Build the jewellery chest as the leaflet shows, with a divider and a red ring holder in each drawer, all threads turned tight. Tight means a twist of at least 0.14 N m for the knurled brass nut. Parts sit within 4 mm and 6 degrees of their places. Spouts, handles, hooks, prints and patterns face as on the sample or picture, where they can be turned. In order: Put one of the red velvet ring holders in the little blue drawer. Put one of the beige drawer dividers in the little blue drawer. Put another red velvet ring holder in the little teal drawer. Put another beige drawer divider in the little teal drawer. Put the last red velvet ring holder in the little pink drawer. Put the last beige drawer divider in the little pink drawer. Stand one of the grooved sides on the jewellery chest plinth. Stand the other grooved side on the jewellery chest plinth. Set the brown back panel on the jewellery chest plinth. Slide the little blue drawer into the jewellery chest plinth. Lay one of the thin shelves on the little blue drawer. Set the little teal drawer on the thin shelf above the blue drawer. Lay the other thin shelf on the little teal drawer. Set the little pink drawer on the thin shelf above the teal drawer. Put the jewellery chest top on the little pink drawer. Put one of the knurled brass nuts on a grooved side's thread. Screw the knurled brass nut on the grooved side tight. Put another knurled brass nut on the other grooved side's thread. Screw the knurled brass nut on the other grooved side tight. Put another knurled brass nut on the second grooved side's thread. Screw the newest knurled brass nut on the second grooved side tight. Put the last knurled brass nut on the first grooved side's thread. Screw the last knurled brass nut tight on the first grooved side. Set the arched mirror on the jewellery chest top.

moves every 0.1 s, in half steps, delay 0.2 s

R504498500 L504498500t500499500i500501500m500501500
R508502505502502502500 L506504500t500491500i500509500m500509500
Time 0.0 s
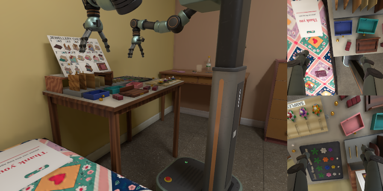C514 R486507604500600500434500425126t500425646i512574647m488574647e554456563 L441497475500600500566500575126t500575645i512426647m488426647e486454411

R513510509502504506500 L510514503500502500500t500488500i500512500m500512500
R528524520505508510500 L517532509t500489500i500511500m500511500
R547536534511512517500 L527552516500504500500t500492500i500511500m500511500
R569542544516514523500 L536576521500508502500t500493500i500511500m500511500
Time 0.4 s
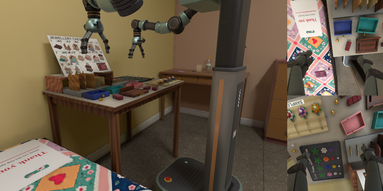C514 R487509606497600501432499426126t500425646i512574647m488574647e555457562 L442499475501600500567500574112t500565646i512436647m488436647e486455411

R587540547520514528500 L544594526500510502500t500494500i500511500m500511500
R597526542524512526500 L548600528500508502500t500494500i500511500m500511500
R604514532526512524500 L548604528500508500500t500494500i500511500m500511500
R605496522530508524500 L548606528500510500500t500493500i500511500m500511500
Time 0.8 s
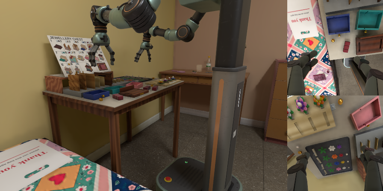C514 R501517615482597514426495433126t500425646i512574647m488574647e571471558 L449516480500600500571500571091t500557646i512449647m488449647e497467418

R602478510530504524500 L546604528500510502500t500492500i500511500m500511500
R596458498530500522500 L542596525500508502500t500491500i500512500m500512500
R593444485532498523500 L536584523500508502500t500491500i500510500m500510500
R582432474530494520500 L529562518t500491500i500505500m500505500
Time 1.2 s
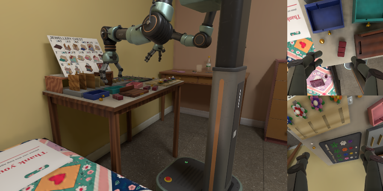C514 R520516619468589532423496436126t500425646i512574647m488574647e596482549 L457536485500600500575500567073t500550646i512460647m488460647e514479430

R567428467525492518500 L517538509t500491500i500504500m500504500
R547438468519492516500 L510522505502502500500t500489500
R528456474513494511500 Lt500492498i500508498m500508498
R513476485508498505500 Lt500497500i500501500m500501500
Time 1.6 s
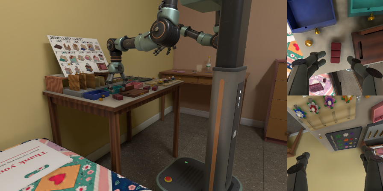C514 R538501614453574549427498432126t500425646i512574647m488574647e622483539 L463551489500600500577500564052t500538646i512469647m488469647e522482437

R506488494 Lt500498500i500499500m500499500
hold
hold
hold
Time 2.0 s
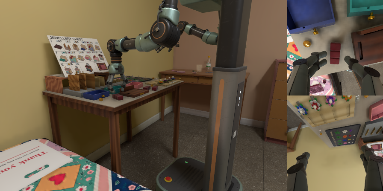C514 R540497612450570551428499431126t500425646i512574647m488574647e629482536 L463551490500600500578500563044t500532646i512471647m488471647e523482438

hold
hold
R504498496 L502496496
hold
hold
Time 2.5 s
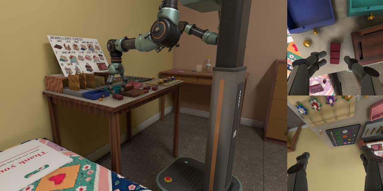C514 R540497612450570551428499431126t500425646i512574647m488574647e629482536 L463551490500600500578500563044t500531646i512470647m488470647e523482437

hold
L502500500
L502506500
L500514500
L500526500
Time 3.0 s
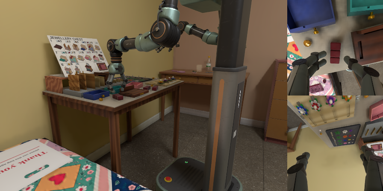C514 R541497612450570551428499431126t500425646i512574647m488574647e629482536 L464551489500600500578500563044t500531646i512470647m488470647e523482437

L500534500
L502530500498502500500
L500520500
L500510500
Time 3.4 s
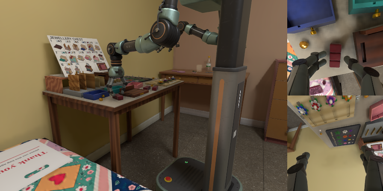C514 R541497612450570551428499431126t500425646i512574647m488574647e629482536 L463556490500600500578500563044t500531646i512470647m488470647e523482439

hold
hold
L502498498t500495500i500504500m500504500
Li500505500m500505500
Lt500495500i500505500m500505500
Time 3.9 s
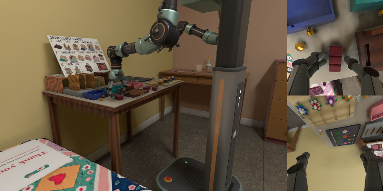C514 R541497612450570551428499431126t500425646i512574647m488574647e629482536 L463559490500600499578500562044t500531646i512470647m488470647e523483440

Lt500495500i500505500m500505500
Lt500495500i500505500m500505500
Lt500497499i500502499m500502499
Lt500493498i500505499m500505499
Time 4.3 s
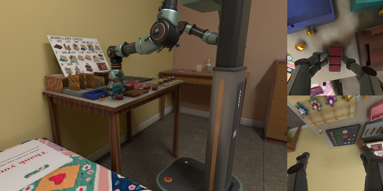C514 R541497612450570551428499431126t500425646i512574647m488574647e629482536 L463559490500600499578500562034t500526646i512475647m488475647e523482440

Lt500489497i500508498m500508498
hold
Lt500491497i500507498
Lt500494498i500505499
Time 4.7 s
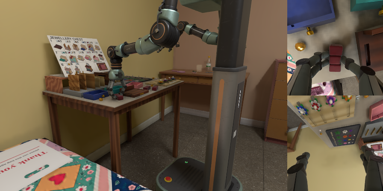C514 R541497612450570551428499431126t500425646i512574647m488574647e629482536 L463559490500600499578500562027t500522645i512478646m488478646e523482440

L502490500t500497499i500503499m500503499
L502478500t500499500i500502500m500502500
L500458498i500501500m500501500
L500442498t500499500
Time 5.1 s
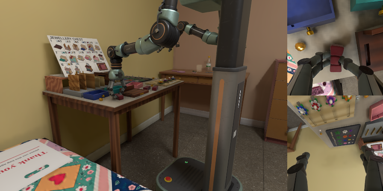C514 R541497612450570551428499431126t500425646i512574647m488574647e629482536 L463559490500600499578500562019t500517644i512481646m488481646e523482440

L502430498t500499500i500501500m500501500
L502424500i500501500
L502438500t500499500m500501500
L500456500i500501500
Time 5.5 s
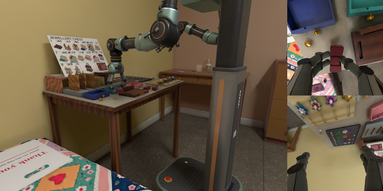C514 R541497612450570551428499431126t500425646i512574647m488574647e629482536 L463550490500600499578500562022t500519645i512480646m488480646e522482437

L502478498
hold
L502498498
hold
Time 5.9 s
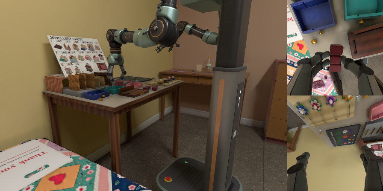C514 R541497612450570551428499431126t500425646i512574647m488574647e629482536 L463538490500600499578500562024t500521646i512479647m488480647e521481435

B500499500
B503493497
B509483491
B516470483
B521458478
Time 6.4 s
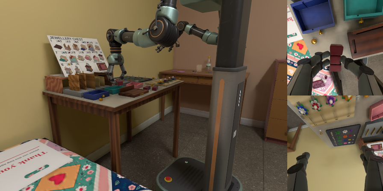C514 R541497612450570551428499431126t500425646i512574647m488574647e630482536 L463539490500600500578500562025t500521646i512479647m488479647e521481436

B525449474
B528443471
B528444470
B526446471
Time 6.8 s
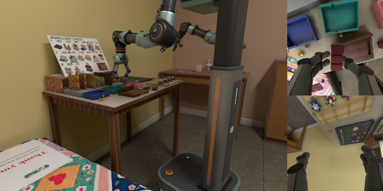C514 R553497632453570554424499435126t500425646i512574647m488574647e638482552 L469539515500600500582500557025t500521646i512479647m488479647e523481458

B523452474
B520460479
B515470484
B508483491
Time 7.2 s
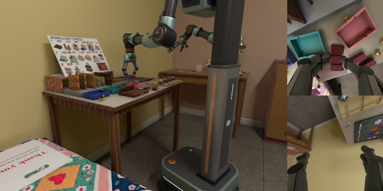C514 R573497659457570558419499442126t500425646i512574647m488574647e650482570 L479538550500600499586501550025t500521646i512479647m488479647e528481487

L496500494502500500500
hold
hold
hold
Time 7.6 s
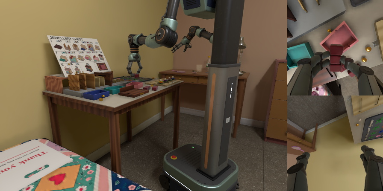C514 R582497670459570559417498444126t500425646i512574647m488574647e655482577 L484538563500600499588501548025t500521646i512479647m488479647e530481498

hold
hold
hold
hold
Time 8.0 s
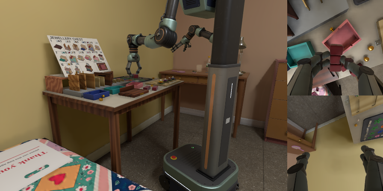C514 R580497667460570559417499444126t500425646i512574647m488574647e655482577 L483539560500600500588500548025t500521646i512479647m488479647e530481497

hold
hold
hold
L493498491498498502500
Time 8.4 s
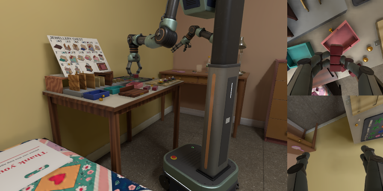C514 R581497668459570559417499444126t500425646i512574647m488574647e655482578 L483538561500600500588500548025t500521646i512479647m488479647e530481497

L482500478496496504500
L463502455494490506500
L447504434489486507500
L430504416487484511500
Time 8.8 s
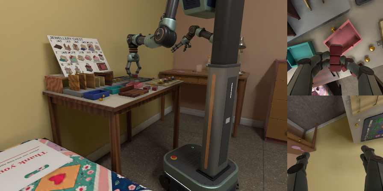C514 R581497668459570559417499444126t500425646i512574647m488574647e655482578 L481539559499600498587502549025t500521646i512479647m488479647e529481496

L421506405485482515500
L418506399485480515500
L417504403485480515500
L417504403485480517500
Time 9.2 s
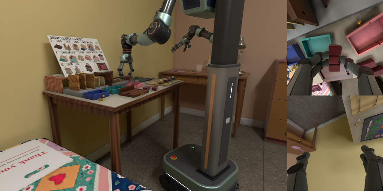C514 R581497668459570559417499444126t500425646i512574647m488574647e655482577 L470540546493599490582511557025t500521646i512479647m488479647e519475486

L418506401485480517500
L418506401486480519500
L417506403486482519500
L421508407486482519500
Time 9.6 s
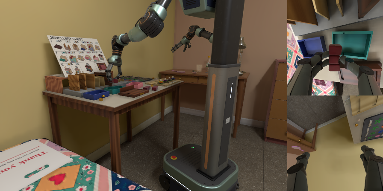C514 R581497668459570559417499444126t500425646i512574647m488574647e655482578 L450542522484596476569528567025t500521646i512479647m488479647e509466477

L430510416489484517500
L445514433491488515500
L462518453495492512500
L480518474498496506500
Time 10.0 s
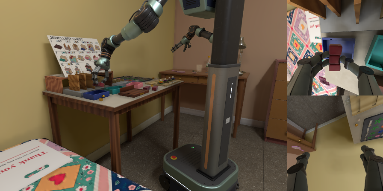C514 R581497668459570559417499444126t500425646i512574647m488574647e655482578 L432544502476591465555542572025t500521646i512479647m488479647e503462476

L495514490
L502506498
L502500498500500502500
L502496500
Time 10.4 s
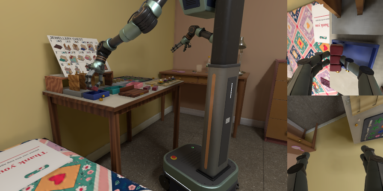C514 R581497668459570559417499444126t500425646i512574647m488574647e655482578 L427548496474589462551546573025t500521646i512479647m488479647e503463478

hold
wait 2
L504496500
hold
hold
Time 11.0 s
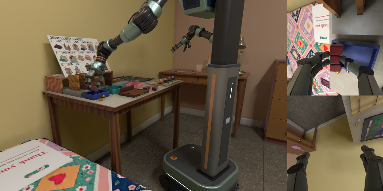C514 R581497668459570559417499444126t500425646i512574647m488574647e655482578 L427548496473588462550547573025t500521646i512479647m488479647e503463478

hold
L502500498
L502502496500498498500
L502504496
L502506496
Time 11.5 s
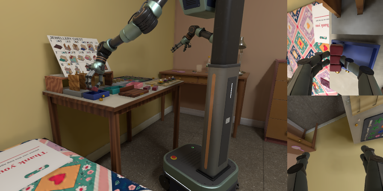C514 R581497668459570559417499444126t500425646i512574647m488574647e655482578 L427548496473588462550547573025t500521646i512479647m488479647e503463478

L504512496
L502520498
L502526500500500500500
L504528500
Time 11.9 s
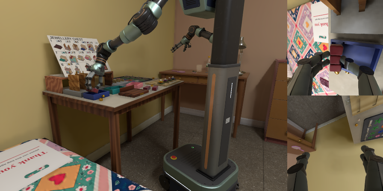C514 R581497668459570559417499444126t500425646i512574647m488574647e655482578 L427551495474589462550546573025t500521646i512479647m488479647e503464479

L502522500
L502516500
hold
hold
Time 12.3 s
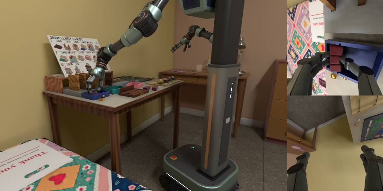C514 R581497668459570559417499444126t500425646i512574647m488574647e655482578 L427557495475589462550546573025t500521646i512479647m488479647e503466484

hold
Lt500499500i500501500m500501500
Lt500502500i500498500m500498500
Lt500505500i500496500m500496500
Lt500505499i500495499m500495499
Lt500504499
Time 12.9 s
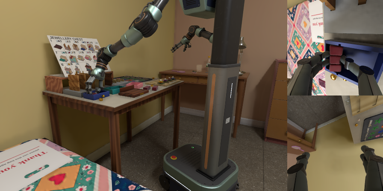C514 R581497668459570559417499444126t500425646i512574647m488574647e655482578 L427557495475589462550546573026t500522646i512479647m488479647e503467485

Li500497500m500498500
L502498498t500501500
hold
hold
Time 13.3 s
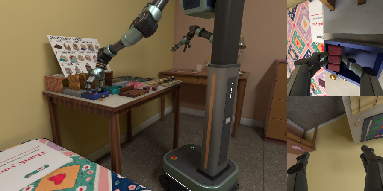C514 R581497668459570559417499444126t500425646i512574647m488574647e655482577 L427557495475589462550546573035t500527645i512475646m488475646e503467485

hold
L502496498
L500492496
L499490492
L497492490
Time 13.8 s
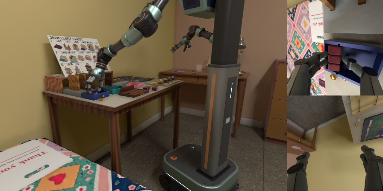C514 R581497668459570559417499444126t500425646i512574647m488574647e655482578 L427557495475589462550546573036t500527645i512474647m488474647e503467485

L497494492
L496494494
L500490498
L502484500
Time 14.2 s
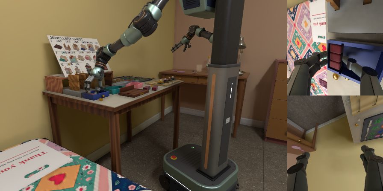C514 R581497668459570559417499444126t500425646i512574647m488574647e655482577 L426556493475589461550546573037t500527645i512474647m488474647e503466484

L506474504500502500500
L509460511500504500500
L524458530504510500500
L546464558508520501500
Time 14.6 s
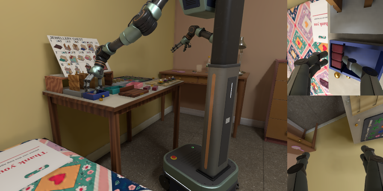C514 R581497668459570559417499444126t500425646i512574647m488574647e655482578 L426554493475589462551546573037t500527645i512474647m488474647e503464481

L565476587512524501500
L577488613520522502500
L582496627524516502500
L580498633528512500500
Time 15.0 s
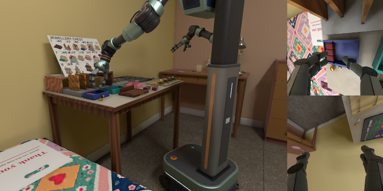C514 R581497668460570559417499444126t500425646i512574647m488574647e655482577 L434546505470590469559543568037t500527645i512474647m488474647e506463474

L573498636530504498500
L565498636530498496500
L555496637529496494500
L545494636527494494500
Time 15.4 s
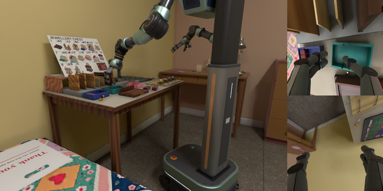C514 R581497668460570559417499444126t500425646i512574647m488574647e655482577 L450546533467594490565530570037t500527645i512474647m488474647e517471479

L533492633525490494500
L522494626521490494500
L508494623515490493500
L497496616509490493500
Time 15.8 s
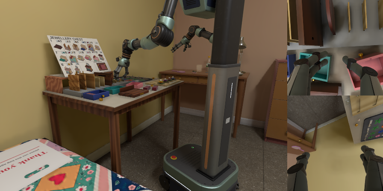C514 R581497668459570559417499444126t500425646i512574647m488574647e655482577 L459545558471595505563515576037t500527645i512474647m488474647e525480496

L485498607503492490500
L476500598497494490500
L469502586491494489500
L469504566485494489500
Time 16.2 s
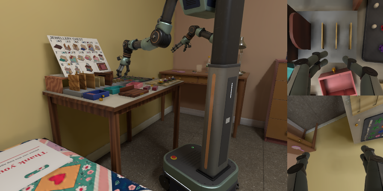C514 R581497668459570559417499444126t500425646i512574647m488574647e655482577 L459545584475596511557505582037t500527645i512474647m488474647e524481520

L474502546485496489500
L486500525489498491500
L495498508492498495500
hold
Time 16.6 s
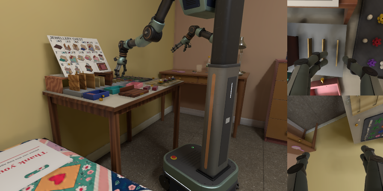C514 R581497668459570559417499444126t500425646i512574647m488574647e655482577 L453546602484599501554507584037t500527645i512474647m488474647e513471542

L502498496
hold
hold
hold
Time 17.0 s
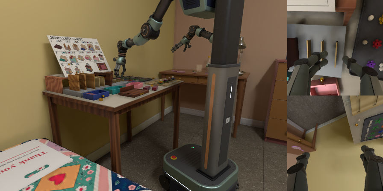C514 R581497668459570559417499444126t500425646i512574647m488574647e655482577 L452546603486599498554509584037t500527645i512474647m488474647e511468546

hold
L500498498
hold
hold
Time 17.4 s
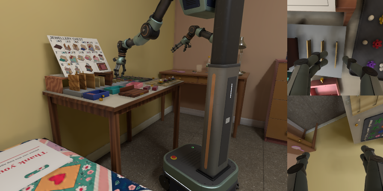C514 R581497668459570559417499444126t500425646i512574647m488574647e655482577 L452546603486599498554509584037t500527645i512474647m488474647e511468546

hold
L502502498t500492500i500509500m500509500
L502504498500500498500t500497499i500503499m500503499
L502510498t500487496i500510497m500510497
L502514498t500495500i500505500m500505500
L502518498502500500500t500498501i500503501m500503501
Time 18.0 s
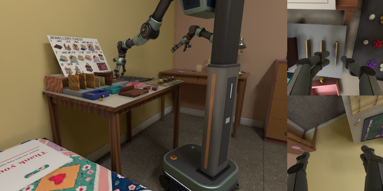C514 R581497668459570559417499444126t500425646i512574647m488574647e655482577 L452547603487599498554509584027t500523645i512478646m488479646e511468546

L502520498t500500502i500502501m500502501
L502518498t500496499i500503499m500503499
L502512500t500484494i500512496m500512496
L502506500t500497499i500502499m500502499
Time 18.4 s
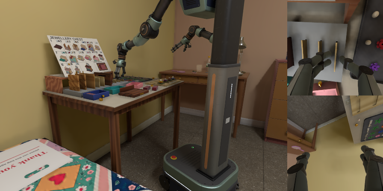C514 R581497668459570559417499444126t500425646i512574647m488574647e655482577 L452552603487599499554508584018t500518645i512483646m488483646e510467547

Lt500492497i500507498m500507498
Lt500508504i500496503m500495503
Lt500506503i500496502m500496502
Li500499502m500495502
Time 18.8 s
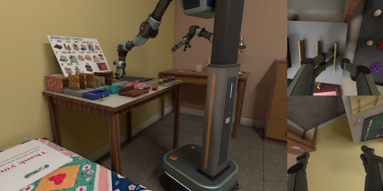C514 R581497668459570559417499444126t500425646i512574647m488574647e655482577 L452553603487599499554508584003t500509642i512489644m488490644e509466549

Li500504501
Li500504500
Li500505500
Li500506500
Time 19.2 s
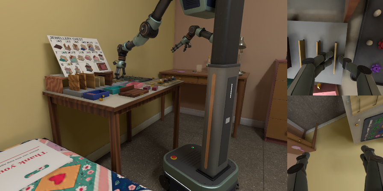C514 R581497668459570559417499444126t500425646i512574647m488574647e655482577 L452553603487599499554508584012t500515645i512488647m488485646e509466548

hold
Lt500495498i500504498m500504499
Lt500483493i500512493m500513495
Lt500474486i500520489m500521491
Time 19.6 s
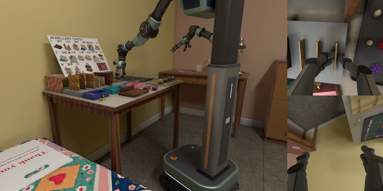C514 R581497668459570559417499444126t500425646i512574647m488574647e655482577 L452553603487599499554508584010t500516645i512493647m488485647e509466548

Lt500475485i500521487m500520490
Lt500476486i500524487
Lm500516492
L502496498t500477487
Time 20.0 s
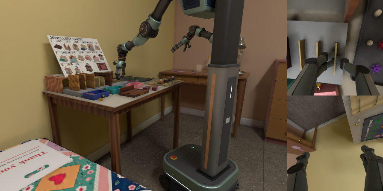C514 R581497668459570559417499444126t500425646i512574647m488574647e655482577 L452553603487599499554508584000t500508643i512494646m488493644e509466548

L502490498i500524486
L502482498
L502474496506502502500
L507468491512502505500
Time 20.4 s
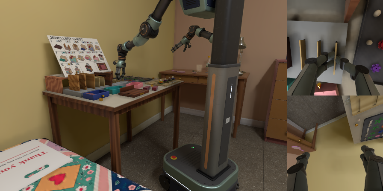C514 R581497668459570559417499444126t500425646i512574647m488574647e655482577 L452552603487599499554508584000t500508643i512494646m488493644e509466548

L514468477517502507500
L521468468523504508500
L530474448527508508500
L534480430527512508500
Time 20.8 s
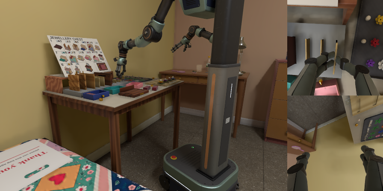C514 R581497668459570559417499444126t500425646i512574647m488574647e655482577 L453547602484599506554504584000t500508643i512494646m488493644e514473539

L535486415521514508500
L530488406514514505500
L522492397506516504500
L515496387500518502500
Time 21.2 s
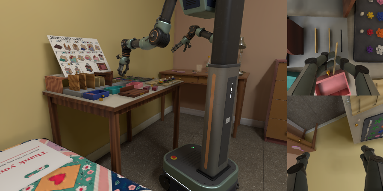C514 R581497668459570559417499444126t500425646i512574647m488574647e655482577 L460542586479594526561492578000t500508643i512494646m488493644e523481514

L506502378494518502500
L498506369488518499500
L487508361482518499500
L475508356478514498500
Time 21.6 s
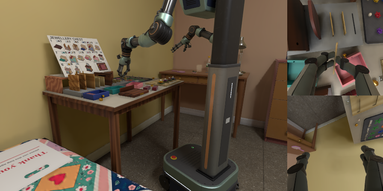C514 R581497668459570559417499444126t500425646i512574647m488574647e655482578 L463542566481594528570493571000t500508643i512494646m488493644e522476487

L464508355474510496500
L455506356472504496500
L441504361474496496500
L428502366478488496500
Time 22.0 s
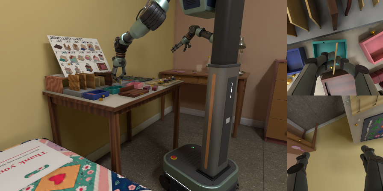C514 R581497668459570559417499444126t500425646i512574647m488574647e655482578 L457544532485598513577503564000t500508643i512494646m488493644e511460467

L415502383486478497500
L406502400492470501500
L414508425498468504500
L434512453504470504500
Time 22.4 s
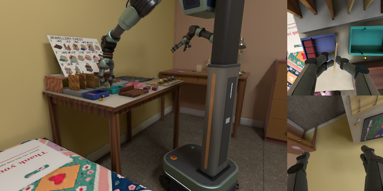C514 R581497668459570559417499444126t500425646i512574647m488574647e655482578 L441545506487599499570510571000t500508643i512494646m488493644e501447461

L464514479504480502500
L487512491
L500508498t500478487m500518491
hold
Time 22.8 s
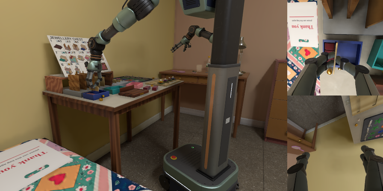C514 R581497668459570559417499444126t500425646i512574647m488574647e655482578 L428548497487599498556509582000t500508643i512494646m488493644e498450466

hold
hold
hold
hold
L504496500
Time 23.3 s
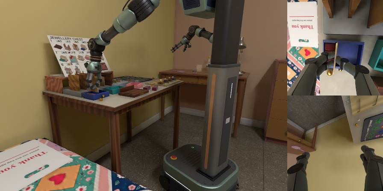C514 R581497668460570559417499444126t500425646i512574647m488574647e655482578 L428549496486599498556510582000t500508643i512494646m488493644e498451467

hold
L504496500
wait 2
L498496498498494498500
L496496498496490494500
L498500500496492494500
L500502502496498496500
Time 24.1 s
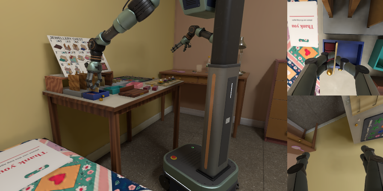C514 R581497668459570559417499444126t500425646i512574647m488574647e655482578 L428549496486599497556510582000t500508643i512494646m488493644e498451468

L502504500496500496500
L502504500
L500502502
L500502502
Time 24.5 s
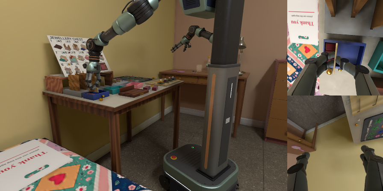C514 R581497668459570559417499444126t500425646i512574647m488574647e655482578 L428550496491599494553510584000t500508643i512494646m488493644e497454472

L500504500500500502500
L502508500502500504500
L504518498504500506500
L506526498506500506500
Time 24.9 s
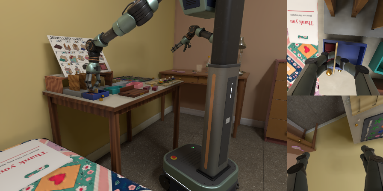C514 R581497668459570559417499444126t500425646i512574647m488574647e655482578 L427551496491599494553510584000t500508643i512494646m488493644e497455473

L506528498506500506500
L506528498
L504524498502500502500t500477486i500522488
L504520498
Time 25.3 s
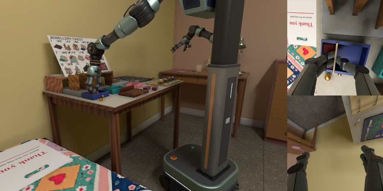C514 R581497668459570559417499444126t500425646i512574647m488574647e655482578 L427555496487599497552510585000t500508643i512494646m488493644e499457473

L504516498
L504512498500500500500
hold
hold
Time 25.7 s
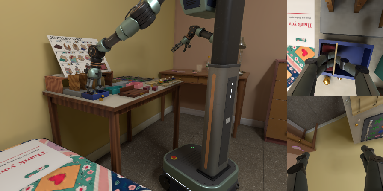C514 R581497668459570559417499444126t500425646i512574647m488574647e655482578 L427558496486599497552510585000t500508643i512494646m488493644e499458475

L504504498m500517492
L504498498t500483491i500515492m500512495
Lt500497499i500502498m500501500
L504496498t500506502i500493500m500494502
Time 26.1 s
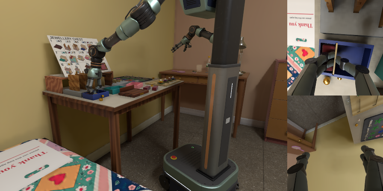C514 R581497668459570559417499444126t500425646i512574647m488574647e655482577 L428558496485599497552510585000t500508643i512494646m488493644e500458475

L504490498t500508503i500491501m500493503
L502480498t500508502i500491501m500493502
L504462498t500504501i500492502m500493502
L510448503500504500500t500501500
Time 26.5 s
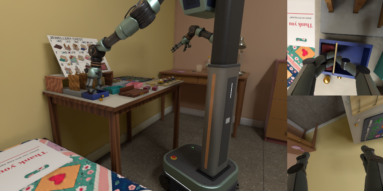C514 R581497668459570559417499444126t500425646i512574647m488574647e655482578 L428557497485599497552510585005t500512644i512490645m488490645e500457474

L525444516498512498500i500500501m500498501
L546450530498522496500t500499500i500502500m500501500
L573468546496534496500
L592484560496544494500m500502499
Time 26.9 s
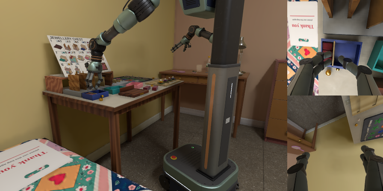C514 R581497668459570559417499444126t500425646i512574647m488574647e655482578 L430548498486599497555510583016t500516645i512483647m488483647e498450466

L603498568496550494500
L605502571494554494500
L607502571494554494500
L608502575497554492500
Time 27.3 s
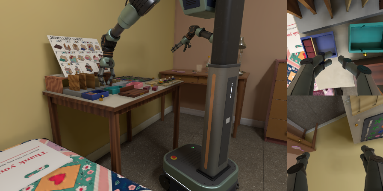C514 R581497668459570559417499444126t500425646i512574647m488574647e655482578 L444544507488599498574510566014t500516645i512485647m488485647e501446460

L608502575499554492500
L607502573498554494500
L605502571498554494500
L607502573498554494500
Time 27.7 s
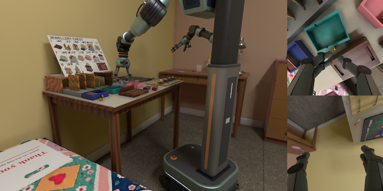C514 R581497668460570559417499444126t500425646i512574647m488574647e655482577 L466545523493600499594507532013t500515645i512485647m488485646e513458463

L605504571498552494500
L599510566498548494500
L580516555500540496500
L561520541500532496500
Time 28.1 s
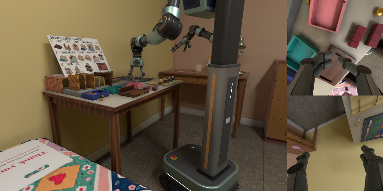C514 R581497668460570559417499444126t500425646i512574647m488574647e655482577 L491546540497600500599503489013t500515645i512485647m488485646e534473474

L536522523500520498500
L515518507500508498500
L504510500
hold
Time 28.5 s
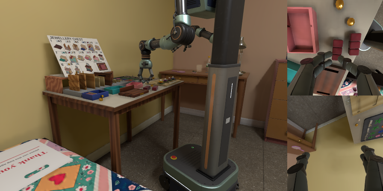C514 R581497668459570559417499444126t500425646i512574647m488574647e655482578 L504550549499600500594501466013t500515645i512485647m488485646e551479485

hold
hold
hold
hold
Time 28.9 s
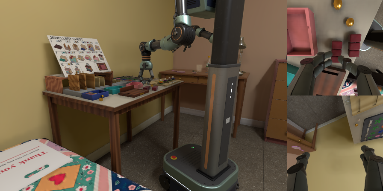C514 R581497668459570559417499444126t500425646i512574647m488574647e655482578 L504551549500600500594500466013t500515645i512485647m488485646e551479486

L500500498
hold
L500500498
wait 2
L500500498t500509500i500492500m500492500
L500502498500502500500t500513500i500488500m500488500
L502506498t500511500
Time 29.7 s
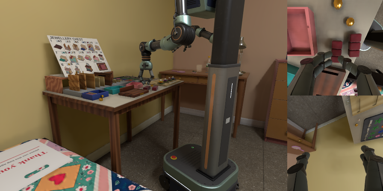C514 R581497668459570559417499444126t500425646i512574647m488574647e655482578 L504551549500600500594500466014t500516645i512485647m488485646e551479486

L502508498500502500500
L502510496500502500500
L500514498
L500520498500502500500
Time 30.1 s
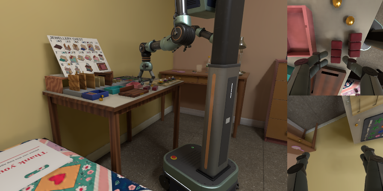C514 R581497668459570559417499444126t500425646i512574647m488574647e655482578 L504553549500600500593500464037t500528646i512474647m488474646e551479486

L502526498
L502524498
L500518500
L500508500
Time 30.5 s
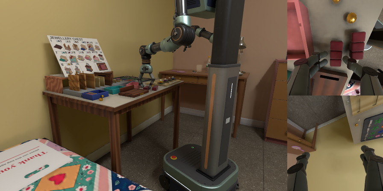C514 R581497668459570559417499444126t500425646i512574647m488574647e655482578 L505558548500600500593500463038t500528646i512473647m488473646e551480487

hold
hold
Lt500495500i500505500m500505500
hold
Lt500495500i500505500
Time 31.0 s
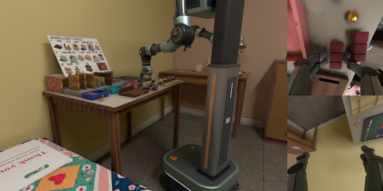C514 R581497668459570559417499444126t500425646i512574647m488574647e655482578 L504559548500600500593500463037t500528646i512473647m488474646e551480488

Lm500501500
Lt500494498i500505499m500504499
Lt500490497i500508498m500508498
Lt500489497
Li500507498m500507498
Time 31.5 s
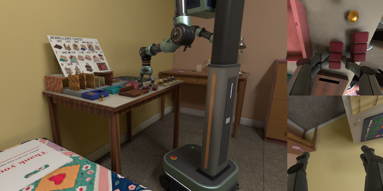C514 R581497668459570559417499444126t500425646i512574647m488574647e655482578 L504559548500600500593500463029t500524646i512478647m488477647e551480488

L500496500t500494498m500505499
L500486500t500497499i500504499m500504499
L500470498t500499500i500502500m500502500
L500454498m500501500
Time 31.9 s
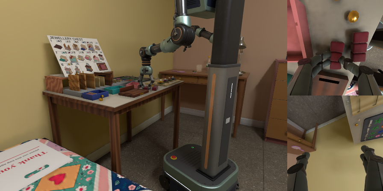C514 R581497668459570559417499444126t500425646i512574647m488574647e655482578 L504559548500600500593500463019t500517644i512482646m488481646e551480488

L490444495498494502500t500499500i500501500
L475440490496484506500t500499500m500501500
L453450480491468511500t500499500
L428466472489452515500i500501500m500501500
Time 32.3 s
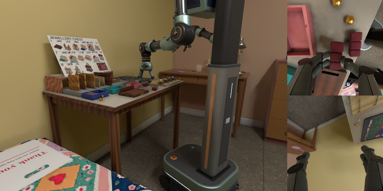C514 R581497668459570559417499444126t500425646i512574647m488574647e655482578 L504551548500600500594500465022t500519645i512481647m488481646e550479485

L407484464488440521500
L393494461488432527500
L389498459487430531500
L387498457489428535500
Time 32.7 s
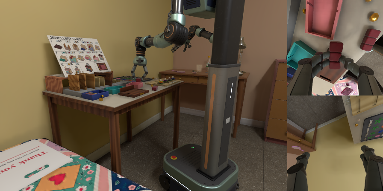C514 R581497668459570559417499444126t500425646i512574647m488574647e655482578 L489544543490599491599509496024t500521646i512481647m488480647e539478482

L391500459493430536500t500498500
L399504462497436536500
L416510467499448532500t500498499
L440514475500464526500
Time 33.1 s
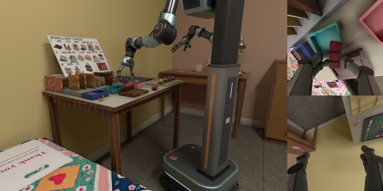C514 R581497668459570559417499444126t500425646i512574647m488574647e655482578 L465544534477594475585532542024t500521646i512480647m488480647e526477485

L465514485501478518500
L487512493
L496508498
L502504500500500502500
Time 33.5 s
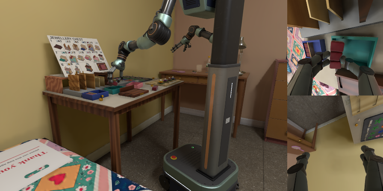C514 R581497668459570559417499444126t500425646i512574647m488574647e655482578 L451547528468589466562546564024t500522646i512480647m488480647e520477489

L502500500
L502498500500500500500
hold
L502498498
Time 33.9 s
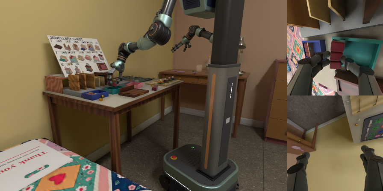C514 R581497668459570559417499444126t500425646i512574647m488574647e655482577 L451548528467588466560547564025t500522646i512480647m488480647e521477490

L502500496500498500500
L502504496500496500500
L500508498500494502500
L502516498
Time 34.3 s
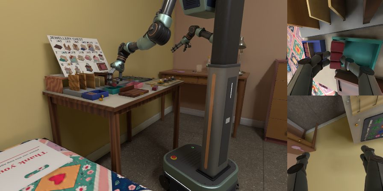C514 R581497668459570559417499444126t500425646i512574647m488574647e655482577 L451548528468588466560547565025t500522646i512480647m488480647e521477490

L502524498502498500500
L502526498502498500500
L502524500
L502520500
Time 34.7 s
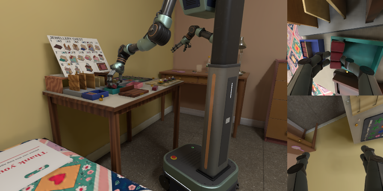C514 R581497668459570559417499444126t500425646i512574647m488574647e655482578 L450552528468588465558547566025t500522646i512480647m488480647e521478492

L502514500
L502506500
hold
hold
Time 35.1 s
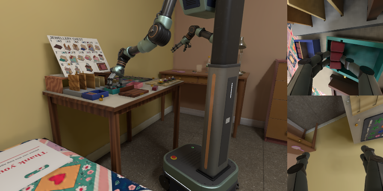C514 R581497668459570559417499444126t500425646i512574647m488574647e655482577 L450556528468588465558547567025t500522646i512480647m488480647e521478494

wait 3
Lt500499500i500500499m500499500
Lt500503500i500496500m500497500
Lt500505500i500494500m500495500
Lt500505500i500495500m500496500
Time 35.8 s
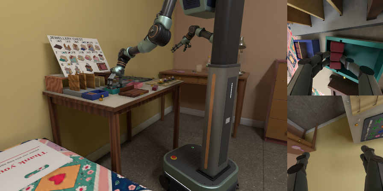C514 R581497668459570559417499444126t500425646i512574647m488574647e655482577 L450557528468588465558547567025t500522646i512480647m488479647e522478495

Lm500497500
hold
hold
hold
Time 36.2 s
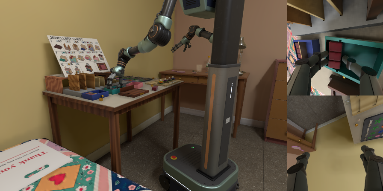C514 R581497668459570559417499444126t500425646i512574647m488574647e655482577 L451557528468588465558547567035t500527646i512475647m488475647e522478495

hold
L500498498
L500494496
L498492494
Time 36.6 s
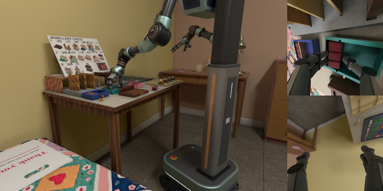C514 R581497668459570559417499444126t500425646i512574647m488574647e655482578 L450557528468588465558547567036t500527646i512474647m488474647e522478495

L497492492
L495494492
L494494494
L496492496
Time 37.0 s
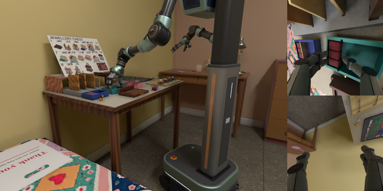C514 R581497668459570559417499444126t500425646i512574647m488574647e655482577 L450556527468588465558547567036t500527646i512474647m488474647e521478493

L500486498
L502476498
L504460504
L507448515504500498500
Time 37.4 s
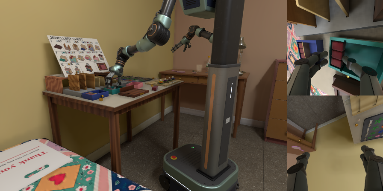C514 R581497668459570559417499444126t500425646i512574647m488574647e655482578 L449554526468588465558547567036t500527646i512474647m488474647e520477492

L519450542512500497500
L530462575518500495500
L540480608527500494500
L542496630531498492500
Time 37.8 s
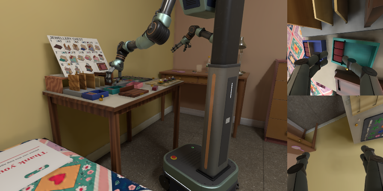C514 R581497668459570559417499444126t500425646i512574647m488574647e655482577 L450546530469590469558544569036t500527646i512474647m488474647e519476489

L533502641533498491500
L521502636531498490500
L504500629527496492500
L487502611519496493500
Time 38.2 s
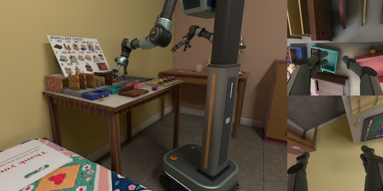C514 R581497668459570559417499444126t500425646i512574647m488574647e655482577 L457544552473595485559528575036t500527646i512474647m488474647e523480502

L470502600512494495500
L459502587507494493500
L453502566503494492500
L454502550499494492500
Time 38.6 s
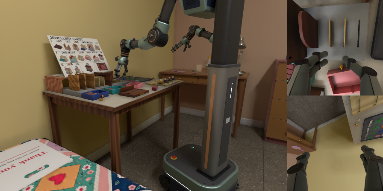C514 R581497668459570559417499444126t500425646i512574647m488574647e655482577 L456545581480598501558511581036t500527646i512474647m488474647e520479521

L468502530497494492500
L483500515496496494500
L494500502
hold
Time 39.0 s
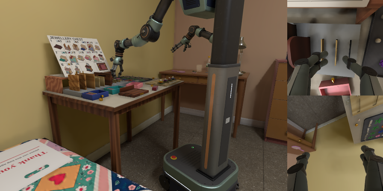C514 R581497668459570559417499444126t500425646i512574647m488574647e655482577 L447546593486599500555508583036t500527646i512474647m488474647e509471537

hold
hold
L502502500t500494500i500505500m500505500
L502506500i500511500m500511500
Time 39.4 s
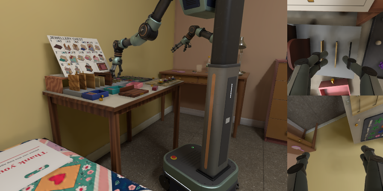C514 R581497668459570559417499444126t500425646i512574647m488574647e655482577 L446546593487599499554508584036t500527646i512474647m488474647e508470539

L502510500t500494500i500506500m500507500
L502514498500498500500t500494500i500506500m500506500
L502520496t500496499i500503499m500503499
L502522498t500489496i500509497m500508497
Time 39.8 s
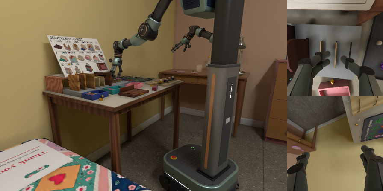C514 R581497668459570559417499444126t500425646i512574647m488574647e655482577 L446547594487599499554508584026t500523646i512480647m488480647e508469540

L502518498t500495498i500503499m500503499
L500512500t500491497i500506498m500507498
L500504498t500501501i500499501m500499501
Lt500497499i500503499m500503499
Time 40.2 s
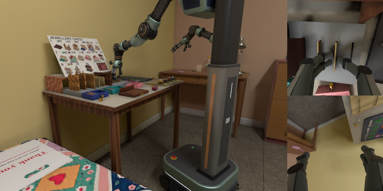C514 R581497668459570559417499444126t500425646i512574647m488574647e655482577 L446552593487599498553508584011t500514644i512487645m488486645e507468541

Lt500505503i500497502m500496502
hold
Lt500500502i500501501m500501501
Lt500496500i500504500m500504500
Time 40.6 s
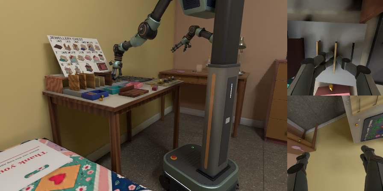C514 R581497668459570559417499444126t500425646i512574647m488574647e655482577 L446553593487599498553508584006t500512644i512488645m488488645e507468542

Lt500495500i500505500m500505500
Lt500495500i500505500m500505500
Lt500495500i500505500m500505500
Lt500499500i500502500m500505500
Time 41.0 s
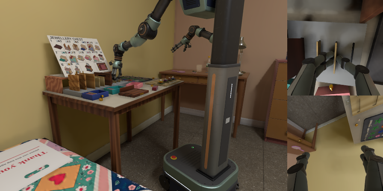C514 R581497668459570559417499444126t500425646i512574647m488574647e655482577 L446553593487599498553508584004t500511645i512490646m488489646e507468542

L502500498t500494497i500505498m500505498
Lt500482490i500513493m500513493
Lt500472482i500521488m500520488
Lt500471481i500522488m500522488
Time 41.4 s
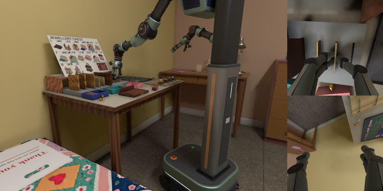C514 R581497668459570559417499444126t500425646i512574647m488574647e655482577 L446553593487599498553508584001t500510646i512491647m488492647e507468542

Li500522488m500522488
hold
L502496500
L502490500
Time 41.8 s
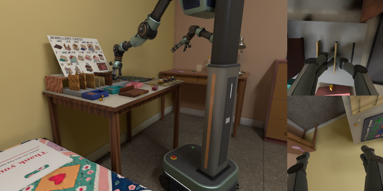C514 R581497668459570559417499444126t500425646i512574647m488574647e655482577 L446553593487599498553508584000t500507644i512493646m488493646e507468542

L502480498
L508472497506502502500
L517466493512502505500
L534468481516504505500
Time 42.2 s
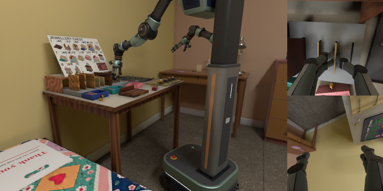C514 R581497668459570559417499444126t500425646i512574647m488574647e655482577 L446551593487599499554508584000t500507644i512493646m488493646e507468541

L549470470522508506500
L556480450522510504500
L558488430520510502500
L545494413512510499500
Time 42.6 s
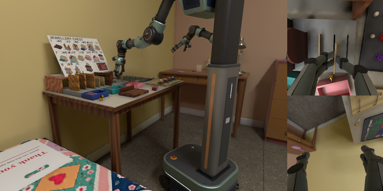C514 R581497668459570559417499444126t500425646i512574647m488574647e655482577 L453545590483598512557500582000t500507644i512493646m488493646e515477527

L532498396504512498500
L510498378494512500500
L491502361486510499500
L472504353480508500500
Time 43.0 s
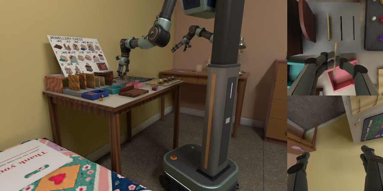C514 R581497668459570559417499444126t500425646i512574647m488574647e655482577 L462544571484597520563495577000t500507644i512493646m488493646e521480502

L459508356478506500500
L457510380480502500500
L463514407482500499500
L476516444488500499500
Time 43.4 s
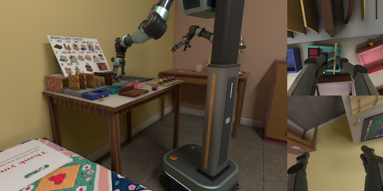C514 R581497668459570559417499444126t500425646i512574647m488574647e655482578 L457545544485598509567504574000t500507644i512493646m488493646e514470479

L492514475
L500506494498500502500
L502500498
hold
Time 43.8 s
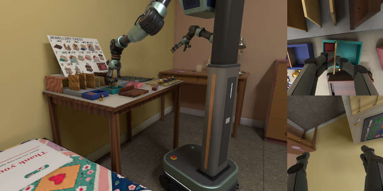C514 R581497668459570559417499444126t500425646i512574647m488574647e655482578 L451548531486599500567509574000t500507644i512493646m488493646e510465475

hold
L498500498498498494500
L494502498499496488500
L496502498497498488500
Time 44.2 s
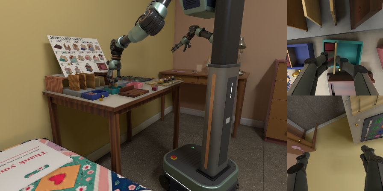C514 R581497668459570559417499444126t500425646i512574647m488574647e655482578 L451549530485599500567510574000t500507644i512493646m488493646e510466475

L498502500
L502504500498500498500
L502504500
L500502502498500500500
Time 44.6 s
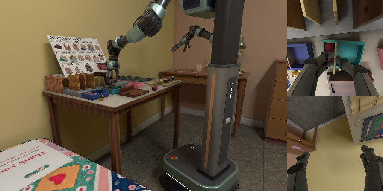C514 R581497668459570559417499444126t500425646i512574647m488574647e655482578 L450550530492600498567507574000t500507644i512493646m488493646e508466478

L498502502
L500506502502500500500
L502510500504500502500
L504516498506500506500
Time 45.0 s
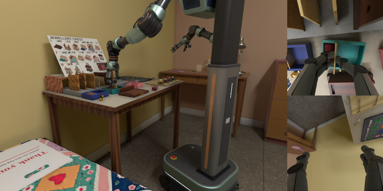C514 R581497668459570559417499444126t500425646i512574647m488574647e655482577 L449551531492600497567507574000t500507644i512493646m488493646e508467480

L506522494506500506500t500473483m500523487
L506526494506500506500
L504526496t500472482m500522488
L504522498502500502500
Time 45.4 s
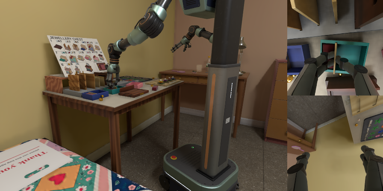C514 R581497668459570559417499444126t500425646i512574647m488574647e655482577 L450555530489599501566507574000t500508644i512493646m488493646e510468479

L502520498
hold
hold
hold
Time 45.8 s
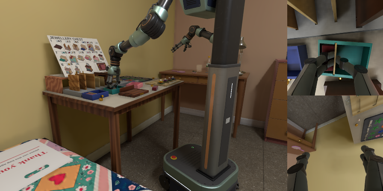C514 R581497668459570559417499444126t500425646i512574647m488574647e655482578 L450558531487599502566507574000t500507644i512493646m488493646e512469480

L502506496m500521489
L502500496t500480488i500515492m500515492
Lt500495497i500503498m500503498
L502498498t500507501i500494501m500494501
L502490498t500508501i500492501m500492501
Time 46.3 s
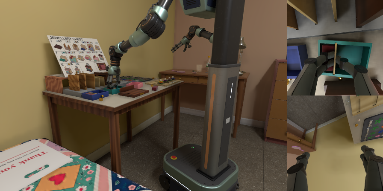C514 R581497668459570559417499444126t500425646i512574647m488574647e655482577 L450558531487599502566507574000t500508644i512493646m488493646e512469480

L504480498t500508501i500492501m500492501
L506460498500502500500t500504501i500492502m500492502
L512444501498506500500t500501500
L535442509498516498500i500499501m500499501
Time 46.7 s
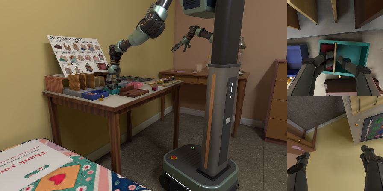C514 R581497668459570559417499444126t500425646i512574647m488574647e655482578 L450556531487599502566507575008t500514645i512489646m488489645e511468478

L565452517496526496500t500499500i500502500m500502500
L594474526494540496500
L616490533494552496500i500502499
L628500536494556494500
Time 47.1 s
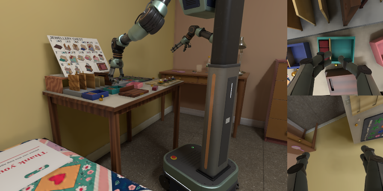C514 R581497668460570559417499444126t500425646i512574647m488574647e655482578 L457545532489599502574507567015t500516646i512484647m488484647e511464472

L629502538494556494500
L629504538494558494500
L629506538494558494500
L629508536496556494500
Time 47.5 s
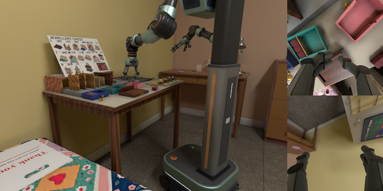C514 R581497668460570559417499444126t500425646i512574647m488574647e655482578 L482545540493600501594506533013t500516646i512486646m488485647e528472473

L622508536496554494500
L604516530498548494500
L576522522498536494500
L547524512498522496500
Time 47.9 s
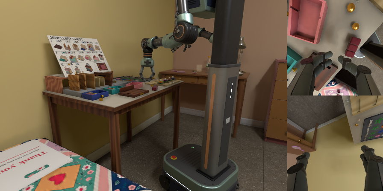C514 R581497668459570559417499444126t500425646i512574647m488574647e655482577 L509546548498600500600502493013t500515646i512486646m488485647e557478484

L522520506500510498500
L508512501
hold
hold
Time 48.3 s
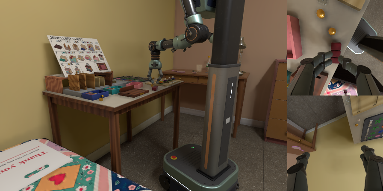C514 R581497668459570559417499444126t500425646i512574647m488574647e655482578 L520551551500600500597500475013t500515646i512486646m488485647e570477491

hold
L500500498t500508500i500492500m500492500
L498502498t500516500i500484500m500485500
L498506498500502500500
L498508498
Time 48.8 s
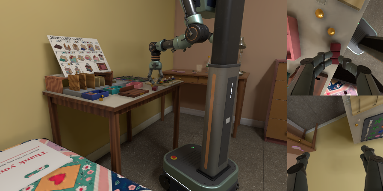C514 R581497668459570559417499444126t500425646i512574647m488574647e655482578 L520551551500600500597500475015t500517646i512485646m488484647e570477491

L500512498
L500516498
L500520500
L500524500
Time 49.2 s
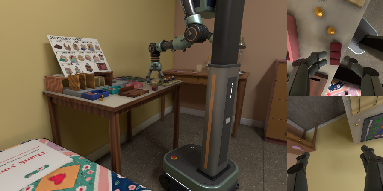C514 R581497668459570559417499444126t500425646i512574647m488574647e655482578 L520553551500600500597500474043t500531646i512470646m488471647e569477491

L502522500
L500518500
hold
L500502498
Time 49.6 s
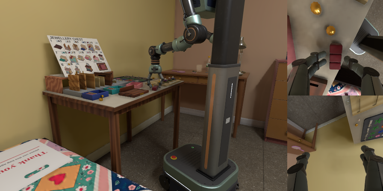C514 R581497668459570559417499444126t500425646i512574647m488574647e655482578 L520558551500600500597499474044t500531646i512470646m488470647e568478492

hold
hold
Lt500495500i500504500m500505500
Li500505500m500506500
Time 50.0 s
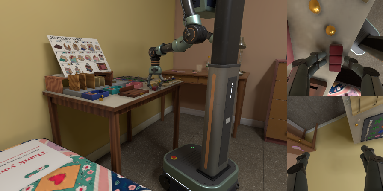C514 R581497668459570559417499444126t500425646i512574647m488574647e655482578 L520559551500600500597500474044t500531646i512470646m488470647e568478492

Lt500495500
Lt500494500i500505500m500506500
Lt500495500i500505500
hold
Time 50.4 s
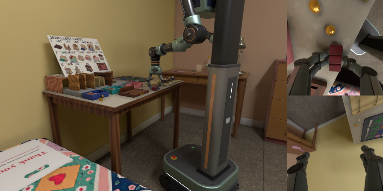C514 R581497668459570559417499444126t500425646i512574647m488574647e655482578 L520559551500600500597500474034t500526646i512474646m488476647e568478492

Lt500496499m500504499
Lt500492498i500505499m500507498
Lt500490496i500507498m500509497
Lt500491497i500506498
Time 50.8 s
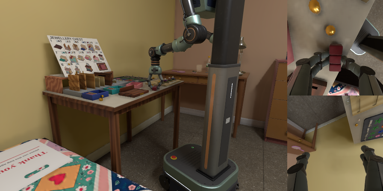C514 R581497668459570559417499444126t500425646i512574647m488574647e655482578 L520559551500600500597500474028t500523646i512477647m488479647e568478492

L500498500t500495499i500504499m500505499
L500492500t500498500i500501500m500503500
L500482500t500499500m500502500
L500470500502498500500m500502500
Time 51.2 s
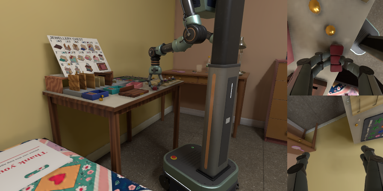C514 R581497668459570559417499444126t500425646i512574647m488574647e655482578 L520559551500600500597500474021t500519645i512480646m488482646e568478492

L496458504502492500500t500499500i500501500
L483454511506478498500m500502500
L468458520512462495500t500499500i500501500m500502499
L453470532517442489500i500501500
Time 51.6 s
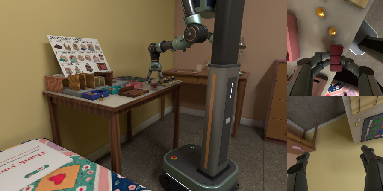C514 R581497668459570559417499444126t500425646i512574647m488574647e655482578 L519552552500600501598500478023t500521645i512479646m488481647e569478491

L441480541519426485500m500502499
L432486545522418480500i500501500
L430488547522414476500
L432488549520414472500i500501500
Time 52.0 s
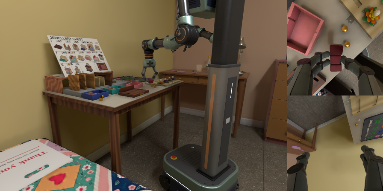C514 R581497668459570559417499444126t500425646i512574647m488574647e655482578 L509547559505599514597492522025t500522646i512479647m488481647e556480488

L432488549519414467500
L436492547517420465500m500502500
L442498542515430467500
L455504533512446473500
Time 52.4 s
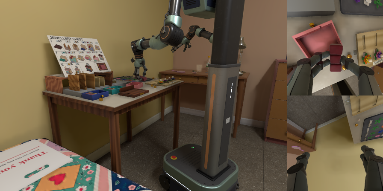C514 R581497668459570559417499444126t500425646i512574647m488574647e655482578 L494545570511594533564468570025t500522646i512478647m488481647e536479487

L470510520508462481500
L485512511505480490500
L496512504502492496500
hold
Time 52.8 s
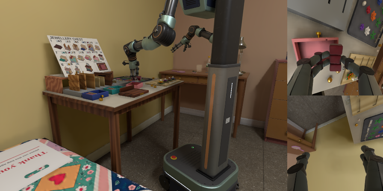C514 R581497668459570559417499444126t500425646i512574647m488574647e655482578 L486546577514589544528454584025t500522646i512478647m488480647e527479490

hold
hold
hold
L502500498
L502504498500502502500
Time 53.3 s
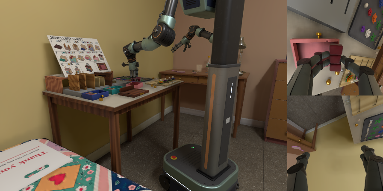C514 R581497668459570559417499444126t500425646i512574647m488574647e655482578 L485548577514588545526453584025t500522646i512478647m488480647e527479491

L502510498
L502514498500502502500
L500520498
L500526498500500502500
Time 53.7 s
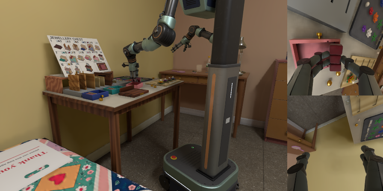C514 R581497668459570559417499444126t500425646i512574647m488574647e655482578 L485549577514588545528453584025t500522646i512478647m488480647e527479491

L502528498
L502526498
L502518498
L502510498
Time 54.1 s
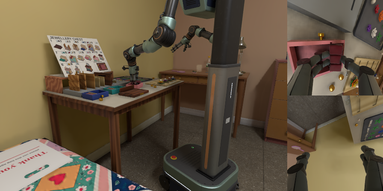C514 R581497668459570559417499444126t500425646i512574647m488574647e655482578 L485555577513589544528454584025t500522646i512478647m488480647e528480493

hold
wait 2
Lt500499499i500501499m500502499
Lt500502499i500499499m500499499
Lt500504500i500496500m500495500
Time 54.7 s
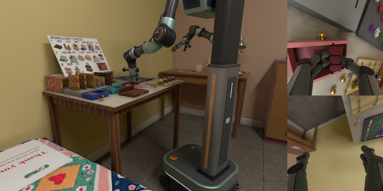C514 R581497668459570559417499444126t500425646i512574647m488574647e655482577 L485557577513589544528454584025t500522646i512478647m488480647e528480494

Lt500504500i500496500m500494500
Lt500504500
hold
L502500500
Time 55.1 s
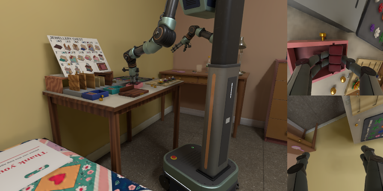C514 R581497668459570559417499444126t500425646i512574647m488574647e655482578 L485557577513589544528454584032t500525646i512476647m488476647e528480494

hold
hold
hold
L502496500
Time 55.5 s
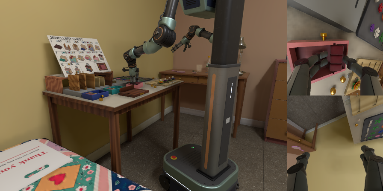C514 R581497668459570559417499444126t500425646i512574647m488574647e655482578 L485557577513589545528454584037t500528645i512474647m488474647e528480495

L502492502m500500499
L504492506t500499500
L505492508
L505494508
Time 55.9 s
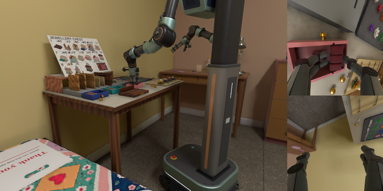C514 R581497668459570559417499444126t500425646i512574647m488574647e655482578 L485557577513589544528454584037t500528645i512474647m488474646e528480495

L504494506m500500501
L502490502
L502482500
L500468498
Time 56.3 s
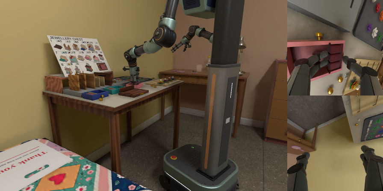C514 R581497668459570559417499444126t500425646i512574647m488574647e655482578 L486556579513589544528454584036t500527645i512474647m488474646e529481496

L496452498500502502500
L482444501494502506500
L461448505485504513500
L433464511474508520500
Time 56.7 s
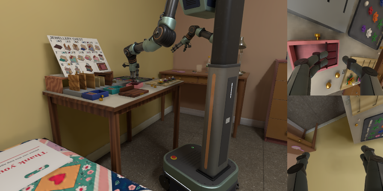C514 R581497668459570559417499444126t500425646i512574647m488574647e655482577 L485548579512589544529454584036t500527645i512474647m488474647e528480494

L407486515464512527500
L384502519453514530500
L378510520449514532500
L386510517451514530500
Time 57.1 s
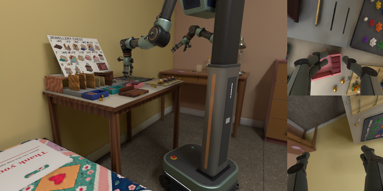C514 R581497668459570559417499444126t500425646i512574647m488574647e655482578 L469543581500597524540478589036t500527645i512474647m488474647e522480503

L399508514456514527500
L421506510464512519500
L449504506475508514500
L476502504487504509500
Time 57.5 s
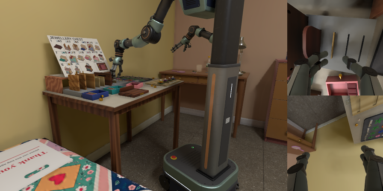C514 R581497668459570559417499444126t500425646i512574647m488574647e655482577 L445545584482598492550516585036t500527645i512474647m488474647e512475530

L492500501
hold
L502498498500500500500
hold
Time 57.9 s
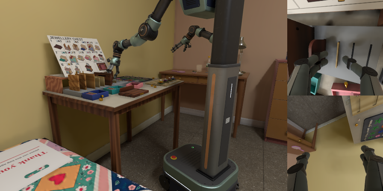C514 R581497668459570559417499444126t500425646i512574647m488574647e655482577 L440546584477596484551525582036t500527645i512474647m488474647e508470539

hold
L500502498t500492500i500508500m500506500
L500504498t500489500i500511500
L502510498t500493500i500505500m500506500
L502514500498500500500t500495500i500505500m500506500
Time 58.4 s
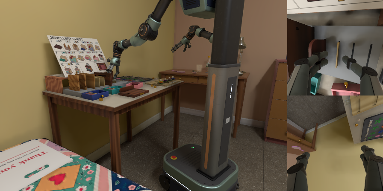C514 R581497668459570559417499444126t500425646i512574647m488574647e655482577 L440546584477596484551526582036t500527645i512474647m488474647e508469539

L502520500t500498499i500502499m500503499
L502522498t500492497i500507498m500507498
L502518498t500497499i500502499m500503499
L502514498t500493498i500506498m500507498
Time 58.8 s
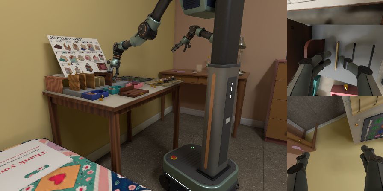C514 R581497668459570559417499444126t500425646i512574647m488574647e655482577 L440549584478596483551526582018t500518645i512483647m488482647e507468541

Lt500504502i500498501m500498501
Lt500499500i500502500m500502500
L500498498t500506502i500497501m500498501
Lt500506502i500498501
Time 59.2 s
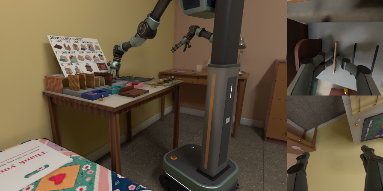C514 R581497668459570559417499444126t500425646i512574647m488574647e655482577 L440553584478596483551526582007t500511643i512487645m488487645e506467543

Lt500506503i500498501
Lt500501503i500503501m500503501
Lt500498501i500504500
Lt500497501i500505500m500505500
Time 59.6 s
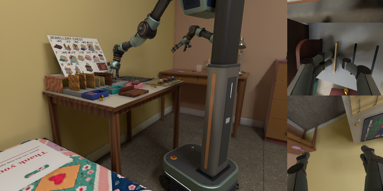C514 R581497668459570559417499444126t500425646i512574647m488574647e655482577 L440553584478596483551526582011t500513644i512485646m488486646e506467543

Lt500496500i500505500m500506500
Lt500496501i500505500m500506500
Lt500501501i500505500m500501500
Lt500495497i500505497m500505497
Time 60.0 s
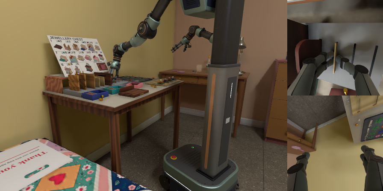C514 R581497668459570559417499444126t500425646i512574647m488574647e655482577 L440553585478596483551526582002t500509645i512490647m488490647e506467543

Lt500484490i500513493m500514492
Lt500473483i500520488m500522488
Lt500472482i500522488m500523488
Lt500473483
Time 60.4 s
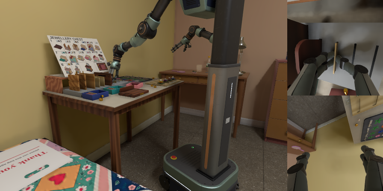C514 R581497668459570559417499444126t500425646i512574647m488574647e655482577 L440553584478596483551526582000t500508644i512492646m488492646e506467543

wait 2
L500490498
L502482496
L514472495502498500500
L533466493502494500500
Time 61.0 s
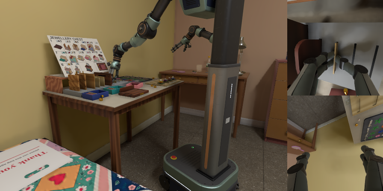C514 R581497668459570559417499444126t500425646i512574647m488574647e655482577 L440553584478596483551526582000t500507644i512492646m488493646e506467542

L563466489502490500500
L589474485502486498500
L612484479502482498500
L622492478502478498500
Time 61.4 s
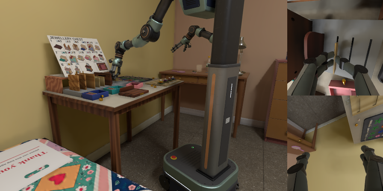C514 R581497668459570559417499444126t500425646i512574647m488574647e655482577 L446547583478596484548525584000t500507644i512492646m488493646e512473536

L626498478502478498500
L614502481502480498500
L592508483500484500500
L565514487500488500500
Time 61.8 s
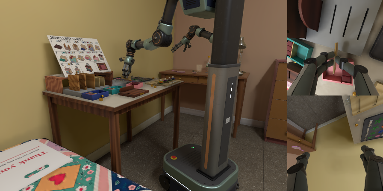C514 R581497668459570559417499444126t500425646i512574647m488574647e655482577 L467545579481597483537523590000t500507644i512492646m488493646e531481527

L535516493
L512514497500498498500
L502510498
hold
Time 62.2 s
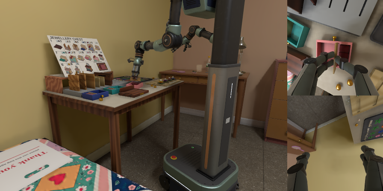C514 R581497668459570559417499444126t500425646i512574647m488574647e655482577 L485547577483597482527522594000t500507644i512492646m488493646e543483524

L500498498
hold
L502498498
L500500500498500496500
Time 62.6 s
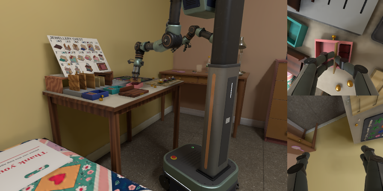C514 R581497668459570559417499444126t500425646i512574647m488574647e655482577 L485549576484597482527522594000t500507644i512492646m488493646e543483525

L500500500495500492500
L498502500
L500504500498500494500
L500504500
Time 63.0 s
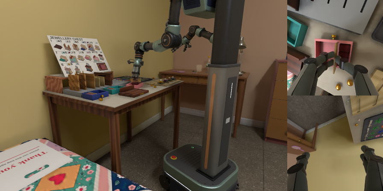C514 R581497668459570559417499444126t500425646i512574647m488574647e655482577 L485549577486597480528523593000t500507644i512492646m488493646e541483526

L500504498500500498500
L498504500
L496504500
L498506500
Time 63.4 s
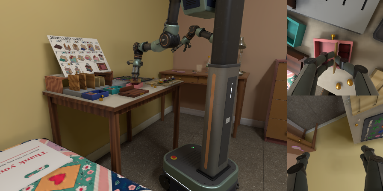C514 R581497668459570559417499444126t500425646i512574647m488574647e655482577 L485550577489597479529523593000t500507644i512492646m488493646e540483526

L502510498500500504500
L504518498502500506500
L504526496503502508500
L504530496
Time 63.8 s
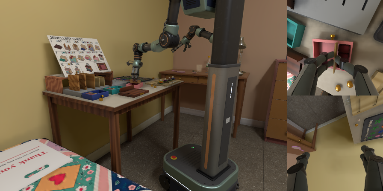C514 R581497668459570559417499444126t500425646i512574647m488574647e655482577 L485551577488597479528523593000t500507644i512492646m488492646e539482527

L504530496502500504500
L504526496
L502522496
L502514496500500500500
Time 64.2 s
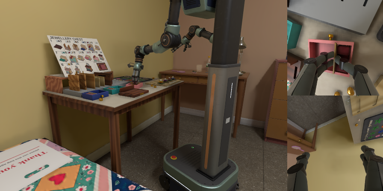C514 R581497668459570559417499444126t500425646i512574647m488574647e655482577 L485556577484597481528523593000t500507644i512492646m488492646e541483526

L502510496
hold
hold
L502504496t500478487i500520490m500521489
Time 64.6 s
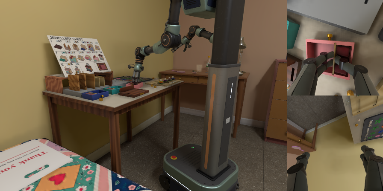C514 R581497668459570559417499444126t500425646i512574647m488574647e655482577 L485558577483597481527523593000t500506643i512492646m488492646e541483526

L502498496t500490495i500510495m500510495
Lt500504501i500498499m500498499
L502498496t500509502i500494500m500494500
L502492496t500510502i500494500m500494500
L502482496t500511503i500495501m500495501
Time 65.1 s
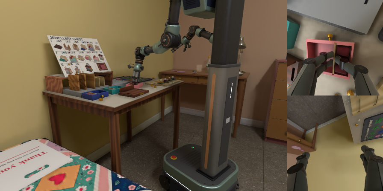C514 R581497668459570559417499444126t500425646i512574647m488574647e655482578 L485558577483597481528523593000t500507643i512491646m488491646e541483526

L500464498t500510503i500498501m500498500
L494446498t500509503
L477432492502504496500t500504501i500501500
L457432487505510492500t500498500
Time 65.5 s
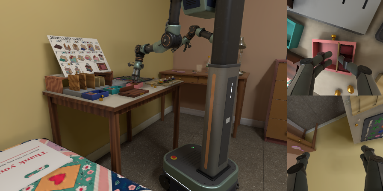C514 R581497668459570559417499444126t500425646i512574647m488574647e655482577 L485554577483597481528523593014t500516645i512485647m488485647e542483525

L431434480509514489500t500496499
L408440475511518485500t500496499
L396448472513522483500
L388448469513524483500
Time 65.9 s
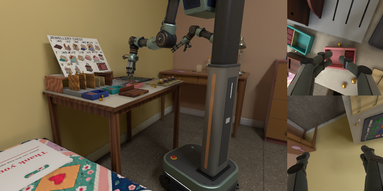C514 R581497668459570559417499444126t500425646i512574647m488574647e655482577 L476540575487598485534518592016t500518646i512485647m488485646e534483521

L388448469515524483500
L386446471517524483500
L392448471517522485500
L394450471517522487500
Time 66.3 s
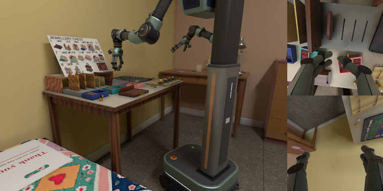C514 R581497668459570559417499444126t500425646i512574647m488574647e655482577 L453529569497600496551505586014t500516646i512485647m488485646e508475512

L406454474517520489500
L420460477515518491500
L445472484510512495500
L469482491506506496500
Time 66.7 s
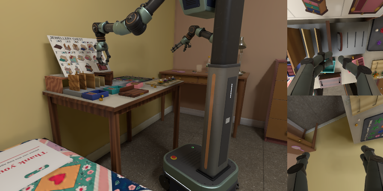C514 R581497668459570559417499444126t500425646i512574647m488574647e655482577 L429518563509599510564487576014t500516646i512485647m488485646e490462510

L488490495
L498494498500502500500
hold
hold
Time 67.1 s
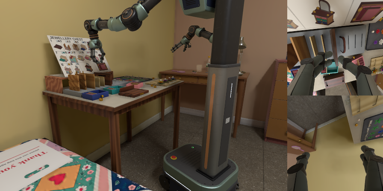C514 R581497668459570559417499444126t500425646i512574647m488574647e655482577 L423515561512598513567482572014t500516645i512485647m488485646e484456512

hold
hold
L504498500
L504498502
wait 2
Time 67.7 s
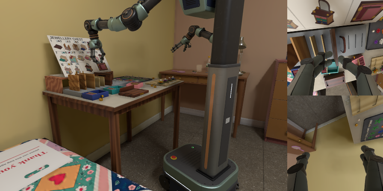C514 R581497668459570559417499444126t500425646i512574647m488574647e655482577 L423516561512598513567482572014t500516646i512485647m488485646e484456513

hold
B501504503
B503515512
B506531525
B509545535
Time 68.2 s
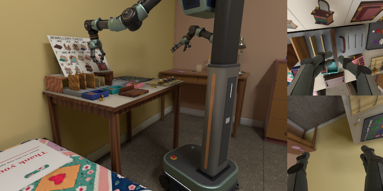C514 R580497668459570559417499444126t500425646i512574647m488574647e655482577 L422515561512598513567483572014t500516646i512485647m488485646e484456512

B511553542
B511554542
B509547537
B506534528
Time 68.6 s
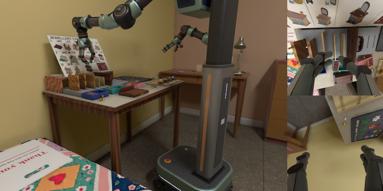C514 R554497658454570555423498437126t500425646i512574647m488574647e635482574 L407515537511599514561483578014t500516646i512485647m488485646e472456494

B503517515
hold
hold
hold
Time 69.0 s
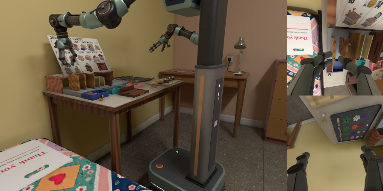C514 R528496644450570552428500431126t500425646i512574647m488574647e620482570 L392517511510598515554482582014t500516645i512485647m488485646e462456475

hold
hold
hold
hold
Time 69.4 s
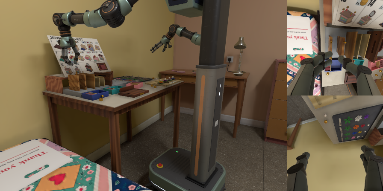C514 R531497647450570551428499431126t500425646i512574647m488574647e620482570 L394515514509599514554483582014t500516645i512485647m488485646e463456477

hold
hold
hold
L502506500t500505500i500495500m500495500
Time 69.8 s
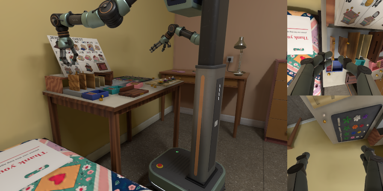C514 R530497645450570551428499431126t500425646i512574647m488574647e619482570 L393516513510598515554482582014t500516645i512485647m488485646e462456476

L502516500
L502524502t500504500
L504524504
L504522504
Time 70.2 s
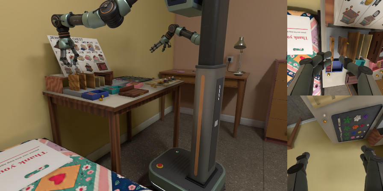C514 R530497646450570551428499431126t500425646i512574647m488574647e619482570 L393517513510598515554482582020t500519646i512483647m488482646e462456477

L504518502
hold
L504502500
hold
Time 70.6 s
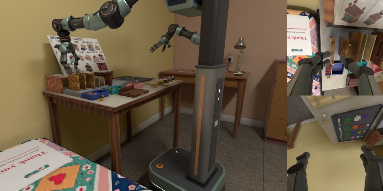C514 R530497646450570551428499431126t500425646i512574647m488574647e619482570 L393523514510598515554482582023t500521646i512481647m488480646e463457479

hold
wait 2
L502496498
hold
hold
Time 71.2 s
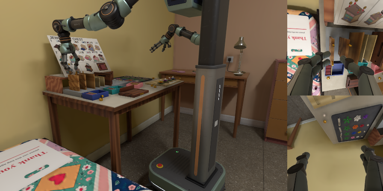C514 R530497646450570551428499431126t500425646i512574647m488574647e619482570 L394523514510598515554482582023t500521646i512481647m488480646e463457479

hold
L502502498
L502510498
L504522500
L502534500
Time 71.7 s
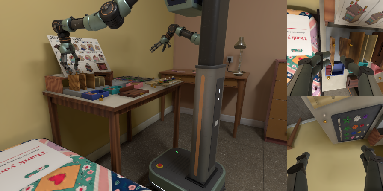C514 R530497646450570551428499431126t500425646i512574647m488574647e619482570 L393524514510598515554482582023t500521646i512481647m488480646e463457479

L502538498
L502538498
L502526500
L502516500
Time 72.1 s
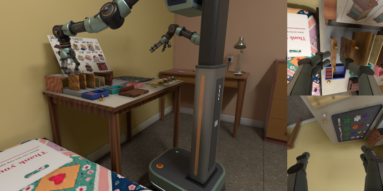C514 R530497646450570551428499431126t500425646i512574647m488574647e619482570 L393531514510598515554482582023t500521646i512481647m488480646e463457482

L502506498
hold
hold
Lt500496500i500504500m500504500
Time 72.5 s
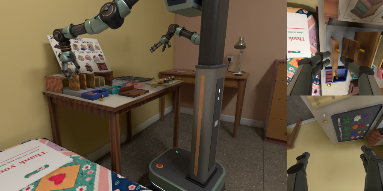C514 R530497646450570551428499431126t500425646i512574647m488574647e619482570 L393535514510598515554482582023t500521646i512481647m488480646e462456484

Lt500495500i500505500
Lt500495500i500505500m500504500
Lt500495500i500505500m500504500
Lt500495500i500505500m500504500
Lt500495500i500505500m500504500
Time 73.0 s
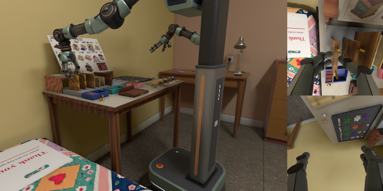C514 R530497646450570551428499431126t500425646i512574647m488574647e619482570 L393535514510598515554482582015t500516646i512485647m488484646e462456484

Lt500495500i500506500m500504500
Lt500500499i500500499m500505500
Lt500493497i500506497m500504498
Lt500481490i500514493m500512494
Lt500471483i500522489m500519490
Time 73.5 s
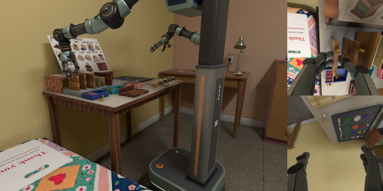C514 R530497646450570551428499431126t500425646i512574647m488574647e619482570 L393535514510598515554482582008t500513646i512488648m488488647e462456484

Lt500470482i500524488m500522489
hold
hold
L504494500m500522489
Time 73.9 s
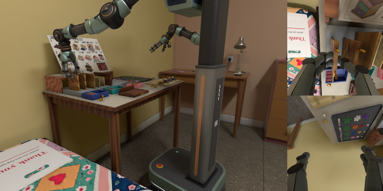C514 R530497646450570551428499431126t500425646i512574647m488574647e619482570 L393535513510598515554483582004t500510645i512489646m488489646e462457484

L504486500
L504476500
L504458500
L504442496500504502500
L507436487498516506500
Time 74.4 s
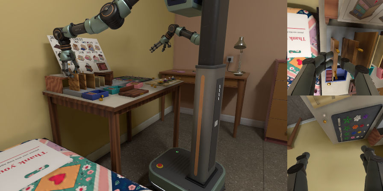C514 R530497646450570551428499431126t500425646i512574647m488574647e619482570 L393533514509599514554483582004t500510645i512489646m488489646e463457483

L516444471495530510500
L528462456491550515500
L539482443486566519500
L547494438485578517500
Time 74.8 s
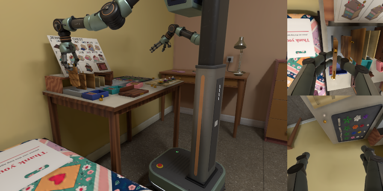C514 R530497646450570551428499431126t500425646i512574647m488574647e619482570 L394521511507599512563487576004t500509644i512489646m488489646e465458475

L553498438481584513500
L559500441479590508500
L565500443478590504500
L566498449478590498500t500473484i500525487m500523488
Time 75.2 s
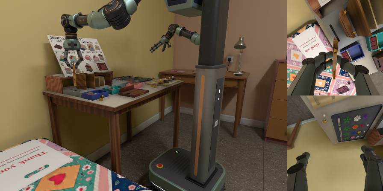C514 R530497646450570551428499431126t500425646i512574647m488574647e619482570 L402519500498600501591501541004t500509644i512489646m488489646e473460457

L568498455478588494500
L569498459477590490500
L571498466479588486500
L574498474481586482500
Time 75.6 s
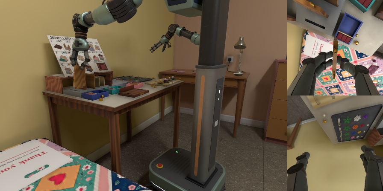C514 R530497646450570551428499431126t500425646i512574647m488574647e619482570 L416520487492599487595504468004t500509644i512489646m488489646e480455441

L576500480483586481500
L577500490488584479500
L580502498492582477500
L585506511498578476500
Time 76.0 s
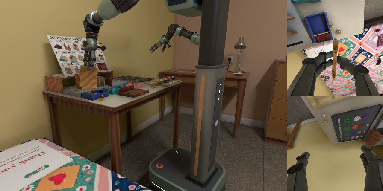C514 R530497646450570551428499431126t500425646i512574647m488574647e619482570 L431520481491597479557487419004t500509644i512489646m488489646e483447431

L586508523504574474500
L589508537512570475500
L592510550518566475500
L591512561524560478500
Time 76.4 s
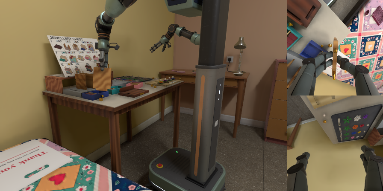C514 R530497646450570551428499431126t500425646i512574647m488574647e619482570 L448522483496598480501480402004t500509644i512489646m488489646e488445427

L585514565528552480500
L568516558525538484500
L547518544519524489500
L526516526510514495500
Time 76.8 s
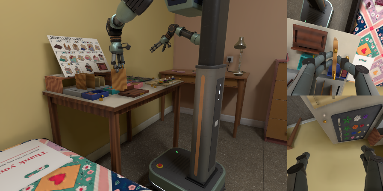C514 R530497646450570551428499431126t500425646i512574647m488574647e619482570 L465524493505600494461496408004t500509644i512489646m488489646e498452427

L511512511504506498500
L504506502
hold
hold
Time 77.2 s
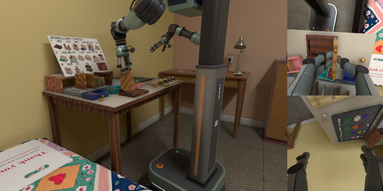C514 R530497646450570551428499431126t500425646i512574647m488574647e619482570 L474528502511599504446509416004t500509644i512489646m488489646e506460431

Lt500474485m500524487
hold
L502500500
L500504498502500498500
L500506498504500496500
L500510496506498496500
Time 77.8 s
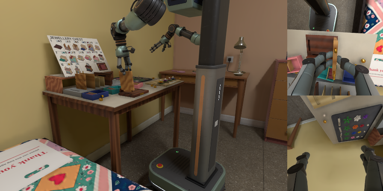C514 R530497646450570551428499431126t500425646i512574647m488574647e619482570 L474528502511599504446510416004t500510644i512489646m488489646e507460431

L500510498506498496500
L500508498506498496500
L500506498
L502504498
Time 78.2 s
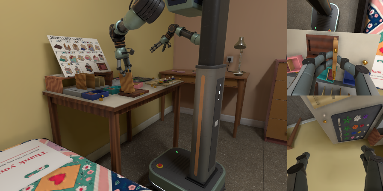C514 R530497646450570551428499431126t500425646i512574647m488574647e619482570 L473531501514599508447514416004t500510644i512489646m488489646e505458429

L500502500
L494500500
L492498499
L492496501498500502500
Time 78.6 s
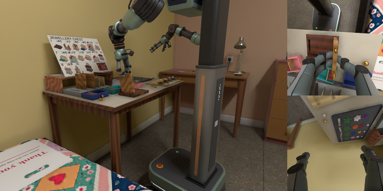C514 R530497646450570551428499431126t500425646i512574647m488574647e619482570 L473532501514598510448516416004t500510644i512489646m488489646e505457429

L498498506494502504500
L505498510491502507500
L513502513489500511500
L517502511489500513500
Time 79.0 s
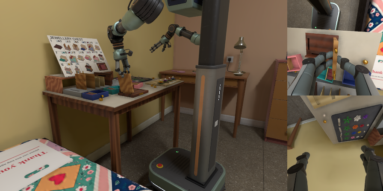C514 R530497646450570551428499431126t500425646i512574647m488574647e619482570 L471532501514599508447514416004t500510644i512489646m488489646e505459431

L519504512491500513500
L519506508493500511500
L518508503495498510500
L514508499497500508500
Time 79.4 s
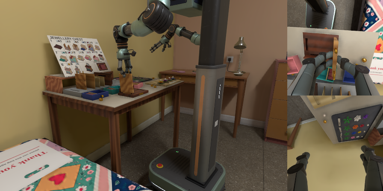C514 R531497646450570551428499431126t500425646i512574647m488574647e619482570 L474532504505600501446504416004t500510644i512489646m488489646e516468438

L510506497498500506500
hold
hold
hold
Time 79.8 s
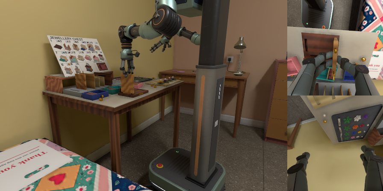C514 R531497646450570551428499431126t500425646i512574647m488574647e619482570 L476533505499600499446499416004t500509644i512489646m488489646e524471442

L504512496
L504520496
L504524496
L502524496
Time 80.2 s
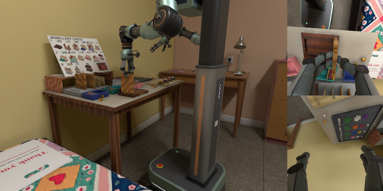C514 R531497646450570551428499431126t500425646i512574647m488574647e619482570 L476533505499600499446498416003t500509644i512489646m488489646e525471442

Lt500472483i500524488m500522489
hold
hold
hold
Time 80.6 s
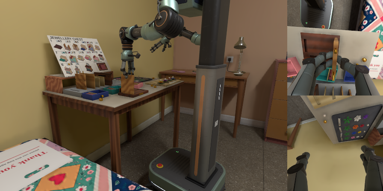C514 R531497646450570551428499431126t500425646i512574647m488574647e619482570 L477534505498600499446498416003t500509644i512489646m488489645e526472443

L499514488
L497512486
L499508488
L500506494
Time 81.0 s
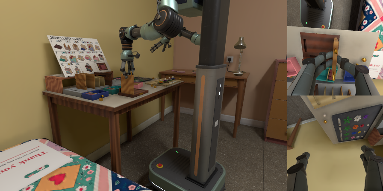C514 R531497646450570551428499431126t500425646i512574647m488574647e619482570 L476534505498600499446498416003t500509644i512489646m488489645e526471443

L502502498
L502498498
L502498500
hold
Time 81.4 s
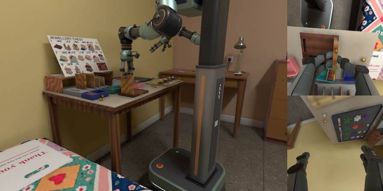C514 R531497646450570551428499431126t500425646i512574647m488574647e619482570 L476534504499600499447498415004t500510644i512489646m488489645e525471442

hold
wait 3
L500500498
hold
hold
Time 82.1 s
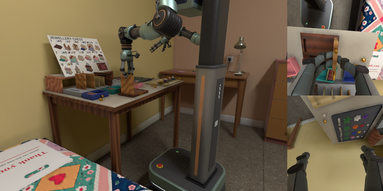C514 R530497646450570551428499431126t500425646i512574647m488574647e619482570 L476534504499600498447498415004t500510644i512489646m488489645e525471442

hold
Lt500485493i500513495m500511496
Lt500501500i500501500m500501500
Lt500501500i500499500m500499500
Lt500502500i500497500m500497500
L500494500t500503500i500496500m500496500
L502484500t500507500i500493500m500493500
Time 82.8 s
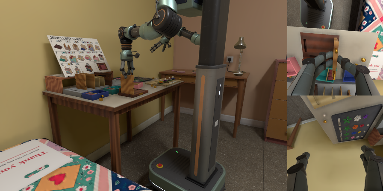C514 R531497646450570551428499431126t500425646i512574647m488574647e619482570 L476534504499600498447498415007t500512645i512488647m488488646e525471442

L502464500t500507500
L500450500i500496500m500497500
L486444503502500498500
L465446507504500498500
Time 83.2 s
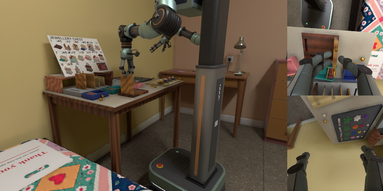C514 R530497646450570551428499431126t500425646i512574647m488574647e619482570 L476532504499600498447498415016t500516645i512483647m488483646e523470441

L437462515506500496500
L410476523508500495500
L387488529509500493500
L377494532511502493500
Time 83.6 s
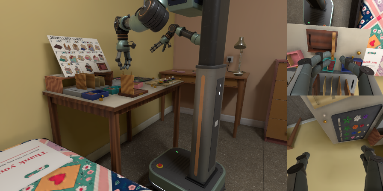C514 R531497646450570551428499431126t500425646i512574647m488574647e619482570 L469520506500600501447501416022t500520645i512481647m488481646e507465436

L373496534513502493500
L373496534512500495500
L375498532510500495500
L377498530510502495500
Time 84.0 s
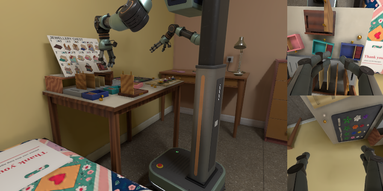C514 R530497646450570551428499431126t500425646i512574647m488574647e619482570 L447519512505600507446509416022t500520645i512481647m488481646e489464445

L383500531510502495500
L387502529510500495500
L404510524508500497500
L426518518506500498500
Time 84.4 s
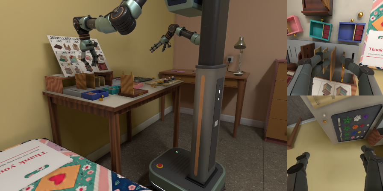C514 R530497646450570551428499431126t500425646i512574647m488574647e619482570 L417519519512598516447520418022t500520645i512481647m488481646e476465464

L457520513504500500500
L480518504
L496512500
hold
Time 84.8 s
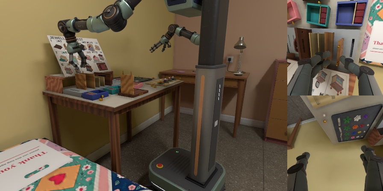C514 R530497646450570551428499431126t500425646i512574647m488574647e619482570 L401522524515596522447526419022t500520645i512481647m488481646e465460480

hold
L504498500
hold
L502502500
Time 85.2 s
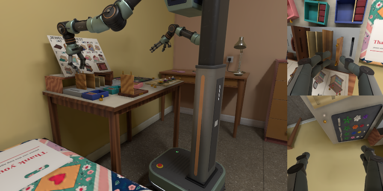C514 R530497646450570551428499431126t500425646i512574647m488574647e619482570 L400524524514597522447526419022t500520645i512481647m488481646e465460481

L502508500
L504518500
L504530500
L504536500
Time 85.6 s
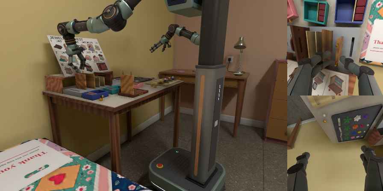C514 R530497646450570551428499431126t500425646i512574647m488574647e619482570 L400525524514597522447526419022t500520645i512481647m488481646e465460482

L504538500
L502528500
L502516500500500500500
L504506498
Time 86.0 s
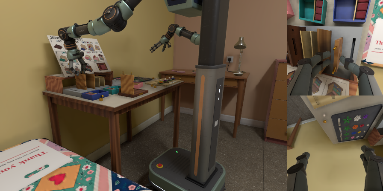C514 R530497646450570551428499431126t500425646i512574647m488574647e619482570 L400531524514597522447526419022t500520645i512481647m488481646e465460484

L504502498
hold
hold
hold
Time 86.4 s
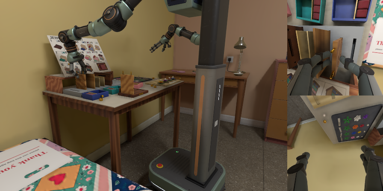C514 R530497646450570551428499431126t500425646i512574647m488574647e619482570 L400535524514597522447526419022t500520645i512481647m488481646e465460485

hold
hold
L504496500
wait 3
Lt500496500i500505500m500504500
L502496500
Lt500496500i500505500
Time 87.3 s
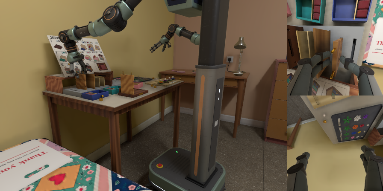C514 R530497646450570551428499431126t500425646i512574647m488574647e619482570 L400535524514597522447526419022t500520645i512481647m488481646e465460485

Lt500496501i500505500m500504501
Lt500496501i500505500m500504501
Lt500495500i500505500m500504500
Lt500494500i500505500m500506500
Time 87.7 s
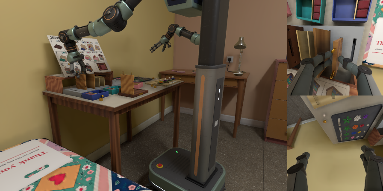C514 R530497646450570551428499431126t500425646i512574647m488574647e619482570 L400535524514597522447526419013t500516645i512486647m488485646e465460485

Lt500499500i500501500m500506500
Lt500490496i500508497m500507497
Lt500479489i500517492m500515492
Lt500469481i500525487m500522487
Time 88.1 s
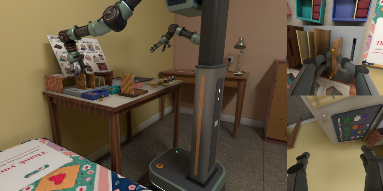C514 R530497646450570551428499431126t500425646i512574647m488574647e619482570 L400534524514597522447526419008t500513647i512488648m488489648e465460485

Lt500470481i500524487m500523488
Li500525487m500523488
hold
L504492500
L502482500
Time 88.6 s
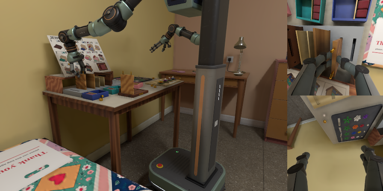C514 R530497646450570551428499431126t500425646i512574647m488574647e619482570 L400535524514597522447526419004t500511645i512490647m488490646e465460485

L502462498
L504434498
L504410500
L502392500
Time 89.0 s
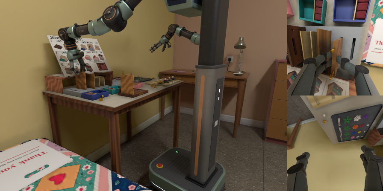C514 R530497646450570551428499431126t500425646i512574647m488574647e619482570 L400531524514597522447526419004t500511645i512490647m488490646e465460484

L504388498
L508390501
L522402500
L546434502502500496500
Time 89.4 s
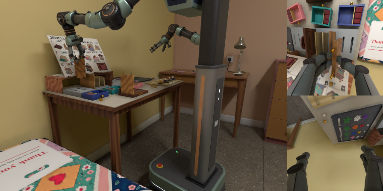C514 R530497646450570551428499431126t500425646i512574647m488574647e619482570 L400511524514597522447526419004t500511645i512490647m488490646e464458477

L576466502
L604502504502502494500
L622522504502502494500
L630534504505502492500
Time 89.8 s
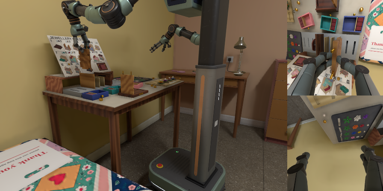C514 R530497646450570551428499431126t500425646i512574647m488574647e619482570 L412497525515596522448527419004t500511645i512490647m488490646e466458469

L632536505505500492500
L636538507505500492500
L632536507504500494500
L634538507504500494500
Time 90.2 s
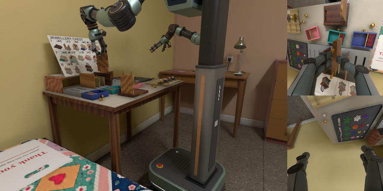C514 R530497646450570551428499431126t500425646i512574647m488574647e619482570 L435503526519595524448531420004t500511645i512490647m488490646e478462455

L630536504503502492500
L634536505503502492500
L628538506504500494500
L616542505504500494500
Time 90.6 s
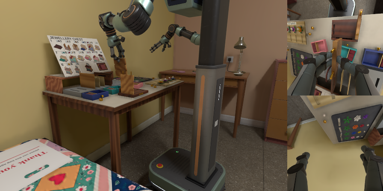C514 R530497646450570551428499431126t500425646i512574647m488574647e619482570 L466512527524594526449535421004t500511645i512490647m488490646e493467447

L596548504
L562550501
L538548501500500498500
L514536501
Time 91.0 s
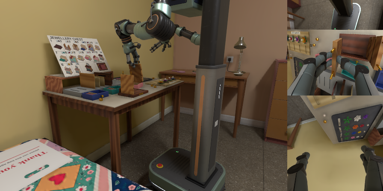C514 R531497646450570551428499431126t500425646i512574647m488574647e619482570 L488522528527592528450538422004t500511645i512490647m488490646e518474448

L504524498
hold
hold
hold
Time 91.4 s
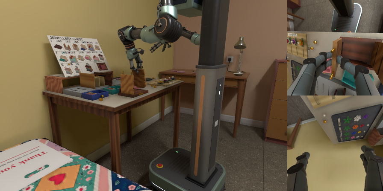C514 R530497646450570551428499431126t500425646i512574647m488574647e619482570 L491529528527592528451539422004t500511645i512490647m488490646e527476452

L500500500
L500504500
L500508500t500472483i500526486m500524487
L500510500500500498500
L500510500
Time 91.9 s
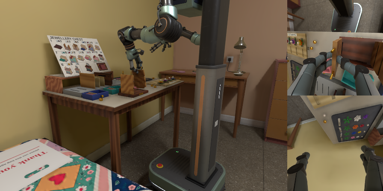C514 R531497646450570551428499431126t500425646i512574647m488574647e619482570 L491529528527592528451539422004t500511645i512490647m488490646e527476452

L500508500
L500504500
L498502500
L496500498
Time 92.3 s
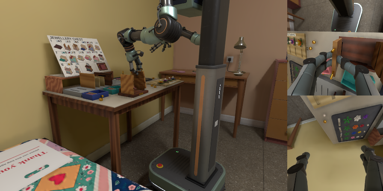C514 R530497646450570551428499431126t500425646i512574647m488574647e619482570 L490532529528592528451539422004t500511645i512490647m488490646e527477453

L492500497
L490500499
L492500501498498504500
L501500508493500507500
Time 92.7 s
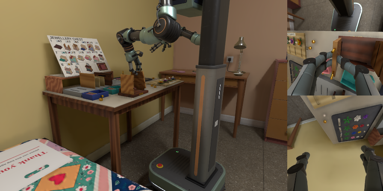C514 R531497646450570551428499431126t500425646i512574647m488574647e619482570 L490532528528592528451539422004t500511645i512490646m488490646e526476452

L511500513491500509500
L515504515489500511500
L517508511489500511500
L517510509491500511500
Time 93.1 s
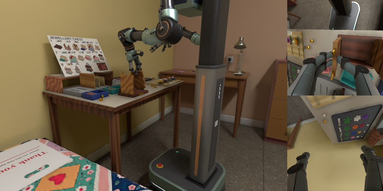C514 R531497646450570551428499431126t500425646i512574647m488574647e619482570 L490532530524594524450533420004t500511645i512490646m488490646e529478457

L517512507495500512500
L514512505497500510500
L512512501497500508500
L506512500
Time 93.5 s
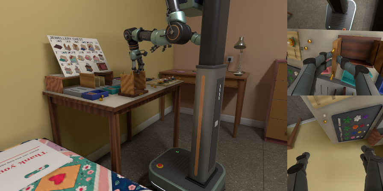C514 R531497646450570551428499431126t500425646i512574647m488574647e619482570 L493532531516597520447525419003t500510645i512490646m488490646e541479466

hold
hold
hold
L502508498
L502506500
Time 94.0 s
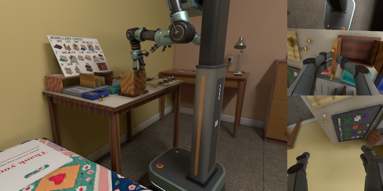C514 R531497646450570551428499431126t500425646i512574647m488574647e619482570 L494532532513597519446523419003t500510644i512490646m488490646e546479469

L502500500
L500496498502500496500
L494494494509500493500
L487492487513500487500
L483494481514500481500
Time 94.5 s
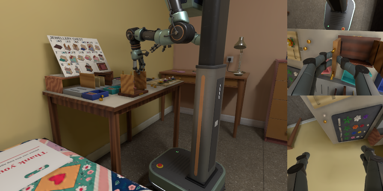C514 R531497646450570551428499431126t500425646i512574647m488574647e619482570 L494532532514597519447524419004t500510645i512490646m488490646e545479468

L482498480514500479500
L485500485511500483500
L491500489509500489500
hold
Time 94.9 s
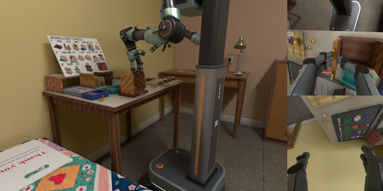C514 R530497646450570551428499431126t500425646i512574647m488574647e619482570 L491531529525593528450537421004t500510645i512490646m488490646e530477454

L502498498502500498500
hold
hold
hold
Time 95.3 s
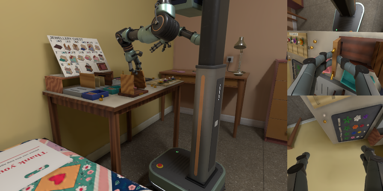C514 R530497646450570551428499431126t500425646i512574647m488574647e619482570 L489531528530590531452543423004t500510645i512490646m488490646e523475449

hold
L502500500
hold
hold
hold
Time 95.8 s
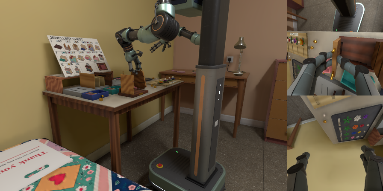C514 R530497646450570551428499431126t500425646i512574647m488574647e619482570 L490531528530590532452543423004t500510645i512490646m488490646e524475449

L502500498498498504500
L502500498495498508500
L504500500495498508500t500473485i500526486
L502500500496500504500
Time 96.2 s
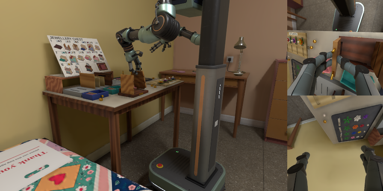C514 R530497646450570551428499431126t500425646i512574647m488574647e619482570 L490531527528591531452541422004t500510645i512490646m488490646e524475449

hold
L500502500
hold
L500500500500500502500
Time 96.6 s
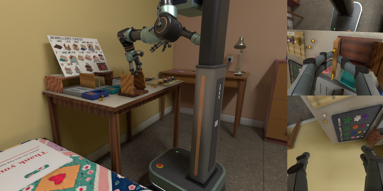C514 R531497646450570551428499431126t500425646i512574647m488574647e619482570 L490532528526592529452538421004t500511645i512490646m488490646e527476451

hold
L502498498
hold
L500496498498500500500
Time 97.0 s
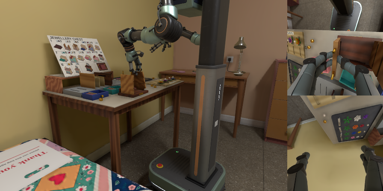C514 R530497646450570551428499431126t500425646i512574647m488574647e619482570 L489532528525592528451538421004t500511645i512490646m488490646e527476452

L498496498
L498498498498500502500
L498500496498500502500
L498498500496500502500
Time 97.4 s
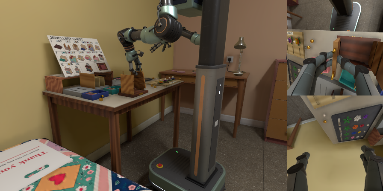C514 R530497646450570551428499431126t500425646i512574647m488574647e619482570 L489532527525593528451537421004t500511645i512490646m488490646e527476452

L496498504494500504500
L498500506494500506500
L502500506494500506500
L507502511491500507500
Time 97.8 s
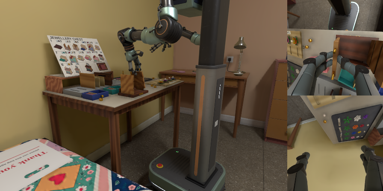C514 R531497646450570551428499431126t500425646i512574647m488574647e619482570 L488532527524594525451534420004t500511645i512491646m488490646e528477454

L511502513489500509500
L515504515489500511500t500471484
L517504511489500513500
L519506510491500513500
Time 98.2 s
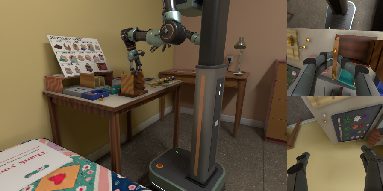C514 R531497646450570551428499431126t500425646i512574647m488574647e619482570 L489532529519596519449527418004t500511645i512491646m488490646e535479462

L520508506493500513500
L516508503495500510500
L512508499498500506500
L508508499
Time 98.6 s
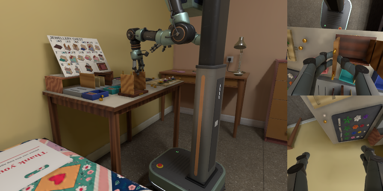C514 R531497646450570551428499431126t500425646i512574647m488574647e619482570 L493532532509599513447516417004t500511645i512491646m488490646e548479474

L504506498
hold
hold
L502512498
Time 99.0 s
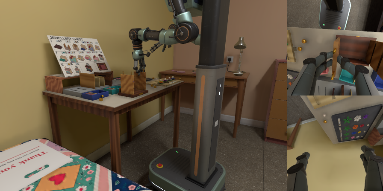C514 R531497646450570551428499431126t500425646i512574647m488574647e619482570 L494533532507599512447514416004t500511645i512491646m488490646e553478477

L502520498
L502522496
L502520496
L500516498
Lt500470481i500524488m500523488
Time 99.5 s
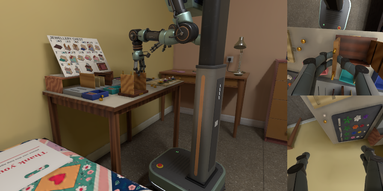C514 R531497646450570551428499431126t500425646i512574647m488574647e619482570 L494534532507599512447514416004t500511645i512491646m488490646e553478477

L502516498
hold
hold
L502514498
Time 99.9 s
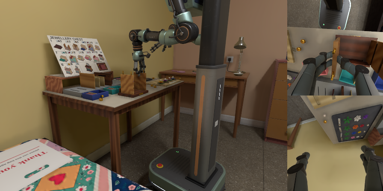C514 R531497646450570551428499431126t500425646i512574647m488574647e619482570 L494534532507599512447514417003t500510645i512490646m488490646e553478477

L502510498
L502508498
L502504498
L502500498
L502496498
hold
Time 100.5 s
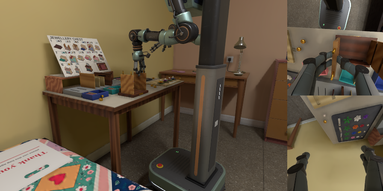C514 R531497646450570551428499431126t500425646i512574647m488574647e619482570 L494534532507599512447514417003t500510644i512490647m488489646e553478477

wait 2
Lt500485493i500513495m500513495
Lt500501500i500501500m500501500
Lt500501500i500499500m500499500
Lt500502500i500497500m500497500
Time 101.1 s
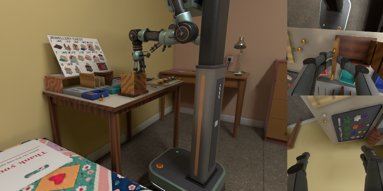C514 R531497646450570551428499431126t500425646i512574647m488574647e619482570 L494534532508599512447514417004t500510645i512490647m488489646e553478477

L500494498502500498500t500502499i500496499m500496499
L500490498506500496500t500507499i500492499m500493499
L500482498508500497500t500507500m500494500
L500476498508500495500i500495500
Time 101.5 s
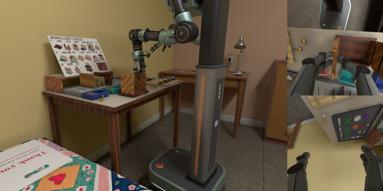C514 R531497646450570551428499431126t500425646i512574647m488574647e619482570 L494534532508599512447515417010t500513645i512487647m488486646e552478476

L500472498
L498472498
L490464497500502502500
L472456496498506506500
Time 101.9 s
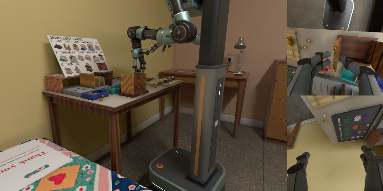C514 R531497646450570551428499431126t500425646i512574647m488574647e619482570 L494529532511598517447521417022t500520645i512480646m488481646e549478471

L431458488495514516500
L391470483490520521500
L365490481488522523500
L353504486488520519500
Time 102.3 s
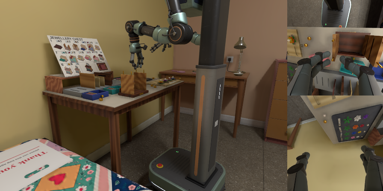C514 R531497646450570551428499431126t500425646i512574647m488574647e619482570 L487521531506599515442516420023t500520645i512480646m488481646e541480470

L352510494491514513500
L361510501495508508500
L373510508498504502500
L383512511502500498500
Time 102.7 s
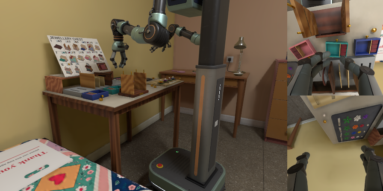C514 R530497646450570551428499431126t500425646i512574647m488574647e619482570 L457521528495600507431502428023t500520645i512480646m488481646e512481466

L393512513505494492500
L399512514507490489500
L407510515511488485500
L415510513511486483500
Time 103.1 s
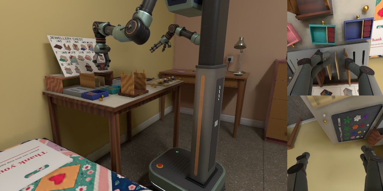C514 R530497646450570551428499431126t500425646i512574647m488574647e619482570 L431524530497600508431504428023t500520645i512480646m488481646e491476472

L425506512512482481500
L441504511511482483500
L463502505509486487500
L480498502507492493500
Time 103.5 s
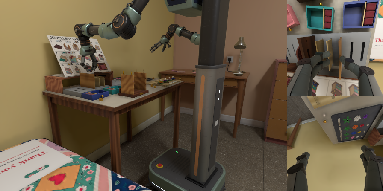C514 R530497646450570551428499431126t500425646i512574647m488574647e619482570 L414526533508599515438516423023t500520645i512480646m488481646e475468482

hold
hold
hold
hold
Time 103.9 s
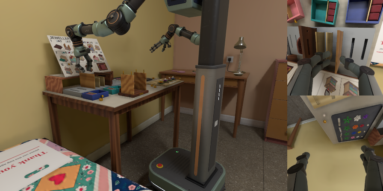C514 R530497646450570551428499431126t500425646i512574647m488574647e619482570 L407527534515596522447526419023t500520645i512480646m488481646e469464486

L502508500t500498500i500502500m500502500
L502516500t500497499i500503499m500503499
L502526500t500499500i500502500m500502500
L502532500t500496499i500504499m500503499
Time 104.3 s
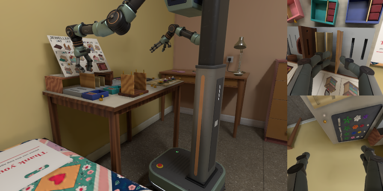C514 R530497646450570551428499431126t500425646i512574647m488574647e619482570 L407527534515597522447526419022t500520645i512481646m488481646e469464486

L502530500t500500501i500500501m500500501
L504522500t500497499i500503499m500503499
L502510500t500502501i500499501m500499501
hold
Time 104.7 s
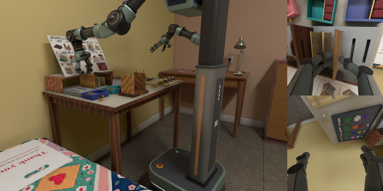C514 R530497646450570551428499431126t500425646i512574647m488574647e619482570 L407533534515597522447526419017t500517644i512484646m488483646e469464488

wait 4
L502496498
hold
L504496498
hold
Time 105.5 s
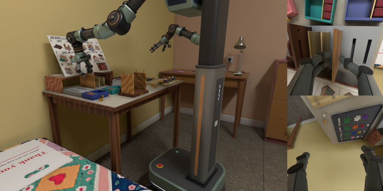C514 R530497646450570551428499431126t500425646i512574647m488574647e619482570 L407535534515597522447526419019t500519645i512483647m488483647e469464489

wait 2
Lt500495500i500506500m500505500
hold
Lt500495500i500506500m500506500
Lt500495500i500506500m500506500
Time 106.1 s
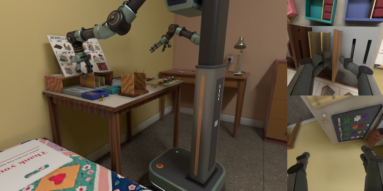C514 R530497646450570551428499431126t500425646i512574647m488574647e619482570 L407535534515597522447526419019t500518645i512483647m488483647e470464488

Lt500495500i500506500m500506500
Lt500495500i500506500m500506500
Lt500499499i500502499m500501499
L502498500t500488494i500510495m500509495
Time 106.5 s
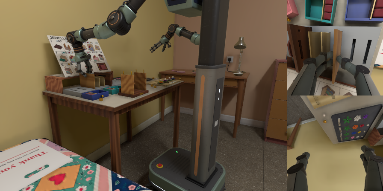C514 R530497646450570551428499431126t500425646i512574647m488574647e619482570 L407535534515597522447526419004t500512646i512490647m488490647e470464488

Lt500477487i500518490m500518491
Lt500470481i500524486m500523487
hold
Lt500472483
L502492500t500473483
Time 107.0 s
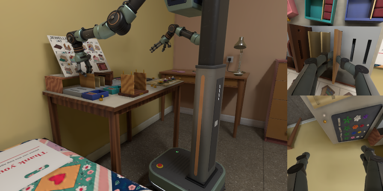C514 R530497646450570551428499431126t500425646i512574647m488574647e619482570 L407535534515597521447526419000t500509644i512492646m488492646e470464488

L502482500
L502466498500498500500
L506446498
L516436497498490500500
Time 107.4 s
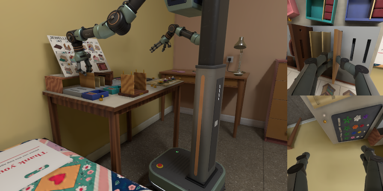C514 R530497646450570551428499431126t500425646i512574647m488574647e619482570 L407533534514597521447526419000t500509644i512493646m488492646e470464488

L537436493496476498500
L563448489496458496500
L589468485494442496500
L606482482494430494500
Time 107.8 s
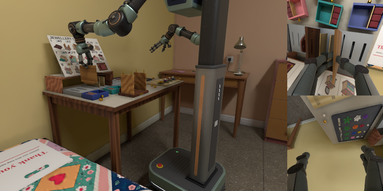C514 R530497646450570551428499431126t500425646i512574647m488574647e619482570 L412521534512597521458524413000t500509644i512493646m488492646e472466481

L614488481494422494500
L616492481496418494500
L622494482499414492500
L624494482501412492500
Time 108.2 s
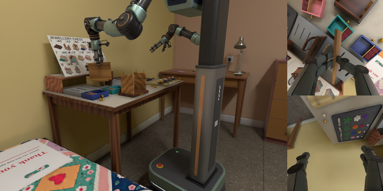C514 R530497646450570551428499431126t500425646i512574647m488574647e619482570 L433518530505598521507521402000t500509644i512493646m488492646e485471464

L622496482503414492500
L618500481503418492500
L598508484502430494500
L569514489502450496500
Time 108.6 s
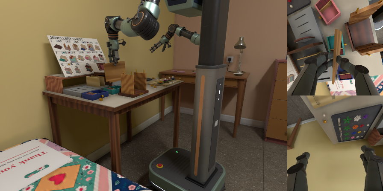C514 R530497646450570551428499431126t500425646i512574647m488574647e619482570 L455517526497598522557520420000t500509644i512493646m488492646e502472450

L541516495502472496500
L516514497502488498500
hold
hold
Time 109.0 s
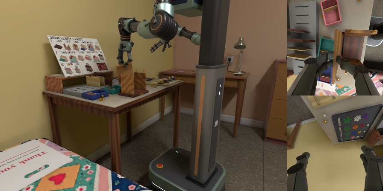C514 R531497646450570551428499431126t500425646i512574647m488574647e619482570 L471520524491597522583519448000t500509644i512493646m488492646e522474448

L500498500
L502498500
hold
L504500498
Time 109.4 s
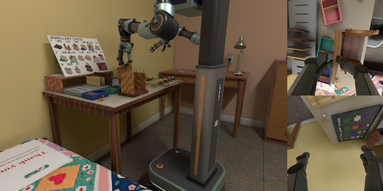C514 R530497646450570551428499431126t500425646i512574647m488574647e619482570 L471521524491597522584519449000t500509644i512493646m488492646e523474448

L506502496500500498500
L508504495498502496500
L509504493498502496500
L508504495
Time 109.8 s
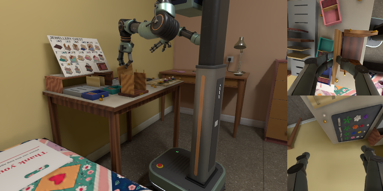C514 R530497646450570551428499431126t500425646i512574647m488574647e619482570 L471521524492597522584518449000t500509644i512493646m488492646e523474448

L506504494500500498500
L504508496
L504514498
L506522498502500502500
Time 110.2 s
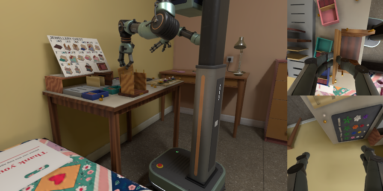C514 R531497646450570551428499431126t500425646i512574647m488574647e619482570 L473523522494598521584516448000t500509644i512493646m488493646e523474447

L506528496504500506500
L504526496504500506500
L504520498504500504500
L502514500502500504500
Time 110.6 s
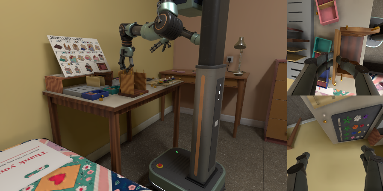C514 R530497646450570551428499431126t500425646i512574647m488574647e619482570 L473528522492597522584519448000t500509644i512493646m488493646e527474447

L502508500
L502504502496500502500
L502502500494500504500
L504502502494500504500
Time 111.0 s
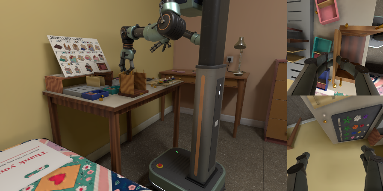C514 R531497646450570551428499431126t500425646i512574647m488574647e619482570 L473531522490597524583521449000t500509644i512493646m488493646e530474447

L504504502494500506500
L504506502492500505500
L504504502492500505500
L506506504492500505500
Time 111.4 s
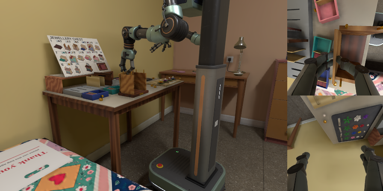C514 R531497646450570551428499431126t500425646i512574647m488574647e619482570 L474531523487597519583521448000t500509644i512493646m488493646e534476452

L507508507492500505500
L506510506492500505500
L504512504
L504512502
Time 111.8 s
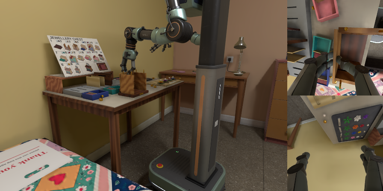C514 R531497646450570551428499431126t500425646i512574647m488574647e619482570 L475532524483598514582521447000t500509644i512493646m488493646e541478460

L502512500
L502512500
L502510500
L502508500500500498500
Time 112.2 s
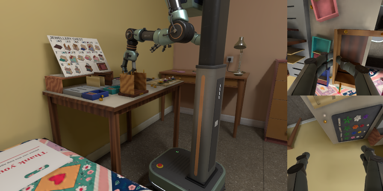C514 R531497646450570551428499431126t500425646i512574647m488574647e619482570 L475534525482598512582521446000t500509644i512493646m488492646e544478464

hold
hold
L500510498
L500514498
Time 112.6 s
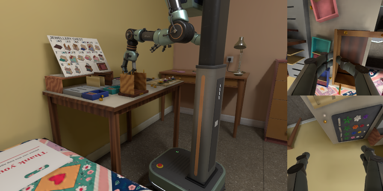C514 R531497646450570551428499431126t500425646i512574647m488574647e619482570 L475534525483598512582521446000t500509644i512493646m488492646e544478465

L500516496
L500516496
L502516498
Lt500475485i500525487m500523488
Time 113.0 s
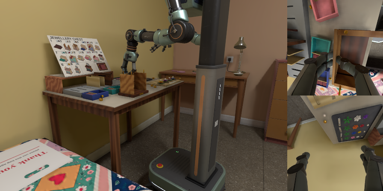C514 R531497646450570551428499431126t500425646i512574647m488574647e619482570 L475535525483598513582521446000t500508644i512492646m488492646e544478465

hold
hold
L500516498
L500518498
Lt500475485i500524487
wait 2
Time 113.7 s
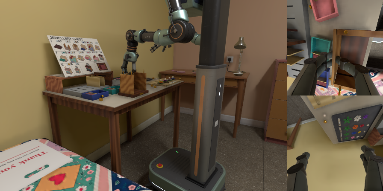C514 R531497646450570551428499431126t500425646i512574647m488574647e619482570 L475535525482598513581522446000t500507643i512492646m488491646e544478465

L500520498
L502522498
L502522498
hold
hold
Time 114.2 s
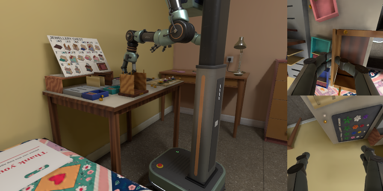C514 R531497646450570551428499431126t500425646i512574647m488574647e619482570 L475536525482598513581522446000t500506642i512490647m488490646e544478465

L502518496
L504516496
L504512496
L504508498
L504502498
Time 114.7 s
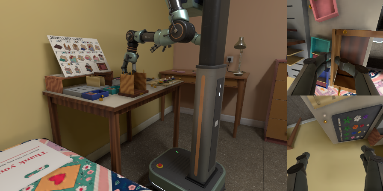C514 R531497646450570551428499431126t500425646i512574647m488574647e619482570 L476536525482598513581522446000t500506641i512490647m488490647e545478464

L504498500
hold
hold
hold
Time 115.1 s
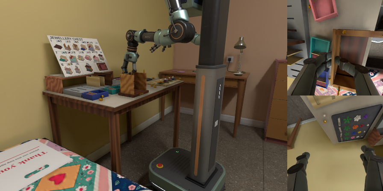C514 R530497646450570551428499431126t500425646i512574647m488574647e619482570 L476535525483598512582521446000t500506642i512490647m488490647e545478465

Lt500488494i500514494m500513494
Lt500501500i500501500m500501500
Lt500501500i500499500m500499500
L500498498t500503500i500498500m500498500
L500488498t500503500i500497499m500497499
L500472498t500510501i500491499m500491499
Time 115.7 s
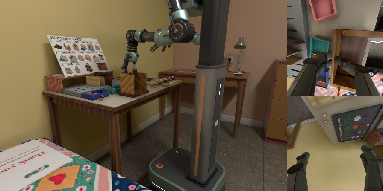C514 R531497646450570551428499431126t500425646i512574647m488574647e619482570 L476535525483598512582521446002t500508642i512489648m488488648e545478465

L498448498t500512502i500491499m500491499
L491430491498504504500t500509502m500493500
L464436471489516507500t500505502i500497500m500497500
L436458449481528511500
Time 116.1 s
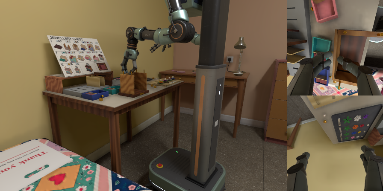C514 R531497646450570551428499431126t500425646i512574647m488574647e619482570 L476530525483598512582521446017t500516643i512482647m488482646e544478465

L415492431477532508500t500502501
L410522423478532502500
L414552423483524493500
L422570427489512481500
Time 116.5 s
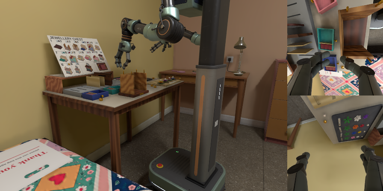C514 R531497646450570551428499431126t500425646i512574647m488574647e619482570 L465521516479598505570519431025t500521645i512479647m488479646e526476452

L431582438500498472500
L446582453511484467500
L460574471519474469500
L471562484522468474500
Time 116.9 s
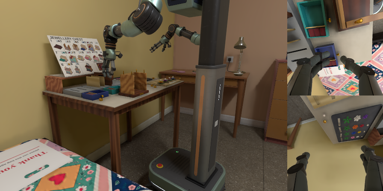C514 R530497646450570551428499431126t500425646i512574647m488574647e619482570 L448535501491600499564505424026t500522645i512479647m488479646e503466440

L481546490522472480500
L488526497515480487500
L496512500508488495500
hold
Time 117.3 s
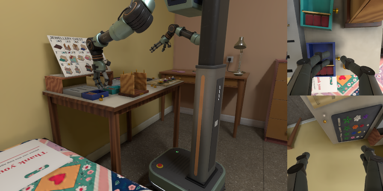C514 R530497646450570551428499431126t500425646i512574647m488574647e619482570 L441548497510599513579500438026t500522645i512479647m488479646e495465443

L504498500500500500500
hold
hold
L502504500
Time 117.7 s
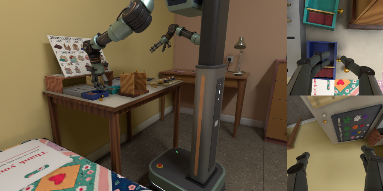C514 R530497646450570551428499431126t500425646i512574647m488574647e619482570 L440550497512598517582500443026t500522645i512479647m488479646e494465443

L504512500
L504522498
L502530498
L502528498
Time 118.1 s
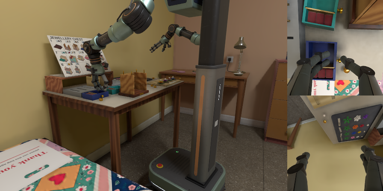C514 R530497646450570551428499431126t500425646i512574647m488574647e619482570 L440551497512598517582500442026t500522645i512479647m488479646e494466444

L504522498
L502512500500500500500
L502504500
hold
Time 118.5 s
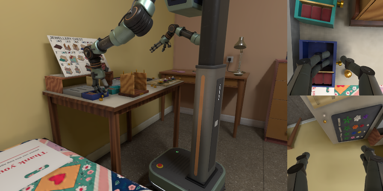C514 R530497646450570551428499431126t500425646i512574647m488574647e619482570 L441557497512598517582500442026t500522645i512479647m488479646e496469448

hold
Lt500498500i500502500m500501500
Lt500495500i500505500m500505500
hold
Lt500495500i500505500m500505500
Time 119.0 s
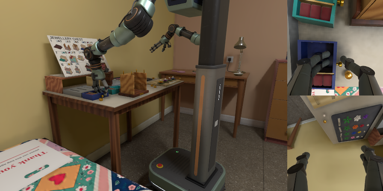C514 R530497646450570551428499431126t500425646i512574647m488574647e619482570 L441558497512598517582500442025t500521645i512480647m488479646e496469448

Lt500495500i500505500m500505500
Lt500495500i500505500m500505500
Lt500495500i500505500m500505500
Lt500495500i500505500m500505500
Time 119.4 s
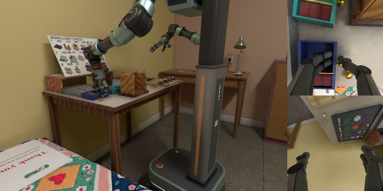C514 R530497646450570551428499431126t500425646i512574647m488574647e619482570 L441558497512598517582500442012t500515645i512486647m488485647e496469448

Lt500495500i500505500m500505500
Lt500498499i500502499m500502499
Lt500487493i500511495m500510495
Lt500476486i500519490m500518491
Lt500471481i500523487m500523488
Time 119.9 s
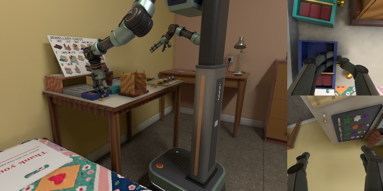C514 R530497646450570551428499431126t500425646i512574647m488574647e619482570 L440558497512598517582500442005t500511646i512489647m488489647e496469448

Lt500472482i500523488
hold
L502494500t500473483
L502486500
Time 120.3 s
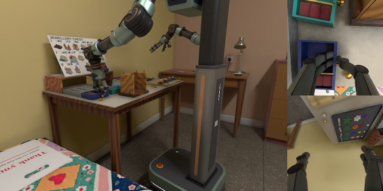C514 R530497646450570551428499431126t500425646i512574647m488574647e619482570 L441558497512598517582500442002t500509644i512490646m488490646e496469448

L502474500
L502460500
L502438500
L502418498
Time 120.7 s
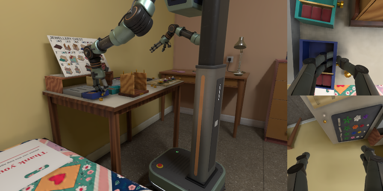C514 R530497646450570551428499431126t500425646i512574647m488574647e619482570 L441556497512598517582500442002t500509644i512490646m488490646e495468447

L500404498
L502394500
L502398500
L504406500
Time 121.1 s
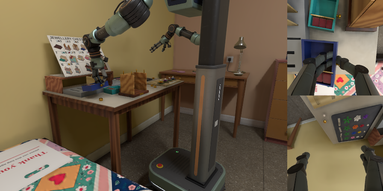C514 R530497646450570551428499431126t500425646i512574647m488574647e619482570 L440540496512598517582500442001t500508644i512490646m488490646e491459437

L504430500t500474484i500524487m500524487
L504454500
L502476500
L502488500
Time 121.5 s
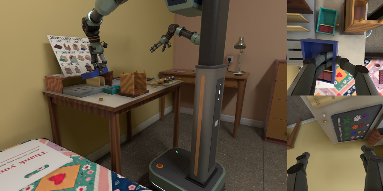C514 R530497646450570551428499431126t500425646i512574647m488574647e619482570 L440522496512598517582500442001t500508644i512490646m488490646e481439428

hold
hold
L502498500
Lt500475485 B503500507
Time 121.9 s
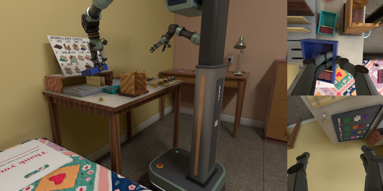C514 R530497646450570551428499431126t500425646i512574647m488574647e619482570 L440519497512598517582500442001t500508644i512490646m488490646e478434427

B509500523
B515499541
B519499551
B519499549
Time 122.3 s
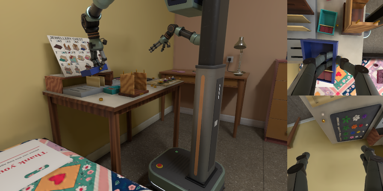C514 R527497645448570550430499429126t500425646i512574647m488574647e617482572 L440519494512598517583500444001t500508644i512490646m488490646e480435425

B514499536
B507500518
hold
hold
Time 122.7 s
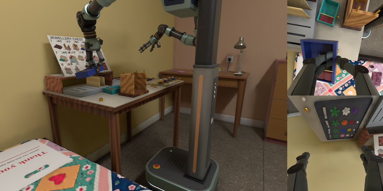C514 R504497643442570542440499420126t500425646i512574647m488574647e604482582 L439519482510598519590500456001t500508644i512490646m488490646e488435418

hold
hold
hold
hold
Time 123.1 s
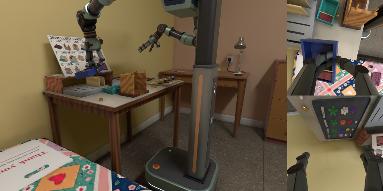C514 R504497642442570542440499420126t500425646i512574647m488574647e604482582 L440519480509598519590500456001t500508644i512490646m488490646e488434418

hold
hold
hold
L509492493498502500500
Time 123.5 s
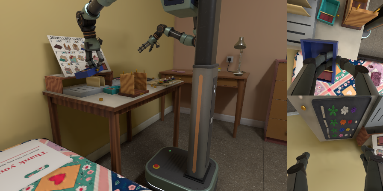C514 R503497643442570542440499420126t500425646i512574647m488574647e603482582 L439519481509598519590500457001t500508644i512490646m488490646e488435418

L515492483494504500500
L538506455484512497500
L566524427475520492500t500476486i500525486m500525486
L591544417475526490500
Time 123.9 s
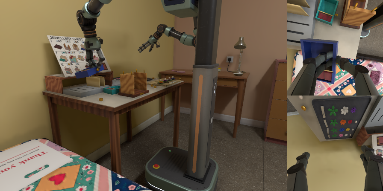C514 R503497642442570542440499420126t500425646i512574647m488574647e603482582 L440518479510598517589499455001t500508644i512490646m488490646e487431417

L610560425481528488500
L618566449493522491500
L620566476502516494500
L621564496508510495500
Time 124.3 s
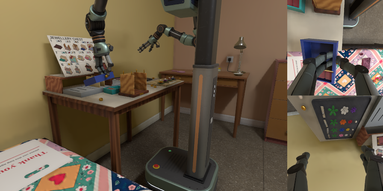C514 R503497643442570542440499420126t500425646i512574647m488574647e603482582 L458528463518598499580485442001t500508644i512490646m488490646e485420414

L619560514512506497500
L612550527514504501500
L605542537514502503500
L597532544514500505500
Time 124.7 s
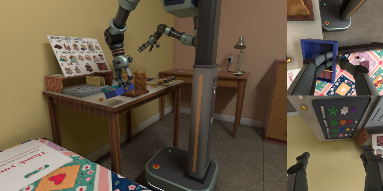C514 R503497642442570542440499420126t500425646i512574647m488574647e603482582 L479540460521598501575484435001t500508644i512490646m488490646e506433411

L592526552513498507500
L582518559513496509500
L575512566513494511500
L566504574513492513500
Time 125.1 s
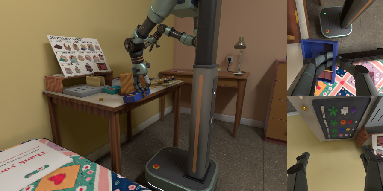C514 R503497642442570542440499420126t500425646i512574647m488574647e603482582 L503549469518598512574494433001t500508644i512490646m488490646e532443415

L558498577511490513500
L546492580509486511500
L534490579507484511500
L515492567505486508500
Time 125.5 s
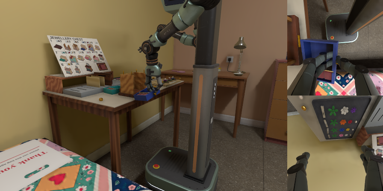C514 R504497642442570542440499420126t500425646i512574647m488574647e603482582 L515551482510598520577505437001t500508644i512490646m488490646e559448429

L502496554504488506500
L491500535
L490502519
L494502506t500476487m500525485
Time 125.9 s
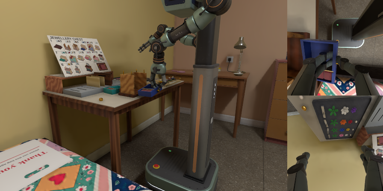C514 R504497643442570542440499420126t500425646i512574647m488574647e603482582 L521550497501597524583513445001t500508644i512490646m488490646e576451448

L498500500500498500500
hold
hold
hold
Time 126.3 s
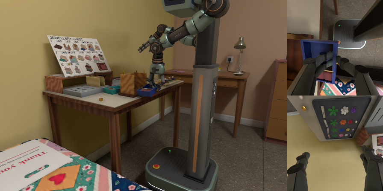C514 R504497643442570542440499420126t500425646i512574647m488574647e603482582 L519550501500597525584514447002t500509644i512490646m488490646e577452451

hold
hold
L498500500
hold
hold
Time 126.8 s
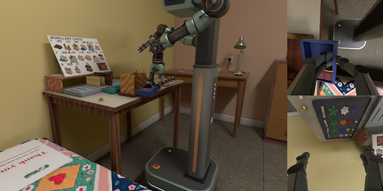C514 R504497643442570542440499420126t500425646i512574647m488574647e603482582 L519550501499597525584514447002t500509644i512490646m488490646e577452451

hold
B499496500
B497484500
B495469500
B494461500
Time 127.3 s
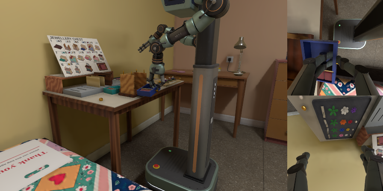C514 R504497643442570542440499420126t500425646i512574647m488574647e604482582 L519550501500597525584514447002t500509644i512490646m488490646e577452451

B495466500
B497479500
hold
hold
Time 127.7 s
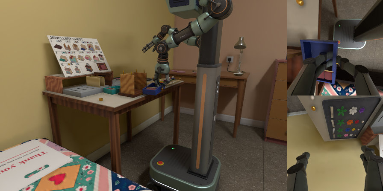C514 R514497654442570542440498420126t500425646i512574647m488574647e613482593 L529550512499597525584514447002t500509644i512490646m488490646e586452462

hold
hold
hold
L509496509
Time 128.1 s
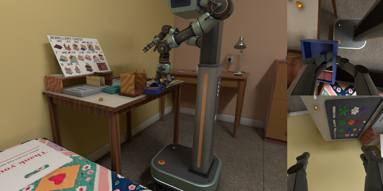C514 R513496653442570542440499420126t500425646i512574647m488574647e613482593 L528551512500597525584514447002t500509644i512490646m488490646e586453462

hold
hold
hold
hold
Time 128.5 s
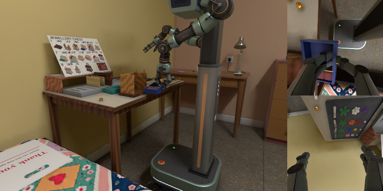C514 R514497655442570542440499420126t500425646i512574647m488574647e614482594 L529550513499597525584514448002t500509644i512490646m488490646e587452463

L494498494498500502500t500477487i500526485m500525485
L489498489496500506500
L478500476491500509500
L469502465487500513500
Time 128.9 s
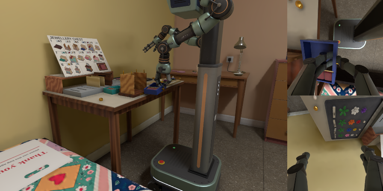C514 R514497654442570542440499420126t500425646i512574647m488574647e614482594 L529551512499597524584514447002t500509644i512490646m488490646e587452462

L461502459485500515500
L461502459485500515500
L470502468489500511500
L483500481491500507500
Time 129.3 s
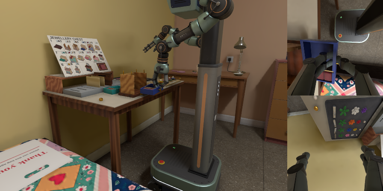C514 R514497654442570542440499420126t500425646i512574647m488574647e614482594 L523551506491598517583516446002t500509644i512490646m488490646e584452459

L493498491
L498498498
hold
hold
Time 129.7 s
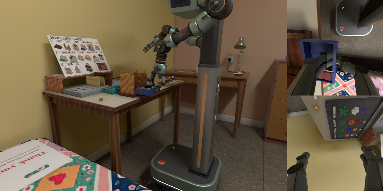C514 R514497654442570542440499420126t500425646i512574647m488574647e614482594 L518551501486598510582517445002t500509644i512490646m488490646e582453456

L500500502500498500500
L502500506500496500500
L501500508500494500500
L501500510500492500500
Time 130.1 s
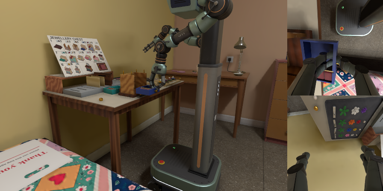C514 R514497654442570542440499420126t500425646i512574647m488574647e614482594 L518552501486599510582517446002t500509644i512490646m488490646e582453456

L499502510500492500500
L499502508500494500500
L498500506
L494498506
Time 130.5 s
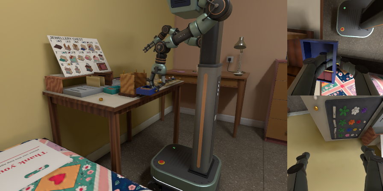C514 R514497654442570542440499420126t500425646i512574647m488574647e614482594 L518552503486599509585517450002t500509644i512490646m488490646e584454460

L494498506
L493498507
L493500507
L491500507
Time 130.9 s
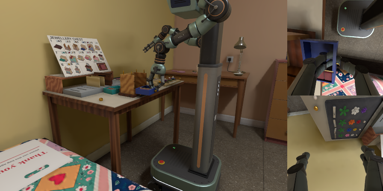C514 R514497654442570542440499420126t500425646i512574647m488574647e614482594 L517552504486599509585517451002t500509644i512490646m488490646e583455461

L488500505500504500500
L482500503500508500500
L486500501
hold
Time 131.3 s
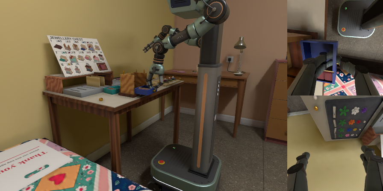C514 R514497654442570542440499420126t500425646i512574647m488574647e614482594 L515552505486599509584517449002t500509644i512490646m488490646e582457462

hold
L502498500500502502500
Lt500477488m500526485
L500498500500500500500
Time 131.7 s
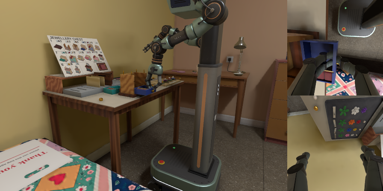C514 R514497654442570542440499420126t500425646i512574647m488574647e614482594 L513553506486599510583517448002t500509644i512490646m488490646e580458461

hold
hold
L488498503500504500500
L475498508498508500500
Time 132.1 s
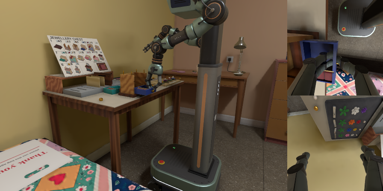C514 R514497654442570542440499420126t500425646i512574647m488574647e614482594 L514553506486599510583517447002t500509644i512490646m488490646e580458461

L467498517
L462500523
L462500527
L462498527
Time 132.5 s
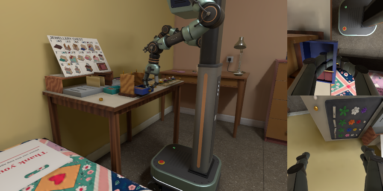C514 R514497654442570542440499420126t500425646i512574647m488574647e614482594 L508553508487599509581516444002t500509644i512491646m488491646e577461462

L466498523
L470500520
L477500516
L483500513
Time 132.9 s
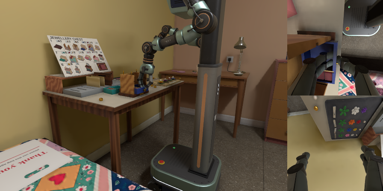C514 R514497655442570542440499420126t500425646i512574647m488574647e614482594 L501553513487599509581516444002t500509645i512491646m488491646e571468467

L489500507
L494500504
L498500502
hold
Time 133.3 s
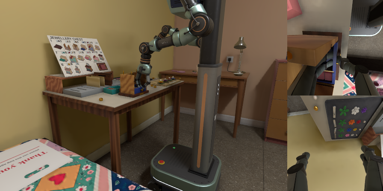C514 R514497655442570542440499420126t500425646i512574647m488574647e614482594 L497553516487599509581516444002t500509645i512491646m488491646e568470469

hold
L500500500t500488495i500513494m500513494
Lt500500499i500501500m500501500
Lt500502500i500499500m500499500
L500498498500500498500t500503500i500498500m500498500
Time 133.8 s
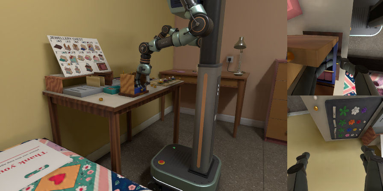C514 R514497654442570542440499420126t500425646i512574647m488574647e614482594 L497553516487599509581516444002t500509645i512491646m488490646e568471469

L502488498t500503500i500497499m500497499
L500474500t500507500i500493499m500493499
L500448500t500507500i500493500m500493500
L500422500
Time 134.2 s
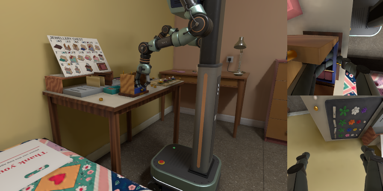C514 R514497655442570542440499420126t500425646i512574647m488574647e614482594 L497552516488599509582515444008t500513645i512488646m488488646e568471469

L500404498
L496398502500496500500t500501501
L479408506500488498500
L457430515500476498500
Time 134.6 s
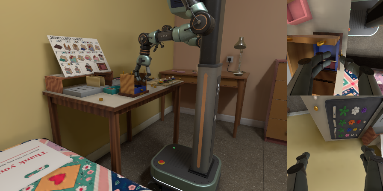C514 R514497655442570542440499420126t500425646i512574647m488574647e614482594 L497538516488599509582516444021t500520645i512482646m488482646e569469466

L426464526500460496500
L399490536500446494500
L382508541501436492500
L376516544500432494500
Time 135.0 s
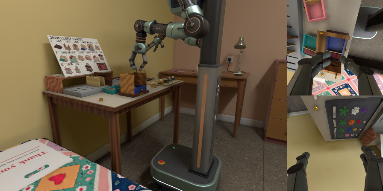C514 R514497654442570542440499420126t500425646i512574647m488574647e614482594 L488523519487599508590515459022t500520646i512481646m488481646e559474467

L376518544498432494500
L376516544498430496500
L374516544498430498500
L378516542500432500500
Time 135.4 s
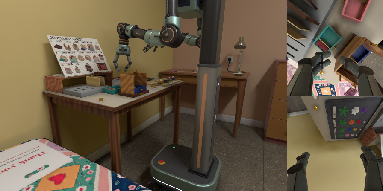C514 R514497655442570542440499420126t500425646i512574647m488574647e614482594 L463526527491600502599509504022t500520646i512481646m488481646e532483481

L380516543500432502500
L382516541498434502500
L391514539498438502500
L405512535498446504500
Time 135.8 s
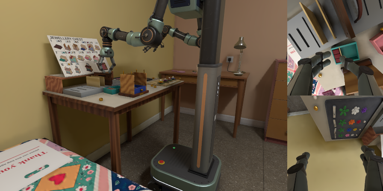C514 R514497655442570542440499420126t500425646i512574647m488574647e614482594 L440530535493600497588508546022t500520646i512481646m488481646e508480497

L432508525498460504500
L459504515500476502500
L482502505500488502500
L496500500
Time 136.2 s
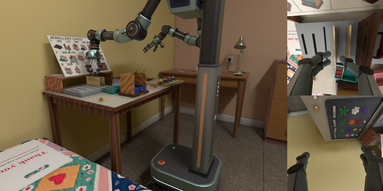C514 R513497655442570542440499420126t500425646i512574647m488574647e614482594 L416533544495600492559510580022t500520646i512481646m488481646e490470511

hold
hold
hold
hold
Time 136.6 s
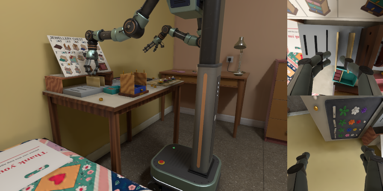C514 R514497654442570542440499420126t500425646i512574647m488574647e614482594 L414534544495599491555510583022t500520646i512481646m488481646e487468512

hold
L504496500
hold
hold
hold
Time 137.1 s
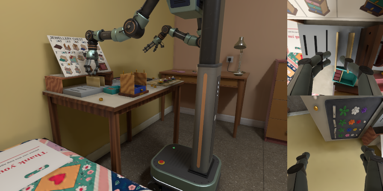C514 R514497655442570542440499420126t500425646i512574647m488574647e614482594 L414534545494599491555510583022t500520646i512481646m488481646e487468512

L500506498t500498499
L500516498t500494498i500503499m500503499
L500526500t500497499i500501500m500501500
L502534500t500494498i500504499m500504499
L502532500t500491497i500507498m500507498
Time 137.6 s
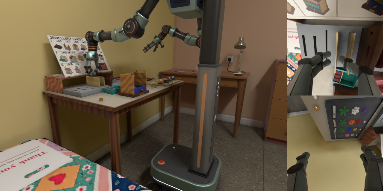C514 R514497655442570542440499420126t500425646i512574647m488574647e614482594 L414535545494599491555510583020t500518645i512482646m488482646e487468513

L502522498t500500501i500500501m500500501
L500508500t500505502
hold
hold
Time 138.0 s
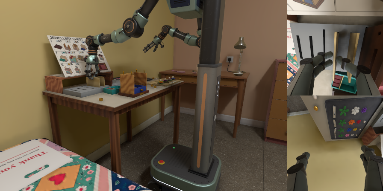C514 R514497655442570542440499420126t500425646i512574647m488574647e614482594 L414542545495599491555510583008t500511643i512487645m488486645e486467514

L502498498
hold
Lt500496500i500505500m500504500
Lm500505500
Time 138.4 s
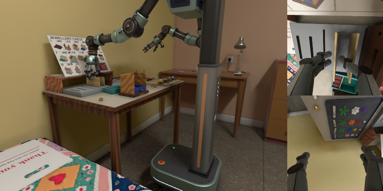C514 R514497655442570542440499420126t500425646i512574647m488574647e614482594 L414542545494599491555510583017t500517645i512483647m488483647e486467514

Lt500496500i500506500m500505500
Lt500496500i500506500m500505500
Lt500496500i500506500m500505500
Lt500496500i500506500m500505500
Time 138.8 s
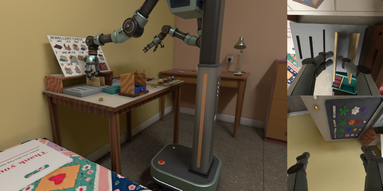C514 R514497655442570542440499420126t500425646i512574647m488574647e614482594 L414542545494599491555510583008t500514645i512488647m488488647e486467514

Lt500495500i500502499m500506499
Lt500495498i500505498m500504498
Lt500484491i500514493m500512494
Lt500474484i500523488m500520489
Lt500472481i500524486m500523487
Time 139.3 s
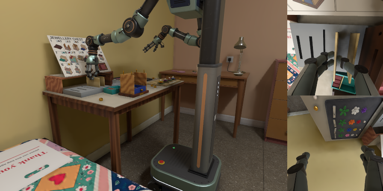C514 R514497655442570542440499420126t500425646i512574647m488574647e614482594 L414542545494599491555510583002t500511646i512492647m488492647e486467514

Lt500472482i500524486
Lt500473483
L502490500
L502480498
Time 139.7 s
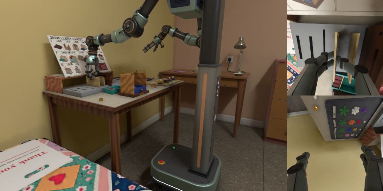C514 R514497655442570542440499420126t500425646i512574647m488574647e614482594 L414542545494599491555510583000t500508644i512493646m488493646e486467514

L504462494498502502500
L509448489496506502500
L518438471488516503500
L526434450479526506500
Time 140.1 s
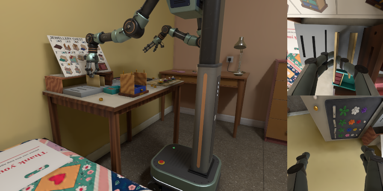C514 R514497655442570542440499420126t500425646i512574647m488574647e614482594 L414537544493599491556512582000t500508644i512493646m488493646e487468513

L540434425467540507500
L550438408457550509500
L556440398450556504500
L559442394444556500500
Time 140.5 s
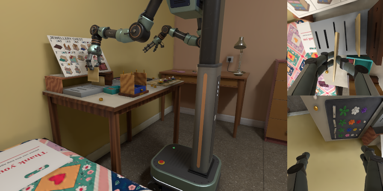C514 R514497655442570542440499420126t500425646i512574647m488574647e614482594 L420524532485596476571527565000t500508644i512493646m488493646e495474507

L557442394442552497500
L557444392438550493500
L555444392437548489500
L557444392435544487500
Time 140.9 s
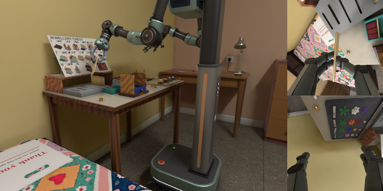C514 R514497655442570542440499420126t500425646i512574647m488574647e614482594 L430513513472584453587543525000t500508644i512493646m488493646e512481498

L557442390433540483500
L555444392433536481500
L550448404437528481500
L543456415443522483500
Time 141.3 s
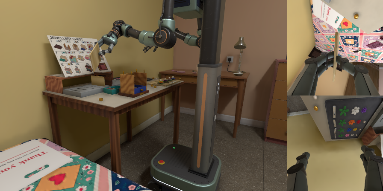C514 R514497655442570542440499420126t500425646i512574647m488574647e614482594 L442499487459558430591532473000t500508644i512493646m488493646e528483486

L531468440459514487500
L519480461475508490500
L509490483488502495500
L504496494496500500500
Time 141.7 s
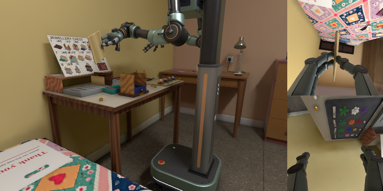C514 R514497654442570542440499420126t500425646i512574647m488574647e614482594 L450491472452536420587508452000t500508644i512493646m488493646e539480471

hold
hold
hold
B496499494
B489498482
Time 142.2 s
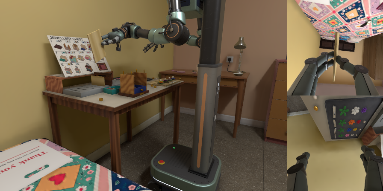C514 R514497655442570542440499420126t500425646i512574647m488574647e614482594 L450490470452534419587506451000t500508644i512493646m488493646e540479469

B481497469
B474496457
B467495446
L506496498 B462494437
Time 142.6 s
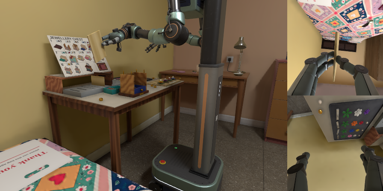C514 R522497656444570545437499423126t500425646i512574647m488574647e620482591 L450491475449534421585506447000t500508644i512493646m488493646e541479469

B457494429
B454494424
B453495422
B452495420
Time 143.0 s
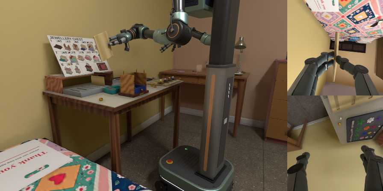C514 R559497657453570554424499435126t500425646i512574647m488574647e643482576 L456490492436534431574506433000t500508644i512493646m488493646e543479470

B452495422
B455494426
B458494431
B463495438
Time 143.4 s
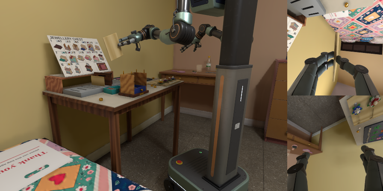C514 R605497649466570563411499454126t500425646i512574647m488574647e668482551 L467490511422534448557506418000t500508644i512493646m488493646e547479471

B468496447
B476497460
B483497471
B491498485
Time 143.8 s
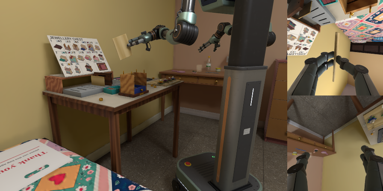C514 R639497635478570568404499471126t500425646i512574647m488574647e683482528 L479490525414534463541506409000t500508644i512493646m488493646e550479471

hold
hold
hold
hold
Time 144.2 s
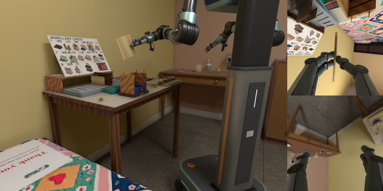C514 R649497630482569570403499476126t500425646i512574647m488574647e687482520 L483490528412534468536506407000t500508644i512493646m488493646e551479470

hold
hold
L504492496498502500500
L506488494496506500500
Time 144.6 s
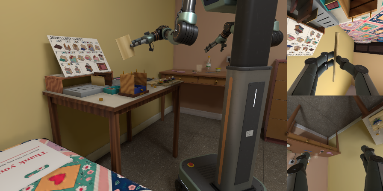C514 R648497631482570569403499476126t500425646i512574647m488574647e687482520 L482490529412534468536506407000t500508644i512493646m488493646e550479470

L515494487486514497500
L526504476474526494500
L539520461460540495500
L550536452450552496500
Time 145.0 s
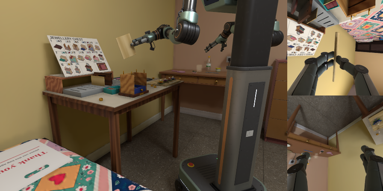C514 R648497630482570569403499476126t500425646i512574647m488574647e687482520 L483489528411534471532501405000t500508644i512493646m488493646e552478468

L558550447442558499500
L560556447438558503500
L558560447437558507500
L556560448439556511500
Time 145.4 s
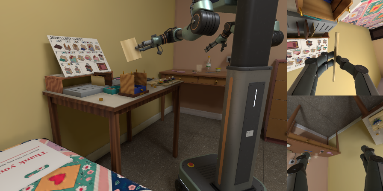C514 R648497630482570569403499476126t500425646i512574647m488574647e687482520 L493496520405530491499468405000t500508644i512493646m488493646e569468449

L554560448438556517500
L554560448438554523500
L554558448439552529500
L556560448439552533500
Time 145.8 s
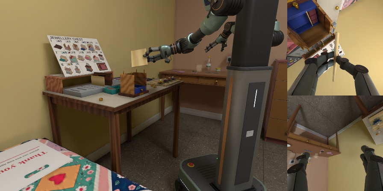C514 R649497630482570569403499476126t500425646i512574647m488574647e687482520 L504507510404525515472433431000t500508644i512493646m488493646e582452435

L552562454445548536500
L545566459453542534500
L535574469466532529500t500474484i500525486
L522582480476522520500
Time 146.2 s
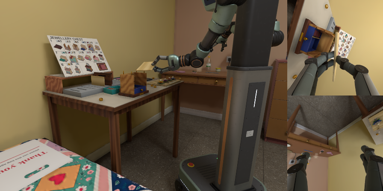C514 R649497630482570569403499476126t500425646i512574647m488574647e687482520 L517521499411517543474405484000t500508644i512493646m488493646e582446431

L508584495487510511500
L498584502
L489572509498500500500
L485554511
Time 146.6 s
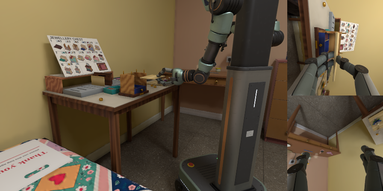C514 R648497630482570569403499476126t500425646i512574647m488574647e687482520 L522537494418512555489401506000t500508644i512493646m488493646e579455437

L485528509
L487512507
hold
hold
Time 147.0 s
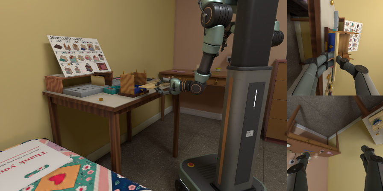C514 R648497630482570569403499476126t500425646i512574647m488574647e687482520 L519549496418512555490401507000t500508644i512493646m488493646e575465446

hold
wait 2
L498500502
hold
hold
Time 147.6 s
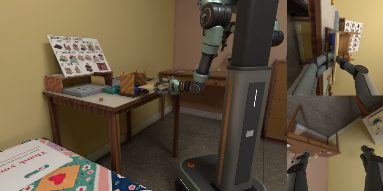C514 R648497630482570569403499476126t500425646i512574647m488574647e687482520 L519550497418513555489401507000t500508644i512493646m488493646e575465446

hold
L498500504500498500500
L496500506500496500500
L495502512500492500500
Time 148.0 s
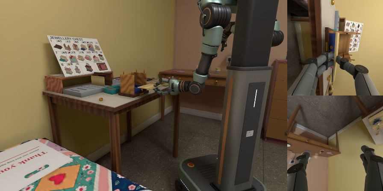C514 R648497630482570569403499476126t500425646i512574647m488574647e687482520 L518550497418513555489401507000t500508644i512493646m488493646e575465446

L493502511500490498500
L493502511498490498500
L495502508498492500500
L498502506
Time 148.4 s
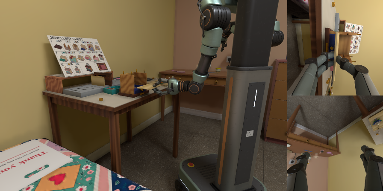C514 R648497630482570569403499476126t500425646i512574647m488574647e687482520 L517550499415514550488401506000t500508644i512493646m488493646e575466448

hold
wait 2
L498500500502500500500
L494502502
L492502503
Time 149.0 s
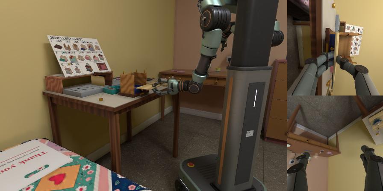C514 R648497630482570569403499476126t500425646i512574647m488574647e687482520 L516551500413514548488401507000t500508644i512493646m488493646e576467449

L492502503
L494498504
L496498506
L498500506
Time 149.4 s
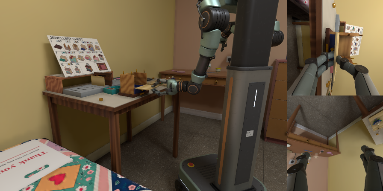C514 R648497630482570569403499476126t500425646i512574647m488574647e687482520 L515551500413513548488401506000t500508644i512493646m488493646e574468449

L498502506
L498500506
L498498506
hold
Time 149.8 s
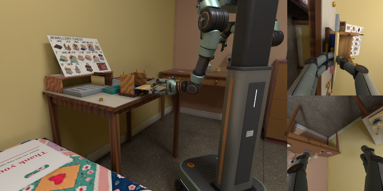C514 R648497630482570569403499476126t500425646i512574647m488574647e687482520 L514551501413513548488401506000t500508644i512493646m488493646e574468450

hold
hold
L496498502500504500500
L490498501500508500500
L490498501
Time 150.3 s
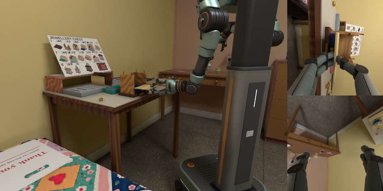C514 R648497630482570569403499476126t500425646i512574647m488574647e687482520 L514551502413513548488401506000t500508644i512493646m488493646e574468450

L492500499498504502500
L494500502500504500500
L494500502
L490498501502506500500
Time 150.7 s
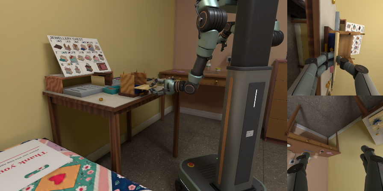C514 R648497630482570569403499476126t500425646i512574647m488574647e687482520 L512551502415513551488401507000t500508644i512493646m488493646e572468449

L488498501500508500500
hold
hold
hold
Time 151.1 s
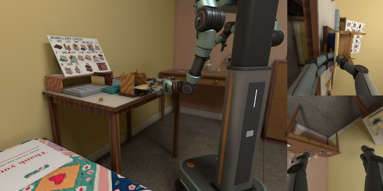C514 R648497630482570569403499476126t500425646i512574647m488574647e687482520 L510551503417513555489401507000t500508644i512493646m488493646e570468449

L498498502
L492500505
L481500511
L475500516
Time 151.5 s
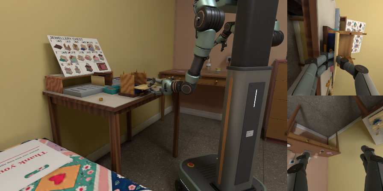C514 R648497630482570569403499476126t500425646i512574647m488574647e687482520 L509551503418514555488401507000t500508644i512493646m488493646e569468448

L472498518
L475500516498502500500
L479500510
L487498507
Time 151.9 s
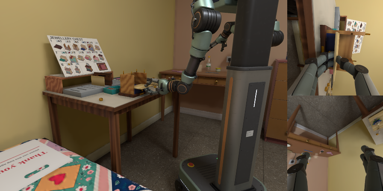C514 R648497630482570569403499476126t500425646i512574647m488574647e687482520 L504551506418514555488401507000t500508644i512493646m488493646e566469449

L494498504
hold
hold
hold
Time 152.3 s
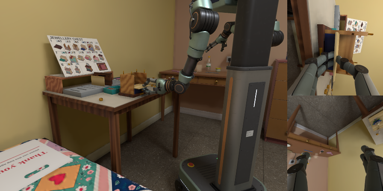C514 R648497630482570569403499476126t500425646i512574647m488574647e687482520 L502551507418514556488401508000t500508644i512493646m488493646e564469450

Lt500486494i500514494m500512495
Lt500499500i500501500m500501500
Lt500501500i500499500m500499500
Lt500502499i500497499m500497499
Lt500503499i500497499m500497499
Lt500505500i500494500m500495500
Li500495500
hold
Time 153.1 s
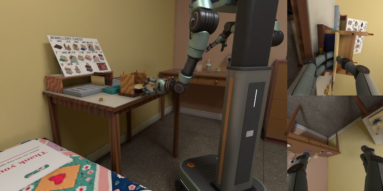C514 R648497630482570569403499476126t500425646i512574647m488574647e687482520 L502551507418514556488401508005t500512644i512490646m488490646e564469450

L504500496m500498500
L513500493
L521500488
L525498484
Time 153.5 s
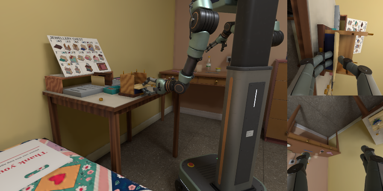C514 R648497630482570569403499476126t500425646i512574647m488574647e687482520 L502551507418514556488401508013t500516645i512485646m488486646e564469450

L526496482
L521492486
L513486493
L504480496
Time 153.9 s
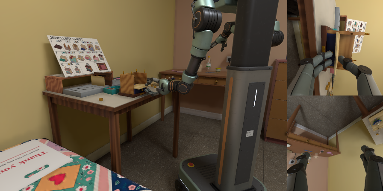C514 R648497630482570569403499476126t500425646i512574647m488574647e687482520 L506551505418514556488401508014t500516645i512485646m488485646e567468448

L498482502
L492488505
L485494511
L477498514
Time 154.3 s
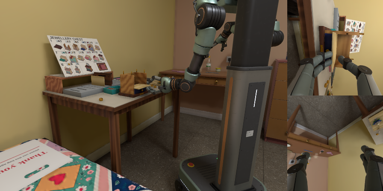C514 R648497630482570569403499476126t500425646i512574647m488574647e687482520 L508548503418514556488401508014t500516645i512485646m488485646e569466445

L472500518
L472500520
L472498520
L475498516
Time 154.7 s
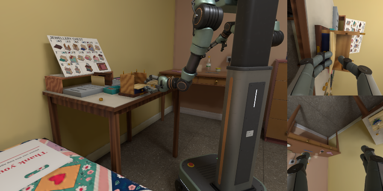C514 R648497630482570569403499476126t500425646i512574647m488574647e687482520 L504548506418514556488401508014t500516645i512485646m488485646e566466446

L481498513
L487500509
L494500506
hold
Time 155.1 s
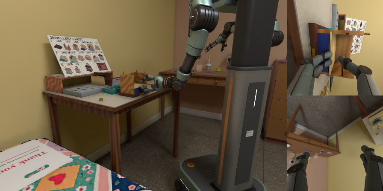C514 R648497630482570569403499476126t500425646i512574647m488574647e687482520 L499547509418514556488401508014t500516645i512485646m488485646e563467447

L500498500
hold
hold
L506500496t500506500i500493500m500494500
L513498491i500492500
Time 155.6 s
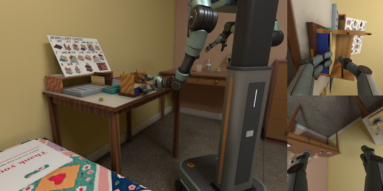C514 R648497630482570569403499476126t500425646i512574647m488574647e687482520 L498548510418514556488401508014t500516645i512485646m488485646e562468447

L521492484502498500500i500494500
L526484482506492496500i500498500
L522478482517478489500
L513478485530464480500
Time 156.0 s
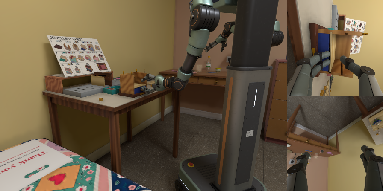C514 R648497630482570569403499476126t500425646i512574647m488574647e687482520 L501547508418514555488401507025t500521645i512478646m488480646e564467446

L505486492547446470500
L502500500557434462500
L509512509563428459500
L519520518568426455500
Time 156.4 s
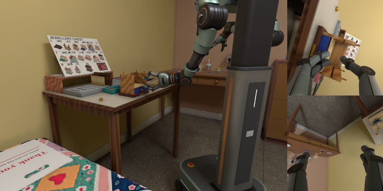C514 R648497630482570570403499476126t500425646i512574647m488574647e687482520 L503543505407518532474406476026t500522645i512478646m488479646e571466446

L528524532568430453500
L534526549568434453500
L538522571570436449500
L539514591570440449500
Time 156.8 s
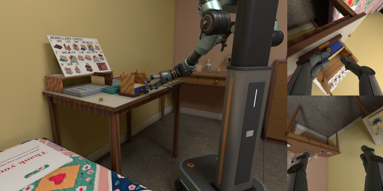C514 R648497630482570569403499476126t500425646i512574647m488574647e687482520 L507548509409541497475441423026t500522645i512478646m488479646e578470454

L537500615572446448500
L532486627570456447500
L522468630564466451500
L512452631560474453500
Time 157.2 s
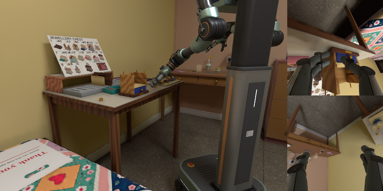C514 R648497630482570569403499476126t500425646i512574647m488574647e687482520 L516551530433574494501493400026t500522645i512478646m488479646e579475464

L502438627554484456500
L492424622549492460500
L480414605541500463500
L469410586533506467500
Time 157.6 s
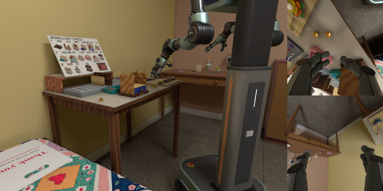C514 R648497630482570569403499476126t500425646i512574647m488574647e687482520 L518541558459589519522530407026t500522645i512478646m488479646e568480470

L458416553519512469500
L448428520506514472500
L441446481490510473500
L440462451478504474500
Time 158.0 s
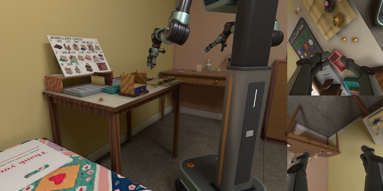C514 R648497630482570569403499476126t500425646i512574647m488574647e687482520 L512523574481591538526541413026t500522645i512478646m488479646e541478474

L438472423466496471500
L443482409461488467500
L455484408459476457500
L472484422464464449500
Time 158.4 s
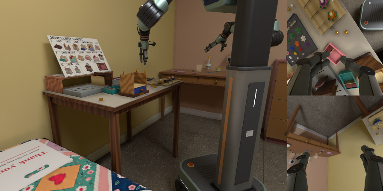C514 R648497630482570569403499476126t500425646i512574647m488574647e687482520 L499516562500598521532520407026t500522645i512478646m488479646e508458471

L492488455474456446500
L505498486484456445500
L514514505494464455500
L513526509498476470500
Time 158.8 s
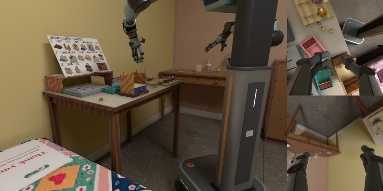C514 R648497630482570569403499476126t500425646i512574647m488574647e687482520 L494514549532595504556484418026t500522645i512478646m488479646e495441471

L512528505499488486500
L506522502
L504512498
hold
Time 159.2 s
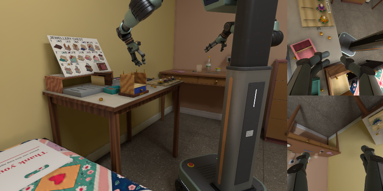C514 R648497630482570569403499476126t500425646i512574647m488574647e687482520 L496518551549587509563472428026t500522645i512478646m488479646e499449475

hold
hold
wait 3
L502496498
hold
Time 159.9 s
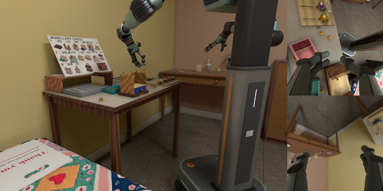C514 R648497630482570569403499476126t500425646i512574647m488574647e687482520 L497520551549587508563472428026t500522645i512478646m488479646e500451475

hold
hold
B499504500
B496514499
B492529498
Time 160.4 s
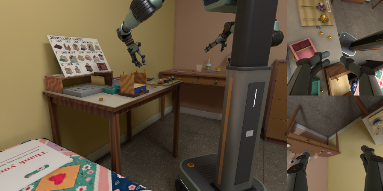C514 R648497630482570569403499476126t500425646i512574647m488574647e687482520 L497520551549587508563472428026t500522645i512478646m488479646e500451475

B488543497
B485553497
B484557496
B484556496
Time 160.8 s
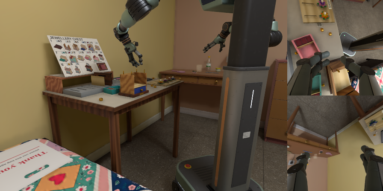C514 R644498627482570569403498476126t500425646i512574647m488574647e678482514 L492519548548587508563472428026t500522645i512478646m488479646e491450470

B486550497
L510496505500500500500 B489539498
B493525498
B497511499
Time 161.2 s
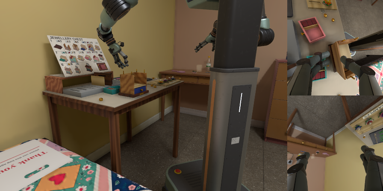C514 R622496611483570570403499477126t500425646i512574647m488574647e658482500 L470520534549587508562472427026t500522645i512478646m488479646e471451457

hold
hold
hold
hold
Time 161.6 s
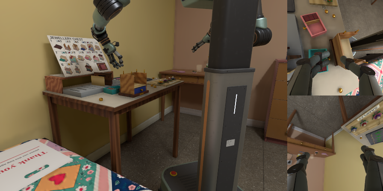C514 R615497606484570570402499478126t500425646i512574647m488574647e654482496 L463520530549587508562472426026t500522645i512478646m488479646e465451454

hold
hold
hold
hold
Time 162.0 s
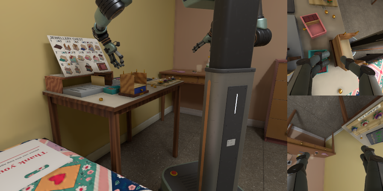C514 R616497607483570570403499478126t500425646i512574647m488574647e653482496 L463520530549587508562472427026t500522645i512478646m488479646e465451454

hold
hold
L500512498
L500532496
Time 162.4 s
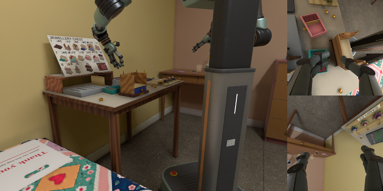C514 R616497607483570570403499478126t500425646i512574647m488574647e653482496 L463520530549587508562472427026t500522645i512478646m488479646e465451454

L502564498
L502590498
L502602498500498502500
L502598496
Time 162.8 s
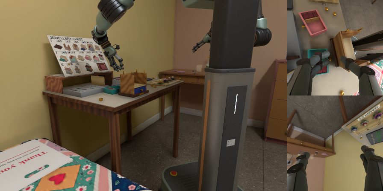C514 R616497607483570570403499478126t500425646i512574647m488574647e653482496 L463527530549587508562471427026t500522645i512478646m488479646e468456456

L502578496
L502546498
L502520498
L502506498
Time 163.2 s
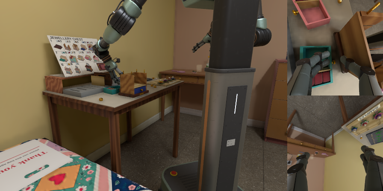C514 R616497607483570570403499478126t500425646i512574647m488574647e653482496 L463546529549587508562471427026t500522645i512478646m488479646e477466465

hold
hold
L500500500
L498504500
L496512500
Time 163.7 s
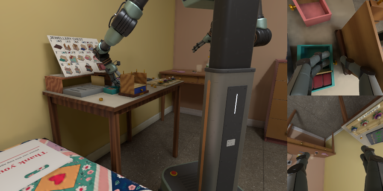C514 R616497607483570570403499478126t500425646i512574647m488574647e653482496 L463550529549587508562472427026t500522645i512478646m488479646e478467466

L496518498500502500500
L500522498
L502524500
L502522498
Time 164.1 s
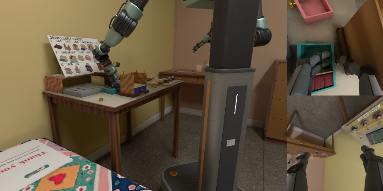C514 R616497607483570570403499478126t500425646i512574647m488574647e653482496 L462553529549587508562472427026t500522645i512478646m488479646e479468469

L500516500
L502508498500500500500
hold
Lm500498501
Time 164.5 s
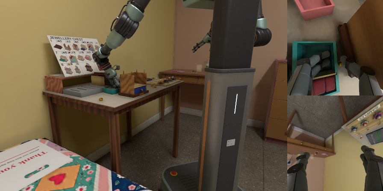C514 R616497607483570570403499478126t500425646i512574647m488574647e653482496 L462557529549587507562472427026t500522645i512478646m488479646e480469473

hold
Lt500497500i500504500m500502501
L502500498t500496500m500503501
Li500504500m500503501
Lt500496500i500505500m500504500
Lt500496500m500504500
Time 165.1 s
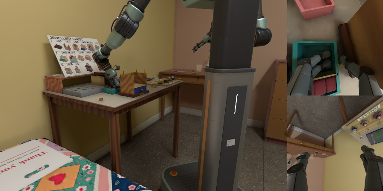C514 R616497607483570570403499478126t500425646i512574647m488574647e653482496 L462558530549587508562472426023t500520645i512480646m488481646e480469473

Li500505500m500504500
Lt500496500i500505500m500504500
Li500505500m500504500
Lt500496500i500505500m500504500
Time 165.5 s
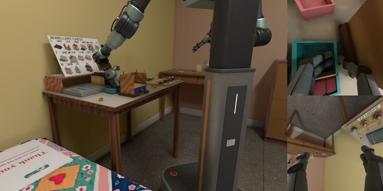C514 R616497607483570570403499478126t500425646i512574647m488574647e653482496 L462558529549587507562472427012t500515645i512486646m488487646e480469473

Lt500501500i500501500m500499500
Lt500489495i500508496m500507496
Lt500478488i500516491m500516492
Lt500471483i500522488m500522489
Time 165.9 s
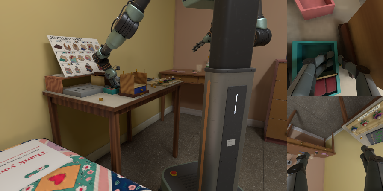C514 R616497607483570570403499478126t500425646i512574647m488574647e653482496 L462558529549587507562471427008t500514645i512489647m488489646e480469473

hold
hold
L502490498
L502480498
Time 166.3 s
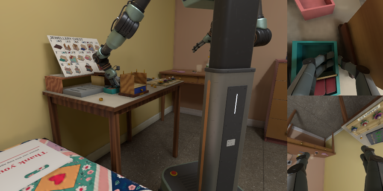C514 R616497607483570570403499478126t500425646i512574647m488574647e653482496 L462558529549587508562472427003t500511644i512491645m488491645e480469473

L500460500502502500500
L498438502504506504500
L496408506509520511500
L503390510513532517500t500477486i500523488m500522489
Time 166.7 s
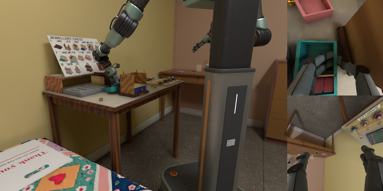C514 R616497607483570570403499478126t500425646i512574647m488574647e653482496 L462552530548587508561473426002t500509643i512490646m488490645e479468470

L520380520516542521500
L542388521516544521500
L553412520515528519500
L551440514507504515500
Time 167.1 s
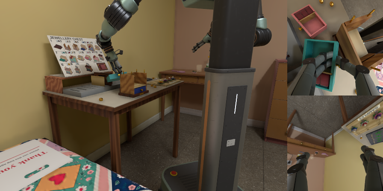C514 R616497607483570570403499478126t500425646i512574647m488574647e653482496 L463531533538592506544487411001t500508643i512490646m488490646e473461459

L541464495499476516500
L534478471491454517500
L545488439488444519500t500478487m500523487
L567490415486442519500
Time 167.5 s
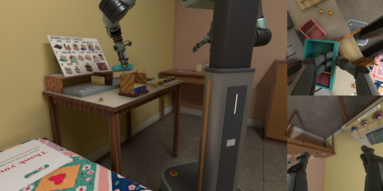C514 R616497607483570570403499478126t500425646i512574647m488574647e653482496 L472520535527596508544495411001t500508643i512490646m488490646e469455452

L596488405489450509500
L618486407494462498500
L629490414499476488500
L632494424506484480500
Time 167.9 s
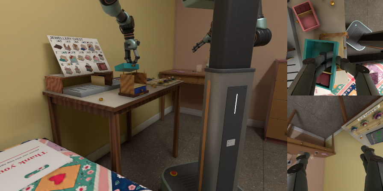C514 R616497606483570570403499478126t500425646i512574647m488574647e653482496 L484518519513599508575495434001t500508643i512490646m488490646e464439439

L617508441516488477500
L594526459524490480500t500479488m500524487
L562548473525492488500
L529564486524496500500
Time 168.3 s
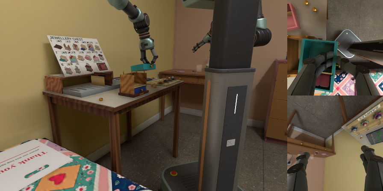C514 R616497607483570570403499478126t500425646i512574647m488574647e653482496 L513518503524596517583489445002t500509643i512490646m488490646e466431429

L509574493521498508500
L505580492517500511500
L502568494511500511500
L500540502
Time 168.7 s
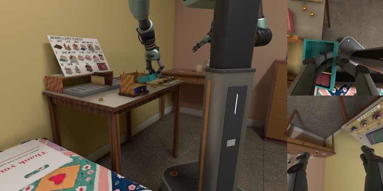C514 R616497606483570570403499478126t500425646i512574647m488574647e653482496 L519532500523591533584498446001t500509643i512490646m488490646e496443411

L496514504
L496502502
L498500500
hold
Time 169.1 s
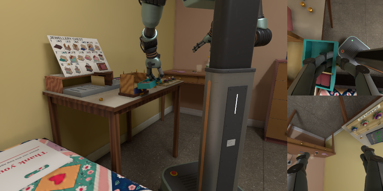C514 R616497607483570570403499478126t500425646i512574647m488574647e653482496 L519540501520591536584503446001t500509643i512490646m488490646e510449410

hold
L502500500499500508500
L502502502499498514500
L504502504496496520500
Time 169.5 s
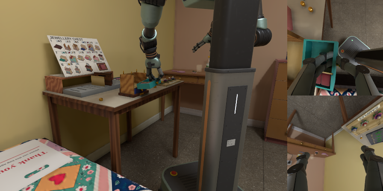C514 R616497606483570570403499478126t500425646i512574647m488574647e653482496 L518540501519591536584503446001t500509643i512490646m488490646e510449410

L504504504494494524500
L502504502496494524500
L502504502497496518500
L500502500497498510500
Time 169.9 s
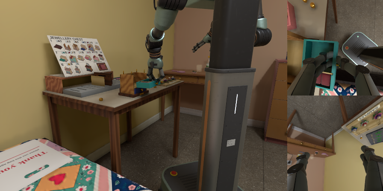C514 R616497606483570570403499478126t500425646i512574647m488574647e653482496 L518541501505594534585514449001t500509643i512490646m488490646e525453410

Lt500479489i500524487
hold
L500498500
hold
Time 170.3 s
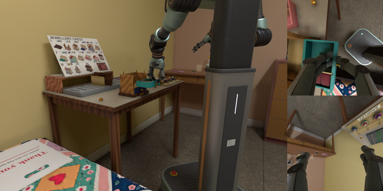C514 R616497607483570570403499478126t500425646i512574647m488574647e653482496 L518542501499595533584519449002t500509643i512490646m488490646e535454412

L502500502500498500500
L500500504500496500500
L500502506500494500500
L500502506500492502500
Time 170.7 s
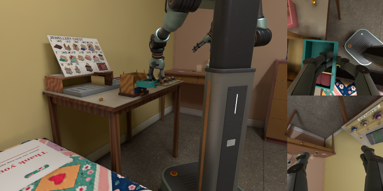C514 R616497606483570570403499478126t500425646i512574647m488574647e653482496 L518542502499595533584518450002t500509643i512490646m488490646e535454412

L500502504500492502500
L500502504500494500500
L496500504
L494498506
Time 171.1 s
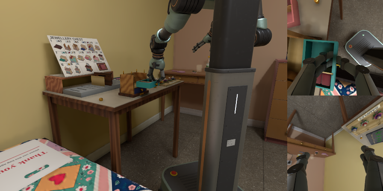C514 R616497607483570570403499478126t500425646i512574647m488574647e653482496 L518543503497595533587519454002t500509643i512490646m488491646e538455413

L493498507
L493500507
L493500507
L491500507
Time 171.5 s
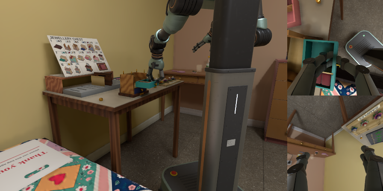C514 R616497606483570570403499478126t500425646i512574647m488574647e653482496 L517543504497595532587518455002t500509643i512490646m488491646e536456414

L488500505500504500500
L482498503500508500500
L486498501
hold
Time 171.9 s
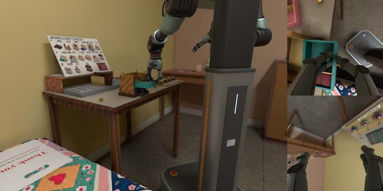C514 R616497607483570570403499478126t500425646i512574647m488574647e653482496 L515543505497595532587518454002t500509643i512490646m488491646e533458415

hold
L500498500
hold
hold
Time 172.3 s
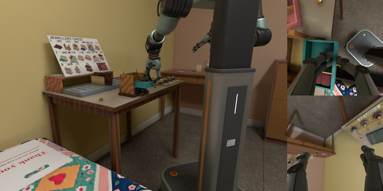C514 R616497607483570570403499478126t500425646i512574647m488574647e653482496 L513543506498595532586518452002t500509643i512490646m488491646e529458414

hold
Lt500479489i500524486m500524486
L502500498
hold
hold
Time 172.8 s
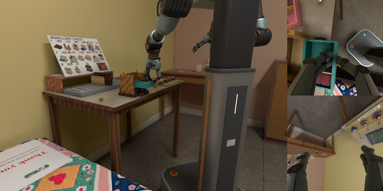C514 R616497607483570570403499478126t500425646i512574647m488574647e653482496 L513543506498595532586518452002t500509643i512490646m488491646e528458415

L500500500
hold
hold
L488498503498506500500
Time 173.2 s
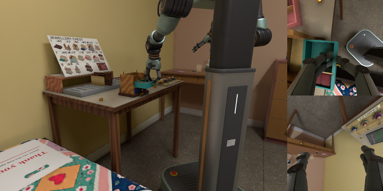C514 R616497607483570570403499478126t500425646i512574647m488574647e653482496 L513543505498595532586518452002t500509643i512491646m488491646e529458415

L475496508496508500500
L467498517498506500500
L462498523
L462500525
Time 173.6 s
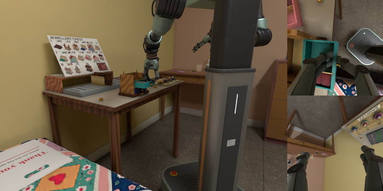C514 R616497606483570570403499478126t500425646i512574647m488574647e653482496 L510543507499595531584517449002t500509643i512491646m488491646e523458415

L462498527
L466500523
L470498520
L477500514
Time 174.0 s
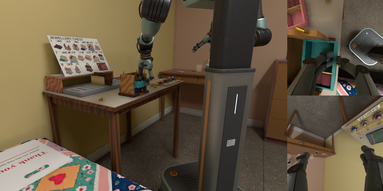C514 R616497607483570570403499478126t500425646i512574647m488574647e653482496 L503544511500595531584517448002t500509643i512491646m488491646e512461419

L483500511
L489500507
L494500504
L498500502
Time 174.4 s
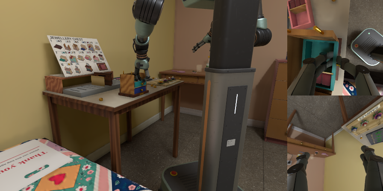C514 R616497607483570570403499478126t500425646i512574647m488574647e653482496 L497544515500595531584517448002t500509643i512491646m488491646e505461422

Lt500480490
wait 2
L500502500t500489495i500513494m500513493
Lt500499500i500501500m500500501
Lt500501500i500499500m500499500
L500500500t500503500i500497500m500497500
L500490500t500503499i500497499m500497499
L502474500t500506500i500493500m500493500
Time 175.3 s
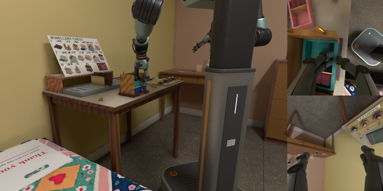C514 R616497606483570570403499478126t500425646i512574647m488574647e653482496 L497544516499595531584517448005t500511644i512489646m488489646e505462423

L500450500t500507501
L500430500
L496420502500504500500t500503501
L490418505500506502500t500501501
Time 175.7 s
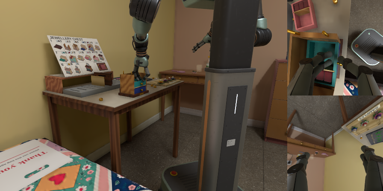C514 R616497607483570570403499478126t500425646i512574647m488574647e653482496 L496539516499595531584518449016t500517644i512484646m488484646e500459422

L477436510502514504500t500501501m500499500
L465456517504522506500
L441480529503536510500
L418500542505548516500
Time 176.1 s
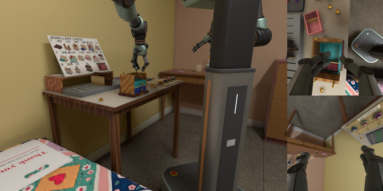C514 R616497606483570570403499478126t500425646i512574647m488574647e653482496 L495524516499595531582519446021t500520645i512482646m488482646e477443425

L404510548507556519500
L406514545506554521500
L412514541506550521500
L414516541508550521500
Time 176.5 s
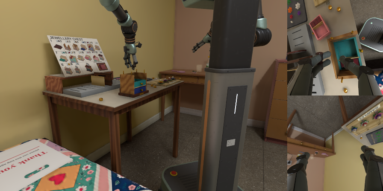C514 R616497607483570570403499478126t500425646i512574647m488574647e653482496 L478522525501594535557528423022t500520646i512482646m488481646e459428438

L415516539508550521500
L412518541506552521500
L410518543506552523500
L410518545506552525500
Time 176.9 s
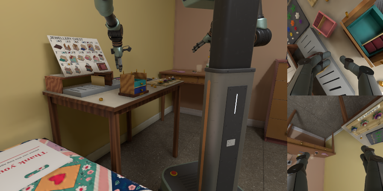C514 R616497607483570570403499478126t500425646i512574647m488574647e653482496 L462525533501592538527537411022t500520646i512482646m488481646e462436440

L408518545508554527500
L406518545508556527500
L408518543508552527500
L412516541506550527500
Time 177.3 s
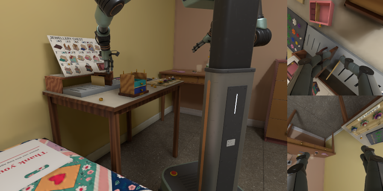C514 R616497607483570570403499478126t500425646i512574647m488574647e653482496 L440530543502590543482542411022t500520646i512482646m488481646e467450448

L431514531504540522500
L456508521503526514500
L477502508503514508500
L492498501
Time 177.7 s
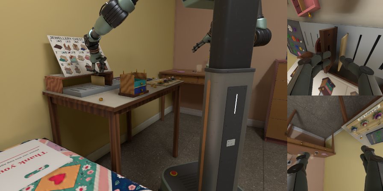C514 R616497607483570570403499478126t500425646i512574647m488574647e653482496 L423534552503589546447541426022t500520646i512482646m488481646e468458465

hold
L502498498500500502500
L502498498t500499500
L502502498t500498499i500501500m500501500
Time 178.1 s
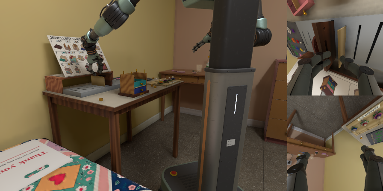C514 R616497607483570570403499478126t500425646i512574647m488574647e653482496 L419534553503588547441540430022t500520646i512482646m488481646e468458469

L502508498t500493498i500505499m500505499
L502520496t500497499i500501500m500501500
L502530496t500493498i500505499m500505499
L502532496498500502500t500502502i500499501m500499501
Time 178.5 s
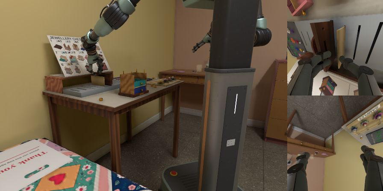C514 R616497607483570570403499478126t500425646i512574647m488574647e653482496 L419535553503588547441540430019t500518645i512483646m488482646e469459469

L502524496t500503502m500499501
L502512496
Lt500502500
hold
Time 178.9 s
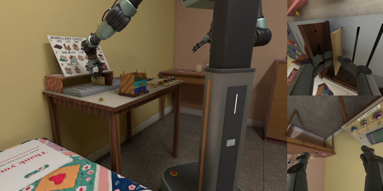C514 R616497607483570570403499478126t500425646i512574647m488574647e653482496 L419541553502588547441539429014t500515645i512485646m488484646e471461473

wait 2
L502498500
Lt500495500i500505500m500505500
hold
Lt500495500i500506500m500506500
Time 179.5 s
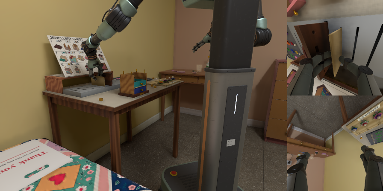C514 R616497607483570570403499478126t500425646i512574647m488574647e653482496 L419542552502589546441538429018t500518645i512483647m488483647e471461473

Lt500495500i500506500m500506500
Lt500495500i500506500m500506500
Lt500495500i500506500m500506500
Lt500499499i500502499m500502499
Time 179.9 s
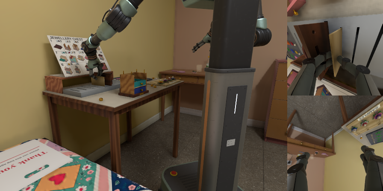C514 R616497607483570570403499478126t500425646i512574647m488574647e653482496 L419543553502589546441538429006t500512645i512489647m488489647e471461473

Lt500487494i500511495m500510495
Lt500476486i500519490m500518490
Lt500470481i500524486m500523487
Lt500472482
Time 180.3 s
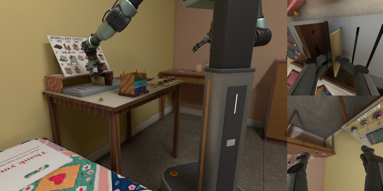C514 R616497607483570570403499478126t500425646i512574647m488574647e653482496 L419543553502589546441538429002t500511646i512492647m488492647e471461473

Lm500523487
L502492498i500524487
L502486498
L502474498
L502456498
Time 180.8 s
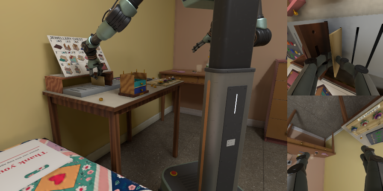C514 R616497607483570570403499478126t500425646i512574647m488574647e653482496 L419542552502589546441538429000t500508644i512492647m488493646e471461473

L502438494498500502500
L503432484493504507500
L504436470485510517500
L508454454476516528500
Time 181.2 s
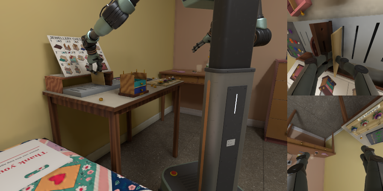C514 R616497607483570570403499478126t500425646i512574647m488574647e653482496 L419533552501589545440537429000t500508644i512493646m488493646e468458468

L509470443469518536500
L513484435467516539500
L518492429467516541500
L524498422469516542500
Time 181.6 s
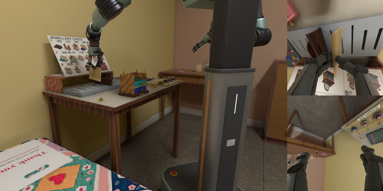C514 R616497607483570570403499478126t500425646i512574647m488574647e653482496 L420525543488594531429514431000t500508644i512493646m488493646e464451457

L529502414471514540500
L536506403471514540500
L541508395473512536500
L545510383475510534500
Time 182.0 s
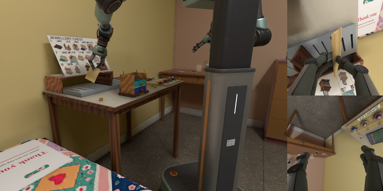C514 R616497607483570570403499478126t500425646i512574647m488574647e653482496 L424525524459591511423472442000t500508644i512493646m488493646e464446446

L546510371475510532500
L549510359476508530500
L546508357478504526500
L542506357480500522500
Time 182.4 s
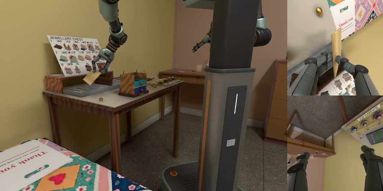C514 R616497607483570570403499478126t500425646i512574647m488574647e653482496 L433527499439579499429445456000t500508644i512493646m488493646e467440434

L532502372484496519500
L522498403489496515500
L513496439491498509500
L506496472
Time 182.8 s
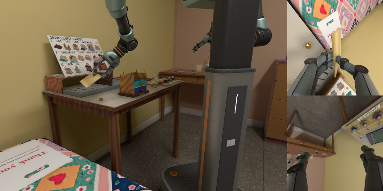C514 R616497606483570570403499478126t500425646i512574647m488574647e653482496 L440528471428568489439430463000t500508644i512493646m488493646e475434421

hold
hold
hold
hold
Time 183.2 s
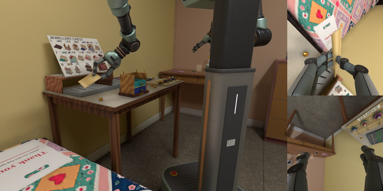C514 R616497606483570570403499478126t500425646i512574647m488574647e653482496 L441528465426566487441427465000t500508644i512493646m488493646e477432418

hold
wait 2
B499499498
B495490488
B488477471
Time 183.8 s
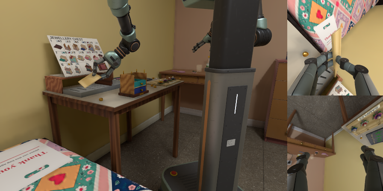C514 R616497606483570570403499478126t500425646i512574647m488574647e653482496 L441528465426566487441427465000t500508644i512493646m488493646e477433418

B480465455
B476459446
B479462451
Lt500473484i500524486m500522488 B485472465
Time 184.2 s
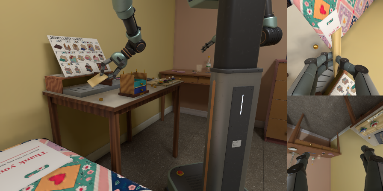C514 R633497603489570571401500485126t500425646i512574647m488574647e664482489 L448529475426567493438428470000t500508644i512493646m488493646e482433424

B493487484
hold
hold
hold
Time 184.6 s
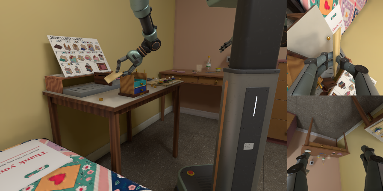C514 R664497593495569572400498495126t500425646i512574647m488574647e678482478 L467527485424565501436427476000t500509645i512493646m488493646e491433433

hold
hold
L512492497
hold
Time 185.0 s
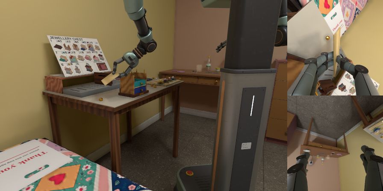C514 R660497594496570572400499496126t500425646i512574647m488574647e677482478 L463528486425566501436427476000t500509645i512493646m488493646e490433433

hold
hold
hold
L515504487504496500500
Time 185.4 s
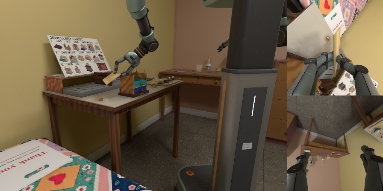C514 R661497594496570572400499495126t500425646i512574647m488574647e677482478 L464528486425566501436427476000t500509645i512493646m488493646e491433433

L532512472508492501500
L554524448512486503500
L568532431514480505500
L577536416511480511500
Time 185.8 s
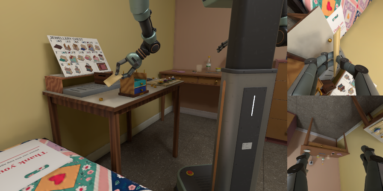C514 R661497594496570572400499495126t500425646i512574647m488574647e677482478 L467530484425566500436428473000t500509645i512493646m488493646e495435429

L573532414507486519500
L569528421498496524500
L561524435492508527500
L555520460486522527500
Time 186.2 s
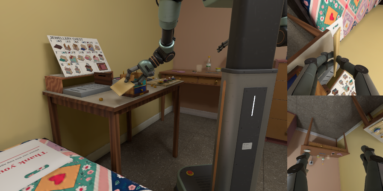C514 R661497594496570572400499495126t500425646i512574647m488574647e677482478 L482537465419558495448425460000t500509645i512493646m488493646e525445415

L549516486484532527500
L547510516482542525500
L547506538482552523500
L551500560484558523500
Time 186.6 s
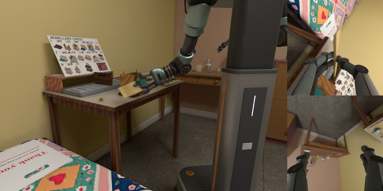C514 R661497594496570572400499496126t500425646i512574647m488574647e677482478 L494541459409542505459412476000t500509645i512493646m488493646e550450413

L556496575488564521500
L563486587490566519500
L569480596492568521500t500472483i500523488
L563480593496560520500
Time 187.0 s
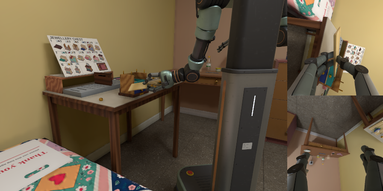C514 R661497594496570572400499496126t500425646i512574647m488574647e677482478 L505541473413530539468405501000t500509645i512493646m488493646e560452416

L550486582499550518500
L527498562501534512500
L508508545501522508500
L494508526
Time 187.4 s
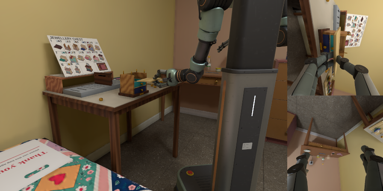C514 R661497594496570572400499495126t500425646i512574647m488574647e677482478 L517538489429522567482402513000t500509645i512493646m488493646e562453417

L489504513500504502500
L492502505500502500500
L496500502
hold
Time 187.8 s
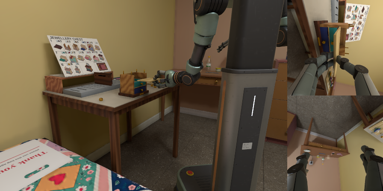C514 R661497594496570572400499495126t500425646i512574647m488574647e677482478 L517539496435519574488402515000t500509645i512493646m488493646e559456419

hold
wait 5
L498502504500498500500
L497504508500494500500
L499506512502492502500
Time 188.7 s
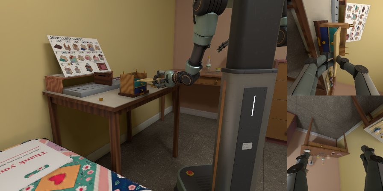C514 R661497594496570572400499495126t500425646i512574647m488574647e677482478 L517540496435519574487402515000t500509645i512493646m488493646e558457419

L501508512502490502500
L499508512502490502500
L499504508500492500500
L500502506
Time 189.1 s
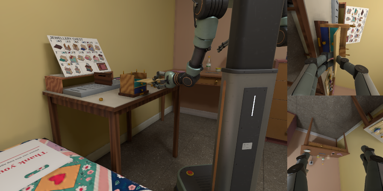C514 R661497594496570572400499495126t500425646i512574647m488574647e677482478 L516541499431518570487402513000t500509645i512493646m488493646e560459422

hold
hold
hold
L498498500502500500500
L494498500
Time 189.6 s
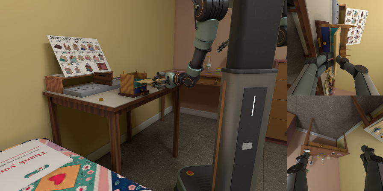C514 R661497594496570572400499495126t500425646i512574647m488574647e677482478 L516542500429518568487402513000t500509645i512493646m488493646e561461424

L494498502
L494498504
L494498506
hold
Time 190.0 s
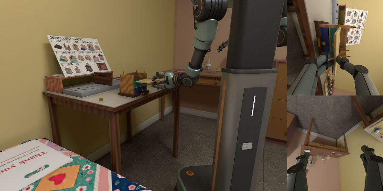C514 R661497594496570572400499495126t500425646i512574647m488574647e677482478 L515542500429517568487402512000t500509645i512493646m488493646e560461424

L496500504
L496502506
L496500506
L498498506
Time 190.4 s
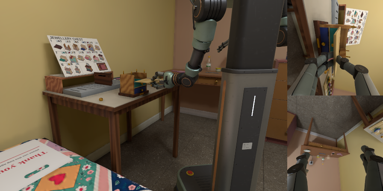C514 R661497594496570572400499495126t500425646i512574647m488574647e677482478 L514541500429517568487402512000t500509645i512493646m488493646e560461424

L496498504500502500500
L492498501t500472482m500521489
L492498499500502502500
L494498502498502502500
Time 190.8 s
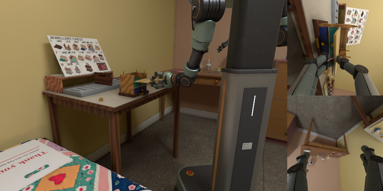C514 R661497594496570572400499495126t500425646i512574647m488574647e677482478 L513542502430517569487402512000t500509645i512493646m488493646e559461424

L494500502500504500500
L494500502502504498500
L490500501502506498500
L488498501500506500500
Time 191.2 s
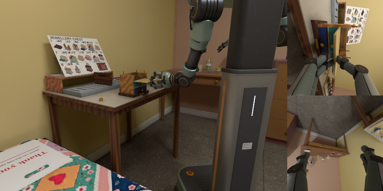C514 R661497594496570572400499495126t500425646i512574647m488574647e677482478 L512542502431517570488402513000t500509645i512493646m488493646e557461424

hold
hold
hold
hold
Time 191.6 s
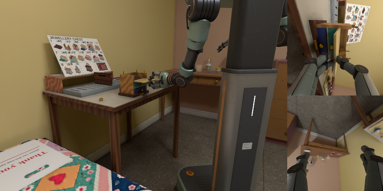C514 R661497594496570572400499495126t500425646i512574647m488574647e677482478 L510541502433517573488401512000t500509645i512493646m488493646e554461423

hold
L496500502
L490500505500502500500
L481498511
L475498514500502500500
L471498516500502502500
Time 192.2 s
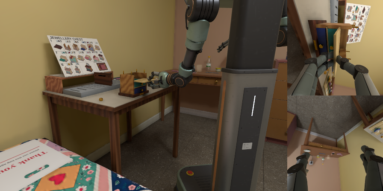C514 R661497594496570572400499495126t500425646i512574647m488574647e677482478 L509542503434517573488402513000t500509645i512493646m488493646e553461423

L471500516500502502500
L477500512500502500500
L487498507
hold
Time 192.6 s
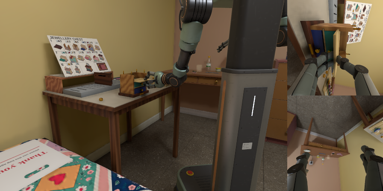C514 R661497594496570572400499495126t500425646i512574647m488574647e677482478 L504541506435517574489401513000t500509645i512493646m488493646e548462424

L498498500
hold
hold
L500500500t500478487i500517491m500516492
Lt500492497i500506498m500506498
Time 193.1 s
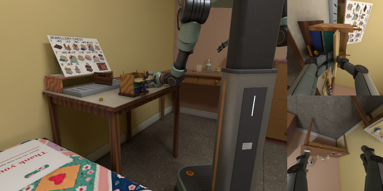C514 R661497594496570572400499495126t500425646i512574647m488574647e677482478 L502541507435517574489401513000t500509645i512493646m488493646e547462424

Lt500501500i500499500m500499500
Lt500502500i500498500m500498500
Lt500503500i500497500m500497500
Lt500503500i500496500m500496500
Lt500504500i500495500m500495500
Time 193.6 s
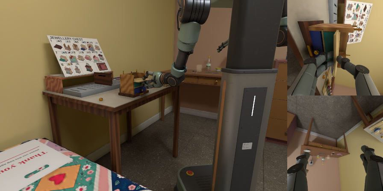C514 R661497594496570572400499495126t500425646i512574647m488574647e677482478 L502542507435517574489401513004t500512645i512491646m488491646e547463425

hold
Li500497500
hold
L502498498
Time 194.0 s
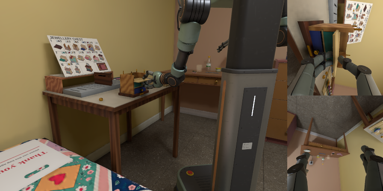C514 R661497594496570572400499495126t500425646i512574647m488574647e677482478 L502542507435517574489401513012t500515645i512487646m488487646e547463425

L511498493m500499500
L519500485
L526500480
L526498480
L523494484
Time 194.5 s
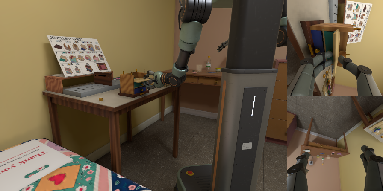C514 R661497594496570572400499495126t500425646i512574647m488574647e677482478 L504542505435517574489401513014t500516645i512485646m488485646e548462424

L515490491
L508484495
L502480498
L496484504
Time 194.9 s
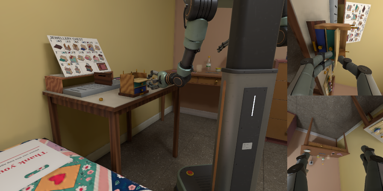C514 R661497594496570572400499495126t500425646i512574647m488574647e677482478 L508541502435517574489401513014t500516645i512485646m488485646e552460422

L487492509
L479496512
L474498518
L470498520
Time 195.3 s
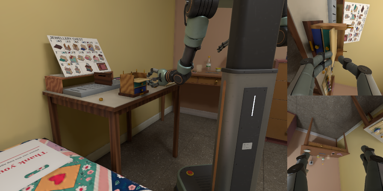C514 R661497594496570572400499495126t500425646i512574647m488574647e677482478 L508538502435517574489401513014t500516645i512485646m488485646e551459421

L468500522
L472500520
L479498516
L485498511
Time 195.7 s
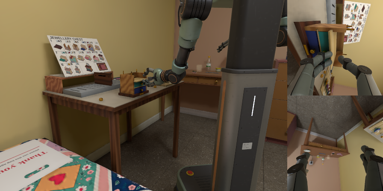C514 R661497594496570572400499495126t500425646i512574647m488574647e677482478 L503538506435517574489401513014t500516645i512485646m488485646e546460422

L490498505
L494500502
hold
hold
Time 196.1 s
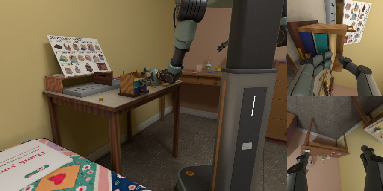C514 R661497594496570572400499495126t500425646i512574647m488574647e677482478 L498538509435517574489401513014t500516645i512485646m488485646e543461423

hold
L506498496t500506500i500492500m500494500
L515498493i500491500
L525492488498500498500i500494500
L533484491496500496500i500498500
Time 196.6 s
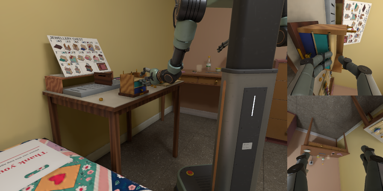C514 R661497594496570572400499495126t500425646i512574647m488574647e677482478 L498538509435517574489401513016t500517645i512484646m488484646e543461423

L539478509493498487500i500501500
L539476535488498477500
L536480553486496471500
L529486559484496471500
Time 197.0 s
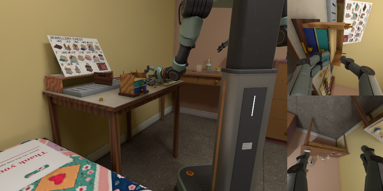C514 R661497594496570572400499495126t500425646i512574647m488574647e677482478 L503536507435520574486402515026t500522645i512478646m488479646e548458420

L525490562484496473500
L523494560486496473500
L524496556486496475500
L524496556484496475500
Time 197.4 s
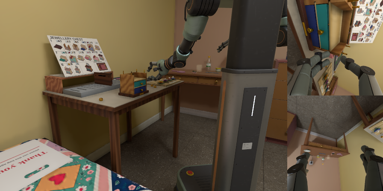C514 R661497594496570572400499496126t500425646i512574647m488574647e677482478 L511532520440542568464410525026t500522645i512479646m488479646e553457419

L521498558484494473500
L519498560482492470500
L509498567479490466500
L496500576475488462500
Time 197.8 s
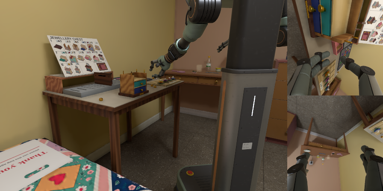C514 R661497594496570572400499495126t500425646i512574647m488574647e677482478 L516532531447559560447421531026t500522645i512479646m488479646e556463425

L475500582471486458500
L447498584467484455500
L423498580465482455500
L406498577463480457500
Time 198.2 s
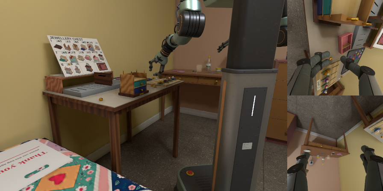C514 R661497594496570572400499495126t500425646i512574647m488574647e677482478 L515532547461580545426443537026t500522645i512479646m488479646e544475442

L400496574463480459500
L408492569465480463500
L429492557472484470500
L453494540480488478500
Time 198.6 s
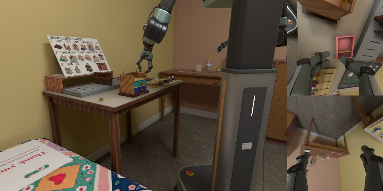C514 R661497594496570572400499495126t500425646i512574647m488574647e677482478 L497533563484597517409478536026t500522645i512479646m488479646e512475473

L474496520489492489500
L494498506
L500498500500500500500
hold
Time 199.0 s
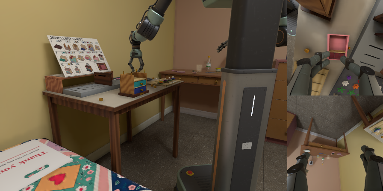C514 R661497594496570572400499495126t500425646i512574647m488574647e677482478 L486532571499600501404499529026t500522645i512479646m488479646e507470494

L502498498500500500500
B500503500
B501513500
B502527500
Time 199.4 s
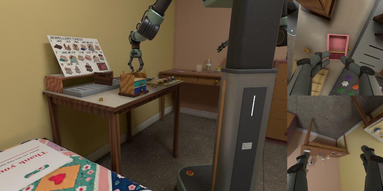C514 R661497594496570572400499495126t500425646i512574647m488574647e677482478 L486532572500600501404499529026t500522645i512479646m488479646e507470494

B502537500
B502534500
L488504497 B501520500
hold
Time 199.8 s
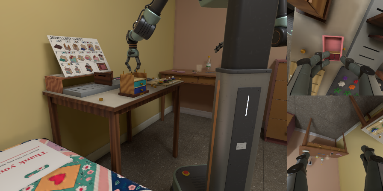C514 R653497594495570571400498495126t500425646i512574647m488574647e668482478 L478531571499600501404499529026t500522645i512479646m488479646e497470494

hold
hold
hold
hold
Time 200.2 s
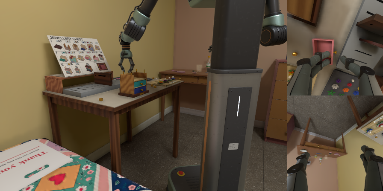C514 R645497593496570572400499496126t500425646i512574647m488574647e664482477 L470532571500600501404500529026t500522645i512479646m488479646e492470493

hold
hold
hold
hold
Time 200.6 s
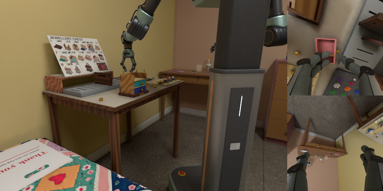C514 R647497593496570572400499495126t500425646i512574647m488574647e663482477 L472532571500600501404500529026t500522645i512479646m488479646e493470494

hold
L502506498
L500520498
L502538500
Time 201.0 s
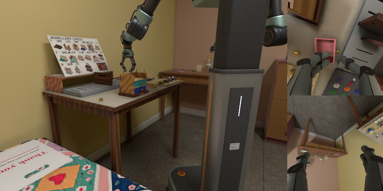C514 R647497593496570572400499496126t500425646i512574647m488574647e663482477 L472532571499600501404499529026t500522645i512479646m488479646e492470493

L504552500
L508558501
L508556501
L506542500
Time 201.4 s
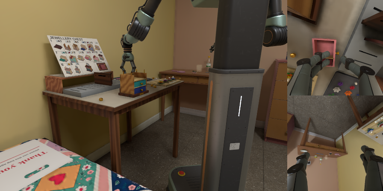C514 R646497593496570572400499496126t500425646i512574647m488574647e663482477 L472540571500600500404500529026t500522645i512479646m488479646e495471495

L504526500
L502512498500502500500
hold
hold
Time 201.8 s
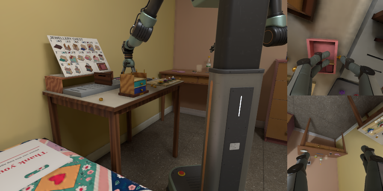C514 R647497593496570572400499496126t500425646i512574647m488574647e663482477 L473549571500600501404500529026t500522645i512479646m488479646e499472498

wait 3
L500496498
hold
hold
L500498496
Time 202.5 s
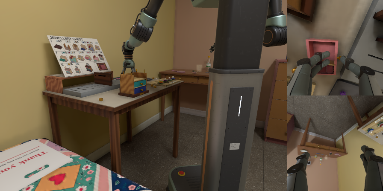C514 R647497593496570572400499496126t500425646i512574647m488574647e663482477 L473550571500600500404500530026t500522645i512479646m488479646e499472498

hold
L500498498
L500500500
L500504502
L500512502
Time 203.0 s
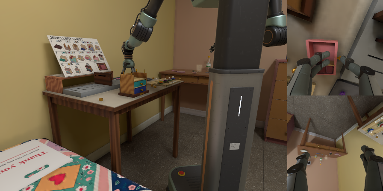C514 R647497593496570572400499496126t500425646i512574647m488574647e663482477 L473550571500600500404500530026t500522645i512479646m488479646e499472498

L500518502
L500524500
L500528500
L502524500
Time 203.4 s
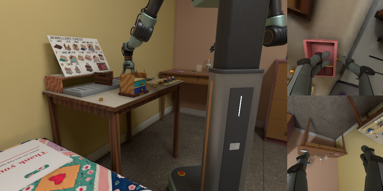C514 R647497593496570572400499496126t500425646i512574647m488574647e663482477 L472552572500600500404500530026t500522645i512479646m488479646e499472500

L502516500
hold
L500500496
hold
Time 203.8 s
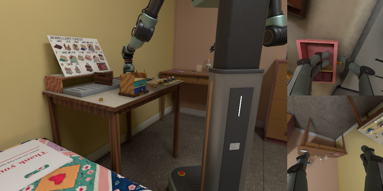C514 R647497593496570572400499496126t500425646i512574647m488574647e663482477 L472558572500600500404500530026t500522645i512479646m488479646e501472502

hold
Lt500496500i500504500m500504500
hold
Lt500496500i500504500m500504500
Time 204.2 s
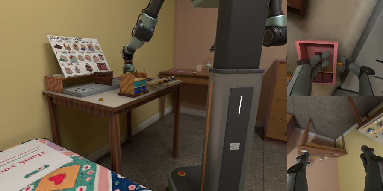C514 R647497593496570572400499496126t500425646i512574647m488574647e663482477 L472558572500600500404500530026t500522645i512479646m488479646e501472502

Lt500496500i500504500m500504500
Lt500496500i500504500m500504500
Lt500496500i500504500m500504500
Lt500496500i500504500m500505500
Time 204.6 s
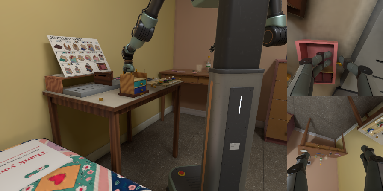C514 R647497593496570572400499496126t500425646i512574647m488574647e663482477 L472558572500600500404500530016t500517645i512484646m488484646e501472502

Lt500496500i500504500m500505500
Lt500496500i500505500m500505500
Lt500496500i500505500m500505500
Lt500495498i500503498m500504498
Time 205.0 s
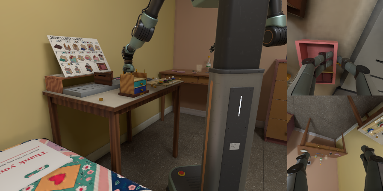C514 R647497593496570572400499496126t500425646i512574647m488574647e663482477 L472558572500600500404500530006t500512645i512489647m488489647e501472502

Lt500484492i500512494m500512494
L500500500t500474484i500520489m500520489
Lt500472482i500522489m500523488
Lt500472482
Lt500473483i500522489
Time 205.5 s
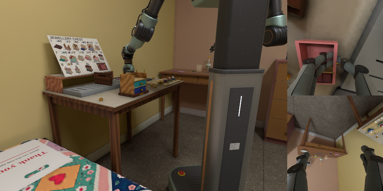C514 R647497593496570572400499496126t500425646i512574647m488574647e663482477 L472558572500600500404500530002t500510645i512491646m488491646e501472502

L502496498
L502490498
L502484498
L500470498
L500460498
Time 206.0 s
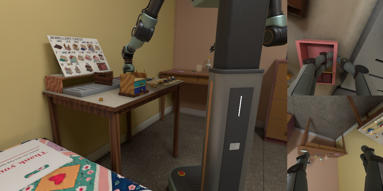C514 R647497593496570572400499496126t500425646i512574647m488574647e663482477 L472557572500600500404500530002t500509644i512491646m488490646e501472502

L502452498
L502452498498500500500
L502462498t500474484i500523488m500524487
L502476498
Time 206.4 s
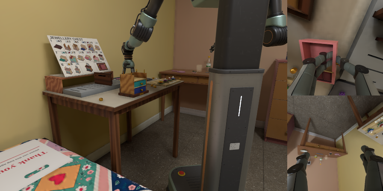C514 R647497593496570572400499496126t500425646i512574647m488574647e663482477 L472550572500600500404499530002t500509644i512490646m488490646e499472499

L502488498
hold
hold
R500494498 L500492498
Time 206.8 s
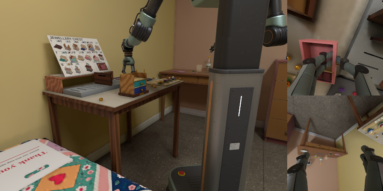C514 R647497593496570572400499496126t500425646i512574647m488574647e663482477 L472545572500600499404500530002t500509644i512490646m488490646e498472498

R500480498e498482502 L500478498e500482500
R502464498e500464502 L500462498e500464500
R502450498e502454502 L500450498e500454500
R502450496e500458504 L502450498e498456500
R502452498e500458504 L502452498e500458500
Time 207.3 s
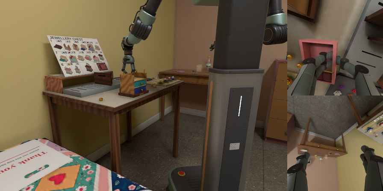C514 R646493593496570572400499495126t500425646i512574647m488574647e663478477 L472541572500600500405500530002t500509644i512490646m488490646e497468498

R502466498e498458498 L502464498e502458502
R502480498e498470498 L502478498e504472504
hold
Lt500475485
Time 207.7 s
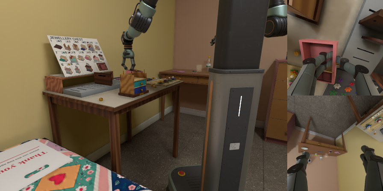C514 R647484593496570572400499496126t500425646i512574647m488574647e663470478 L472533572500600500404500530002t500509644i512490646m488490646e497459498

hold
hold
L500486498
L502476496502498500500
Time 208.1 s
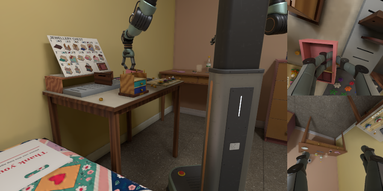C514 R647483593496570572400499496126t500425646i512574647m488574647e663468477 L472531572500600499404500530002t500509644i512490646m488490646e498458498

L507462489502488500500
L516456475500476500500
L530454456502454502500
L543462437504434502500
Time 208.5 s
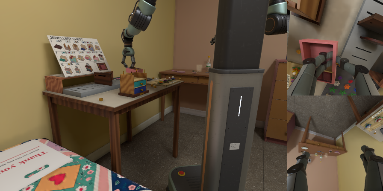C514 R647483593496570572400499496126t500425646i512574647m488574647e663468477 L473528571499600500404499527002t500509644i512490646m488490646e496458496

L552474426504420500500
L557484418504410500500
L557490418506408500500
L557490416506406500500
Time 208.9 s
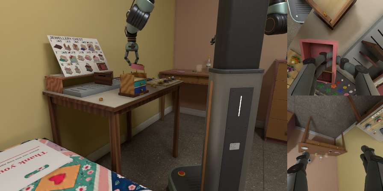C514 R647483593496570572400499495126t500425646i512574647m488574647e663468477 L481520560497600501401498484002t500509644i512490646m488490646e494458480

L557488418506408500500
L561488415508404501500
L561490411510402499500i500524487m500525486
L564490407510398499500
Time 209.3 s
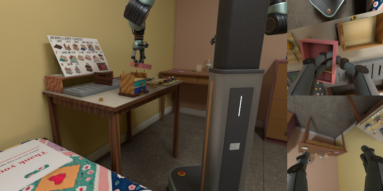C514 R647483593496570572400499495126t500425646i512574647m488574647e663468477 L492518543495600503432499427002t500509644i512490646m488490646e493456462

L564488407510398499500
L565488409512396497500
L563488409512398497500
L563490409512400497500
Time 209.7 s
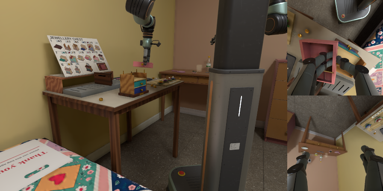C514 R647483593496570572400499496126t500425646i512574647m488574647e663468477 L503517527492600505487504401002t500509644i512490646m488490646e498452443

L559500416512406497500
L548514430510420497500
L534534451508442499500
L516556471504466500500t500476486
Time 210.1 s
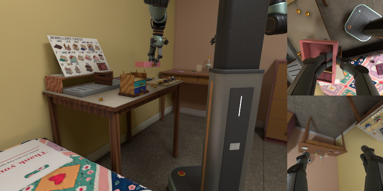C514 R647483593496570572400499496126t500425646i512574647m488574647e663468477 L517515506489599508562513422002t500509644i512490646m488490646e518446424

R498500502 L503566490502484500500
L490558505
L485540511
L485522509500500500500
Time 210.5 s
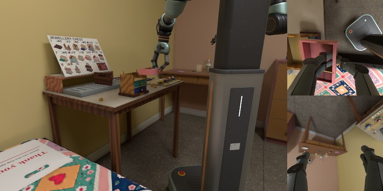C514 R647483593496570572400499496126t500425646i512574647m488574647e663468477 L522525499487599508582515444002t500509644i512490646m488490646e533444419

L490508505
hold
hold
hold
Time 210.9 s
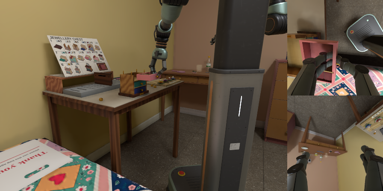C514 R646483593496570572400499495126t500425646i512574647m488574647e663468477 L519531501488599508582515445002t500509644i512490646m488490646e529447422

hold
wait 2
L502498500
L502500500
hold
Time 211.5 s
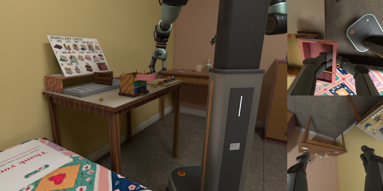C514 R647483593496570572400499496126t500425646i512574647m488574647e663468477 L519531501488599508582515445002t500509644i512490646m488490646e529447422

L500498500
hold
hold
L500500502500498502500
L498502506500494502500
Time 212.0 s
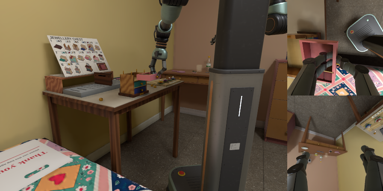C514 R647483593496570572400499496126t500425646i512574647m488574647e663468477 L519531501488599508582515445002t500509644i512490646m488490646e529447422

L497504508500492504500
L497504510500492504500
L497502508500492504500
L498502506500494502500
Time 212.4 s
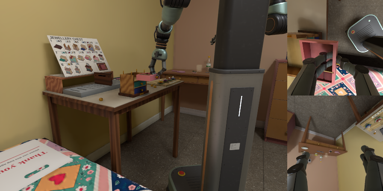C514 R647483593496570572400499496126t500425646i512574647m488574647e663468477 L519532502486599507584516448002t500509644i512490646m488490646e531448423

L496500506500496502500
L494500506t500476487m500526485
L492500505
L494500506
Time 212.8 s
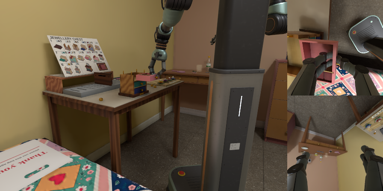C514 R647483593496570572400499496126t500425646i512574647m488574647e663468477 L518533504484598506586517451002t500509644i512490646m488490646e532450425

L493498507
L493498507
L488500505500504500500
L482500503500508500500
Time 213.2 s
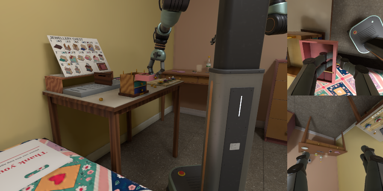C514 R647483593496570572400499496126t500425646i512574647m488574647e663468477 L517533505484598506586517451002t500509644i512490646m488490646e530451426

L486498501500508500500
hold
hold
hold
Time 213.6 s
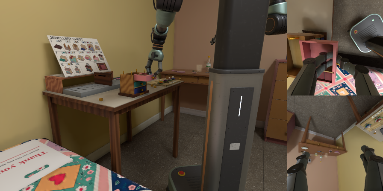C514 R647483593496570572400499495126t500425646i512574647m488574647e663468477 L514533506485599507583517448002t500509644i512490646m488491646e525451427

hold
hold
L488500503500504500500
L477500508500506500500
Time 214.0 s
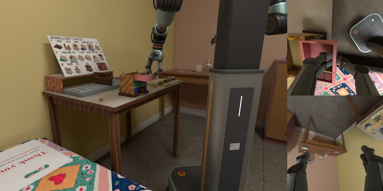C514 R647483593496570572400499496126t500425646i512574647m488574647e663468477 L514533506484599507583517447002t500509644i512490646m488491646e524451427

L467500515500506500500
L462500521
L460498527
L462498527
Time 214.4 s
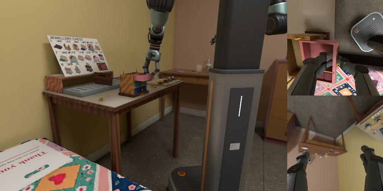C514 R647483593496570572400499495126t500425646i512574647m488574647e663468477 L510533508485599507582517445002t500509644i512490646m488491646e518450428

L466500523
L468500520
L477498514
L483498511
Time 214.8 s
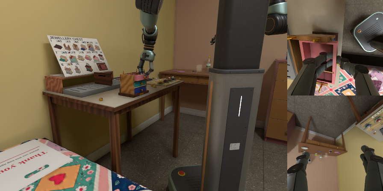C514 R647483593496570572400499495126t500425646i512574647m488574647e663468477 L502534513485599507582516445002t500509644i512490646m488491646e507450434

L489500507
L494500504
hold
L500498500
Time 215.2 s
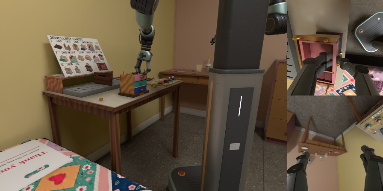C514 R647483593496570572400499495126t500425646i512574647m488574647e663468477 L497534516485599507582516445002t500509644i512490646m488491646e503450437

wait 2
Lt500482491i500519490m500520489
Lt500494497i500507497m500507497
L502500498t500501500i500499500m500499500
L502498498t500502500i500498500m500498500
L502490498t500503500i500497500m500497500
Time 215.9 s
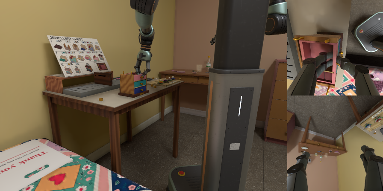C514 R647483593496570572400499496126t500425646i512574647m488574647e663468477 L497534516485599507582517445003t500510644i512490646m488490646e502450437

L500480500t500504500i500496500m500496500
L498462500t500509500i500492500m500492500
L494446504500504500500t500508501
L479446514500514500500
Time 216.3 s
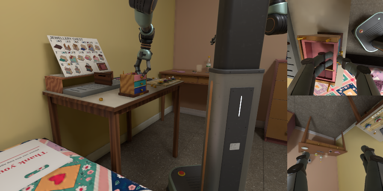C514 R647483593496570572400499496126t500425646i512574647m488574647e663468477 L497532516485599507582517445011t500514645i512486646m488486647e501449437

L458456527500528502500
L434476543500542502500
L413494555500556504500t500501500
L401508564502564506500
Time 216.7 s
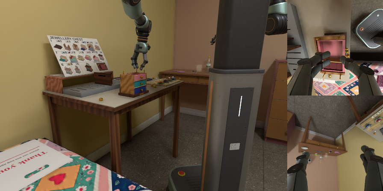C514 R647483593496570572400499495126t500425646i512574647m488574647e663468477 L491522520485598510573517434024t500521645i512480646m488480647e486441440

L396512570501566508500
L394514570501568510500
L394514568503568510500
L401514562503566512500
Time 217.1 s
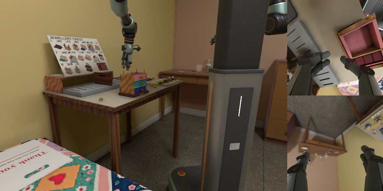C514 R646483593496570572400499495126t500425646i512574647m488574647e663468477 L473523532487598515542519411025t500521645i512480646m488480647e474434451

L403514562503564514500
L409512561503560514500
L411512559503558514500
L415510555503556514500
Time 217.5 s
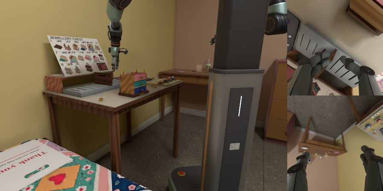C514 R646483593496570572400499495126t500425646i512574647m488574647e663468477 L449527548488597523490522403025t500522645i512480646m488480647e474439461

L420510552503554514500
L432510543503546514500
L456506527501530510500
L477502512499516508500
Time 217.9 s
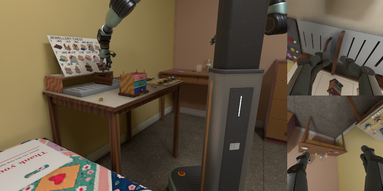C514 R646483593496570572400499496126t500425646i512574647m488574647e663468477 L431529560491595530452522415025t500522645i512480646m488480647e476445478

L492498501500508504500
L500498498
hold
hold
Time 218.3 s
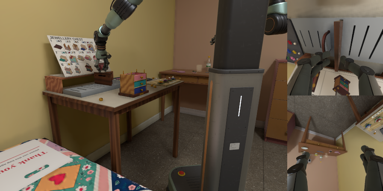C514 R646483593496570572400499496126t500425646i512574647m488574647e663468477 L426531563490595531442520421025t500522645i512480646m488480647e477445487

hold
L502496498
hold
hold
hold
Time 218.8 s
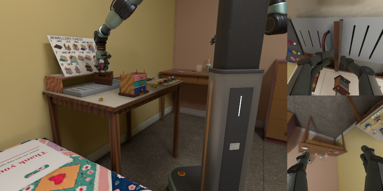C514 R646483593496570572400499496126t500425646i512574647m488574647e663468477 L426531563490595531442520421025t500522645i512480646m488480647e478445487

L502504498
L502514498
L504526498
L502532498
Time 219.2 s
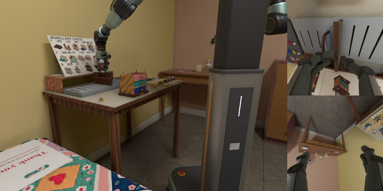C514 R646483593496570572400499496126t500425646i512574647m488574647e663468477 L426531563490595531442520421025t500522645i512480646m488480647e478445487

L504530496
L502520496
L502508498
L502500498
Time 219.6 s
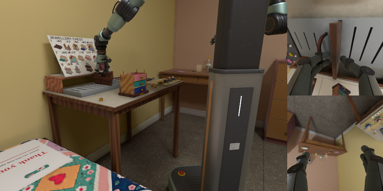C514 R646483593496570572400499496126t500425646i512574647m488574647e663468477 L426538563490595531442520421025t500522645i512480646m488480647e480447492

hold
hold
Lt500495500i500505500m500505500
hold
Lt500495500m500505500
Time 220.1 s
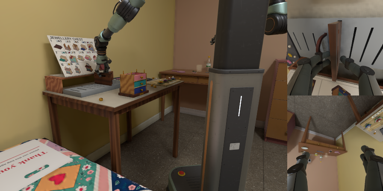C514 R646483593496570572400499496126t500425646i512574647m488574647e663468477 L426539563490595531442520421025t500522645i512480646m488480647e481447493

Lt500495500i500505500m500505500
Lt500495500i500505500m500505500
Lt500495500i500505500m500505500
Lt500501500i500502500m500506500
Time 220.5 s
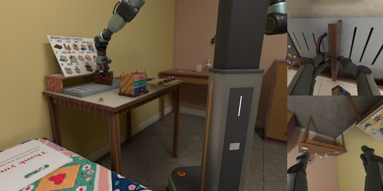C514 R646483593496570572400499496126t500425646i512574647m488574647e663468477 L426539563490595531442520421012t500515645i512486647m488486647e481447493

Lt500489495i500508496m500509496
Lt500478488i500516492m500517491
Lt500469481i500522488m500522487
L502496500502498500500t500471482i500521489
Lt500471483i500521490m500522489
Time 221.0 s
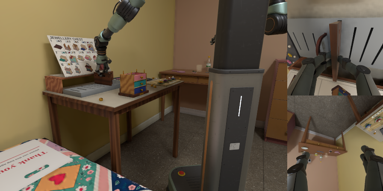C514 R646483593496570572400499496126t500425646i512574647m488574647e663468477 L426539563490595531442520421007t500513645i512489646m488489646e481447493

L502490498
L502480498t500472484
L500460496
L502436496
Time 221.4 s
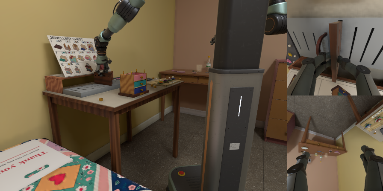C514 R646483593496570572400499496126t500425646i512574647m488574647e663468477 L426539563490594532442520421006t500512644i512489646m488489646e481447492

L507420491502504504500
L519416483505512510500
L536428473507522517500
L549448466508528525500
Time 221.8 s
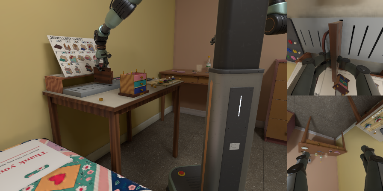C514 R646483593496570572400499495126t500425646i512574647m488574647e663468477 L426529563489594532442520421006t500512644i512489646m488489646e476444483

L559470459510534531500
L568484453511538537500
L572490452509540537500
L568492455507536537500
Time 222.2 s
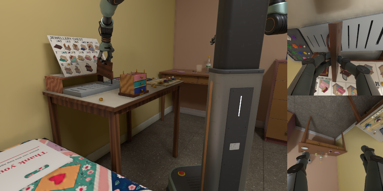C514 R646483593496570572400499495126t500425646i512574647m488574647e663468477 L434516556479589540425512435006t500512644i512489646m488489646e468431463

L564494457505532537500
L564494455505532541500
L564492453505532543500
L570490447504534548500
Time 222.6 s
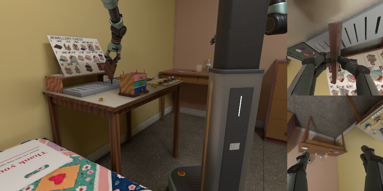C514 R646483593496570572400499496126t500425646i512574647m488574647e663468477 L448515547468580551410492457006t500512644i512489646m488489646e465421453

L579490442501536558500
L583490438499534564500
L581490440497530564500
L575490446495526560500
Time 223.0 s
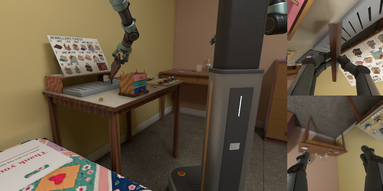C514 R646483593496570572400499496126t500425646i512574647m488574647e663468477 L462514536457566561410461479006t500512644i512489646m488489646e476427438

L568492451496522556500
L564494455496520554500
L562496457494516552500
L562496455492514552500
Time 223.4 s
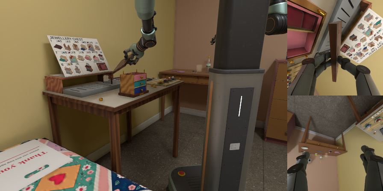C514 R647483593496570572400499496126t500425646i512574647m488574647e663468477 L477512525445547569432426496006t500512644i512489646m488489646e506438421

L562500455492512554500
L562508455490510553500
L557520462492508548500
L540530475495506534500
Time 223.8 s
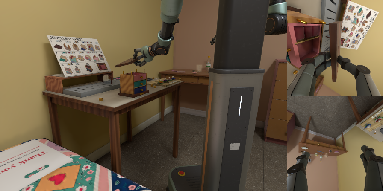C514 R647483593496570572400499496126t500425646i512574647m488574647e663468477 L490512515437529572464407506006t500512644i512489646m488489646e531440415

L523534488496504520500
L506528496
L500520500
hold
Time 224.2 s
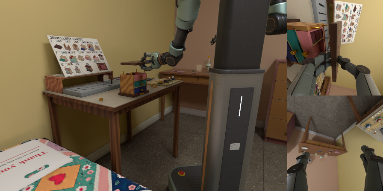C514 R647483593496570572400499496126t500425646i512574647m488574647e663468477 L499516509435517574488401512006t500512644i512489646m488489646e543444419

hold
hold
L498502498
L496508500
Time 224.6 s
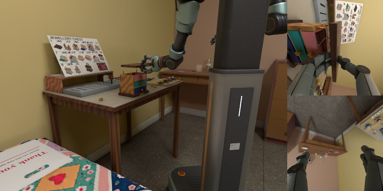C514 R647483593496570572400499496126t500425646i512574647m488574647e663468477 L499520509435516574490401512006t500512644i512489646m488489646e543445421

L496512502
L496514502
L496512500
L498512500498498502500
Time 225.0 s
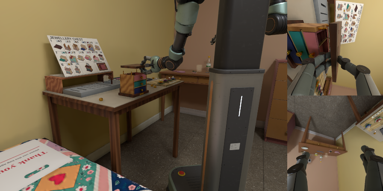C514 R647483593496570572400499496126t500425646i512574647m488574647e663468477 L499521509435516574489401512006t500512644i512489646m488489646e542446421

L500512500
L500510500500500500500
L500508500
L500506500t500473484i500522489m500523488
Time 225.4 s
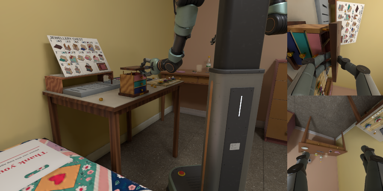C514 R647483593496570572400499496126t500425646i512574647m488574647e663468477 L498524509434516573490401513006t500512644i512489646m488489646e542448423

hold
hold
hold
Lt500486494i500511496m500512495
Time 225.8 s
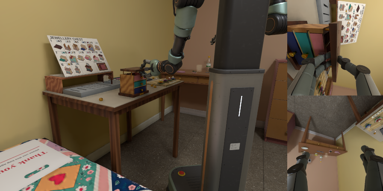C514 R647483593496570572400499496126t500425646i512574647m488574647e663468477 L498526509434516574490401513006t500512644i512489646m488489646e542449424

Lt500499500i500501500m500501500
Lt500501500i500499500m500499500
Lt500502500i500497500m500497500
L502500496t500502499i500497499
L506500494t500502499
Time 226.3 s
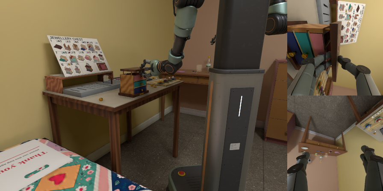C514 R647483593496570572400499496126t500425646i512574647m488574647e663468477 L498526509434516574490401513009t500514645i512487646m488488647e542449424

L515500489i500499500m500499500
L519498487i500498501m500497500
L521498486t500502501
L521498486
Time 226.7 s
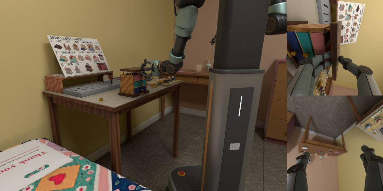C514 R647483593496570572400499496126t500425646i512574647m488574647e663468477 L499526509434516574490401513013t500516644i512485645m488486646e543449424

L517500489t500502501i500499500
L511500493
hold
hold
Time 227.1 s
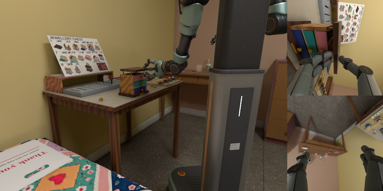C514 R647483593496570572400499496126t500425646i512574647m488574647e663468477 L504526506434516573490401513017t500518645i512484646m488483646e546447423

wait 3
L498500500
hold
hold
L500500500
hold
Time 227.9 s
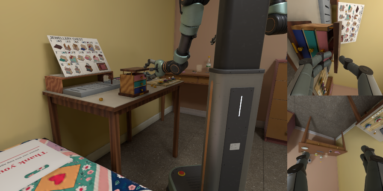C514 R647483593496570572400499496126t500425646i512574647m488574647e663468477 L504526505434516574490401513018t500518645i512483646m488483646e546447423

Lt500505500i500495500m500495500
L506500496t500513500i500487500m500487500
L511500493t500521500i500479500m500479500
L513500491t500525500i500474500m500474500
L511500493t500527500i500472500m500472500
Lt500527500i500472500m500472500
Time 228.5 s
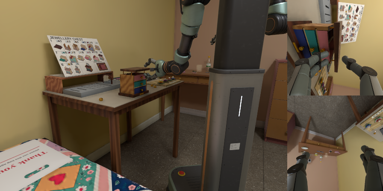C514 R647483593496570572400499496126t500425646i512574647m488574647e663468477 L505526505434516574490401513033t500526645i512476646m488476647e547447423

Lt500525501i500474500m500473500
Lt500515500m500482499
Lt500509499i500490499
Lt500506499
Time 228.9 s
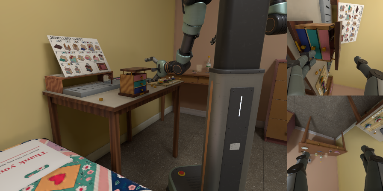C514 R647483593496570572400499496126t500425646i512574647m488574647e663468477 L506526504434516573490401513099t500558646i512443647m488443647e548447423

Lt500504499i500499500
Lt500501500
B500500501
B501499509
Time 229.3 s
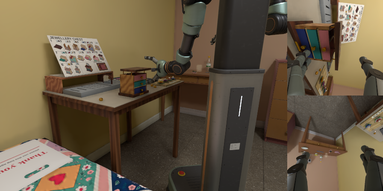C514 R647483593496570572400499496126t500425646i512574647m488574647e663468477 L506526504434516574490401513126t500573645i512429647m488429647e548447423

B503496525
B505493542
L500498502 B506490557
B507489565
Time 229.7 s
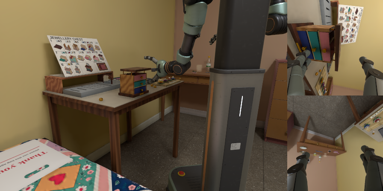C514 R645483594495570572400499494126t500425646i512574647m488574647e663468480 L506526502433516572490401513126t500572646i512429647m488429646e550447422

B508488569
B508488568
B506490559
B505493546
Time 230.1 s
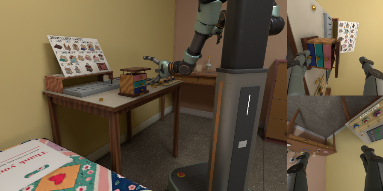C514 R627483603483570570403499477126t500425646i512574647m488574647e664468495 L505526490422516560488401511126t500572646i512429647m488429646e563447418

B503495529
B501498513
hold
hold
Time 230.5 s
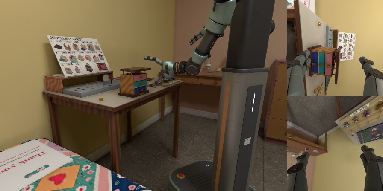C514 R608483610472570566408499462126t500425646i512574647m488574647e662468507 L506526478413516547486401509126t500572646i512429647m488429646e573447417

hold
hold
hold
L500490502
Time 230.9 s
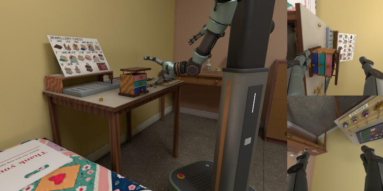C514 R607483610471570566408499461126t500425646i512574647m488574647e662468507 L506526478413516546486401508126t500572646i512429647m488429646e574447416

L500478500500500498500
L498464502507498493500
L495458508513496485500
L493460515522492470500
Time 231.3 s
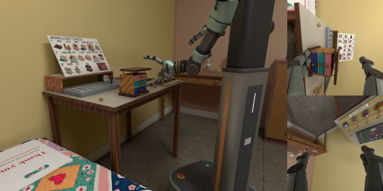C514 R607483610471570566408499461126t500425646i512574647m488574647e662468507 L506524478413517546485401509126t500572646i512429647m488429646e575445415

L490470523532488456500
L486482529541480445500
L485492531543476441500
L486496529541474445500
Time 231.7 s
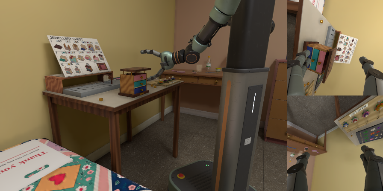C514 R607483610471570566408499461126t500425646i512574647m488574647e662468507 L505517481415528545466406492126t500572646i512429647m488429646e578439411

L488498525536474451500
L488498523532474456500
L488498525530472456500
L488498525528470456500
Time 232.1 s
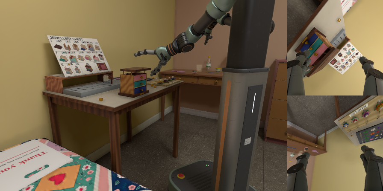C514 R607483610471570566408499461126t500425646i512574647m488574647e662468507 L502516487422547541438433459126t500572646i512429647m488429646e578438410

L486498527530464452500
L486500527530458448500
L485500531531450444500
L485502533529446444500
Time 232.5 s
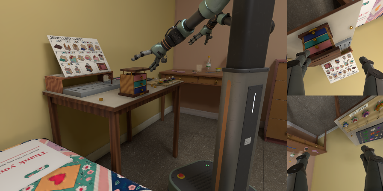C514 R607483610471570566408499461126t500425646i512574647m488574647e662468507 L500516492431562536434465434126t500572646i512429647m488429646e573441409

L485500537529440444500
L485500535524436446500
L483498535520432447500
L481498535516430449500
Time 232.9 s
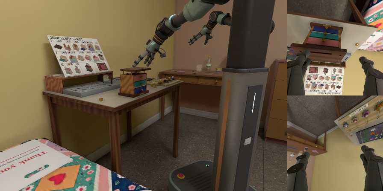C514 R607483610471570566408499461126t500425646i512574647m488574647e662468507 L497516499447580528459505409126t500572646i512429647m488429646e559449412

L483500535512430453500
L483500535508428454500
L483500535504424456500
L483498535499422460500
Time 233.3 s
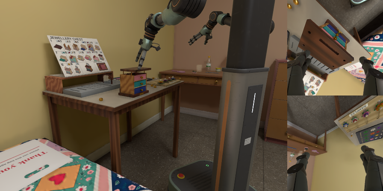C514 R607483610471570566408499461126t500425646i512574647m488574647e662468507 L494517506467593517513523403126t500572646i512429647m488429646e538457421

L485500531495430465500
L486500529492436469500
L490498521494452479500
L495498512495470488500
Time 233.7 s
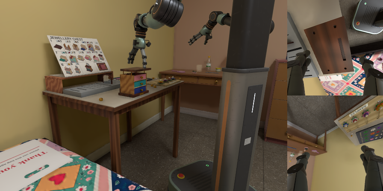C514 R607483610471570566408499461126t500425646i512574647m488574647e662468507 L490517513489599505566511425126t500572646i512429647m488429646e522462435

L500498504498484494500
hold
hold
hold
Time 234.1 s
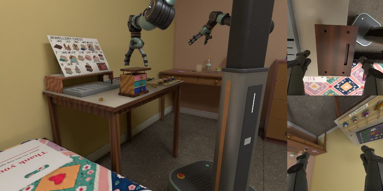C514 R607483610472570566408499461126t500425646i512574647m488574647e662468507 L489517516500600500582500443126t500572646i512429647m488429646e517463442

hold
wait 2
L504498498
hold
hold
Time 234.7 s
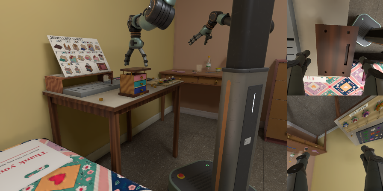C514 R607483610472570566408499461126t500425646i512574647m488574647e662468507 L489517516500600500583500445126t500572646i512429647m488429646e517463442

hold
L502506498
L502514498
L502524498498500498500
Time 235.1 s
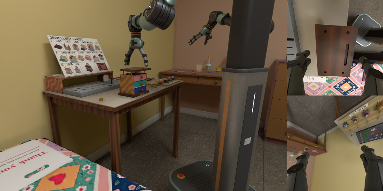C514 R607483610471570566408499461126t500425646i512574647m488574647e662468507 L489517516500600500583500444126t500572646i512429647m488429646e517463442

L502528498
L502524498
L502518498
hold
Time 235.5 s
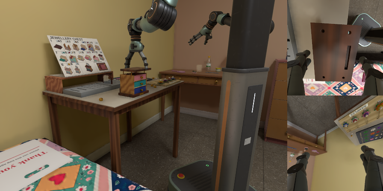C514 R607483610471570566408499461126t500425646i512574647m488574647e662468507 L489522516501600499583499444126t500572646i512429647m488429646e519464443

L500502498
L500498498
hold
Lt500496500i500504500m500505500
Lt500495500
Li500504500m500505500
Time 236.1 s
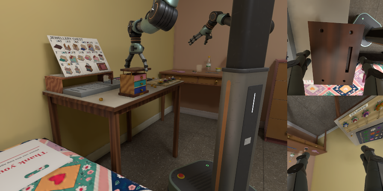C514 R607483610471570566408499461126t500425646i512574647m488574647e662468507 L489524516501600499583499444126t500572646i512429647m488429646e520464443

Lt500497500i500504500m500505500
Lt500497500i500504500m500505500
Li500504500m500505500
Lt500497500i500504500m500499500
Lt500502500i500504500
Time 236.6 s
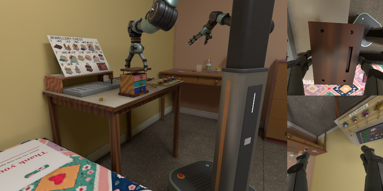C514 R607483610471570566408499461126t500425646i512574647m488574647e662468507 L489524516501600499583499444114t500566646i512435647m488436647e520464443

Lt500501500i500499500m500501500
Lt500487502i500509501m500512501
Lt500471502i500520502m500523502
Lt500461500i500529501m500530501
Lt500463500
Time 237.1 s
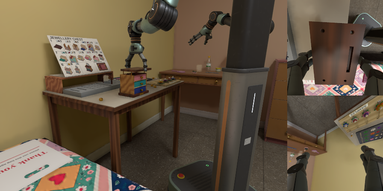C514 R607483610471570566408499461126t500425646i512574647m488574647e662468507 L489524516501600499583499444108t500564646i512439647m488439647e520464443

Lt500463499i500529500m500531500
hold
L502492498
L502484498500504500500
L500476498500516500500
L500472500502532500500
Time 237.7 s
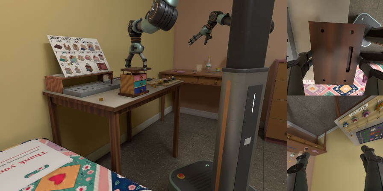C514 R607483610471570566408499461126t500425646i512574647m488574647e662468507 L489524516501600499583499444106t500562646i512440647m488440647e520464443

L500474502502554500500
L498480500500574500500
L498486502500590500500
L498492502500598500500
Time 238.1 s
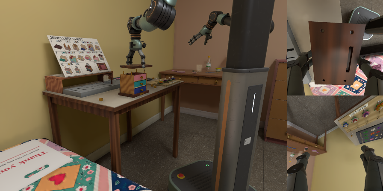C514 R607483610471570566408499461126t500425646i512574647m488574647e662468507 L489519516501600500563499423106t500562646i512440647m488440647e518463442

L498496502500602500500
L498498500500602500500
L498496500500604500500
L498496500500604500500
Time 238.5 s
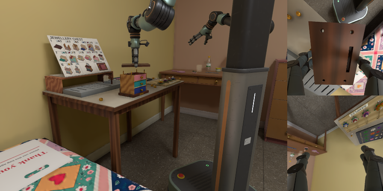C514 R607483610471570566408499461126t500425646i512574647m488574647e662468507 L488518517501600499499499400106t500562646i512440647m488440647e517463443

L498496502500600500500
L498496502500600500500
L498496502502604500500
L498496500502602500500
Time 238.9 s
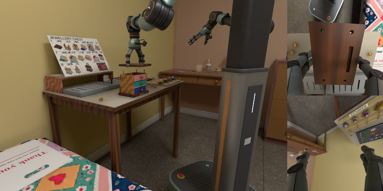C514 R607483610471570566408499461126t500425646i512574647m488574647e662468507 L487518517500600499432500427106t500562646i512440647m488440647e516463444

L498496500500602500500
L498496500500602500500
L498500502500598500500
L498504502500588500500
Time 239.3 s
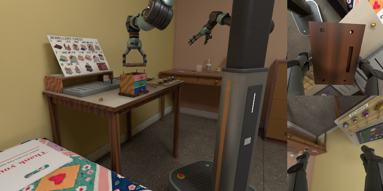C514 R607483610471570566408499461126t500425646i512574647m488574647e662468507 L486517518500600500400500492106t500562646i512440647m488440647e516463444

L498510500500570500500
L500514500500550500500
L502514500500528500500
L502512498
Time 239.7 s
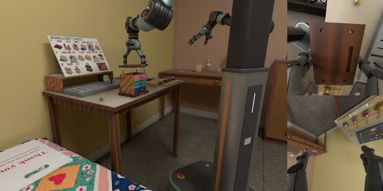C514 R607483610472570566408499461126t500425646i512574647m488574647e662468507 L486519518501600499412501548106t500562646i512440647m488440647e516463445

hold
L502500498
hold
hold
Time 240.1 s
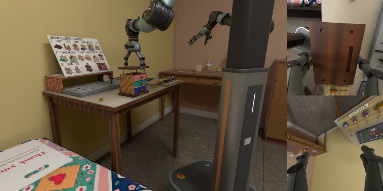C514 R607483610471570566408499461126t500425646i512574647m488574647e662468507 L486522518501600499416501555106t500562646i512440647m488440647e517464446

L500500498502502502500
L500502498
L502504498
L502504498502500502500
L502504498
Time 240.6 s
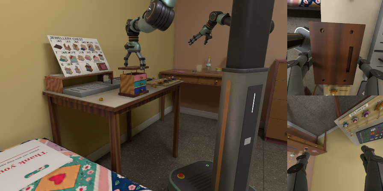C514 R607483610471570566408499461126t500425646i512574647m488574647e662468507 L486522518500600500417500555106t500562646i512440647m488440647e517464445

L502502498502502500500
L502500498502502500500
hold
hold
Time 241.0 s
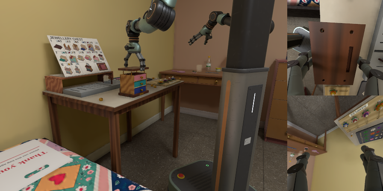C514 R607483610471570566408499461126t500425646i512574647m488574647e662468507 L486523518499600501417499556106t500562646i512440647m488440647e518464445

L504498496500498500500
hold
L504500496500498500500
L502502498
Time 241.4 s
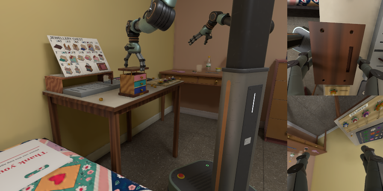C514 R607483610472570566408499461126t500425646i512574647m488574647e662468507 L486524518499600502417498556106t500562646i512440647m488440647e518464444

L502502498
L502502498
L502502498
L502502498
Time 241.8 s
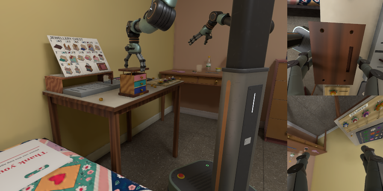C514 R607483610471570566408499461126t500425646i512574647m488574647e662468507 L486525518499600501417498555106t500562646i512440647m488440647e518464444

hold
hold
hold
L500500498
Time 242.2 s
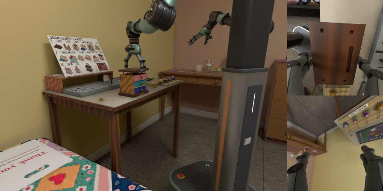C514 R607483610471570566408499461126t500425646i512574647m488574647e662468507 L486525518499600502417498555106t500562646i512440647m488440647e519464444

L500502498
L502506500
L502510500
L502514498
L500514498
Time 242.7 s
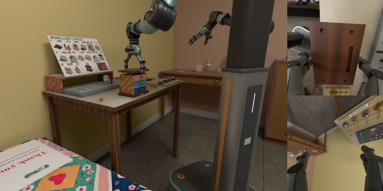C514 R607483610471570566408499461126t500425646i512574647m488574647e662468507 L486527518499600502417498555106t500562646i512440647m488440647e519464445

L502508498
L502504498
hold
hold
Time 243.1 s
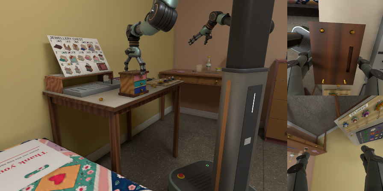C514 R607483610472570566408499461126t500425646i512574647m488574647e662468507 L486529518499600501417498555106t500562646i512440647m488440647e520465446

L502500498t500472501i500523501m500524501
Lt500491501i500508501m500508501
Lt500501500i500499500m500499500
L500498498t500502500i500498500m500498500
L500490498t500502500i500497500m500497500
L500478498t500503500i500496500m500496500
L500460498500498500500t500507500i500492500m500492500
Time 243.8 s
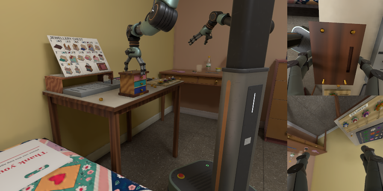C514 R607483610471570566408499461126t500425646i512574647m488574647e662468507 L486530518499600502417498555109t500565645i512438647m488439646e520465445

L498444494500492500500t500505500i500494500m500494500
L489442487500474500500
L478452478500454500500
L467468467500430498500
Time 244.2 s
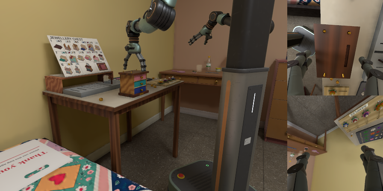C514 R607483610471570566408499461126t500425646i512574647m488574647e662468507 L486522518499600501415498553124t500571645i512430647m488431646e517463444

L457484458502412498500
L452496454502402498500
L452500454500398498500
L452500454500396498500
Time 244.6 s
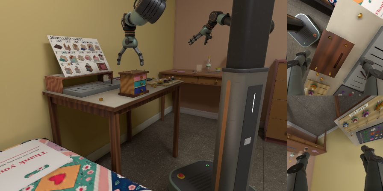C514 R607483610471570566408499461126t500425646i512574647m488574647e662468507 L479516512499600501401499510125t500572645i512430647m488430646e506456436

L450498452500394498500
L452498452500396498500
L452500454500396500500
L452500452500394500500
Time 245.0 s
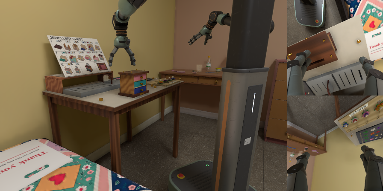C514 R607483610471570566408499461126t500425646i512574647m488574647e663468507 L468516502500600501420500440125t500572645i512430647m488430646e494443428

L452500452500394500500
L452500454500398500500
L452500454500398500500
L452500454500398500500
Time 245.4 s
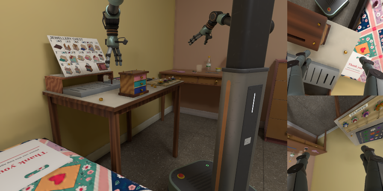C514 R607483610471570566408499461126t500425646i512574647m488574647e663468507 L459516494500600500473500404125t500572645i512430647m488430646e485429423

L455506458500404500500
L465522465500422500500
L474540474500440500500
L485566483500464500500
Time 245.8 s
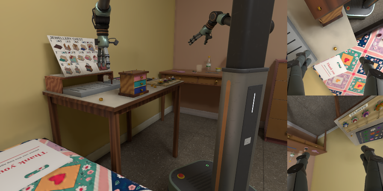C514 R607483610471570566408499461126t500425646i512574647m488574647e663468507 L447517483500600500553500415125t500572645i512430647m488430646e480419423

L495584492500482502500
L500596498
L502596500
L504590502
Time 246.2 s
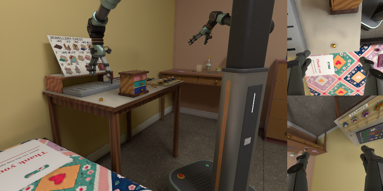C514 R607483610472570566408499461126t500425646i512574647m488574647e662468507 L443530479501600500576500435125t500572645i512430647m488430646e488435425

L504576500
L504556500
L502532498
L502514498
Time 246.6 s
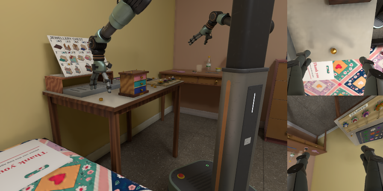C514 R607483610472570566408499461126t500425646i512574647m488574647e662468507 L443550479500600500576500435125t500572645i512430647m488430646e496450437

hold
hold
hold
hold
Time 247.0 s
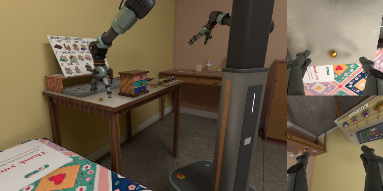C514 R607483610472570566408499461126t500425646i512574647m488574647e662468507 L443554479500600500576500435125t500572645i512430647m488430646e497452441

hold
Lt500491500i500508500m500509500
Lt500487500i500512500m500513500
Li500512500m500512500
Lt500492500i500511500m500512500
Lt500495500i500511500m500512500
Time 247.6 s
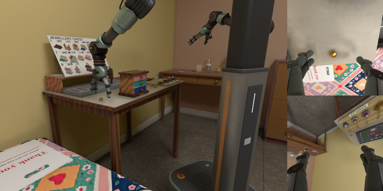C514 R607483610472570566408499461126t500425646i512574647m488574647e662468507 L443554479500600500576500435105t500562646i512439647m488440647e497452441

Lt500495500i500511500m500512500
Lt500494500i500511500m500512500
Lt500493500i500512500m500512500
Lt500492500i500512500m500512500
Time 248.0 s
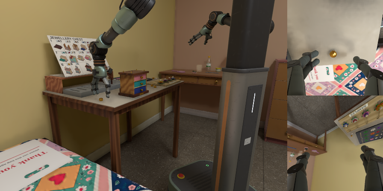C514 R607483610472570566408499461126t500425646i512574647m488574647e662468507 L443554479500600500576500435085t500555646i512452647m488453647e497452441

Lt500491500i500512500m500512500
Lt500491500i500512500m500511500
Lt500491500i500505500m500505500
Lt500489500i500505500m500504500
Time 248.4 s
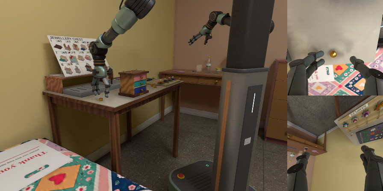C514 R607483610472570566408499461126t500425646i512574647m488574647e662468507 L443554479500600500576500435062t500545646i512465647m488467647e497452440

Lt500488500i500504500
Lt500498499i500503499m500503499
Lt500489497i500512497m500511497
Lt500498500i500502500m500501500
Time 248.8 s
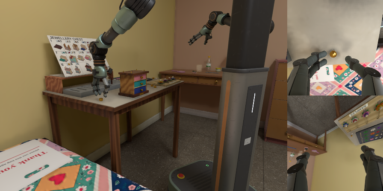C514 R607483610472570566408499461126t500425646i512574647m488574647e662468507 L443554479500600500576500435044t500533646i512472647m488472647e497452440

Lt500488498i500507499m500506499
Lt500500501i500495501m500495501
Lm500496501
L502498500i500495501
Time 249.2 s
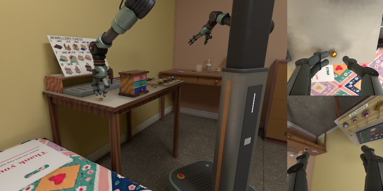C514 R607483610472570566408499461126t500425646i512574647m488574647e662468507 L443554479500600500576500435031t500525644i512478646m488478645e497452441

hold
L500500500
L500500500
L500500500
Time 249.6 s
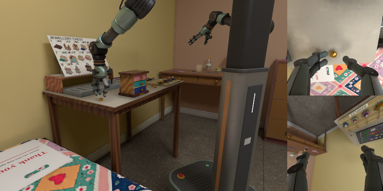C514 R607483610472570566408499461126t500425646i512574647m488574647e662468507 L443554479500600500576500435038t500528645i512473647m488473646e497452441

L500500502
L500500502
L500500500
L500500500
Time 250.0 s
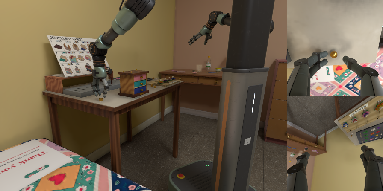C514 R607483610472570566408499461126t500425646i512574647m488574647e662468507 L442555480500600500576500435038t500528645i512473647m488473646e497452442

L500500500
L500500500502502498500
L500500500
L500502500500500500500
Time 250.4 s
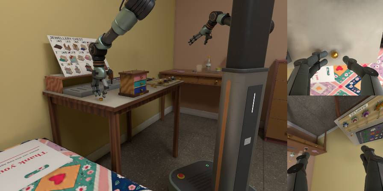C514 R607483610472570566408499461126t500425646i512574647m488574647e662468507 L442556480500600500576500435038t500528645i512473647m488473646e497453443

L500504500
L502508500
L502512500
L502516498
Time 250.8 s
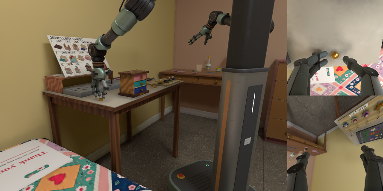C514 R607483610472570566408499461126t500425646i512574647m488574647e662468507 L442557480500600500575500434038t500528645i512473647m488473646e497453444

L502514500
L502508500
L502502500
hold
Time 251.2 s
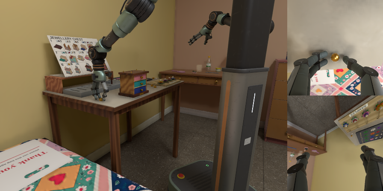C514 R607483610472570566408499461126t500425646i512574647m488574647e662468507 L442560480501600500575500434038t500528645i512473647m488473646e497454448

hold
Lt500497500i500504500m500504500
L502498498t500489500i500512500m500512500
Li500512500
Lt500489500i500512500m500512500
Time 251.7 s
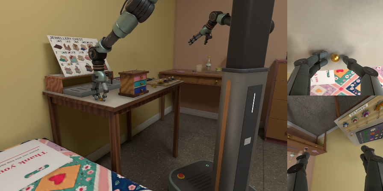C514 R607483610472570566408499461126t500425646i512574647m488574647e662468507 L442560480500600500575500434037t500528645i512474647m488474647e497454448

Lt500497499i500503499m500503499
Lt500488495i500510496m500510496
Lt500477488i500518491m500517492
Lt500472485i500522489m500521490
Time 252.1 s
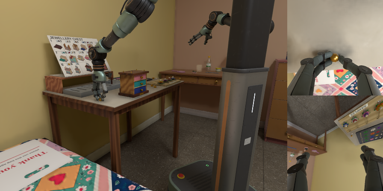C514 R607483610472570566408499461126t500425646i512574647m488574647e662468507 L442560480500600500575500434015t500517645i512485647m488486646e497454449

Li500522490
Lm500519491
L502498500i500523489
L502490500
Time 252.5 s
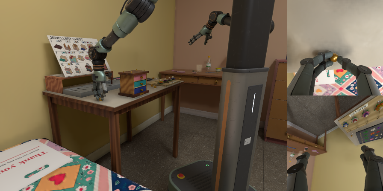C514 R607483610471570566408499461126t500425646i512574647m488574647e662468507 L442560480500600500575500434008t500513643i512486646m488488645e497454448

L500478500
L500460498500498500500t500478488i500525488
L504444498500494500500i500522490m500518491
L514434501500482500500
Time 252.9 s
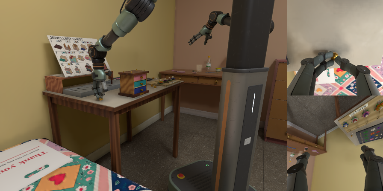C514 R607483610472570566408499461126t500425646i512574647m488574647e662468507 L442558480500600500575500434002t500508641i512487646m488490645e497454446

L524434504498470500500t500483491i500520490m500516492
L533442509496454500500i500519490
L541452513496440502500t500485492i500519491m500515493
L545458516496430502500i500518491m500514493
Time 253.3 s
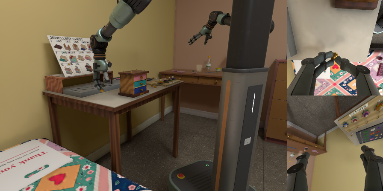C514 R607483610472570566408499461126t500425646i512574647m488574647e662468507 L445545481500600499585499447002t500508641i512487646m488491645e495448435

L547460516496426502500t500486493i500517492
L549460516496422504500m500513494
L549460518498422504500t500487494
L551458520500420504500i500516492
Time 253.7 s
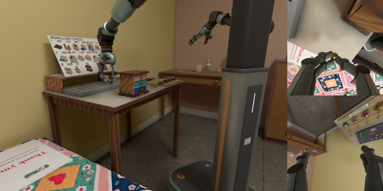C514 R607483610472570566408499461126t500425646i512574647m488574647e662468507 L452537484500600496599500487002t500508641i512487646m488491645e495444428

L550460522500420504500
L550462524500420504500t500489494i500515493m500511494
L552460528502418504500t500489495m500511495
L554460528504416504500t500490495i500514494m500510495
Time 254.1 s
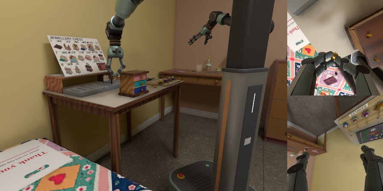C514 R607483610472570566408499461126t500425646i512574647m488574647e662468507 L464528489499600495587503549002t500508642i512487646m488491645e496442425

L556462531506414504500
L556466531506416502500t500491496i500513494
L552472530506424498500
L544484526506438498500m500509495
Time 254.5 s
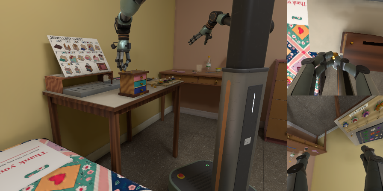C514 R607483610472570566408499461126t500425646i512574647m488574647e662468507 L474521495498600497545504589002t500508642i512487646m488491645e497442423

L531498519504454498500
L517506509502474498500
L508510505
hold
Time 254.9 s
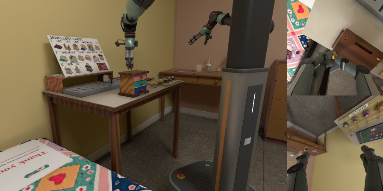C514 R607483610471570566408499461126t500425646i512574647m488574647e662468507 L482519500500600500506500600002t500508642i512487646m488491645e502447424

hold
L502498498
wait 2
L504500500500498502500
L504500500498498506500
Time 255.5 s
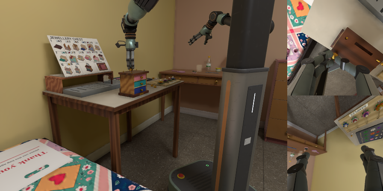C514 R607483610472570566408499461126t500425646i512574647m488574647e662468507 L483520501501600500504500600002t500508642i512487646m488490645e504449425

L506500500497500508500
L508502503498500506500
L506504500498500504500
L504506500498500504500
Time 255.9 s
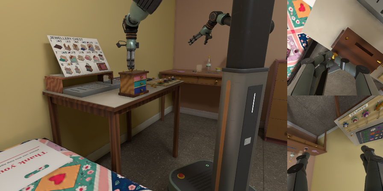C514 R607483610472570566408499461126t500425646i512574647m488574647e662468507 L483520501498600499503501600002t500508642i512487646m488490645e506451426

L502508500
L502510500
hold
L502504498
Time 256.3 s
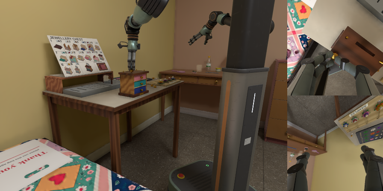C514 R607483610471570566408499461126t500425646i512574647m488574647e662468507 L484522501495600497503503600002t500508642i512487646m488490645e510454427

hold
hold
L500502498500510498500
L500502498500524498500
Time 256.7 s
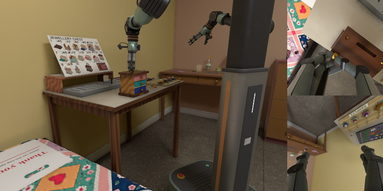C514 R607483610471570566408499461126t500425646i512574647m488574647e662468507 L484523501495600497503503600002t500508642i512488646m488491645e511454428

L500504498500544498500
L502504498500562498500
L500504496498586498500
L500506496498606498500
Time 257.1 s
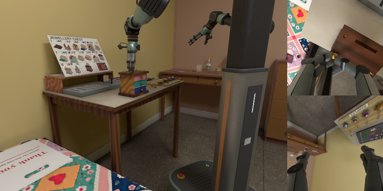C514 R607483610471570566408499461126t500425646i512574647m488574647e662468507 L484523501495600498515503599002t500508642i512487646m488491645e510454427

L500506496498618498500
L500506496498620498500
L502506496496618498500
L502508496496620500500
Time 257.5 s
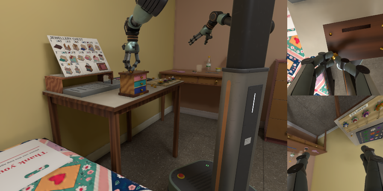C514 R607483610471570566408499461126t500425646i512574647m488574647e662468507 L484523501496600500579503562002t500508642i512487646m488491645e509452426

L502508496498620500500
L500508494498618500500
L500508494498618498500t500490495i500514494m500510496
L501508492498620498500
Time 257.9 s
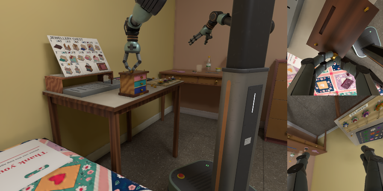C514 R607483610471570566408499461126t500425646i512574647m488574647e662468507 L484523501496600501600504492002t500508642i512487646m488491645e509451425

L501508492498620500500
L499508492498618500500
L500508494496620500500
L500506494496620500500t500489495i500515494m500511495
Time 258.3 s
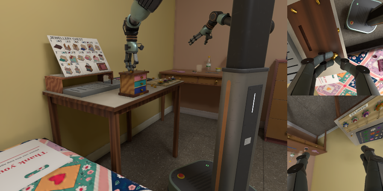C514 R607483610471570566408499461126t500425646i512574647m488574647e662468507 L483523500498600504553504415002t500508642i512487646m488490645e507449423

L500506494498622500500
L498508494498622500500
L498508496498620500500
L500506496498620500500
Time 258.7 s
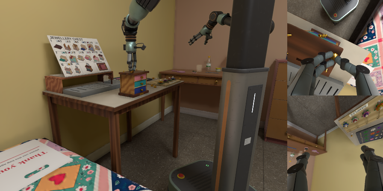C514 R607483610471570566408499461126t500425646i512574647m488574647e662468507 L483523500500600504470504405002t500508642i512487646m488490645e505448424

L500506496498620500500
L500508498498618502500
L502506498498620502500
L502506498498620502500
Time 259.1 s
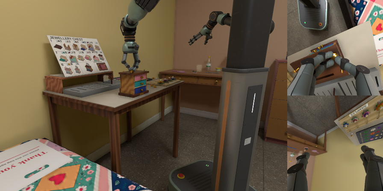C514 R607483610471570566408499461126t500425646i512574647m488574647e662468507 L482523500502600503414503449002t500508642i512487646m488491645e504449425

L502506498498620500500
L502506498498616500500
L504506496500600500500
L502506496500580500500
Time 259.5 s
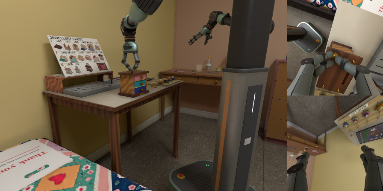C514 R607483610471570566408499461126t500425646i512574647m488574647e662468507 L482523501502600500405502531002t500508642i512487646m488491645e506451427

L502506496500546500500
hold
Lt500490495i500514494m500510495
hold
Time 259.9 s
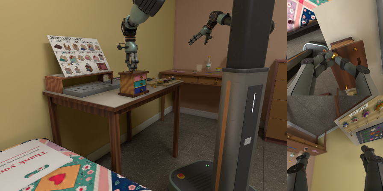C514 R607483610471570566408499461126t500425646i512574647m488574647e662468507 L483523501502600498445503583002t500508642i512487646m488491645e507452428

Li500513494
L500506496500498500500t500496498i500508497m500504498
L500506496500496500500t500506501i500499499m500495500
L500504496500490500500t500514504i500492501m500489502
L500504496500478500500t500515504i500491501m500487502
L500502496500444500500t500513503i500491501
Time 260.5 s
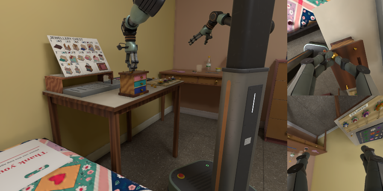C514 R607483610471570566408499461126t500425646i512574647m488574647e662468507 L483523501501600498445502583003t500509642i512487646m488490645e507452428

L500500498500408500500t500505501i500496501m500496501
L500498496500390500500t500501500i500499500m500499500
L500498496500386500500t500498500
L502498496502386500500
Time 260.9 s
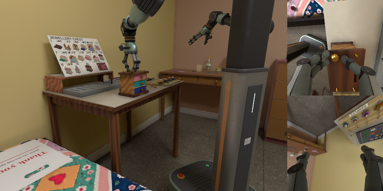C514 R607483610472570566408499461126t500425646i512574647m488574647e662468507 L482524501502600499417503556029t500524646i512478647m488478647e507452428

L502498496502386500500t500499500
L502498494500384500500
L502498496500384500500
L504498496500384500500
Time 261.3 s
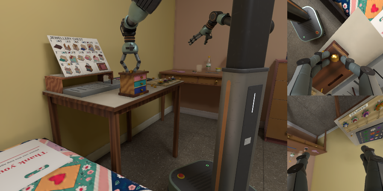C514 R607483610471570566408499461126t500425646i512574647m488574647e662468507 L482524500502600501403503478027t500523646i512479647m488479647e505450425

L504498498500384500500
L504498498502384500500
L506498498502384500500
L506498498500386500500
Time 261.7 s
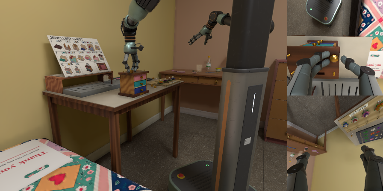C514 R607483610472570566408499461126t500425646i512574647m488574647e662468507 L482524499501600502442502419027t500523646i512479647m488479647e505449424

L506500498500384498500
L504498500502384500500
L504498500500386500500
L504498502500386500500
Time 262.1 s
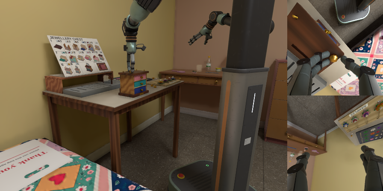C514 R607483610472570566408499461126t500425646i512574647m488574647e662468507 L483524500499600503531503405027t500523646i512479647m488479647e507449424

L502498502500384500500
L502498502502384500500
L502498502502384500500
L502498502500386500500
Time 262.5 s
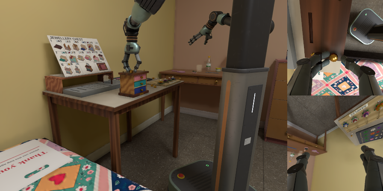C514 R607483610471570566408499461126t500425646i512574647m488574647e662468507 L483524500497600501591503458027t500523646i512479647m488479647e508451425

L502498502500384500500
L502500502500384500500
L500500500500384500500
L500498500500386500500
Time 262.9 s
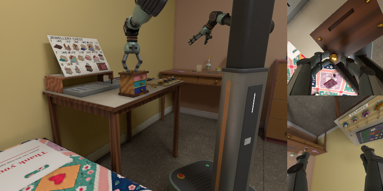C514 R607483610471570566408499461126t500425646i512574647m488574647e662468507 L483524501497600499592503538027t500523646i512479647m488479647e509453426

L498498500500388500500
L498498500500404500500
L500498498500424500500
L502498498502456500500
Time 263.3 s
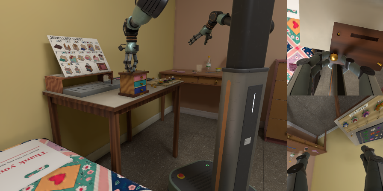C514 R607483610471570566408499461126t500425646i512574647m488574647e662468507 L483524501499600497535503594027t500523646i512479647m488479647e509454428

hold
hold
L502498500
Lt500495500i500504500m500504500
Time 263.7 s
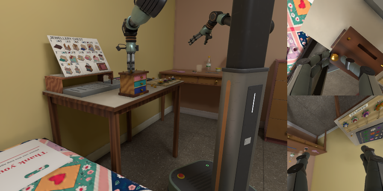C514 R607483610471570566408499461126t500425646i512574647m488574647e662468507 L483524501500600498500502600027t500523646i512479647m488479647e508453428

L500500500498502500500t500492500i500508500m500508500
L500502500498504500500t500492497i500506498m500506498
L502500500500510500500t500497500i500503500m500502500
L502498498500520500500m500504500
L502498498500554502500t500491497i500508498m500507498
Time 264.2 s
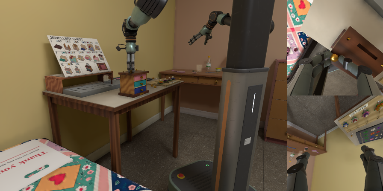C514 R607483610472570566408499461126t500425646i512574647m488574647e662468507 L483524501500600497501503600016t500516645i512484647m488484646e509454429

L502498498500590502500t500479490i500517493m500516494
L504498498500610500500t500475486i500520491m500518492
L504498498500616500500t500481491i500514494m500514494
L504502494498616500500t500486494i500511496
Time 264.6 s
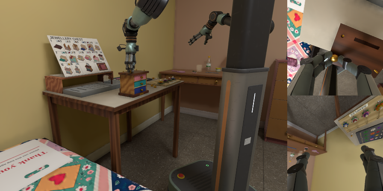C514 R607483610471570566408499461126t500425646i512574647m488574647e662468507 L483524501498600497537503593011t500514645i512486646m488486646e509454428

L502502494498616500500t500491497
L502502494500614498500t500494498i500508497m500511495
L502504494500614498500t500498500i500505498m500508497
L500504494500614500500t500502502i500501500m500504499
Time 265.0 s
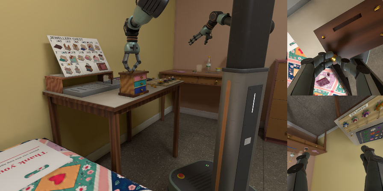C514 R607483610471570566408499461126t500425646i512574647m488574647e662468507 L483524501497600498589504545005t500509642i512488645m488487646e510453427

L500504496500616500500
L498504496498616500500t500501501
L498504496498616500500i500501500
L498504496500616500500m500503499
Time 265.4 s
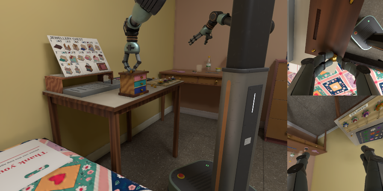C514 R607483610471570566408499461126t500425646i512574647m488574647e662468507 L483524500497600501589503455007t500511644i512488646m488487646e508451425

L498504496500614498500
L498504498500616500500
L498504498500616500500
L498504498500616500500
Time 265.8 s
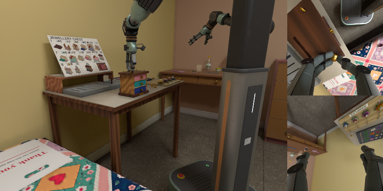C514 R607483610471570566408499461126t500425646i512574647m488574647e662468507 L483524500499600502527503404008t500512644i512488646m488487646e506450424

L498504500498616500500
L498504500498614500500
L498504502498616498500
L498504502500614498500
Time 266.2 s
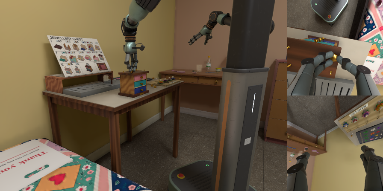C514 R607483610471570566408499461126t500425646i512574647m488574647e662468507 L482524500501600502448502415008t500512644i512488646m488487646e505449424

L500504502500616500500
L500504500500614500500
L502504502500614500500
L502504502500614500500
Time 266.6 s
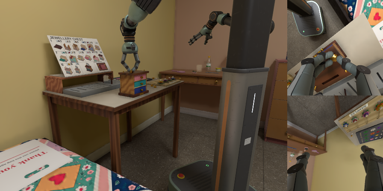C514 R607483610471570566408499461126t500425646i512574647m488574647e662468507 L482524500502600500402502482008t500512644i512488646m488487646e505450426

L504504500498612500500
L504504500498596500500
L502504500500576500500
L502504498500546500500
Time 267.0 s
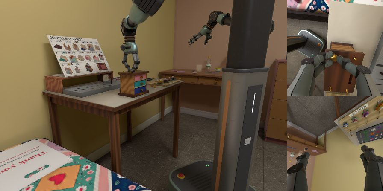C514 R607483610471570566408499461126t500425646i512574647m488574647e662468507 L482524501502600498419502559008t500512644i512488646m488487646e507452428

hold
hold
hold
L502502498500496498500m500501500
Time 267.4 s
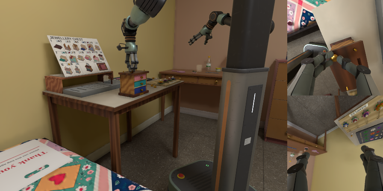C514 R607483610471570566408499461126t500425646i512574647m488574647e662468507 L482524501501600498445502584008t500513644i512488646m488487646e508453428

L502500498500490498500i500501500m500501500
L500500498500474500500t500502500i500498500m500498500
L500500496500454500500t500503500i500497500m500497500
L500500496500422500500t500505500i500495500m500496500
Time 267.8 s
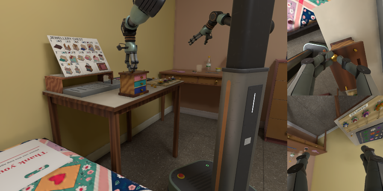C514 R607483610471570566408499461126t500425646i512574647m488574647e662468507 L482524501502600498443503582008t500513644i512488646m488487646e507453428

L500500496500398500500t500507500i500493500m500493500
L500500496500388500500t500507501i500494501
L502500496500384500500i500495501
L502498496500384500500m500498501
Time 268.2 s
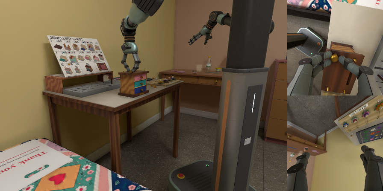C514 R607483610471570566408499461126t500425646i512574647m488574647e662468507 L482524501502600499406503535020t500519644i512482646m488482646e506452428

L502498496500382500500
L502498496500386500500
L504498496500384502500
L504498498500384502500
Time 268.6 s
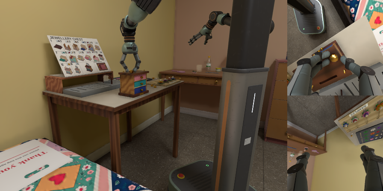C514 R607483610471570566408499461126t500425646i512574647m488574647e662468507 L482524500503600501407503464026t500522645i512479647m488478647e505450426

L504498498502384500500
L504498498502384500500
L506498498500384500500
L506498500500384500500
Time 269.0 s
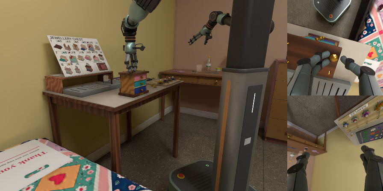C514 R607483610471570566408499461126t500425646i512574647m488574647e662468507 L482524500501600502474503404027t500522645i512479647m488478647e506449424

L504498500500382500500
L504498500500378500500
L504498500500378502500
L504498502502378502500
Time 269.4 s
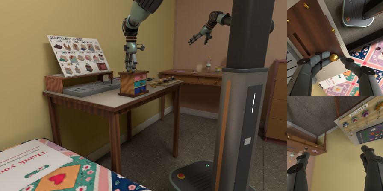C514 R607483610472570566408499461126t500425646i512574647m488574647e662468507 L483524500499600502554502416027t500522645i512479647m488478647e507450424

L504498502502376502500
L502498502500376500500
L500498502500378500500
L500498502500380500500
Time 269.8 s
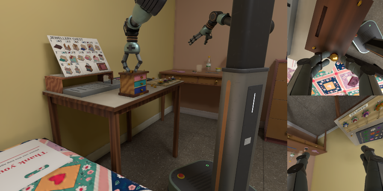C514 R607483610471570566408499461126t500425646i512574647m488574647e662468507 L483524500497600500599503489027t500522645i512479647m488478647e509452425

L500498500500376500500
L500498500502378500500
L500500500500380502500
L500500500500388502500
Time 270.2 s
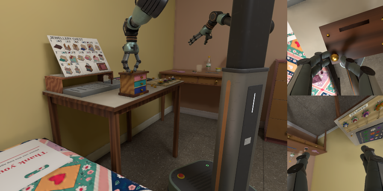C514 R607483610471570566408499461126t500425646i512574647m488574647e662468507 L483524501498600498572503569027t500522645i512479647m488478647e509453428

L500498500500404500500
L500496500500436500500
L500498500500466500500
hold
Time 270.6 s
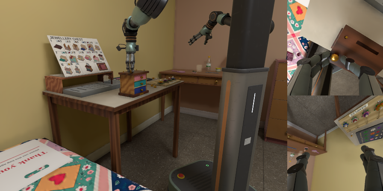C514 R607483610471570566408499461126t500425646i512574647m488574647e662468507 L483524501500600497507503600027t500522645i512479647m488478647e509454429

hold
hold
L502500498500502502500t500493500i500505500m500508500
L502502498500506502500t500490500m500511500
L502502498502510500500t500495500i500505500m500506500
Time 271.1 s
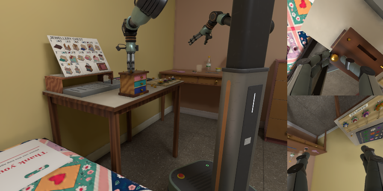C514 R607483610471570566408499461126t500425646i512574647m488574647e662468507 L483524501500600497498503600027t500522645i512479647m488478647e509454429

L502500500502518500500t500501500i500506500m500505500
L504498498500554500500t500502500i500506500m500501499
L504498498500592500500t500493498i500504499m500506498
L504498498500612500500t500482492i500512494m500514494
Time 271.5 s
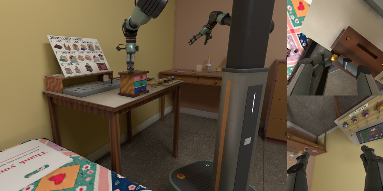C514 R607483610471570566408499461126t500425646i512574647m488574647e662468507 L483525501500600497506503600015t500517646i512484647m488485647e509454429

L504498498500616500500t500478490i500514493m500515493
L504498498500618500500t500482492i500513494m500514494
L504500496500614500500t500482492m500516493
L502504494500616502500t500490496i500509497m500512495
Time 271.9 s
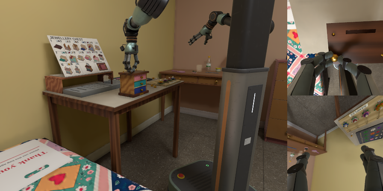C514 R607483610472570566408499461126t500425646i512574647m488574647e662468507 L483524501498600498563503578011t500515645i512486646m488487646e510454428

L502502494500614500500t500495498i500506498m500509497
L500502494498614500500
L500504496498614500500
L500504496498618500500t500496499i500504499m500507498
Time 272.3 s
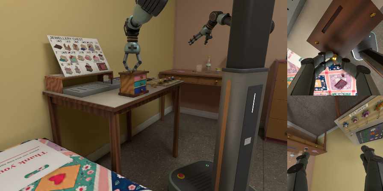C514 R607483610471570566408499461126t500425646i512574647m488574647e662468507 L484524501496600500600504506006t500511643i512488646m488488646e509452426

L500502496500616500500t500499500i500501500m500504499
L500502496500614500500
L498504496498616500500
L498504496498614500500
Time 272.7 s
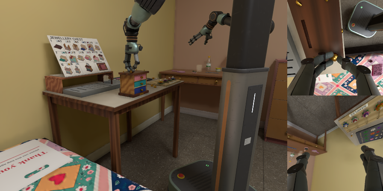C514 R607483610471570566408499461126t500425646i512574647m488574647e662468507 L483524500497600502565504424007t500512644i512488646m488488646e508451424

L498504496498616500500
L498504498500616500500
L500504498498614500500
L500504498498614500500
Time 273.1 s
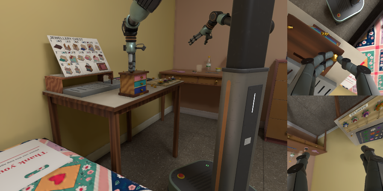C514 R607483610471570566408499461126t500425646i512574647m488574647e662468507 L483524500500600503487503401008t500513644i512487646m488488646e506449424

L500504500498616500500
L500504500498618500500
L500504500498616500500
L500504500500616500500
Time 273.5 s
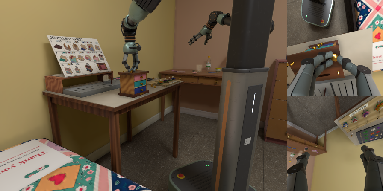C514 R607483610471570566408499461126t500425646i512574647m488574647e662468507 L482524500501600502425503434008t500513644i512488646m488488646e505450425

L502504500500614500500
L502504500498616500500
L502504500498610500500
L502504500500596500500
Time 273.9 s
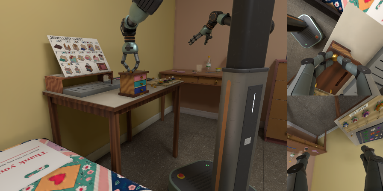C514 R607483610471570566408499461126t500425646i512574647m488574647e662468507 L482524501502600500401502512008t500513644i512488646m488488646e506451427

L502504500500576500500
L502504498500544500500
hold
hold
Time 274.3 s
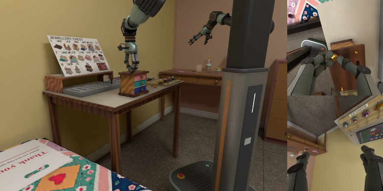C514 R607483610471570566408499461126t500425646i512574647m488574647e662468507 L482524501501600498439502579008t500513644i512488646m488488646e507453428

hold
L500502498500496500500t500499500i500501500m500502499
L500500498500490500500t500501500i500501500m500501500
L500500498500474500500t500502500i500498500m500498500
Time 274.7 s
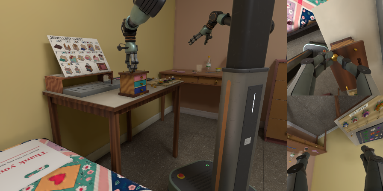C514 R607483610471570566408499461126t500425646i512574647m488574647e662468507 L483524501501600498445502583008t500513644i512488646m488488646e507453428

L500500498500454500500t500503500i500497500m500497500
L500500498500422500500t500504500i500495500m500496500
L500500496500398500500t500507500i500492500m500492500
L500498496500386500500t500505501i500494501m500492500
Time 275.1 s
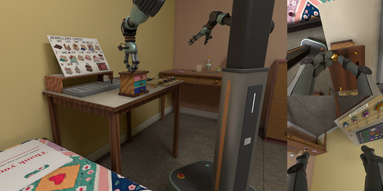C514 R607483610471570566408499461126t500425646i512574647m488574647e662468507 L482524501502600499427502568013t500516644i512486646m488486646e507452428

L500498496500384500500t500504501m500495500
L502498496502384500500i500498501
L502498496502386500500
L504498496500384500500t500501500i500499500
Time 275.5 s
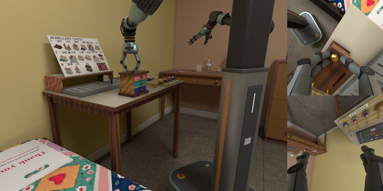C514 R607483610471570566408499461126t500425646i512574647m488574647e662468507 L482524501502600500400502494025t500521645i512480646m488479646e506451427

L504498496500382500500
L504498496500384500500
L504498498502386500500
L504498498502384500500
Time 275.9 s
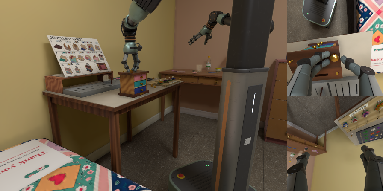C514 R607483610472570566408499461126t500425646i512574647m488574647e662468507 L482524500501600502437502422027t500522645i512479647m488479646e506450425

L504498498502382498500
L504498500500384498500
L506498500500382500500
L506498500500378500500
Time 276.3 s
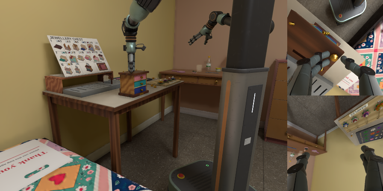C514 R607483610471570566408499461126t500425646i512574647m488574647e662468507 L483524500499600503515503401027t500522645i512479647m488479646e506449424

L504498500500376500500
L502498502500378500500
L502498502502378500500
L502498502502380500500
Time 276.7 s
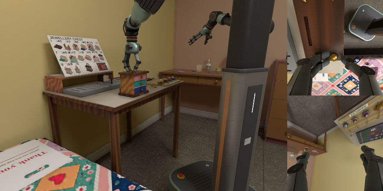C514 R607483610471570566408499461126t500425646i512574647m488574647e662468507 L483524500498600501586503448027t500522645i512479647m488479646e508451425

L502498502500378500500
L502500502500378500500
L502500502500380500500
L500498500500378500500
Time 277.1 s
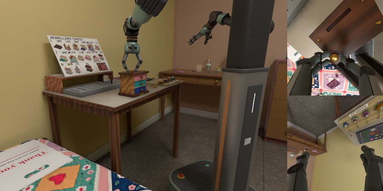C514 R607483610471570566408499461126t500425646i512574647m488574647e662468507 L483524501497600499595503532027t500522645i512479647m488479646e509453426

L498498500500376500500
L498498500500390500500
L500498500500408500500
L500498500500432500500
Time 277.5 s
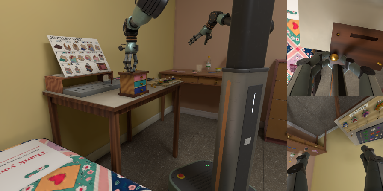C514 R607483610471570566408499461126t500425646i512574647m488574647e662468507 L483524501499600497537503593027t500522645i512479647m488479646e509454428

L500498498500466502500
L502498498500490502500
hold
L502498500
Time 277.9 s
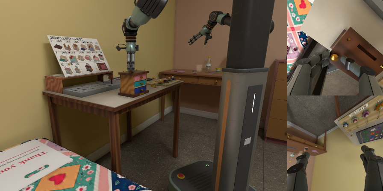C514 R607483610471570566408499461126t500425646i512574647m488574647e662468507 L483524501500600497498503600027t500522645i512479647m488479646e509454429

L500498500502502500500t500495500i500505500m500505500
L500502500502504500500
L502502498500506500500i500505500
L504500498500510498500t500495500i500505500m500505500
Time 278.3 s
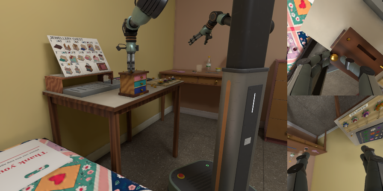C514 R607483610471570566408499461126t500425646i512574647m488574647e662468507 L483524501499600498499502600023t500520645i512481647m488481647e509454429

L504498500500532500500t500495500i500505500m500505500
L504500498500572500500t500495500i500501500m500505500
L504500498500602500500t500496499i500504499m500503499
L504500498500612500500t500485493i500513495m500511495
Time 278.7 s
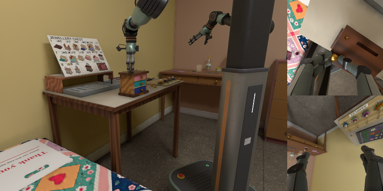C514 R607483610471570566408499461126t500425646i512574647m488574647e662468507 L483525501499600498517502599014t500516646i512484647m488485647e509454429

L504500498500616500500t500475486i500521490m500519491
L504498496500616500500t500479489i500518492m500517493
L502500496500618500500t500478488i500519491m500517492
L500502496500616500500t500486493i500515494m500513494
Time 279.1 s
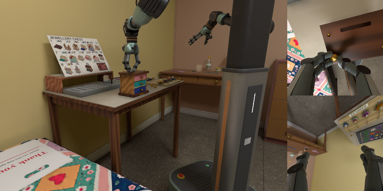C514 R607483610471570566408499461126t500425646i512574647m488574647e662468507 L484524501498600499583502556007t500511644i512487646m488488646e510454428

L500502496500616500500i500515493m500514493
L500504496500616500500m500513494
L500504496500616500500t500491496i500512495m500510495
L500504498500616500500t500495499i500509497m500507497
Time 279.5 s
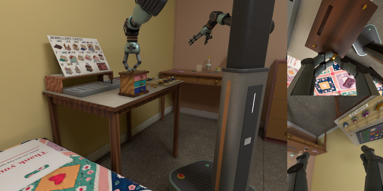C514 R607483610471570566408499461126t500425646i512574647m488574647e662468507 L484524501497600501597503477003t500508642i512487646m488489646e509452426

L498504498500618500500t500500501i500507498m500504498
L498504500500618498500t500504502i500504498m500501499
L500506500500618498500
L500506500500618500500i500504499
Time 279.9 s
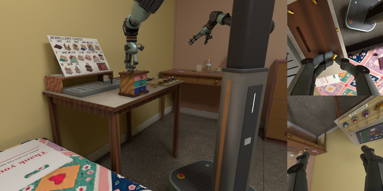C514 R607483610471570566408499461126t500425646i512574647m488574647e662468507 L483524500498600502558503419003t500508642i512486646m488488646e507450424

L502506500500618500500i500503500
L502506500500616500500i500502500
L502506500500616498500i500502499
L502506500500616498500t500500501m500498501
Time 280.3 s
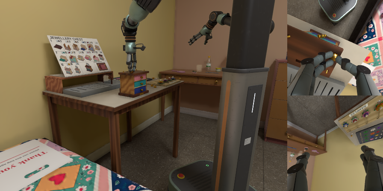C514 R607483610471570566408499461126t500425646i512574647m488574647e662468507 L482524500501600503467503406005t500510642i512487646m488489645e506449424

L502506500500610500500t500498500m500495502
L504504498500590500500i500505499m500493503
L504504498500564500500
L502504500500532500500i500503499m500499500
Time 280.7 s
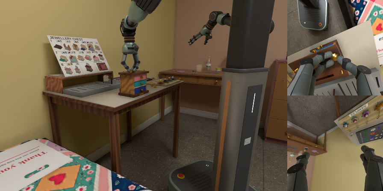C514 R607483610472570566408499461126t500425646i512574647m488574647e662468507 L482524501503600502410503457009t500513644i512485646m488489645e505450426

L502504500
Lt500496499i500501500m500502499
hold
L502504500500508500500
L502504500500528500500
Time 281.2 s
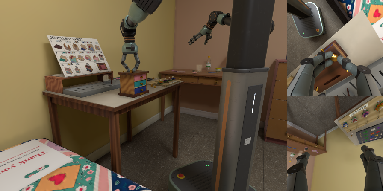C514 R607483610471570566408499461126t500425646i512574647m488574647e662468507 L482524501503600501403503477010t500513644i512487646m488486646e506451426

L502504500500540500500
L502504498500538500500
L502504498500528500500
Li500503499m500500501
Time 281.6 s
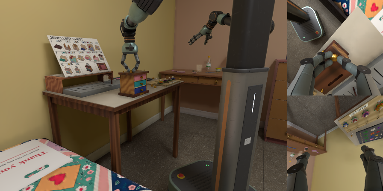C514 R607483610471570566408499461126t500425646i512574647m488574647e662468507 L482524501503600501401503490010t500513644i512486646m488487646e506451427

hold
hold
L504504500500520498500
L504504500500540500500
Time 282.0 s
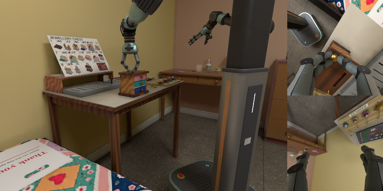C514 R607483610471570566408499461126t500425646i512574647m488574647e662468507 L482524501502600501400502506010t500513644i512485646m488487646e506451427

L504504500500542500500
L504504498498532500500
L502504498498518500500
hold
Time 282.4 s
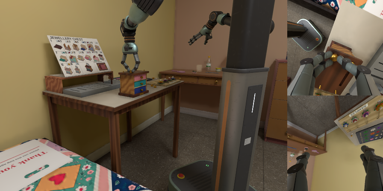C514 R607483610471570566408499461126t500425646i512574647m488574647e662468507 L482524501502600500404502527010t500513644i512485646m488487646e506451427

hold
L504504496500520498500
L504504498500540498500
L502504498500544500500
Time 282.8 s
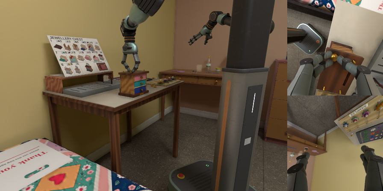C514 R607483610471570566408499461126t500425646i512574647m488574647e662468507 L482524501502600499406502535010t500513644i512485646m488488646e506452428

L502504498500534500500m500498501
L502504496500520500500
hold
hold
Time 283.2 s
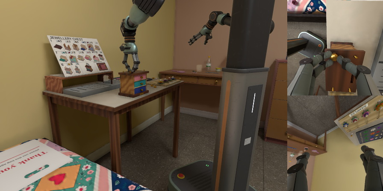C514 R607483610471570566408499461126t500425646i512574647m488574647e662468507 L482524501502600499419502559010t500513644i512484647m488488646e507452428

hold
L502504496498520500500
L502504498498538500500
L502504498500542500500
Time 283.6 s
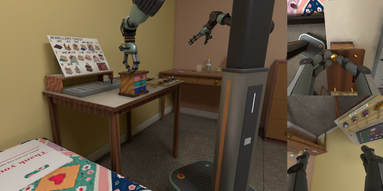C514 R607483610471570566408499461126t500425646i512574647m488574647e662468507 L482524501502600499421502562011t500513644i512484647m488486647e507452428

L502502498500534500500
L502502496500520500500
hold
hold
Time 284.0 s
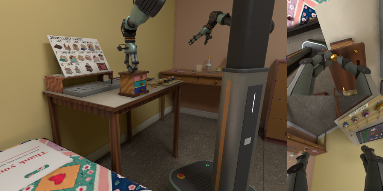C514 R607483610471570566408499461126t500425646i512574647m488574647e662468507 L482524501502600498440502580011t500513644i512484647m488486647e507453428

L502500498500496500500t500497499i500503499m500501500
L502496496500490500500t500499500i500501500m500501500
L502498496500474500500t500501500i500499500m500499500
L500498496500454500500t500502500i500497500m500497500
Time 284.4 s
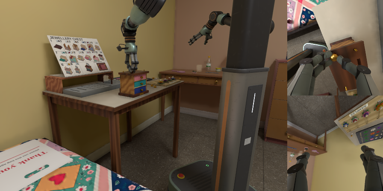C514 R607483610471570566408499461126t500425646i512574647m488574647e662468507 L482524501502600498443502582011t500513644i512484647m488486647e507453428

L500500496500426500500t500503500i500496500m500496500
L500500496500404500500t500504500i500495500m500495500
L500500496500394498500t500507500m500494500
L502498496500390498500t500507501
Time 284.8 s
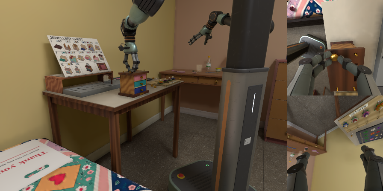C514 R607483610471570566408499461126t500425646i512574647m488574647e662468507 L482524501502600499425502566014t500515645i512483647m488485647e507452427

L502498496500392500500t500505501
L502498496500392500500t500502501m500499500
L502498496500392500500
L502498496500394498500
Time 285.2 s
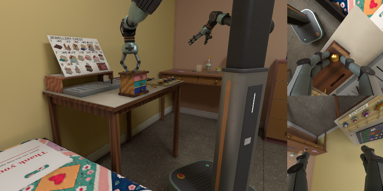C514 R607483610471570566408499461126t500425646i512574647m488574647e662468507 L482524500503600501401503487027t500522645i512479647m488479647e506450426

L504498496500408498500
L504498498500428500500
L502498500500458500500
L502498500500484500500
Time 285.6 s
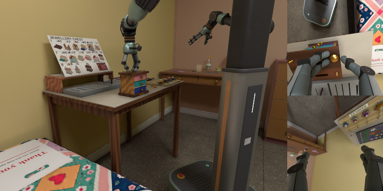C514 R607483610471570566408499461126t500425646i512574647m488574647e662468507 L482524500502600503430504429027t500523646i512478647m488478647e505449424

hold
hold
L502502500500504500500t500495500i500505500m500505500
L502504500500506500500t500494500
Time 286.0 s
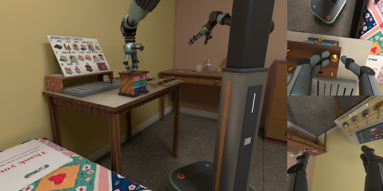C514 R607483610471570566408499461126t500425646i512574647m488574647e662468507 L482524500502600503451503413027t500523646i512478647m488478647e505449424

L500502500500508500500t500494500i500505500m500506500
L500500498500518502500t500494500i500505500m500506500
L500500500500554502500t500497500i500505500m500506500
L500500500500586500500t500500499i500503500m500501500
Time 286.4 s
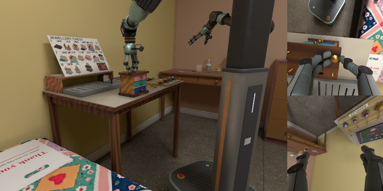C514 R607483610471570566408499461126t500425646i512574647m488574647e662468507 L482525500502600503447503415018t500518646i512483647m488483647e506450425

L500498502500590500500t500488495i500508497m500508497
L500498500500572500500t500477489i500516493m500515493
L502498500500542500500t500474487i500518491m500518491
Lt500472485i500519491m500521490
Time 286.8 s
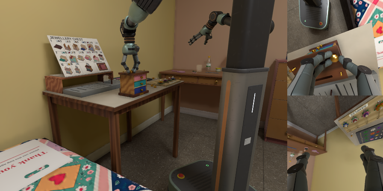C514 R607483610472570566408499461126t500425646i512574647m488574647e662468507 L482525500503600502413503451015t500517646i512485647m488486647e506450426

Lt500469483i500519491m500524489
Lm500525488
L504498504502506500500t500468482
L502498504502522500500i500518491
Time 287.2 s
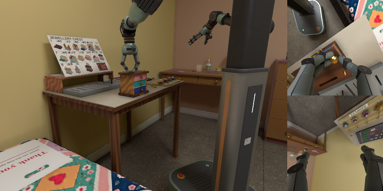C514 R607483610471570566408499461126t500425646i512574647m488574647e662468507 L482525500503600500406502467013t500517646i512489645m488484647e506451426

L502500504502540498500
L504500504502544498500t500469482i500514493
L504500504502538498500
L506498502500522498500t500470484i500503499m500526489
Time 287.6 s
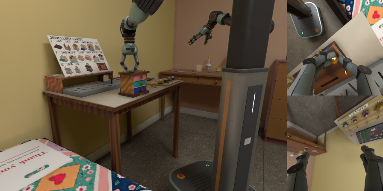C514 R607483610472570566408499461126t500425646i512574647m488574647e662468507 L481525500502600500402502479011t500517646i512494643m488484647e506451427

hold
Lt500472484i500498501m500526489
hold
Lt500473485i500498501m500525490
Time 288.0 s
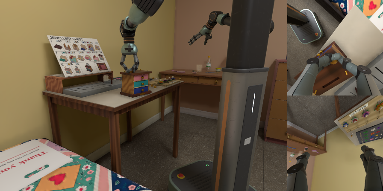C514 R607483610472570566408499461126t500425646i512574647m488574647e662468507 L481525501502600500400502495005t500515645i512505638m488482647e506452428

Lt500479490m500519493
L506494498t500493497i500501500m500507498
L506488498t500501500i500500499m500499500
L506482498
L504480498
L502482496i500495502m500501500
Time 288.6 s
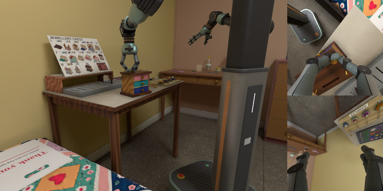C514 R607483610472570566408499461126t500425646i512574647m488574647e662468507 L481525501503600500400503495006t500515645i512504638m488481647e506451427

L500486498i500488506m500503500
L502490500i500486507
Li500487506m500503500
hold
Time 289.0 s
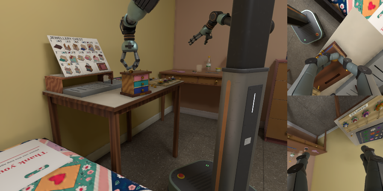C514 R607483610471570566408499461126t500425646i512574647m488574647e662468507 L482522500503600500400503496008t500516645i512502639m488482647e504449426

Li500495502
Lt500504500i500493501m500496499
Lt500506500i500491501m500494500
Lt500506500m500494500
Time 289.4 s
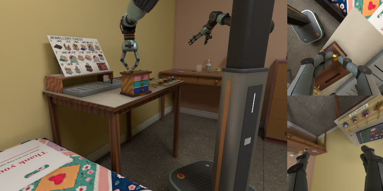C514 R607483610472570566408499461126t500425646i512574647m488574647e662468507 L482521501503600500400503496013t500516645i512488645m488485647e504449426

hold
hold
hold
hold
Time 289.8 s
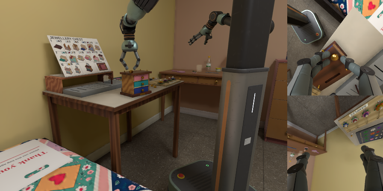C514 R607483610471570566408499461126t500425646i512574647m488574647e662468507 L482521501503600500400503496027t500523645i512479647m488479647e503449426

hold
L500498498t500505500i500495500m500494500
L500498498502502500500
hold
L502498498500500500500t500502500
L502492498i500499500
L502486498
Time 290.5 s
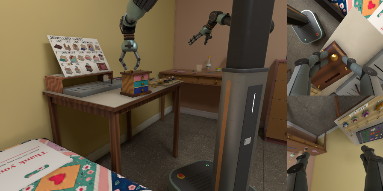C514 R607483610471570566408499461126t500425646i512574647m488574647e662468507 L482521501503600501400503497036t500527646i512475647m488474647e503448425

L502480500
L502474500
L502474498
L502480498
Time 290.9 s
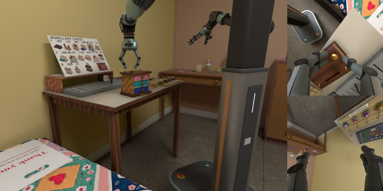C514 R607483610471570566408499461126t500425646i512574647m488574647e662468507 L482519501503600500400503497038t500528646i512473647m488473647e501447425

L502488498
hold
hold
hold
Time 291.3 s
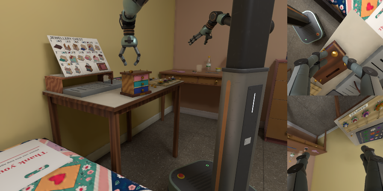C514 R607483610472570566408499461126t500425646i512574647m488574647e662468507 L482515501503600500400503497038t500528646i512473647m488473647e498444424

B501497500
B505486500
B511472500
B517458500
B520450500
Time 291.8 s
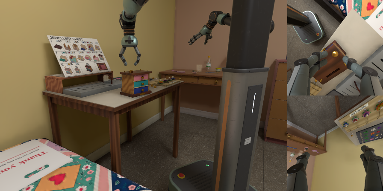C514 R607483610472570566408499461126t500425646i512574647m488574647e664468509 L482515501503600500400503497038t500528646i512473647m488473647e500444426

B522444501
B521446501
L496502496 B519453500
B514466500
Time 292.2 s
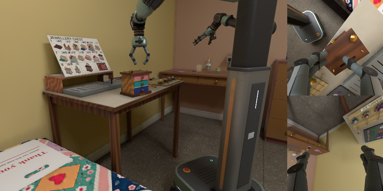C514 R620483625472570566408499461126t500425646i512574647m488574647e679468525 L495515515503600500400503497038t500528646i512473647m488473647e514444441

B508480500
hold
hold
hold
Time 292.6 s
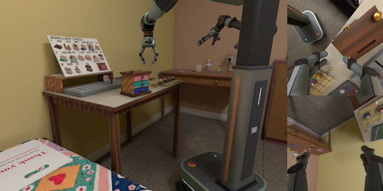C514 R634484642471570565408498461126t500425646i512574647m488574647e689468537 L509515532502600500400502497038t500528646i512473647m488473647e525444454

hold
hold
hold
hold
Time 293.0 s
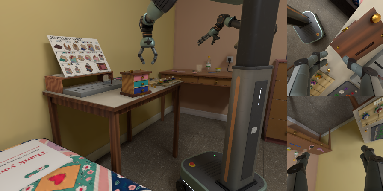C514 R632483639472570566408499461126t500425646i512574647m488574647e689468537 L507515529503600501400503497038t500528646i512473647m488473647e524444454

hold
hold
L504502502502492500500
L511508513504480498500
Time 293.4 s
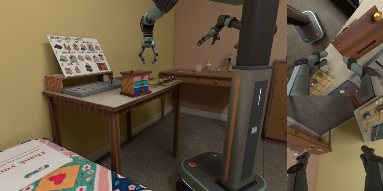C514 R634483641471570566408499461126t500425646i512574647m488574647e689468537 L508515531503600500400503497038t500528646i512473647m488473647e525444454

L520516530508460497500
L527522542510444495500
L532528555511426491500
L533534559511416489500
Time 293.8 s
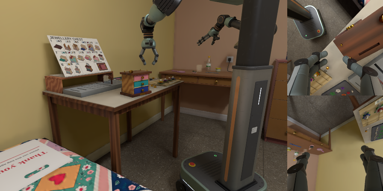C514 R633483640471570566408499461126t500425646i512574647m488574647e689468537 L509517533504600504402504482038t500528646i512473647m488473647e528448456

L531536559509410489500
L528538552505410488500
L522538548501414488500
L520540548499414486500
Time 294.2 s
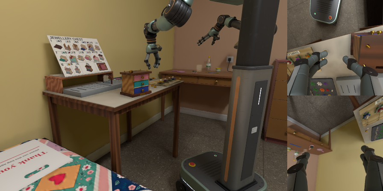C514 R633483640471570566408499461126t500425646i512574647m488574647e689468537 L515523544506599513422513438038t500528646i512473647m488473647e541459464

L517540543497416488500
L513540537495416490500
L511540533493418489500
L508540531493422491500
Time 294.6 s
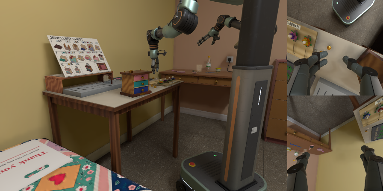C514 R633483640471570566408499461126t500425646i512574647m488574647e689468537 L520533556506598517482517403038t500528646i512473647m488473647e551466475

L506542529491422493500
L504540524488424495500
L504540520486426495500
L503540518486426497500
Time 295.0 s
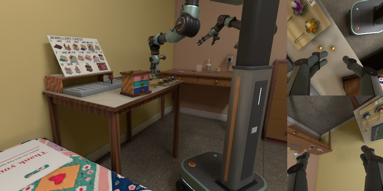C514 R633483640471570566408499461126t500425646i512574647m488574647e689468537 L521542563504599513539511409038t500528646i512473647m488473647e556469486

L503536514488434501500
L501530510490446501500
L502520506492462501500
L500512502494476502500
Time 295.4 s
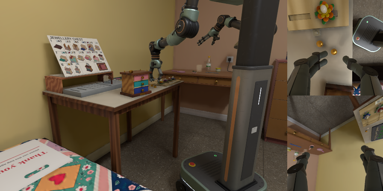C514 R633483640471570566408499461126t500425646i512574647m488574647e689468537 L522551567501600505579502439038t500528646i512473647m488473647e558469498

hold
hold
hold
L502504498
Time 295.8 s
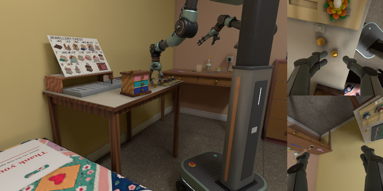C514 R633483640471570566408499461126t500425646i512574647m488574647e689468537 L522554568500600500590500456038t500528646i512473647m488473647e558469502

L500512498
L498520500
L498524500
L500524500
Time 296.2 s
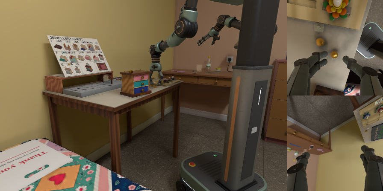C514 R633483640471570566408499461126t500425646i512574647m488574647e689468537 L522556568500600500590500456038t500528646i512473647m488473647e558469502

L500516500
L500508500
hold
hold
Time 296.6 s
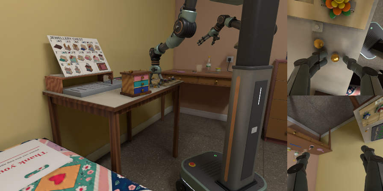C514 R633483640471570566408499461126t500425646i512574647m488574647e689468537 L521560568500600500590500456038t500528646i512473647m488473647e557469505

hold
Lt500492500i500509500m500509500
Lt500488500i500512500m500513500
Lt500488500i500513500m500513500
Lt500497499i500503499m500503499
Lt500487495i500511496m500510496
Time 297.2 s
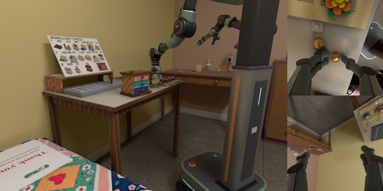C514 R633483640471570566408499461126t500425646i512574647m488574647e689468537 L521561568500600500590500456026t500522646i512479647m488479647e557469505

Lt500477489i500518492m500518492
Lt500471484i500524489m500524489
Li500522490
hold
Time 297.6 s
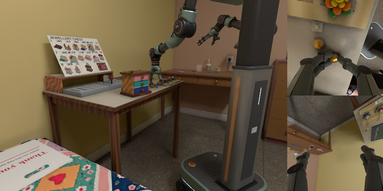C514 R633483640471570566408499461126t500425646i512574647m488574647e689468537 L521561568500600500590500456011t500514644i512487646m488486646e557469505

Lm500523489
hold
hold
L500492498
L500484498
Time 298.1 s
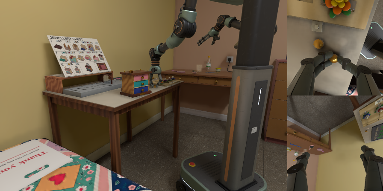C514 R633483640471570566408499461126t500425646i512574647m488574647e689468537 L521561568500600500590500456010t500513644i512487645m488486646e557469505

L500470498500498500500
L500452496502494500500
L496438494504484500500
L491432489504468498500
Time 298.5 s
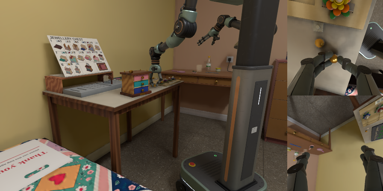C514 R633483640471570566408499461126t500425646i512574647m488574647e689468537 L521558568500600500590500456010t500513644i512487645m488486646e557469504

L483434487506448496500
L480442480508430495500
L474452472509420493500
L470456470509416491500
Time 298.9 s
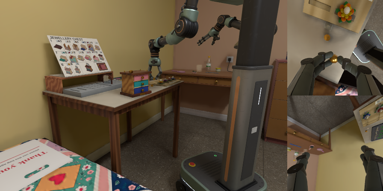C514 R633483640471570566408499461126t500425646i512574647m488574647e689468537 L519544567500600504597500477010t500513644i512487645m488486646e557469496

L469456465507414491500
L469456459505414490500
L467454455501414492500
L464454451497416492500
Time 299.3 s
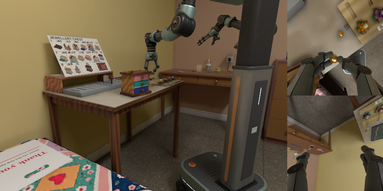C514 R633483640471570566408499461126t500425646i512574647m488574647e689468537 L513535561502599510594495535010t500513644i512487645m488486646e549467485

L462458449495418492500
L458458444493418493500
L459460441490420495500
L461466441488424497500
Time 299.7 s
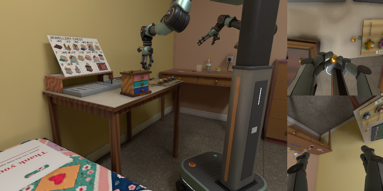C514 R633483640471570566408499461126t500425646i512574647m488574647e689468537 L507527552501599511563491577010t500513644i512487645m488486646e539461473

L466476449490436497500
L473488458492450499500t500475486m500524488
L482500472494468500500
L493508487496486500500
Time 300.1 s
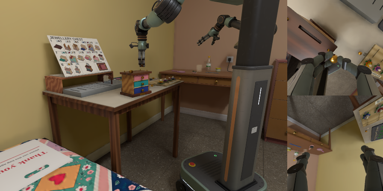C514 R633483640471570566408499461126t500425646i512574647m488574647e689468537 L497519539500600503508497600010t500513644i512487645m488486646e527452464

L498508496498496500500
hold
L504498498500500502500
hold
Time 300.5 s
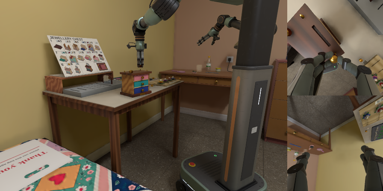C514 R633483640471570566408499461126t500425646i512574647m488574647e689468537 L495521536501600500493500600010t500513644i512488645m488486646e525450463

L502498498
L502500500
L502502502
L502506502
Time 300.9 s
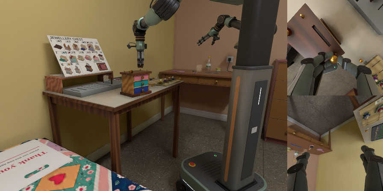C514 R633483640471570566408499461126t500425646i512574647m488574647e689468537 L495521536500600500493500600010t500513644i512488645m488486646e525450463

L502508502
L502508504
L502508504500498500500
L502510500
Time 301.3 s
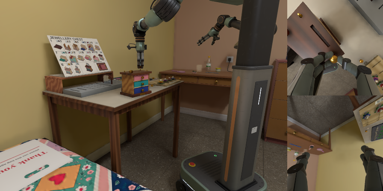C514 R633483640471570566408499461126t500425646i512574647m488574647e689468537 L495522536500600500493500600010t500513644i512488645m488486646e527451464

L502510498
L502506498
L502504500
L502500498500512500500
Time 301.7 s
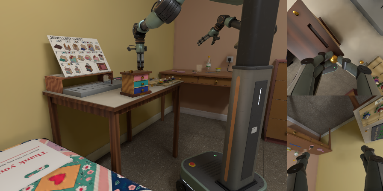C514 R633483640471570566408499461126t500425646i512574647m488574647e689468537 L495525537500600500492500600010t500513644i512488645m488486646e528453466

L504500498500534500500
L504500498500564500500
L504500498500592502500
L506500498500614502500
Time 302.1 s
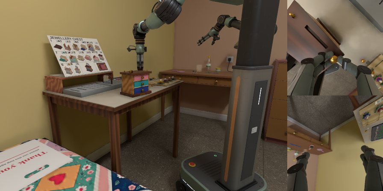C514 R633483640471570566408499461126t500425646i512574647m488574647e689468537 L495525537500600500503500600009t500513644i512488645m488486645e528454466

L506500496500618500500
L504500496498620500500
L504500494500622502500
L504498494500622502500
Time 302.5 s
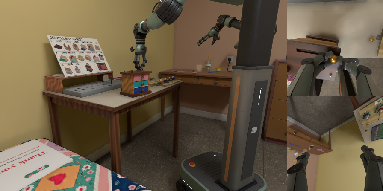C514 R633483640471570566408499461126t500425646i512574647m488574647e689468537 L495525537499600500569501572009t500513644i512488645m488486645e529454466

L502498494500620500500
L502498494500622500500
L500498494500620502500
L500498496500620502500
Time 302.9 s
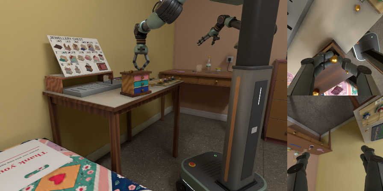C514 R633483640471570566408499461126t500425646i512574647m488574647e689468537 L496525536498600500600502504009t500513644i512488645m488486645e529453465

L500498496500622500500
L498498498500620500500t500475487i500520491m500525488
L498498498502618500500
L498498498502616500500
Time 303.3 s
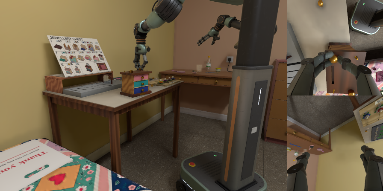C514 R633483640471570566408499461126t500425646i512574647m488574647e689468537 L495525535499600502560502420009t500513644i512488645m488486645e528452463

L498498500500614500500
L498498500500618502500
L500498502502616500500
L500498502500614500500
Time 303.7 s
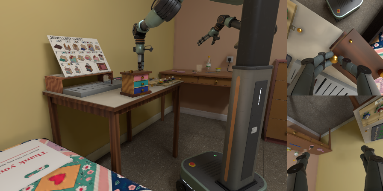C514 R633483640471570566408499461126t500425646i512574647m488574647e689468537 L495525535501600502481503402009t500514644i512488645m488486645e527451463

L500498502500614500500
L500498502500616500500
L502498502500614500500
L502498502500616500500
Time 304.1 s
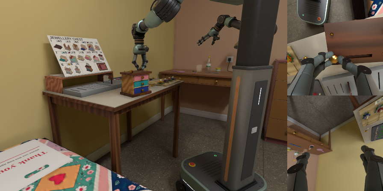C514 R633483640471570566408499461126t500425646i512574647m488574647e689468537 L494525535502600502420503439009t500514644i512488645m488487645e527452464

L504498502500616500500
L504498502502618500500
L504498502502602500500t500475487i500519492m500524488
L504498500500578500500
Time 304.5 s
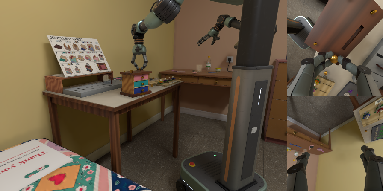C514 R633483640471570566408499461126t500425646i512574647m488574647e689468537 L494525536503600499401503517009t500514644i512488645m488487645e527453467

L504498500500544502500
L504498498500518500500
hold
L502498498500500500500
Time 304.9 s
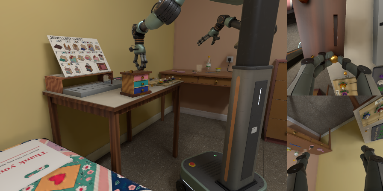C514 R633483640471570566408499461126t500425646i512574647m488574647e689468537 L494525537502600498434503575009t500514644i512488646m488487645e528454467

Lt500481491i500514494m500518492
L502494498500496500500t500494498i500505499m500507498
L502490498500490500500t500501500i500499500m500499500
L502490498500476500500t500502500i500498500m500498500
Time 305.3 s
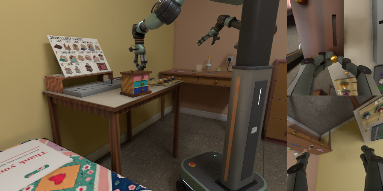C514 R633483640471570566408499461126t500425646i512574647m488574647e689468537 L494525537502600498435503576010t500514644i512488646m488486646e528454467

L502492498500456500500t500502499i500497499m500497499
L502494498500426500500t500503499i500497499m500497499
L500496498500400500500t500505500i500493500m500495500
L500496496500388500500t500504501m500496501
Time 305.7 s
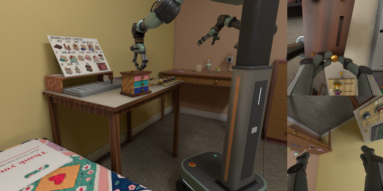C514 R633483640471570566408499461126t500425646i512574647m488574647e689468537 L494524536503600498419503558016t500517644i512485646m488483646e527453467

L502498496500386500500t500503501
L502498494500384500500
L502498496500384500500
L504498496500384500500
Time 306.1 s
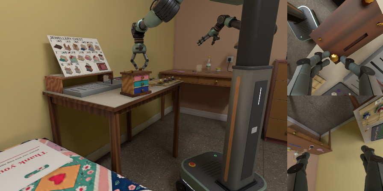C514 R633483640471570566408499461126t500425646i512574647m488574647e689468537 L494524536503600501402503483026t500522645i512479646m488479646e526452465

L504498496500384500500
L504498496500382500500
L504498498500382500500
L504498498500386500500
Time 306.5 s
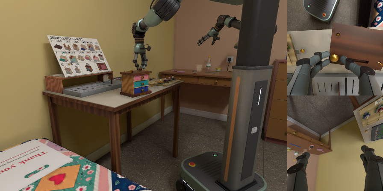C514 R633483640471570566408499461126t500425646i512574647m488574647e689468537 L495524536502600502438503422026t500522645i512478646m488479646e526450463

L506498498500384500500
L506498498500384500500
L506498500500384500500
L504498500500384500500
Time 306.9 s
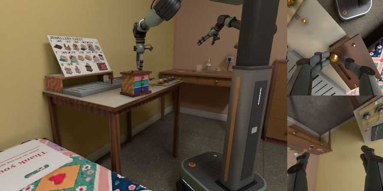C514 R633483640471570566408499461126t500425646i512574647m488574647e689468537 L495524535500600503527503404026t500522645i512478646m488479646e527450462

L504496502500382500500
L504496502500380500500
L502498502500378500500
L502498502500378500500
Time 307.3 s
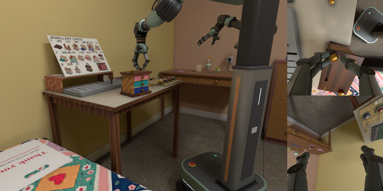C514 R633483640471570566408499461126t500425646i512574647m488574647e689468537 L496524536498600501590502456026t500522645i512478646m488479646e528452463

L502498502500376502500
L502498502500378502500
L500498500500378500500
L500498500502380500500
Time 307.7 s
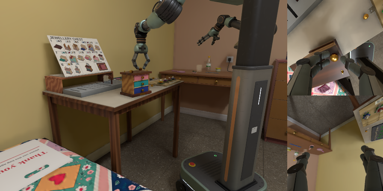C514 R633483640471570566408499461126t500425646i512574647m488574647e689468537 L495524536497600499591503541026t500522645i512478646m488479646e529453465

L498498500500380500500
L498498500500384500500
L500498500500402500500
L500498498500430500500
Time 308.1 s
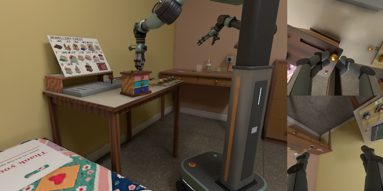C514 R633483640471570566408499461126t500425646i512574647m488574647e689468537 L495524537500600497529503596026t500522645i512478646m488479646e529454467

L502498498500464500500
hold
hold
hold
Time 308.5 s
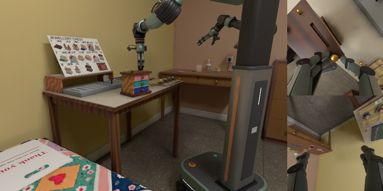C514 R633483640471570566408499461126t500425646i512574647m488574647e689468537 L495524537501600497487503599026t500522645i512478646m488479646e528454467

L502498498500502500500t500494500i500506500m500506500
L502500498500504502500t500497500i500502500m500501500
L502500498500508502500t500492498i500506499m500506499
L502500498500520500500t500498500i500502500m500503500
L504498498500556500500t500497501i500504501m500504501
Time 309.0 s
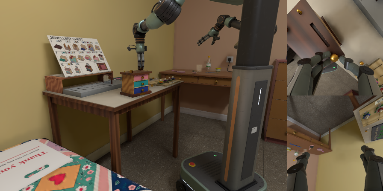C514 R633483640471570566408499461126t500425646i512574647m488574647e689468537 L495524537500600497488503599020t500518645i512481646m488482646e528454467

L504498498500590500500t500503501i500503501m500501501
L504498498500610500500i500504500m500499500
L504498498500614500500t500491497i500506498m500507498
L506498498500616500500t500479491i500514493m500516493
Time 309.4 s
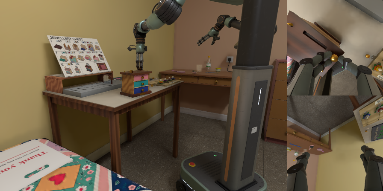C514 R633483640471570566408499461126t500425646i512574647m488574647e689468537 L495524537499600497526503597016t500517646i512484647m488484647e529454467

L504498496500616500500t500471484i500522489m500523489
L504498496500618500500i500522489m500523489
L502500494500616500500t500478489i500518492m500520491
L502502494500614500500t500482491
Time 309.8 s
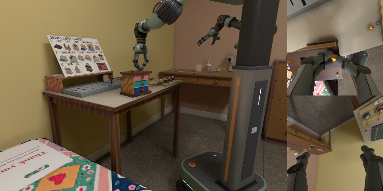C514 R633483640471570566408499461126t500425646i512574647m488574647e689468537 L496524537498600499588503547007t500512643i512488645m488487646e529454466

L500502494500616500500
L500502496500614500500t500485493i500517493
L500502496500616500500t500488495i500513494m500516493
L498502496500616500500t500492497i500510496m500513495
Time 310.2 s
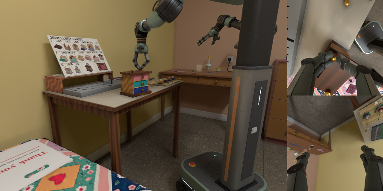C514 R633483640471570566408499461126t500425646i512574647m488574647e689468537 L496524536497600501594503467005t500509642i512488645m488487646e528452463

L498502496498616500500t500496499i500507497m500509496
L498502498498616500500t500500501i500503499m500506498
L498502498498616500500t500502501i500501499m500504498
L498504498500618500500t500501501
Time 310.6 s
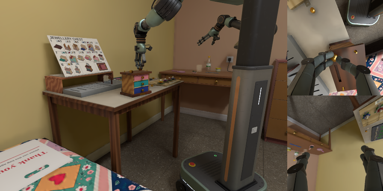C514 R633483640471570566408499461126t500425646i512574647m488574647e689468537 L495524535498600503539503408005t500510643i512488645m488488646e527451462

L498504500500614500500m500503499
L498504500500616500500
L500504500498614500500
L500504500498614500500i500500501
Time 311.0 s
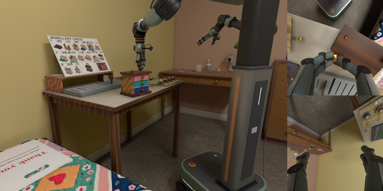C514 R633483640471570566408499461126t500425646i512574647m488574647e689468537 L495524535501600503458503409007t500512644i512489645m488488645e526450463

L500504502500616500500
L500504502500614500500
L502504502500616500500
L502504502498616500500
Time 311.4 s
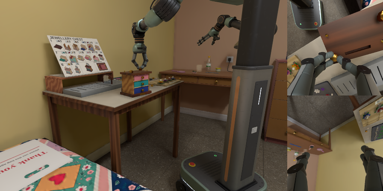C514 R633483640471570566408499461126t500425646i512574647m488574647e689468537 L494524536502600501405502469007t500513644i512488646m488488646e526451464

L504504500498614500500
L504504500500598500500
L502504500500578500500t500498499i500501499m500501500
L502504498500544500500
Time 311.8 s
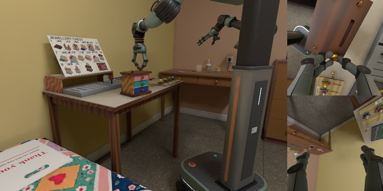C514 R633483640471570566408499461126t500425646i512574647m488574647e689468537 L494524536502600499413503549008t500513645i512488646m488489645e527453467

L502504498500516500500i500502499
Lt500497500
hold
Lt500498500
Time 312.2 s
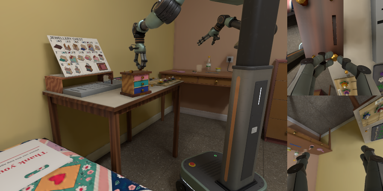C514 R633483640471570566408499461126t500425646i512574647m488574647e689468537 L495524537501600498436502577008t500513644i512487645m488489645e527453467

L502502498500496500500t500500499i500501500
L502500498500490500500t500501499i500499500m500499500
L500500498500474500500t500503500i500498500m500498500
L500500498500454500500t500504500i500496500m500496500
L500500496500424500500t500505500i500495500m500495500
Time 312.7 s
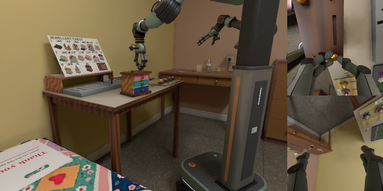C514 R633483640471570566408499461126t500425646i512574647m488574647e689468537 L495524537501600498434502575009t500514644i512487646m488489646e527453467

L500498496500398500500t500506501i500492501m500491501
L500498496500388500500i500495501m500492501
L500498496502384500500t500503501m500495501
L502498494502386500500
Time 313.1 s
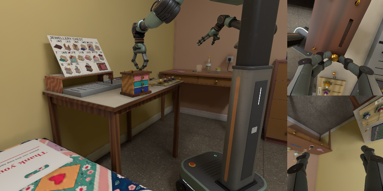C514 R633483640471570566408499461126t500425646i512574647m488574647e689468537 L494524536502600499410502544017t500518644i512483645m488485646e527452466

L504498494500386500500t500501500i500499500
L504498496500384500500t500501500
L504498498500384500500
L504498498502384500500
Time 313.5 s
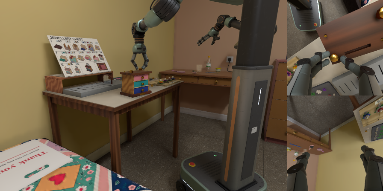C514 R633483640471570566408499461126t500425646i512574647m488574647e689468537 L494524536502600501411502454026t500522645i512479646m488479647e526451464

L504498498502384500500
L504498496500386500500
L504496498500386500500
L506498498502384500500
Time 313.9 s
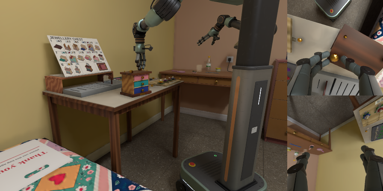C514 R633483640471570566408499461126t500425646i512574647m488574647e689468537 L495524536500600503465503406027t500522645i512479646m488478647e526450462

L506498500502384500500
L504498500500384500500
L504498500500382500500
L504498502502380500500
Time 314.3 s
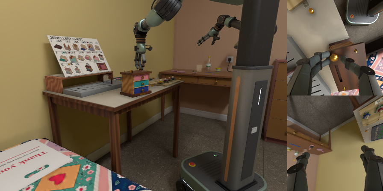C514 R633483640471570566408499461126t500425646i512574647m488574647e689468537 L495524535498600503554503416027t500522645i512479646m488478647e527451462

L504498502502378500500
L502498502500380500500
L502498502500380500500
L502498502502380500500
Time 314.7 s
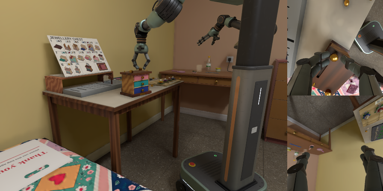C514 R633483640471570566408499461126t500425646i512574647m488574647e689468537 L496524536497600501599503486027t500522645i512479646m488478647e529452464

L500498500502378500500
L500498500500376500500
L500498500500378500500
L500498500500386500500
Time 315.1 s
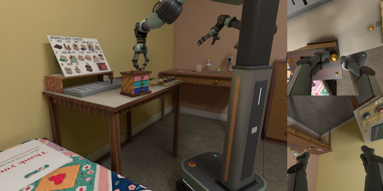C514 R633483640471570566408499461126t500425646i512574647m488574647e689468537 L495524536497600499581503558027t500522645i512479646m488478647e529454466

L498498498500402500500
L500498500500430500500
L500496500500464500500
hold
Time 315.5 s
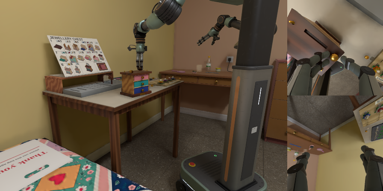C514 R633483640471570566408499461126t500425646i512574647m488574647e689468537 L495524537500600497504503600027t500522645i512479646m488478647e529454467

L502498498
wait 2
L502500498502502500500t500498500i500502500m500503500
L502502498502504500500t500490500i500510500m500511500
L502500498500508502500t500493498i500505499m500505499
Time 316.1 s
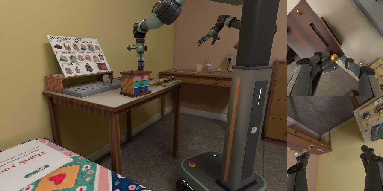C514 R633483640471570566408499461126t500425646i512574647m488574647e689468537 L495524537500600497488503599027t500522645i512479646m488478647e528454467

L502500498500518502500t500498500i500502500m500502500
L504498498500554500500t500498499i500501499m500502499
L504498498500592500500t500487495i500511497m500512496
L504498498500612500500t500475488i500520492m500520491
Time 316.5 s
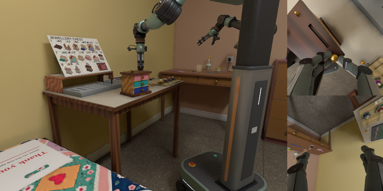C514 R633483640471570566408499461126t500425646i512574647m488574647e689468537 L495525537500600498495502600016t500516645i512484646m488484646e529454467

L504498496500616502500t500471484i500523490m500523489
L504498496500618502500t500477487i500519491m500520491
L502502496500616500500t500486493i500517493m500517493
L502502496498616500500t500485492i500516493m500516493
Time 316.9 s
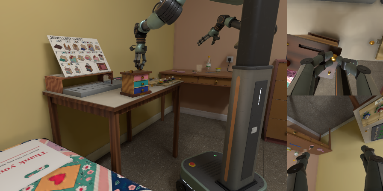C514 R633483640471570566408499461126t500425646i512574647m488574647e689468537 L495524537498600498562503578004t500509642i512487645m488488645e529454466

L502502496500614500500
L502504496500614500500t500484492i500517492m500517492
L500504496500616500500
L500504498498614500500
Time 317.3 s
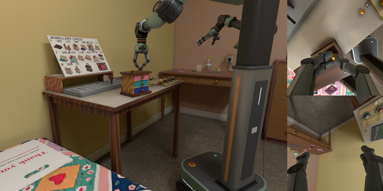C514 R633483640471570566408499461126t500425646i512574647m488574647e689468537 L496524536496600500600504507003t500507641i512487646m488488646e529453464

L500504498498616500500t500485492
L500504498500614500500t500486493
L500504498500614500500
L500504500498614500500
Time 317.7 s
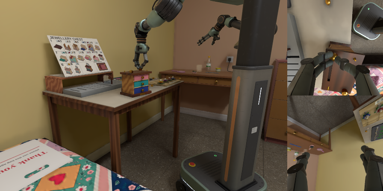C514 R633483640471570566408499461126t500425646i512574647m488574647e689468537 L495524535497600502572504431003t500507641i512487646m488488646e528451462

L500504500498616500500
L500504500498616500500
L500504500498614500500
L500504500498616500500
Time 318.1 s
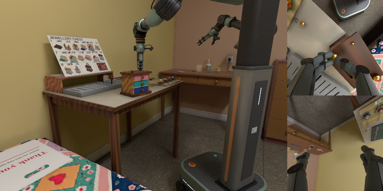C514 R633483640471570566408499461126t500425646i512574647m488574647e689468537 L495524535499600503498503400003t500507641i512487646m488488646e527450462

L502504500500618500500
L502504500500616500500
L502504500498614500500
L504504500498616500500t500487493i500517492m500516492
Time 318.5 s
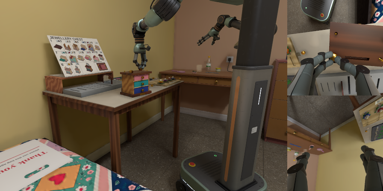C514 R633483640471570566408499461126t500425646i512574647m488574647e689468537 L494524536501600502432503427003t500507641i512487646m488488646e526451463

L504504498498616500500t500487494
L504504498500614500500
L504504498500612500500
L504504498500598502500
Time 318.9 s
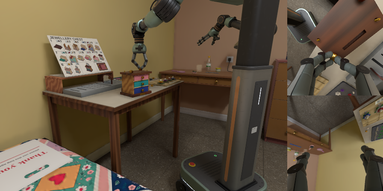C514 R633483640471570566408499461126t500425646i512574647m488574647e689468537 L494524537502600500401502511003t500507641i512487646m488488646e526452466

L504504496498576502500t500491496i500513494m500513494
L504504496498542500500
Lt500492497i500512495m500511495
L502504496500502500500t500494498i500510496m500509496
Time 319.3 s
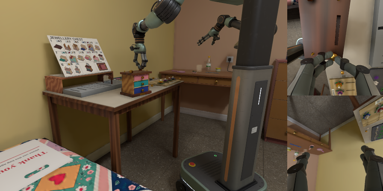C514 R633483640471570566408499461126t500425646i512574647m488574647e689468537 L494524537501600499427502568003t500507641i512487646m488488646e527453467

L502504496500500500500
hold
hold
L502502496500496500500t500495498i500507497m500507497
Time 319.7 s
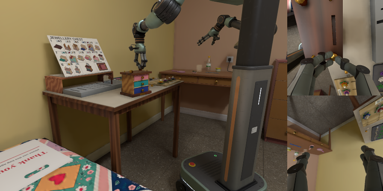C514 R633483640471570566408499461126t500425646i512574647m488574647e689468537 L494524537501600498436502577003t500508642i512487646m488488646e528453467

L502500496500488500500t500498499i500502499m500502499
L502500496500472498500t500501500i500499500m500499500
L502500496500454498500t500502500i500498500m500498500
L502502494500424500500t500503500i500496500m500496500
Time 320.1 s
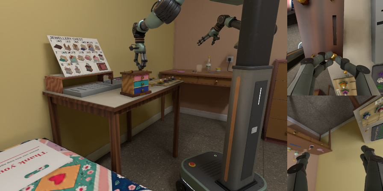C514 R633483640471570566408499461126t500425646i512574647m488574647e689468537 L494524537501600498432502574004t500509642i512487646m488488646e527453467

L500502494500398500500t500504500i500495500m500495500
L500500494500386500500t500509502i500492500m500493500
L502500494500384500500t500512503i500495501m500494501
L504498496502384500500t500511503
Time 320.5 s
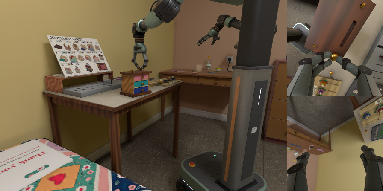C514 R633483640471570566408499461126t500425646i512574647m488574647e689468537 L494524536502600500403502525012t500513642i512483646m488484646e527452466

L504498496502384500500t500505502
L502498496502384498500t500501501
L504498496502386498500m500499500
L504498496500386500500
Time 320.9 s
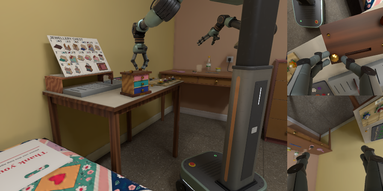C514 R633483640471570566408499461126t500425646i512574647m488574647e689468537 L494524536502600502412502453027t500523645i512478647m488480647e526451464

L504498498500382500500
L504498498500384500500
L506496498502386500500
L506498500502386500500
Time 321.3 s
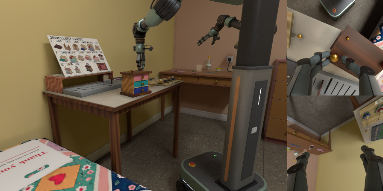C514 R633483640471570566408499461126t500425646i512574647m488574647e689468537 L495524535500600503475503403027t500523646i512478647m488479647e526450462

L504498500500386498500
L504498500500382498500
L504498500500382500500
L504498502502380500500
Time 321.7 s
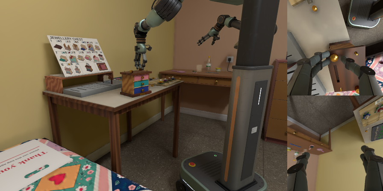C514 R633483640471570566408499461126t500425646i512574647m488574647e689468537 L495524535498600502563503422027t500523646i512478647m488479647e527451462

L502498502502378500500
L502498502500378500500
L502498502500378500500
L502498502500378500500
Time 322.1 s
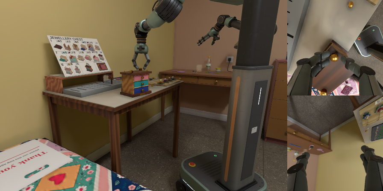C514 R633483640471570566408499461126t500425646i512574647m488574647e689468537 L496524536497600501600503496027t500523646i512478647m488479647e529452463

L500498500502378500500
L500498500502380500500
L498498500500380500500
L500498500500386500500
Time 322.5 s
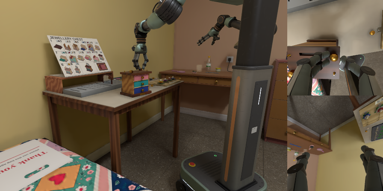C514 R633483640471570566408499461126t500425646i512574647m488574647e689468537 L495524536498600499566503575027t500523646i512478647m488479647e529454466

L500498500500404500500
L500498500500430500500
L500496498500462500500
hold
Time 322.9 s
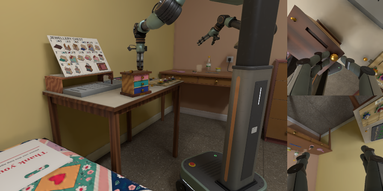C514 R633483640471570566408499461126t500425646i512574647m488574647e689468537 L495524537500600497498503600027t500523646i512478647m488479647e529454467

L502498498
hold
Lt500495500i500505500m500505500
L502500500502502500500
L502502500502506500500t500495500i500505500m500505500
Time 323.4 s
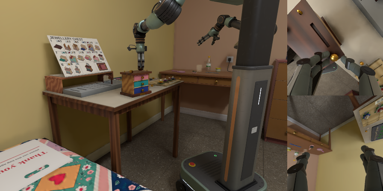C514 R633483640471570566408499461126t500425646i512574647m488574647e689468537 L495524537500600497488503599027t500523646i512479647m488479647e528454467

L502502498500510500500t500495500i500505500m500505500
L504500498500528500500t500495500i500505500m500502500
L504498498500568500500t500495500i500500499m500499500
L504500498500600500500t500496499i500504499m500503499
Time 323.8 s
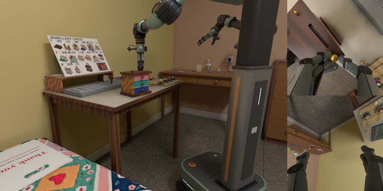C514 R633483640471570566408499461126t500425646i512574647m488574647e689468537 L495525537500600498492502600017t500517646i512483647m488484647e529454467

L504500498500614502500t500485493i500513495m500513495
L506498496500618502500t500476486i500522491m500521491
L506498496500616500500t500473484i500523489m500523489
L504498496500614500500m500523490
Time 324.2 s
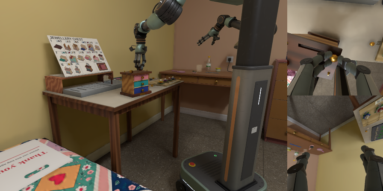C514 R633483640471570566408499461126t500425646i512574647m488574647e689468537 L495525537498600498560503580011t500514645i512485647m488485646e529454466

L504504494500616500500t500482490i500519491m500522490
L502504494500616500500t500484493
L500504494498614500500t500486494i500520491m500523489
L500504494498614500500
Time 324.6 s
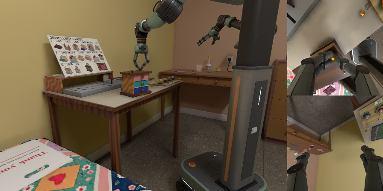C514 R633483640471570566408499461126t500425646i512574647m488574647e689468537 L496524536497600500598503519003t500507641i512488646m488486646e529453464

L500504496500616500500
L498506496500616500500
L498506496500618500500
L498506498498618500500
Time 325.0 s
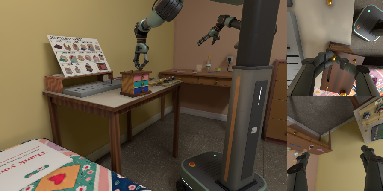C514 R633483640471570566408499461126t500425646i512574647m488574647e689468537 L496524536497600503574504433003t500508642i512488646m488487646e528452463

L498506498498618500500
L498508500498618500500i500518491
L498508500500618500500t500486493
L498508500500616500500m500521489
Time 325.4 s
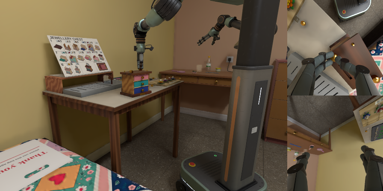C514 R633483640471570566408499461126t500425646i512574647m488574647e689468537 L495524535500600503500503400003t500508642i512488646m488487646e527451462

L498508500500618500500
L498508500498610500500
L500508502498592500500
L502508500498564500500
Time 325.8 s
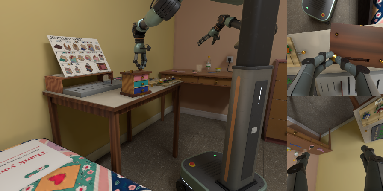C514 R633483640471570566408499461126t500425646i512574647m488574647e689468537 L495524536502600503426503433003t500508642i512488646m488487646e526450463

L502508500500534500500
hold
hold
L502508500500520500500t500486494i500519490m500522489
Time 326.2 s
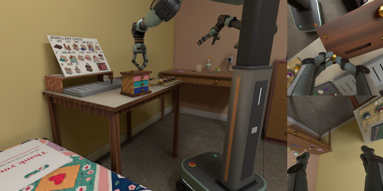C514 R633483640471570566408499461126t500425646i512574647m488574647e689468537 L494524536503600502406503467004t500508642i512488646m488487646e526451464

L502508500500540500500
L502508500498544500500
L504508500498534500500
L504508498500518500500
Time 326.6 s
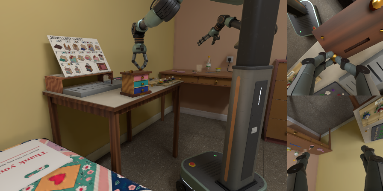C514 R633483640471570566408499461126t500425646i512574647m488574647e689468537 L494524536503600502401503485004t500509642i512488646m488488646e526451464

hold
hold
L502508498498520500500
L502508500498540500500t500487495m500521489
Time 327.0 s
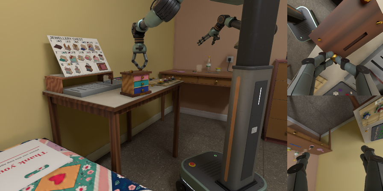C514 R633483640471570566408499461126t500425646i512574647m488574647e689468537 L494524536503600501400503496004t500509642i512488646m488488646e526451465

L504508500498542500500
L504508498500534500500
L502508498500520500500
hold
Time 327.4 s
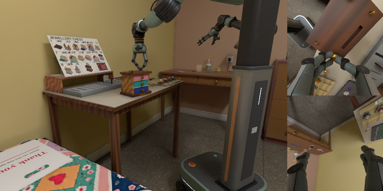C514 R633483640471570566408499461126t500425646i512574647m488574647e689468537 L494524536502600500402502520004t500509643i512488646m488488646e527452466

hold
L502508496500520500500t500487495m500518490
L502508496498540500500i500519490
L502508496498542500500
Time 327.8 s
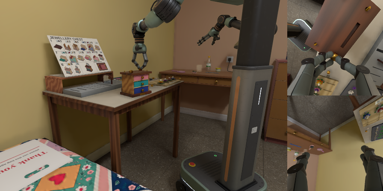C514 R634483640471570566408499461126t500425646i512574647m488574647e689468537 L494524537502600500404502527004t500509643i512488646m488489646e527452466

L500508496498534500500t500487495i500520490m500516491
L500508496500520500500
hold
hold
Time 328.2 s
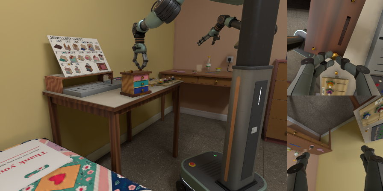C514 R634483640471570566408499461126t500425646i512574647m488574647e689468537 L495524537502600499415502552004t500510643i512487646m488491644e527453466

L498506494t500490496i500516492m500510495
L498502494498498498500t500497499i500506498m500504499
L498502494498496498500t500501500i500499500m500499500
L498502494498490500500t500502500i500498500m500498500
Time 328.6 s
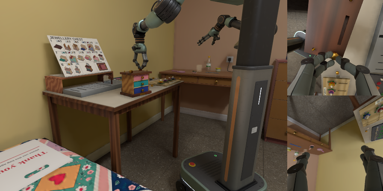C514 R634483640471570566408499461126t500425646i512574647m488574647e689468537 L495524537502600500416502553004t500510643i512487646m488492644e527453466

L499502492500466500500t500504500i500496500m500496500
L501502492500442500500t500505501i500496500m500496500
L500502494500438500500t500510501i500493500m500491501
L502500496500450500500t500511502i500495500m500489502
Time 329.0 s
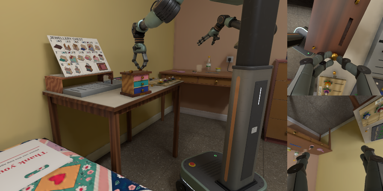C514 R633483640471570566408499461126t500425646i512574647m488574647e689468537 L495524537503600500411503545008t500512643i512485646m488489645e527452466

L502498498500472500500i500497500
Lt500503501m500496501
hold
Lt500499500
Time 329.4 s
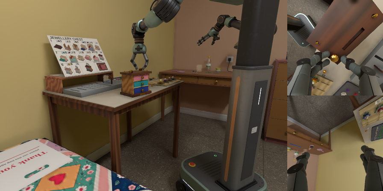C514 R633483640471570566408499461126t500425646i512574647m488574647e689468537 L494524536503600500401503511028t500524645i512479646m488479646e526452465

Lt500496500i500504500m500504500
L502500500500502500500t500492500i500507500m500507500
L502504502498504500500t500492498i500506499m500506499
L502504502498506500500t500498500i500502500m500502500
L502500500500510500500t500498500i500501500m500504500
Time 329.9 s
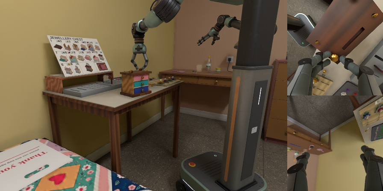C514 R633483640471570566408499461126t500425646i512574647m488574647e689468537 L494524536503600500401503512019t500518645i512483647m488482647e527452465

L502498498500518500500t500502501i500499501
L502500498500526500500m500504500
L502500500500528500500t500490496i500508497m500506497
L500498500500524502500t500479490i500517493m500514493
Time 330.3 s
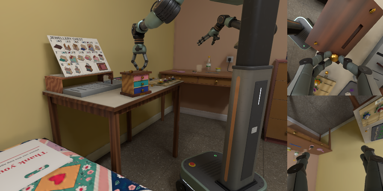C514 R633483640471570566408499461126t500425646i512574647m488574647e689468537 L494525536503600499402503522016t500517646i512483647m488485647e527453466

L500498498500514502500t500482492i500515494m500512495
Lm500512495
L502498498t500483492i500515494m500513494
Lm500513495
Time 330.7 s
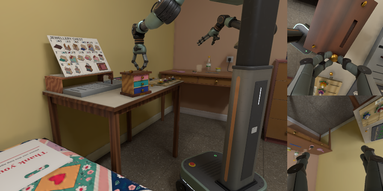C514 R633483640471570566408499461126t500425646i512574647m488574647e689468537 L494525537502600499406503535011t500514644i512485646m488487645e528453467

L502498498500502500500i500514494
L502498498500512500500m500512495
L502498498500522500500
L502500498500524500500t500485493
L502502498500522500500t500492497i500510497m500508497
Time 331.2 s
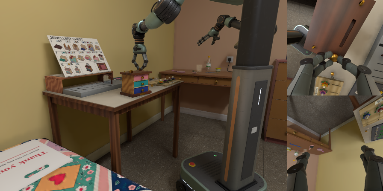C514 R633483640471570566408499461126t500425646i512574647m488574647e689468537 L494525537502600499408503540008t500512643i512486646m488489645e527453467

Lt500496499i500507498m500505499
Lt500500501i500503499m500501500
L500504498t500501501i500502499m500499500
hold
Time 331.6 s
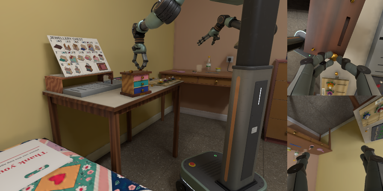C514 R633483640471570566408499461126t500425646i512574647m488574647e689468537 L494524537502600498414503551007t500512643i512486646m488489645e527453467

Li500502500
L502498498500502500500i500501500
L502494498t500501500i500499500
Lt500502500i500498500m500498501
L500496498t500503500i500497500m500497501
L502490498t500505500i500496500m500495500
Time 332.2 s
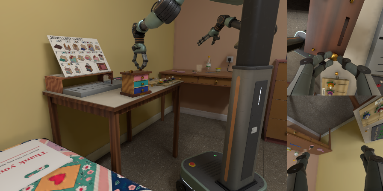C514 R633483640471570566408499461126t500425646i512574647m488574647e689468537 L494524537502600498414503552009t500513644i512485646m488488645e527453467

L502482498500498500500t500512500i500490500m500485500
L504474502502494500500t500511501m500487501
L507470509502486500500i500493501
L515476519506470498500t500504501
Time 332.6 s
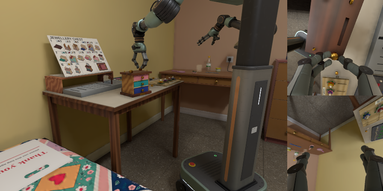C514 R633483640471570566408499461126t500425646i512574647m488574647e689468537 L494522537502600498414503551021t500519644i512481646m488483645e526452466

L520488532508454497500
L525506544510434497500i500499500
L530520553510420495500t500501500
L530528555509414493500
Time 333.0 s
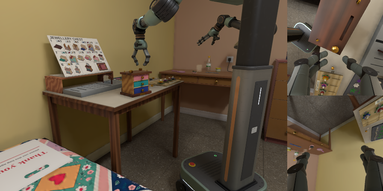C514 R633483640471570566408499461126t500425646i512574647m488574647e689468537 L496518541503600502406502533037t500527645i512474647m488473647e526452466

L530530555509412491500
L528532552507410491500
L524532548505412490500
L522532546503414488500
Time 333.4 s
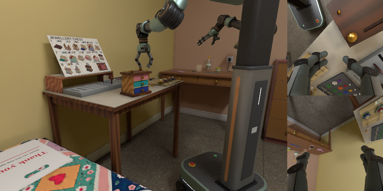C514 R633483640471570566408499461126t500425646i512574647m488574647e689468537 L502524552504599511404507475038t500528645i512473647m488473647e534460474

L523532544501414488500
L521532542499416488500
L519532540499416488500
L517532535497418490500
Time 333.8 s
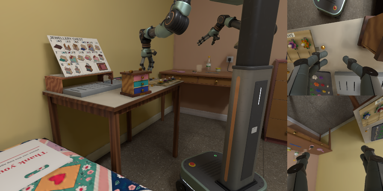C514 R633483640471570566408499461126t500425646i512574647m488574647e689468537 L507531563504599515438514423038t500528645i512473647m488473647e542465484

L515532533495420490500
L516534531495418490500
L514534529493418491500
L516534527491420493500
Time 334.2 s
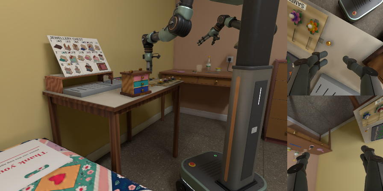C514 R633483640471570566408499461126t500425646i512574647m488574647e689468537 L510537570503599515486515402038t500528645i512473647m488473647e548467494

L516534525491422493500
L514534521490422495500
L513534519490424497500
L513530515490432499500
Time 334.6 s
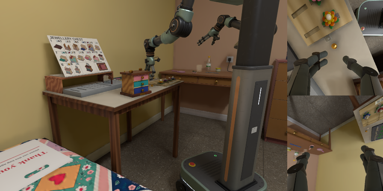C514 R633483640471570566408499461126t500425646i512574647m488574647e689468537 L513546577502600510549508413038t500528645i512473647m488473647e551468505

L511524509490444499500
L508516505492460499500
L506508504496476500500
L504502500498490502500
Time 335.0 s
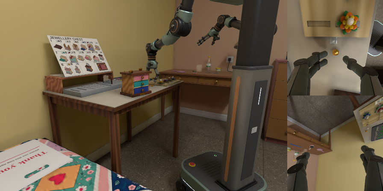C514 R633483640471570566408499461126t500425646i512574647m488574647e689468537 L515552580500600503582502442038t500528645i512473647m488473647e552466514

L502500498
L500498496500500500500
L500498498
hold
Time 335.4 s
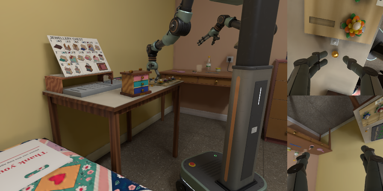C514 R633483640471570566408499461126t500425646i512574647m488574647e689468537 L516554581500600500590500456038t500528645i512473647m488473647e553465516

L500500498
L500504498
L500512498
L500520498
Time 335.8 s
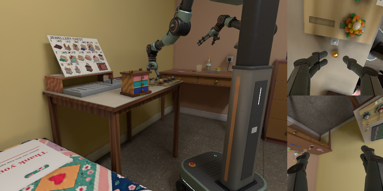C514 R633483640471570566408499461126t500425646i512574647m488574647e689468537 L516554581500600500590500456038t500528645i512473647m488473647e552465516

L500526498
L500522498
L500516498
L500508498
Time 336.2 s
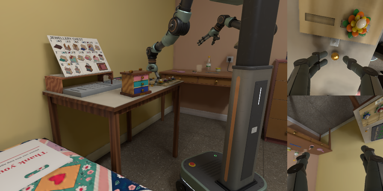C514 R633483640471570566408499461126t500425646i512574647m488574647e689468537 L516559581500600500590500456038t500528645i512473647m488473647e551464518

hold
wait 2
Lt500492500i500509500m500508500
Lt500488500i500512500m500512500
Lt500488500i500512500m500512500
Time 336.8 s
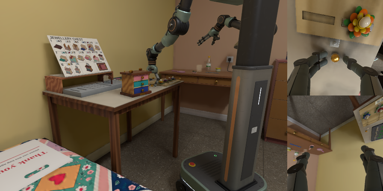C514 R633483640471570566408499461126t500425646i512574647m488574647e689468537 L516561581500600500590500456038t500528645i512473647m488473647e551464520

Lt500497500i500501500m500502500
Lt500491497i500507498m500507498
Lt500481491i500516494m500514494
Lt500471484i500525489m500523489
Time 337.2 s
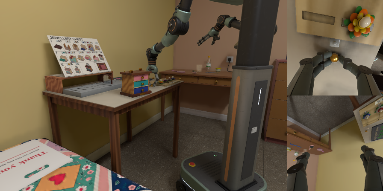C514 R633483640471570566408499461126t500425646i512574647m488574647e689468537 L516561581500600500590500456017t500517646i512483647m488484647e551464520

Lt500472484i500525488m500522489
Lt500474485m500522490
Li500524489
hold
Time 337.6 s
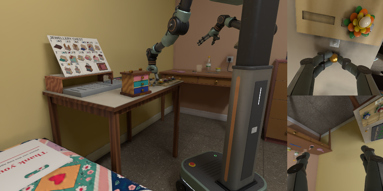C514 R633483640471570566408499461126t500425646i512574647m488574647e689468537 L516561581500600500590500456010t500513644i512485646m488487645e551464520

hold
L500494498
L500486498
L500472498502494500500
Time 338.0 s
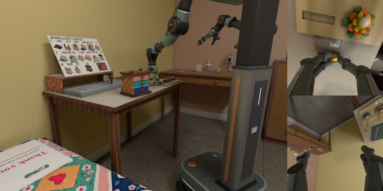C514 R633483640471570566408499461126t500425646i512574647m488574647e689468537 L516561581500600500590500456010t500513644i512486646m488487645e551464520

L500458496504486500500
L503446488510468499500
L505438482516446495500
L508436471521424490500
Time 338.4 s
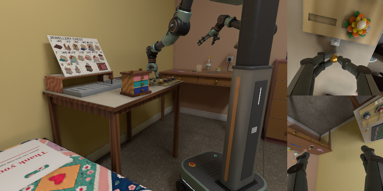C514 R633483640471570566408499461126t500425646i512574647m488574647e689468537 L516557581500600501591500458010t500513644i512486646m488487645e552465516

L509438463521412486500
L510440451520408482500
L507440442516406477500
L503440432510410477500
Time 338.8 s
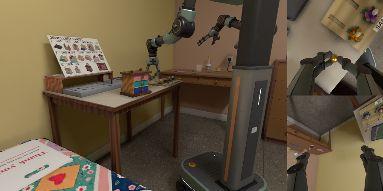C514 R633483640471570566408499461126t500425646i512574647m488574647e689468537 L517543576502599515600497508010t500513644i512486646m488487645e554469499

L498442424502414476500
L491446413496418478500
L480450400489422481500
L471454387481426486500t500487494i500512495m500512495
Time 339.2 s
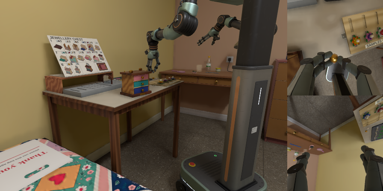C514 R633483640471570566408499461126t500425646i512574647m488574647e689468537 L518531562504597524573481565010t500513644i512486646m488487645e550466477

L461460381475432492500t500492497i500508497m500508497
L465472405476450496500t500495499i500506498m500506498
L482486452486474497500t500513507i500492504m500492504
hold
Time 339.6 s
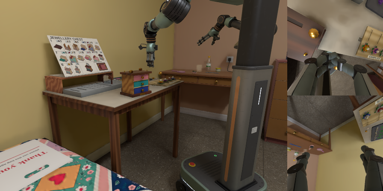C514 R633483640471570566408499461126t500425646i512574647m488574647e689468537 L512521540503599514528486595000t500500638i512497643m488497642e534451456

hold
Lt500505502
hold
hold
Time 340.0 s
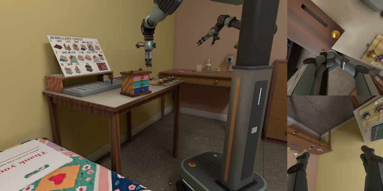C514 R633483640471570566408499461126t500425646i512574647m488574647e689468537 L509520534503600509517491598004t500511645i512490646m488490646e528446453

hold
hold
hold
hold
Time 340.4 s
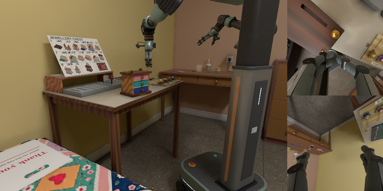C514 R633483640471570566408499461126t500425646i512574647m488574647e689468537 L509520533503600509517491598006t500512645i512489646m488489646e528446453

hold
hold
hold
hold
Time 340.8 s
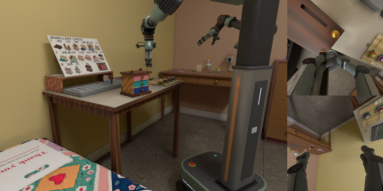C514 R633483640471570566408499461126t500425646i512574647m488574647e689468537 L509520534503600508517491598006t500512645i512489646m488489646e528446453

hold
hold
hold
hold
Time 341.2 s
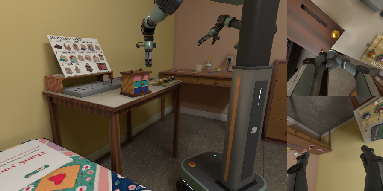C514 R633483640471570566408499461126t500425646i512574647m488574647e689468537 L509520534503600509517491598006t500512645i512489646m488489646e528446453

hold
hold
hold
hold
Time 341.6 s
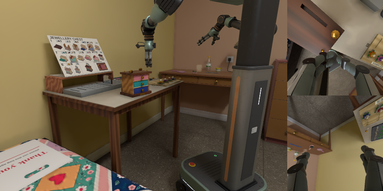C514 R633483640471570566408499461126t500425646i512574647m488574647e689468537 L509520534503600509517491598006t500512645i512489646m488489646e528446453

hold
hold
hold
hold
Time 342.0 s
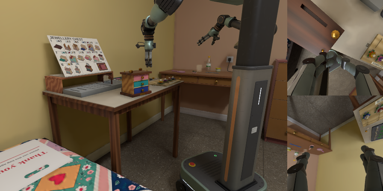C514 R633483640471570566408499461126t500425646i512574647m488574647e689468537 L509520534503600509517491598006t500512645i512489646m488489646e528446453

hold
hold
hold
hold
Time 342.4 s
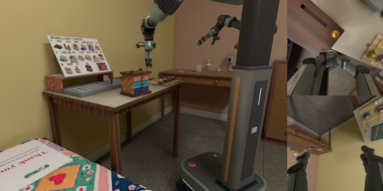C514 R633483640471570566408499461126t500425646i512574647m488574647e689468537 L509520534503600509517491598006t500512645i512489646m488489646e528446453

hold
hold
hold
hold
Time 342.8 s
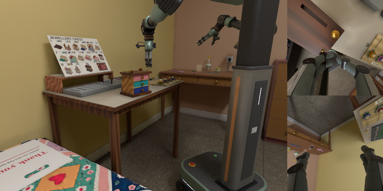C514 R633483640471570566408499461126t500425646i512574647m488574647e689468537 L509520534503600509517491598006t500512645i512489646m488489646e528446453

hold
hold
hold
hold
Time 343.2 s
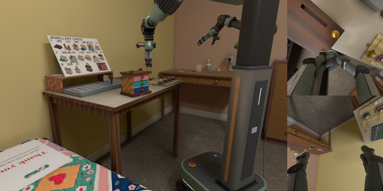C514 R633483640471570566408499461126t500425646i512574647m488574647e689468537 L509520534503600509517491598006t500512645i512489646m488489646e528446453

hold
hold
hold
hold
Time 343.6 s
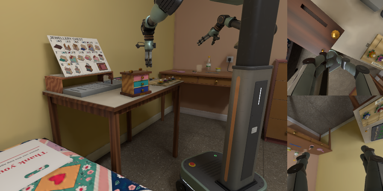C514 R633483640471570566408499461126t500425646i512574647m488574647e689468537 L509520534503600509517491598006t500512645i512489646m488489646e528446453

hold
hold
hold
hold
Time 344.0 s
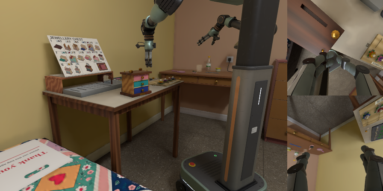C514 R633483640471570566408499461126t500425646i512574647m488574647e689468537 L509520534503600509517491598006t500512645i512489646m488489646e528446453

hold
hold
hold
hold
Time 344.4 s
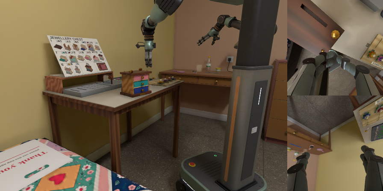C514 R633483640471570566408499461126t500425646i512574647m488574647e689468537 L509520534503600509517491598006t500512645i512489646m488489646e528446453

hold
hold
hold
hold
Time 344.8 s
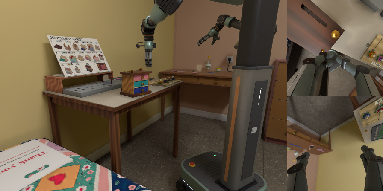C514 R633483640471570566408499461126t500425646i512574647m488574647e689468537 L509520534503600509517491598006t500512645i512489646m488489646e528446453

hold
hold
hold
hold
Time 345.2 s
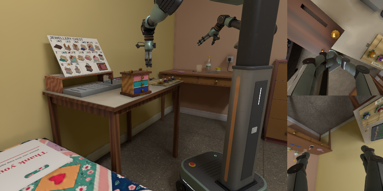C514 R633483640471570566408499461126t500425646i512574647m488574647e689468537 L509520534503600509517491598006t500512645i512489646m488489646e528446453

hold
hold
R504498500 L502490498t500509500i500491500m500491500
R506498500502500498500 L502482498t500517500i500482500m500483500
R510498503502498496500 L502468500500502500500t500518500i500482500m500482500
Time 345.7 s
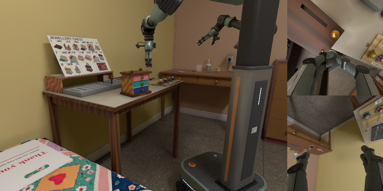C514 R633483640471570566408499461126t500425646i512574647m488574647e689468537 L509520534503600509517491598006t500512645i512489646m488489646e528446453

R514496505502498494500 L502456502500508502500i500487500
R517496507503498492500 L504452506500524504500
R519496508505498492500 L503454510502542506500
R521496510505496492500 L503466518501564508500
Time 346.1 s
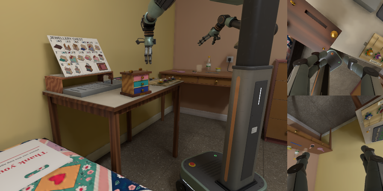C514 R635483641473570566408502460126t500425646i512574647m488574647e691468539 L509514534502600508519491598040t500530645i512472647m488472646e524442452

R521494510505496490500 L504478524501584512500
R519494508505498490500 L504486526501594514500
R519494508505498492500 L504486528499600516500
R519494508505496492500 L502488528497602516500
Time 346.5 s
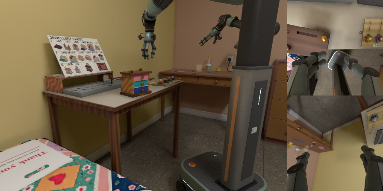C514 R639482643476569568410510458126t500425646i512574647m488574647e696467542 L510507538499600509565494575045t500531645i512470647m488470646e522441454

R519494510505496492500 L504488528497600516500
R519494510505498490500 L504488528495600516500
R519492508505498490500 L504488526495600516500
R517492507505498492500 L502488526493600515500
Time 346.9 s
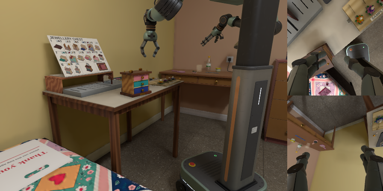C514 R643481646478568570411516456126t500425646i512574647m488574647e701465544 L510504544495599509599504513045t500531645i512470647m488470646e528450460

R517492507505496492500 L502488526493600515500
R517492507505496492500 L502488526491600515500
R517490509505496490500 L504488528489602515500
R517490509505498490500 L504488528489600515500
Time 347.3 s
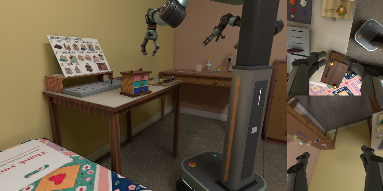C514 R646480648481567572414523455126t500425646i512574647m488574647e706464547 L510502550491599509582513444045t500531645i512470647m488470646e534457468

R517490509505498492500 L502490526487600517500
R517490507505498492500 L502490526487600517500
R517490507505498492500 L504488526487598515500
R516490505505498492500 L502488522487588515500
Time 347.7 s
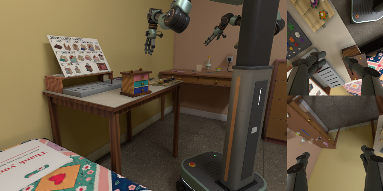C514 R649478650483566573416529455126t500425646i512574647m488574647e710462550 L510500556487599509532513406045t500531645i512470647m488470646e540463477

R512492505505498492500 L500490520487574513500
R508494503502498494500 L501494514489554509500
R506494502 L501496508494534506500
L500498502498518504500
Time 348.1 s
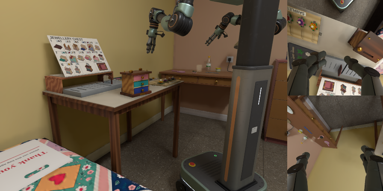C514 R652476652486564575419536454126t500425646i512574647m488574647e714460553 L510498562482598509464502407045t500531645i512470647m488470646e546466485

hold
hold
hold
hold
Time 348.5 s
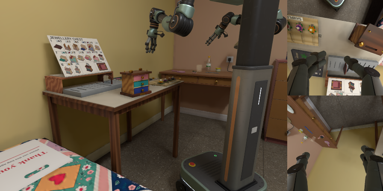C514 R653476652486565575419536454126t500425646i512574647m488574647e715459554 L510498562481598510454500411045t500531645i512470647m488470646e548467487

B498498499
B491490497
B481480493
L510494495500500500500 B470469490
B462462487
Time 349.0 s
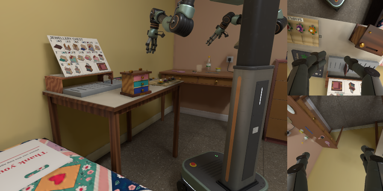C514 R655476651487565575419537454126t500425646i512574647m488574647e717459553 L512499563482598510453500412045t500531645i512470647m488470646e549467486

L514490495 B457456485
B456455484
B457456485
B460459486
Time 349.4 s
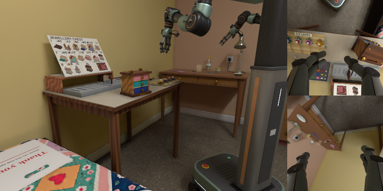C514 R685476643490564576417536458126t500425646i512574647m488574647e740458544 L538498559482598510450500413045t500531645i512470647m488470646e569467482

B468467488
R492498499500500498500 B476475491
R492498499 B485484494
hold
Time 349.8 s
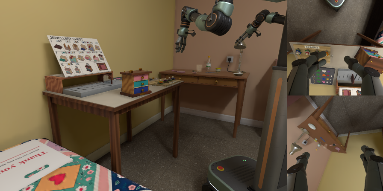C514 R712476634492564576415536461126t500425646i512574647m488574647e763459532 L562498557482598511447500415045t500531645i512470647m488470646e590467479

hold
hold
hold
hold
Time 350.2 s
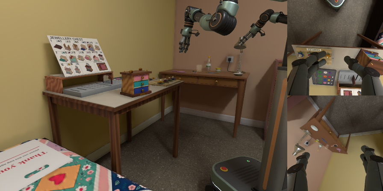C514 R715476633493564576415537461126t500425646i512574647m488574647e768460529 L565498556482598511446500416045t500531645i512470647m488470646e595467477

hold
hold
hold
hold
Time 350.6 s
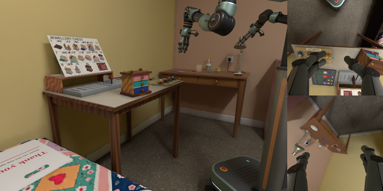C514 R715476633493564576415537461126t500425646i512574647m488574647e768459529 L565498556483598511446500416045t500531645i512470647m488470646e595467477

hold
hold
R502500496 L502500496
R502506496e500508500 L502506496e500510500
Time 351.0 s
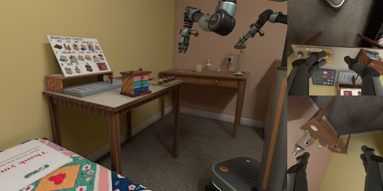C514 R715476633493565576415537461126t500425646i512574647m488574647e768459529 L565498557483598511446500416045t500531645i512470647m488470646e595467478

R502516496e500520502 L502516498e500518502
R500526498e500530502 L500526498e500528502
R500532500e500536502 L500532498e500534502
R500540500e498542500 L498540498e500540500
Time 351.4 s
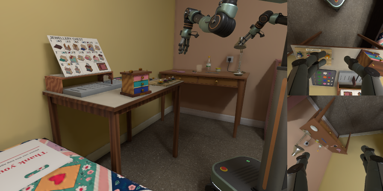C514 R715479633493565576415537461126t500425646i512574647m488574647e768461529 L565501556483598511446500416045t500531645i512470647m488470646e595469477

R500546498e496544496 L500546498e502542498
R500550496e494546494 L500550498e504544498
R500548496e496546496 L502548498e504544498
R500542498e500544500 L500542498e502544500
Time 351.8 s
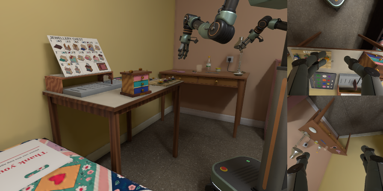C514 R715488633494565576415537461126t500425646i512574647m488574647e767469529 L565510556483598511446500416045t500531645i512470647m488470646e595477477

R500540498e502542502 L500540498e500542500
R500540498e500544502 L500542498e500544500
R500540498e500544500 L500542498e500544500
R500542498e498544500 L500544498e500544500
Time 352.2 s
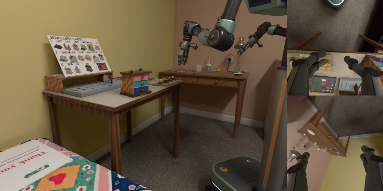C514 R715498633493565576415537461126t500425646i512574647m488574647e767478528 L565520556483598511446500416045t500531645i512470647m488470646e596486477

R500540498e500542500 L500540498e500542502
R500538498e500542502 L500538498e500542502
R500542498e500544500 L500540498e500544500
R500540498e500542502 L500540498e500542502
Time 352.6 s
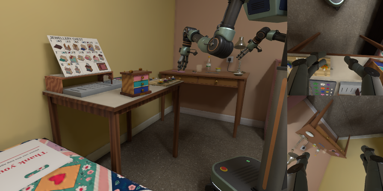C514 R715505633493564576415537461126t500425646i512574647m488574647e767487528 L565528556483598511446500416045t500531645i512470647m488470646e596495477

R502542498e502544502 L500542498e500544502
R500540498e500544502 L500542498e500544502
R500544498e498546500 L500544498e502544500
R500540498e500542500 L502540498e502542500
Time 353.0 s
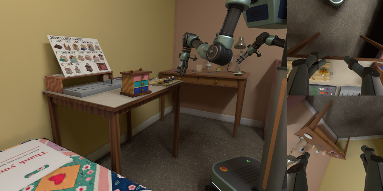C514 R715516633493564576415537461126t500425646i512574647m488574647e767496528 L565538556483598511446500416045t500531645i512470647m488470646e596504477

R500540498e502542500 L502540498e500542502
R500540498e500542500 L500540498e500542502
R500542498e498544500 L500542498e500544500
R500542498e500544500 L500542498e500544500
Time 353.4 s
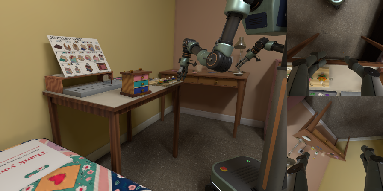C514 R715524633493564576415537461126t500425646i512574647m488574647e767505528 L565547556483598511446500416045t500531645i512470647m488470646e596513477

R500540498e500544502 L500540498e500544502
R500542498e500544500 L500542498e500544502
R500544498e500544500 L500544500e500544502
R502542498e500542500 L500542500e500544500
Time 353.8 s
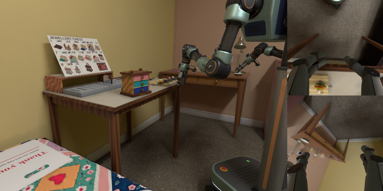C514 R715534633493564576415537461126t500425646i512574647m488574647e767515528 L565556556483598511446500416045t500531645i512470647m488470646e596522477

R500536498e502540502 L500538498e500542502
R500538498e500542502 L500540498e500542500
R500540498e500542502 L500540498e500542500
R500538498e502542502 L500536498e498542502
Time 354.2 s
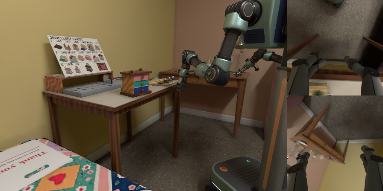C514 R715543633493564576415537461126t500425646i512574647m488574647e767524528 L565565556483598511446500416045t500531645i512470647m488470646e596531477

R500530498e505540508 L500528498e496542504
R500520500e505532508 L500522498e496534504
R502512500e502516504 L500512498e500518502
R502504498
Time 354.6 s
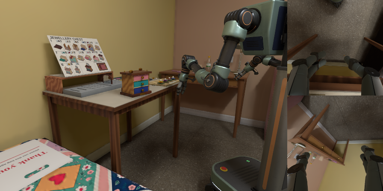C514 R715550633493565576415537461126t500425646i512574647m488574647e768532529 L565572556483598511446500416045t500531645i512470647m488470646e595540477

hold
hold
hold
L502502500
R500504498 L502504500
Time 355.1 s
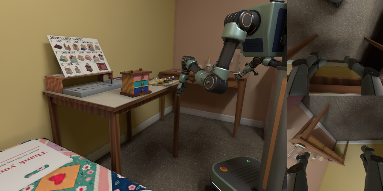C514 R715551633493564576415537461126t500425646i512574647m488574647e768534529 L565573556483598511446500416045t500531645i512470647m488470646e595542477

R500512498e498514500 L500512498e500514500
R500520498e500526502 L500520498e498524500
R500528498e502534504 L500528498e498534500
R500534500e500538502 L500534500e500538502
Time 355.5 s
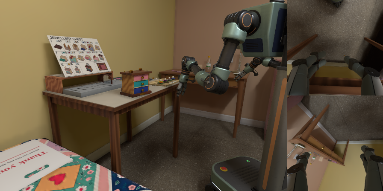C514 R715552633493565576415537461126t500425646i512574647m488574647e768535529 L565574557483598511446500416045t500531645i512470647m488470646e595543477

R500544498e498544498 L500544498e502542500
R500550498e496546496 L500550498e504544498
R500554498e494546494 L500554498e504544496
R500548498e496544496 L500548498e504544498
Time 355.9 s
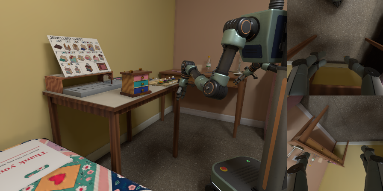C514 R715560633493564576415537461126t500425646i512574647m488574647e768543529 L565582556483598511446500416045t500531645i512470647m488470646e595551478

R500540498e500542500 L500542498e502542500
R500540498e500542502 L500540498e500544500
R500540500e500544502 L500542500e500544500
R500540500e500544502 L500540500e500544502
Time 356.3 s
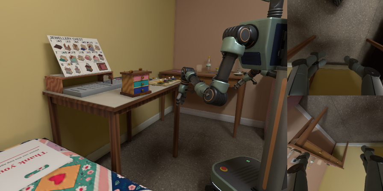C514 R715569633493565576415537461126t500425646i512574647m488574647e767552528 L565591556483598511446500416045t500531645i512470647m488470646e596560477

R500540498e500542500 L500540500e500544502
R500538498e502542500 L500538498e500542500
R500540498e500542500 L500542498e502542500
R500540498e500542500 L500542498e502542500
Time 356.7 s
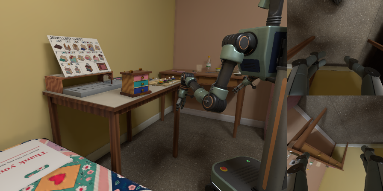C514 R715579633493565576415537461126t500425646i512574647m488574647e767562528 L565602556483598511446500416045t500531645i512470647m488470646e596569477

R500540498e500542500 L502540498e500542500
R500542500e500542500 L500540498e500542500
R500540500e500542500 L500540500e500542500
R500540498e500542500 L500540500e500542502
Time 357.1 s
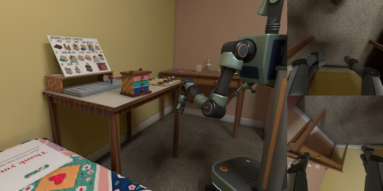C514 R715588633493565576415537461126t500425646i512574647m488574647e767570528 L565611556483598511446500416045t500531645i512470647m488470646e596578477

R500540498e500544500 L500542500e500544500
R500540498e500542502 L500540498e500542500
R500540500e500542500 L500540498e500542500
R500540500e502542502 L500538498e500542500
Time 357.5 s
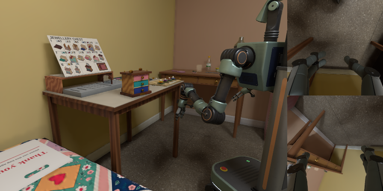C514 R715597633493564576415537461126t500425646i512574647m488574647e767579528 L565619556483598511446500416045t500531645i512470647m488470646e596587477

R500540498e502542502 L500538498e500542502
R500542498e500544500 L500542500e502544500
R500542498e500544500 L500544500e502544500
R500542500e500544500 L500542500e500544500
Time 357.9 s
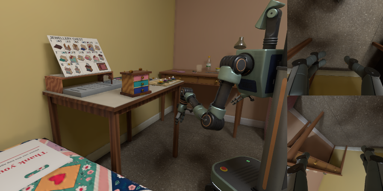C514 R715605633493565576415537461126t500425646i512574647m488574647e767588528 L565627556483598511446500416045t500531645i512470647m488470646e596595477

R500540500e500542500 L500542498e500542500
R500540498e500542500 L500540498e500542500
R500538498e502542500 L502540498e500542500
R500538498e502542502 L500538500e500542502
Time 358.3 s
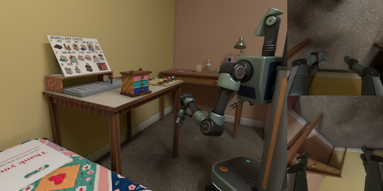C514 R715615633493564576415537461126t500425646i512574647m488574647e767597528 L565637556483598511446500416045t500531645i512470647m488470646e596605477

R502536500e504542504 L500536500e498542502
R500528500e505538508 L500528500e496540504
R500518498e504528506 L500518498e498528502
R500510498e502514502 L500510498e500516500
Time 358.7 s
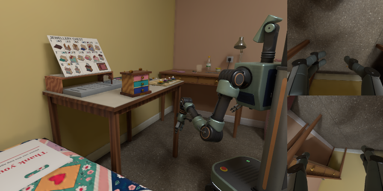C514 R715624633493564576415537461126t500425646i512574647m488574647e767606529 L565646556483598511446500416045t500531645i512470647m488470646e595614477

hold
hold
hold
hold
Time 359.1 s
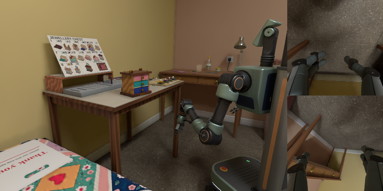C514 R715626633493564576415537461126t500425646i512574647m488574647e768610530 L565648556482598511446500416045t500531645i512470647m488470646e595618478

R500502498 L500502498
R500506498e500506498 L500506498e500506500
R502514500e500514500 L500514500e500514500
R502522500e502524502 L500522500e502524502
R500528500e500532502 L500528500e500532502
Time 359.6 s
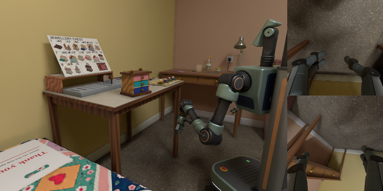C514 R715627633493564576415537461126t500425646i512574647m488574647e768610529 L565649556483598511446500416045t500531645i512470647m488470646e595618477

R500536498e500540500 L500536498e500540500
R500544498e498544498 L500544498e502544498
R500552498e496546494 L500552498e504546498
R500554500e494548494 L502554500e506546498
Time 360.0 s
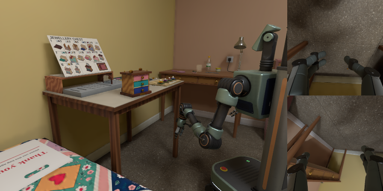C514 R715633633493564576415537461126t500425646i512574647m488574647e768616529 L565655556483598511446500416045t500531645i512470647m488470646e595624478

R500544500e498544498 L500546500e502544500
R500542498e498544498 L500544500e502544500
R500538498e500542500 L500540498e500542500
R500542500e500542500 L500540498e500542500
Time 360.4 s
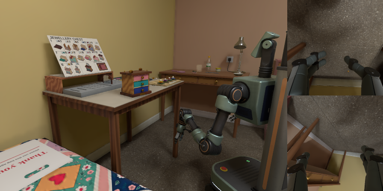C514 R715645633493564576415537461126t500425646i512574647m488574647e767626528 L565667556483598511446500416045t500531645i512470647m488470646e596633477

R500542500e500542500 L500540500e500542500
R500542500e500544500 L500542500e500544502
R500540498e500544500 L500542500e500544500
R500538498e500542502 L500540500e500542500
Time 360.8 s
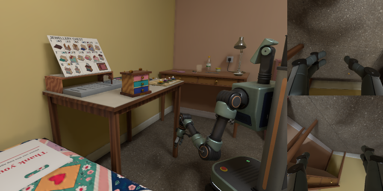C514 R715654633493564576415537461126t500425646i512574647m488574647e767635528 L565676556483598511446500416045t500531645i512470647m488470646e596642477

R500540498e500542500 L500540500e500542500
R500538500e500542502 L500538500e500542500
R500540500e500542500 L500540498e500542500
R500542500e500544500 L500542498e500544500
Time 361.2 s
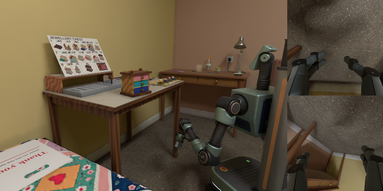C514 R715663633493565576415537461126t500425646i512574647m488574647e767644528 L565685556483598511446500416045t500531645i512470647m488470646e596651477

R500544500e498544500 L500542500e500544500
R500540500e500542500 L500540500e500542502
R500538498e502542502 L500538500e500542500
R500538498e502542500 L500540500e500542500
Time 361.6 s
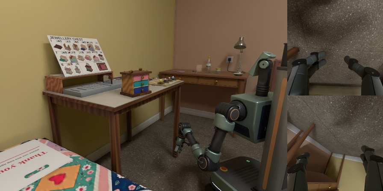C514 R715672633493565576415537461126t500425646i512574647m488574647e767653528 L565694556483598511446500416045t500531645i512470647m488470646e596660477

R500542498e500542500 L500542500e500542500
R500542500e500544500 L500542498e500542500
R500544500e498544500 L500544498e502544500
R500540500e500542500 L500540500e500542500
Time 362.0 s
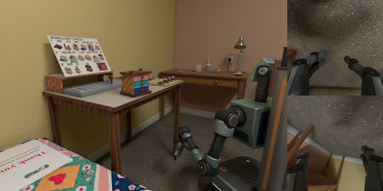C514 R715680633493564576415537461126t500425646i512574647m488574647e767662528 L565702556483598511446500416045t500531645i512470647m488470646e596669477

R500540500e500542500 L500540500e502542500
R500538500e500542500 L500538500e500542500
R500538500e500542500 L500540500e500542500
R500540498e500542500 L500540500e500542500
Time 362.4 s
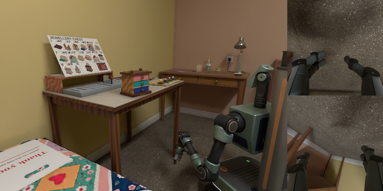C514 R715690633493564576415537461126t500425646i512574647m488574647e767671528 L565712556483598511446500416045t500531645i512470647m488470646e596678477

R500538498e502542500 L500538500e500542500
R500534500e504540504 L500534500e498542502
R500526500e505536508 L500526500e496538502
R500518500e504526506 L500518498e498528502
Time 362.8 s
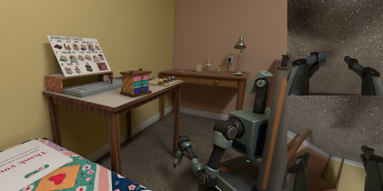C514 R715698633493565576415537461126t500425646i512574647m488574647e767679528 L565720556483598511446500416045t500531645i512470647m488470646e596687477

R500508500e502512502 L500508498e500514500
hold
hold
hold
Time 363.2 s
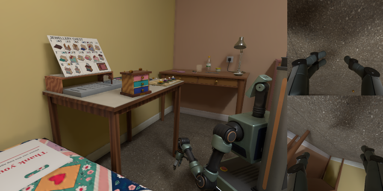C514 R715701633493564576415537461126t500425646i512574647m488574647e768685530 L565724556482598511446500416045t500531645i512470647m488470646e595693478

B502501500
B507505500
B516511500
B525518499
B533523499
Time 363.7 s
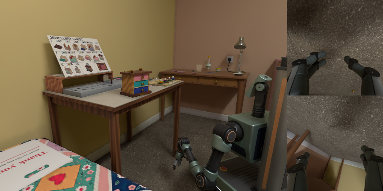C514 R714702633493564576415537461126t500425646i512574647m488574647e767685530 L564723557482598511446500416045t500531645i512470647m488470646e594693478

B539528499
B546532499
B552536498
L500500500 B555538498
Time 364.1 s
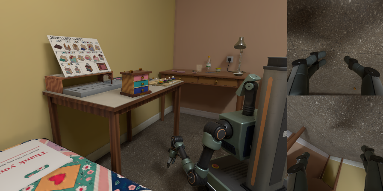C514 R702702641493564576415537462126t500425646i512574647m488574647e754685538 L551723565482598511446500416045t500531645i512470647m488470646e581693487

B556540498
B558541499
B558541499
B556539499
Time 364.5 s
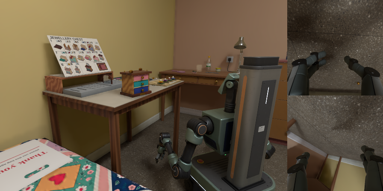C514 R682702654494565576415537462126t500425646i512574647m488574647e731685552 L532724579483598511445500416045t500531645i512470647m488470646e558693502

B554537498
B549534498
R502498498 B544531499
B538527499
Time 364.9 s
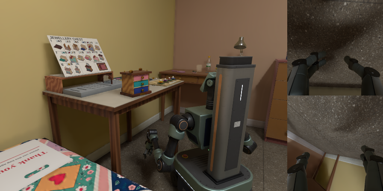C514 R656702672494565576415537462126t500425646i512574647m488574647e707685568 L505724597483598511445500416045t500531645i512470647m488470646e534693518

B531522499
B523516499
B514510500
B506504500
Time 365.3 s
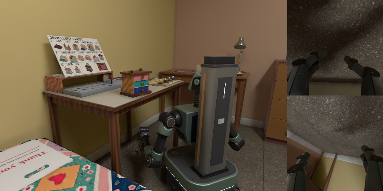C514 R641702682495565576415537463126t500425646i512574647m488574647e691685579 L490724607483598511445500417045t500531645i512470647m488470646e517693529

hold
hold
hold
hold
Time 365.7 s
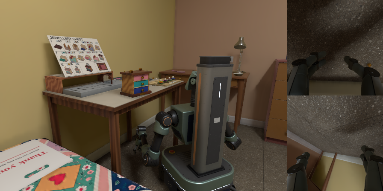C514 R636702685495564576415537463126t500425646i512574647m488574647e687685581 L484724611483598511445500417045t500531645i512470647m488470646e513693532

L490502495
L477504490498500498500
L455512480498500496500
L436518473496500494500
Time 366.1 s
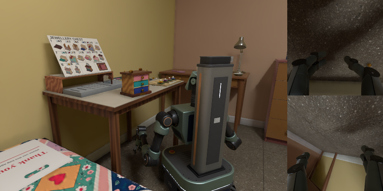C514 R636702685495565576415537463126t500425646i512574647m488574647e687685581 L484724611483598511445500417045t500531645i512470647m488470646e513692531

L417524463496500494500
L405526460494500494500
L401528458495500492500
L401528458497500492500
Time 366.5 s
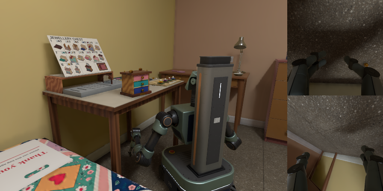C514 R636702685495564576415537463126t500425646i512574647m488574647e687685581 L472728605486599509445500417045t500531645i512470647m488470646e496684524

L399528456497500492500
L401528458494500494500
L399528458494500494500
L403528458494500494500
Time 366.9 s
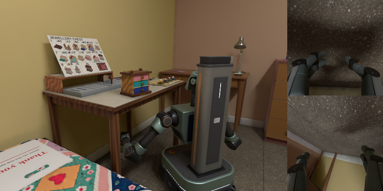C514 R636702685495564576415537463126t500425646i512574647m488574647e687685581 L451734596493600505445500417045t500531645i512470647m488470646e481671518

L411524461496500494500
L424520468496500496500
L444514477496498498500
L469508487498500498500
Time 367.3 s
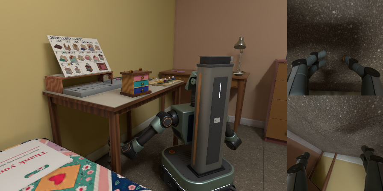C514 R636702685495565576415537463126t500425646i512574647m488574647e687685581 L431740588498600502445501417045t500531645i512470647m488470646e476667522

L487502493
hold
hold
L500498500
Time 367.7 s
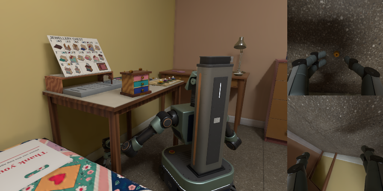C514 R636702685495564576415537463126t500425646i512574647m488574647e687685581 L423743584501600500445501417045t500531645i512470647m488470646e475667527

Lt500497500i500503500m500503500
L498502500496498504500t500494499i500505499m500504499
L494506498489498507500t500497500i500503500m500503500
L491512493481500513500t500494499i500505499m500505499
L485516491472500518500t500487497i500510498m500510498
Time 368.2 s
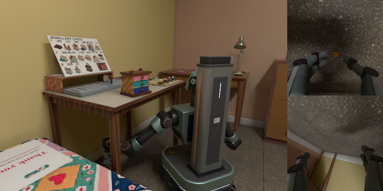C514 R636702685495564576415537463126t500425646i512574647m488574647e687685581 L422743584499600498446498416039t500528645i512473646m488472646e475667527

L485520491468500522500t500501501i500499501m500500501
L485518491468500522500t500505501i500497501
L489514491476500518500
L492506495485500511500
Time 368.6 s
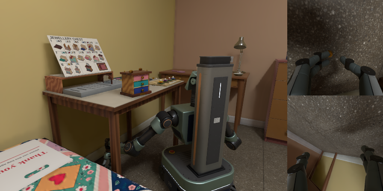C514 R636702685495565576415537463126t500425646i512574647m488574647e687685581 L420747582489598482447479418025t500520644i512478645m488478645e479672535

L496502498
L498500500498500502500m500499500
hold
hold
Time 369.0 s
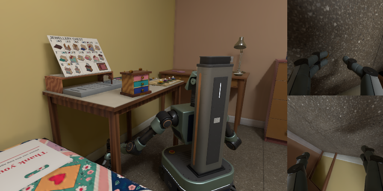C514 R636702685495564576415537463126t500425646i512574647m488574647e687685581 L418749580481593470449464422037t500528645i512474647m488474647e482675542

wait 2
L500500500
L500504500
L500506500
L500504500
L500504498i500499500
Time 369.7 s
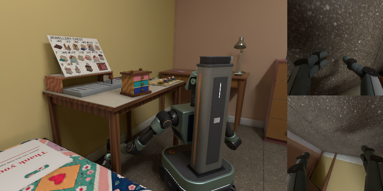C514 R636702685495564576415537463126t500425646i512574647m488574647e687685581 L417750580480593470449464422037t500528645i512474646m488474647e482675542

L498502496
L497502492i500497501m500498500
L495500490
L493500487i500496501m500497500
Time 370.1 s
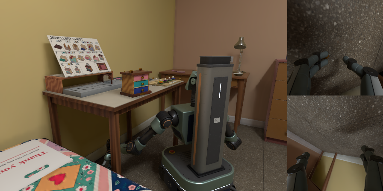C514 R636702685495564576415537463126t500425646i512574647m488574647e687685581 L417750580480593470449464422036t500528645i512475646m488475646e482675542

L491500485m500498501
L493500485
L491500483
L491500485
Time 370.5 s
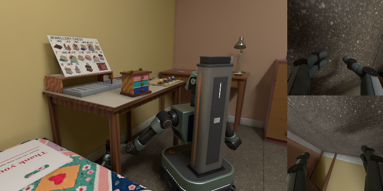C514 R636702685495565576415537463126t500425646i512574647m488574647e687685581 L416750578480593470449464422039t500528645i512472647m488472646e481674541

L491500487
L495498490i500501500m500501500
L497500492
hold
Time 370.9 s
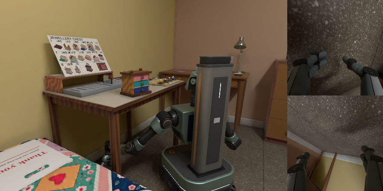C514 R636702685495564576415537463126t500425646i512574647m488574647e687685581 L414750575480593470449464422039t500528645i512471647m488472647e480674539

L498498500i500501500
hold
hold
hold
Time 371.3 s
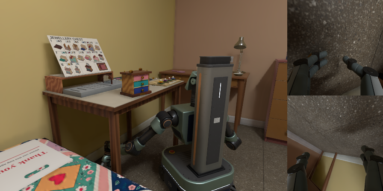C514 R636702685495564576415537463126t500425646i512574647m488574647e687685581 L413751574480593470449464422038t500528645i512472647m488473647e480673539

hold
hold
hold
hold
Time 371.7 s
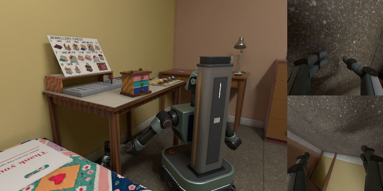C514 R636702685495564576415537463126t500425646i512574647m488574647e687685581 L413751574480593470449464422038t500528645i512473647m488473647e480673539

hold
hold
hold
hold
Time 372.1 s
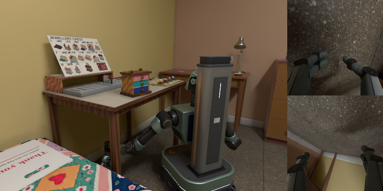C514 R636702685495564576415537463126t500425646i512574647m488574647e687685581 L413751574480593470449464422038t500528645i512473647m488473647e480673539

hold
hold
hold
hold
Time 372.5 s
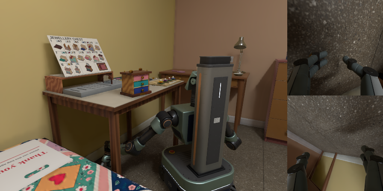C514 R636702685495564576415537463126t500425646i512574647m488574647e687685581 L413751574480593470449464422038t500528645i512473647m488473647e480673539

hold
hold
hold
hold
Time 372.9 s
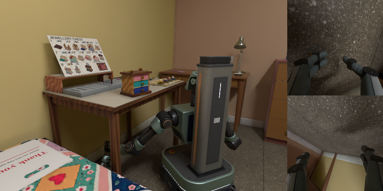C514 R636702685495564576415537463126t500425646i512574647m488574647e687685581 L413751574480593470449464422038t500528645i512473647m488473647e480673539

hold
hold
hold
L502494504
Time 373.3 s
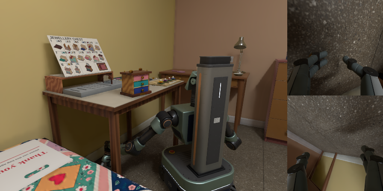C514 R636702685495564576415537463126t500425646i512574647m488574647e687685581 L413751574480593470449464422038t500528645i512473647m488473647e480673539

L505490508
L511490515
L515492519
L514494525
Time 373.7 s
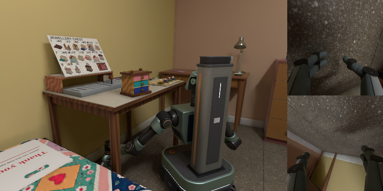C514 R636702685495564576415537463126t500425646i512574647m488574647e687685581 L414750575480593470449464422038t500528645i512473647m488473647e480673539

L514498523
L511502515
L506504506
L502504502
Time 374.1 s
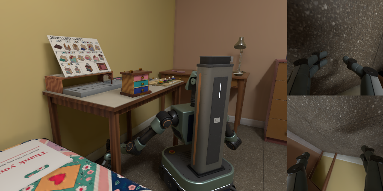C514 R636702685495564576415537463126t500425646i512574647m488574647e687685581 L417749580480593470449464422038t500528645i512473647m488473647e481675541

L500506500
L500506500m500499500
L500506500
Li500497501m500497500
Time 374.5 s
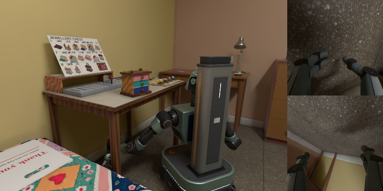C514 R636702685495564576415537463126t500425646i512574647m488574647e687685581 L417750581480593470449464422036t500528645i512475646m488475646e482675543

Li500496501
Li500495501m500495500
L500504498i500494502m500495501
hold
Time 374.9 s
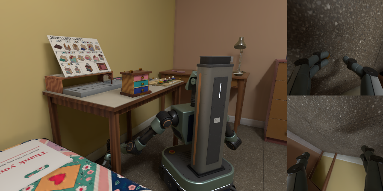C514 R636702685495564576415537463126t500425646i512574647m488574647e687685581 L417750581480593470449464422035t500528645i512476646m488476646e482675543

Li500494502m500495501
Li500494502m500495502
Li500493502m500495502
hold
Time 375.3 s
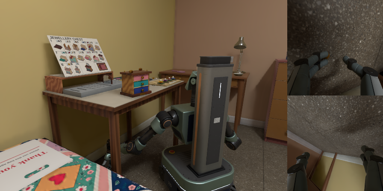C514 R636702685495564576415537463126t500425646i512574647m488574647e687685581 L417750581480593470449464422036t500528645i512475646m488474646e482675543

Li500493502m500494501
Lm500494501
Li500492502
L500502498m500494502
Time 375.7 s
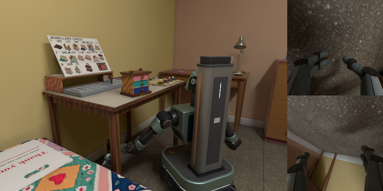C514 R636702685495564576415537463126t500425646i512574647m488574647e687685581 L417750581480593470449464422037t500528645i512474646m488474646e482675543

L502496498
L502490498
L500488498
Li500501500m500501500
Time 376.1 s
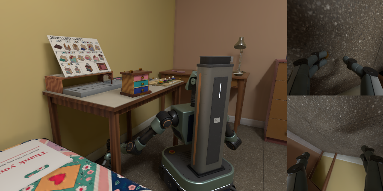C514 R636702685495565576415537463126t500425646i512574647m488574647e687685581 L418749581480593470449464422041t500528645i512470647m488470647e482675542

Li500504499m500504499
Li500505499
Li500504499m500503499
hold
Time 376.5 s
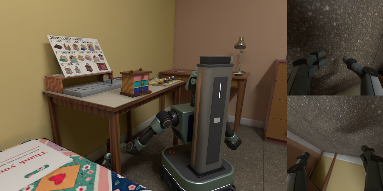C514 R636702685495564576415537463126t500425646i512574647m488574647e687685581 L417748581480593470449464422041t500528645i512470647m488471648e481675542

hold
hold
hold
L498494496502500498500t500509501i500492500m500492500
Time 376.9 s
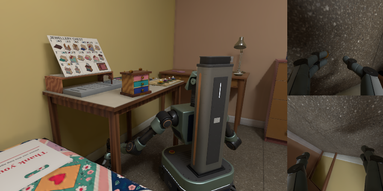C514 R636702685495564576415537463126t500425646i512574647m488574647e687685581 L417748581480593470449464422039t500528645i512472647m488472647e481675542

L496492494504500496500t500517500i500483500m500484500
L493494489508500495500t500524500i500476500m500476500
L491500485513500493500t500526500i500473500m500473500
L487502481515500491500t500520499i500480499m500479499
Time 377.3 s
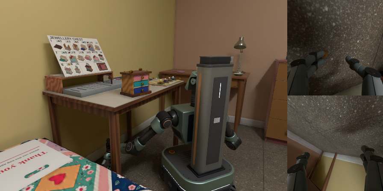C514 R636702685495564576415537463126t500425646i512574647m488574647e687685581 L417747580482594472449467421059t500539646i512462647m488463647e481674540

L488504479517500491500t500512499i500488499
L486504479517500489500
L487504481517500489500t500502500
L485504481517500489500
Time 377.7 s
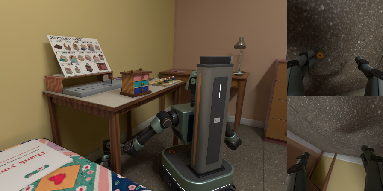C514 R636702685495564576415537463126t500425646i512574647m488574647e687685581 L415748577487597481447477418104t500561645i512440647m488440647e478671534

L488506479517500489500
L489504481515500491500
L491504485513500491500
L493502489508500495500
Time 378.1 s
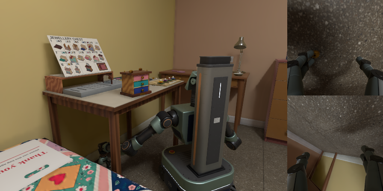C514 R636702685495564576415537463126t500425646i512574647m488574647e687685581 L412750573495600493446491416108t500563645i512438647m488438646e474667530

L494498494506500496500
L498498496
hold
hold
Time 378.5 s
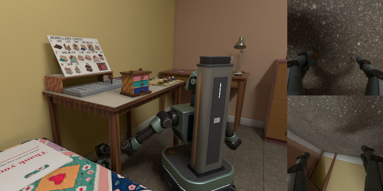C514 R636702685495564576415537463126t500425646i512574647m488574647e687685581 L411751570500600500446500416108t500563645i512438647m488438646e473665529

hold
L500500500
L498504500
L498508500
L500508500
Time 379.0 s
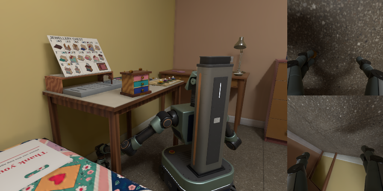C514 R636702685495564576415537463126t500425646i512574647m488574647e687685581 L411751570500600500446500416108t500563645i512438647m488438646e473665529

hold
L502504502
L504502504
L507502507m500501501
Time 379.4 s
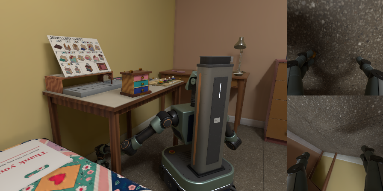C514 R636702685495564576415537463126t500425646i512574647m488574647e687685581 L411752571500600501446500416109t500563645i512437646m488437646e473666530

L507500507
L507500507i500501501m500501501
L506500504
hold
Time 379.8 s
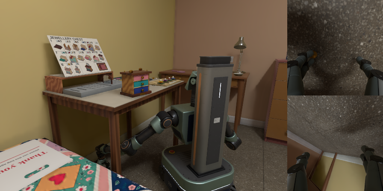C514 R636702685495565576415537463126t500425646i512574647m488574647e687685581 L412752572500600501446500416108t500563645i512438646m488438647e473666530

L502502500
hold
hold
L504502502m500499499
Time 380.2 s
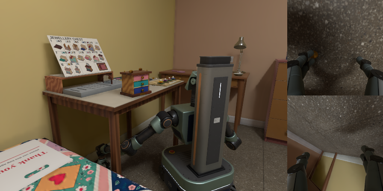C514 R636702685495564576415537463126t500425646i512574647m488574647e687685581 L412752572500600501446500416108t500563645i512438647m488439647e474666530

L504502506
L507502509
L507500511
L509500511
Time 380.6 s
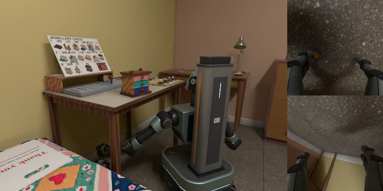C514 R636702685495564576415537463126t500425646i512574647m488574647e687685581 L412752573500600500446500416108t500563645i512438647m488438647e474667531

L507498513i500500499
L507500513
L507500513
L507500509
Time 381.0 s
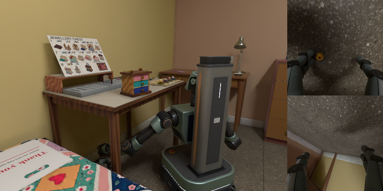C514 R636702685495564576415537463126t500425646i512574647m488574647e687685581 L414753576500600500446500416108t500563645i512439647m488438646e475668532

L504500506
L502496502
L502490500
L498486496
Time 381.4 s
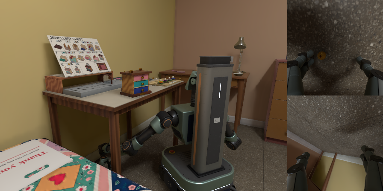C514 R636702685495564576415537463126t500425646i512574647m488574647e687685581 L415753577500600500446500416108t500563645i512438646m488438646e475668533

L494486494
L491490485
L489494481
L491496485
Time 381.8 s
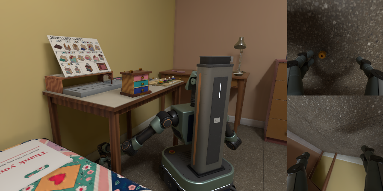C514 R636702685495564576415537463126t500425646i512574647m488574647e687685581 L414751577500600500446500416108t500563645i512438646m488438646e475668531

hold
L500498500
hold
hold
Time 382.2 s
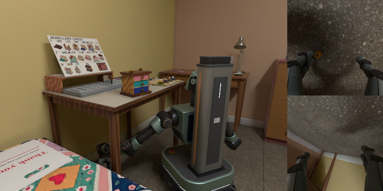C514 R636702685495564576415537463126t500425646i512574647m488574647e687685581 L413751574500600500446500416108t500563645i512438646m488438646e474666530

hold
hold
hold
hold
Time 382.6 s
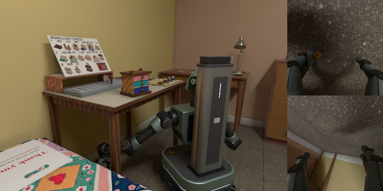C514 R636702685495564576415537463126t500425646i512574647m488574647e687685581 L413751574500600500446500416108t500563645i512438646m488438646e474666530

hold
hold
hold
hold
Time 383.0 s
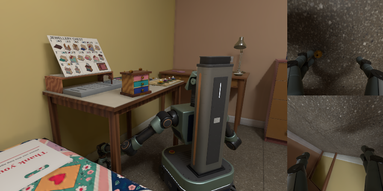C514 R636702685495564576415537463126t500425646i512574647m488574647e687685581 L413751574500600500446500416108t500563645i512438646m488438646e474667530

hold
hold
hold
hold
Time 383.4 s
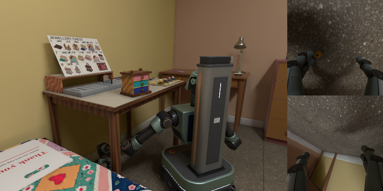C514 R636702685495564576415537463126t500425646i512574647m488574647e687685581 L413751574500600500446500416108t500563645i512438646m488438646e474667530

hold
L498498498
L496498494
L493498489
L489498485
L489498483
L489496485
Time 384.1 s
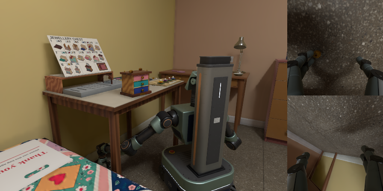C514 R636702685495564576415537463126t500425646i512574647m488574647e687685581 L412751573500600500446500416108t500563645i512438646m488438646e474666530

L493500489
L494502494
L498506498
L500504500
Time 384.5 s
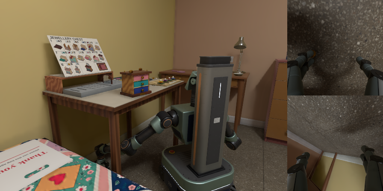C514 R636702685495564576415537463126t500425646i512574647m488574647e687685581 L410751570500600500446500416108t500563645i512438646m488438646e473665530

L502504500
L502504500
L502506502i500500501m500500501
L504506504
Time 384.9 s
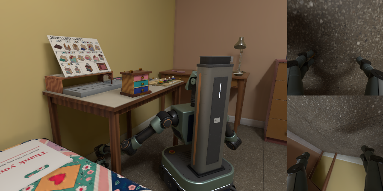C514 R636702685495564576415537463126t500425646i512574647m488574647e687685581 L410752570500600500446500416108t500563645i512438646m488438646e473665530

L507504507
L509504511
L509502511
L511502511i500499500
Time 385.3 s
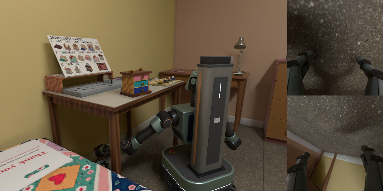C514 R636702685495564576415537463126t500425646i512574647m488574647e687685581 L410752570500600501445501416107t500563645i512439647m488439647e473666531

L511502511
L509502511
L507500509
L506500506
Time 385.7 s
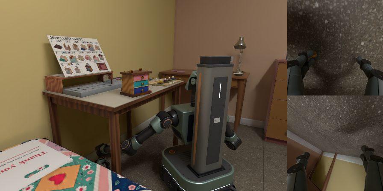C514 R636702685495565576415537463126t500425646i512574647m488574647e687685581 L412752573500600501446501416109t500563645i512438647m488438647e474666530

L504500504i500501501
Lm500501499
hold
Li500502500
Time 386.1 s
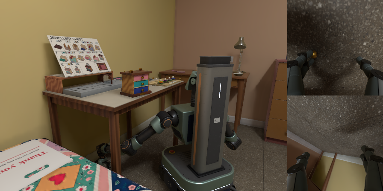C514 R636702685495564576415537463126t500425646i512574647m488574647e687685581 L413752574500600500446500416109t500563645i512437646m488438647e474667531

hold
L502502502m500499500
L504502506
L505502508
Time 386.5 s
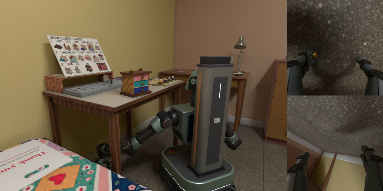C514 R636702685495564576415537463126t500425646i512574647m488574647e687685581 L413752574500600500446500416108t500563645i512438647m488439646e474667531

L507502511i500501501
L507502511m500500501
L507502511
L507502509
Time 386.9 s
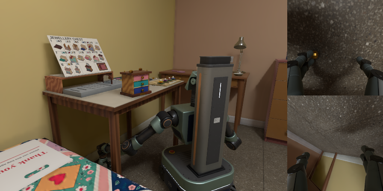C514 R636702685495564576415537463126t500425646i512574647m488574647e687685581 L414752576500600501445501416109t500563645i512437646m488438646e474667532

L506502506i500502500
hold
L500500502
Lm500501500
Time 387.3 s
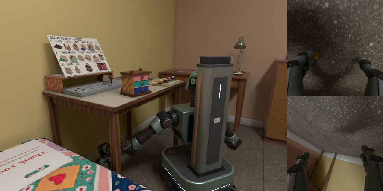C514 R636702685495564576415537463126t500425646i512574647m488574647e687685581 L415753577500600500446500416109t500563645i512438647m488438647e475668532

hold
hold
hold
L502500500
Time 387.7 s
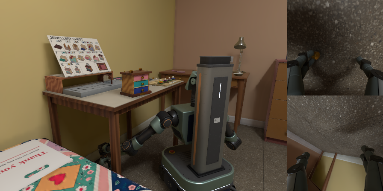C514 R636702685495564576415537463126t500425646i512574647m488574647e687685581 L415753578500600500446500416108t500563645i512438647m488438647e475668533

L504502502
L504504504m500500499
L504504506
L504504506
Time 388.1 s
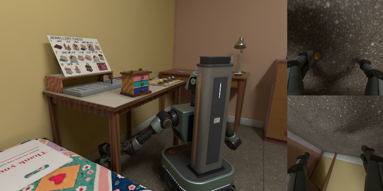C514 R636702685495564576415537463126t500425646i512574647m488574647e687685581 L415753578500600500445500416108t500563645i512438647m488438647e475668533

L506504506
L506502506
L506502506i500501500
L504500506
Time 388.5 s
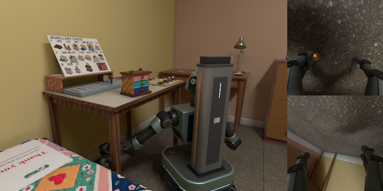C514 R636702685495564576415537463126t500425646i512574647m488574647e687685581 L416754579500600500446500416108t500563645i512438646m488438646e476669534

L504500506i500499500m500500501
L504496506
L504494506
L502494504
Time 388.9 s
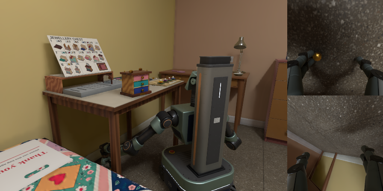C514 R636702685495564576415537463126t500425646i512574647m488574647e687685581 L417755581500600500446500416108t500563645i512439647m488438646e476670535

L502496502
hold
hold
Lt500495500i500504500m500504500
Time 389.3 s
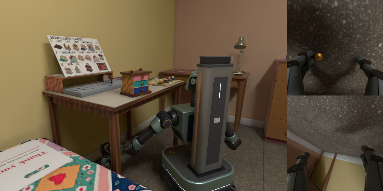C514 R636702685495564576415537463126t500425646i512574647m488574647e687685581 L418754582500600500446500416108t500563645i512438647m488438647e477670535

L502498502t500488500i500512500m500511500
L504498506t500488500i500512500m500511500
L507498511i500512500m500511500
L507498513t500495500i500512500m500511500
L509498513t500496500i500512500m500512500
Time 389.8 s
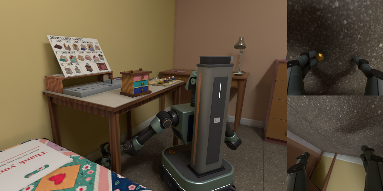C514 R636702685495564576415537463126t500425646i512574647m488574647e687685581 L418754582500600500446500416090t500554645i512447647m488446647e477670535

L509498515t500495500i500512500m500512500
L509498515t500493500i500512500m500512500
L509498515t500491500i500512500m500512500
L509498515t500491500i500510500m500511500
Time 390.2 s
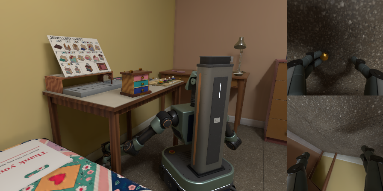C514 R636702685495564576415537463126t500425646i512574647m488574647e687685581 L420754585500600500446500416071t500548645i512460647m488459647e477671536

L509498515t500488500i500505500m500505500
L511498515t500488500i500504500m500504500
L509498513t500499500i500501500
L507498511t500493498i500508498m500509498
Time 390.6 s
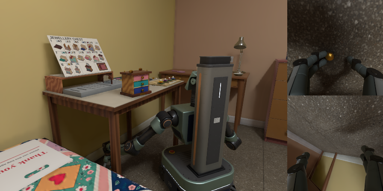C514 R636702685495564576415537463126t500425646i512574647m488574647e687685581 L422754588500600500446500416049t500538645i512472647m488472647e478672538

L503498508t500496500i500501500m500501500
L502498504t500493499i500504499m500504499
Lt500487497i500508498m500508498
L502500500t500499501i500498501m500498501
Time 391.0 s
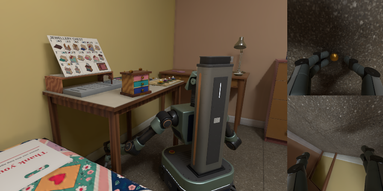C514 R636702685495564576415537463126t500425646i512574647m488574647e687685581 L423754591500600500446500416036t500529645i512477646m488477646e479673539

Lm500496501
L500498500
Li500497500
Lt500501500
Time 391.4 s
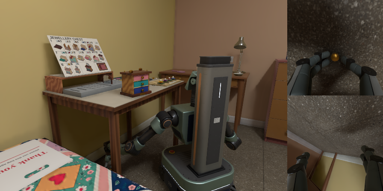C514 R636702685495564576415537463126t500425646i512574647m488574647e687685581 L423755591500600500446500416027t500523644i512479646m488479646e479673539

L500500500
L500504500
L500506500
L500504500
L500502500
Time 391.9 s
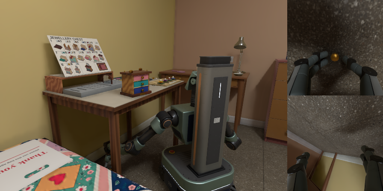C514 R636702685495564576415537463126t500425646i512574647m488574647e687685581 L423755591500600500446500416035t500527646i512474646m488475647e479673540

hold
hold
Lt500495500i500504500m500504500
Lt500488500i500512500m500512500
Lt500488500
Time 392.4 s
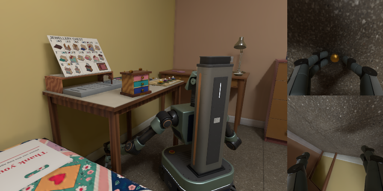C514 R636702685495564576415537463126t500425646i512574647m488574647e687685581 L423756591500600500446500416035t500527646i512474646m488475647e480673540

Lt500497500i500501500m500502500
Lt500487495i500509497m500510497
Lt500478489i500517493m500516493
Lt500473486i500523491m500522491
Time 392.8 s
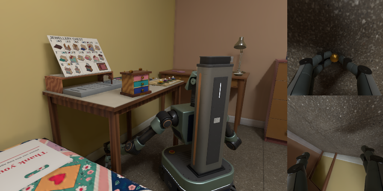C514 R636702685495564576415537463126t500425646i512574647m488574647e687685581 L423756591500600500446500416016t500517646i512483647m488484647e480673540

Lt500478488i500521491m500517492
Lt500484493i500516494m500512495
Lt500486494i500514495m500511496
Lm500510496
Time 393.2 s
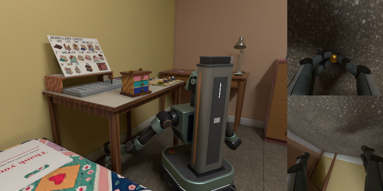C514 R636702685495564576415537463126t500425646i512574647m488574647e687685581 L423756591500600500446500416009t500512644i512485646m488487645e480673540

L500494500
L500490500t500486494i500513495
L500484498t500487494m500509496
L500480498m500509497
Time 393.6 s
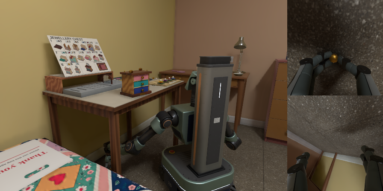C514 R636702685495564576415537463126t500425646i512574647m488574647e687685581 L423756591500600500446500416010t500513644i512485646m488487645e480673540

L500472500
L500470500
L500478500
Lt500488495
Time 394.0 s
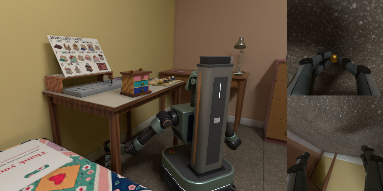C514 R636702685495564576415537463126t500425646i512574647m488574647e687685581 L423752591500600500446500416010t500513644i512485646m488487646e479672538

Li500512496m500509497
hold
L502496500
L508494503500494500500
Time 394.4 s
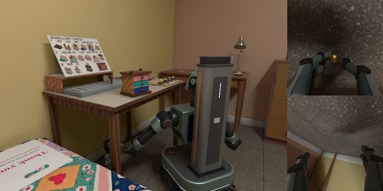C514 R636702685495564576415537463126t500425646i512574647m488574647e687685581 L423750591500600500446500416010t500513644i512485646m488487646e478672537

L518490505500488502500
L537482511502476504500
L553476518504464504500t500489496m500508497
L570468524506452504500
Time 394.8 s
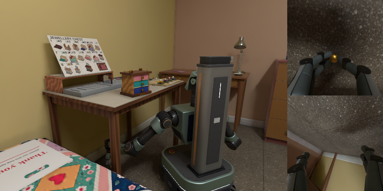C514 R636702685495564576415537463126t500425646i512574647m488574647e687685581 L426749592499600500451499413010t500513644i512485646m488487646e479672535

L580464526508446505500m500507497
L586462527510442505500t500489495i500511496
L586464527510440503500t500488494i500512495m500508496
L588464529510440503500t500489495i500510496m500506497
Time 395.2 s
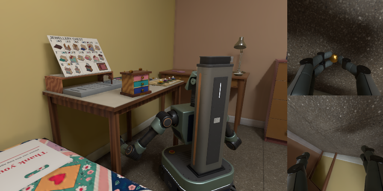C514 R636702685495564576415537463126t500425646i512574647m488574647e687685581 L439743596495600503478501402011t500514645i512485646m488487646e482674527

L586464529510442503500t500488495i500512495m500507497
L588462529510440503500t500489496i500511496
L584462527510442501500t500488495i500512495m500508497
L586462529512440501500
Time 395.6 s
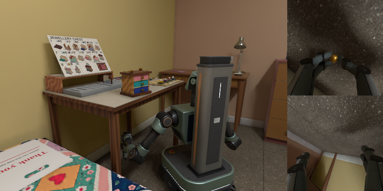C514 R636702685495564576415537463126t500425646i512574647m488574647e687685581 L459735603489599507525509404011t500513645i512485646m488487645e488679523

L584464529514442501500
L576468526512448501500
L565472519510456501500
L545480514506470500500
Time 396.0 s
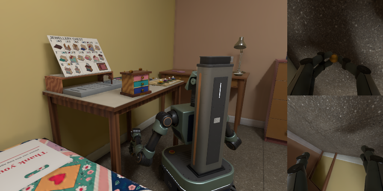C514 R636702685495565576415537463126t500425646i512574647m488574647e687685581 L476728609485598510562517423010t500513645i512485646m488487645e501687527

L527488508504482500500
hold
hold
L500498500500500500500
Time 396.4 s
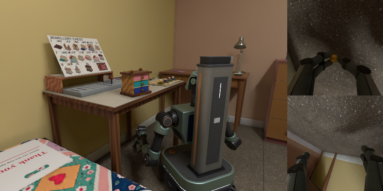C514 R636702685495565576415537463126t500425646i512574647m488574647e687685581 L485724611482598511575521438010t500513645i512485646m488487645e514693532

hold
L500498500 B499499500
B496497500
B489492500
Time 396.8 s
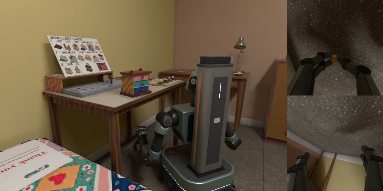C514 R636702685495565576415537463126t500425646i512574647m488574647e687685581 L485724611482598511576521438010t500513645i512485646m488487645e515693533

Lm500507498 B480486500
B470479501
B463474501
B457469501
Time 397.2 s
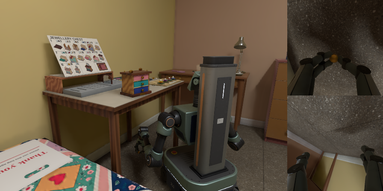C514 R642702681495565576415537463126t500425646i512574647m488574647e691685578 L490724608482598511576520438011t500513645i512485646m488487646e519693530

B452465500
Lt500489495 B448463501
Li500511496m500506498 B444461501
B442459501
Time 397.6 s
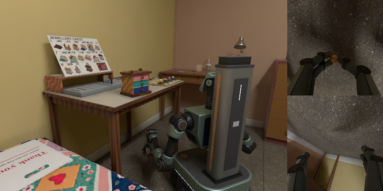C514 R660702669495564576415537463126t500425646i512574647m488574647e709685567 L509724595482598511576521438011t500513645i512485646m488487646e536693518

B442459500
B443459501
B446462501
B448463501
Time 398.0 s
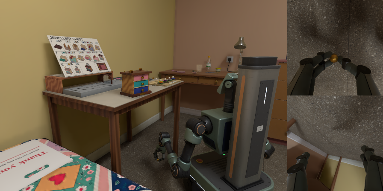C514 R685702653494564576415537462126t500425646i512574647m488574647e734685551 L534724579482598511576521438011t500513645i512485646m488487646e561693502

B454467500
B459471501
B466476501
B473481501
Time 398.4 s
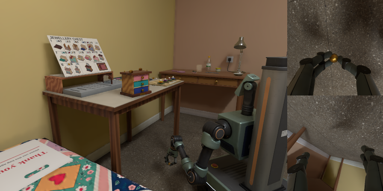C514 R704702641494564576415537462126t500425646i512574647m488574647e756685537 L553724566482598511576521438011t500513645i512485646m488487646e583693488

B481487500
B490493500
hold
hold
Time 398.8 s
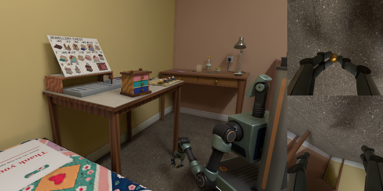C514 R716702632494564576415537462126t500425646i512574647m488574647e768685529 L566724557482598511576521438011t500513645i512485646m488487646e596693479

hold
hold
hold
R500496500 L500496500
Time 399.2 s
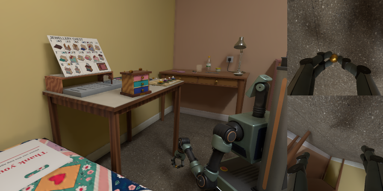C514 R716702632494565576415537462126t500425646i512574647m488574647e769685529 L566724557482598511576521438011t500513645i512485646m488487646e596693479

R500490500e500492500 L500490500e500492500
R500482500e500484500 L500482500e500484500
R500474498e500474498 L500474500e500474500
R500468498e500468498 L500468500e500468500
R500458500e500462500 L500458500e500462500
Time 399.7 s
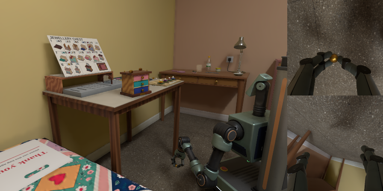C514 R716699632494564576415537462126t500425646i512574647m488574647e769683529 L566722557482598511576521438011t500513645i512485646m488487646e596691479

R500450500e502456504 L500450500e498458502
R500444500e506454506 L500444500e496456502
R500446500e504454506 L500448500e498456502
R500454500e500456502 L500454500e500456500
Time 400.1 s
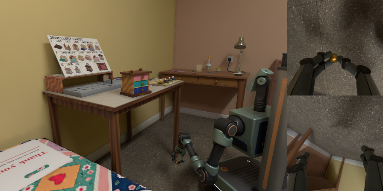C514 R717692632494565576415537462126t500425646i512574647m488574647e769676529 L566714557482598511576521438011t500513645i512485646m488487646e596684479

R500458500e498458498 L500458498e502458500
R500458498e500458498 L500458498e500458500
R500456498e500458500 L500456500e500458500
R500458500e500458498 L500458500e500458500
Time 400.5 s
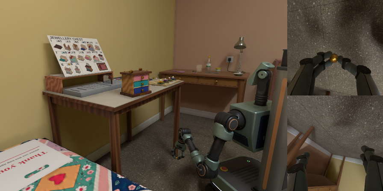C514 R717682632494565576415537462126t500425646i512574647m488574647e769666530 L566704557482598511576521438011t500513645i512485646m488487646e596675479

R500456500e500458500 L500456500e500458500
R500456500e500458500 L500456498e502458500
R500454498e500458500 L500454500e500458500
R500458500e500458500 L500456500e500458500
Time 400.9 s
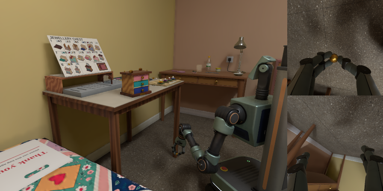C514 R716673632494565576415537462126t500425646i512574647m488574647e769657530 L566695557482598511576521438011t500513645i512485646m488487646e596666479

R500458500e500458498 L500456500e502458500
R500456500e500458500 L500456498e500458500
R500454498e500456500 L500456498e500458500
R500456498e500458500 L500456500e500458500
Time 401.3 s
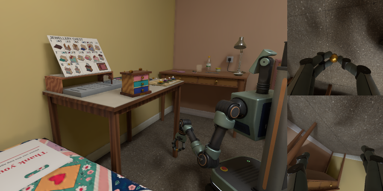C514 R716663632494565576415537462126t500425646i512574647m488574647e769648530 L566685557482598511576521438011t500513645i512485646m488487646e596657479

R500460498e500458498 L500460500e502458500
R500456500e500458500 L500458500e502458500
R500454500e500458502 L500454498e500458500
R500456500e500458500 L500456500e500458500
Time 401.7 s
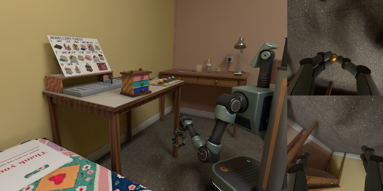C514 R716654632494565576415537462126t500425646i512574647m488574647e769639530 L566677557482598511576521438011t500513645i512485646m488487646e596648479

R500456498e500458498 L500456500e502458500
R500458498e500458498 L502458500e502458500
R500454500e500456500 L500454498e500458500
R500456500e500458502 L500454498e500458500
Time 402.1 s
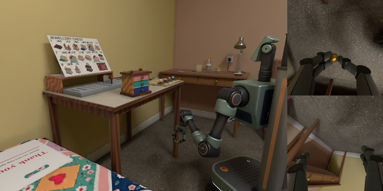C514 R716645632494565576415537462126t500425646i512574647m488574647e769631530 L566668557482598511576521438011t500513645i512485646m488487646e596639479

R500454500e500458500 L500454498e500458500
R500456498e500458500 L500456500e500458500
R500456498e500458498 L500458500e500458500
R500458498e500458498 L500458500e500458500
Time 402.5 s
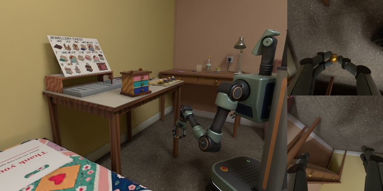C514 R716637632494565576415537462126t500425646i512574647m488574647e769622530 L566660557482598511576521438011t500513645i512485646m488487646e596630479

R500462500e498460498 L500462498t500490496i500512495e502458498
R500468500e494462494 L500468498e504460498
R500476498e494470494 L500476500e504468498
R500484498e498482496 L500484500e502482500
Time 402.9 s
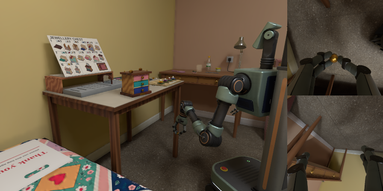C514 R716628632494565576415537462126t500425646i512574647m488574647e769613530 L566650557482598511576521438011t500513645i512485646m488487646e596621479

hold
hold
hold
R500494500 L500494498
R500488500e500492500 L500488498e500492500
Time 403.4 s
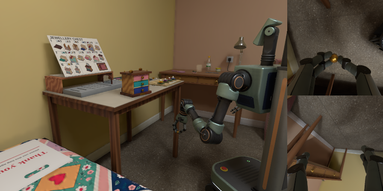C514 R716626632494565576415537462126t500425646i512574647m488574647e769609529 L566648557482598511576521438011t500514645i512485646m488487646e596617479

R500480498e500482500 L500480500e502482500
R500472498e500472498 L500472500e502472500
R500464498e500466500 L500466500e502466500
R500458500e500460502 L500458498e500460500
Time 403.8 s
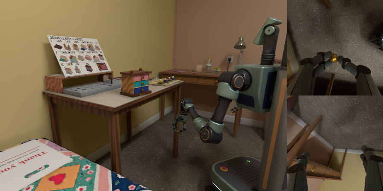C514 R716624632494564576415537462126t500425646i512574647m488574647e769607529 L566647557482598511576521438011t500514645i512485646m488487646e596615479

R500450500e504456504 L500450498e498456502
R502444498e505454508 L500442500e496456504
R500446498e504454504 L500446500e498456504
R500452498e502456502 L500452500e500458502
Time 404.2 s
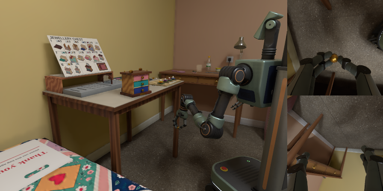C514 R716615632494565576415537462126t500425646i512574647m488574647e769599529 L566638557482598511576521438011t500514645i512485646m488487646e596607479

R500456500e500458500 L500456498e500458500
R500458500e498458500 L500458498e502458500
R500456498e498458498 L500456498e502456500
R500454498e500456500 L500456500e500458500
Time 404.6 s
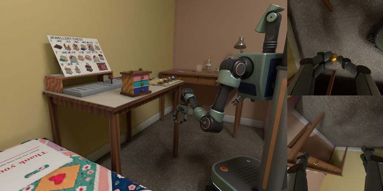C514 R716605632494564576415537462126t500425646i512574647m488574647e770590530 L566628558482598511576521438011t500514645i512485646m488487646e596598479

R500456498e500458500 L500456500e500458500
R500454500e500458502 L500454498e500458500
R500456498e500458500 L500454498e500458500
R500458498e500458500 L500458498e502458500
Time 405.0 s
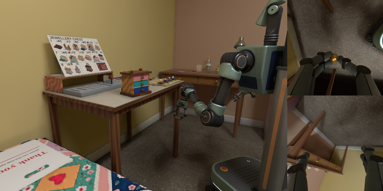C514 R716596632494565576415537462126t500425646i512574647m488574647e769581530 L566619558482598511576521438011t500514645i512485646m488487646e596589479

R500458498e498458498 L500460500e502458500
R500454500e500456500 L502456500e502456500
R500452498e502454502 L502450498e500456502
R502456498e500458500 L500454498e500458500
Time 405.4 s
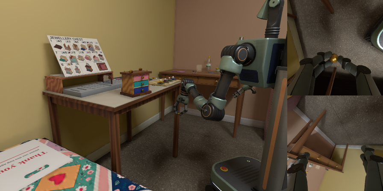C514 R716587632494565576415537462126t500425646i512574647m488574647e769572530 L566610557482598511576521438011t500514645i512485646m488487646e596580479

R500456498e498458498 L500456498e500456500
R500456500e498456500 L500456500e500456500
R500456498e500458500 L500456498e500458500
R500454498e502458502 L500454498e498458500
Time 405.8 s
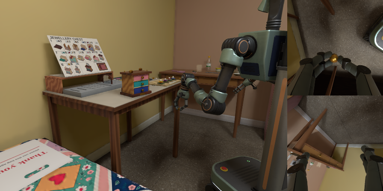C514 R717579632494565576415537462126t500425646i512574647m488574647e769563530 L566602557482598511576521438011t500514645i512485646m488487646e596571479

R500454498e500458502 L500454498e500458500
R500456500e500458500 L500456500e500458500
R500460498e498460498 L500460500e502458500
R500454498e500456500 L500456498e500456500
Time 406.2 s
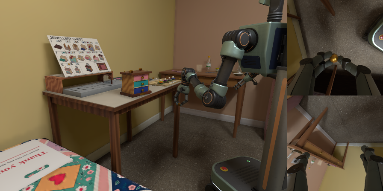C514 R716570632494565576415537462126t500425646i512574647m488574647e770554530 L566593557482598511576521438011t500514645i512485646m488487646e596562479

R500456498e500458500 L500458498e500458500
R500454498e500458502 L500454498e500458500
R502458498e500458500 L500456498e500458500
R502460500e498458498 L500460498e502458500
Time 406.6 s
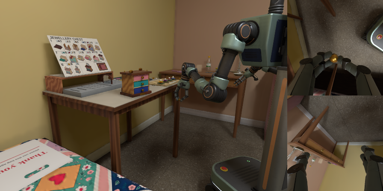C514 R716561632494565576415537462126t500425646i512574647m488574647e769545530 L566584557482598511576521438011t500514645i512485646m488487646e596553479

R500466500e494460494 L500466498e504458498
R500474498e493470491 L500474500e506466498
R500482498e496482496 L500482500e502480500
hold
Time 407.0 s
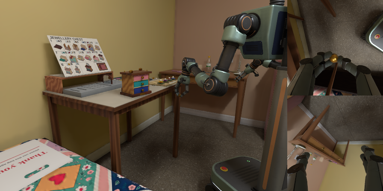C514 R717552633494565576415537462126t500425646i512574647m488574647e769536529 L566575557482598511576521438011t500514645i512485646m488487646e596544479

hold
hold
hold
hold
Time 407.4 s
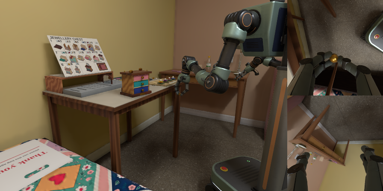C514 R716551633494565576415537462126t500425646i512574647m488574647e768534529 L566573558482598511576521438011t500514645i512485646m488487646e596542479

R500494498 L500494498
R500486498e500488500 L500486498e500488500
R500476498e500478500 L500478498e500478500
R500470498e500470498 L500470498e502470500
R500464498e500464498 L502462498e502464500
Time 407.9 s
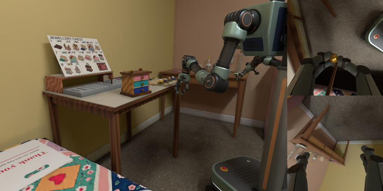C514 R716550633494565576415537462126t500425646i512574647m488574647e769533529 L566572558482598511576521438011t500514645i512485646m488487646e596541479

R500454498e500458500 L500454498e500458502
R500448498e504454504 L500448498e498456502
R500444498e505454508 L500444498e496456504
R500448498e504456504 L500450500e498458502
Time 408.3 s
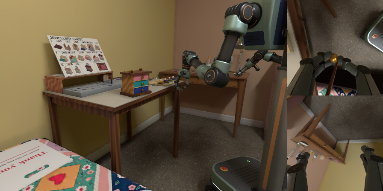C514 R716542632494564576415537462126t500425646i512574647m488574647e769526529 L566565557482598511576521438011t500514645i512485646m488487646e596534479

R500454498e500458500 L500456500e500458502
R502458498e498458500 L500458498e500458500
R500456498e500456500 L500454498e500456500
R500456498e500458500 L500454498e500458500
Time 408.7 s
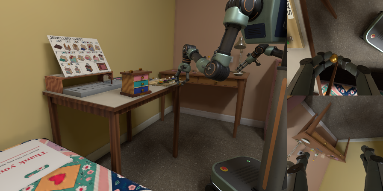C514 R716531632494565576415537462126t500425646i512574647m488574647e769516530 L566553558482598511576521438011t500514645i512485646m488487646e596525479

R500456498e500458500 L502456498e500458500
R500454498e500458502 L500454498e500458502
R500456498e500458500 L500456498e500458500
R500456498e498456500 L500456498e500456500
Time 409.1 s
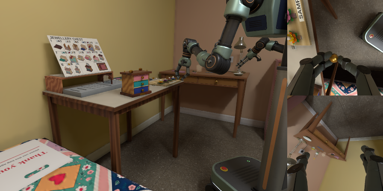C514 R716523632494565576415537462126t500425646i512574647m488574647e769507530 L566545558482598511576521438011t500514645i512485646m488487646e596516479

R502456498e500456500 L500456498e502456500
R502456498e500456500 L500456498e502456500
R500454498e500458502 L500454498e500456502
R500456498e498458500 L502456498e500458500
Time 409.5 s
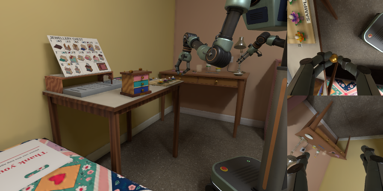C514 R717513632494565576415537462126t500425646i512574647m488574647e770498530 L566535557482598511576521438011t500514645i512485646m488487646e596507479

R500452498e500456502 L500452498e500456502
R500456498e498458500 L500456498e500458500
R500456498e498460500 L500456498e500458502
R500454498e500458502 L500456498e500458502
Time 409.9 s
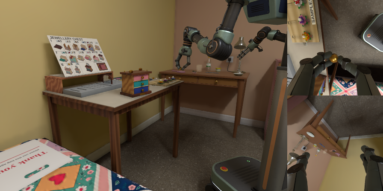C514 R717505632494565576415537462126t500425646i512574647m488574647e770489530 L566527557482598511576521438011t500514645i512485646m488487646e596498479

R500458498e500458500 L500458498e502458500
R500454498e500456500 L500454498e500456502
R500456498e498458498 L502456498e502456500
R500454498e498456500 L500456498e502456500
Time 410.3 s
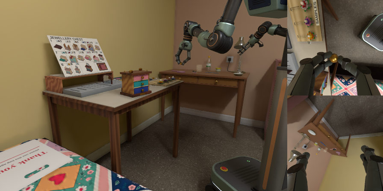C514 R716495632494565576415537462126t500425646i512574647m488574647e770480530 L566517557482598511576521438011t500514645i512485646m488487646e596489479

R502456498e500458500 L500456498e500456500
R500454498e500456500 L500454498e500456502
R500456498e500458500 L500454498e500458502
R500456498e498458500 L500456498e500458500
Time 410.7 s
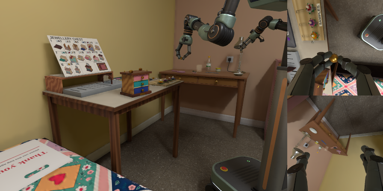C514 R717486633494564576415537462126t500425646i512574647m488574647e769471530 L566508558482598511576521438011t500514645i512485646m488487646e596480479

R500460498e496458496 L500460498e502458500
R500470498e495464492 L500472498e506462498
R500480496e496474494 L500480498e504474498
R500490496e498488498 L500490498e502488500
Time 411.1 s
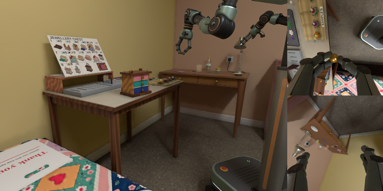C514 R716478633494565576415537462126t500425646i512574647m488574647e769462529 L566500558482598511576521438011t500514645i512485646m488487646e596471479

hold
hold
L500496498500498500500
R493500493498502506500 L493498493502490498500
R481508486495504512500 L483502489504478496500
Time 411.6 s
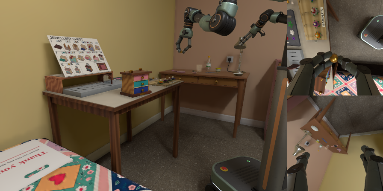C514 R716476632494565576415537462126t500425646i512574647m488574647e769459528 L566499558482598511576521438011t500514645i512485646m488487646e596467479

R462516475492508521500 L466508479507458493500
R443522465489512531500 L448514470509438489500
R431522462487512537500 L433518463509418487500
R431518464487512535500 L425520460509406485500t500489495i500513494
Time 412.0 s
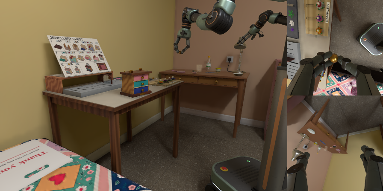C514 R711479629489567574410525464126t500425646i512574647m488574647e763462525 L561500555483598510589519458011t500514645i512485646m488487646e591465476

R446512474488510527500 L421522458511400485500t500488495m500507497
R467504483493506517500 L423520458509400487500t500486494i500515494m500509497
R489500493 L425520460507400487500t500484492i500516493m500511496
R500500498500500504500 L427518460507400489500t500483492i500517493
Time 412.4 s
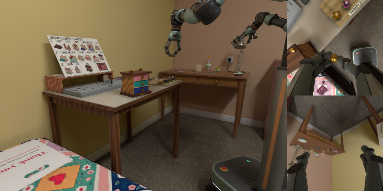C514 R698483623480570569404502471126t500425646i512574647m488574647e744468516 L545505546488599507597510523010t500514645i512485646m488487646e573454467

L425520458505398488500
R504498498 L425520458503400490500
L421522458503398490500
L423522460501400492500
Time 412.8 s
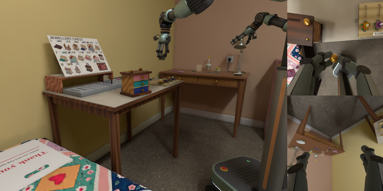C514 R697483623478570569404499471126t500425646i512574647m488574647e742468515 L529510538494600504557500582010t500513645i512485646m488487646e562444462

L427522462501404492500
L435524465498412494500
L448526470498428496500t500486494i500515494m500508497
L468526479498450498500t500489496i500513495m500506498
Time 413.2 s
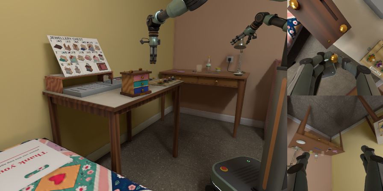C514 R696483622479570569404499471126t500425646i512574647m488574647e742468515 L515515531498600502498498600010t500513645i512485646m488487646e558440464

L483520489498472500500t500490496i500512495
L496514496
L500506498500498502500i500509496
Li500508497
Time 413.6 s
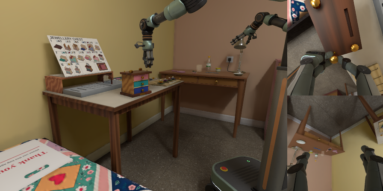C514 R696483622479570569404499471126t500425646i512574647m488574647e742468515 L506520526501600500460500592010t500514645i512487645m488486646e557441469

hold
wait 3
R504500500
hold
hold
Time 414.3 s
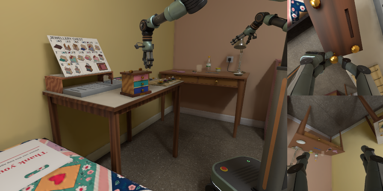C514 R697483622479570569404499471126t500425646i512574647m488574647e742468515 L506521526500600500459500591010t500514645i512487645m488486646e558442470

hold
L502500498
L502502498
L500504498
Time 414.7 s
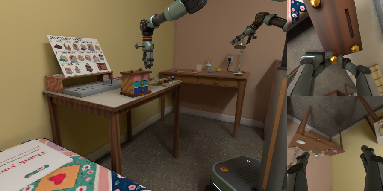C514 R697483623479570569404499471126t500425646i512574647m488574647e742468515 L506521526500600500459500591010t500514645i512487645m488486646e558442470

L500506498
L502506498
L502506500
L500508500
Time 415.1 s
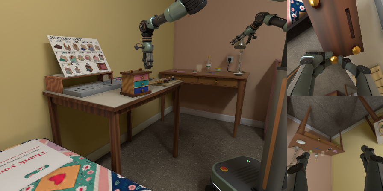C514 R697483623479570569404499471126t500425646i512574647m488574647e742468515 L506523526500600500459500591010t500514645i512487645m488486646e558442470

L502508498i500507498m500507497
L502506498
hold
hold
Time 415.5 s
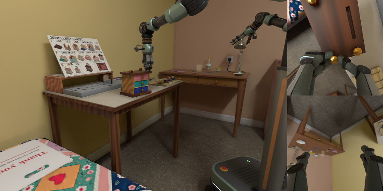C514 R697483623479570569404499471126t500425646i512574647m488574647e742468515 L505525526500600500459500591010t500514645i512487645m488486646e559443472

L504500498i500508497m500508497
hold
Lt500489495m500509496
Lt500491496i500507497m500507497
L502498498t500497499i500502499m500502499
Lt500501500i500499500m500499500
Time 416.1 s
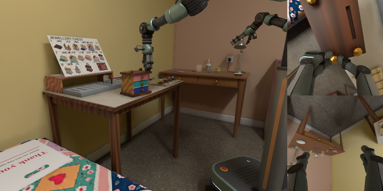C514 R697483623479570569404499471126t500425646i512574647m488574647e742468515 L505526526500600500459500591010t500514645i512486645m488486646e559444472

L502496498t500502500i500498500m500498500
Lt500504500i500497500m500497500
L504494500498500498500t500504500i500496500m500496500
L504490500494500498500t500507500i500494500m500494500
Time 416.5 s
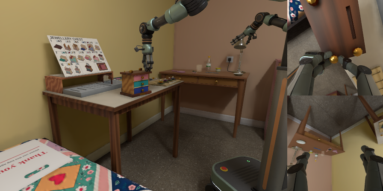C514 R697483623479570569404499471126t500425646i512574647m488574647e742468515 L505526526500600500459500591014t500515645i512485646m488485646e559444472

L502488500i500496501m500496501
L502490500
Lt500501500m500499500
hold
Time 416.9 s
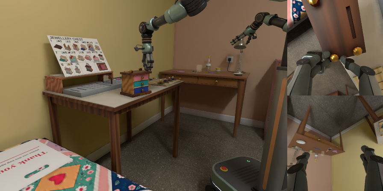C514 R697483623479570569404499471126t500425646i512574647m488574647e742468515 L505524526501600497459503591026t500522645i512479646m488479647e559444473

hold
L502498498500502500500t500493500i500508500m500509500
L502500498500504500500t500498500i500502500m500502500
L502500498500508500500t500488496i500510497m500509497
L502498498500520500500t500496500i500505500m500505500
L502496498500554500500m500503501
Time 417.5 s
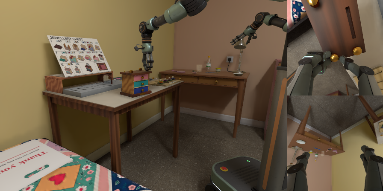C514 R697483623479570569404499471126t500425646i512574647m488574647e742468515 L505524526501600497460503592019t500519645i512483647m488483647e559444473

L504496498502592500500t500496499i500504499m500503499
L504498498502610500500t500484492i500513493m500512494
L506498498500612502500t500474485i500521489m500519490
L506498498500614502500t500474485m500519491
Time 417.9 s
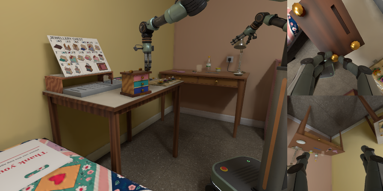C514 R697483623479570569404499471126t500425646i512574647m488574647e742468515 L506524526501600497497503600014t500516645i512485647m488486647e559444473

L506500496500616500500t500479489i500518492
L504502494500616500500t500484492i500520491m500519491
L502502494500614500500t500485493m500520490
L502502494500614500500
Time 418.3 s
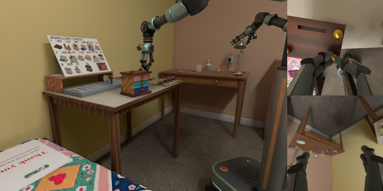C514 R697483623478570569404499471126t500425646i512574647m488574647e742468515 L506524526498600498571503571003t500508640i512488645m488487645e559443470

L502502494498616500500
L502502494498616500500
L500502494500616500500
L500502496500614498500
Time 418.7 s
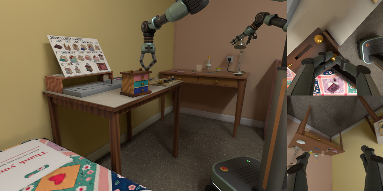C514 R697483623478570569404499471126t500425646i512574647m488574647e742468515 L506524525497600500600503497003t500508641i512488646m488488645e559443468

L500502496500616500500
L500502496500612500500t500486493i500521489m500520490
L500502496500614500500
L500502498498616500500
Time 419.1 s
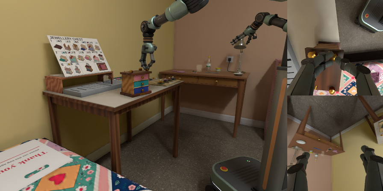C514 R697483623478570569404499471126t500425646i512574647m488574647e742468515 L506524525498600503565503424003t500508641i512488646m488488645e558442467

L500502498498614500500
L500502498500614500500
L500502498500616500500
L500502500500618500500
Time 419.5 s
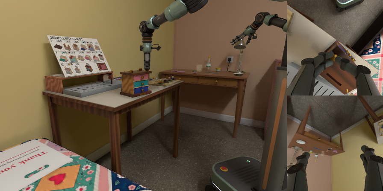C514 R697483623479570569404499471126t500425646i512574647m488574647e742468515 L505524525500600503499503400003t500508641i512488645m488488645e558442468

L500504500500614500500
L502504500500614500500t500486494
L502504500500614502500
L502504500500612502500
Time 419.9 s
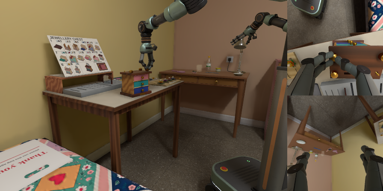C514 R697483623479570569404499471126t500425646i512574647m488574647e742468515 L505524525502600502425503434003t500508641i512488646m488488645e558442471

L502504500500612500500
L504504500500596500500
L504504498500576500500
L504504498500542500500
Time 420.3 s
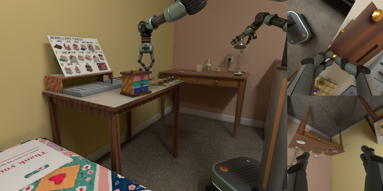C514 R697483623478570569404499471126t500425646i512574647m488574647e742468515 L505524526503600500402503519003t500508641i512488646m488488645e558443473

L502504498498516500500t500487494m500521489
hold
L502504496500500500500
hold
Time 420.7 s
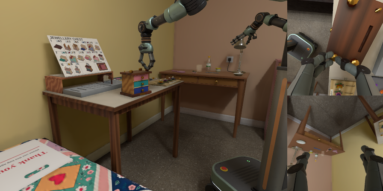C514 R697483623478570569404499471126t500425646i512574647m488574647e742468515 L505524526502600499415503552003t500508641i512488646m488488645e558443473

hold
L502502496500496500500t500490496i500516492m500516492
L502500496500490500500t500497499i500506498m500506498
L502500496500474500500t500501500i500499500m500499500
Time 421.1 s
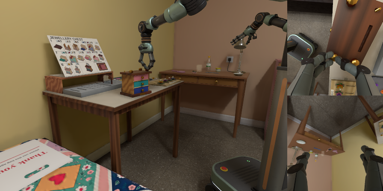C514 R697483623478570569404499471126t500425646i512574647m488574647e742468515 L505524526502600499415503553003t500508641i512488645m488488645e558443473

L502500496500452500500t500502500i500498500m500498500
L502500496500422500500t500503500i500496500m500496500
L502500494500396498500t500504500i500495500m500495500
L502500494500384498500t500509503i500492501m500494501
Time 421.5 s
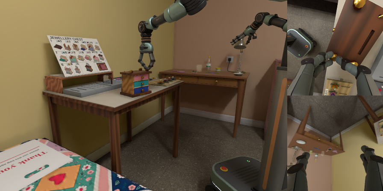C514 R697483623479570569404499471126t500425646i512574647m488574647e742468515 L505524526502600499407502538005t500510641i512488645m488487645e558443472

L504500494500386500500t500512504i500493501m500495501
L504498496500384500500m500496501
L504496496500384500500t500504502
L504496498500386500500
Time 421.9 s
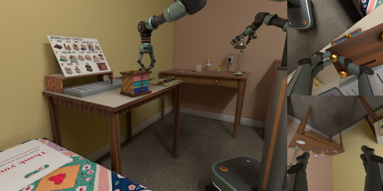C514 R697483623479570569404499471126t500425646i512574647m488574647e742468515 L505524525503600501404503472017t500516643i512482646m488482646e558442471

L506498498500384500500m500499500
L506498498500384500500
L504496498500384500500
L504496498500382500500
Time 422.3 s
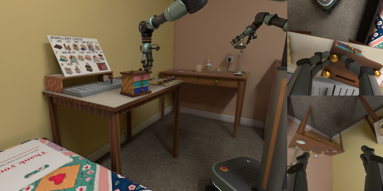C514 R697483623479570569404499471126t500425646i512574647m488574647e742468515 L505524525501600503466503406026t500522646i512479646m488479647e558442469

L506498498500386500500
L506498500500386500500
L504498502500384500500
L504496502500384500500
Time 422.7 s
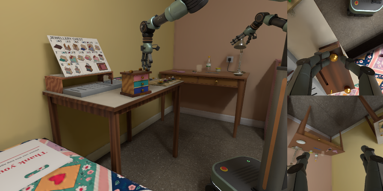C514 R697483623479570569404499471126t500425646i512574647m488574647e742468515 L506524525499600502547503412027t500522646i512479646m488479646e558442467

L504496502500384500500
L504498502500384500500
L502498500500382500500
L502498500500380500500
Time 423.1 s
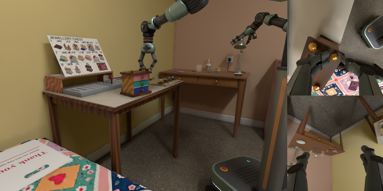C514 R697483623479570569404499471126t500425646i512574647m488574647e742468515 L506524525498600501597502476027t500522646i512479646m488479646e559442468

L502496502500376502500
L500498502500380502500
L500498500500376500500
L500498500500378500500
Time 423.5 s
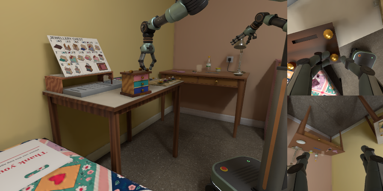C514 R697483623479570569404499471126t500425646i512574647m488574647e742468515 L506524526498600498582502557027t500522646i512479646m488479646e559443470

L500496500500378500500
L500496500500384500500
L500498498500400500500
L500498498500426500500
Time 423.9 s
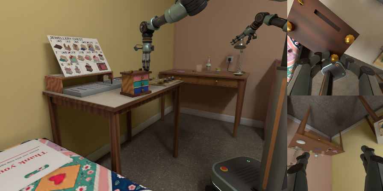C514 R697483623479570569404499471126t500425646i512574647m488574647e742468515 L506524526500600497509503600027t500522646i512479646m488479646e559444472

L502498498500460502500
hold
hold
L502498500500504500500t500498500i500501500m500501500
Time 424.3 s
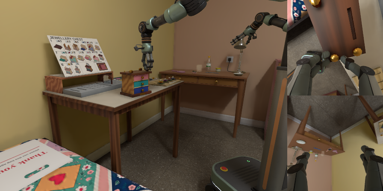C514 R697483623479570569404499471126t500425646i512574647m488574647e742468515 L505524526502600498456503590027t500522646i512479646m488479646e559443473

L502500500500506500500t500495500i500510500m500510500
L502500500500508500500t500495500
L504498500500518500500t500495500i500505500m500505500
L504496500502554500500t500495500i500500499m500500499
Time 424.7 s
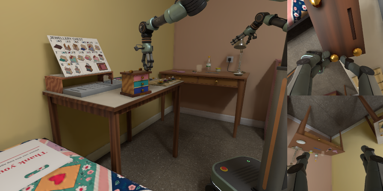C514 R697483623479570569404499471126t500425646i512574647m488574647e742468515 L505524526501600497457503590023t500520646i512480646m488481647e559444473

L504498500502592500500t500495498i500504498m500505498
L504498500500612500500t500486494i500514495m500513495
L506498498500614500500t500479489i500520492m500520492
L506498498500616500500t500483492i500516494m500516494
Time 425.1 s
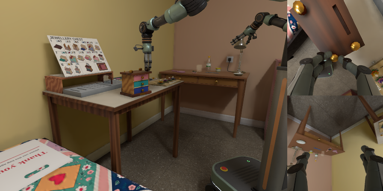C514 R697483623479570569404499471126t500425646i512574647m488574647e742468515 L505524526501600498483502598015t500516646i512484647m488485647e559444473

L506498498500616500500t500482491i500516494
L506498498500616500500t500484493i500514495m500513495
L504502498500614500500t500491496i500510496m500510496
L504502496502614500500t500496499i500508497m500507497
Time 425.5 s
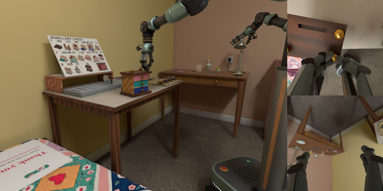C514 R697483622478570569404499471126t500425646i512574647m488574647e742468515 L506524526498600498569503573006t500512644i512488646m488489646e559444471

L502502496502616500500t500501500i500505498m500504498
L502502496500618500500t500501501i500504499m500503499
L502502496500616500500
L504502496500614500500
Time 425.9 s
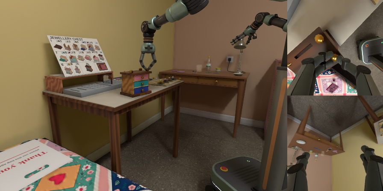C514 R697483623478570569404499471126t500425646i512574647m488574647e742468515 L506524525497600501600503499007t500512644i512488646m488489646e559443469

L502502496500614500500
L502502496500616500500
L502502496500616500500
L502502498500616500500
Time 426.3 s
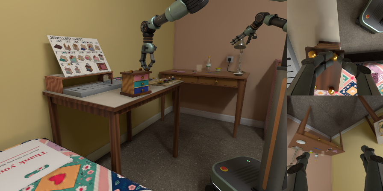C514 R697483623479570569404499471126t500425646i512574647m488574647e742468515 L506524525498600503566503425008t500513644i512488646m488489646e558442468

L500502498500614500500m500502499
L500504498500614500500
L500504498500616500500t500498500i500505499m500503500
L500504498500618500500
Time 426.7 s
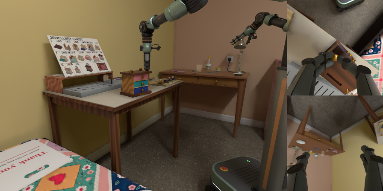C514 R697483623479570569404499471126t500425646i512574647m488574647e742468515 L505524525500600503489504401008t500513644i512488646m488489646e558442468

L500504498500614500500
L500504500500614500500i500505498m500503499
L500504500500614502500t500497500i500506498
L502504500500616502500
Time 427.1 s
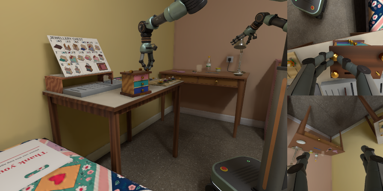C514 R697483623478570569404499471126t500425646i512574647m488574647e742468515 L505524525502600503425504434007t500513644i512488647m488489646e558442471

L502504500500614500500m500504499
L502504500500598500500
L502504500500576500500
L502504500500544500500t500498499
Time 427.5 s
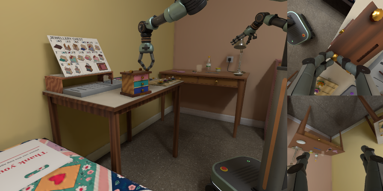C514 R697483623478570569404499471126t500425646i512574647m488574647e742468515 L505524526503600500402503519007t500513645i512489646m488489646e558443473

hold
Lm500504498
hold
Li500504499m500503499
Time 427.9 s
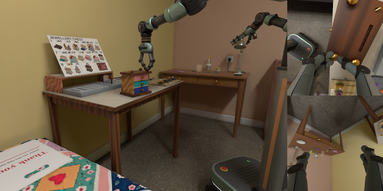C514 R697483623478570569404499471126t500425646i512574647m488574647e742468515 L505524526503600499415503553007t500513645i512489647m488489647e558443473

L500500498t500499500i500501500m500501500
L502494498t500501500i500499500m500499500
L502488498t500502500i500498500m500498500
L502484498t500502500
L502482498i500498500m500496500
L502482498i500498500
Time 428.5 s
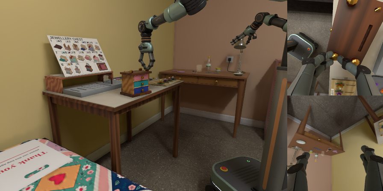C514 R697483623479570568404499471126t500425646i512574647m488574647e742468515 L505523526503600499415503553009t500514645i512487647m488489647e558443472

hold
L502494498t500501501
hold
hold
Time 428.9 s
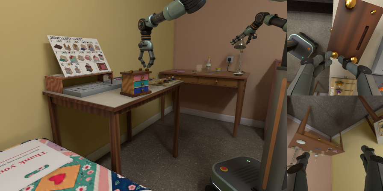C514 R697483623479570569404499471126t500425646i512574647m488574647e743468515 L505520526503600499415503553013t500515645i512485647m488485647e557441471

Lt500507500i500493500m500494500
hold
hold
Li500498500m500497500
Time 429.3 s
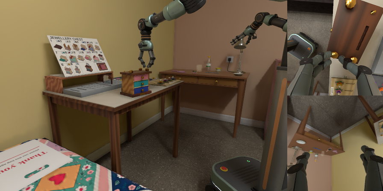C514 R697483623479570569404499471126t500425646i512574647m488574647e742468515 L505520526503600499415503553020t500519646i512482647m488483647e557441471

hold
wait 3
L504500498500498500500
L502506498500492500500
L502510498500476500500
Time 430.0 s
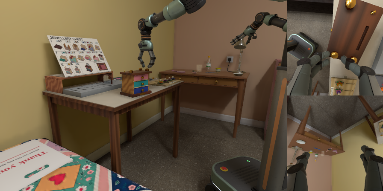C514 R697483623479570569404499471126t500425646i512574647m488574647e742468515 L505520526503600499415503553027t500523646i512479647m488478647e557441471

L502510498500454500500
L502510498500422500500
L502510498500396500500
L502506496500384500500
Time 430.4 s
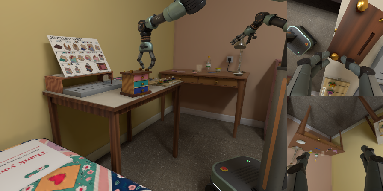C514 R697483623479570569404499471126t500425646i512574647m488574647e742468515 L505523526503600500405503531027t500523646i512479647m488478647e558442472

L504500494498386500500
L504498496498384500500
L504498496500384500500
L504496496500384500500
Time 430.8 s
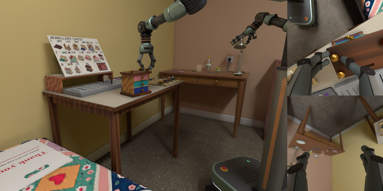C514 R697483623479570569404499471126t500425646i512574647m488574647e742468515 L505524525503600501412503452027t500523646i512479647m488478647e558442471

L504496498500384500500
L506498498500384500500
L504498498500386500500
L504496498500386500500
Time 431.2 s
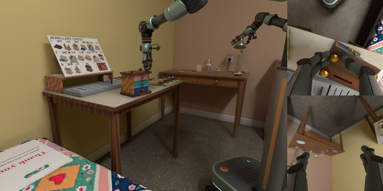C514 R697483623479570569404499471126t500425646i512574647m488574647e742468515 L505524525502600503467503406027t500523646i512479647m488478647e558442469

L506496500500386500500
L506498500500384500500
L506498500500384500500
L504498500500384500500
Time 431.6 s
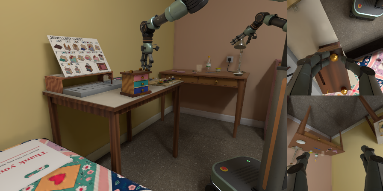C514 R697483623479570569404499471126t500425646i512574647m488574647e742468515 L506524525499600503556503417027t500523646i512479647m488478647e558442468

L504496502500386500500
L504496502500384500500
L502498502500382500500
L502498502500380500500
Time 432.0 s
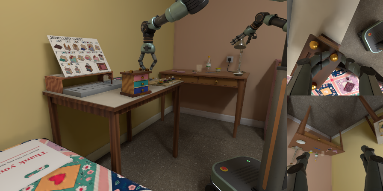C514 R697483623479570569404499471126t500425646i512574647m488574647e742468515 L506524525498600501599502485027t500523646i512479647m488478647e559442468

L502496502500378500500
L500496500500380500500
L500498500500380500500
L500498500500378500500
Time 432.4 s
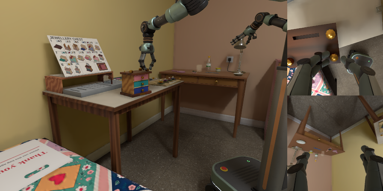C514 R697483623479570569404499471126t500425646i512574647m488574647e742468515 L506524526498600498576502565027t500523646i512479647m488478647e559443470

L500498500500378500500
L500498498500386500500
L500498498500406500500
L500496500500432500500
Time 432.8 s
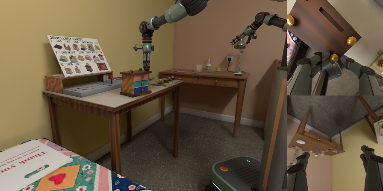C514 R697483623479570569404499471126t500425646i512574647m488574647e742468515 L506524526500600498509502600027t500523646i512479647m488478647e559444472

L502496500500464500500
hold
hold
hold
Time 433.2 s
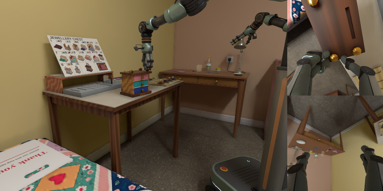C514 R697483623479570569404499471126t500425646i512574647m488574647e742468515 L505524526502600498459503591027t500523646i512479647m488478647e559443473

L502500498500502502500t500493500i500506500m500507500
L502502498500506502500t500489500m500511500
L504500498500510500500t500495500i500506500m500505500
L504498498500518500500t500495500i500506500m500506500
L504498498500552500500t500494498i500504499m500505499
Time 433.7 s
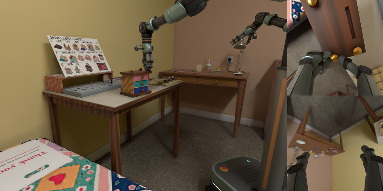C514 R697483623479570569404499471126t500425646i512574647m488574647e742468515 L505525526501600498460502592018t500518646i512482647m488483647e559444473

L504498500500590502500t500484493i500511495m500512495
L506498500498612502500t500481491i500513494m500514494
L506498498498614500500t500484493i500511495m500512495
L506498496500616500500t500486494i500510496
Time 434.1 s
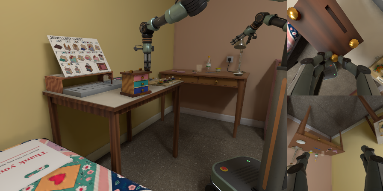C514 R697483623479570569404499471126t500425646i512574647m488574647e742468515 L506525526499600497506503600012t500515645i512485647m488486647e559444473

L506498496500614500500t500484493i500511496m500513495
L504498496500616500500t500486494i500510496m500512495
L504498496500614500500t500484493i500511496m500513495
L504498496500616500500t500486494i500510496m500512495
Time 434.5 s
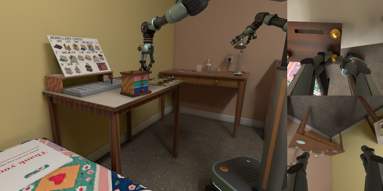C514 R697483623479570569404499471126t500425646i512574647m488574647e742468515 L506525526497600498571503570011t500514645i512486646m488486647e559444471

L504498496498616500500
L502498496498614500500t500485493i500511495m500513494
L502498496500616500500t500483492i500513495m500515494
L502498496500614500500t500481491i500514494m500517493
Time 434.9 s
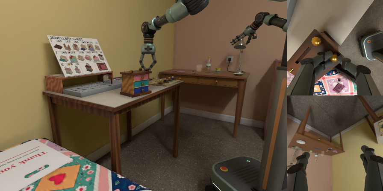C514 R697483623479570569404499471126t500425646i512574647m488574647e742468515 L506525525497600500599503486011t500514645i512486646m488486647e559443469

L500496496500614500500t500486494i500510496m500513495
L500498496500614500500t500485493i500511496
L500498498498614500500t500486494i500510496
L500498498498616500500
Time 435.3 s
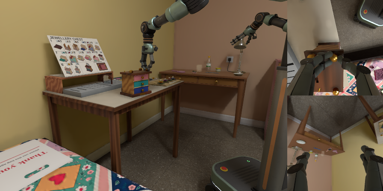C514 R697483623479570569404499471126t500425646i512574647m488574647e742468515 L506525525498600502557503418011t500514645i512486646m488486647e559442468

L500498498500616500500
L500498500500614500500
L500498500500614500500t500484493i500512496m500514494
L502498500498614500500t500485493i500510496
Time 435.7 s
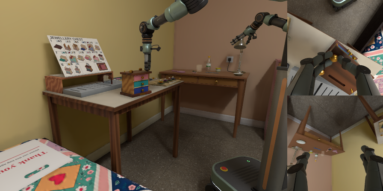C514 R697483623479570569404499471126t500425646i512574647m488574647e742468515 L505525525500600503478503403011t500514645i512486646m488486647e558442468

L502498500500616500500t500486494m500513495
L502498502500614500500t500484493i500511496m500514494
L502498502500616500500t500482491i500513495m500516493
L504498502500614502500t500480490i500514495m500517493
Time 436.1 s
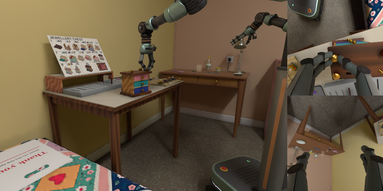C514 R697483623479570569404499471126t500425646i512574647m488574647e742468515 L505525525502600502419503441011t500514645i512486646m488486646e558442471

L504498500500612502500
L504498500500598500500
L504500500498576500500t500481491i500512495m500516493
L504504498498544500500t500488495i500509496m500512495
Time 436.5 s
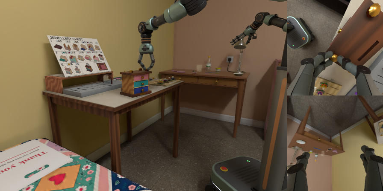C514 R697483623479570569404499471126t500425646i512574647m488574647e743468515 L505524526502600499404502527007t500512644i512488646m488488646e558443473

hold
Lt500491497i500507497m500510496
Lt500495498i500504498m500506497
Lt500498499i500502499m500504498
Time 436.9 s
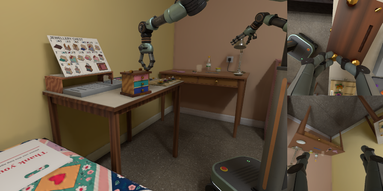C514 R697483623479570569404499471126t500425646i512574647m488574647e742468515 L505524526502600498415503552006t500511644i512488646m488488646e558443474

L502502498500496500500t500499500i500501500m500501500
L502500496500490500500t500500499i500499500m500499500
L502500496500474500500t500501500i500498500m500498500
L502500496500454500500t500503500i500496500m500497500
L502500496502422500500t500504500i500495500m500495500
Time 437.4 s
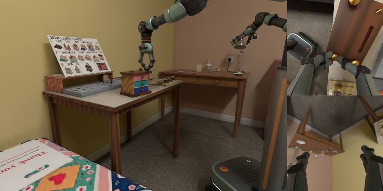C514 R697483623479570569404499471126t500425646i512574647m488574647e742468515 L505524526502600498413503549008t500513644i512487646m488487646e558443473

L502498494502394500500t500508501i500492501m500492501
L502496494500382500500t500509501
L502496496500384500500t500508501
L502498496500382502500t500503501
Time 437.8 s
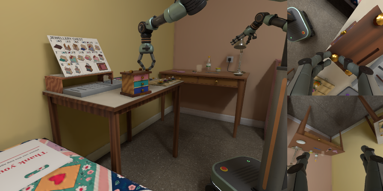C514 R697483623479570569404499471126t500425646i512574647m488574647e742468515 L505524525503600500400503501017t500517644i512483646m488483646e558443472

L504498496500384502500
L504496498502386500500
L504496498502386500500t500499500
L506498498500384500500
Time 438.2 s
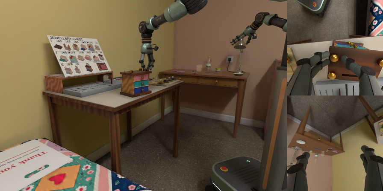C514 R697483623479570569404499471126t500425646i512574647m488574647e742468515 L505524525501600502433502426028t500524645i512479646m488479647e558442470

L506498498500384500500
L506498498500384500500
L504496498502384500500
L506496500502382500500
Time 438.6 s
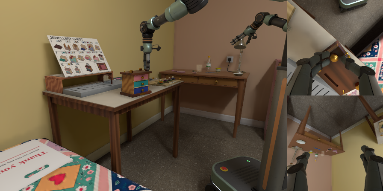C514 R697483623479570569404499471126t500425646i512574647m488574647e742468515 L506524525499600502519502402027t500523646i512479646m488479647e558442468

L504496502500384500500
L504498502500384500500
L504498502500384500500
L504498502500382502500
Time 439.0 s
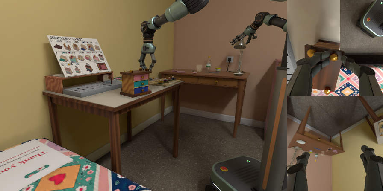C514 R697483623479570569404499471126t500425646i512574647m488574647e742468515 L506524525498600502580503440027t500523646i512478646m488479647e559442468

L502498502500382502500
L502498502502378500500
L500496500502378500500
L500496500500378500500
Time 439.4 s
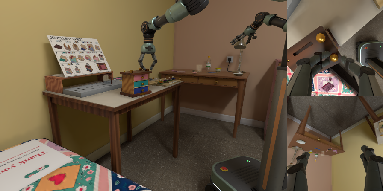C514 R697483623479570569404499471126t500425646i512574647m488574647e742468515 L506524526497600499595503529027t500523646i512478646m488479647e559443469

L500498500500380500500
L500498502500378500500
L500496500500380502500
L500496498500384502500
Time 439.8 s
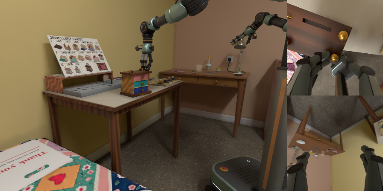C514 R697483623479570569404499471126t500425646i512574647m488574647e742468515 L506524526499600497548503588027t500523646i512478646m488479647e559444472

L500498498500402502500
L500498498502430500500
L502498500502464500500
L502496498
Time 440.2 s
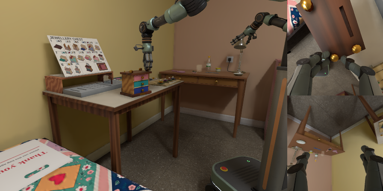C514 R697483623479570569404499471126t500425646i512574647m488574647e742468515 L505524526501600497465503594027t500523646i512478646m488479647e559444473

hold
hold
hold
L502500500500502500500t500497500i500502500m500503500
L502502500500506500500t500495500i500505500m500505500
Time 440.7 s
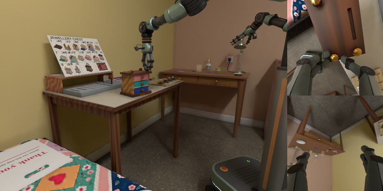C514 R697483623479570569404499471126t500425646i512574647m488574647e742468515 L505524526501600498456502590027t500523646i512478646m488479647e559444473

L504502500500510500500t500495500m500505500
L504498498500518500500t500495500i500505500m500505500
L504496498500552500500t500495500i500505500m500505500
L504496498500590500500t500495500i500499500m500505500
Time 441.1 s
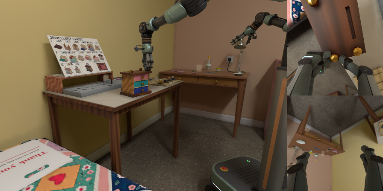C514 R697483623479570569404499471126t500425646i512574647m488574647e742468515 L505525526501600498461503592018t500518645i512482647m488483647e559444474

L506498498500608500500t500495498i500504499m500504499
L506498498500612500500t500484493i500513495m500512495
L504498498500614500500t500475486i500522491m500520490
L504498498500612500500t500474485i500522490m500522489
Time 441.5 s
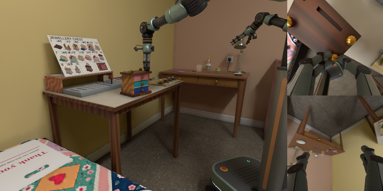C514 R697483623479570569404499471126t500425646i512574647m488574647e742468515 L506525526500600497512503599014t500515646i512483647m488486647e559444473

L504498496500614500500t500476487m500520491
L504502496500616500500t500483492i500516493m500516493
L502502498500614500500t500487494i500517493m500516493
L502502498500614500500t500486494i500518492m500517492
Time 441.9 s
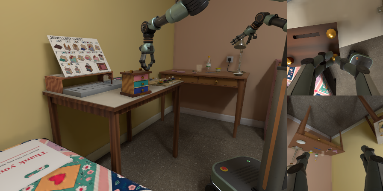C514 R697483622478570569404499471126t500425646i512574647m488574647e742468515 L506524526498600498581503559002t500508642i512487646m488489645e559444471

L502502498500616498500m500518492
L502504498500614498500
L500504498500614500500
L500504498500614500500
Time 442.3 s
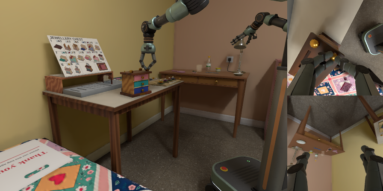C514 R697483622478570569404499471126t500425646i512574647m488574647e742468515 L506524525497600500596503471003t500507642i512487646m488489646e559443469

L500504498500616498500t500489495i500517492m500516492
L500506498500614498500t500493498i500514494m500513494
L502506500500616498500t500498500i500511495m500510495
L502506500500616500500t500502502i500508497m500507497
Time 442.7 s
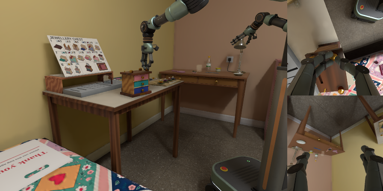C514 R697483623478570569404499471126t500425646i512574647m488574647e742468515 L506524525499600502545503411003t500508642i512487646m488489646e558442468

L502508500500612500500t500504502i500504498m500503498
L502508500498614498500
L504508500498614498500i500505498
L504506498500612498500t500499500i500505498m500499500
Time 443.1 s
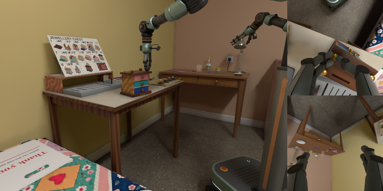C514 R697483623478570569404499471126t500425646i512574647m488574647e742468515 L505524525500600503465503407005t500511644i512487646m488491645e558442469

L504504496500596500500m500495502
L504504496500574500500t500496499m500493503
L504504494498544500500m500496502
Lt500497499
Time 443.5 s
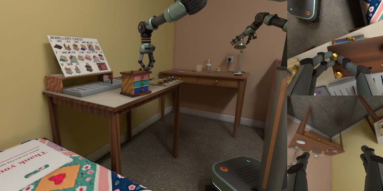C514 R697483623479570569404499471126t500425646i512574647m488574647e742468515 L505524526502600502411503455008t500514645i512486646m488492644e558442471

Lt500496499i500503500m500500501
hold
L504506494500502500500
L504506494500520498500
L504506496500538498500
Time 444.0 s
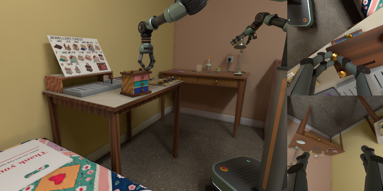C514 R697483623478570568404499471126t500425646i512574647m488574647e742468515 L505524526502600501406502466008t500513645i512486646m488491645e558443472

L504506496498540500500m500499500
L504506496498534500500
L504506494498520500500
Li500505499
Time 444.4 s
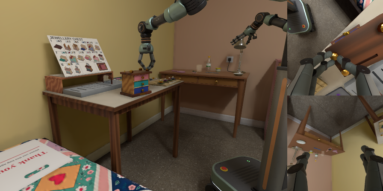C514 R697483623478570569404499471126t500425646i512574647m488574647e742468515 L505524526503600501401503486007t500513645i512485646m488492645e558443473

Lm500497501
hold
Lt500498499i500504499m500498501
L502502494t500499500i500502500m500499501
L502498494500498500500t500501500i500499500m500499500
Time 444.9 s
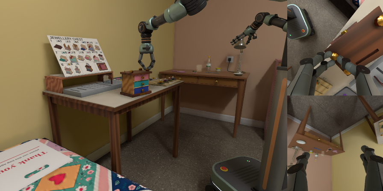C514 R697483623478570569404499471126t500425646i512574647m488574647e742468515 L505524526503600500400503496007t500513645i512484647m488493644e558443473

L502498494500496500500t500502500i500498500m500498500
L502498494500492500500t500504500i500496500m500496500
L502498494500476500500t500505500i500495500m500495500
L504498494500462500500t500508500i500492500m500487501
L504498494500460500500i500494500m500485502
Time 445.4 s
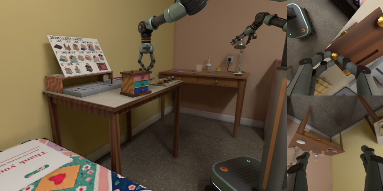C514 R697483623479570569404499471126t500425646i512574647m488574647e742468515 L505524526503600500400503494010t500514645i512483647m488492644e558443472

L504498496500468500500i500499500m500487502
L502496498500482500500i500502500m500495501
Lm500500501
hold
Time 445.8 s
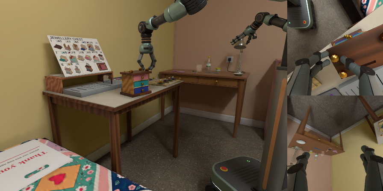C514 R697483623479570569404499471126t500425646i512574647m488574647e743468515 L505524525503600501405503469028t500522645i512476647m488478646e558442471

hold
L500502500500502500500t500497500i500504500m500504500
L500504502500504500500t500490500i500510500m500511500
L500504502500506500500t500493498i500506498m500506498
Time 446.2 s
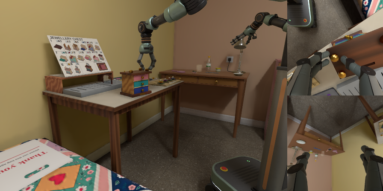C514 R697483623479570569404499471126t500425646i512574647m488574647e742468515 L505524525503600501406503466028t500523645i512478647m488478647e558442471

L502500502502510500500t500499501i500502500m500503500
L502498500502526502500t500497499i500504499m500504499
L502498500500540502500t500485494i500513496m500513496
L502498500500542500500t500474487i500521491m500520491
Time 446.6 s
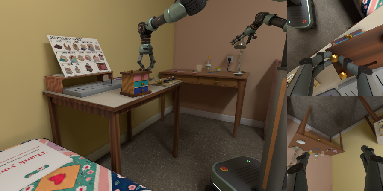C514 R697483623479570569404499471126t500425646i512574647m488574647e742468515 L505525526503600501405503470016t500517645i512483646m488484646e558443473

L502498500500534500500t500478489i500519492m500517492
L502498498500520500500t500480490m500515493
L502498498t500479490i500521491m500516493
Lt500483492m500513495
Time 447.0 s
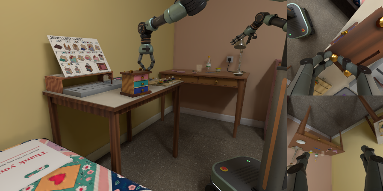C514 R697483623479570569404499471126t500425646i512574647m488574647e742468515 L505525526503600500400503494011t500514644i512485646m488488646e558443473

Lt500489495i500516493m500510496
Lt500493498i500511496m500506498
L502500496t500498499i500504499m500502499
L502496496t500501500i500499500m500499500
L502496496t500502500i500498500m500497500
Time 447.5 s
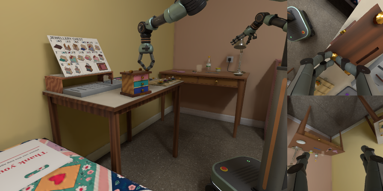C514 R697483623478570569404499471126t500425646i512574647m488574647e742468515 L505524526503600500400503501005t500510643i512486646m488490645e558443473

L502496496t500503500i500496500m500496500
L504488496t500504500i500496500m500495500
L504478498t500514501i500489500m500485501
L502462500t500513502
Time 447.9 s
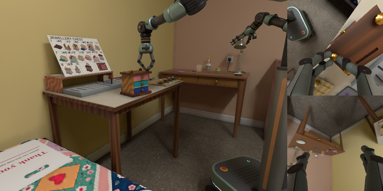C514 R697483623479570569404499471126t500425646i512574647m488574647e742468515 L505524526503600500400503500010t500513643i512483646m488488645e558443473

L502456500t500511502
L502460498m500495501
L504472498
L502484498
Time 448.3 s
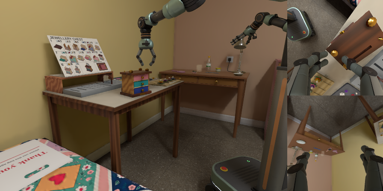C514 R697483623479570569404499471126t500425646i512574647m488574647e742468515 L505518526503600500400503500034t500525645i512474646m488475646e556440470

Lt500501500
L502496500
hold
B501501500
B504504496
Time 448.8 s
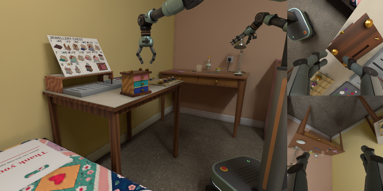C514 R697483623479570569404499471126t500425646i512574647m488574647e742468515 L505514526503600500400503500038t500528645i512473646m488473647e555438468

B510510490
B517517481
B524525474
B531531467
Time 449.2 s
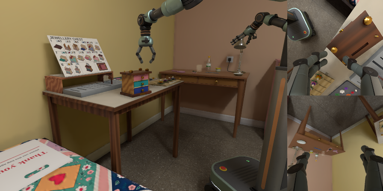C514 R697483623479569569404499472126t500425646i512574647m488574647e741468515 L504514528503600500400503501038t500528645i512473646m488473647e553438470

B537537462
B543541456
B546544452
B549547448
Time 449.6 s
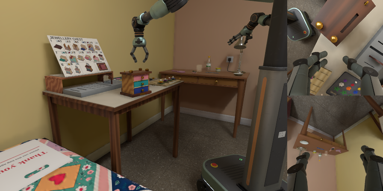C514 R693483628485569571402499481126t500425646i512574647m488574647e727468516 L492514551503600500401503510038t500528645i512473646m488473647e536438489

B550549447
B552550446
B551548448
B550547449
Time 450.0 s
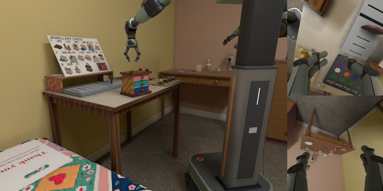C514 R688483636496569572400499496126t500425646i512574647m488574647e705468521 L478514590503600500403503525038t500528645i512473646m488473647e512438522

B546544452
B542540456
B538537459
B533533465
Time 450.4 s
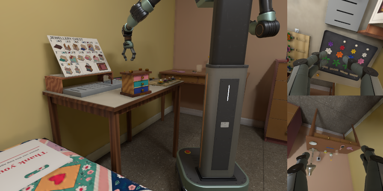C514 R683483647507570571401499510126t500425646i512574647m488574647e684468530 L468515632503600499408503539038t500528645i512473646m488473647e493438559

B526526472
B519520479
B511512487
hold
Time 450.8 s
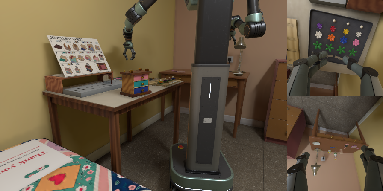C514 R682483654514570570402499521126t500425646i512574647m488574647e670468537 L467515662503600498412503548038t500528645i512473646m488473647e483438587

hold
hold
hold
hold
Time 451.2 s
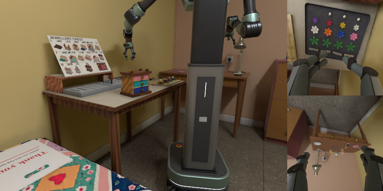C514 R682483655516570570403499523126t500425646i512574647m488574647e668467538 L467514668503600498414503550038t500528645i512473646m488473647e481437592

hold
L512508501500496500500
L528516500500492500500
L556530502500486502500
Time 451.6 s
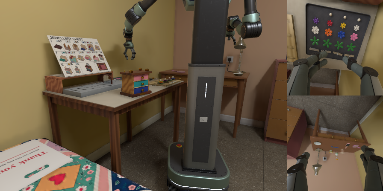C514 R682483655516570570403499523126t500425646i512574647m488574647e667468539 L467514668503600499414503550038t500528645i512473646m488473647e482438593

L576544508500480502500
L595562514500474502500
L607572519502470502500
L611574517502468502500
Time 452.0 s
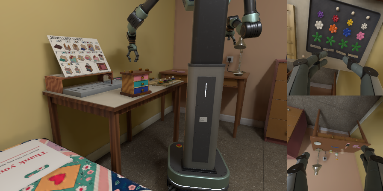C514 R682483655516570570403499523126t500425646i512574647m488574647e667468539 L477521669502600499409503542038t500528645i512473646m488473647e488445593

L611572517500468502500
L613574515500468502500
L613572515502468502500
L601566514502472502500
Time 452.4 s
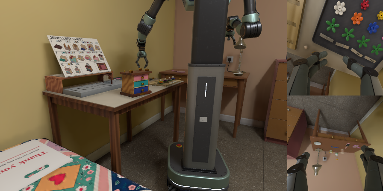C514 R682483655516570570403499523126t500425646i512574647m488574647e667468539 L499536673501600499402501520038t500528645i512473646m488473647e506457597

L585556513502476500500
L561540509502482500500
L540524505500488500500
L516510501
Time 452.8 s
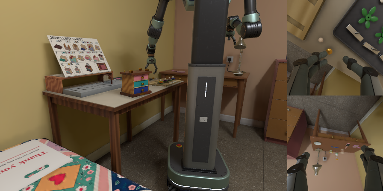C514 R682483655516570570403499523126t500425646i512574647m488574647e667468539 L520551677500600499400500500038t500528645i512473646m488473647e524462603

hold
L500498496502500500500
hold
L500498498
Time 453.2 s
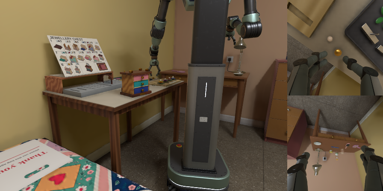C514 R682483655516570570403499523126t500425646i512574647m488574647e667468539 L525554678500600499400500494038t500528645i512473646m488473647e528462606

hold
L496500498
L493504493
L489510491
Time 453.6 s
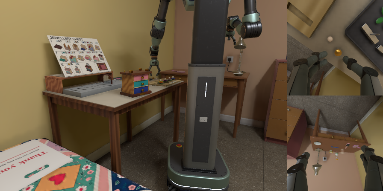C514 R682483655516570570403499523126t500425646i512574647m488574647e667468539 L525554678500600500400500494038t500528645i512473646m488473647e528462605

R500498496 L489514489
L493516493
L496518496
L500516498
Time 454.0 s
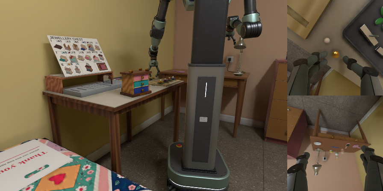C514 R682483655516570570403499523126t500425646i512574647m488574647e667468539 L523557676500600500400500494038t500528645i512473646m488473647e527462605

L500512498
L500506498
hold
hold
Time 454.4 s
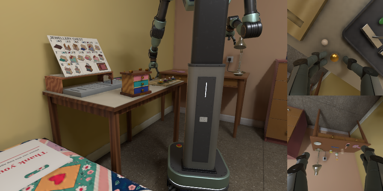C514 R682483655516570570403499523126t500425646i512574647m488574647e667468539 L523560676500600500400500494038t500528645i512473646m488473647e528461608

hold
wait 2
L502498496
hold
hold
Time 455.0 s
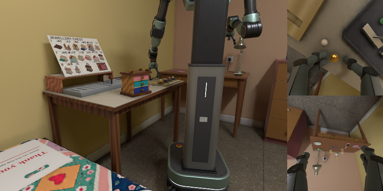C514 R682483655516570570403499523126t500425646i512574647m488574647e667468539 L523561676500600500400500494038t500528645i512473646m488473647e528461608

hold
Lt500492500i500507500m500508500
Lt500489500i500511500m500512500
Lt500489500i500511500m500512500
Li500510500m500506499
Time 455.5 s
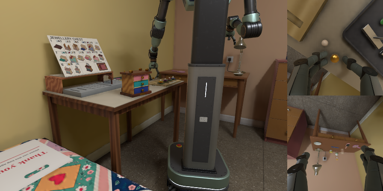C514 R682483655516570570403499523126t500425646i512574647m488574647e667468539 L523561676500600500400500494032t500524645i512476646m488476647e528461607

Lt500496500i500504500m500506499
Lt500501500i500504500m500501500
Lt500490496i500506497m500508497
Lt500479490i500514494m500516494
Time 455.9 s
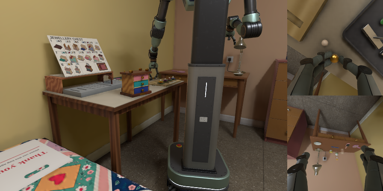C514 R682483655516570570403499523126t500425646i512574647m488574647e667468539 L523561676500600500400500494015t500517645i512485646m488484646e528461607

Lt500473486i500518492m500520491
Lt500476488i500516493
hold
Lt500479489
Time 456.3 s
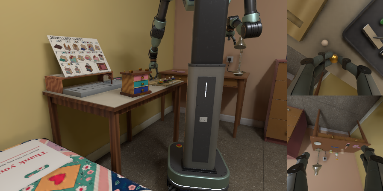C514 R682483655516570570403499523126t500425646i512574647m488574647e667468539 L523561676500600500400500494010t500514644i512487645m488486646e528461607

L500496498
L500492498t500480490i500515494m500519492
L500484498
L500476498
L500470498
L500466498
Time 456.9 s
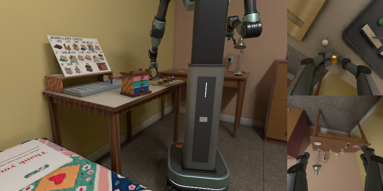C514 R682483655516570570403499523126t500425646i512574647m488574647e667468539 L523560676500600500400500494010t500514644i512487645m488486646e528462606

L500472498
hold
hold
hold
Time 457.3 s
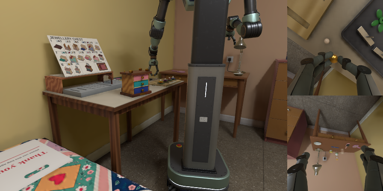C514 R682483655516570570403499523126t500425646i512574647m488574647e667468539 L523554676500600500400500494010t500514644i512487645m488486646e526463603

L500494494500490500500
L501490486500478500500
L500484472500458500500
L503478460500438500500
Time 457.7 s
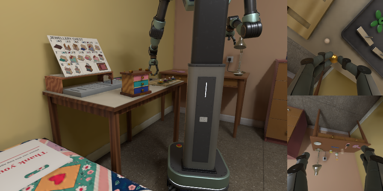C514 R682483655516570570403499523126t500425646i512574647m488574647e667468539 L523553676500600500400500492010t500514644i512487645m488486646e526463602

L504472450500418500500
L506468444500408500500
L505466442500400500500
L505466442500400500500
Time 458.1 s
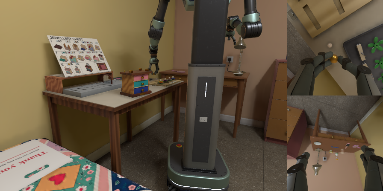C514 R682483655516570570403499523126t500425646i512574647m488574647e667468539 L524550670500600500408500460010t500514644i512487645m488486646e523465593

L505466442500400498500t500481491i500514494
L507466442500398498500
L505468442500400500500
L505468440500398500500
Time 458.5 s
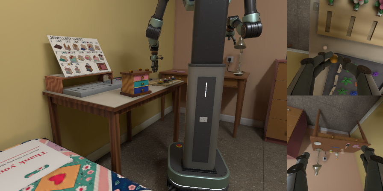C514 R682483655516570570403499523126t500425646i512574647m488574647e667468539 L525542656500600500465500406010t500514644i512487645m488486646e517466579

L505468442500400500500
L504466444500400500500
L507466442500398498500
L507466442500400498500
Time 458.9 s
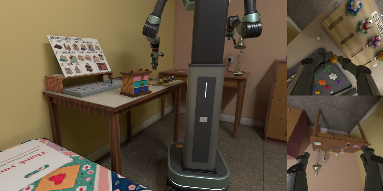C514 R682483655516570570403499523126t500425646i512574647m488574647e667468539 L526536646500600500527500404010t500514644i512487645m488486646e512463567

L507466440498398500500
L505468442498400500500
L505468442500398500500
L504468444500400500500
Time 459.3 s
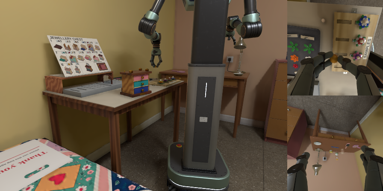C514 R682483655516570570403499523126t500425646i512574647m488574647e667468539 L527529633500600500589500454010t500514644i512487645m488486646e506459557

L505466442500398500500
L505466442500400500500
L506472450500412498500
L506476456500424498500
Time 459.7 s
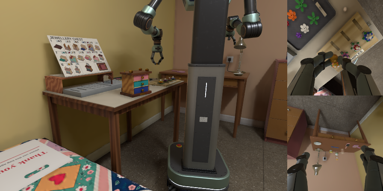C514 R682483655516570570403499523126t500425646i512574647m488574647e667468539 L528522621500600500597500525010t500514644i512487645m488486646e498451548

L502482470500446500500
L501488482498466500500
L501494492498482500500
L502498496
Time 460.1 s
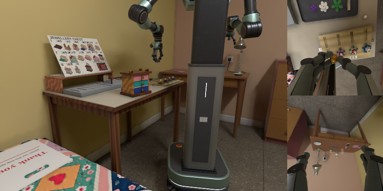C514 R682483655516570570403499523126t500425646i512574647m488574647e667468539 L529517613500600501573499568010t500514644i512487645m488486646e492443543

hold
hold
L500498498
B498502506
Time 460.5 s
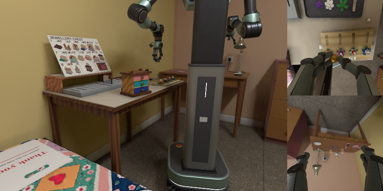C514 R682483655516570570403499523126t500425646i512574647m488574647e667468539 L529516611500600500565500576010t500514644i512487645m488486646e491442543

B494507517
B490513531
B486518543
B482521553
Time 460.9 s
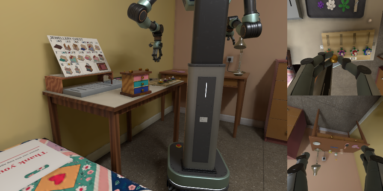C514 R680483655515570570402499522126t500425646i512574647m488574647e666468539 L528516610500600500564500577010t500514644i512487645m488486646e490442540

B479525562
B477528570
B475530577
B473531580
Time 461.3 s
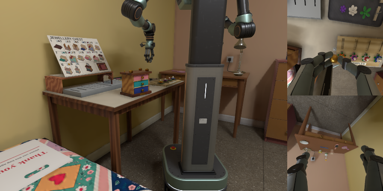C514 R653483660504570572400499507126t500425646i512574647m488574647e658468543 L509516592500600500551500586010t500514644i512487645m488486646e483442518

B472531581
B473530577
B475530576
B477528571
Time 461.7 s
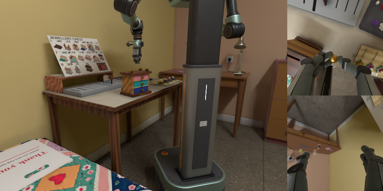C514 R612483660488570571401499484126t500425646i512574647m488574647e643468547 L488517561501600500531500595010t500514644i512487645m488486646e479442483

B480524561
B483520552
L506498504500500502500 B487517541
B490512530
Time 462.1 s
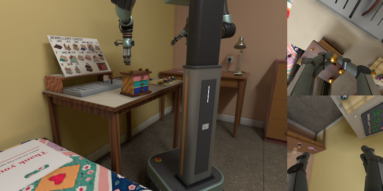C514 R576483651474570567407499464126t500425646i512574647m488574647e630468547 L475517528501600500510500599010t500514644i512487645m488486646e482442451

B494507517
hold
L502498502
hold
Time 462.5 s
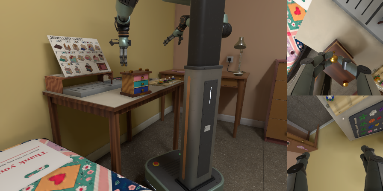C514 R561483644467569564410499455126t500425646i512574647m488574647e624468547 L472517513500600500501500600010t500514644i512487645m488486646e487443437

hold
L500498498
hold
hold
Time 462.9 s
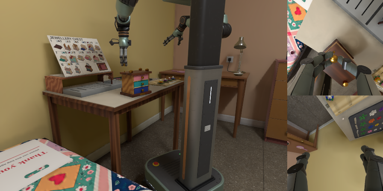C514 R561483645467570564411499455126t500425646i512574647m488574647e624468547 L472516514500600500501500600010t500514644i512487645m488486646e486442437

hold
hold
L502504500
L500508500
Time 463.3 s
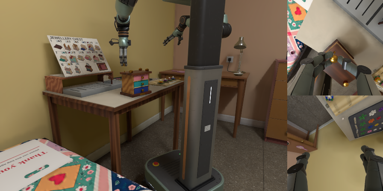C514 R561483645467570564411499455126t500425646i512574647m488574647e624468547 L471516513500600500501500600010t500514644i512487645m488486646e486442437

L500514500
L500518500
L502516500
L502512500
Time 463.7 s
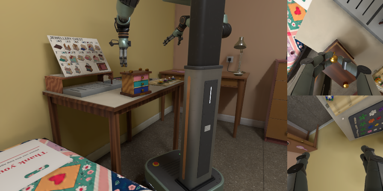C514 R561483645467570564411499455126t500425646i512574647m488574647e624468547 L471518513500600500501500600010t500514644i512487645m488486646e488443437

L500506500
hold
L500498500
hold
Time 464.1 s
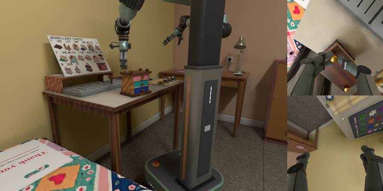C514 R561483645467570564411499455126t500425646i512574647m488574647e624468547 L471521513500600500501500600010t500514644i512487645m488486646e491445438

hold
hold
L502502500
L502504500500498500500
L502506500
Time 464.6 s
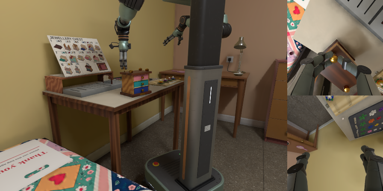C514 R561483645467570564411499455126t500425646i512574647m488574647e624468547 L471521513500600500501500600010t500514644i512487645m488486646e491445438

L502506500
L502508500
L502510498
L502510498
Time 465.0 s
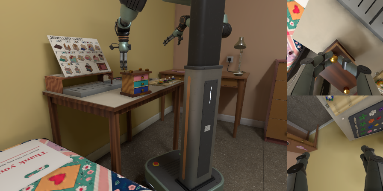C514 R561483645467570564411499455126t500425646i512574647m488574647e624468547 L472523513500600500500500600010t500514644i512487645m488486646e493446439

L502508500
L502506500
L502504500500504500500
L502502500500522500500
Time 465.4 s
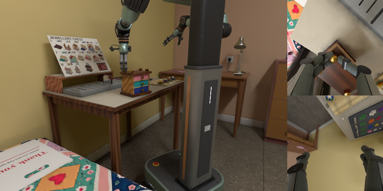C514 R561483645467570564411499455126t500425646i512574647m488574647e624468547 L472525513500600500500500600010t500514644i512487645m488486646e495448440

L504500500500546500500
L504500498500576500500
L504500498500602500500
L504500498498616502500
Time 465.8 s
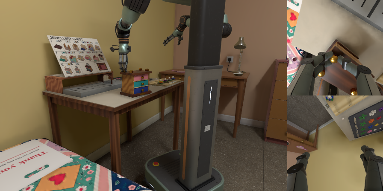C514 R561483645467570564411499455126t500425646i512574647m488574647e624468547 L472525513500600500523500597010t500514644i512487645m488486646e495448440

L504500498498620502500
L504500496500620500500
L502500496500622500500t500482491m500519491
L502500496500624500500
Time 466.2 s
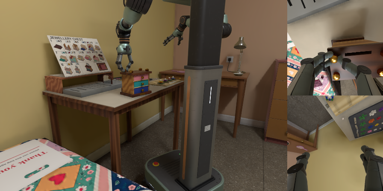C514 R561483645467570564411499455126t500425646i512574647m488574647e624468547 L472525513499600499586501550010t500514644i512487645m488486646e497448440

L500500496500620502500
L500500496500622502500
L500500496500622500500
L498500498500622500500t500480491i500514494m500519491
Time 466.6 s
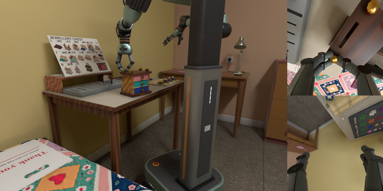C514 R561483645467570564411499455126t500425646i512574647m488574647e624468547 L472525512498600501594502466010t500514644i512487645m488486646e496447439

L498500498502624500500
L498500498502624500500
L496500500500620500500
L496500500500620500500
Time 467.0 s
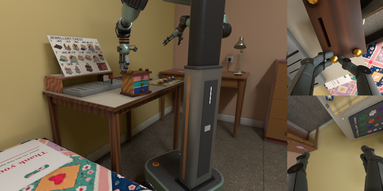C514 R561483645467570564411499455126t500425646i512574647m488574647e624468547 L472525512499600502533502406010t500514644i512488645m488486646e494445438

L496500502502622500500
L498500502502620500500
L498500502500616500500
L498500504500614500500
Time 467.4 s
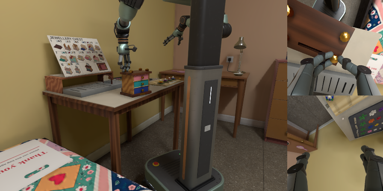C514 R561483645467570564411499455126t500425646i512574647m488574647e624468547 L471525512502600502450503414010t500514645i512488645m488486646e491444437

L500500504500616500500
L500498504500616500500
L502498504500614500500
L502500504500614500500t500481491i500513495m500518492
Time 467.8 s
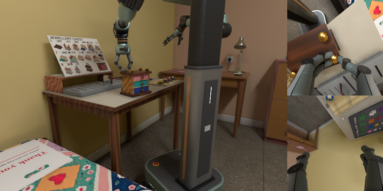C514 R561483645467570564411499455126t500425646i512574647m488574647e624468547 L471525512503600500402503479010t500514645i512488645m488486646e490445438

L502500504500618500500
L504498502500606500500
L504498502500592500500
L504500502500562500500
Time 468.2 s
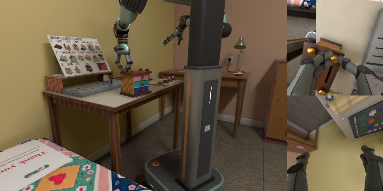C514 R561483645467570564411499455126t500425646i512574647m488574647e624468547 L471525513502600498418503557010t500514645i512487645m488486646e492448440

L502500500500532500500
L502498500
Lt500482491
hold
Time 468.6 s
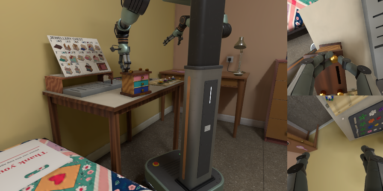C514 R561483645467570564411499455126t500425646i512574647m488574647e624468547 L471525513502600497445503583010t500514645i512487645m488486646e494449441

hold
L502496500500496500500t500486494i500510496m500514494
L502492500500490500500t500495498i500503499m500505498
L502492500500474500500t500501500i500499500m500499500
L500492498500456500500t500502500i500498500m500498500
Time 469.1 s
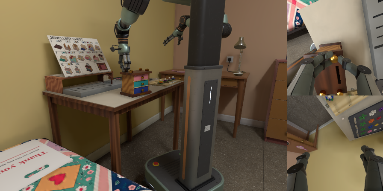C514 R561483645467570564411499455126t500425646i512574647m488574647e624468547 L471525513502600497444503583010t500514644i512487645m488486646e494449441

L500494498500426500500t500503500i500497500m500498500
L500494498500400500500t500503500i500497500m500497500
L500498498500388500500t500505500i500495500m500496500
L500500496500386500500m500496500
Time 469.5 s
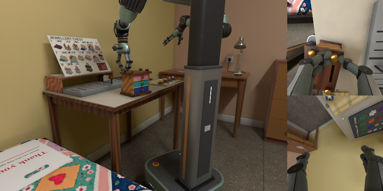C514 R561483645467570564411499455126t500425646i512574647m488574647e624468547 L471524513503600498415503552017t500517645i512484646m488483646e492447440

L500500496500384500500i500496500
L502498496500384500500
L502498496500386500500
L502498496500384500500
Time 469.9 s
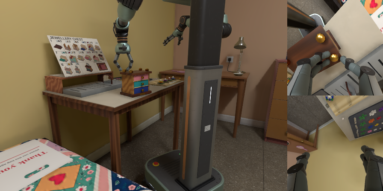C514 R561483645467570564411499455126t500425646i512574647m488574647e624468547 L471524513503600500401503483025t500522645i512480646m488479646e490445438

L502498498500380500500t500501500
L504500498500382500500
L504500498500380500500
L504498500500376500500
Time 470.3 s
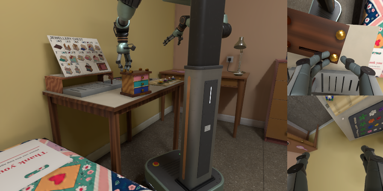C514 R561483645467570564411499455126t500425646i512574647m488574647e624468547 L471524512502600502455503411027t500522645i512479646m488479646e489443437

L504498500500378500500
L506498500500380500500
L504498500500380500500
L502498502500380500500
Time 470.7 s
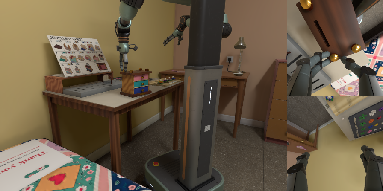C514 R561483645467570564411499455126t500425646i512574647m488574647e624468547 L472524512499600503540503409027t500523645i512479646m488479646e492444437

L502500502500378500500
L502500502500378500500
L502500502500380500500
L502498502500378500500
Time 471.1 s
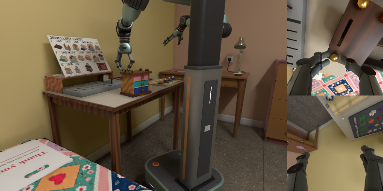C514 R561483645467570564411499455126t500425646i512574647m488574647e624468547 L472524512498600501592502462027t500523645i512479646m488479646e495446438

L500498502500378500500
L500498502500378500500
L500500502500382500500
L500498502500380500500
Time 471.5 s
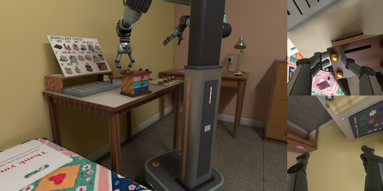C514 R561483645467570564411499455126t500425646i512574647m488574647e624468547 L472524513498600499584502554027t500523645i512479646m488479646e497448440

L498498502500392500500
L498498500500412500500
L500500500500438500500
L500500500500470500500
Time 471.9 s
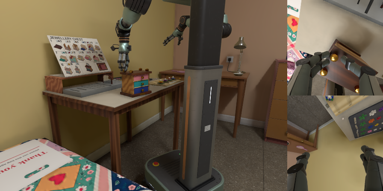C514 R561483645467570564411499455126t500425646i512574647m488574647e624468547 L472524513500600498518502598027t500523645i512479646m488479646e496449441

hold
hold
hold
hold
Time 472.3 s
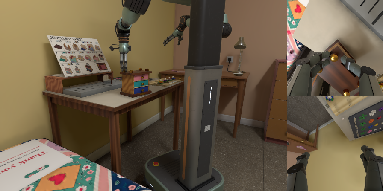C514 R561483645467570564411499455126t500425646i512574647m488574647e624468547 L472524513500600498498502600027t500523645i512479646m488479646e495449441

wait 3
L500500500500502500500t500493500i500507500m500508500
L500502500498506500500t500498500i500501500m500502500
L500502500498510500500t500488496i500509497m500509497
L502500498500518500500t500496500i500504500m500500501
L504498498500554500500t500498501i500503501m500499500
L504498498500592500500t500502501i500498501m500500501
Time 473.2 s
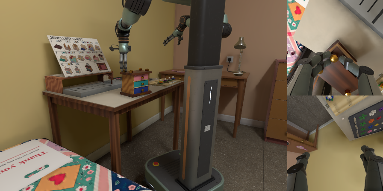C514 R561483645467570564411499455126t500425646i512574647m488574647e624468547 L471525513500600497502503600018t500518644i512482646m488483646e496449442

L504498498500610500500t500489495i500507497m500510496
L504498496500616500500t500478488i500516492m500519492
L504498496500616500500t500473485i500520491m500522490
L502500496500618500500t500479489i500515494m500518492
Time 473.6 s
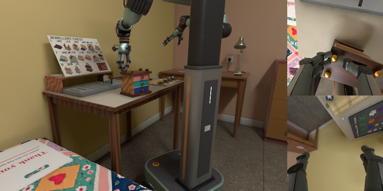C514 R561483645467570564411499455126t500425646i512574647m488574647e624468547 L472524513499600497554503584014t500516644i512485646m488484646e497449441

L502502496500614500500t500482491i500517493m500518492
L500502496500616500500t500482490
L500502496500614498500t500481489i500518492m500519491
L500502496498616500500t500480489m500520491
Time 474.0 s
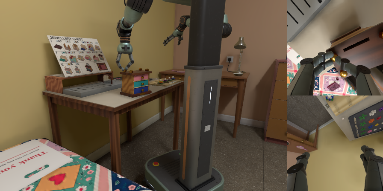C514 R561483645467570564411499455126t500425646i512574647m488574647e624468547 L472524513497600500599503516004t500508641i512488645m488487645e497448439

L498502496498614500500
L498502496500616500500
L498504496500616500500
L496504498498616500500
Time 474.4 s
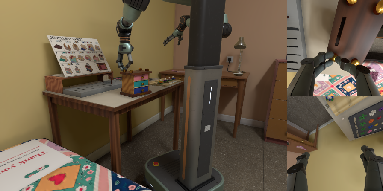C514 R561483645467570564411499455126t500425646i512574647m488574647e624468547 L472524512497600501585503447003t500508641i512488645m488488645e495446438

L496504498498616500500
L496504500498616498500t500482490m500519491
L496504500500614498500
L498504502500614500500
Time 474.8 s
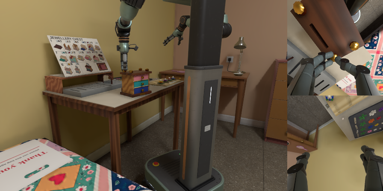C514 R561483645467569564411499455126t500425646i512574647m488574647e624468547 L472524512499600503507503400003t500508641i512487645m488487646e492444437

L498504502500616500500
L498504504498616500500t500484491i500518492
L500504504498616500500
L500504502500614500500
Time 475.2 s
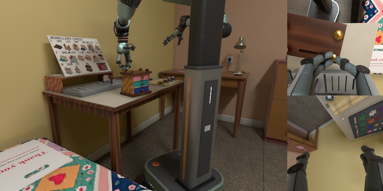C514 R561483645467570564411499455126t500425646i512574647m488574647e624468547 L471524512502600502432503427003t500507641i512487645m488487646e489443437

L502506502500616500500
L502506502500616500500
L502506502500616500500
L504506502500614500500
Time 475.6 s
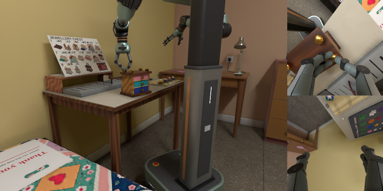C514 R561483645467570564411499455126t500425646i512574647m488574647e624468547 L471524513503600500400503501003t500508641i512487646m488487646e489445439

L504504500500598500500
L504504500500576500500
L502506500500544500500
L502504498
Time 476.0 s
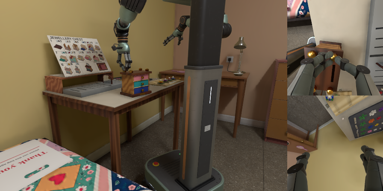C514 R561483645467570564411499455126t500425646i512574647m488574647e624468547 L471524513502600498430503571003t500508641i512487646m488487646e492447440

L502504498500502500500
hold
Lt500488494i500514494m500514494
L502502498500496500500t500496498i500505498m500505498
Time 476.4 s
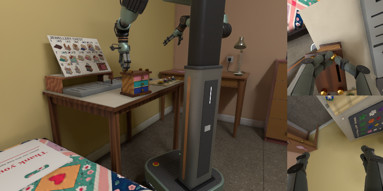C514 R561483645467570564411499455126t500425646i512574647m488574647e624468547 L471524513502600497446503584003t500507641i512487646m488487646e493448441

L502502498500490500500t500501500i500499500m500499500
L500502498500474500500t500502500i500498500m500498500
L500502496500454500500t500503500i500496500m500496500
L500500496500424500500t500504501i500495500m500496500
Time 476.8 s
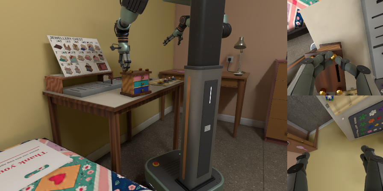C514 R561483645467570564411499455126t500425646i512574647m488574647e624468547 L471524513502600497443503582005t500508641i512487646m488486646e493448441

L500500496500398500500t500510503i500493501m500494500
L500500496500386500500t500512504
L500500496500384500500t500510503
L500500496500382500500t500505501
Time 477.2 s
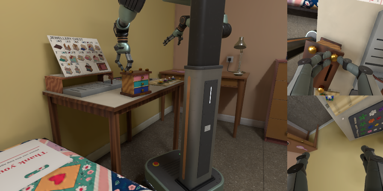C514 R561483645467570564411499455126t500425646i512574647m488574647e624468547 L471524513503600498411503546014t500513642i512482646m488482646e491447440

L502498498500382500500
L502498498500384500500t500500501
L502498498500386500500
L502500496500384502500
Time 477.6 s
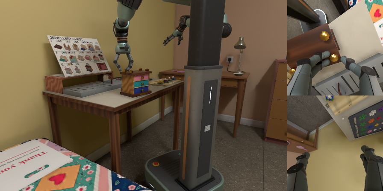C514 R561483645467570564411499455126t500425646i512574647m488574647e624468547 L471524512503600501411503455027t500523645i512479647m488479646e489445438

L504498496500380502500
L506498498500378500500
L504498500500378500500
L504500500500378500500
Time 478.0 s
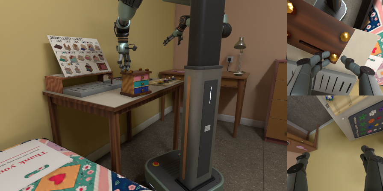C514 R561483645467570564411499455126t500425646i512574647m488574647e624468547 L471524512501600502474502404027t500523646i512479647m488479646e490443437

L504500500500378500500
L504498500500380500500
L504498502500376502500
L504498504500378502500
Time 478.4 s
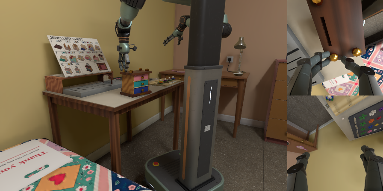C514 R561483645467570564411499455126t500425646i512574647m488574647e624468547 L472524512499600502557502418027t500522646i512479647m488479646e493444437

L502500504500378502500
L502500502500378500500
L500500502500380500500
L500498502500378500500
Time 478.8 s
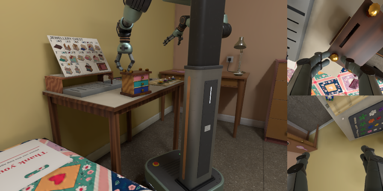C514 R561483645467570564411499455126t500425646i512574647m488574647e624468547 L472524513497600500600503491027t500522646i512479647m488479646e497447439

L500498502500378502500
L500498502500378502500
L498498500500380500500
L498498500502392500500
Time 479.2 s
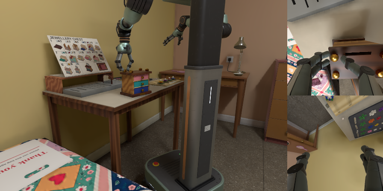C514 R561483645467570564411499455126t500425646i512574647m488574647e624468547 L472524513498600497571503571027t500522646i512479647m488479646e497449441

L498500500500410500500
L500500500500440500500
hold
hold
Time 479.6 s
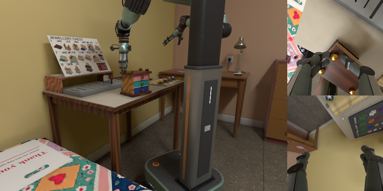C514 R561483645467570564411499455126t500425646i512574647m488574647e624468547 L472524513500600497507503600027t500522646i512479647m488479646e495449441

Lt500498499i500501500
L502500500t500494499i500509500m500508500
L502502500500504500500t500494500i500510500m500510500
L502502500500508500500i500505500
L502500500500520502500t500496500i500501500
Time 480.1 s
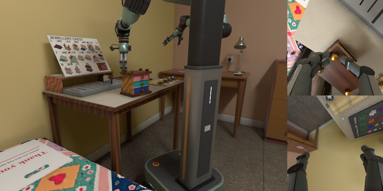C514 R561483645467570564411499455126t500425646i512574647m488574647e624468547 L472524513500600497501503600024t500521645i512481647m488480646e495449441

L504500500500554502500t500499500i500502500m500501500
L504500500500590500500t500490496i500510496m500508497
L504500500500610500500t500481491i500518493m500514494
L502500500500616500500t500476487i500523489m500518491
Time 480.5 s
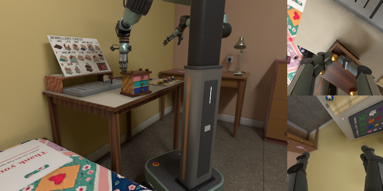C514 R561483645467570564411499455126t500425646i512574647m488574647e624468547 L472524513499600497520503598015t500517646i512484647m488486647e497450441

L502500498500614500500t500478488i500522490m500516492
L502500498500616500500t500482491i500523490m500515494
L500502498500614500500t500490496i500519492m500511496
L500504500500616498500t500496499i500516494m500507497
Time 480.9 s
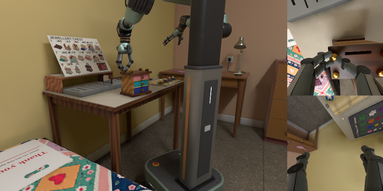C514 R561483645467569564411499455126t500425646i512574647m488574647e624468547 L473524513497600498585503553004t500509642i512486646m488490645e498449440

L500506500498616498500t500500501i500513495m500504498
L502506500498616498500t500503502i500509497m500499500
L502504500500616498500t500503502i500507498
L502504500500616498500
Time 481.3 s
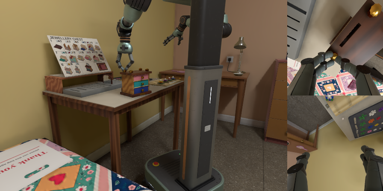C514 R561483644467569564411499455126t500425646i512574647m488574647e624468546 L472524512496600501597504474003t500510642i512487646m488491645e497446438

L502504500500614500500
L502504500498616500500m500499501
L504504500498616500500i500506498
L502504498498614498500
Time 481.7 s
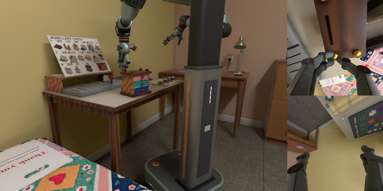C514 R561483645467570564411499455126t500425646i512574647m488574647e624468546 L471524512498600503547504412006t500512644i512488646m488491645e493444437

L502506498498616498500
L502506498498616500500
L502504498500616500500
L500506498498614500500
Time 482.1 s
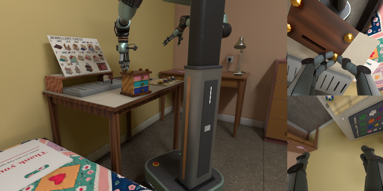C514 R561483645467570564411499455126t500425646i512574647m488574647e624468547 L471524512500600503476503403006t500513644i512488646m488491645e490444437

L500506498498616500500t500499500i500504499m500498500
L500506498498616500500
L500506500498616500500m500499500
L500506500498614500500
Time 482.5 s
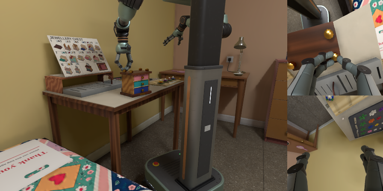C514 R561483645467570564411499455126t500425646i512574647m488574647e624468547 L471524513502600501408502461006t500513644i512488646m488491645e490445438

L500506500500614500500
L500506500500612500500
L500506500498600500500
L500506500498578500500
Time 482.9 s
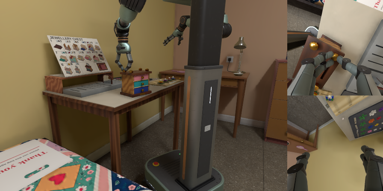C514 R561483645467570564411499455126t500425646i512574647m488574647e624468547 L472524513502600499409502540007t500513644i512488646m488490645e492447440

L498506500500544500500
hold
L498506500500502500500i500505498m500501499
hold
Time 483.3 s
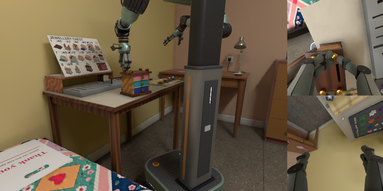C514 R561483645467570564411499455126t500425646i512574647m488574647e624468547 L472524513501600498444503583007t500512644i512488646m488489645e494448441

hold
L498502498500496500500t500500501i500504499m500501500
L498500498500490500500t500500501i500501500
L498500498500474500500t500501500i500499500m500499500
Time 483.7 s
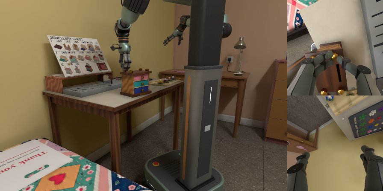C514 R561483645467570564411499455126t500425646i512574647m488574647e624468547 L472524513501600498445503584007t500512644i512487646m488489645e494448441

L498502498500454500500t500502500i500498500m500498500
L498502498500424500500t500504500i500496500m500497500
L498500496500400500500t500505500i500495500m500496500
L500500496500386500500t500507501i500492501m500492501
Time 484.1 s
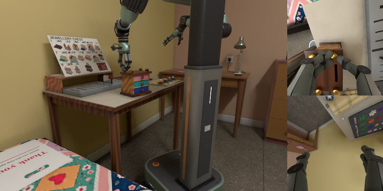C514 R561483645467570564411499455126t500425646i512574647m488574647e624468547 L471524513502600498431502573009t500513644i512487646m488488645e493448440

L500500496500384500500m500492501
L502500496500382500500t500504501m500495501
L502498496502386500500
L502498498502384500500m500499500
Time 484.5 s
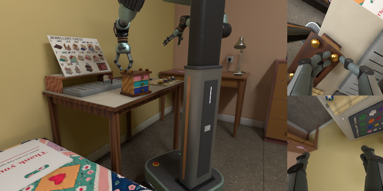C514 R561483645467570564411499455126t500425646i512574647m488574647e624468547 L471524513503600500400503504022t500520645i512480646m488481646e491446439

L502498498500384500500t500501500
L504498498500382500500
L504498496500380500500
L504500498500378500500
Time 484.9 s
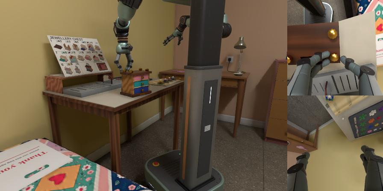C514 R561483645467570564411499455126t500425646i512574647m488574647e624468547 L471524512502600502422503438026t500522645i512479647m488479646e490444437

L504500500502380500500
L504498500502378500500
L504498500500378500500
L504500500500378500500
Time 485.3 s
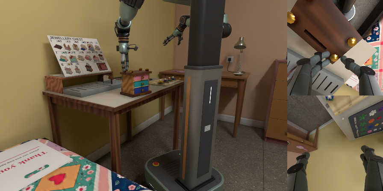C514 R561483645467570564411499455126t500425646i512574647m488574647e624468547 L472524512500600503507503400027t500522645i512479647m488479646e492444437

L504500502500378500500
L502498502500378500500
L502498504500378500500
L502498502500376500500
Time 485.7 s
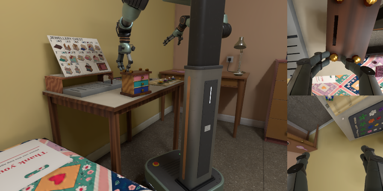C514 R561483645467570564411499455126t500425646i512574647m488574647e624468547 L472524512498600501581503441027t500522645i512479647m488479646e495446438

L500500502500378500500
L500500502500380500500
L500498502500380502500
L500498502500378502500
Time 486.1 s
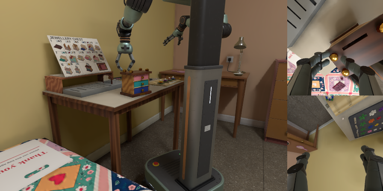C514 R561483645467570564411499455126t500425646i512574647m488574647e624468547 L472524513498600499597503525027t500522645i512479647m488479646e497448440

L500498502502380500500
L498500500502392500500
L498500500500410500500
L500498500500440500500
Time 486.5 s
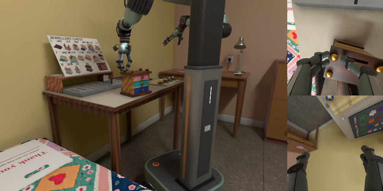C514 R561483645467570564411499455126t500425646i512574647m488574647e624468547 L472524513499600497544503590027t500522645i512479647m488479646e497449441

L500498500500474500500
hold
hold
Lt500499500i500501500
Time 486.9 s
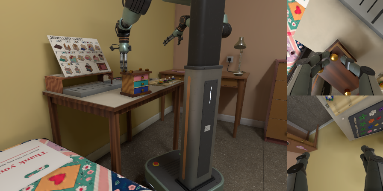C514 R561483645467570564411499455126t500425646i512574647m488574647e624468547 L472524513500600497501503600027t500522645i512479647m488479646e496449441

L502502500500502500500t500495500i500505500m500504500
L502504500500506500500
L502502500500508500500t500495500i500505500m500504500
L502500498500518500500t500495500i500505500m500504500
L502498498500554500500t500495500i500505500m500504500
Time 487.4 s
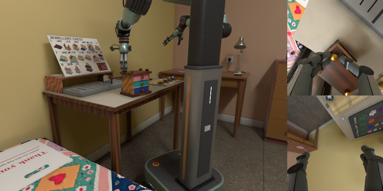C514 R561483645467570564411499455126t500425646i512574647m488574647e624468547 L472525513500600497502503600021t500519645i512482647m488481646e496449441

L504498498500592500500t500499500i500500499m500504500
L504500498500612500500t500500499i500500499m500502500
L504500498500616500500t500488495i500510496m500507497
L502498498500618500500t500478489i500519493m500514494
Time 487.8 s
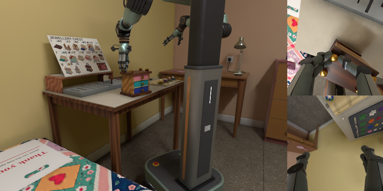C514 R561483645467570564411499455126t500425646i512574647m488574647e624468547 L472525513499600497528503596014t500516646i512484647m488484647e497449441

L502498498500616500500t500478490i500520493m500514494
L500500498500616500500i500520492
L500502496500616500500t500488495i500516494m500510496
L500504498500616500500t500493497i500513495m500508497
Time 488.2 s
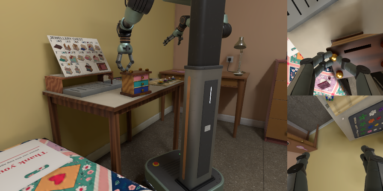C514 R561483645467570564411499455126t500425646i512574647m488574647e624468547 L473524513497600499593503535006t500510643i512486646m488488645e498448440

L500504498500616500500t500497499i500510497m500504498
L500504498500616500500t500501501i500506499m500501500
L500504500500614500500t500501501
L500504500498614498500
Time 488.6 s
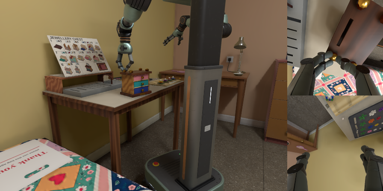C514 R561483645467569564411499455126t500425646i512574647m488574647e624468547 L472524512497600501593503463006t500510643i512486646m488488645e496446438

L500504500498616498500
L500506500500614500500
L500506498500614500500
L500506498498616500500t500498499i500504498m500499500
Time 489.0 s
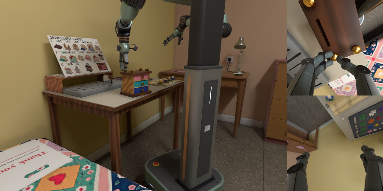C514 R561483645467570564411499455126t500425646i512574647m488574647e624468546 L472524512499600503526503403008t500512644i512487647m488488645e492444437

L500506500498618500500
L500506500498616500500
L500506500500610500500
L500506500500598498500
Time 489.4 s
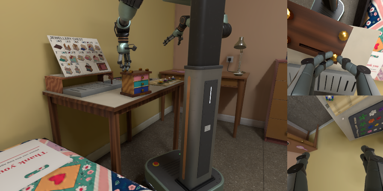C514 R561483645467570564411499455126t500425646i512574647m488574647e624468547 L471524512501600503446503416008t500513644i512487646m488489645e490444437

L500506500498578500500t500498500
L500506498498542500500
L502506498500516500500
hold
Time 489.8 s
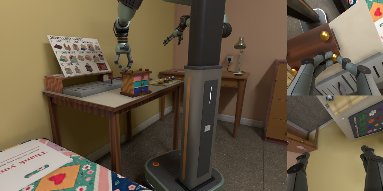C514 R561483645467570564411499455126t500425646i512574647m488574647e624468547 L471524513502600501405503470008t500513644i512487646m488488645e490445438

hold
L502506498498520500500
L502506498498540500500
L502506498498542498500
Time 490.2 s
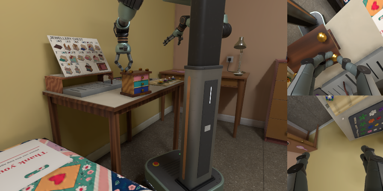C514 R561483645467570564411499455126t500425646i512574647m488574647e624468547 L471524513502600501403502477008t500513644i512487646m488488645e490445438

L500506498500532498500
L500506496500518500500
L502506496
L502506496498502500500
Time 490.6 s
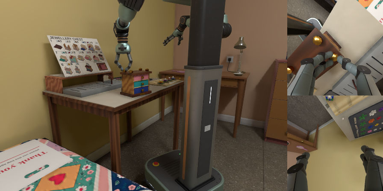C514 R561483645467570564411499455126t500425646i512574647m488574647e624468547 L471524513503600500400503501009t500513644i512487646m488488645e490446439

hold
hold
L500506496500518500500
L502506496500538500500
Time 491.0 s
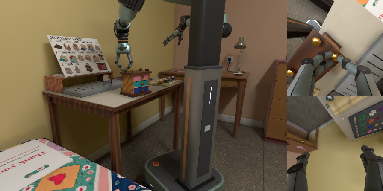C514 R561483645467570564411499455126t500425646i512574647m488574647e624468547 L471524513502600500400502507009t500513645i512486646m488489645e491446439

L502506496498542500500
L500504496498534500500m500497501
L500504498498520500500
Lt500496498i500503499m500499500
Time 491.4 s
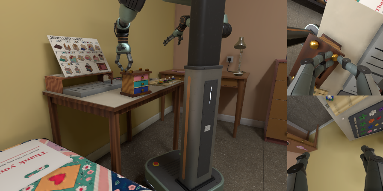C514 R561483645467570564411499455126t500425646i512574647m488574647e624468547 L471524513502600500404502527009t500514645i512486646m488489645e492446439

hold
hold
L502500498500498498500t500498500i500502500
L502498498t500500501i500501500
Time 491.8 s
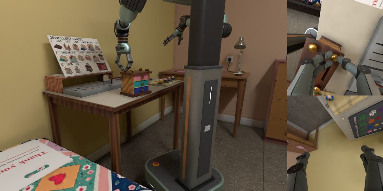C514 R561483645467570564411499455126t500425646i512574647m488574647e624468547 L471524513502600499407502536009t500513644i512487646m488488645e492447440

L502498498500496500500t500502500i500499500m500498500
L502498498500492500500t500503500i500497500m500497500
L502500498500476500500t500504500i500495500m500495501
L500500498500462500500t500506500i500494500m500495501
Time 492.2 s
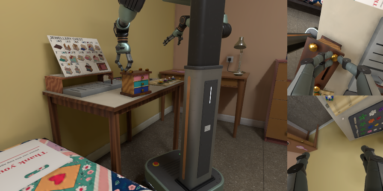C514 R561483645467570564411499455126t500425646i512574647m488574647e624468547 L471524513503600499406503534011t500515645i512486646m488487645e491446439

L500498498500462500500t500506500i500495500m500495501
L500498498500470500500m500496501
L502500498500482500500t500502501i500498501m500497501
L502500500m500498501
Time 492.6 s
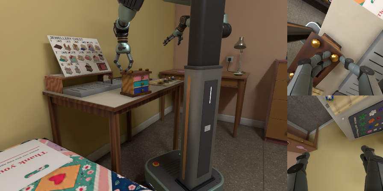C514 R561483645467570564411499455126t500425646i512574647m488574647e624468547 L471524513503600500401503514022t500520645i512481646m488482646e490446439

hold
Lm500499500
Lt500495500i500505500m500504500
L500502500500502500500i500506500m500505500
L500504502500504500500t500494500i500506500m500505500
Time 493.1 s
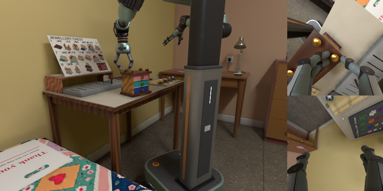C514 R561483645467570564411499455126t500425646i512574647m488574647e624468547 L471524513503600500400503506026t500522646i512479647m488479647e490446439

L500502502500506500500t500494500i500506500m500505500
L500500500500510500500i500501500m500505500
L500500500500526500500t500492497i500507497m500506498
L500500502500540500500t500485492i500513494m500511495
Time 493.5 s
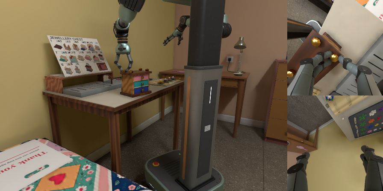C514 R561483645467570564411499455126t500425646i512574647m488574647e624468547 L471525513503600500400503509015t500516646i512484647m488484647e491446439

L502500502500542500500t500486493
L502500500500534500500t500489495i500511496m500508497
L502500500500520500500t500487494i500514495m500509496
Lt500483492i500516493m500512495
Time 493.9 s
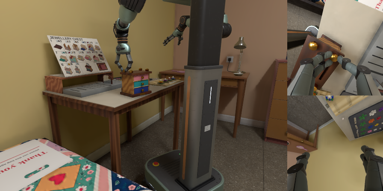C514 R561483645467570564411499455126t500425646i512574647m488574647e624468547 L471525513503600499404503529011t500514645i512485647m488487646e492447440

Lt500481490i500518492m500513494
Lt500486493i500514494m500509496
L500504500502502500500t500491496i500509497m500506498
L502504500500514500500t500496499i500506498m500503499
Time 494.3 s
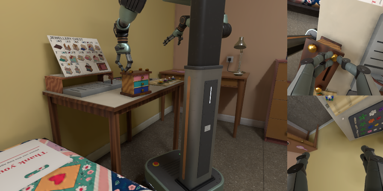C514 R561483645467570564411499455126t500425646i512574647m488574647e624468547 L471524513503600499409503540007t500511644i512487645m488488645e492447440

L502504500500526500500t500500501i500502499m500500501
L502504500500528500500
L502504500500524500500i500503499m500499500
L500504498500514500500t500498499
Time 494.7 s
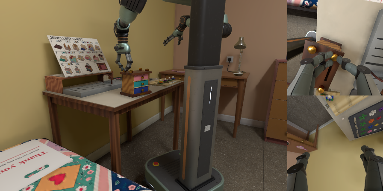C514 R561483645467570564411499455126t500425646i512574647m488574647e624468547 L471524513503600499413503549008t500512644i512486646m488488645e492447440

L500504498
hold
hold
L500498498t500499499i500503499
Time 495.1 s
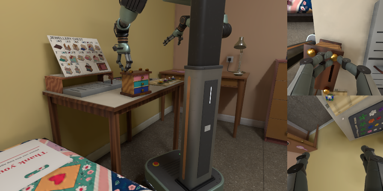C514 R561483645467570564411499455126t500425646i512574647m488574647e624468547 L471524513502600499419503559009t500513644i512485646m488488645e492447440

L500496498t500499500i500501500
Lt500501500i500499500
L502496500t500502500i500497500m500498500
L502490500t500504500i500496500m500496500
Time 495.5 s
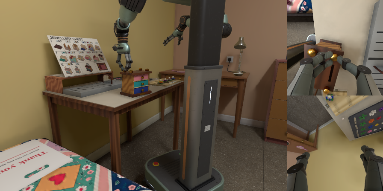C514 R561483645467570564411499455126t500425646i512574647m488574647e624468547 L471524513503600499419503559010t500513644i512486646m488487645e492447440

L502484500t500506500i500495500m500495500
L498472502500492502500t500507501i500495501m500494501
L495466508500482502500m500495501
L491470515498462502500m500496501
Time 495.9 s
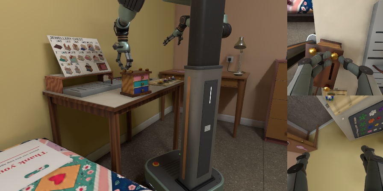C514 R561483645467570564411499455126t500425646i512574647m488574647e624468547 L471522513502600499419503558018t500518644i512481646m488484645e491446440

L484480527496442504500t500502501m500497501
L479494536496422504500i500499500
L474506544496406506500
L472512546495398508500
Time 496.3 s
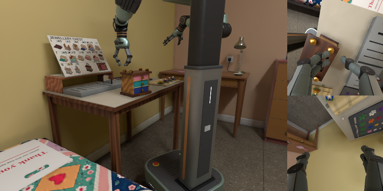C514 R561483645467570564411499455126t500425646i512574647m488574647e624468547 L469517516501600498407502536026t500522645i512479647m488479646e487447442

L472512544495398510500
L472512544497398510500
L472512544499398510500
L472512544499398512500
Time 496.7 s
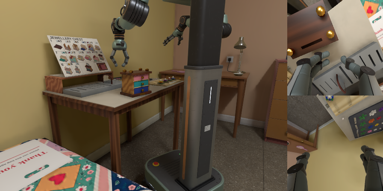C514 R561483645467570564411499455126t500425646i512574647m488574647e624468547 L462519527499600494409496458027t500523646i512478647m488479647e492458455

L472512544499398512500
L472512546501398514500
L472512546501396514500
L472512546501396514500
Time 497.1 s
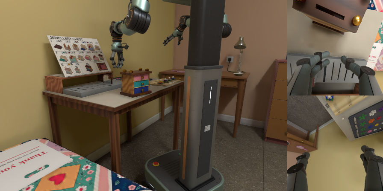C514 R561483645467570564411499455126t500425646i512574647m488574647e624468547 L456522536496600491461490408027t500523646i512478647m488479647e494465469

L472512544503398516500
L472512544503398516500
L474512544503398518500
L472512544505400518500
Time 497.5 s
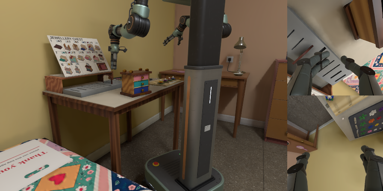C514 R561483645467570564411499455126t500425646i512574647m488574647e624468547 L451525545494599488525490404027t500523646i512478647m488479647e494468483

L473512542507400519500
L472512544506398521500
L472512544506400521500
L472512544506400521500
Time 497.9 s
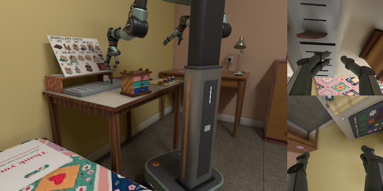C514 R561483645467570564411499455126t500425646i512574647m488574647e624468546 L444528555491598485589501454027t500523646i512478647m488479647e492469495

L472512544508400523500
L472512544508400523500
L475510542508402523500
L477508538508412523500
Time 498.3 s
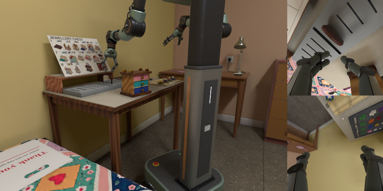C514 R561483645467570564411499455126t500425646i512574647m488574647e624468546 L438531565488598481596516524027t500523646i512478647m488479647e488467508

L479508534508422521500
L486506523507444515500
L493502513505466508500
L498500506504484504500
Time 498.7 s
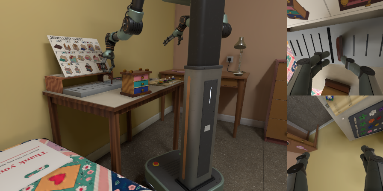C514 R561483645467570564411499455126t500425646i512574647m488574647e624468546 L433533573486597478562525575027t500523646i512478647m488479647e484463519

hold
hold
hold
L500506498t500497499i500502499m500501499
L500516498t500491497i500507498m500506498
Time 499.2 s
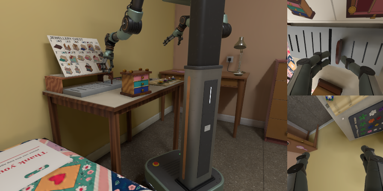C514 R561483645467570564411499455126t500425646i512574647m488574647e624468546 L432534574486597479553525581027t500523646i512478647m488479647e483462522

L500528498t500497499i500502500m500502500
L502534498t500492497i500506498m500506498
L502530498t500501501i500500501m500499501
L502522498500502502500t500495499i500505499m500504499
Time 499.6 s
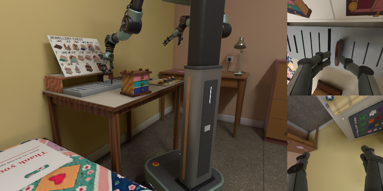C514 R561483645467570564411499455126t500425646i512574647m488574647e624468546 L432537574486597479553525581018t500517644i512482646m488482645e483461522

L502510498t500502501i500499501m500499501
L502502498500500500500t500504502i500498501m500499501
Lt500505502
hold
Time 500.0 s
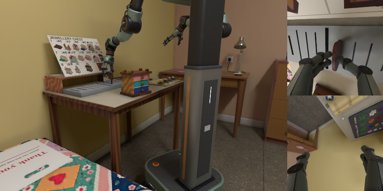C514 R561483645467570564411499455126t500425646i512574647m488574647e624468546 L432542574485597478553526580013t500515644i512485645m488484645e483461524

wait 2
Lt500495500i500505500m500504500
hold
Lt500495500i500505500m500505500
Lt500495500i500505500m500505500
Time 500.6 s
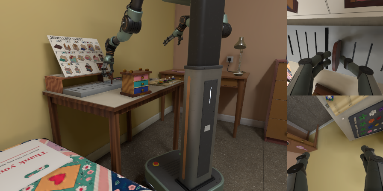C514 R561483645467570564411499455126t500425646i512574647m488574647e624468546 L432542574486597478553526581019t500519646i512483647m488483646e483461524

Lt500495500i500505500m500505500
Lt500495500i500505500m500505500
Lt500500499i500501500m500502500
Lt500489495i500509496m500508497
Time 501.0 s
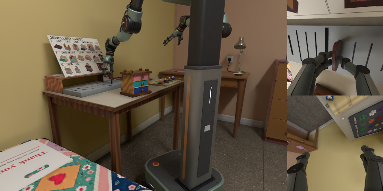C514 R561483645467570564411499455126t500425646i512574647m488574647e624468546 L432542574486597478553526581007t500512646i512489647m488488647e483461524

Lt500478488i500517491m500516492
Lt500470481i500524487m500523487
Lt500471482i500523488m500522488
hold
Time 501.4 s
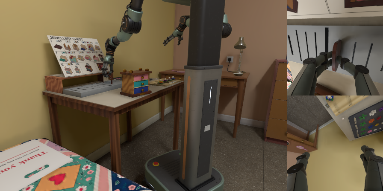C514 R561483645467570564411499455126t500425646i512574647m488574647e624468546 L432542574486597478553526581003t500511645i512490646m488490646e483461524

L500494498i500523488m500522488
L500488498t500473483
L500478498
L502466498
L502456498
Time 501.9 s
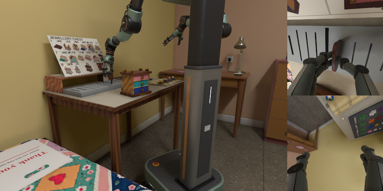C514 R561483645467570564411499455126t500425646i512574647m488574647e624468546 L432542574486597479553526581002t500509644i512491646m488491646e483461524

L502450498
L500458498
L500470498
L500484498
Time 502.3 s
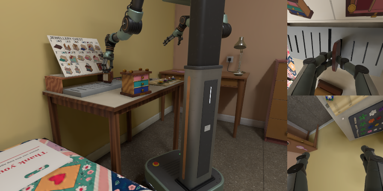C514 R561483645467570564411499455126t500425646i512574647m488574647e624468546 L432534574486597479553526581002t500509644i512491646m488491646e484462521

L502492498
hold
hold
hold
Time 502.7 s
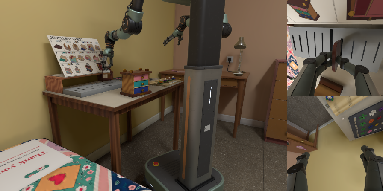C514 R561483645467570564411499455126t500425646i512574647m488574647e624468546 L432530574486597479553526581002t500509644i512491646m488491646e484462521

B498499495
B493497481
B486495462
B481494449
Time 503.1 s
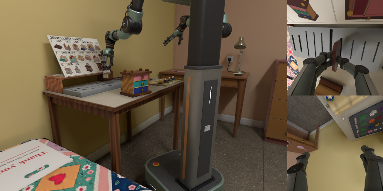C514 R562483645468570564410499456126t500425646i512574647m488574647e625468546 L433530575486597479554526580002t500509644i512491646m488491646e484462521

B480493448
B484494457
B490496474
hold
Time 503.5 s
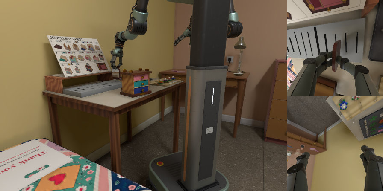C514 R588483638477570568405499469126t500425646i512574647m488574647e634467533 L450529587483597481564526572002t500509644i512491646m488491646e491462526

hold
hold
hold
hold
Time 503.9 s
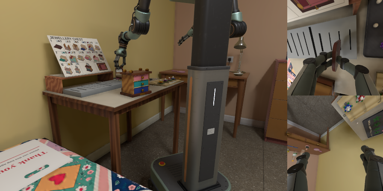C514 R592483637479570569404499472126t500425646i512574647m488574647e637468529 L452530590482597481566526570002t500509644i512491646m488491646e494462529

hold
hold
hold
hold
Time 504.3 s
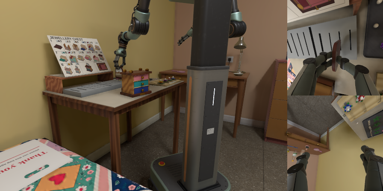C514 R592483637479570569404499472126t500425646i512574647m488574647e637468529 L453530590482597481566526570002t500509644i512491646m488491646e494462528

L500498498500508498500
L504496494500516494500t500473484i500524487m500523488
L511490489503532490500
L513486487505548486500
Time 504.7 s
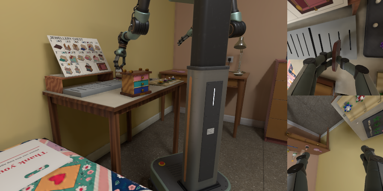C514 R592483638479570569404499472126t500425646i512574647m488574647e637468529 L453530590483597482569525568002t500509644i512491646m488491646e494462528

R502498496 L515486483503562484500
L518484481503572482500
L520482480505576482500
L520482478505578484500
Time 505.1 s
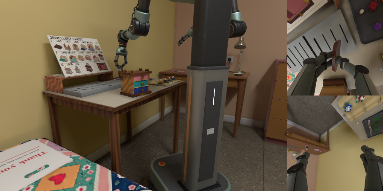C514 R592483637479570569404499472126t500425646i512574647m488574647e637468529 L456527588487599490591516538002t500509644i512491646m488491646e494465521

L518480475505580486500
L520478472507584489500
L520478470507584491500
L521480468507582493500
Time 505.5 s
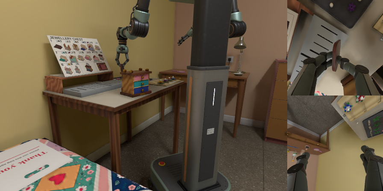C514 R592483637479570569404499472126t500425646i512574647m488574647e637468529 L459524584494600498599505490002t500509644i512491646m488491646e493467511

L519480465507586493500
L519480463506584494500
L519478461506586494500
L519478459506588494500
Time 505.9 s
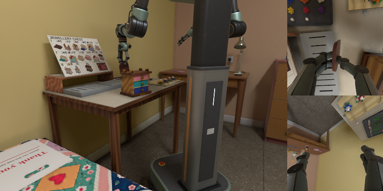C514 R592483637479570569404499472126t500425646i512574647m488574647e637468529 L463520578501600505576502435002t500509644i512491646m488491646e491467501

L517480459506586496500
L518480455506588496500
L516480453506590496500
L514482451506590496500
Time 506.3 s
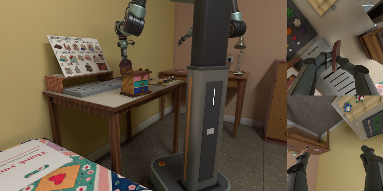C514 R592483637479570569404499472126t500425646i512574647m488574647e637468529 L468516569509599507516505401002t500509644i512491646m488491646e487466491

L514482449506590494500
L514482449506590494500
L512480447506592494500
L512482447505590492500
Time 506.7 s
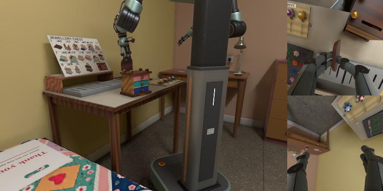C514 R592483637479570569404499472126t500425646i512574647m488574647e637468529 L471512559516599504453511412002t500509644i512491646m488491646e481462481

L512482445505590490500
L513482443505590488500
L510480445505588486500
L510482447505586482500
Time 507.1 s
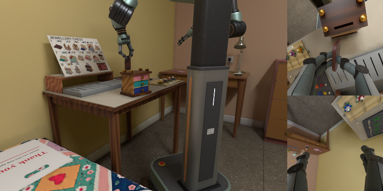C514 R592483637479570569404499472126t500425646i512574647m488574647e637468529 L473508547521598496410518460002t500509644i512491646m488491646e474456472

L510482447506588480500t500474485m500523487
L512482449508584479500
L514484453508582475500
L515488459508572475500
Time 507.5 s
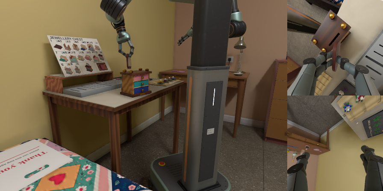C514 R592483637479570569404499472126t500425646i512574647m488574647e637468529 L475505537526595486405528512002t500510644i512491646m488491646e467449466

L513498469508556479500
L510506479505540484500
L505512488503522490500
L504510494
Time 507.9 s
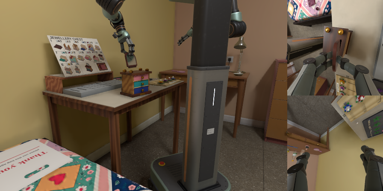C514 R592483637479570569404499472126t500425646i512574647m488574647e637468529 L478503529533592477429540558002t500510645i512491646m488491646e464444463

L502506498500502500500
hold
hold
hold
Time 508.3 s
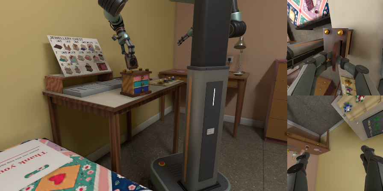C514 R592483637479570569404499472126t500425646i512574647m488574647e637468529 L478506527534590474437542565002t500510645i512491646m488491646e466446464

L502500498502500502500
L502504498
L504506496504500502500
L504506496506500504500
L502506496
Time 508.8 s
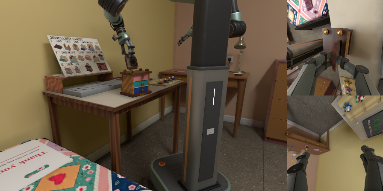C514 R592483637479570569404499472126t500425646i512574647m488574647e637468529 L478506527533591475437542566002t500510645i512491646m488491646e466446463

L502506498504500504500
hold
L502500498
L496500500
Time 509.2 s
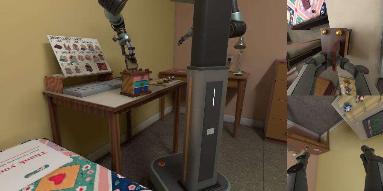C514 R592483637479570569404499472126t500425646i512574647m488574647e637468529 L479508527531592477436538567002t500510645i512491646m488491646e467445461

L492500499
L492498497
L494498494504500504500
L503498488509498509500
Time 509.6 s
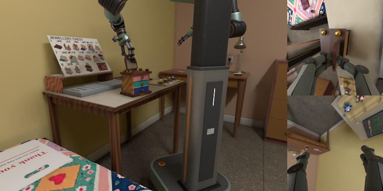C514 R592483637479570569404499472126t500425646i512574647m488574647e637468529 L478508527531593478436537567002t500510645i512491646m488491645e466445461

L511500485513498513500
L517502485513500515500
L517504489509500515500
L517506493505500514500
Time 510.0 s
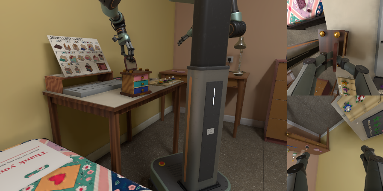C514 R592483637479570569404499472126t500425646i512574647m488574647e637468529 L478508525526595483433530568002t500510645i512491646m488492645e463438457

L516508497503500512500
L514506499501500510500
L512504499499500508500
hold
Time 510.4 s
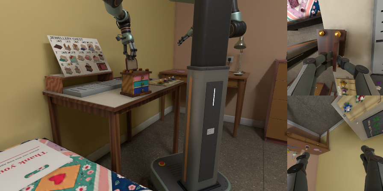C514 R592483637479570569404499472126t500425646i512574647m488574647e637468529 L481509524516598488431520570002t500510645i512491646m488492645e468440453

hold
hold
L502510498
L504516498
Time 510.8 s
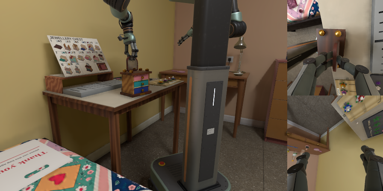C514 R592483637479570569404499472126t500425646i512574647m488574647e637468529 L482509524512599488431517570002t500510645i512491646m488492645e473443453

L504518498t500473484m500521489
L502514498
L500514498t500472483i500522489
hold
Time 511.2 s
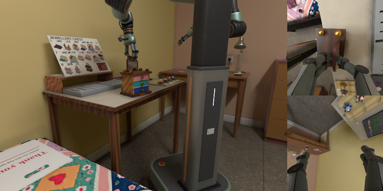C514 R592483637479570569404499472126t500425646i512574647m488574647e637468529 L482511524512599488431517570002t500510644i512491646m488491645e475445453

hold
hold
L500510500
L500508500
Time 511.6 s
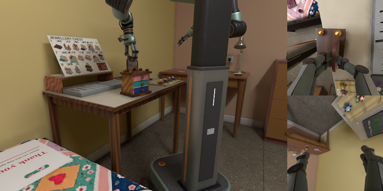C514 R592483637479570569404499472126t500425646i512574647m488574647e637468529 L482511524512599488431517570001t500509644i512490646m488490645e476445453

L500506500
L500504500
L502500500
L502498498
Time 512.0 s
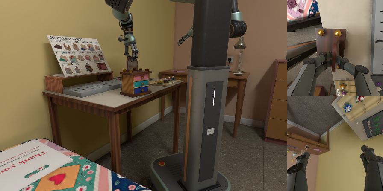C514 R592483637479570569404499472126t500425646i512574647m488574647e637468529 L482511525512599488431517570001t500509644i512490646m488490645e475445453

hold
hold
hold
Lt500486493i500512495m500512495
Lt500499500i500501500m500501500
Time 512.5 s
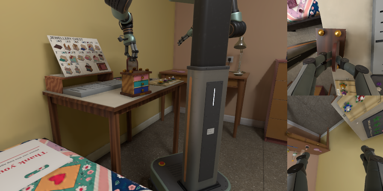C514 R592483637479570569404499472126t500425646i512574647m488574647e637468529 L482511525512598488431517570002t500509644i512490646m488490646e475445453

Lt500501500i500499500m500499500
L502498500t500502500i500497500m500497500
L502494500t500503499i500497499m500497499
L502486500t500509500i500491500m500492500
L502472498t500518501i500484500m500484501
L500460498t500525501i500477500m500477501
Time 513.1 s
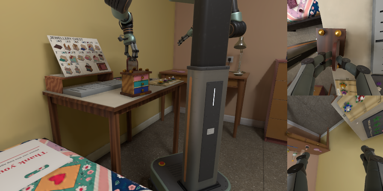C514 R592483637479570569404499472126t500425646i512574647m488574647e637468529 L482510525513598488431518570009t500513644i512487646m488487646e475445453

L500456500t500519501
L500458498m500488500
L502466498i500495500
L504478498t500502500
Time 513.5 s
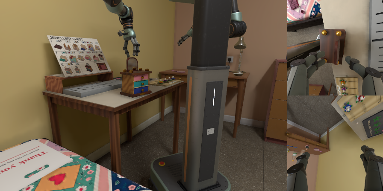C514 R592483637479570569404499472126t500425646i512574647m488574647e637468529 L482502525512598488430517570054t500536645i512465647m488466647e466438453

hold
L502496498
hold
hold
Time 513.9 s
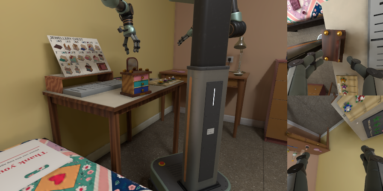C514 R592483637479570569404499472126t500425646i512574647m488574647e637468529 L482498524512598488431518570059t500539645i512462647m488462647e458430455

B499500500
B493497500
B480491500
B465484500
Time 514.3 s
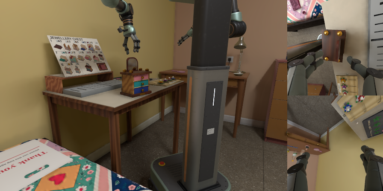C514 R592483637479570569404499472126t500425646i512574647m488574647e637468529 L482498524513598488431518570059t500539645i512462647m488462647e457430455

B454479500
B448477500
B445476500
B448477500
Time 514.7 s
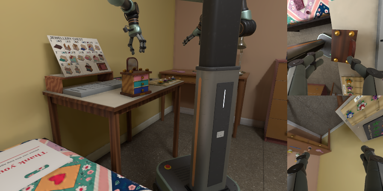C514 R603483626479570569404499472126t500425646i512574647m488574647e648467519 L494499513513598487431518570060t500539645i512462647m488462647e467429445

B457481500
B468486500
B482492500
hold
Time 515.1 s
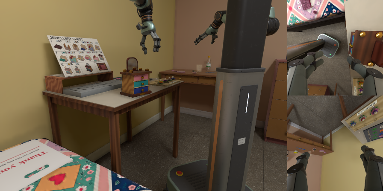C514 R621482608479569569404499472126t500425646i512574647m488574647e664468503 L511498496512599488431517570060t500539645i512462647m488462647e484430429

hold
hold
hold
hold
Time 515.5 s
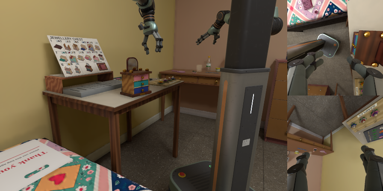C514 R622483608479570569404499472126t500425646i512574647m488574647e667468500 L512498495512598488430518570060t500539645i512462647m488462647e488430425

hold
hold
hold
hold
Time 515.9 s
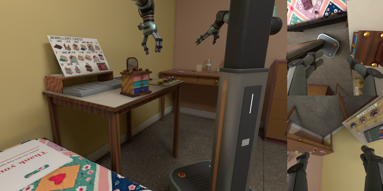C514 R622483608479570569404499472126t500425646i512574647m488574647e667468500 L512498495513598488431518570060t500539645i512462647m488462647e487430426

hold
hold
hold
hold
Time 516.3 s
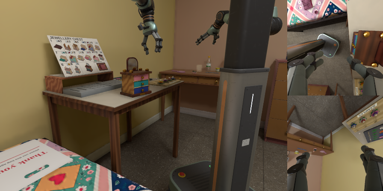C514 R622483608479570569404499472126t500425646i512574647m488574647e667468500 L512498495513598488431518570060t500539645i512462647m488462647e487430425

hold
hold
hold
hold
hold
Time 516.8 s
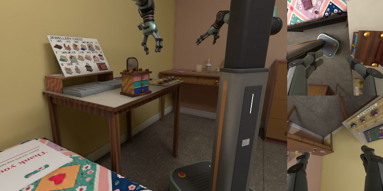C514 R622483608479570569404499472126t500425646i512574647m488574647e667468500 L512498495513598488431518570060t500539645i512462647m488462647e487430426

hold
hold
hold
hold
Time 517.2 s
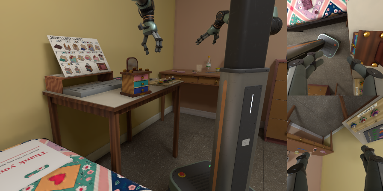C514 R622483608479570569404499472126t500425646i512574647m488574647e667468500 L512498495513598488431518570060t500539645i512462647m488462647e487430426

hold
hold
hold
hold
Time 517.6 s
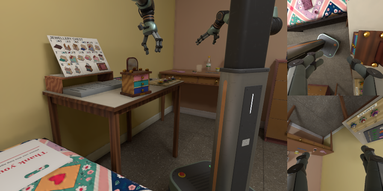C514 R622483608479570569404499472126t500425646i512574647m488574647e667468500 L512498495513598488431518570060t500539645i512462647m488462647e487430426

done
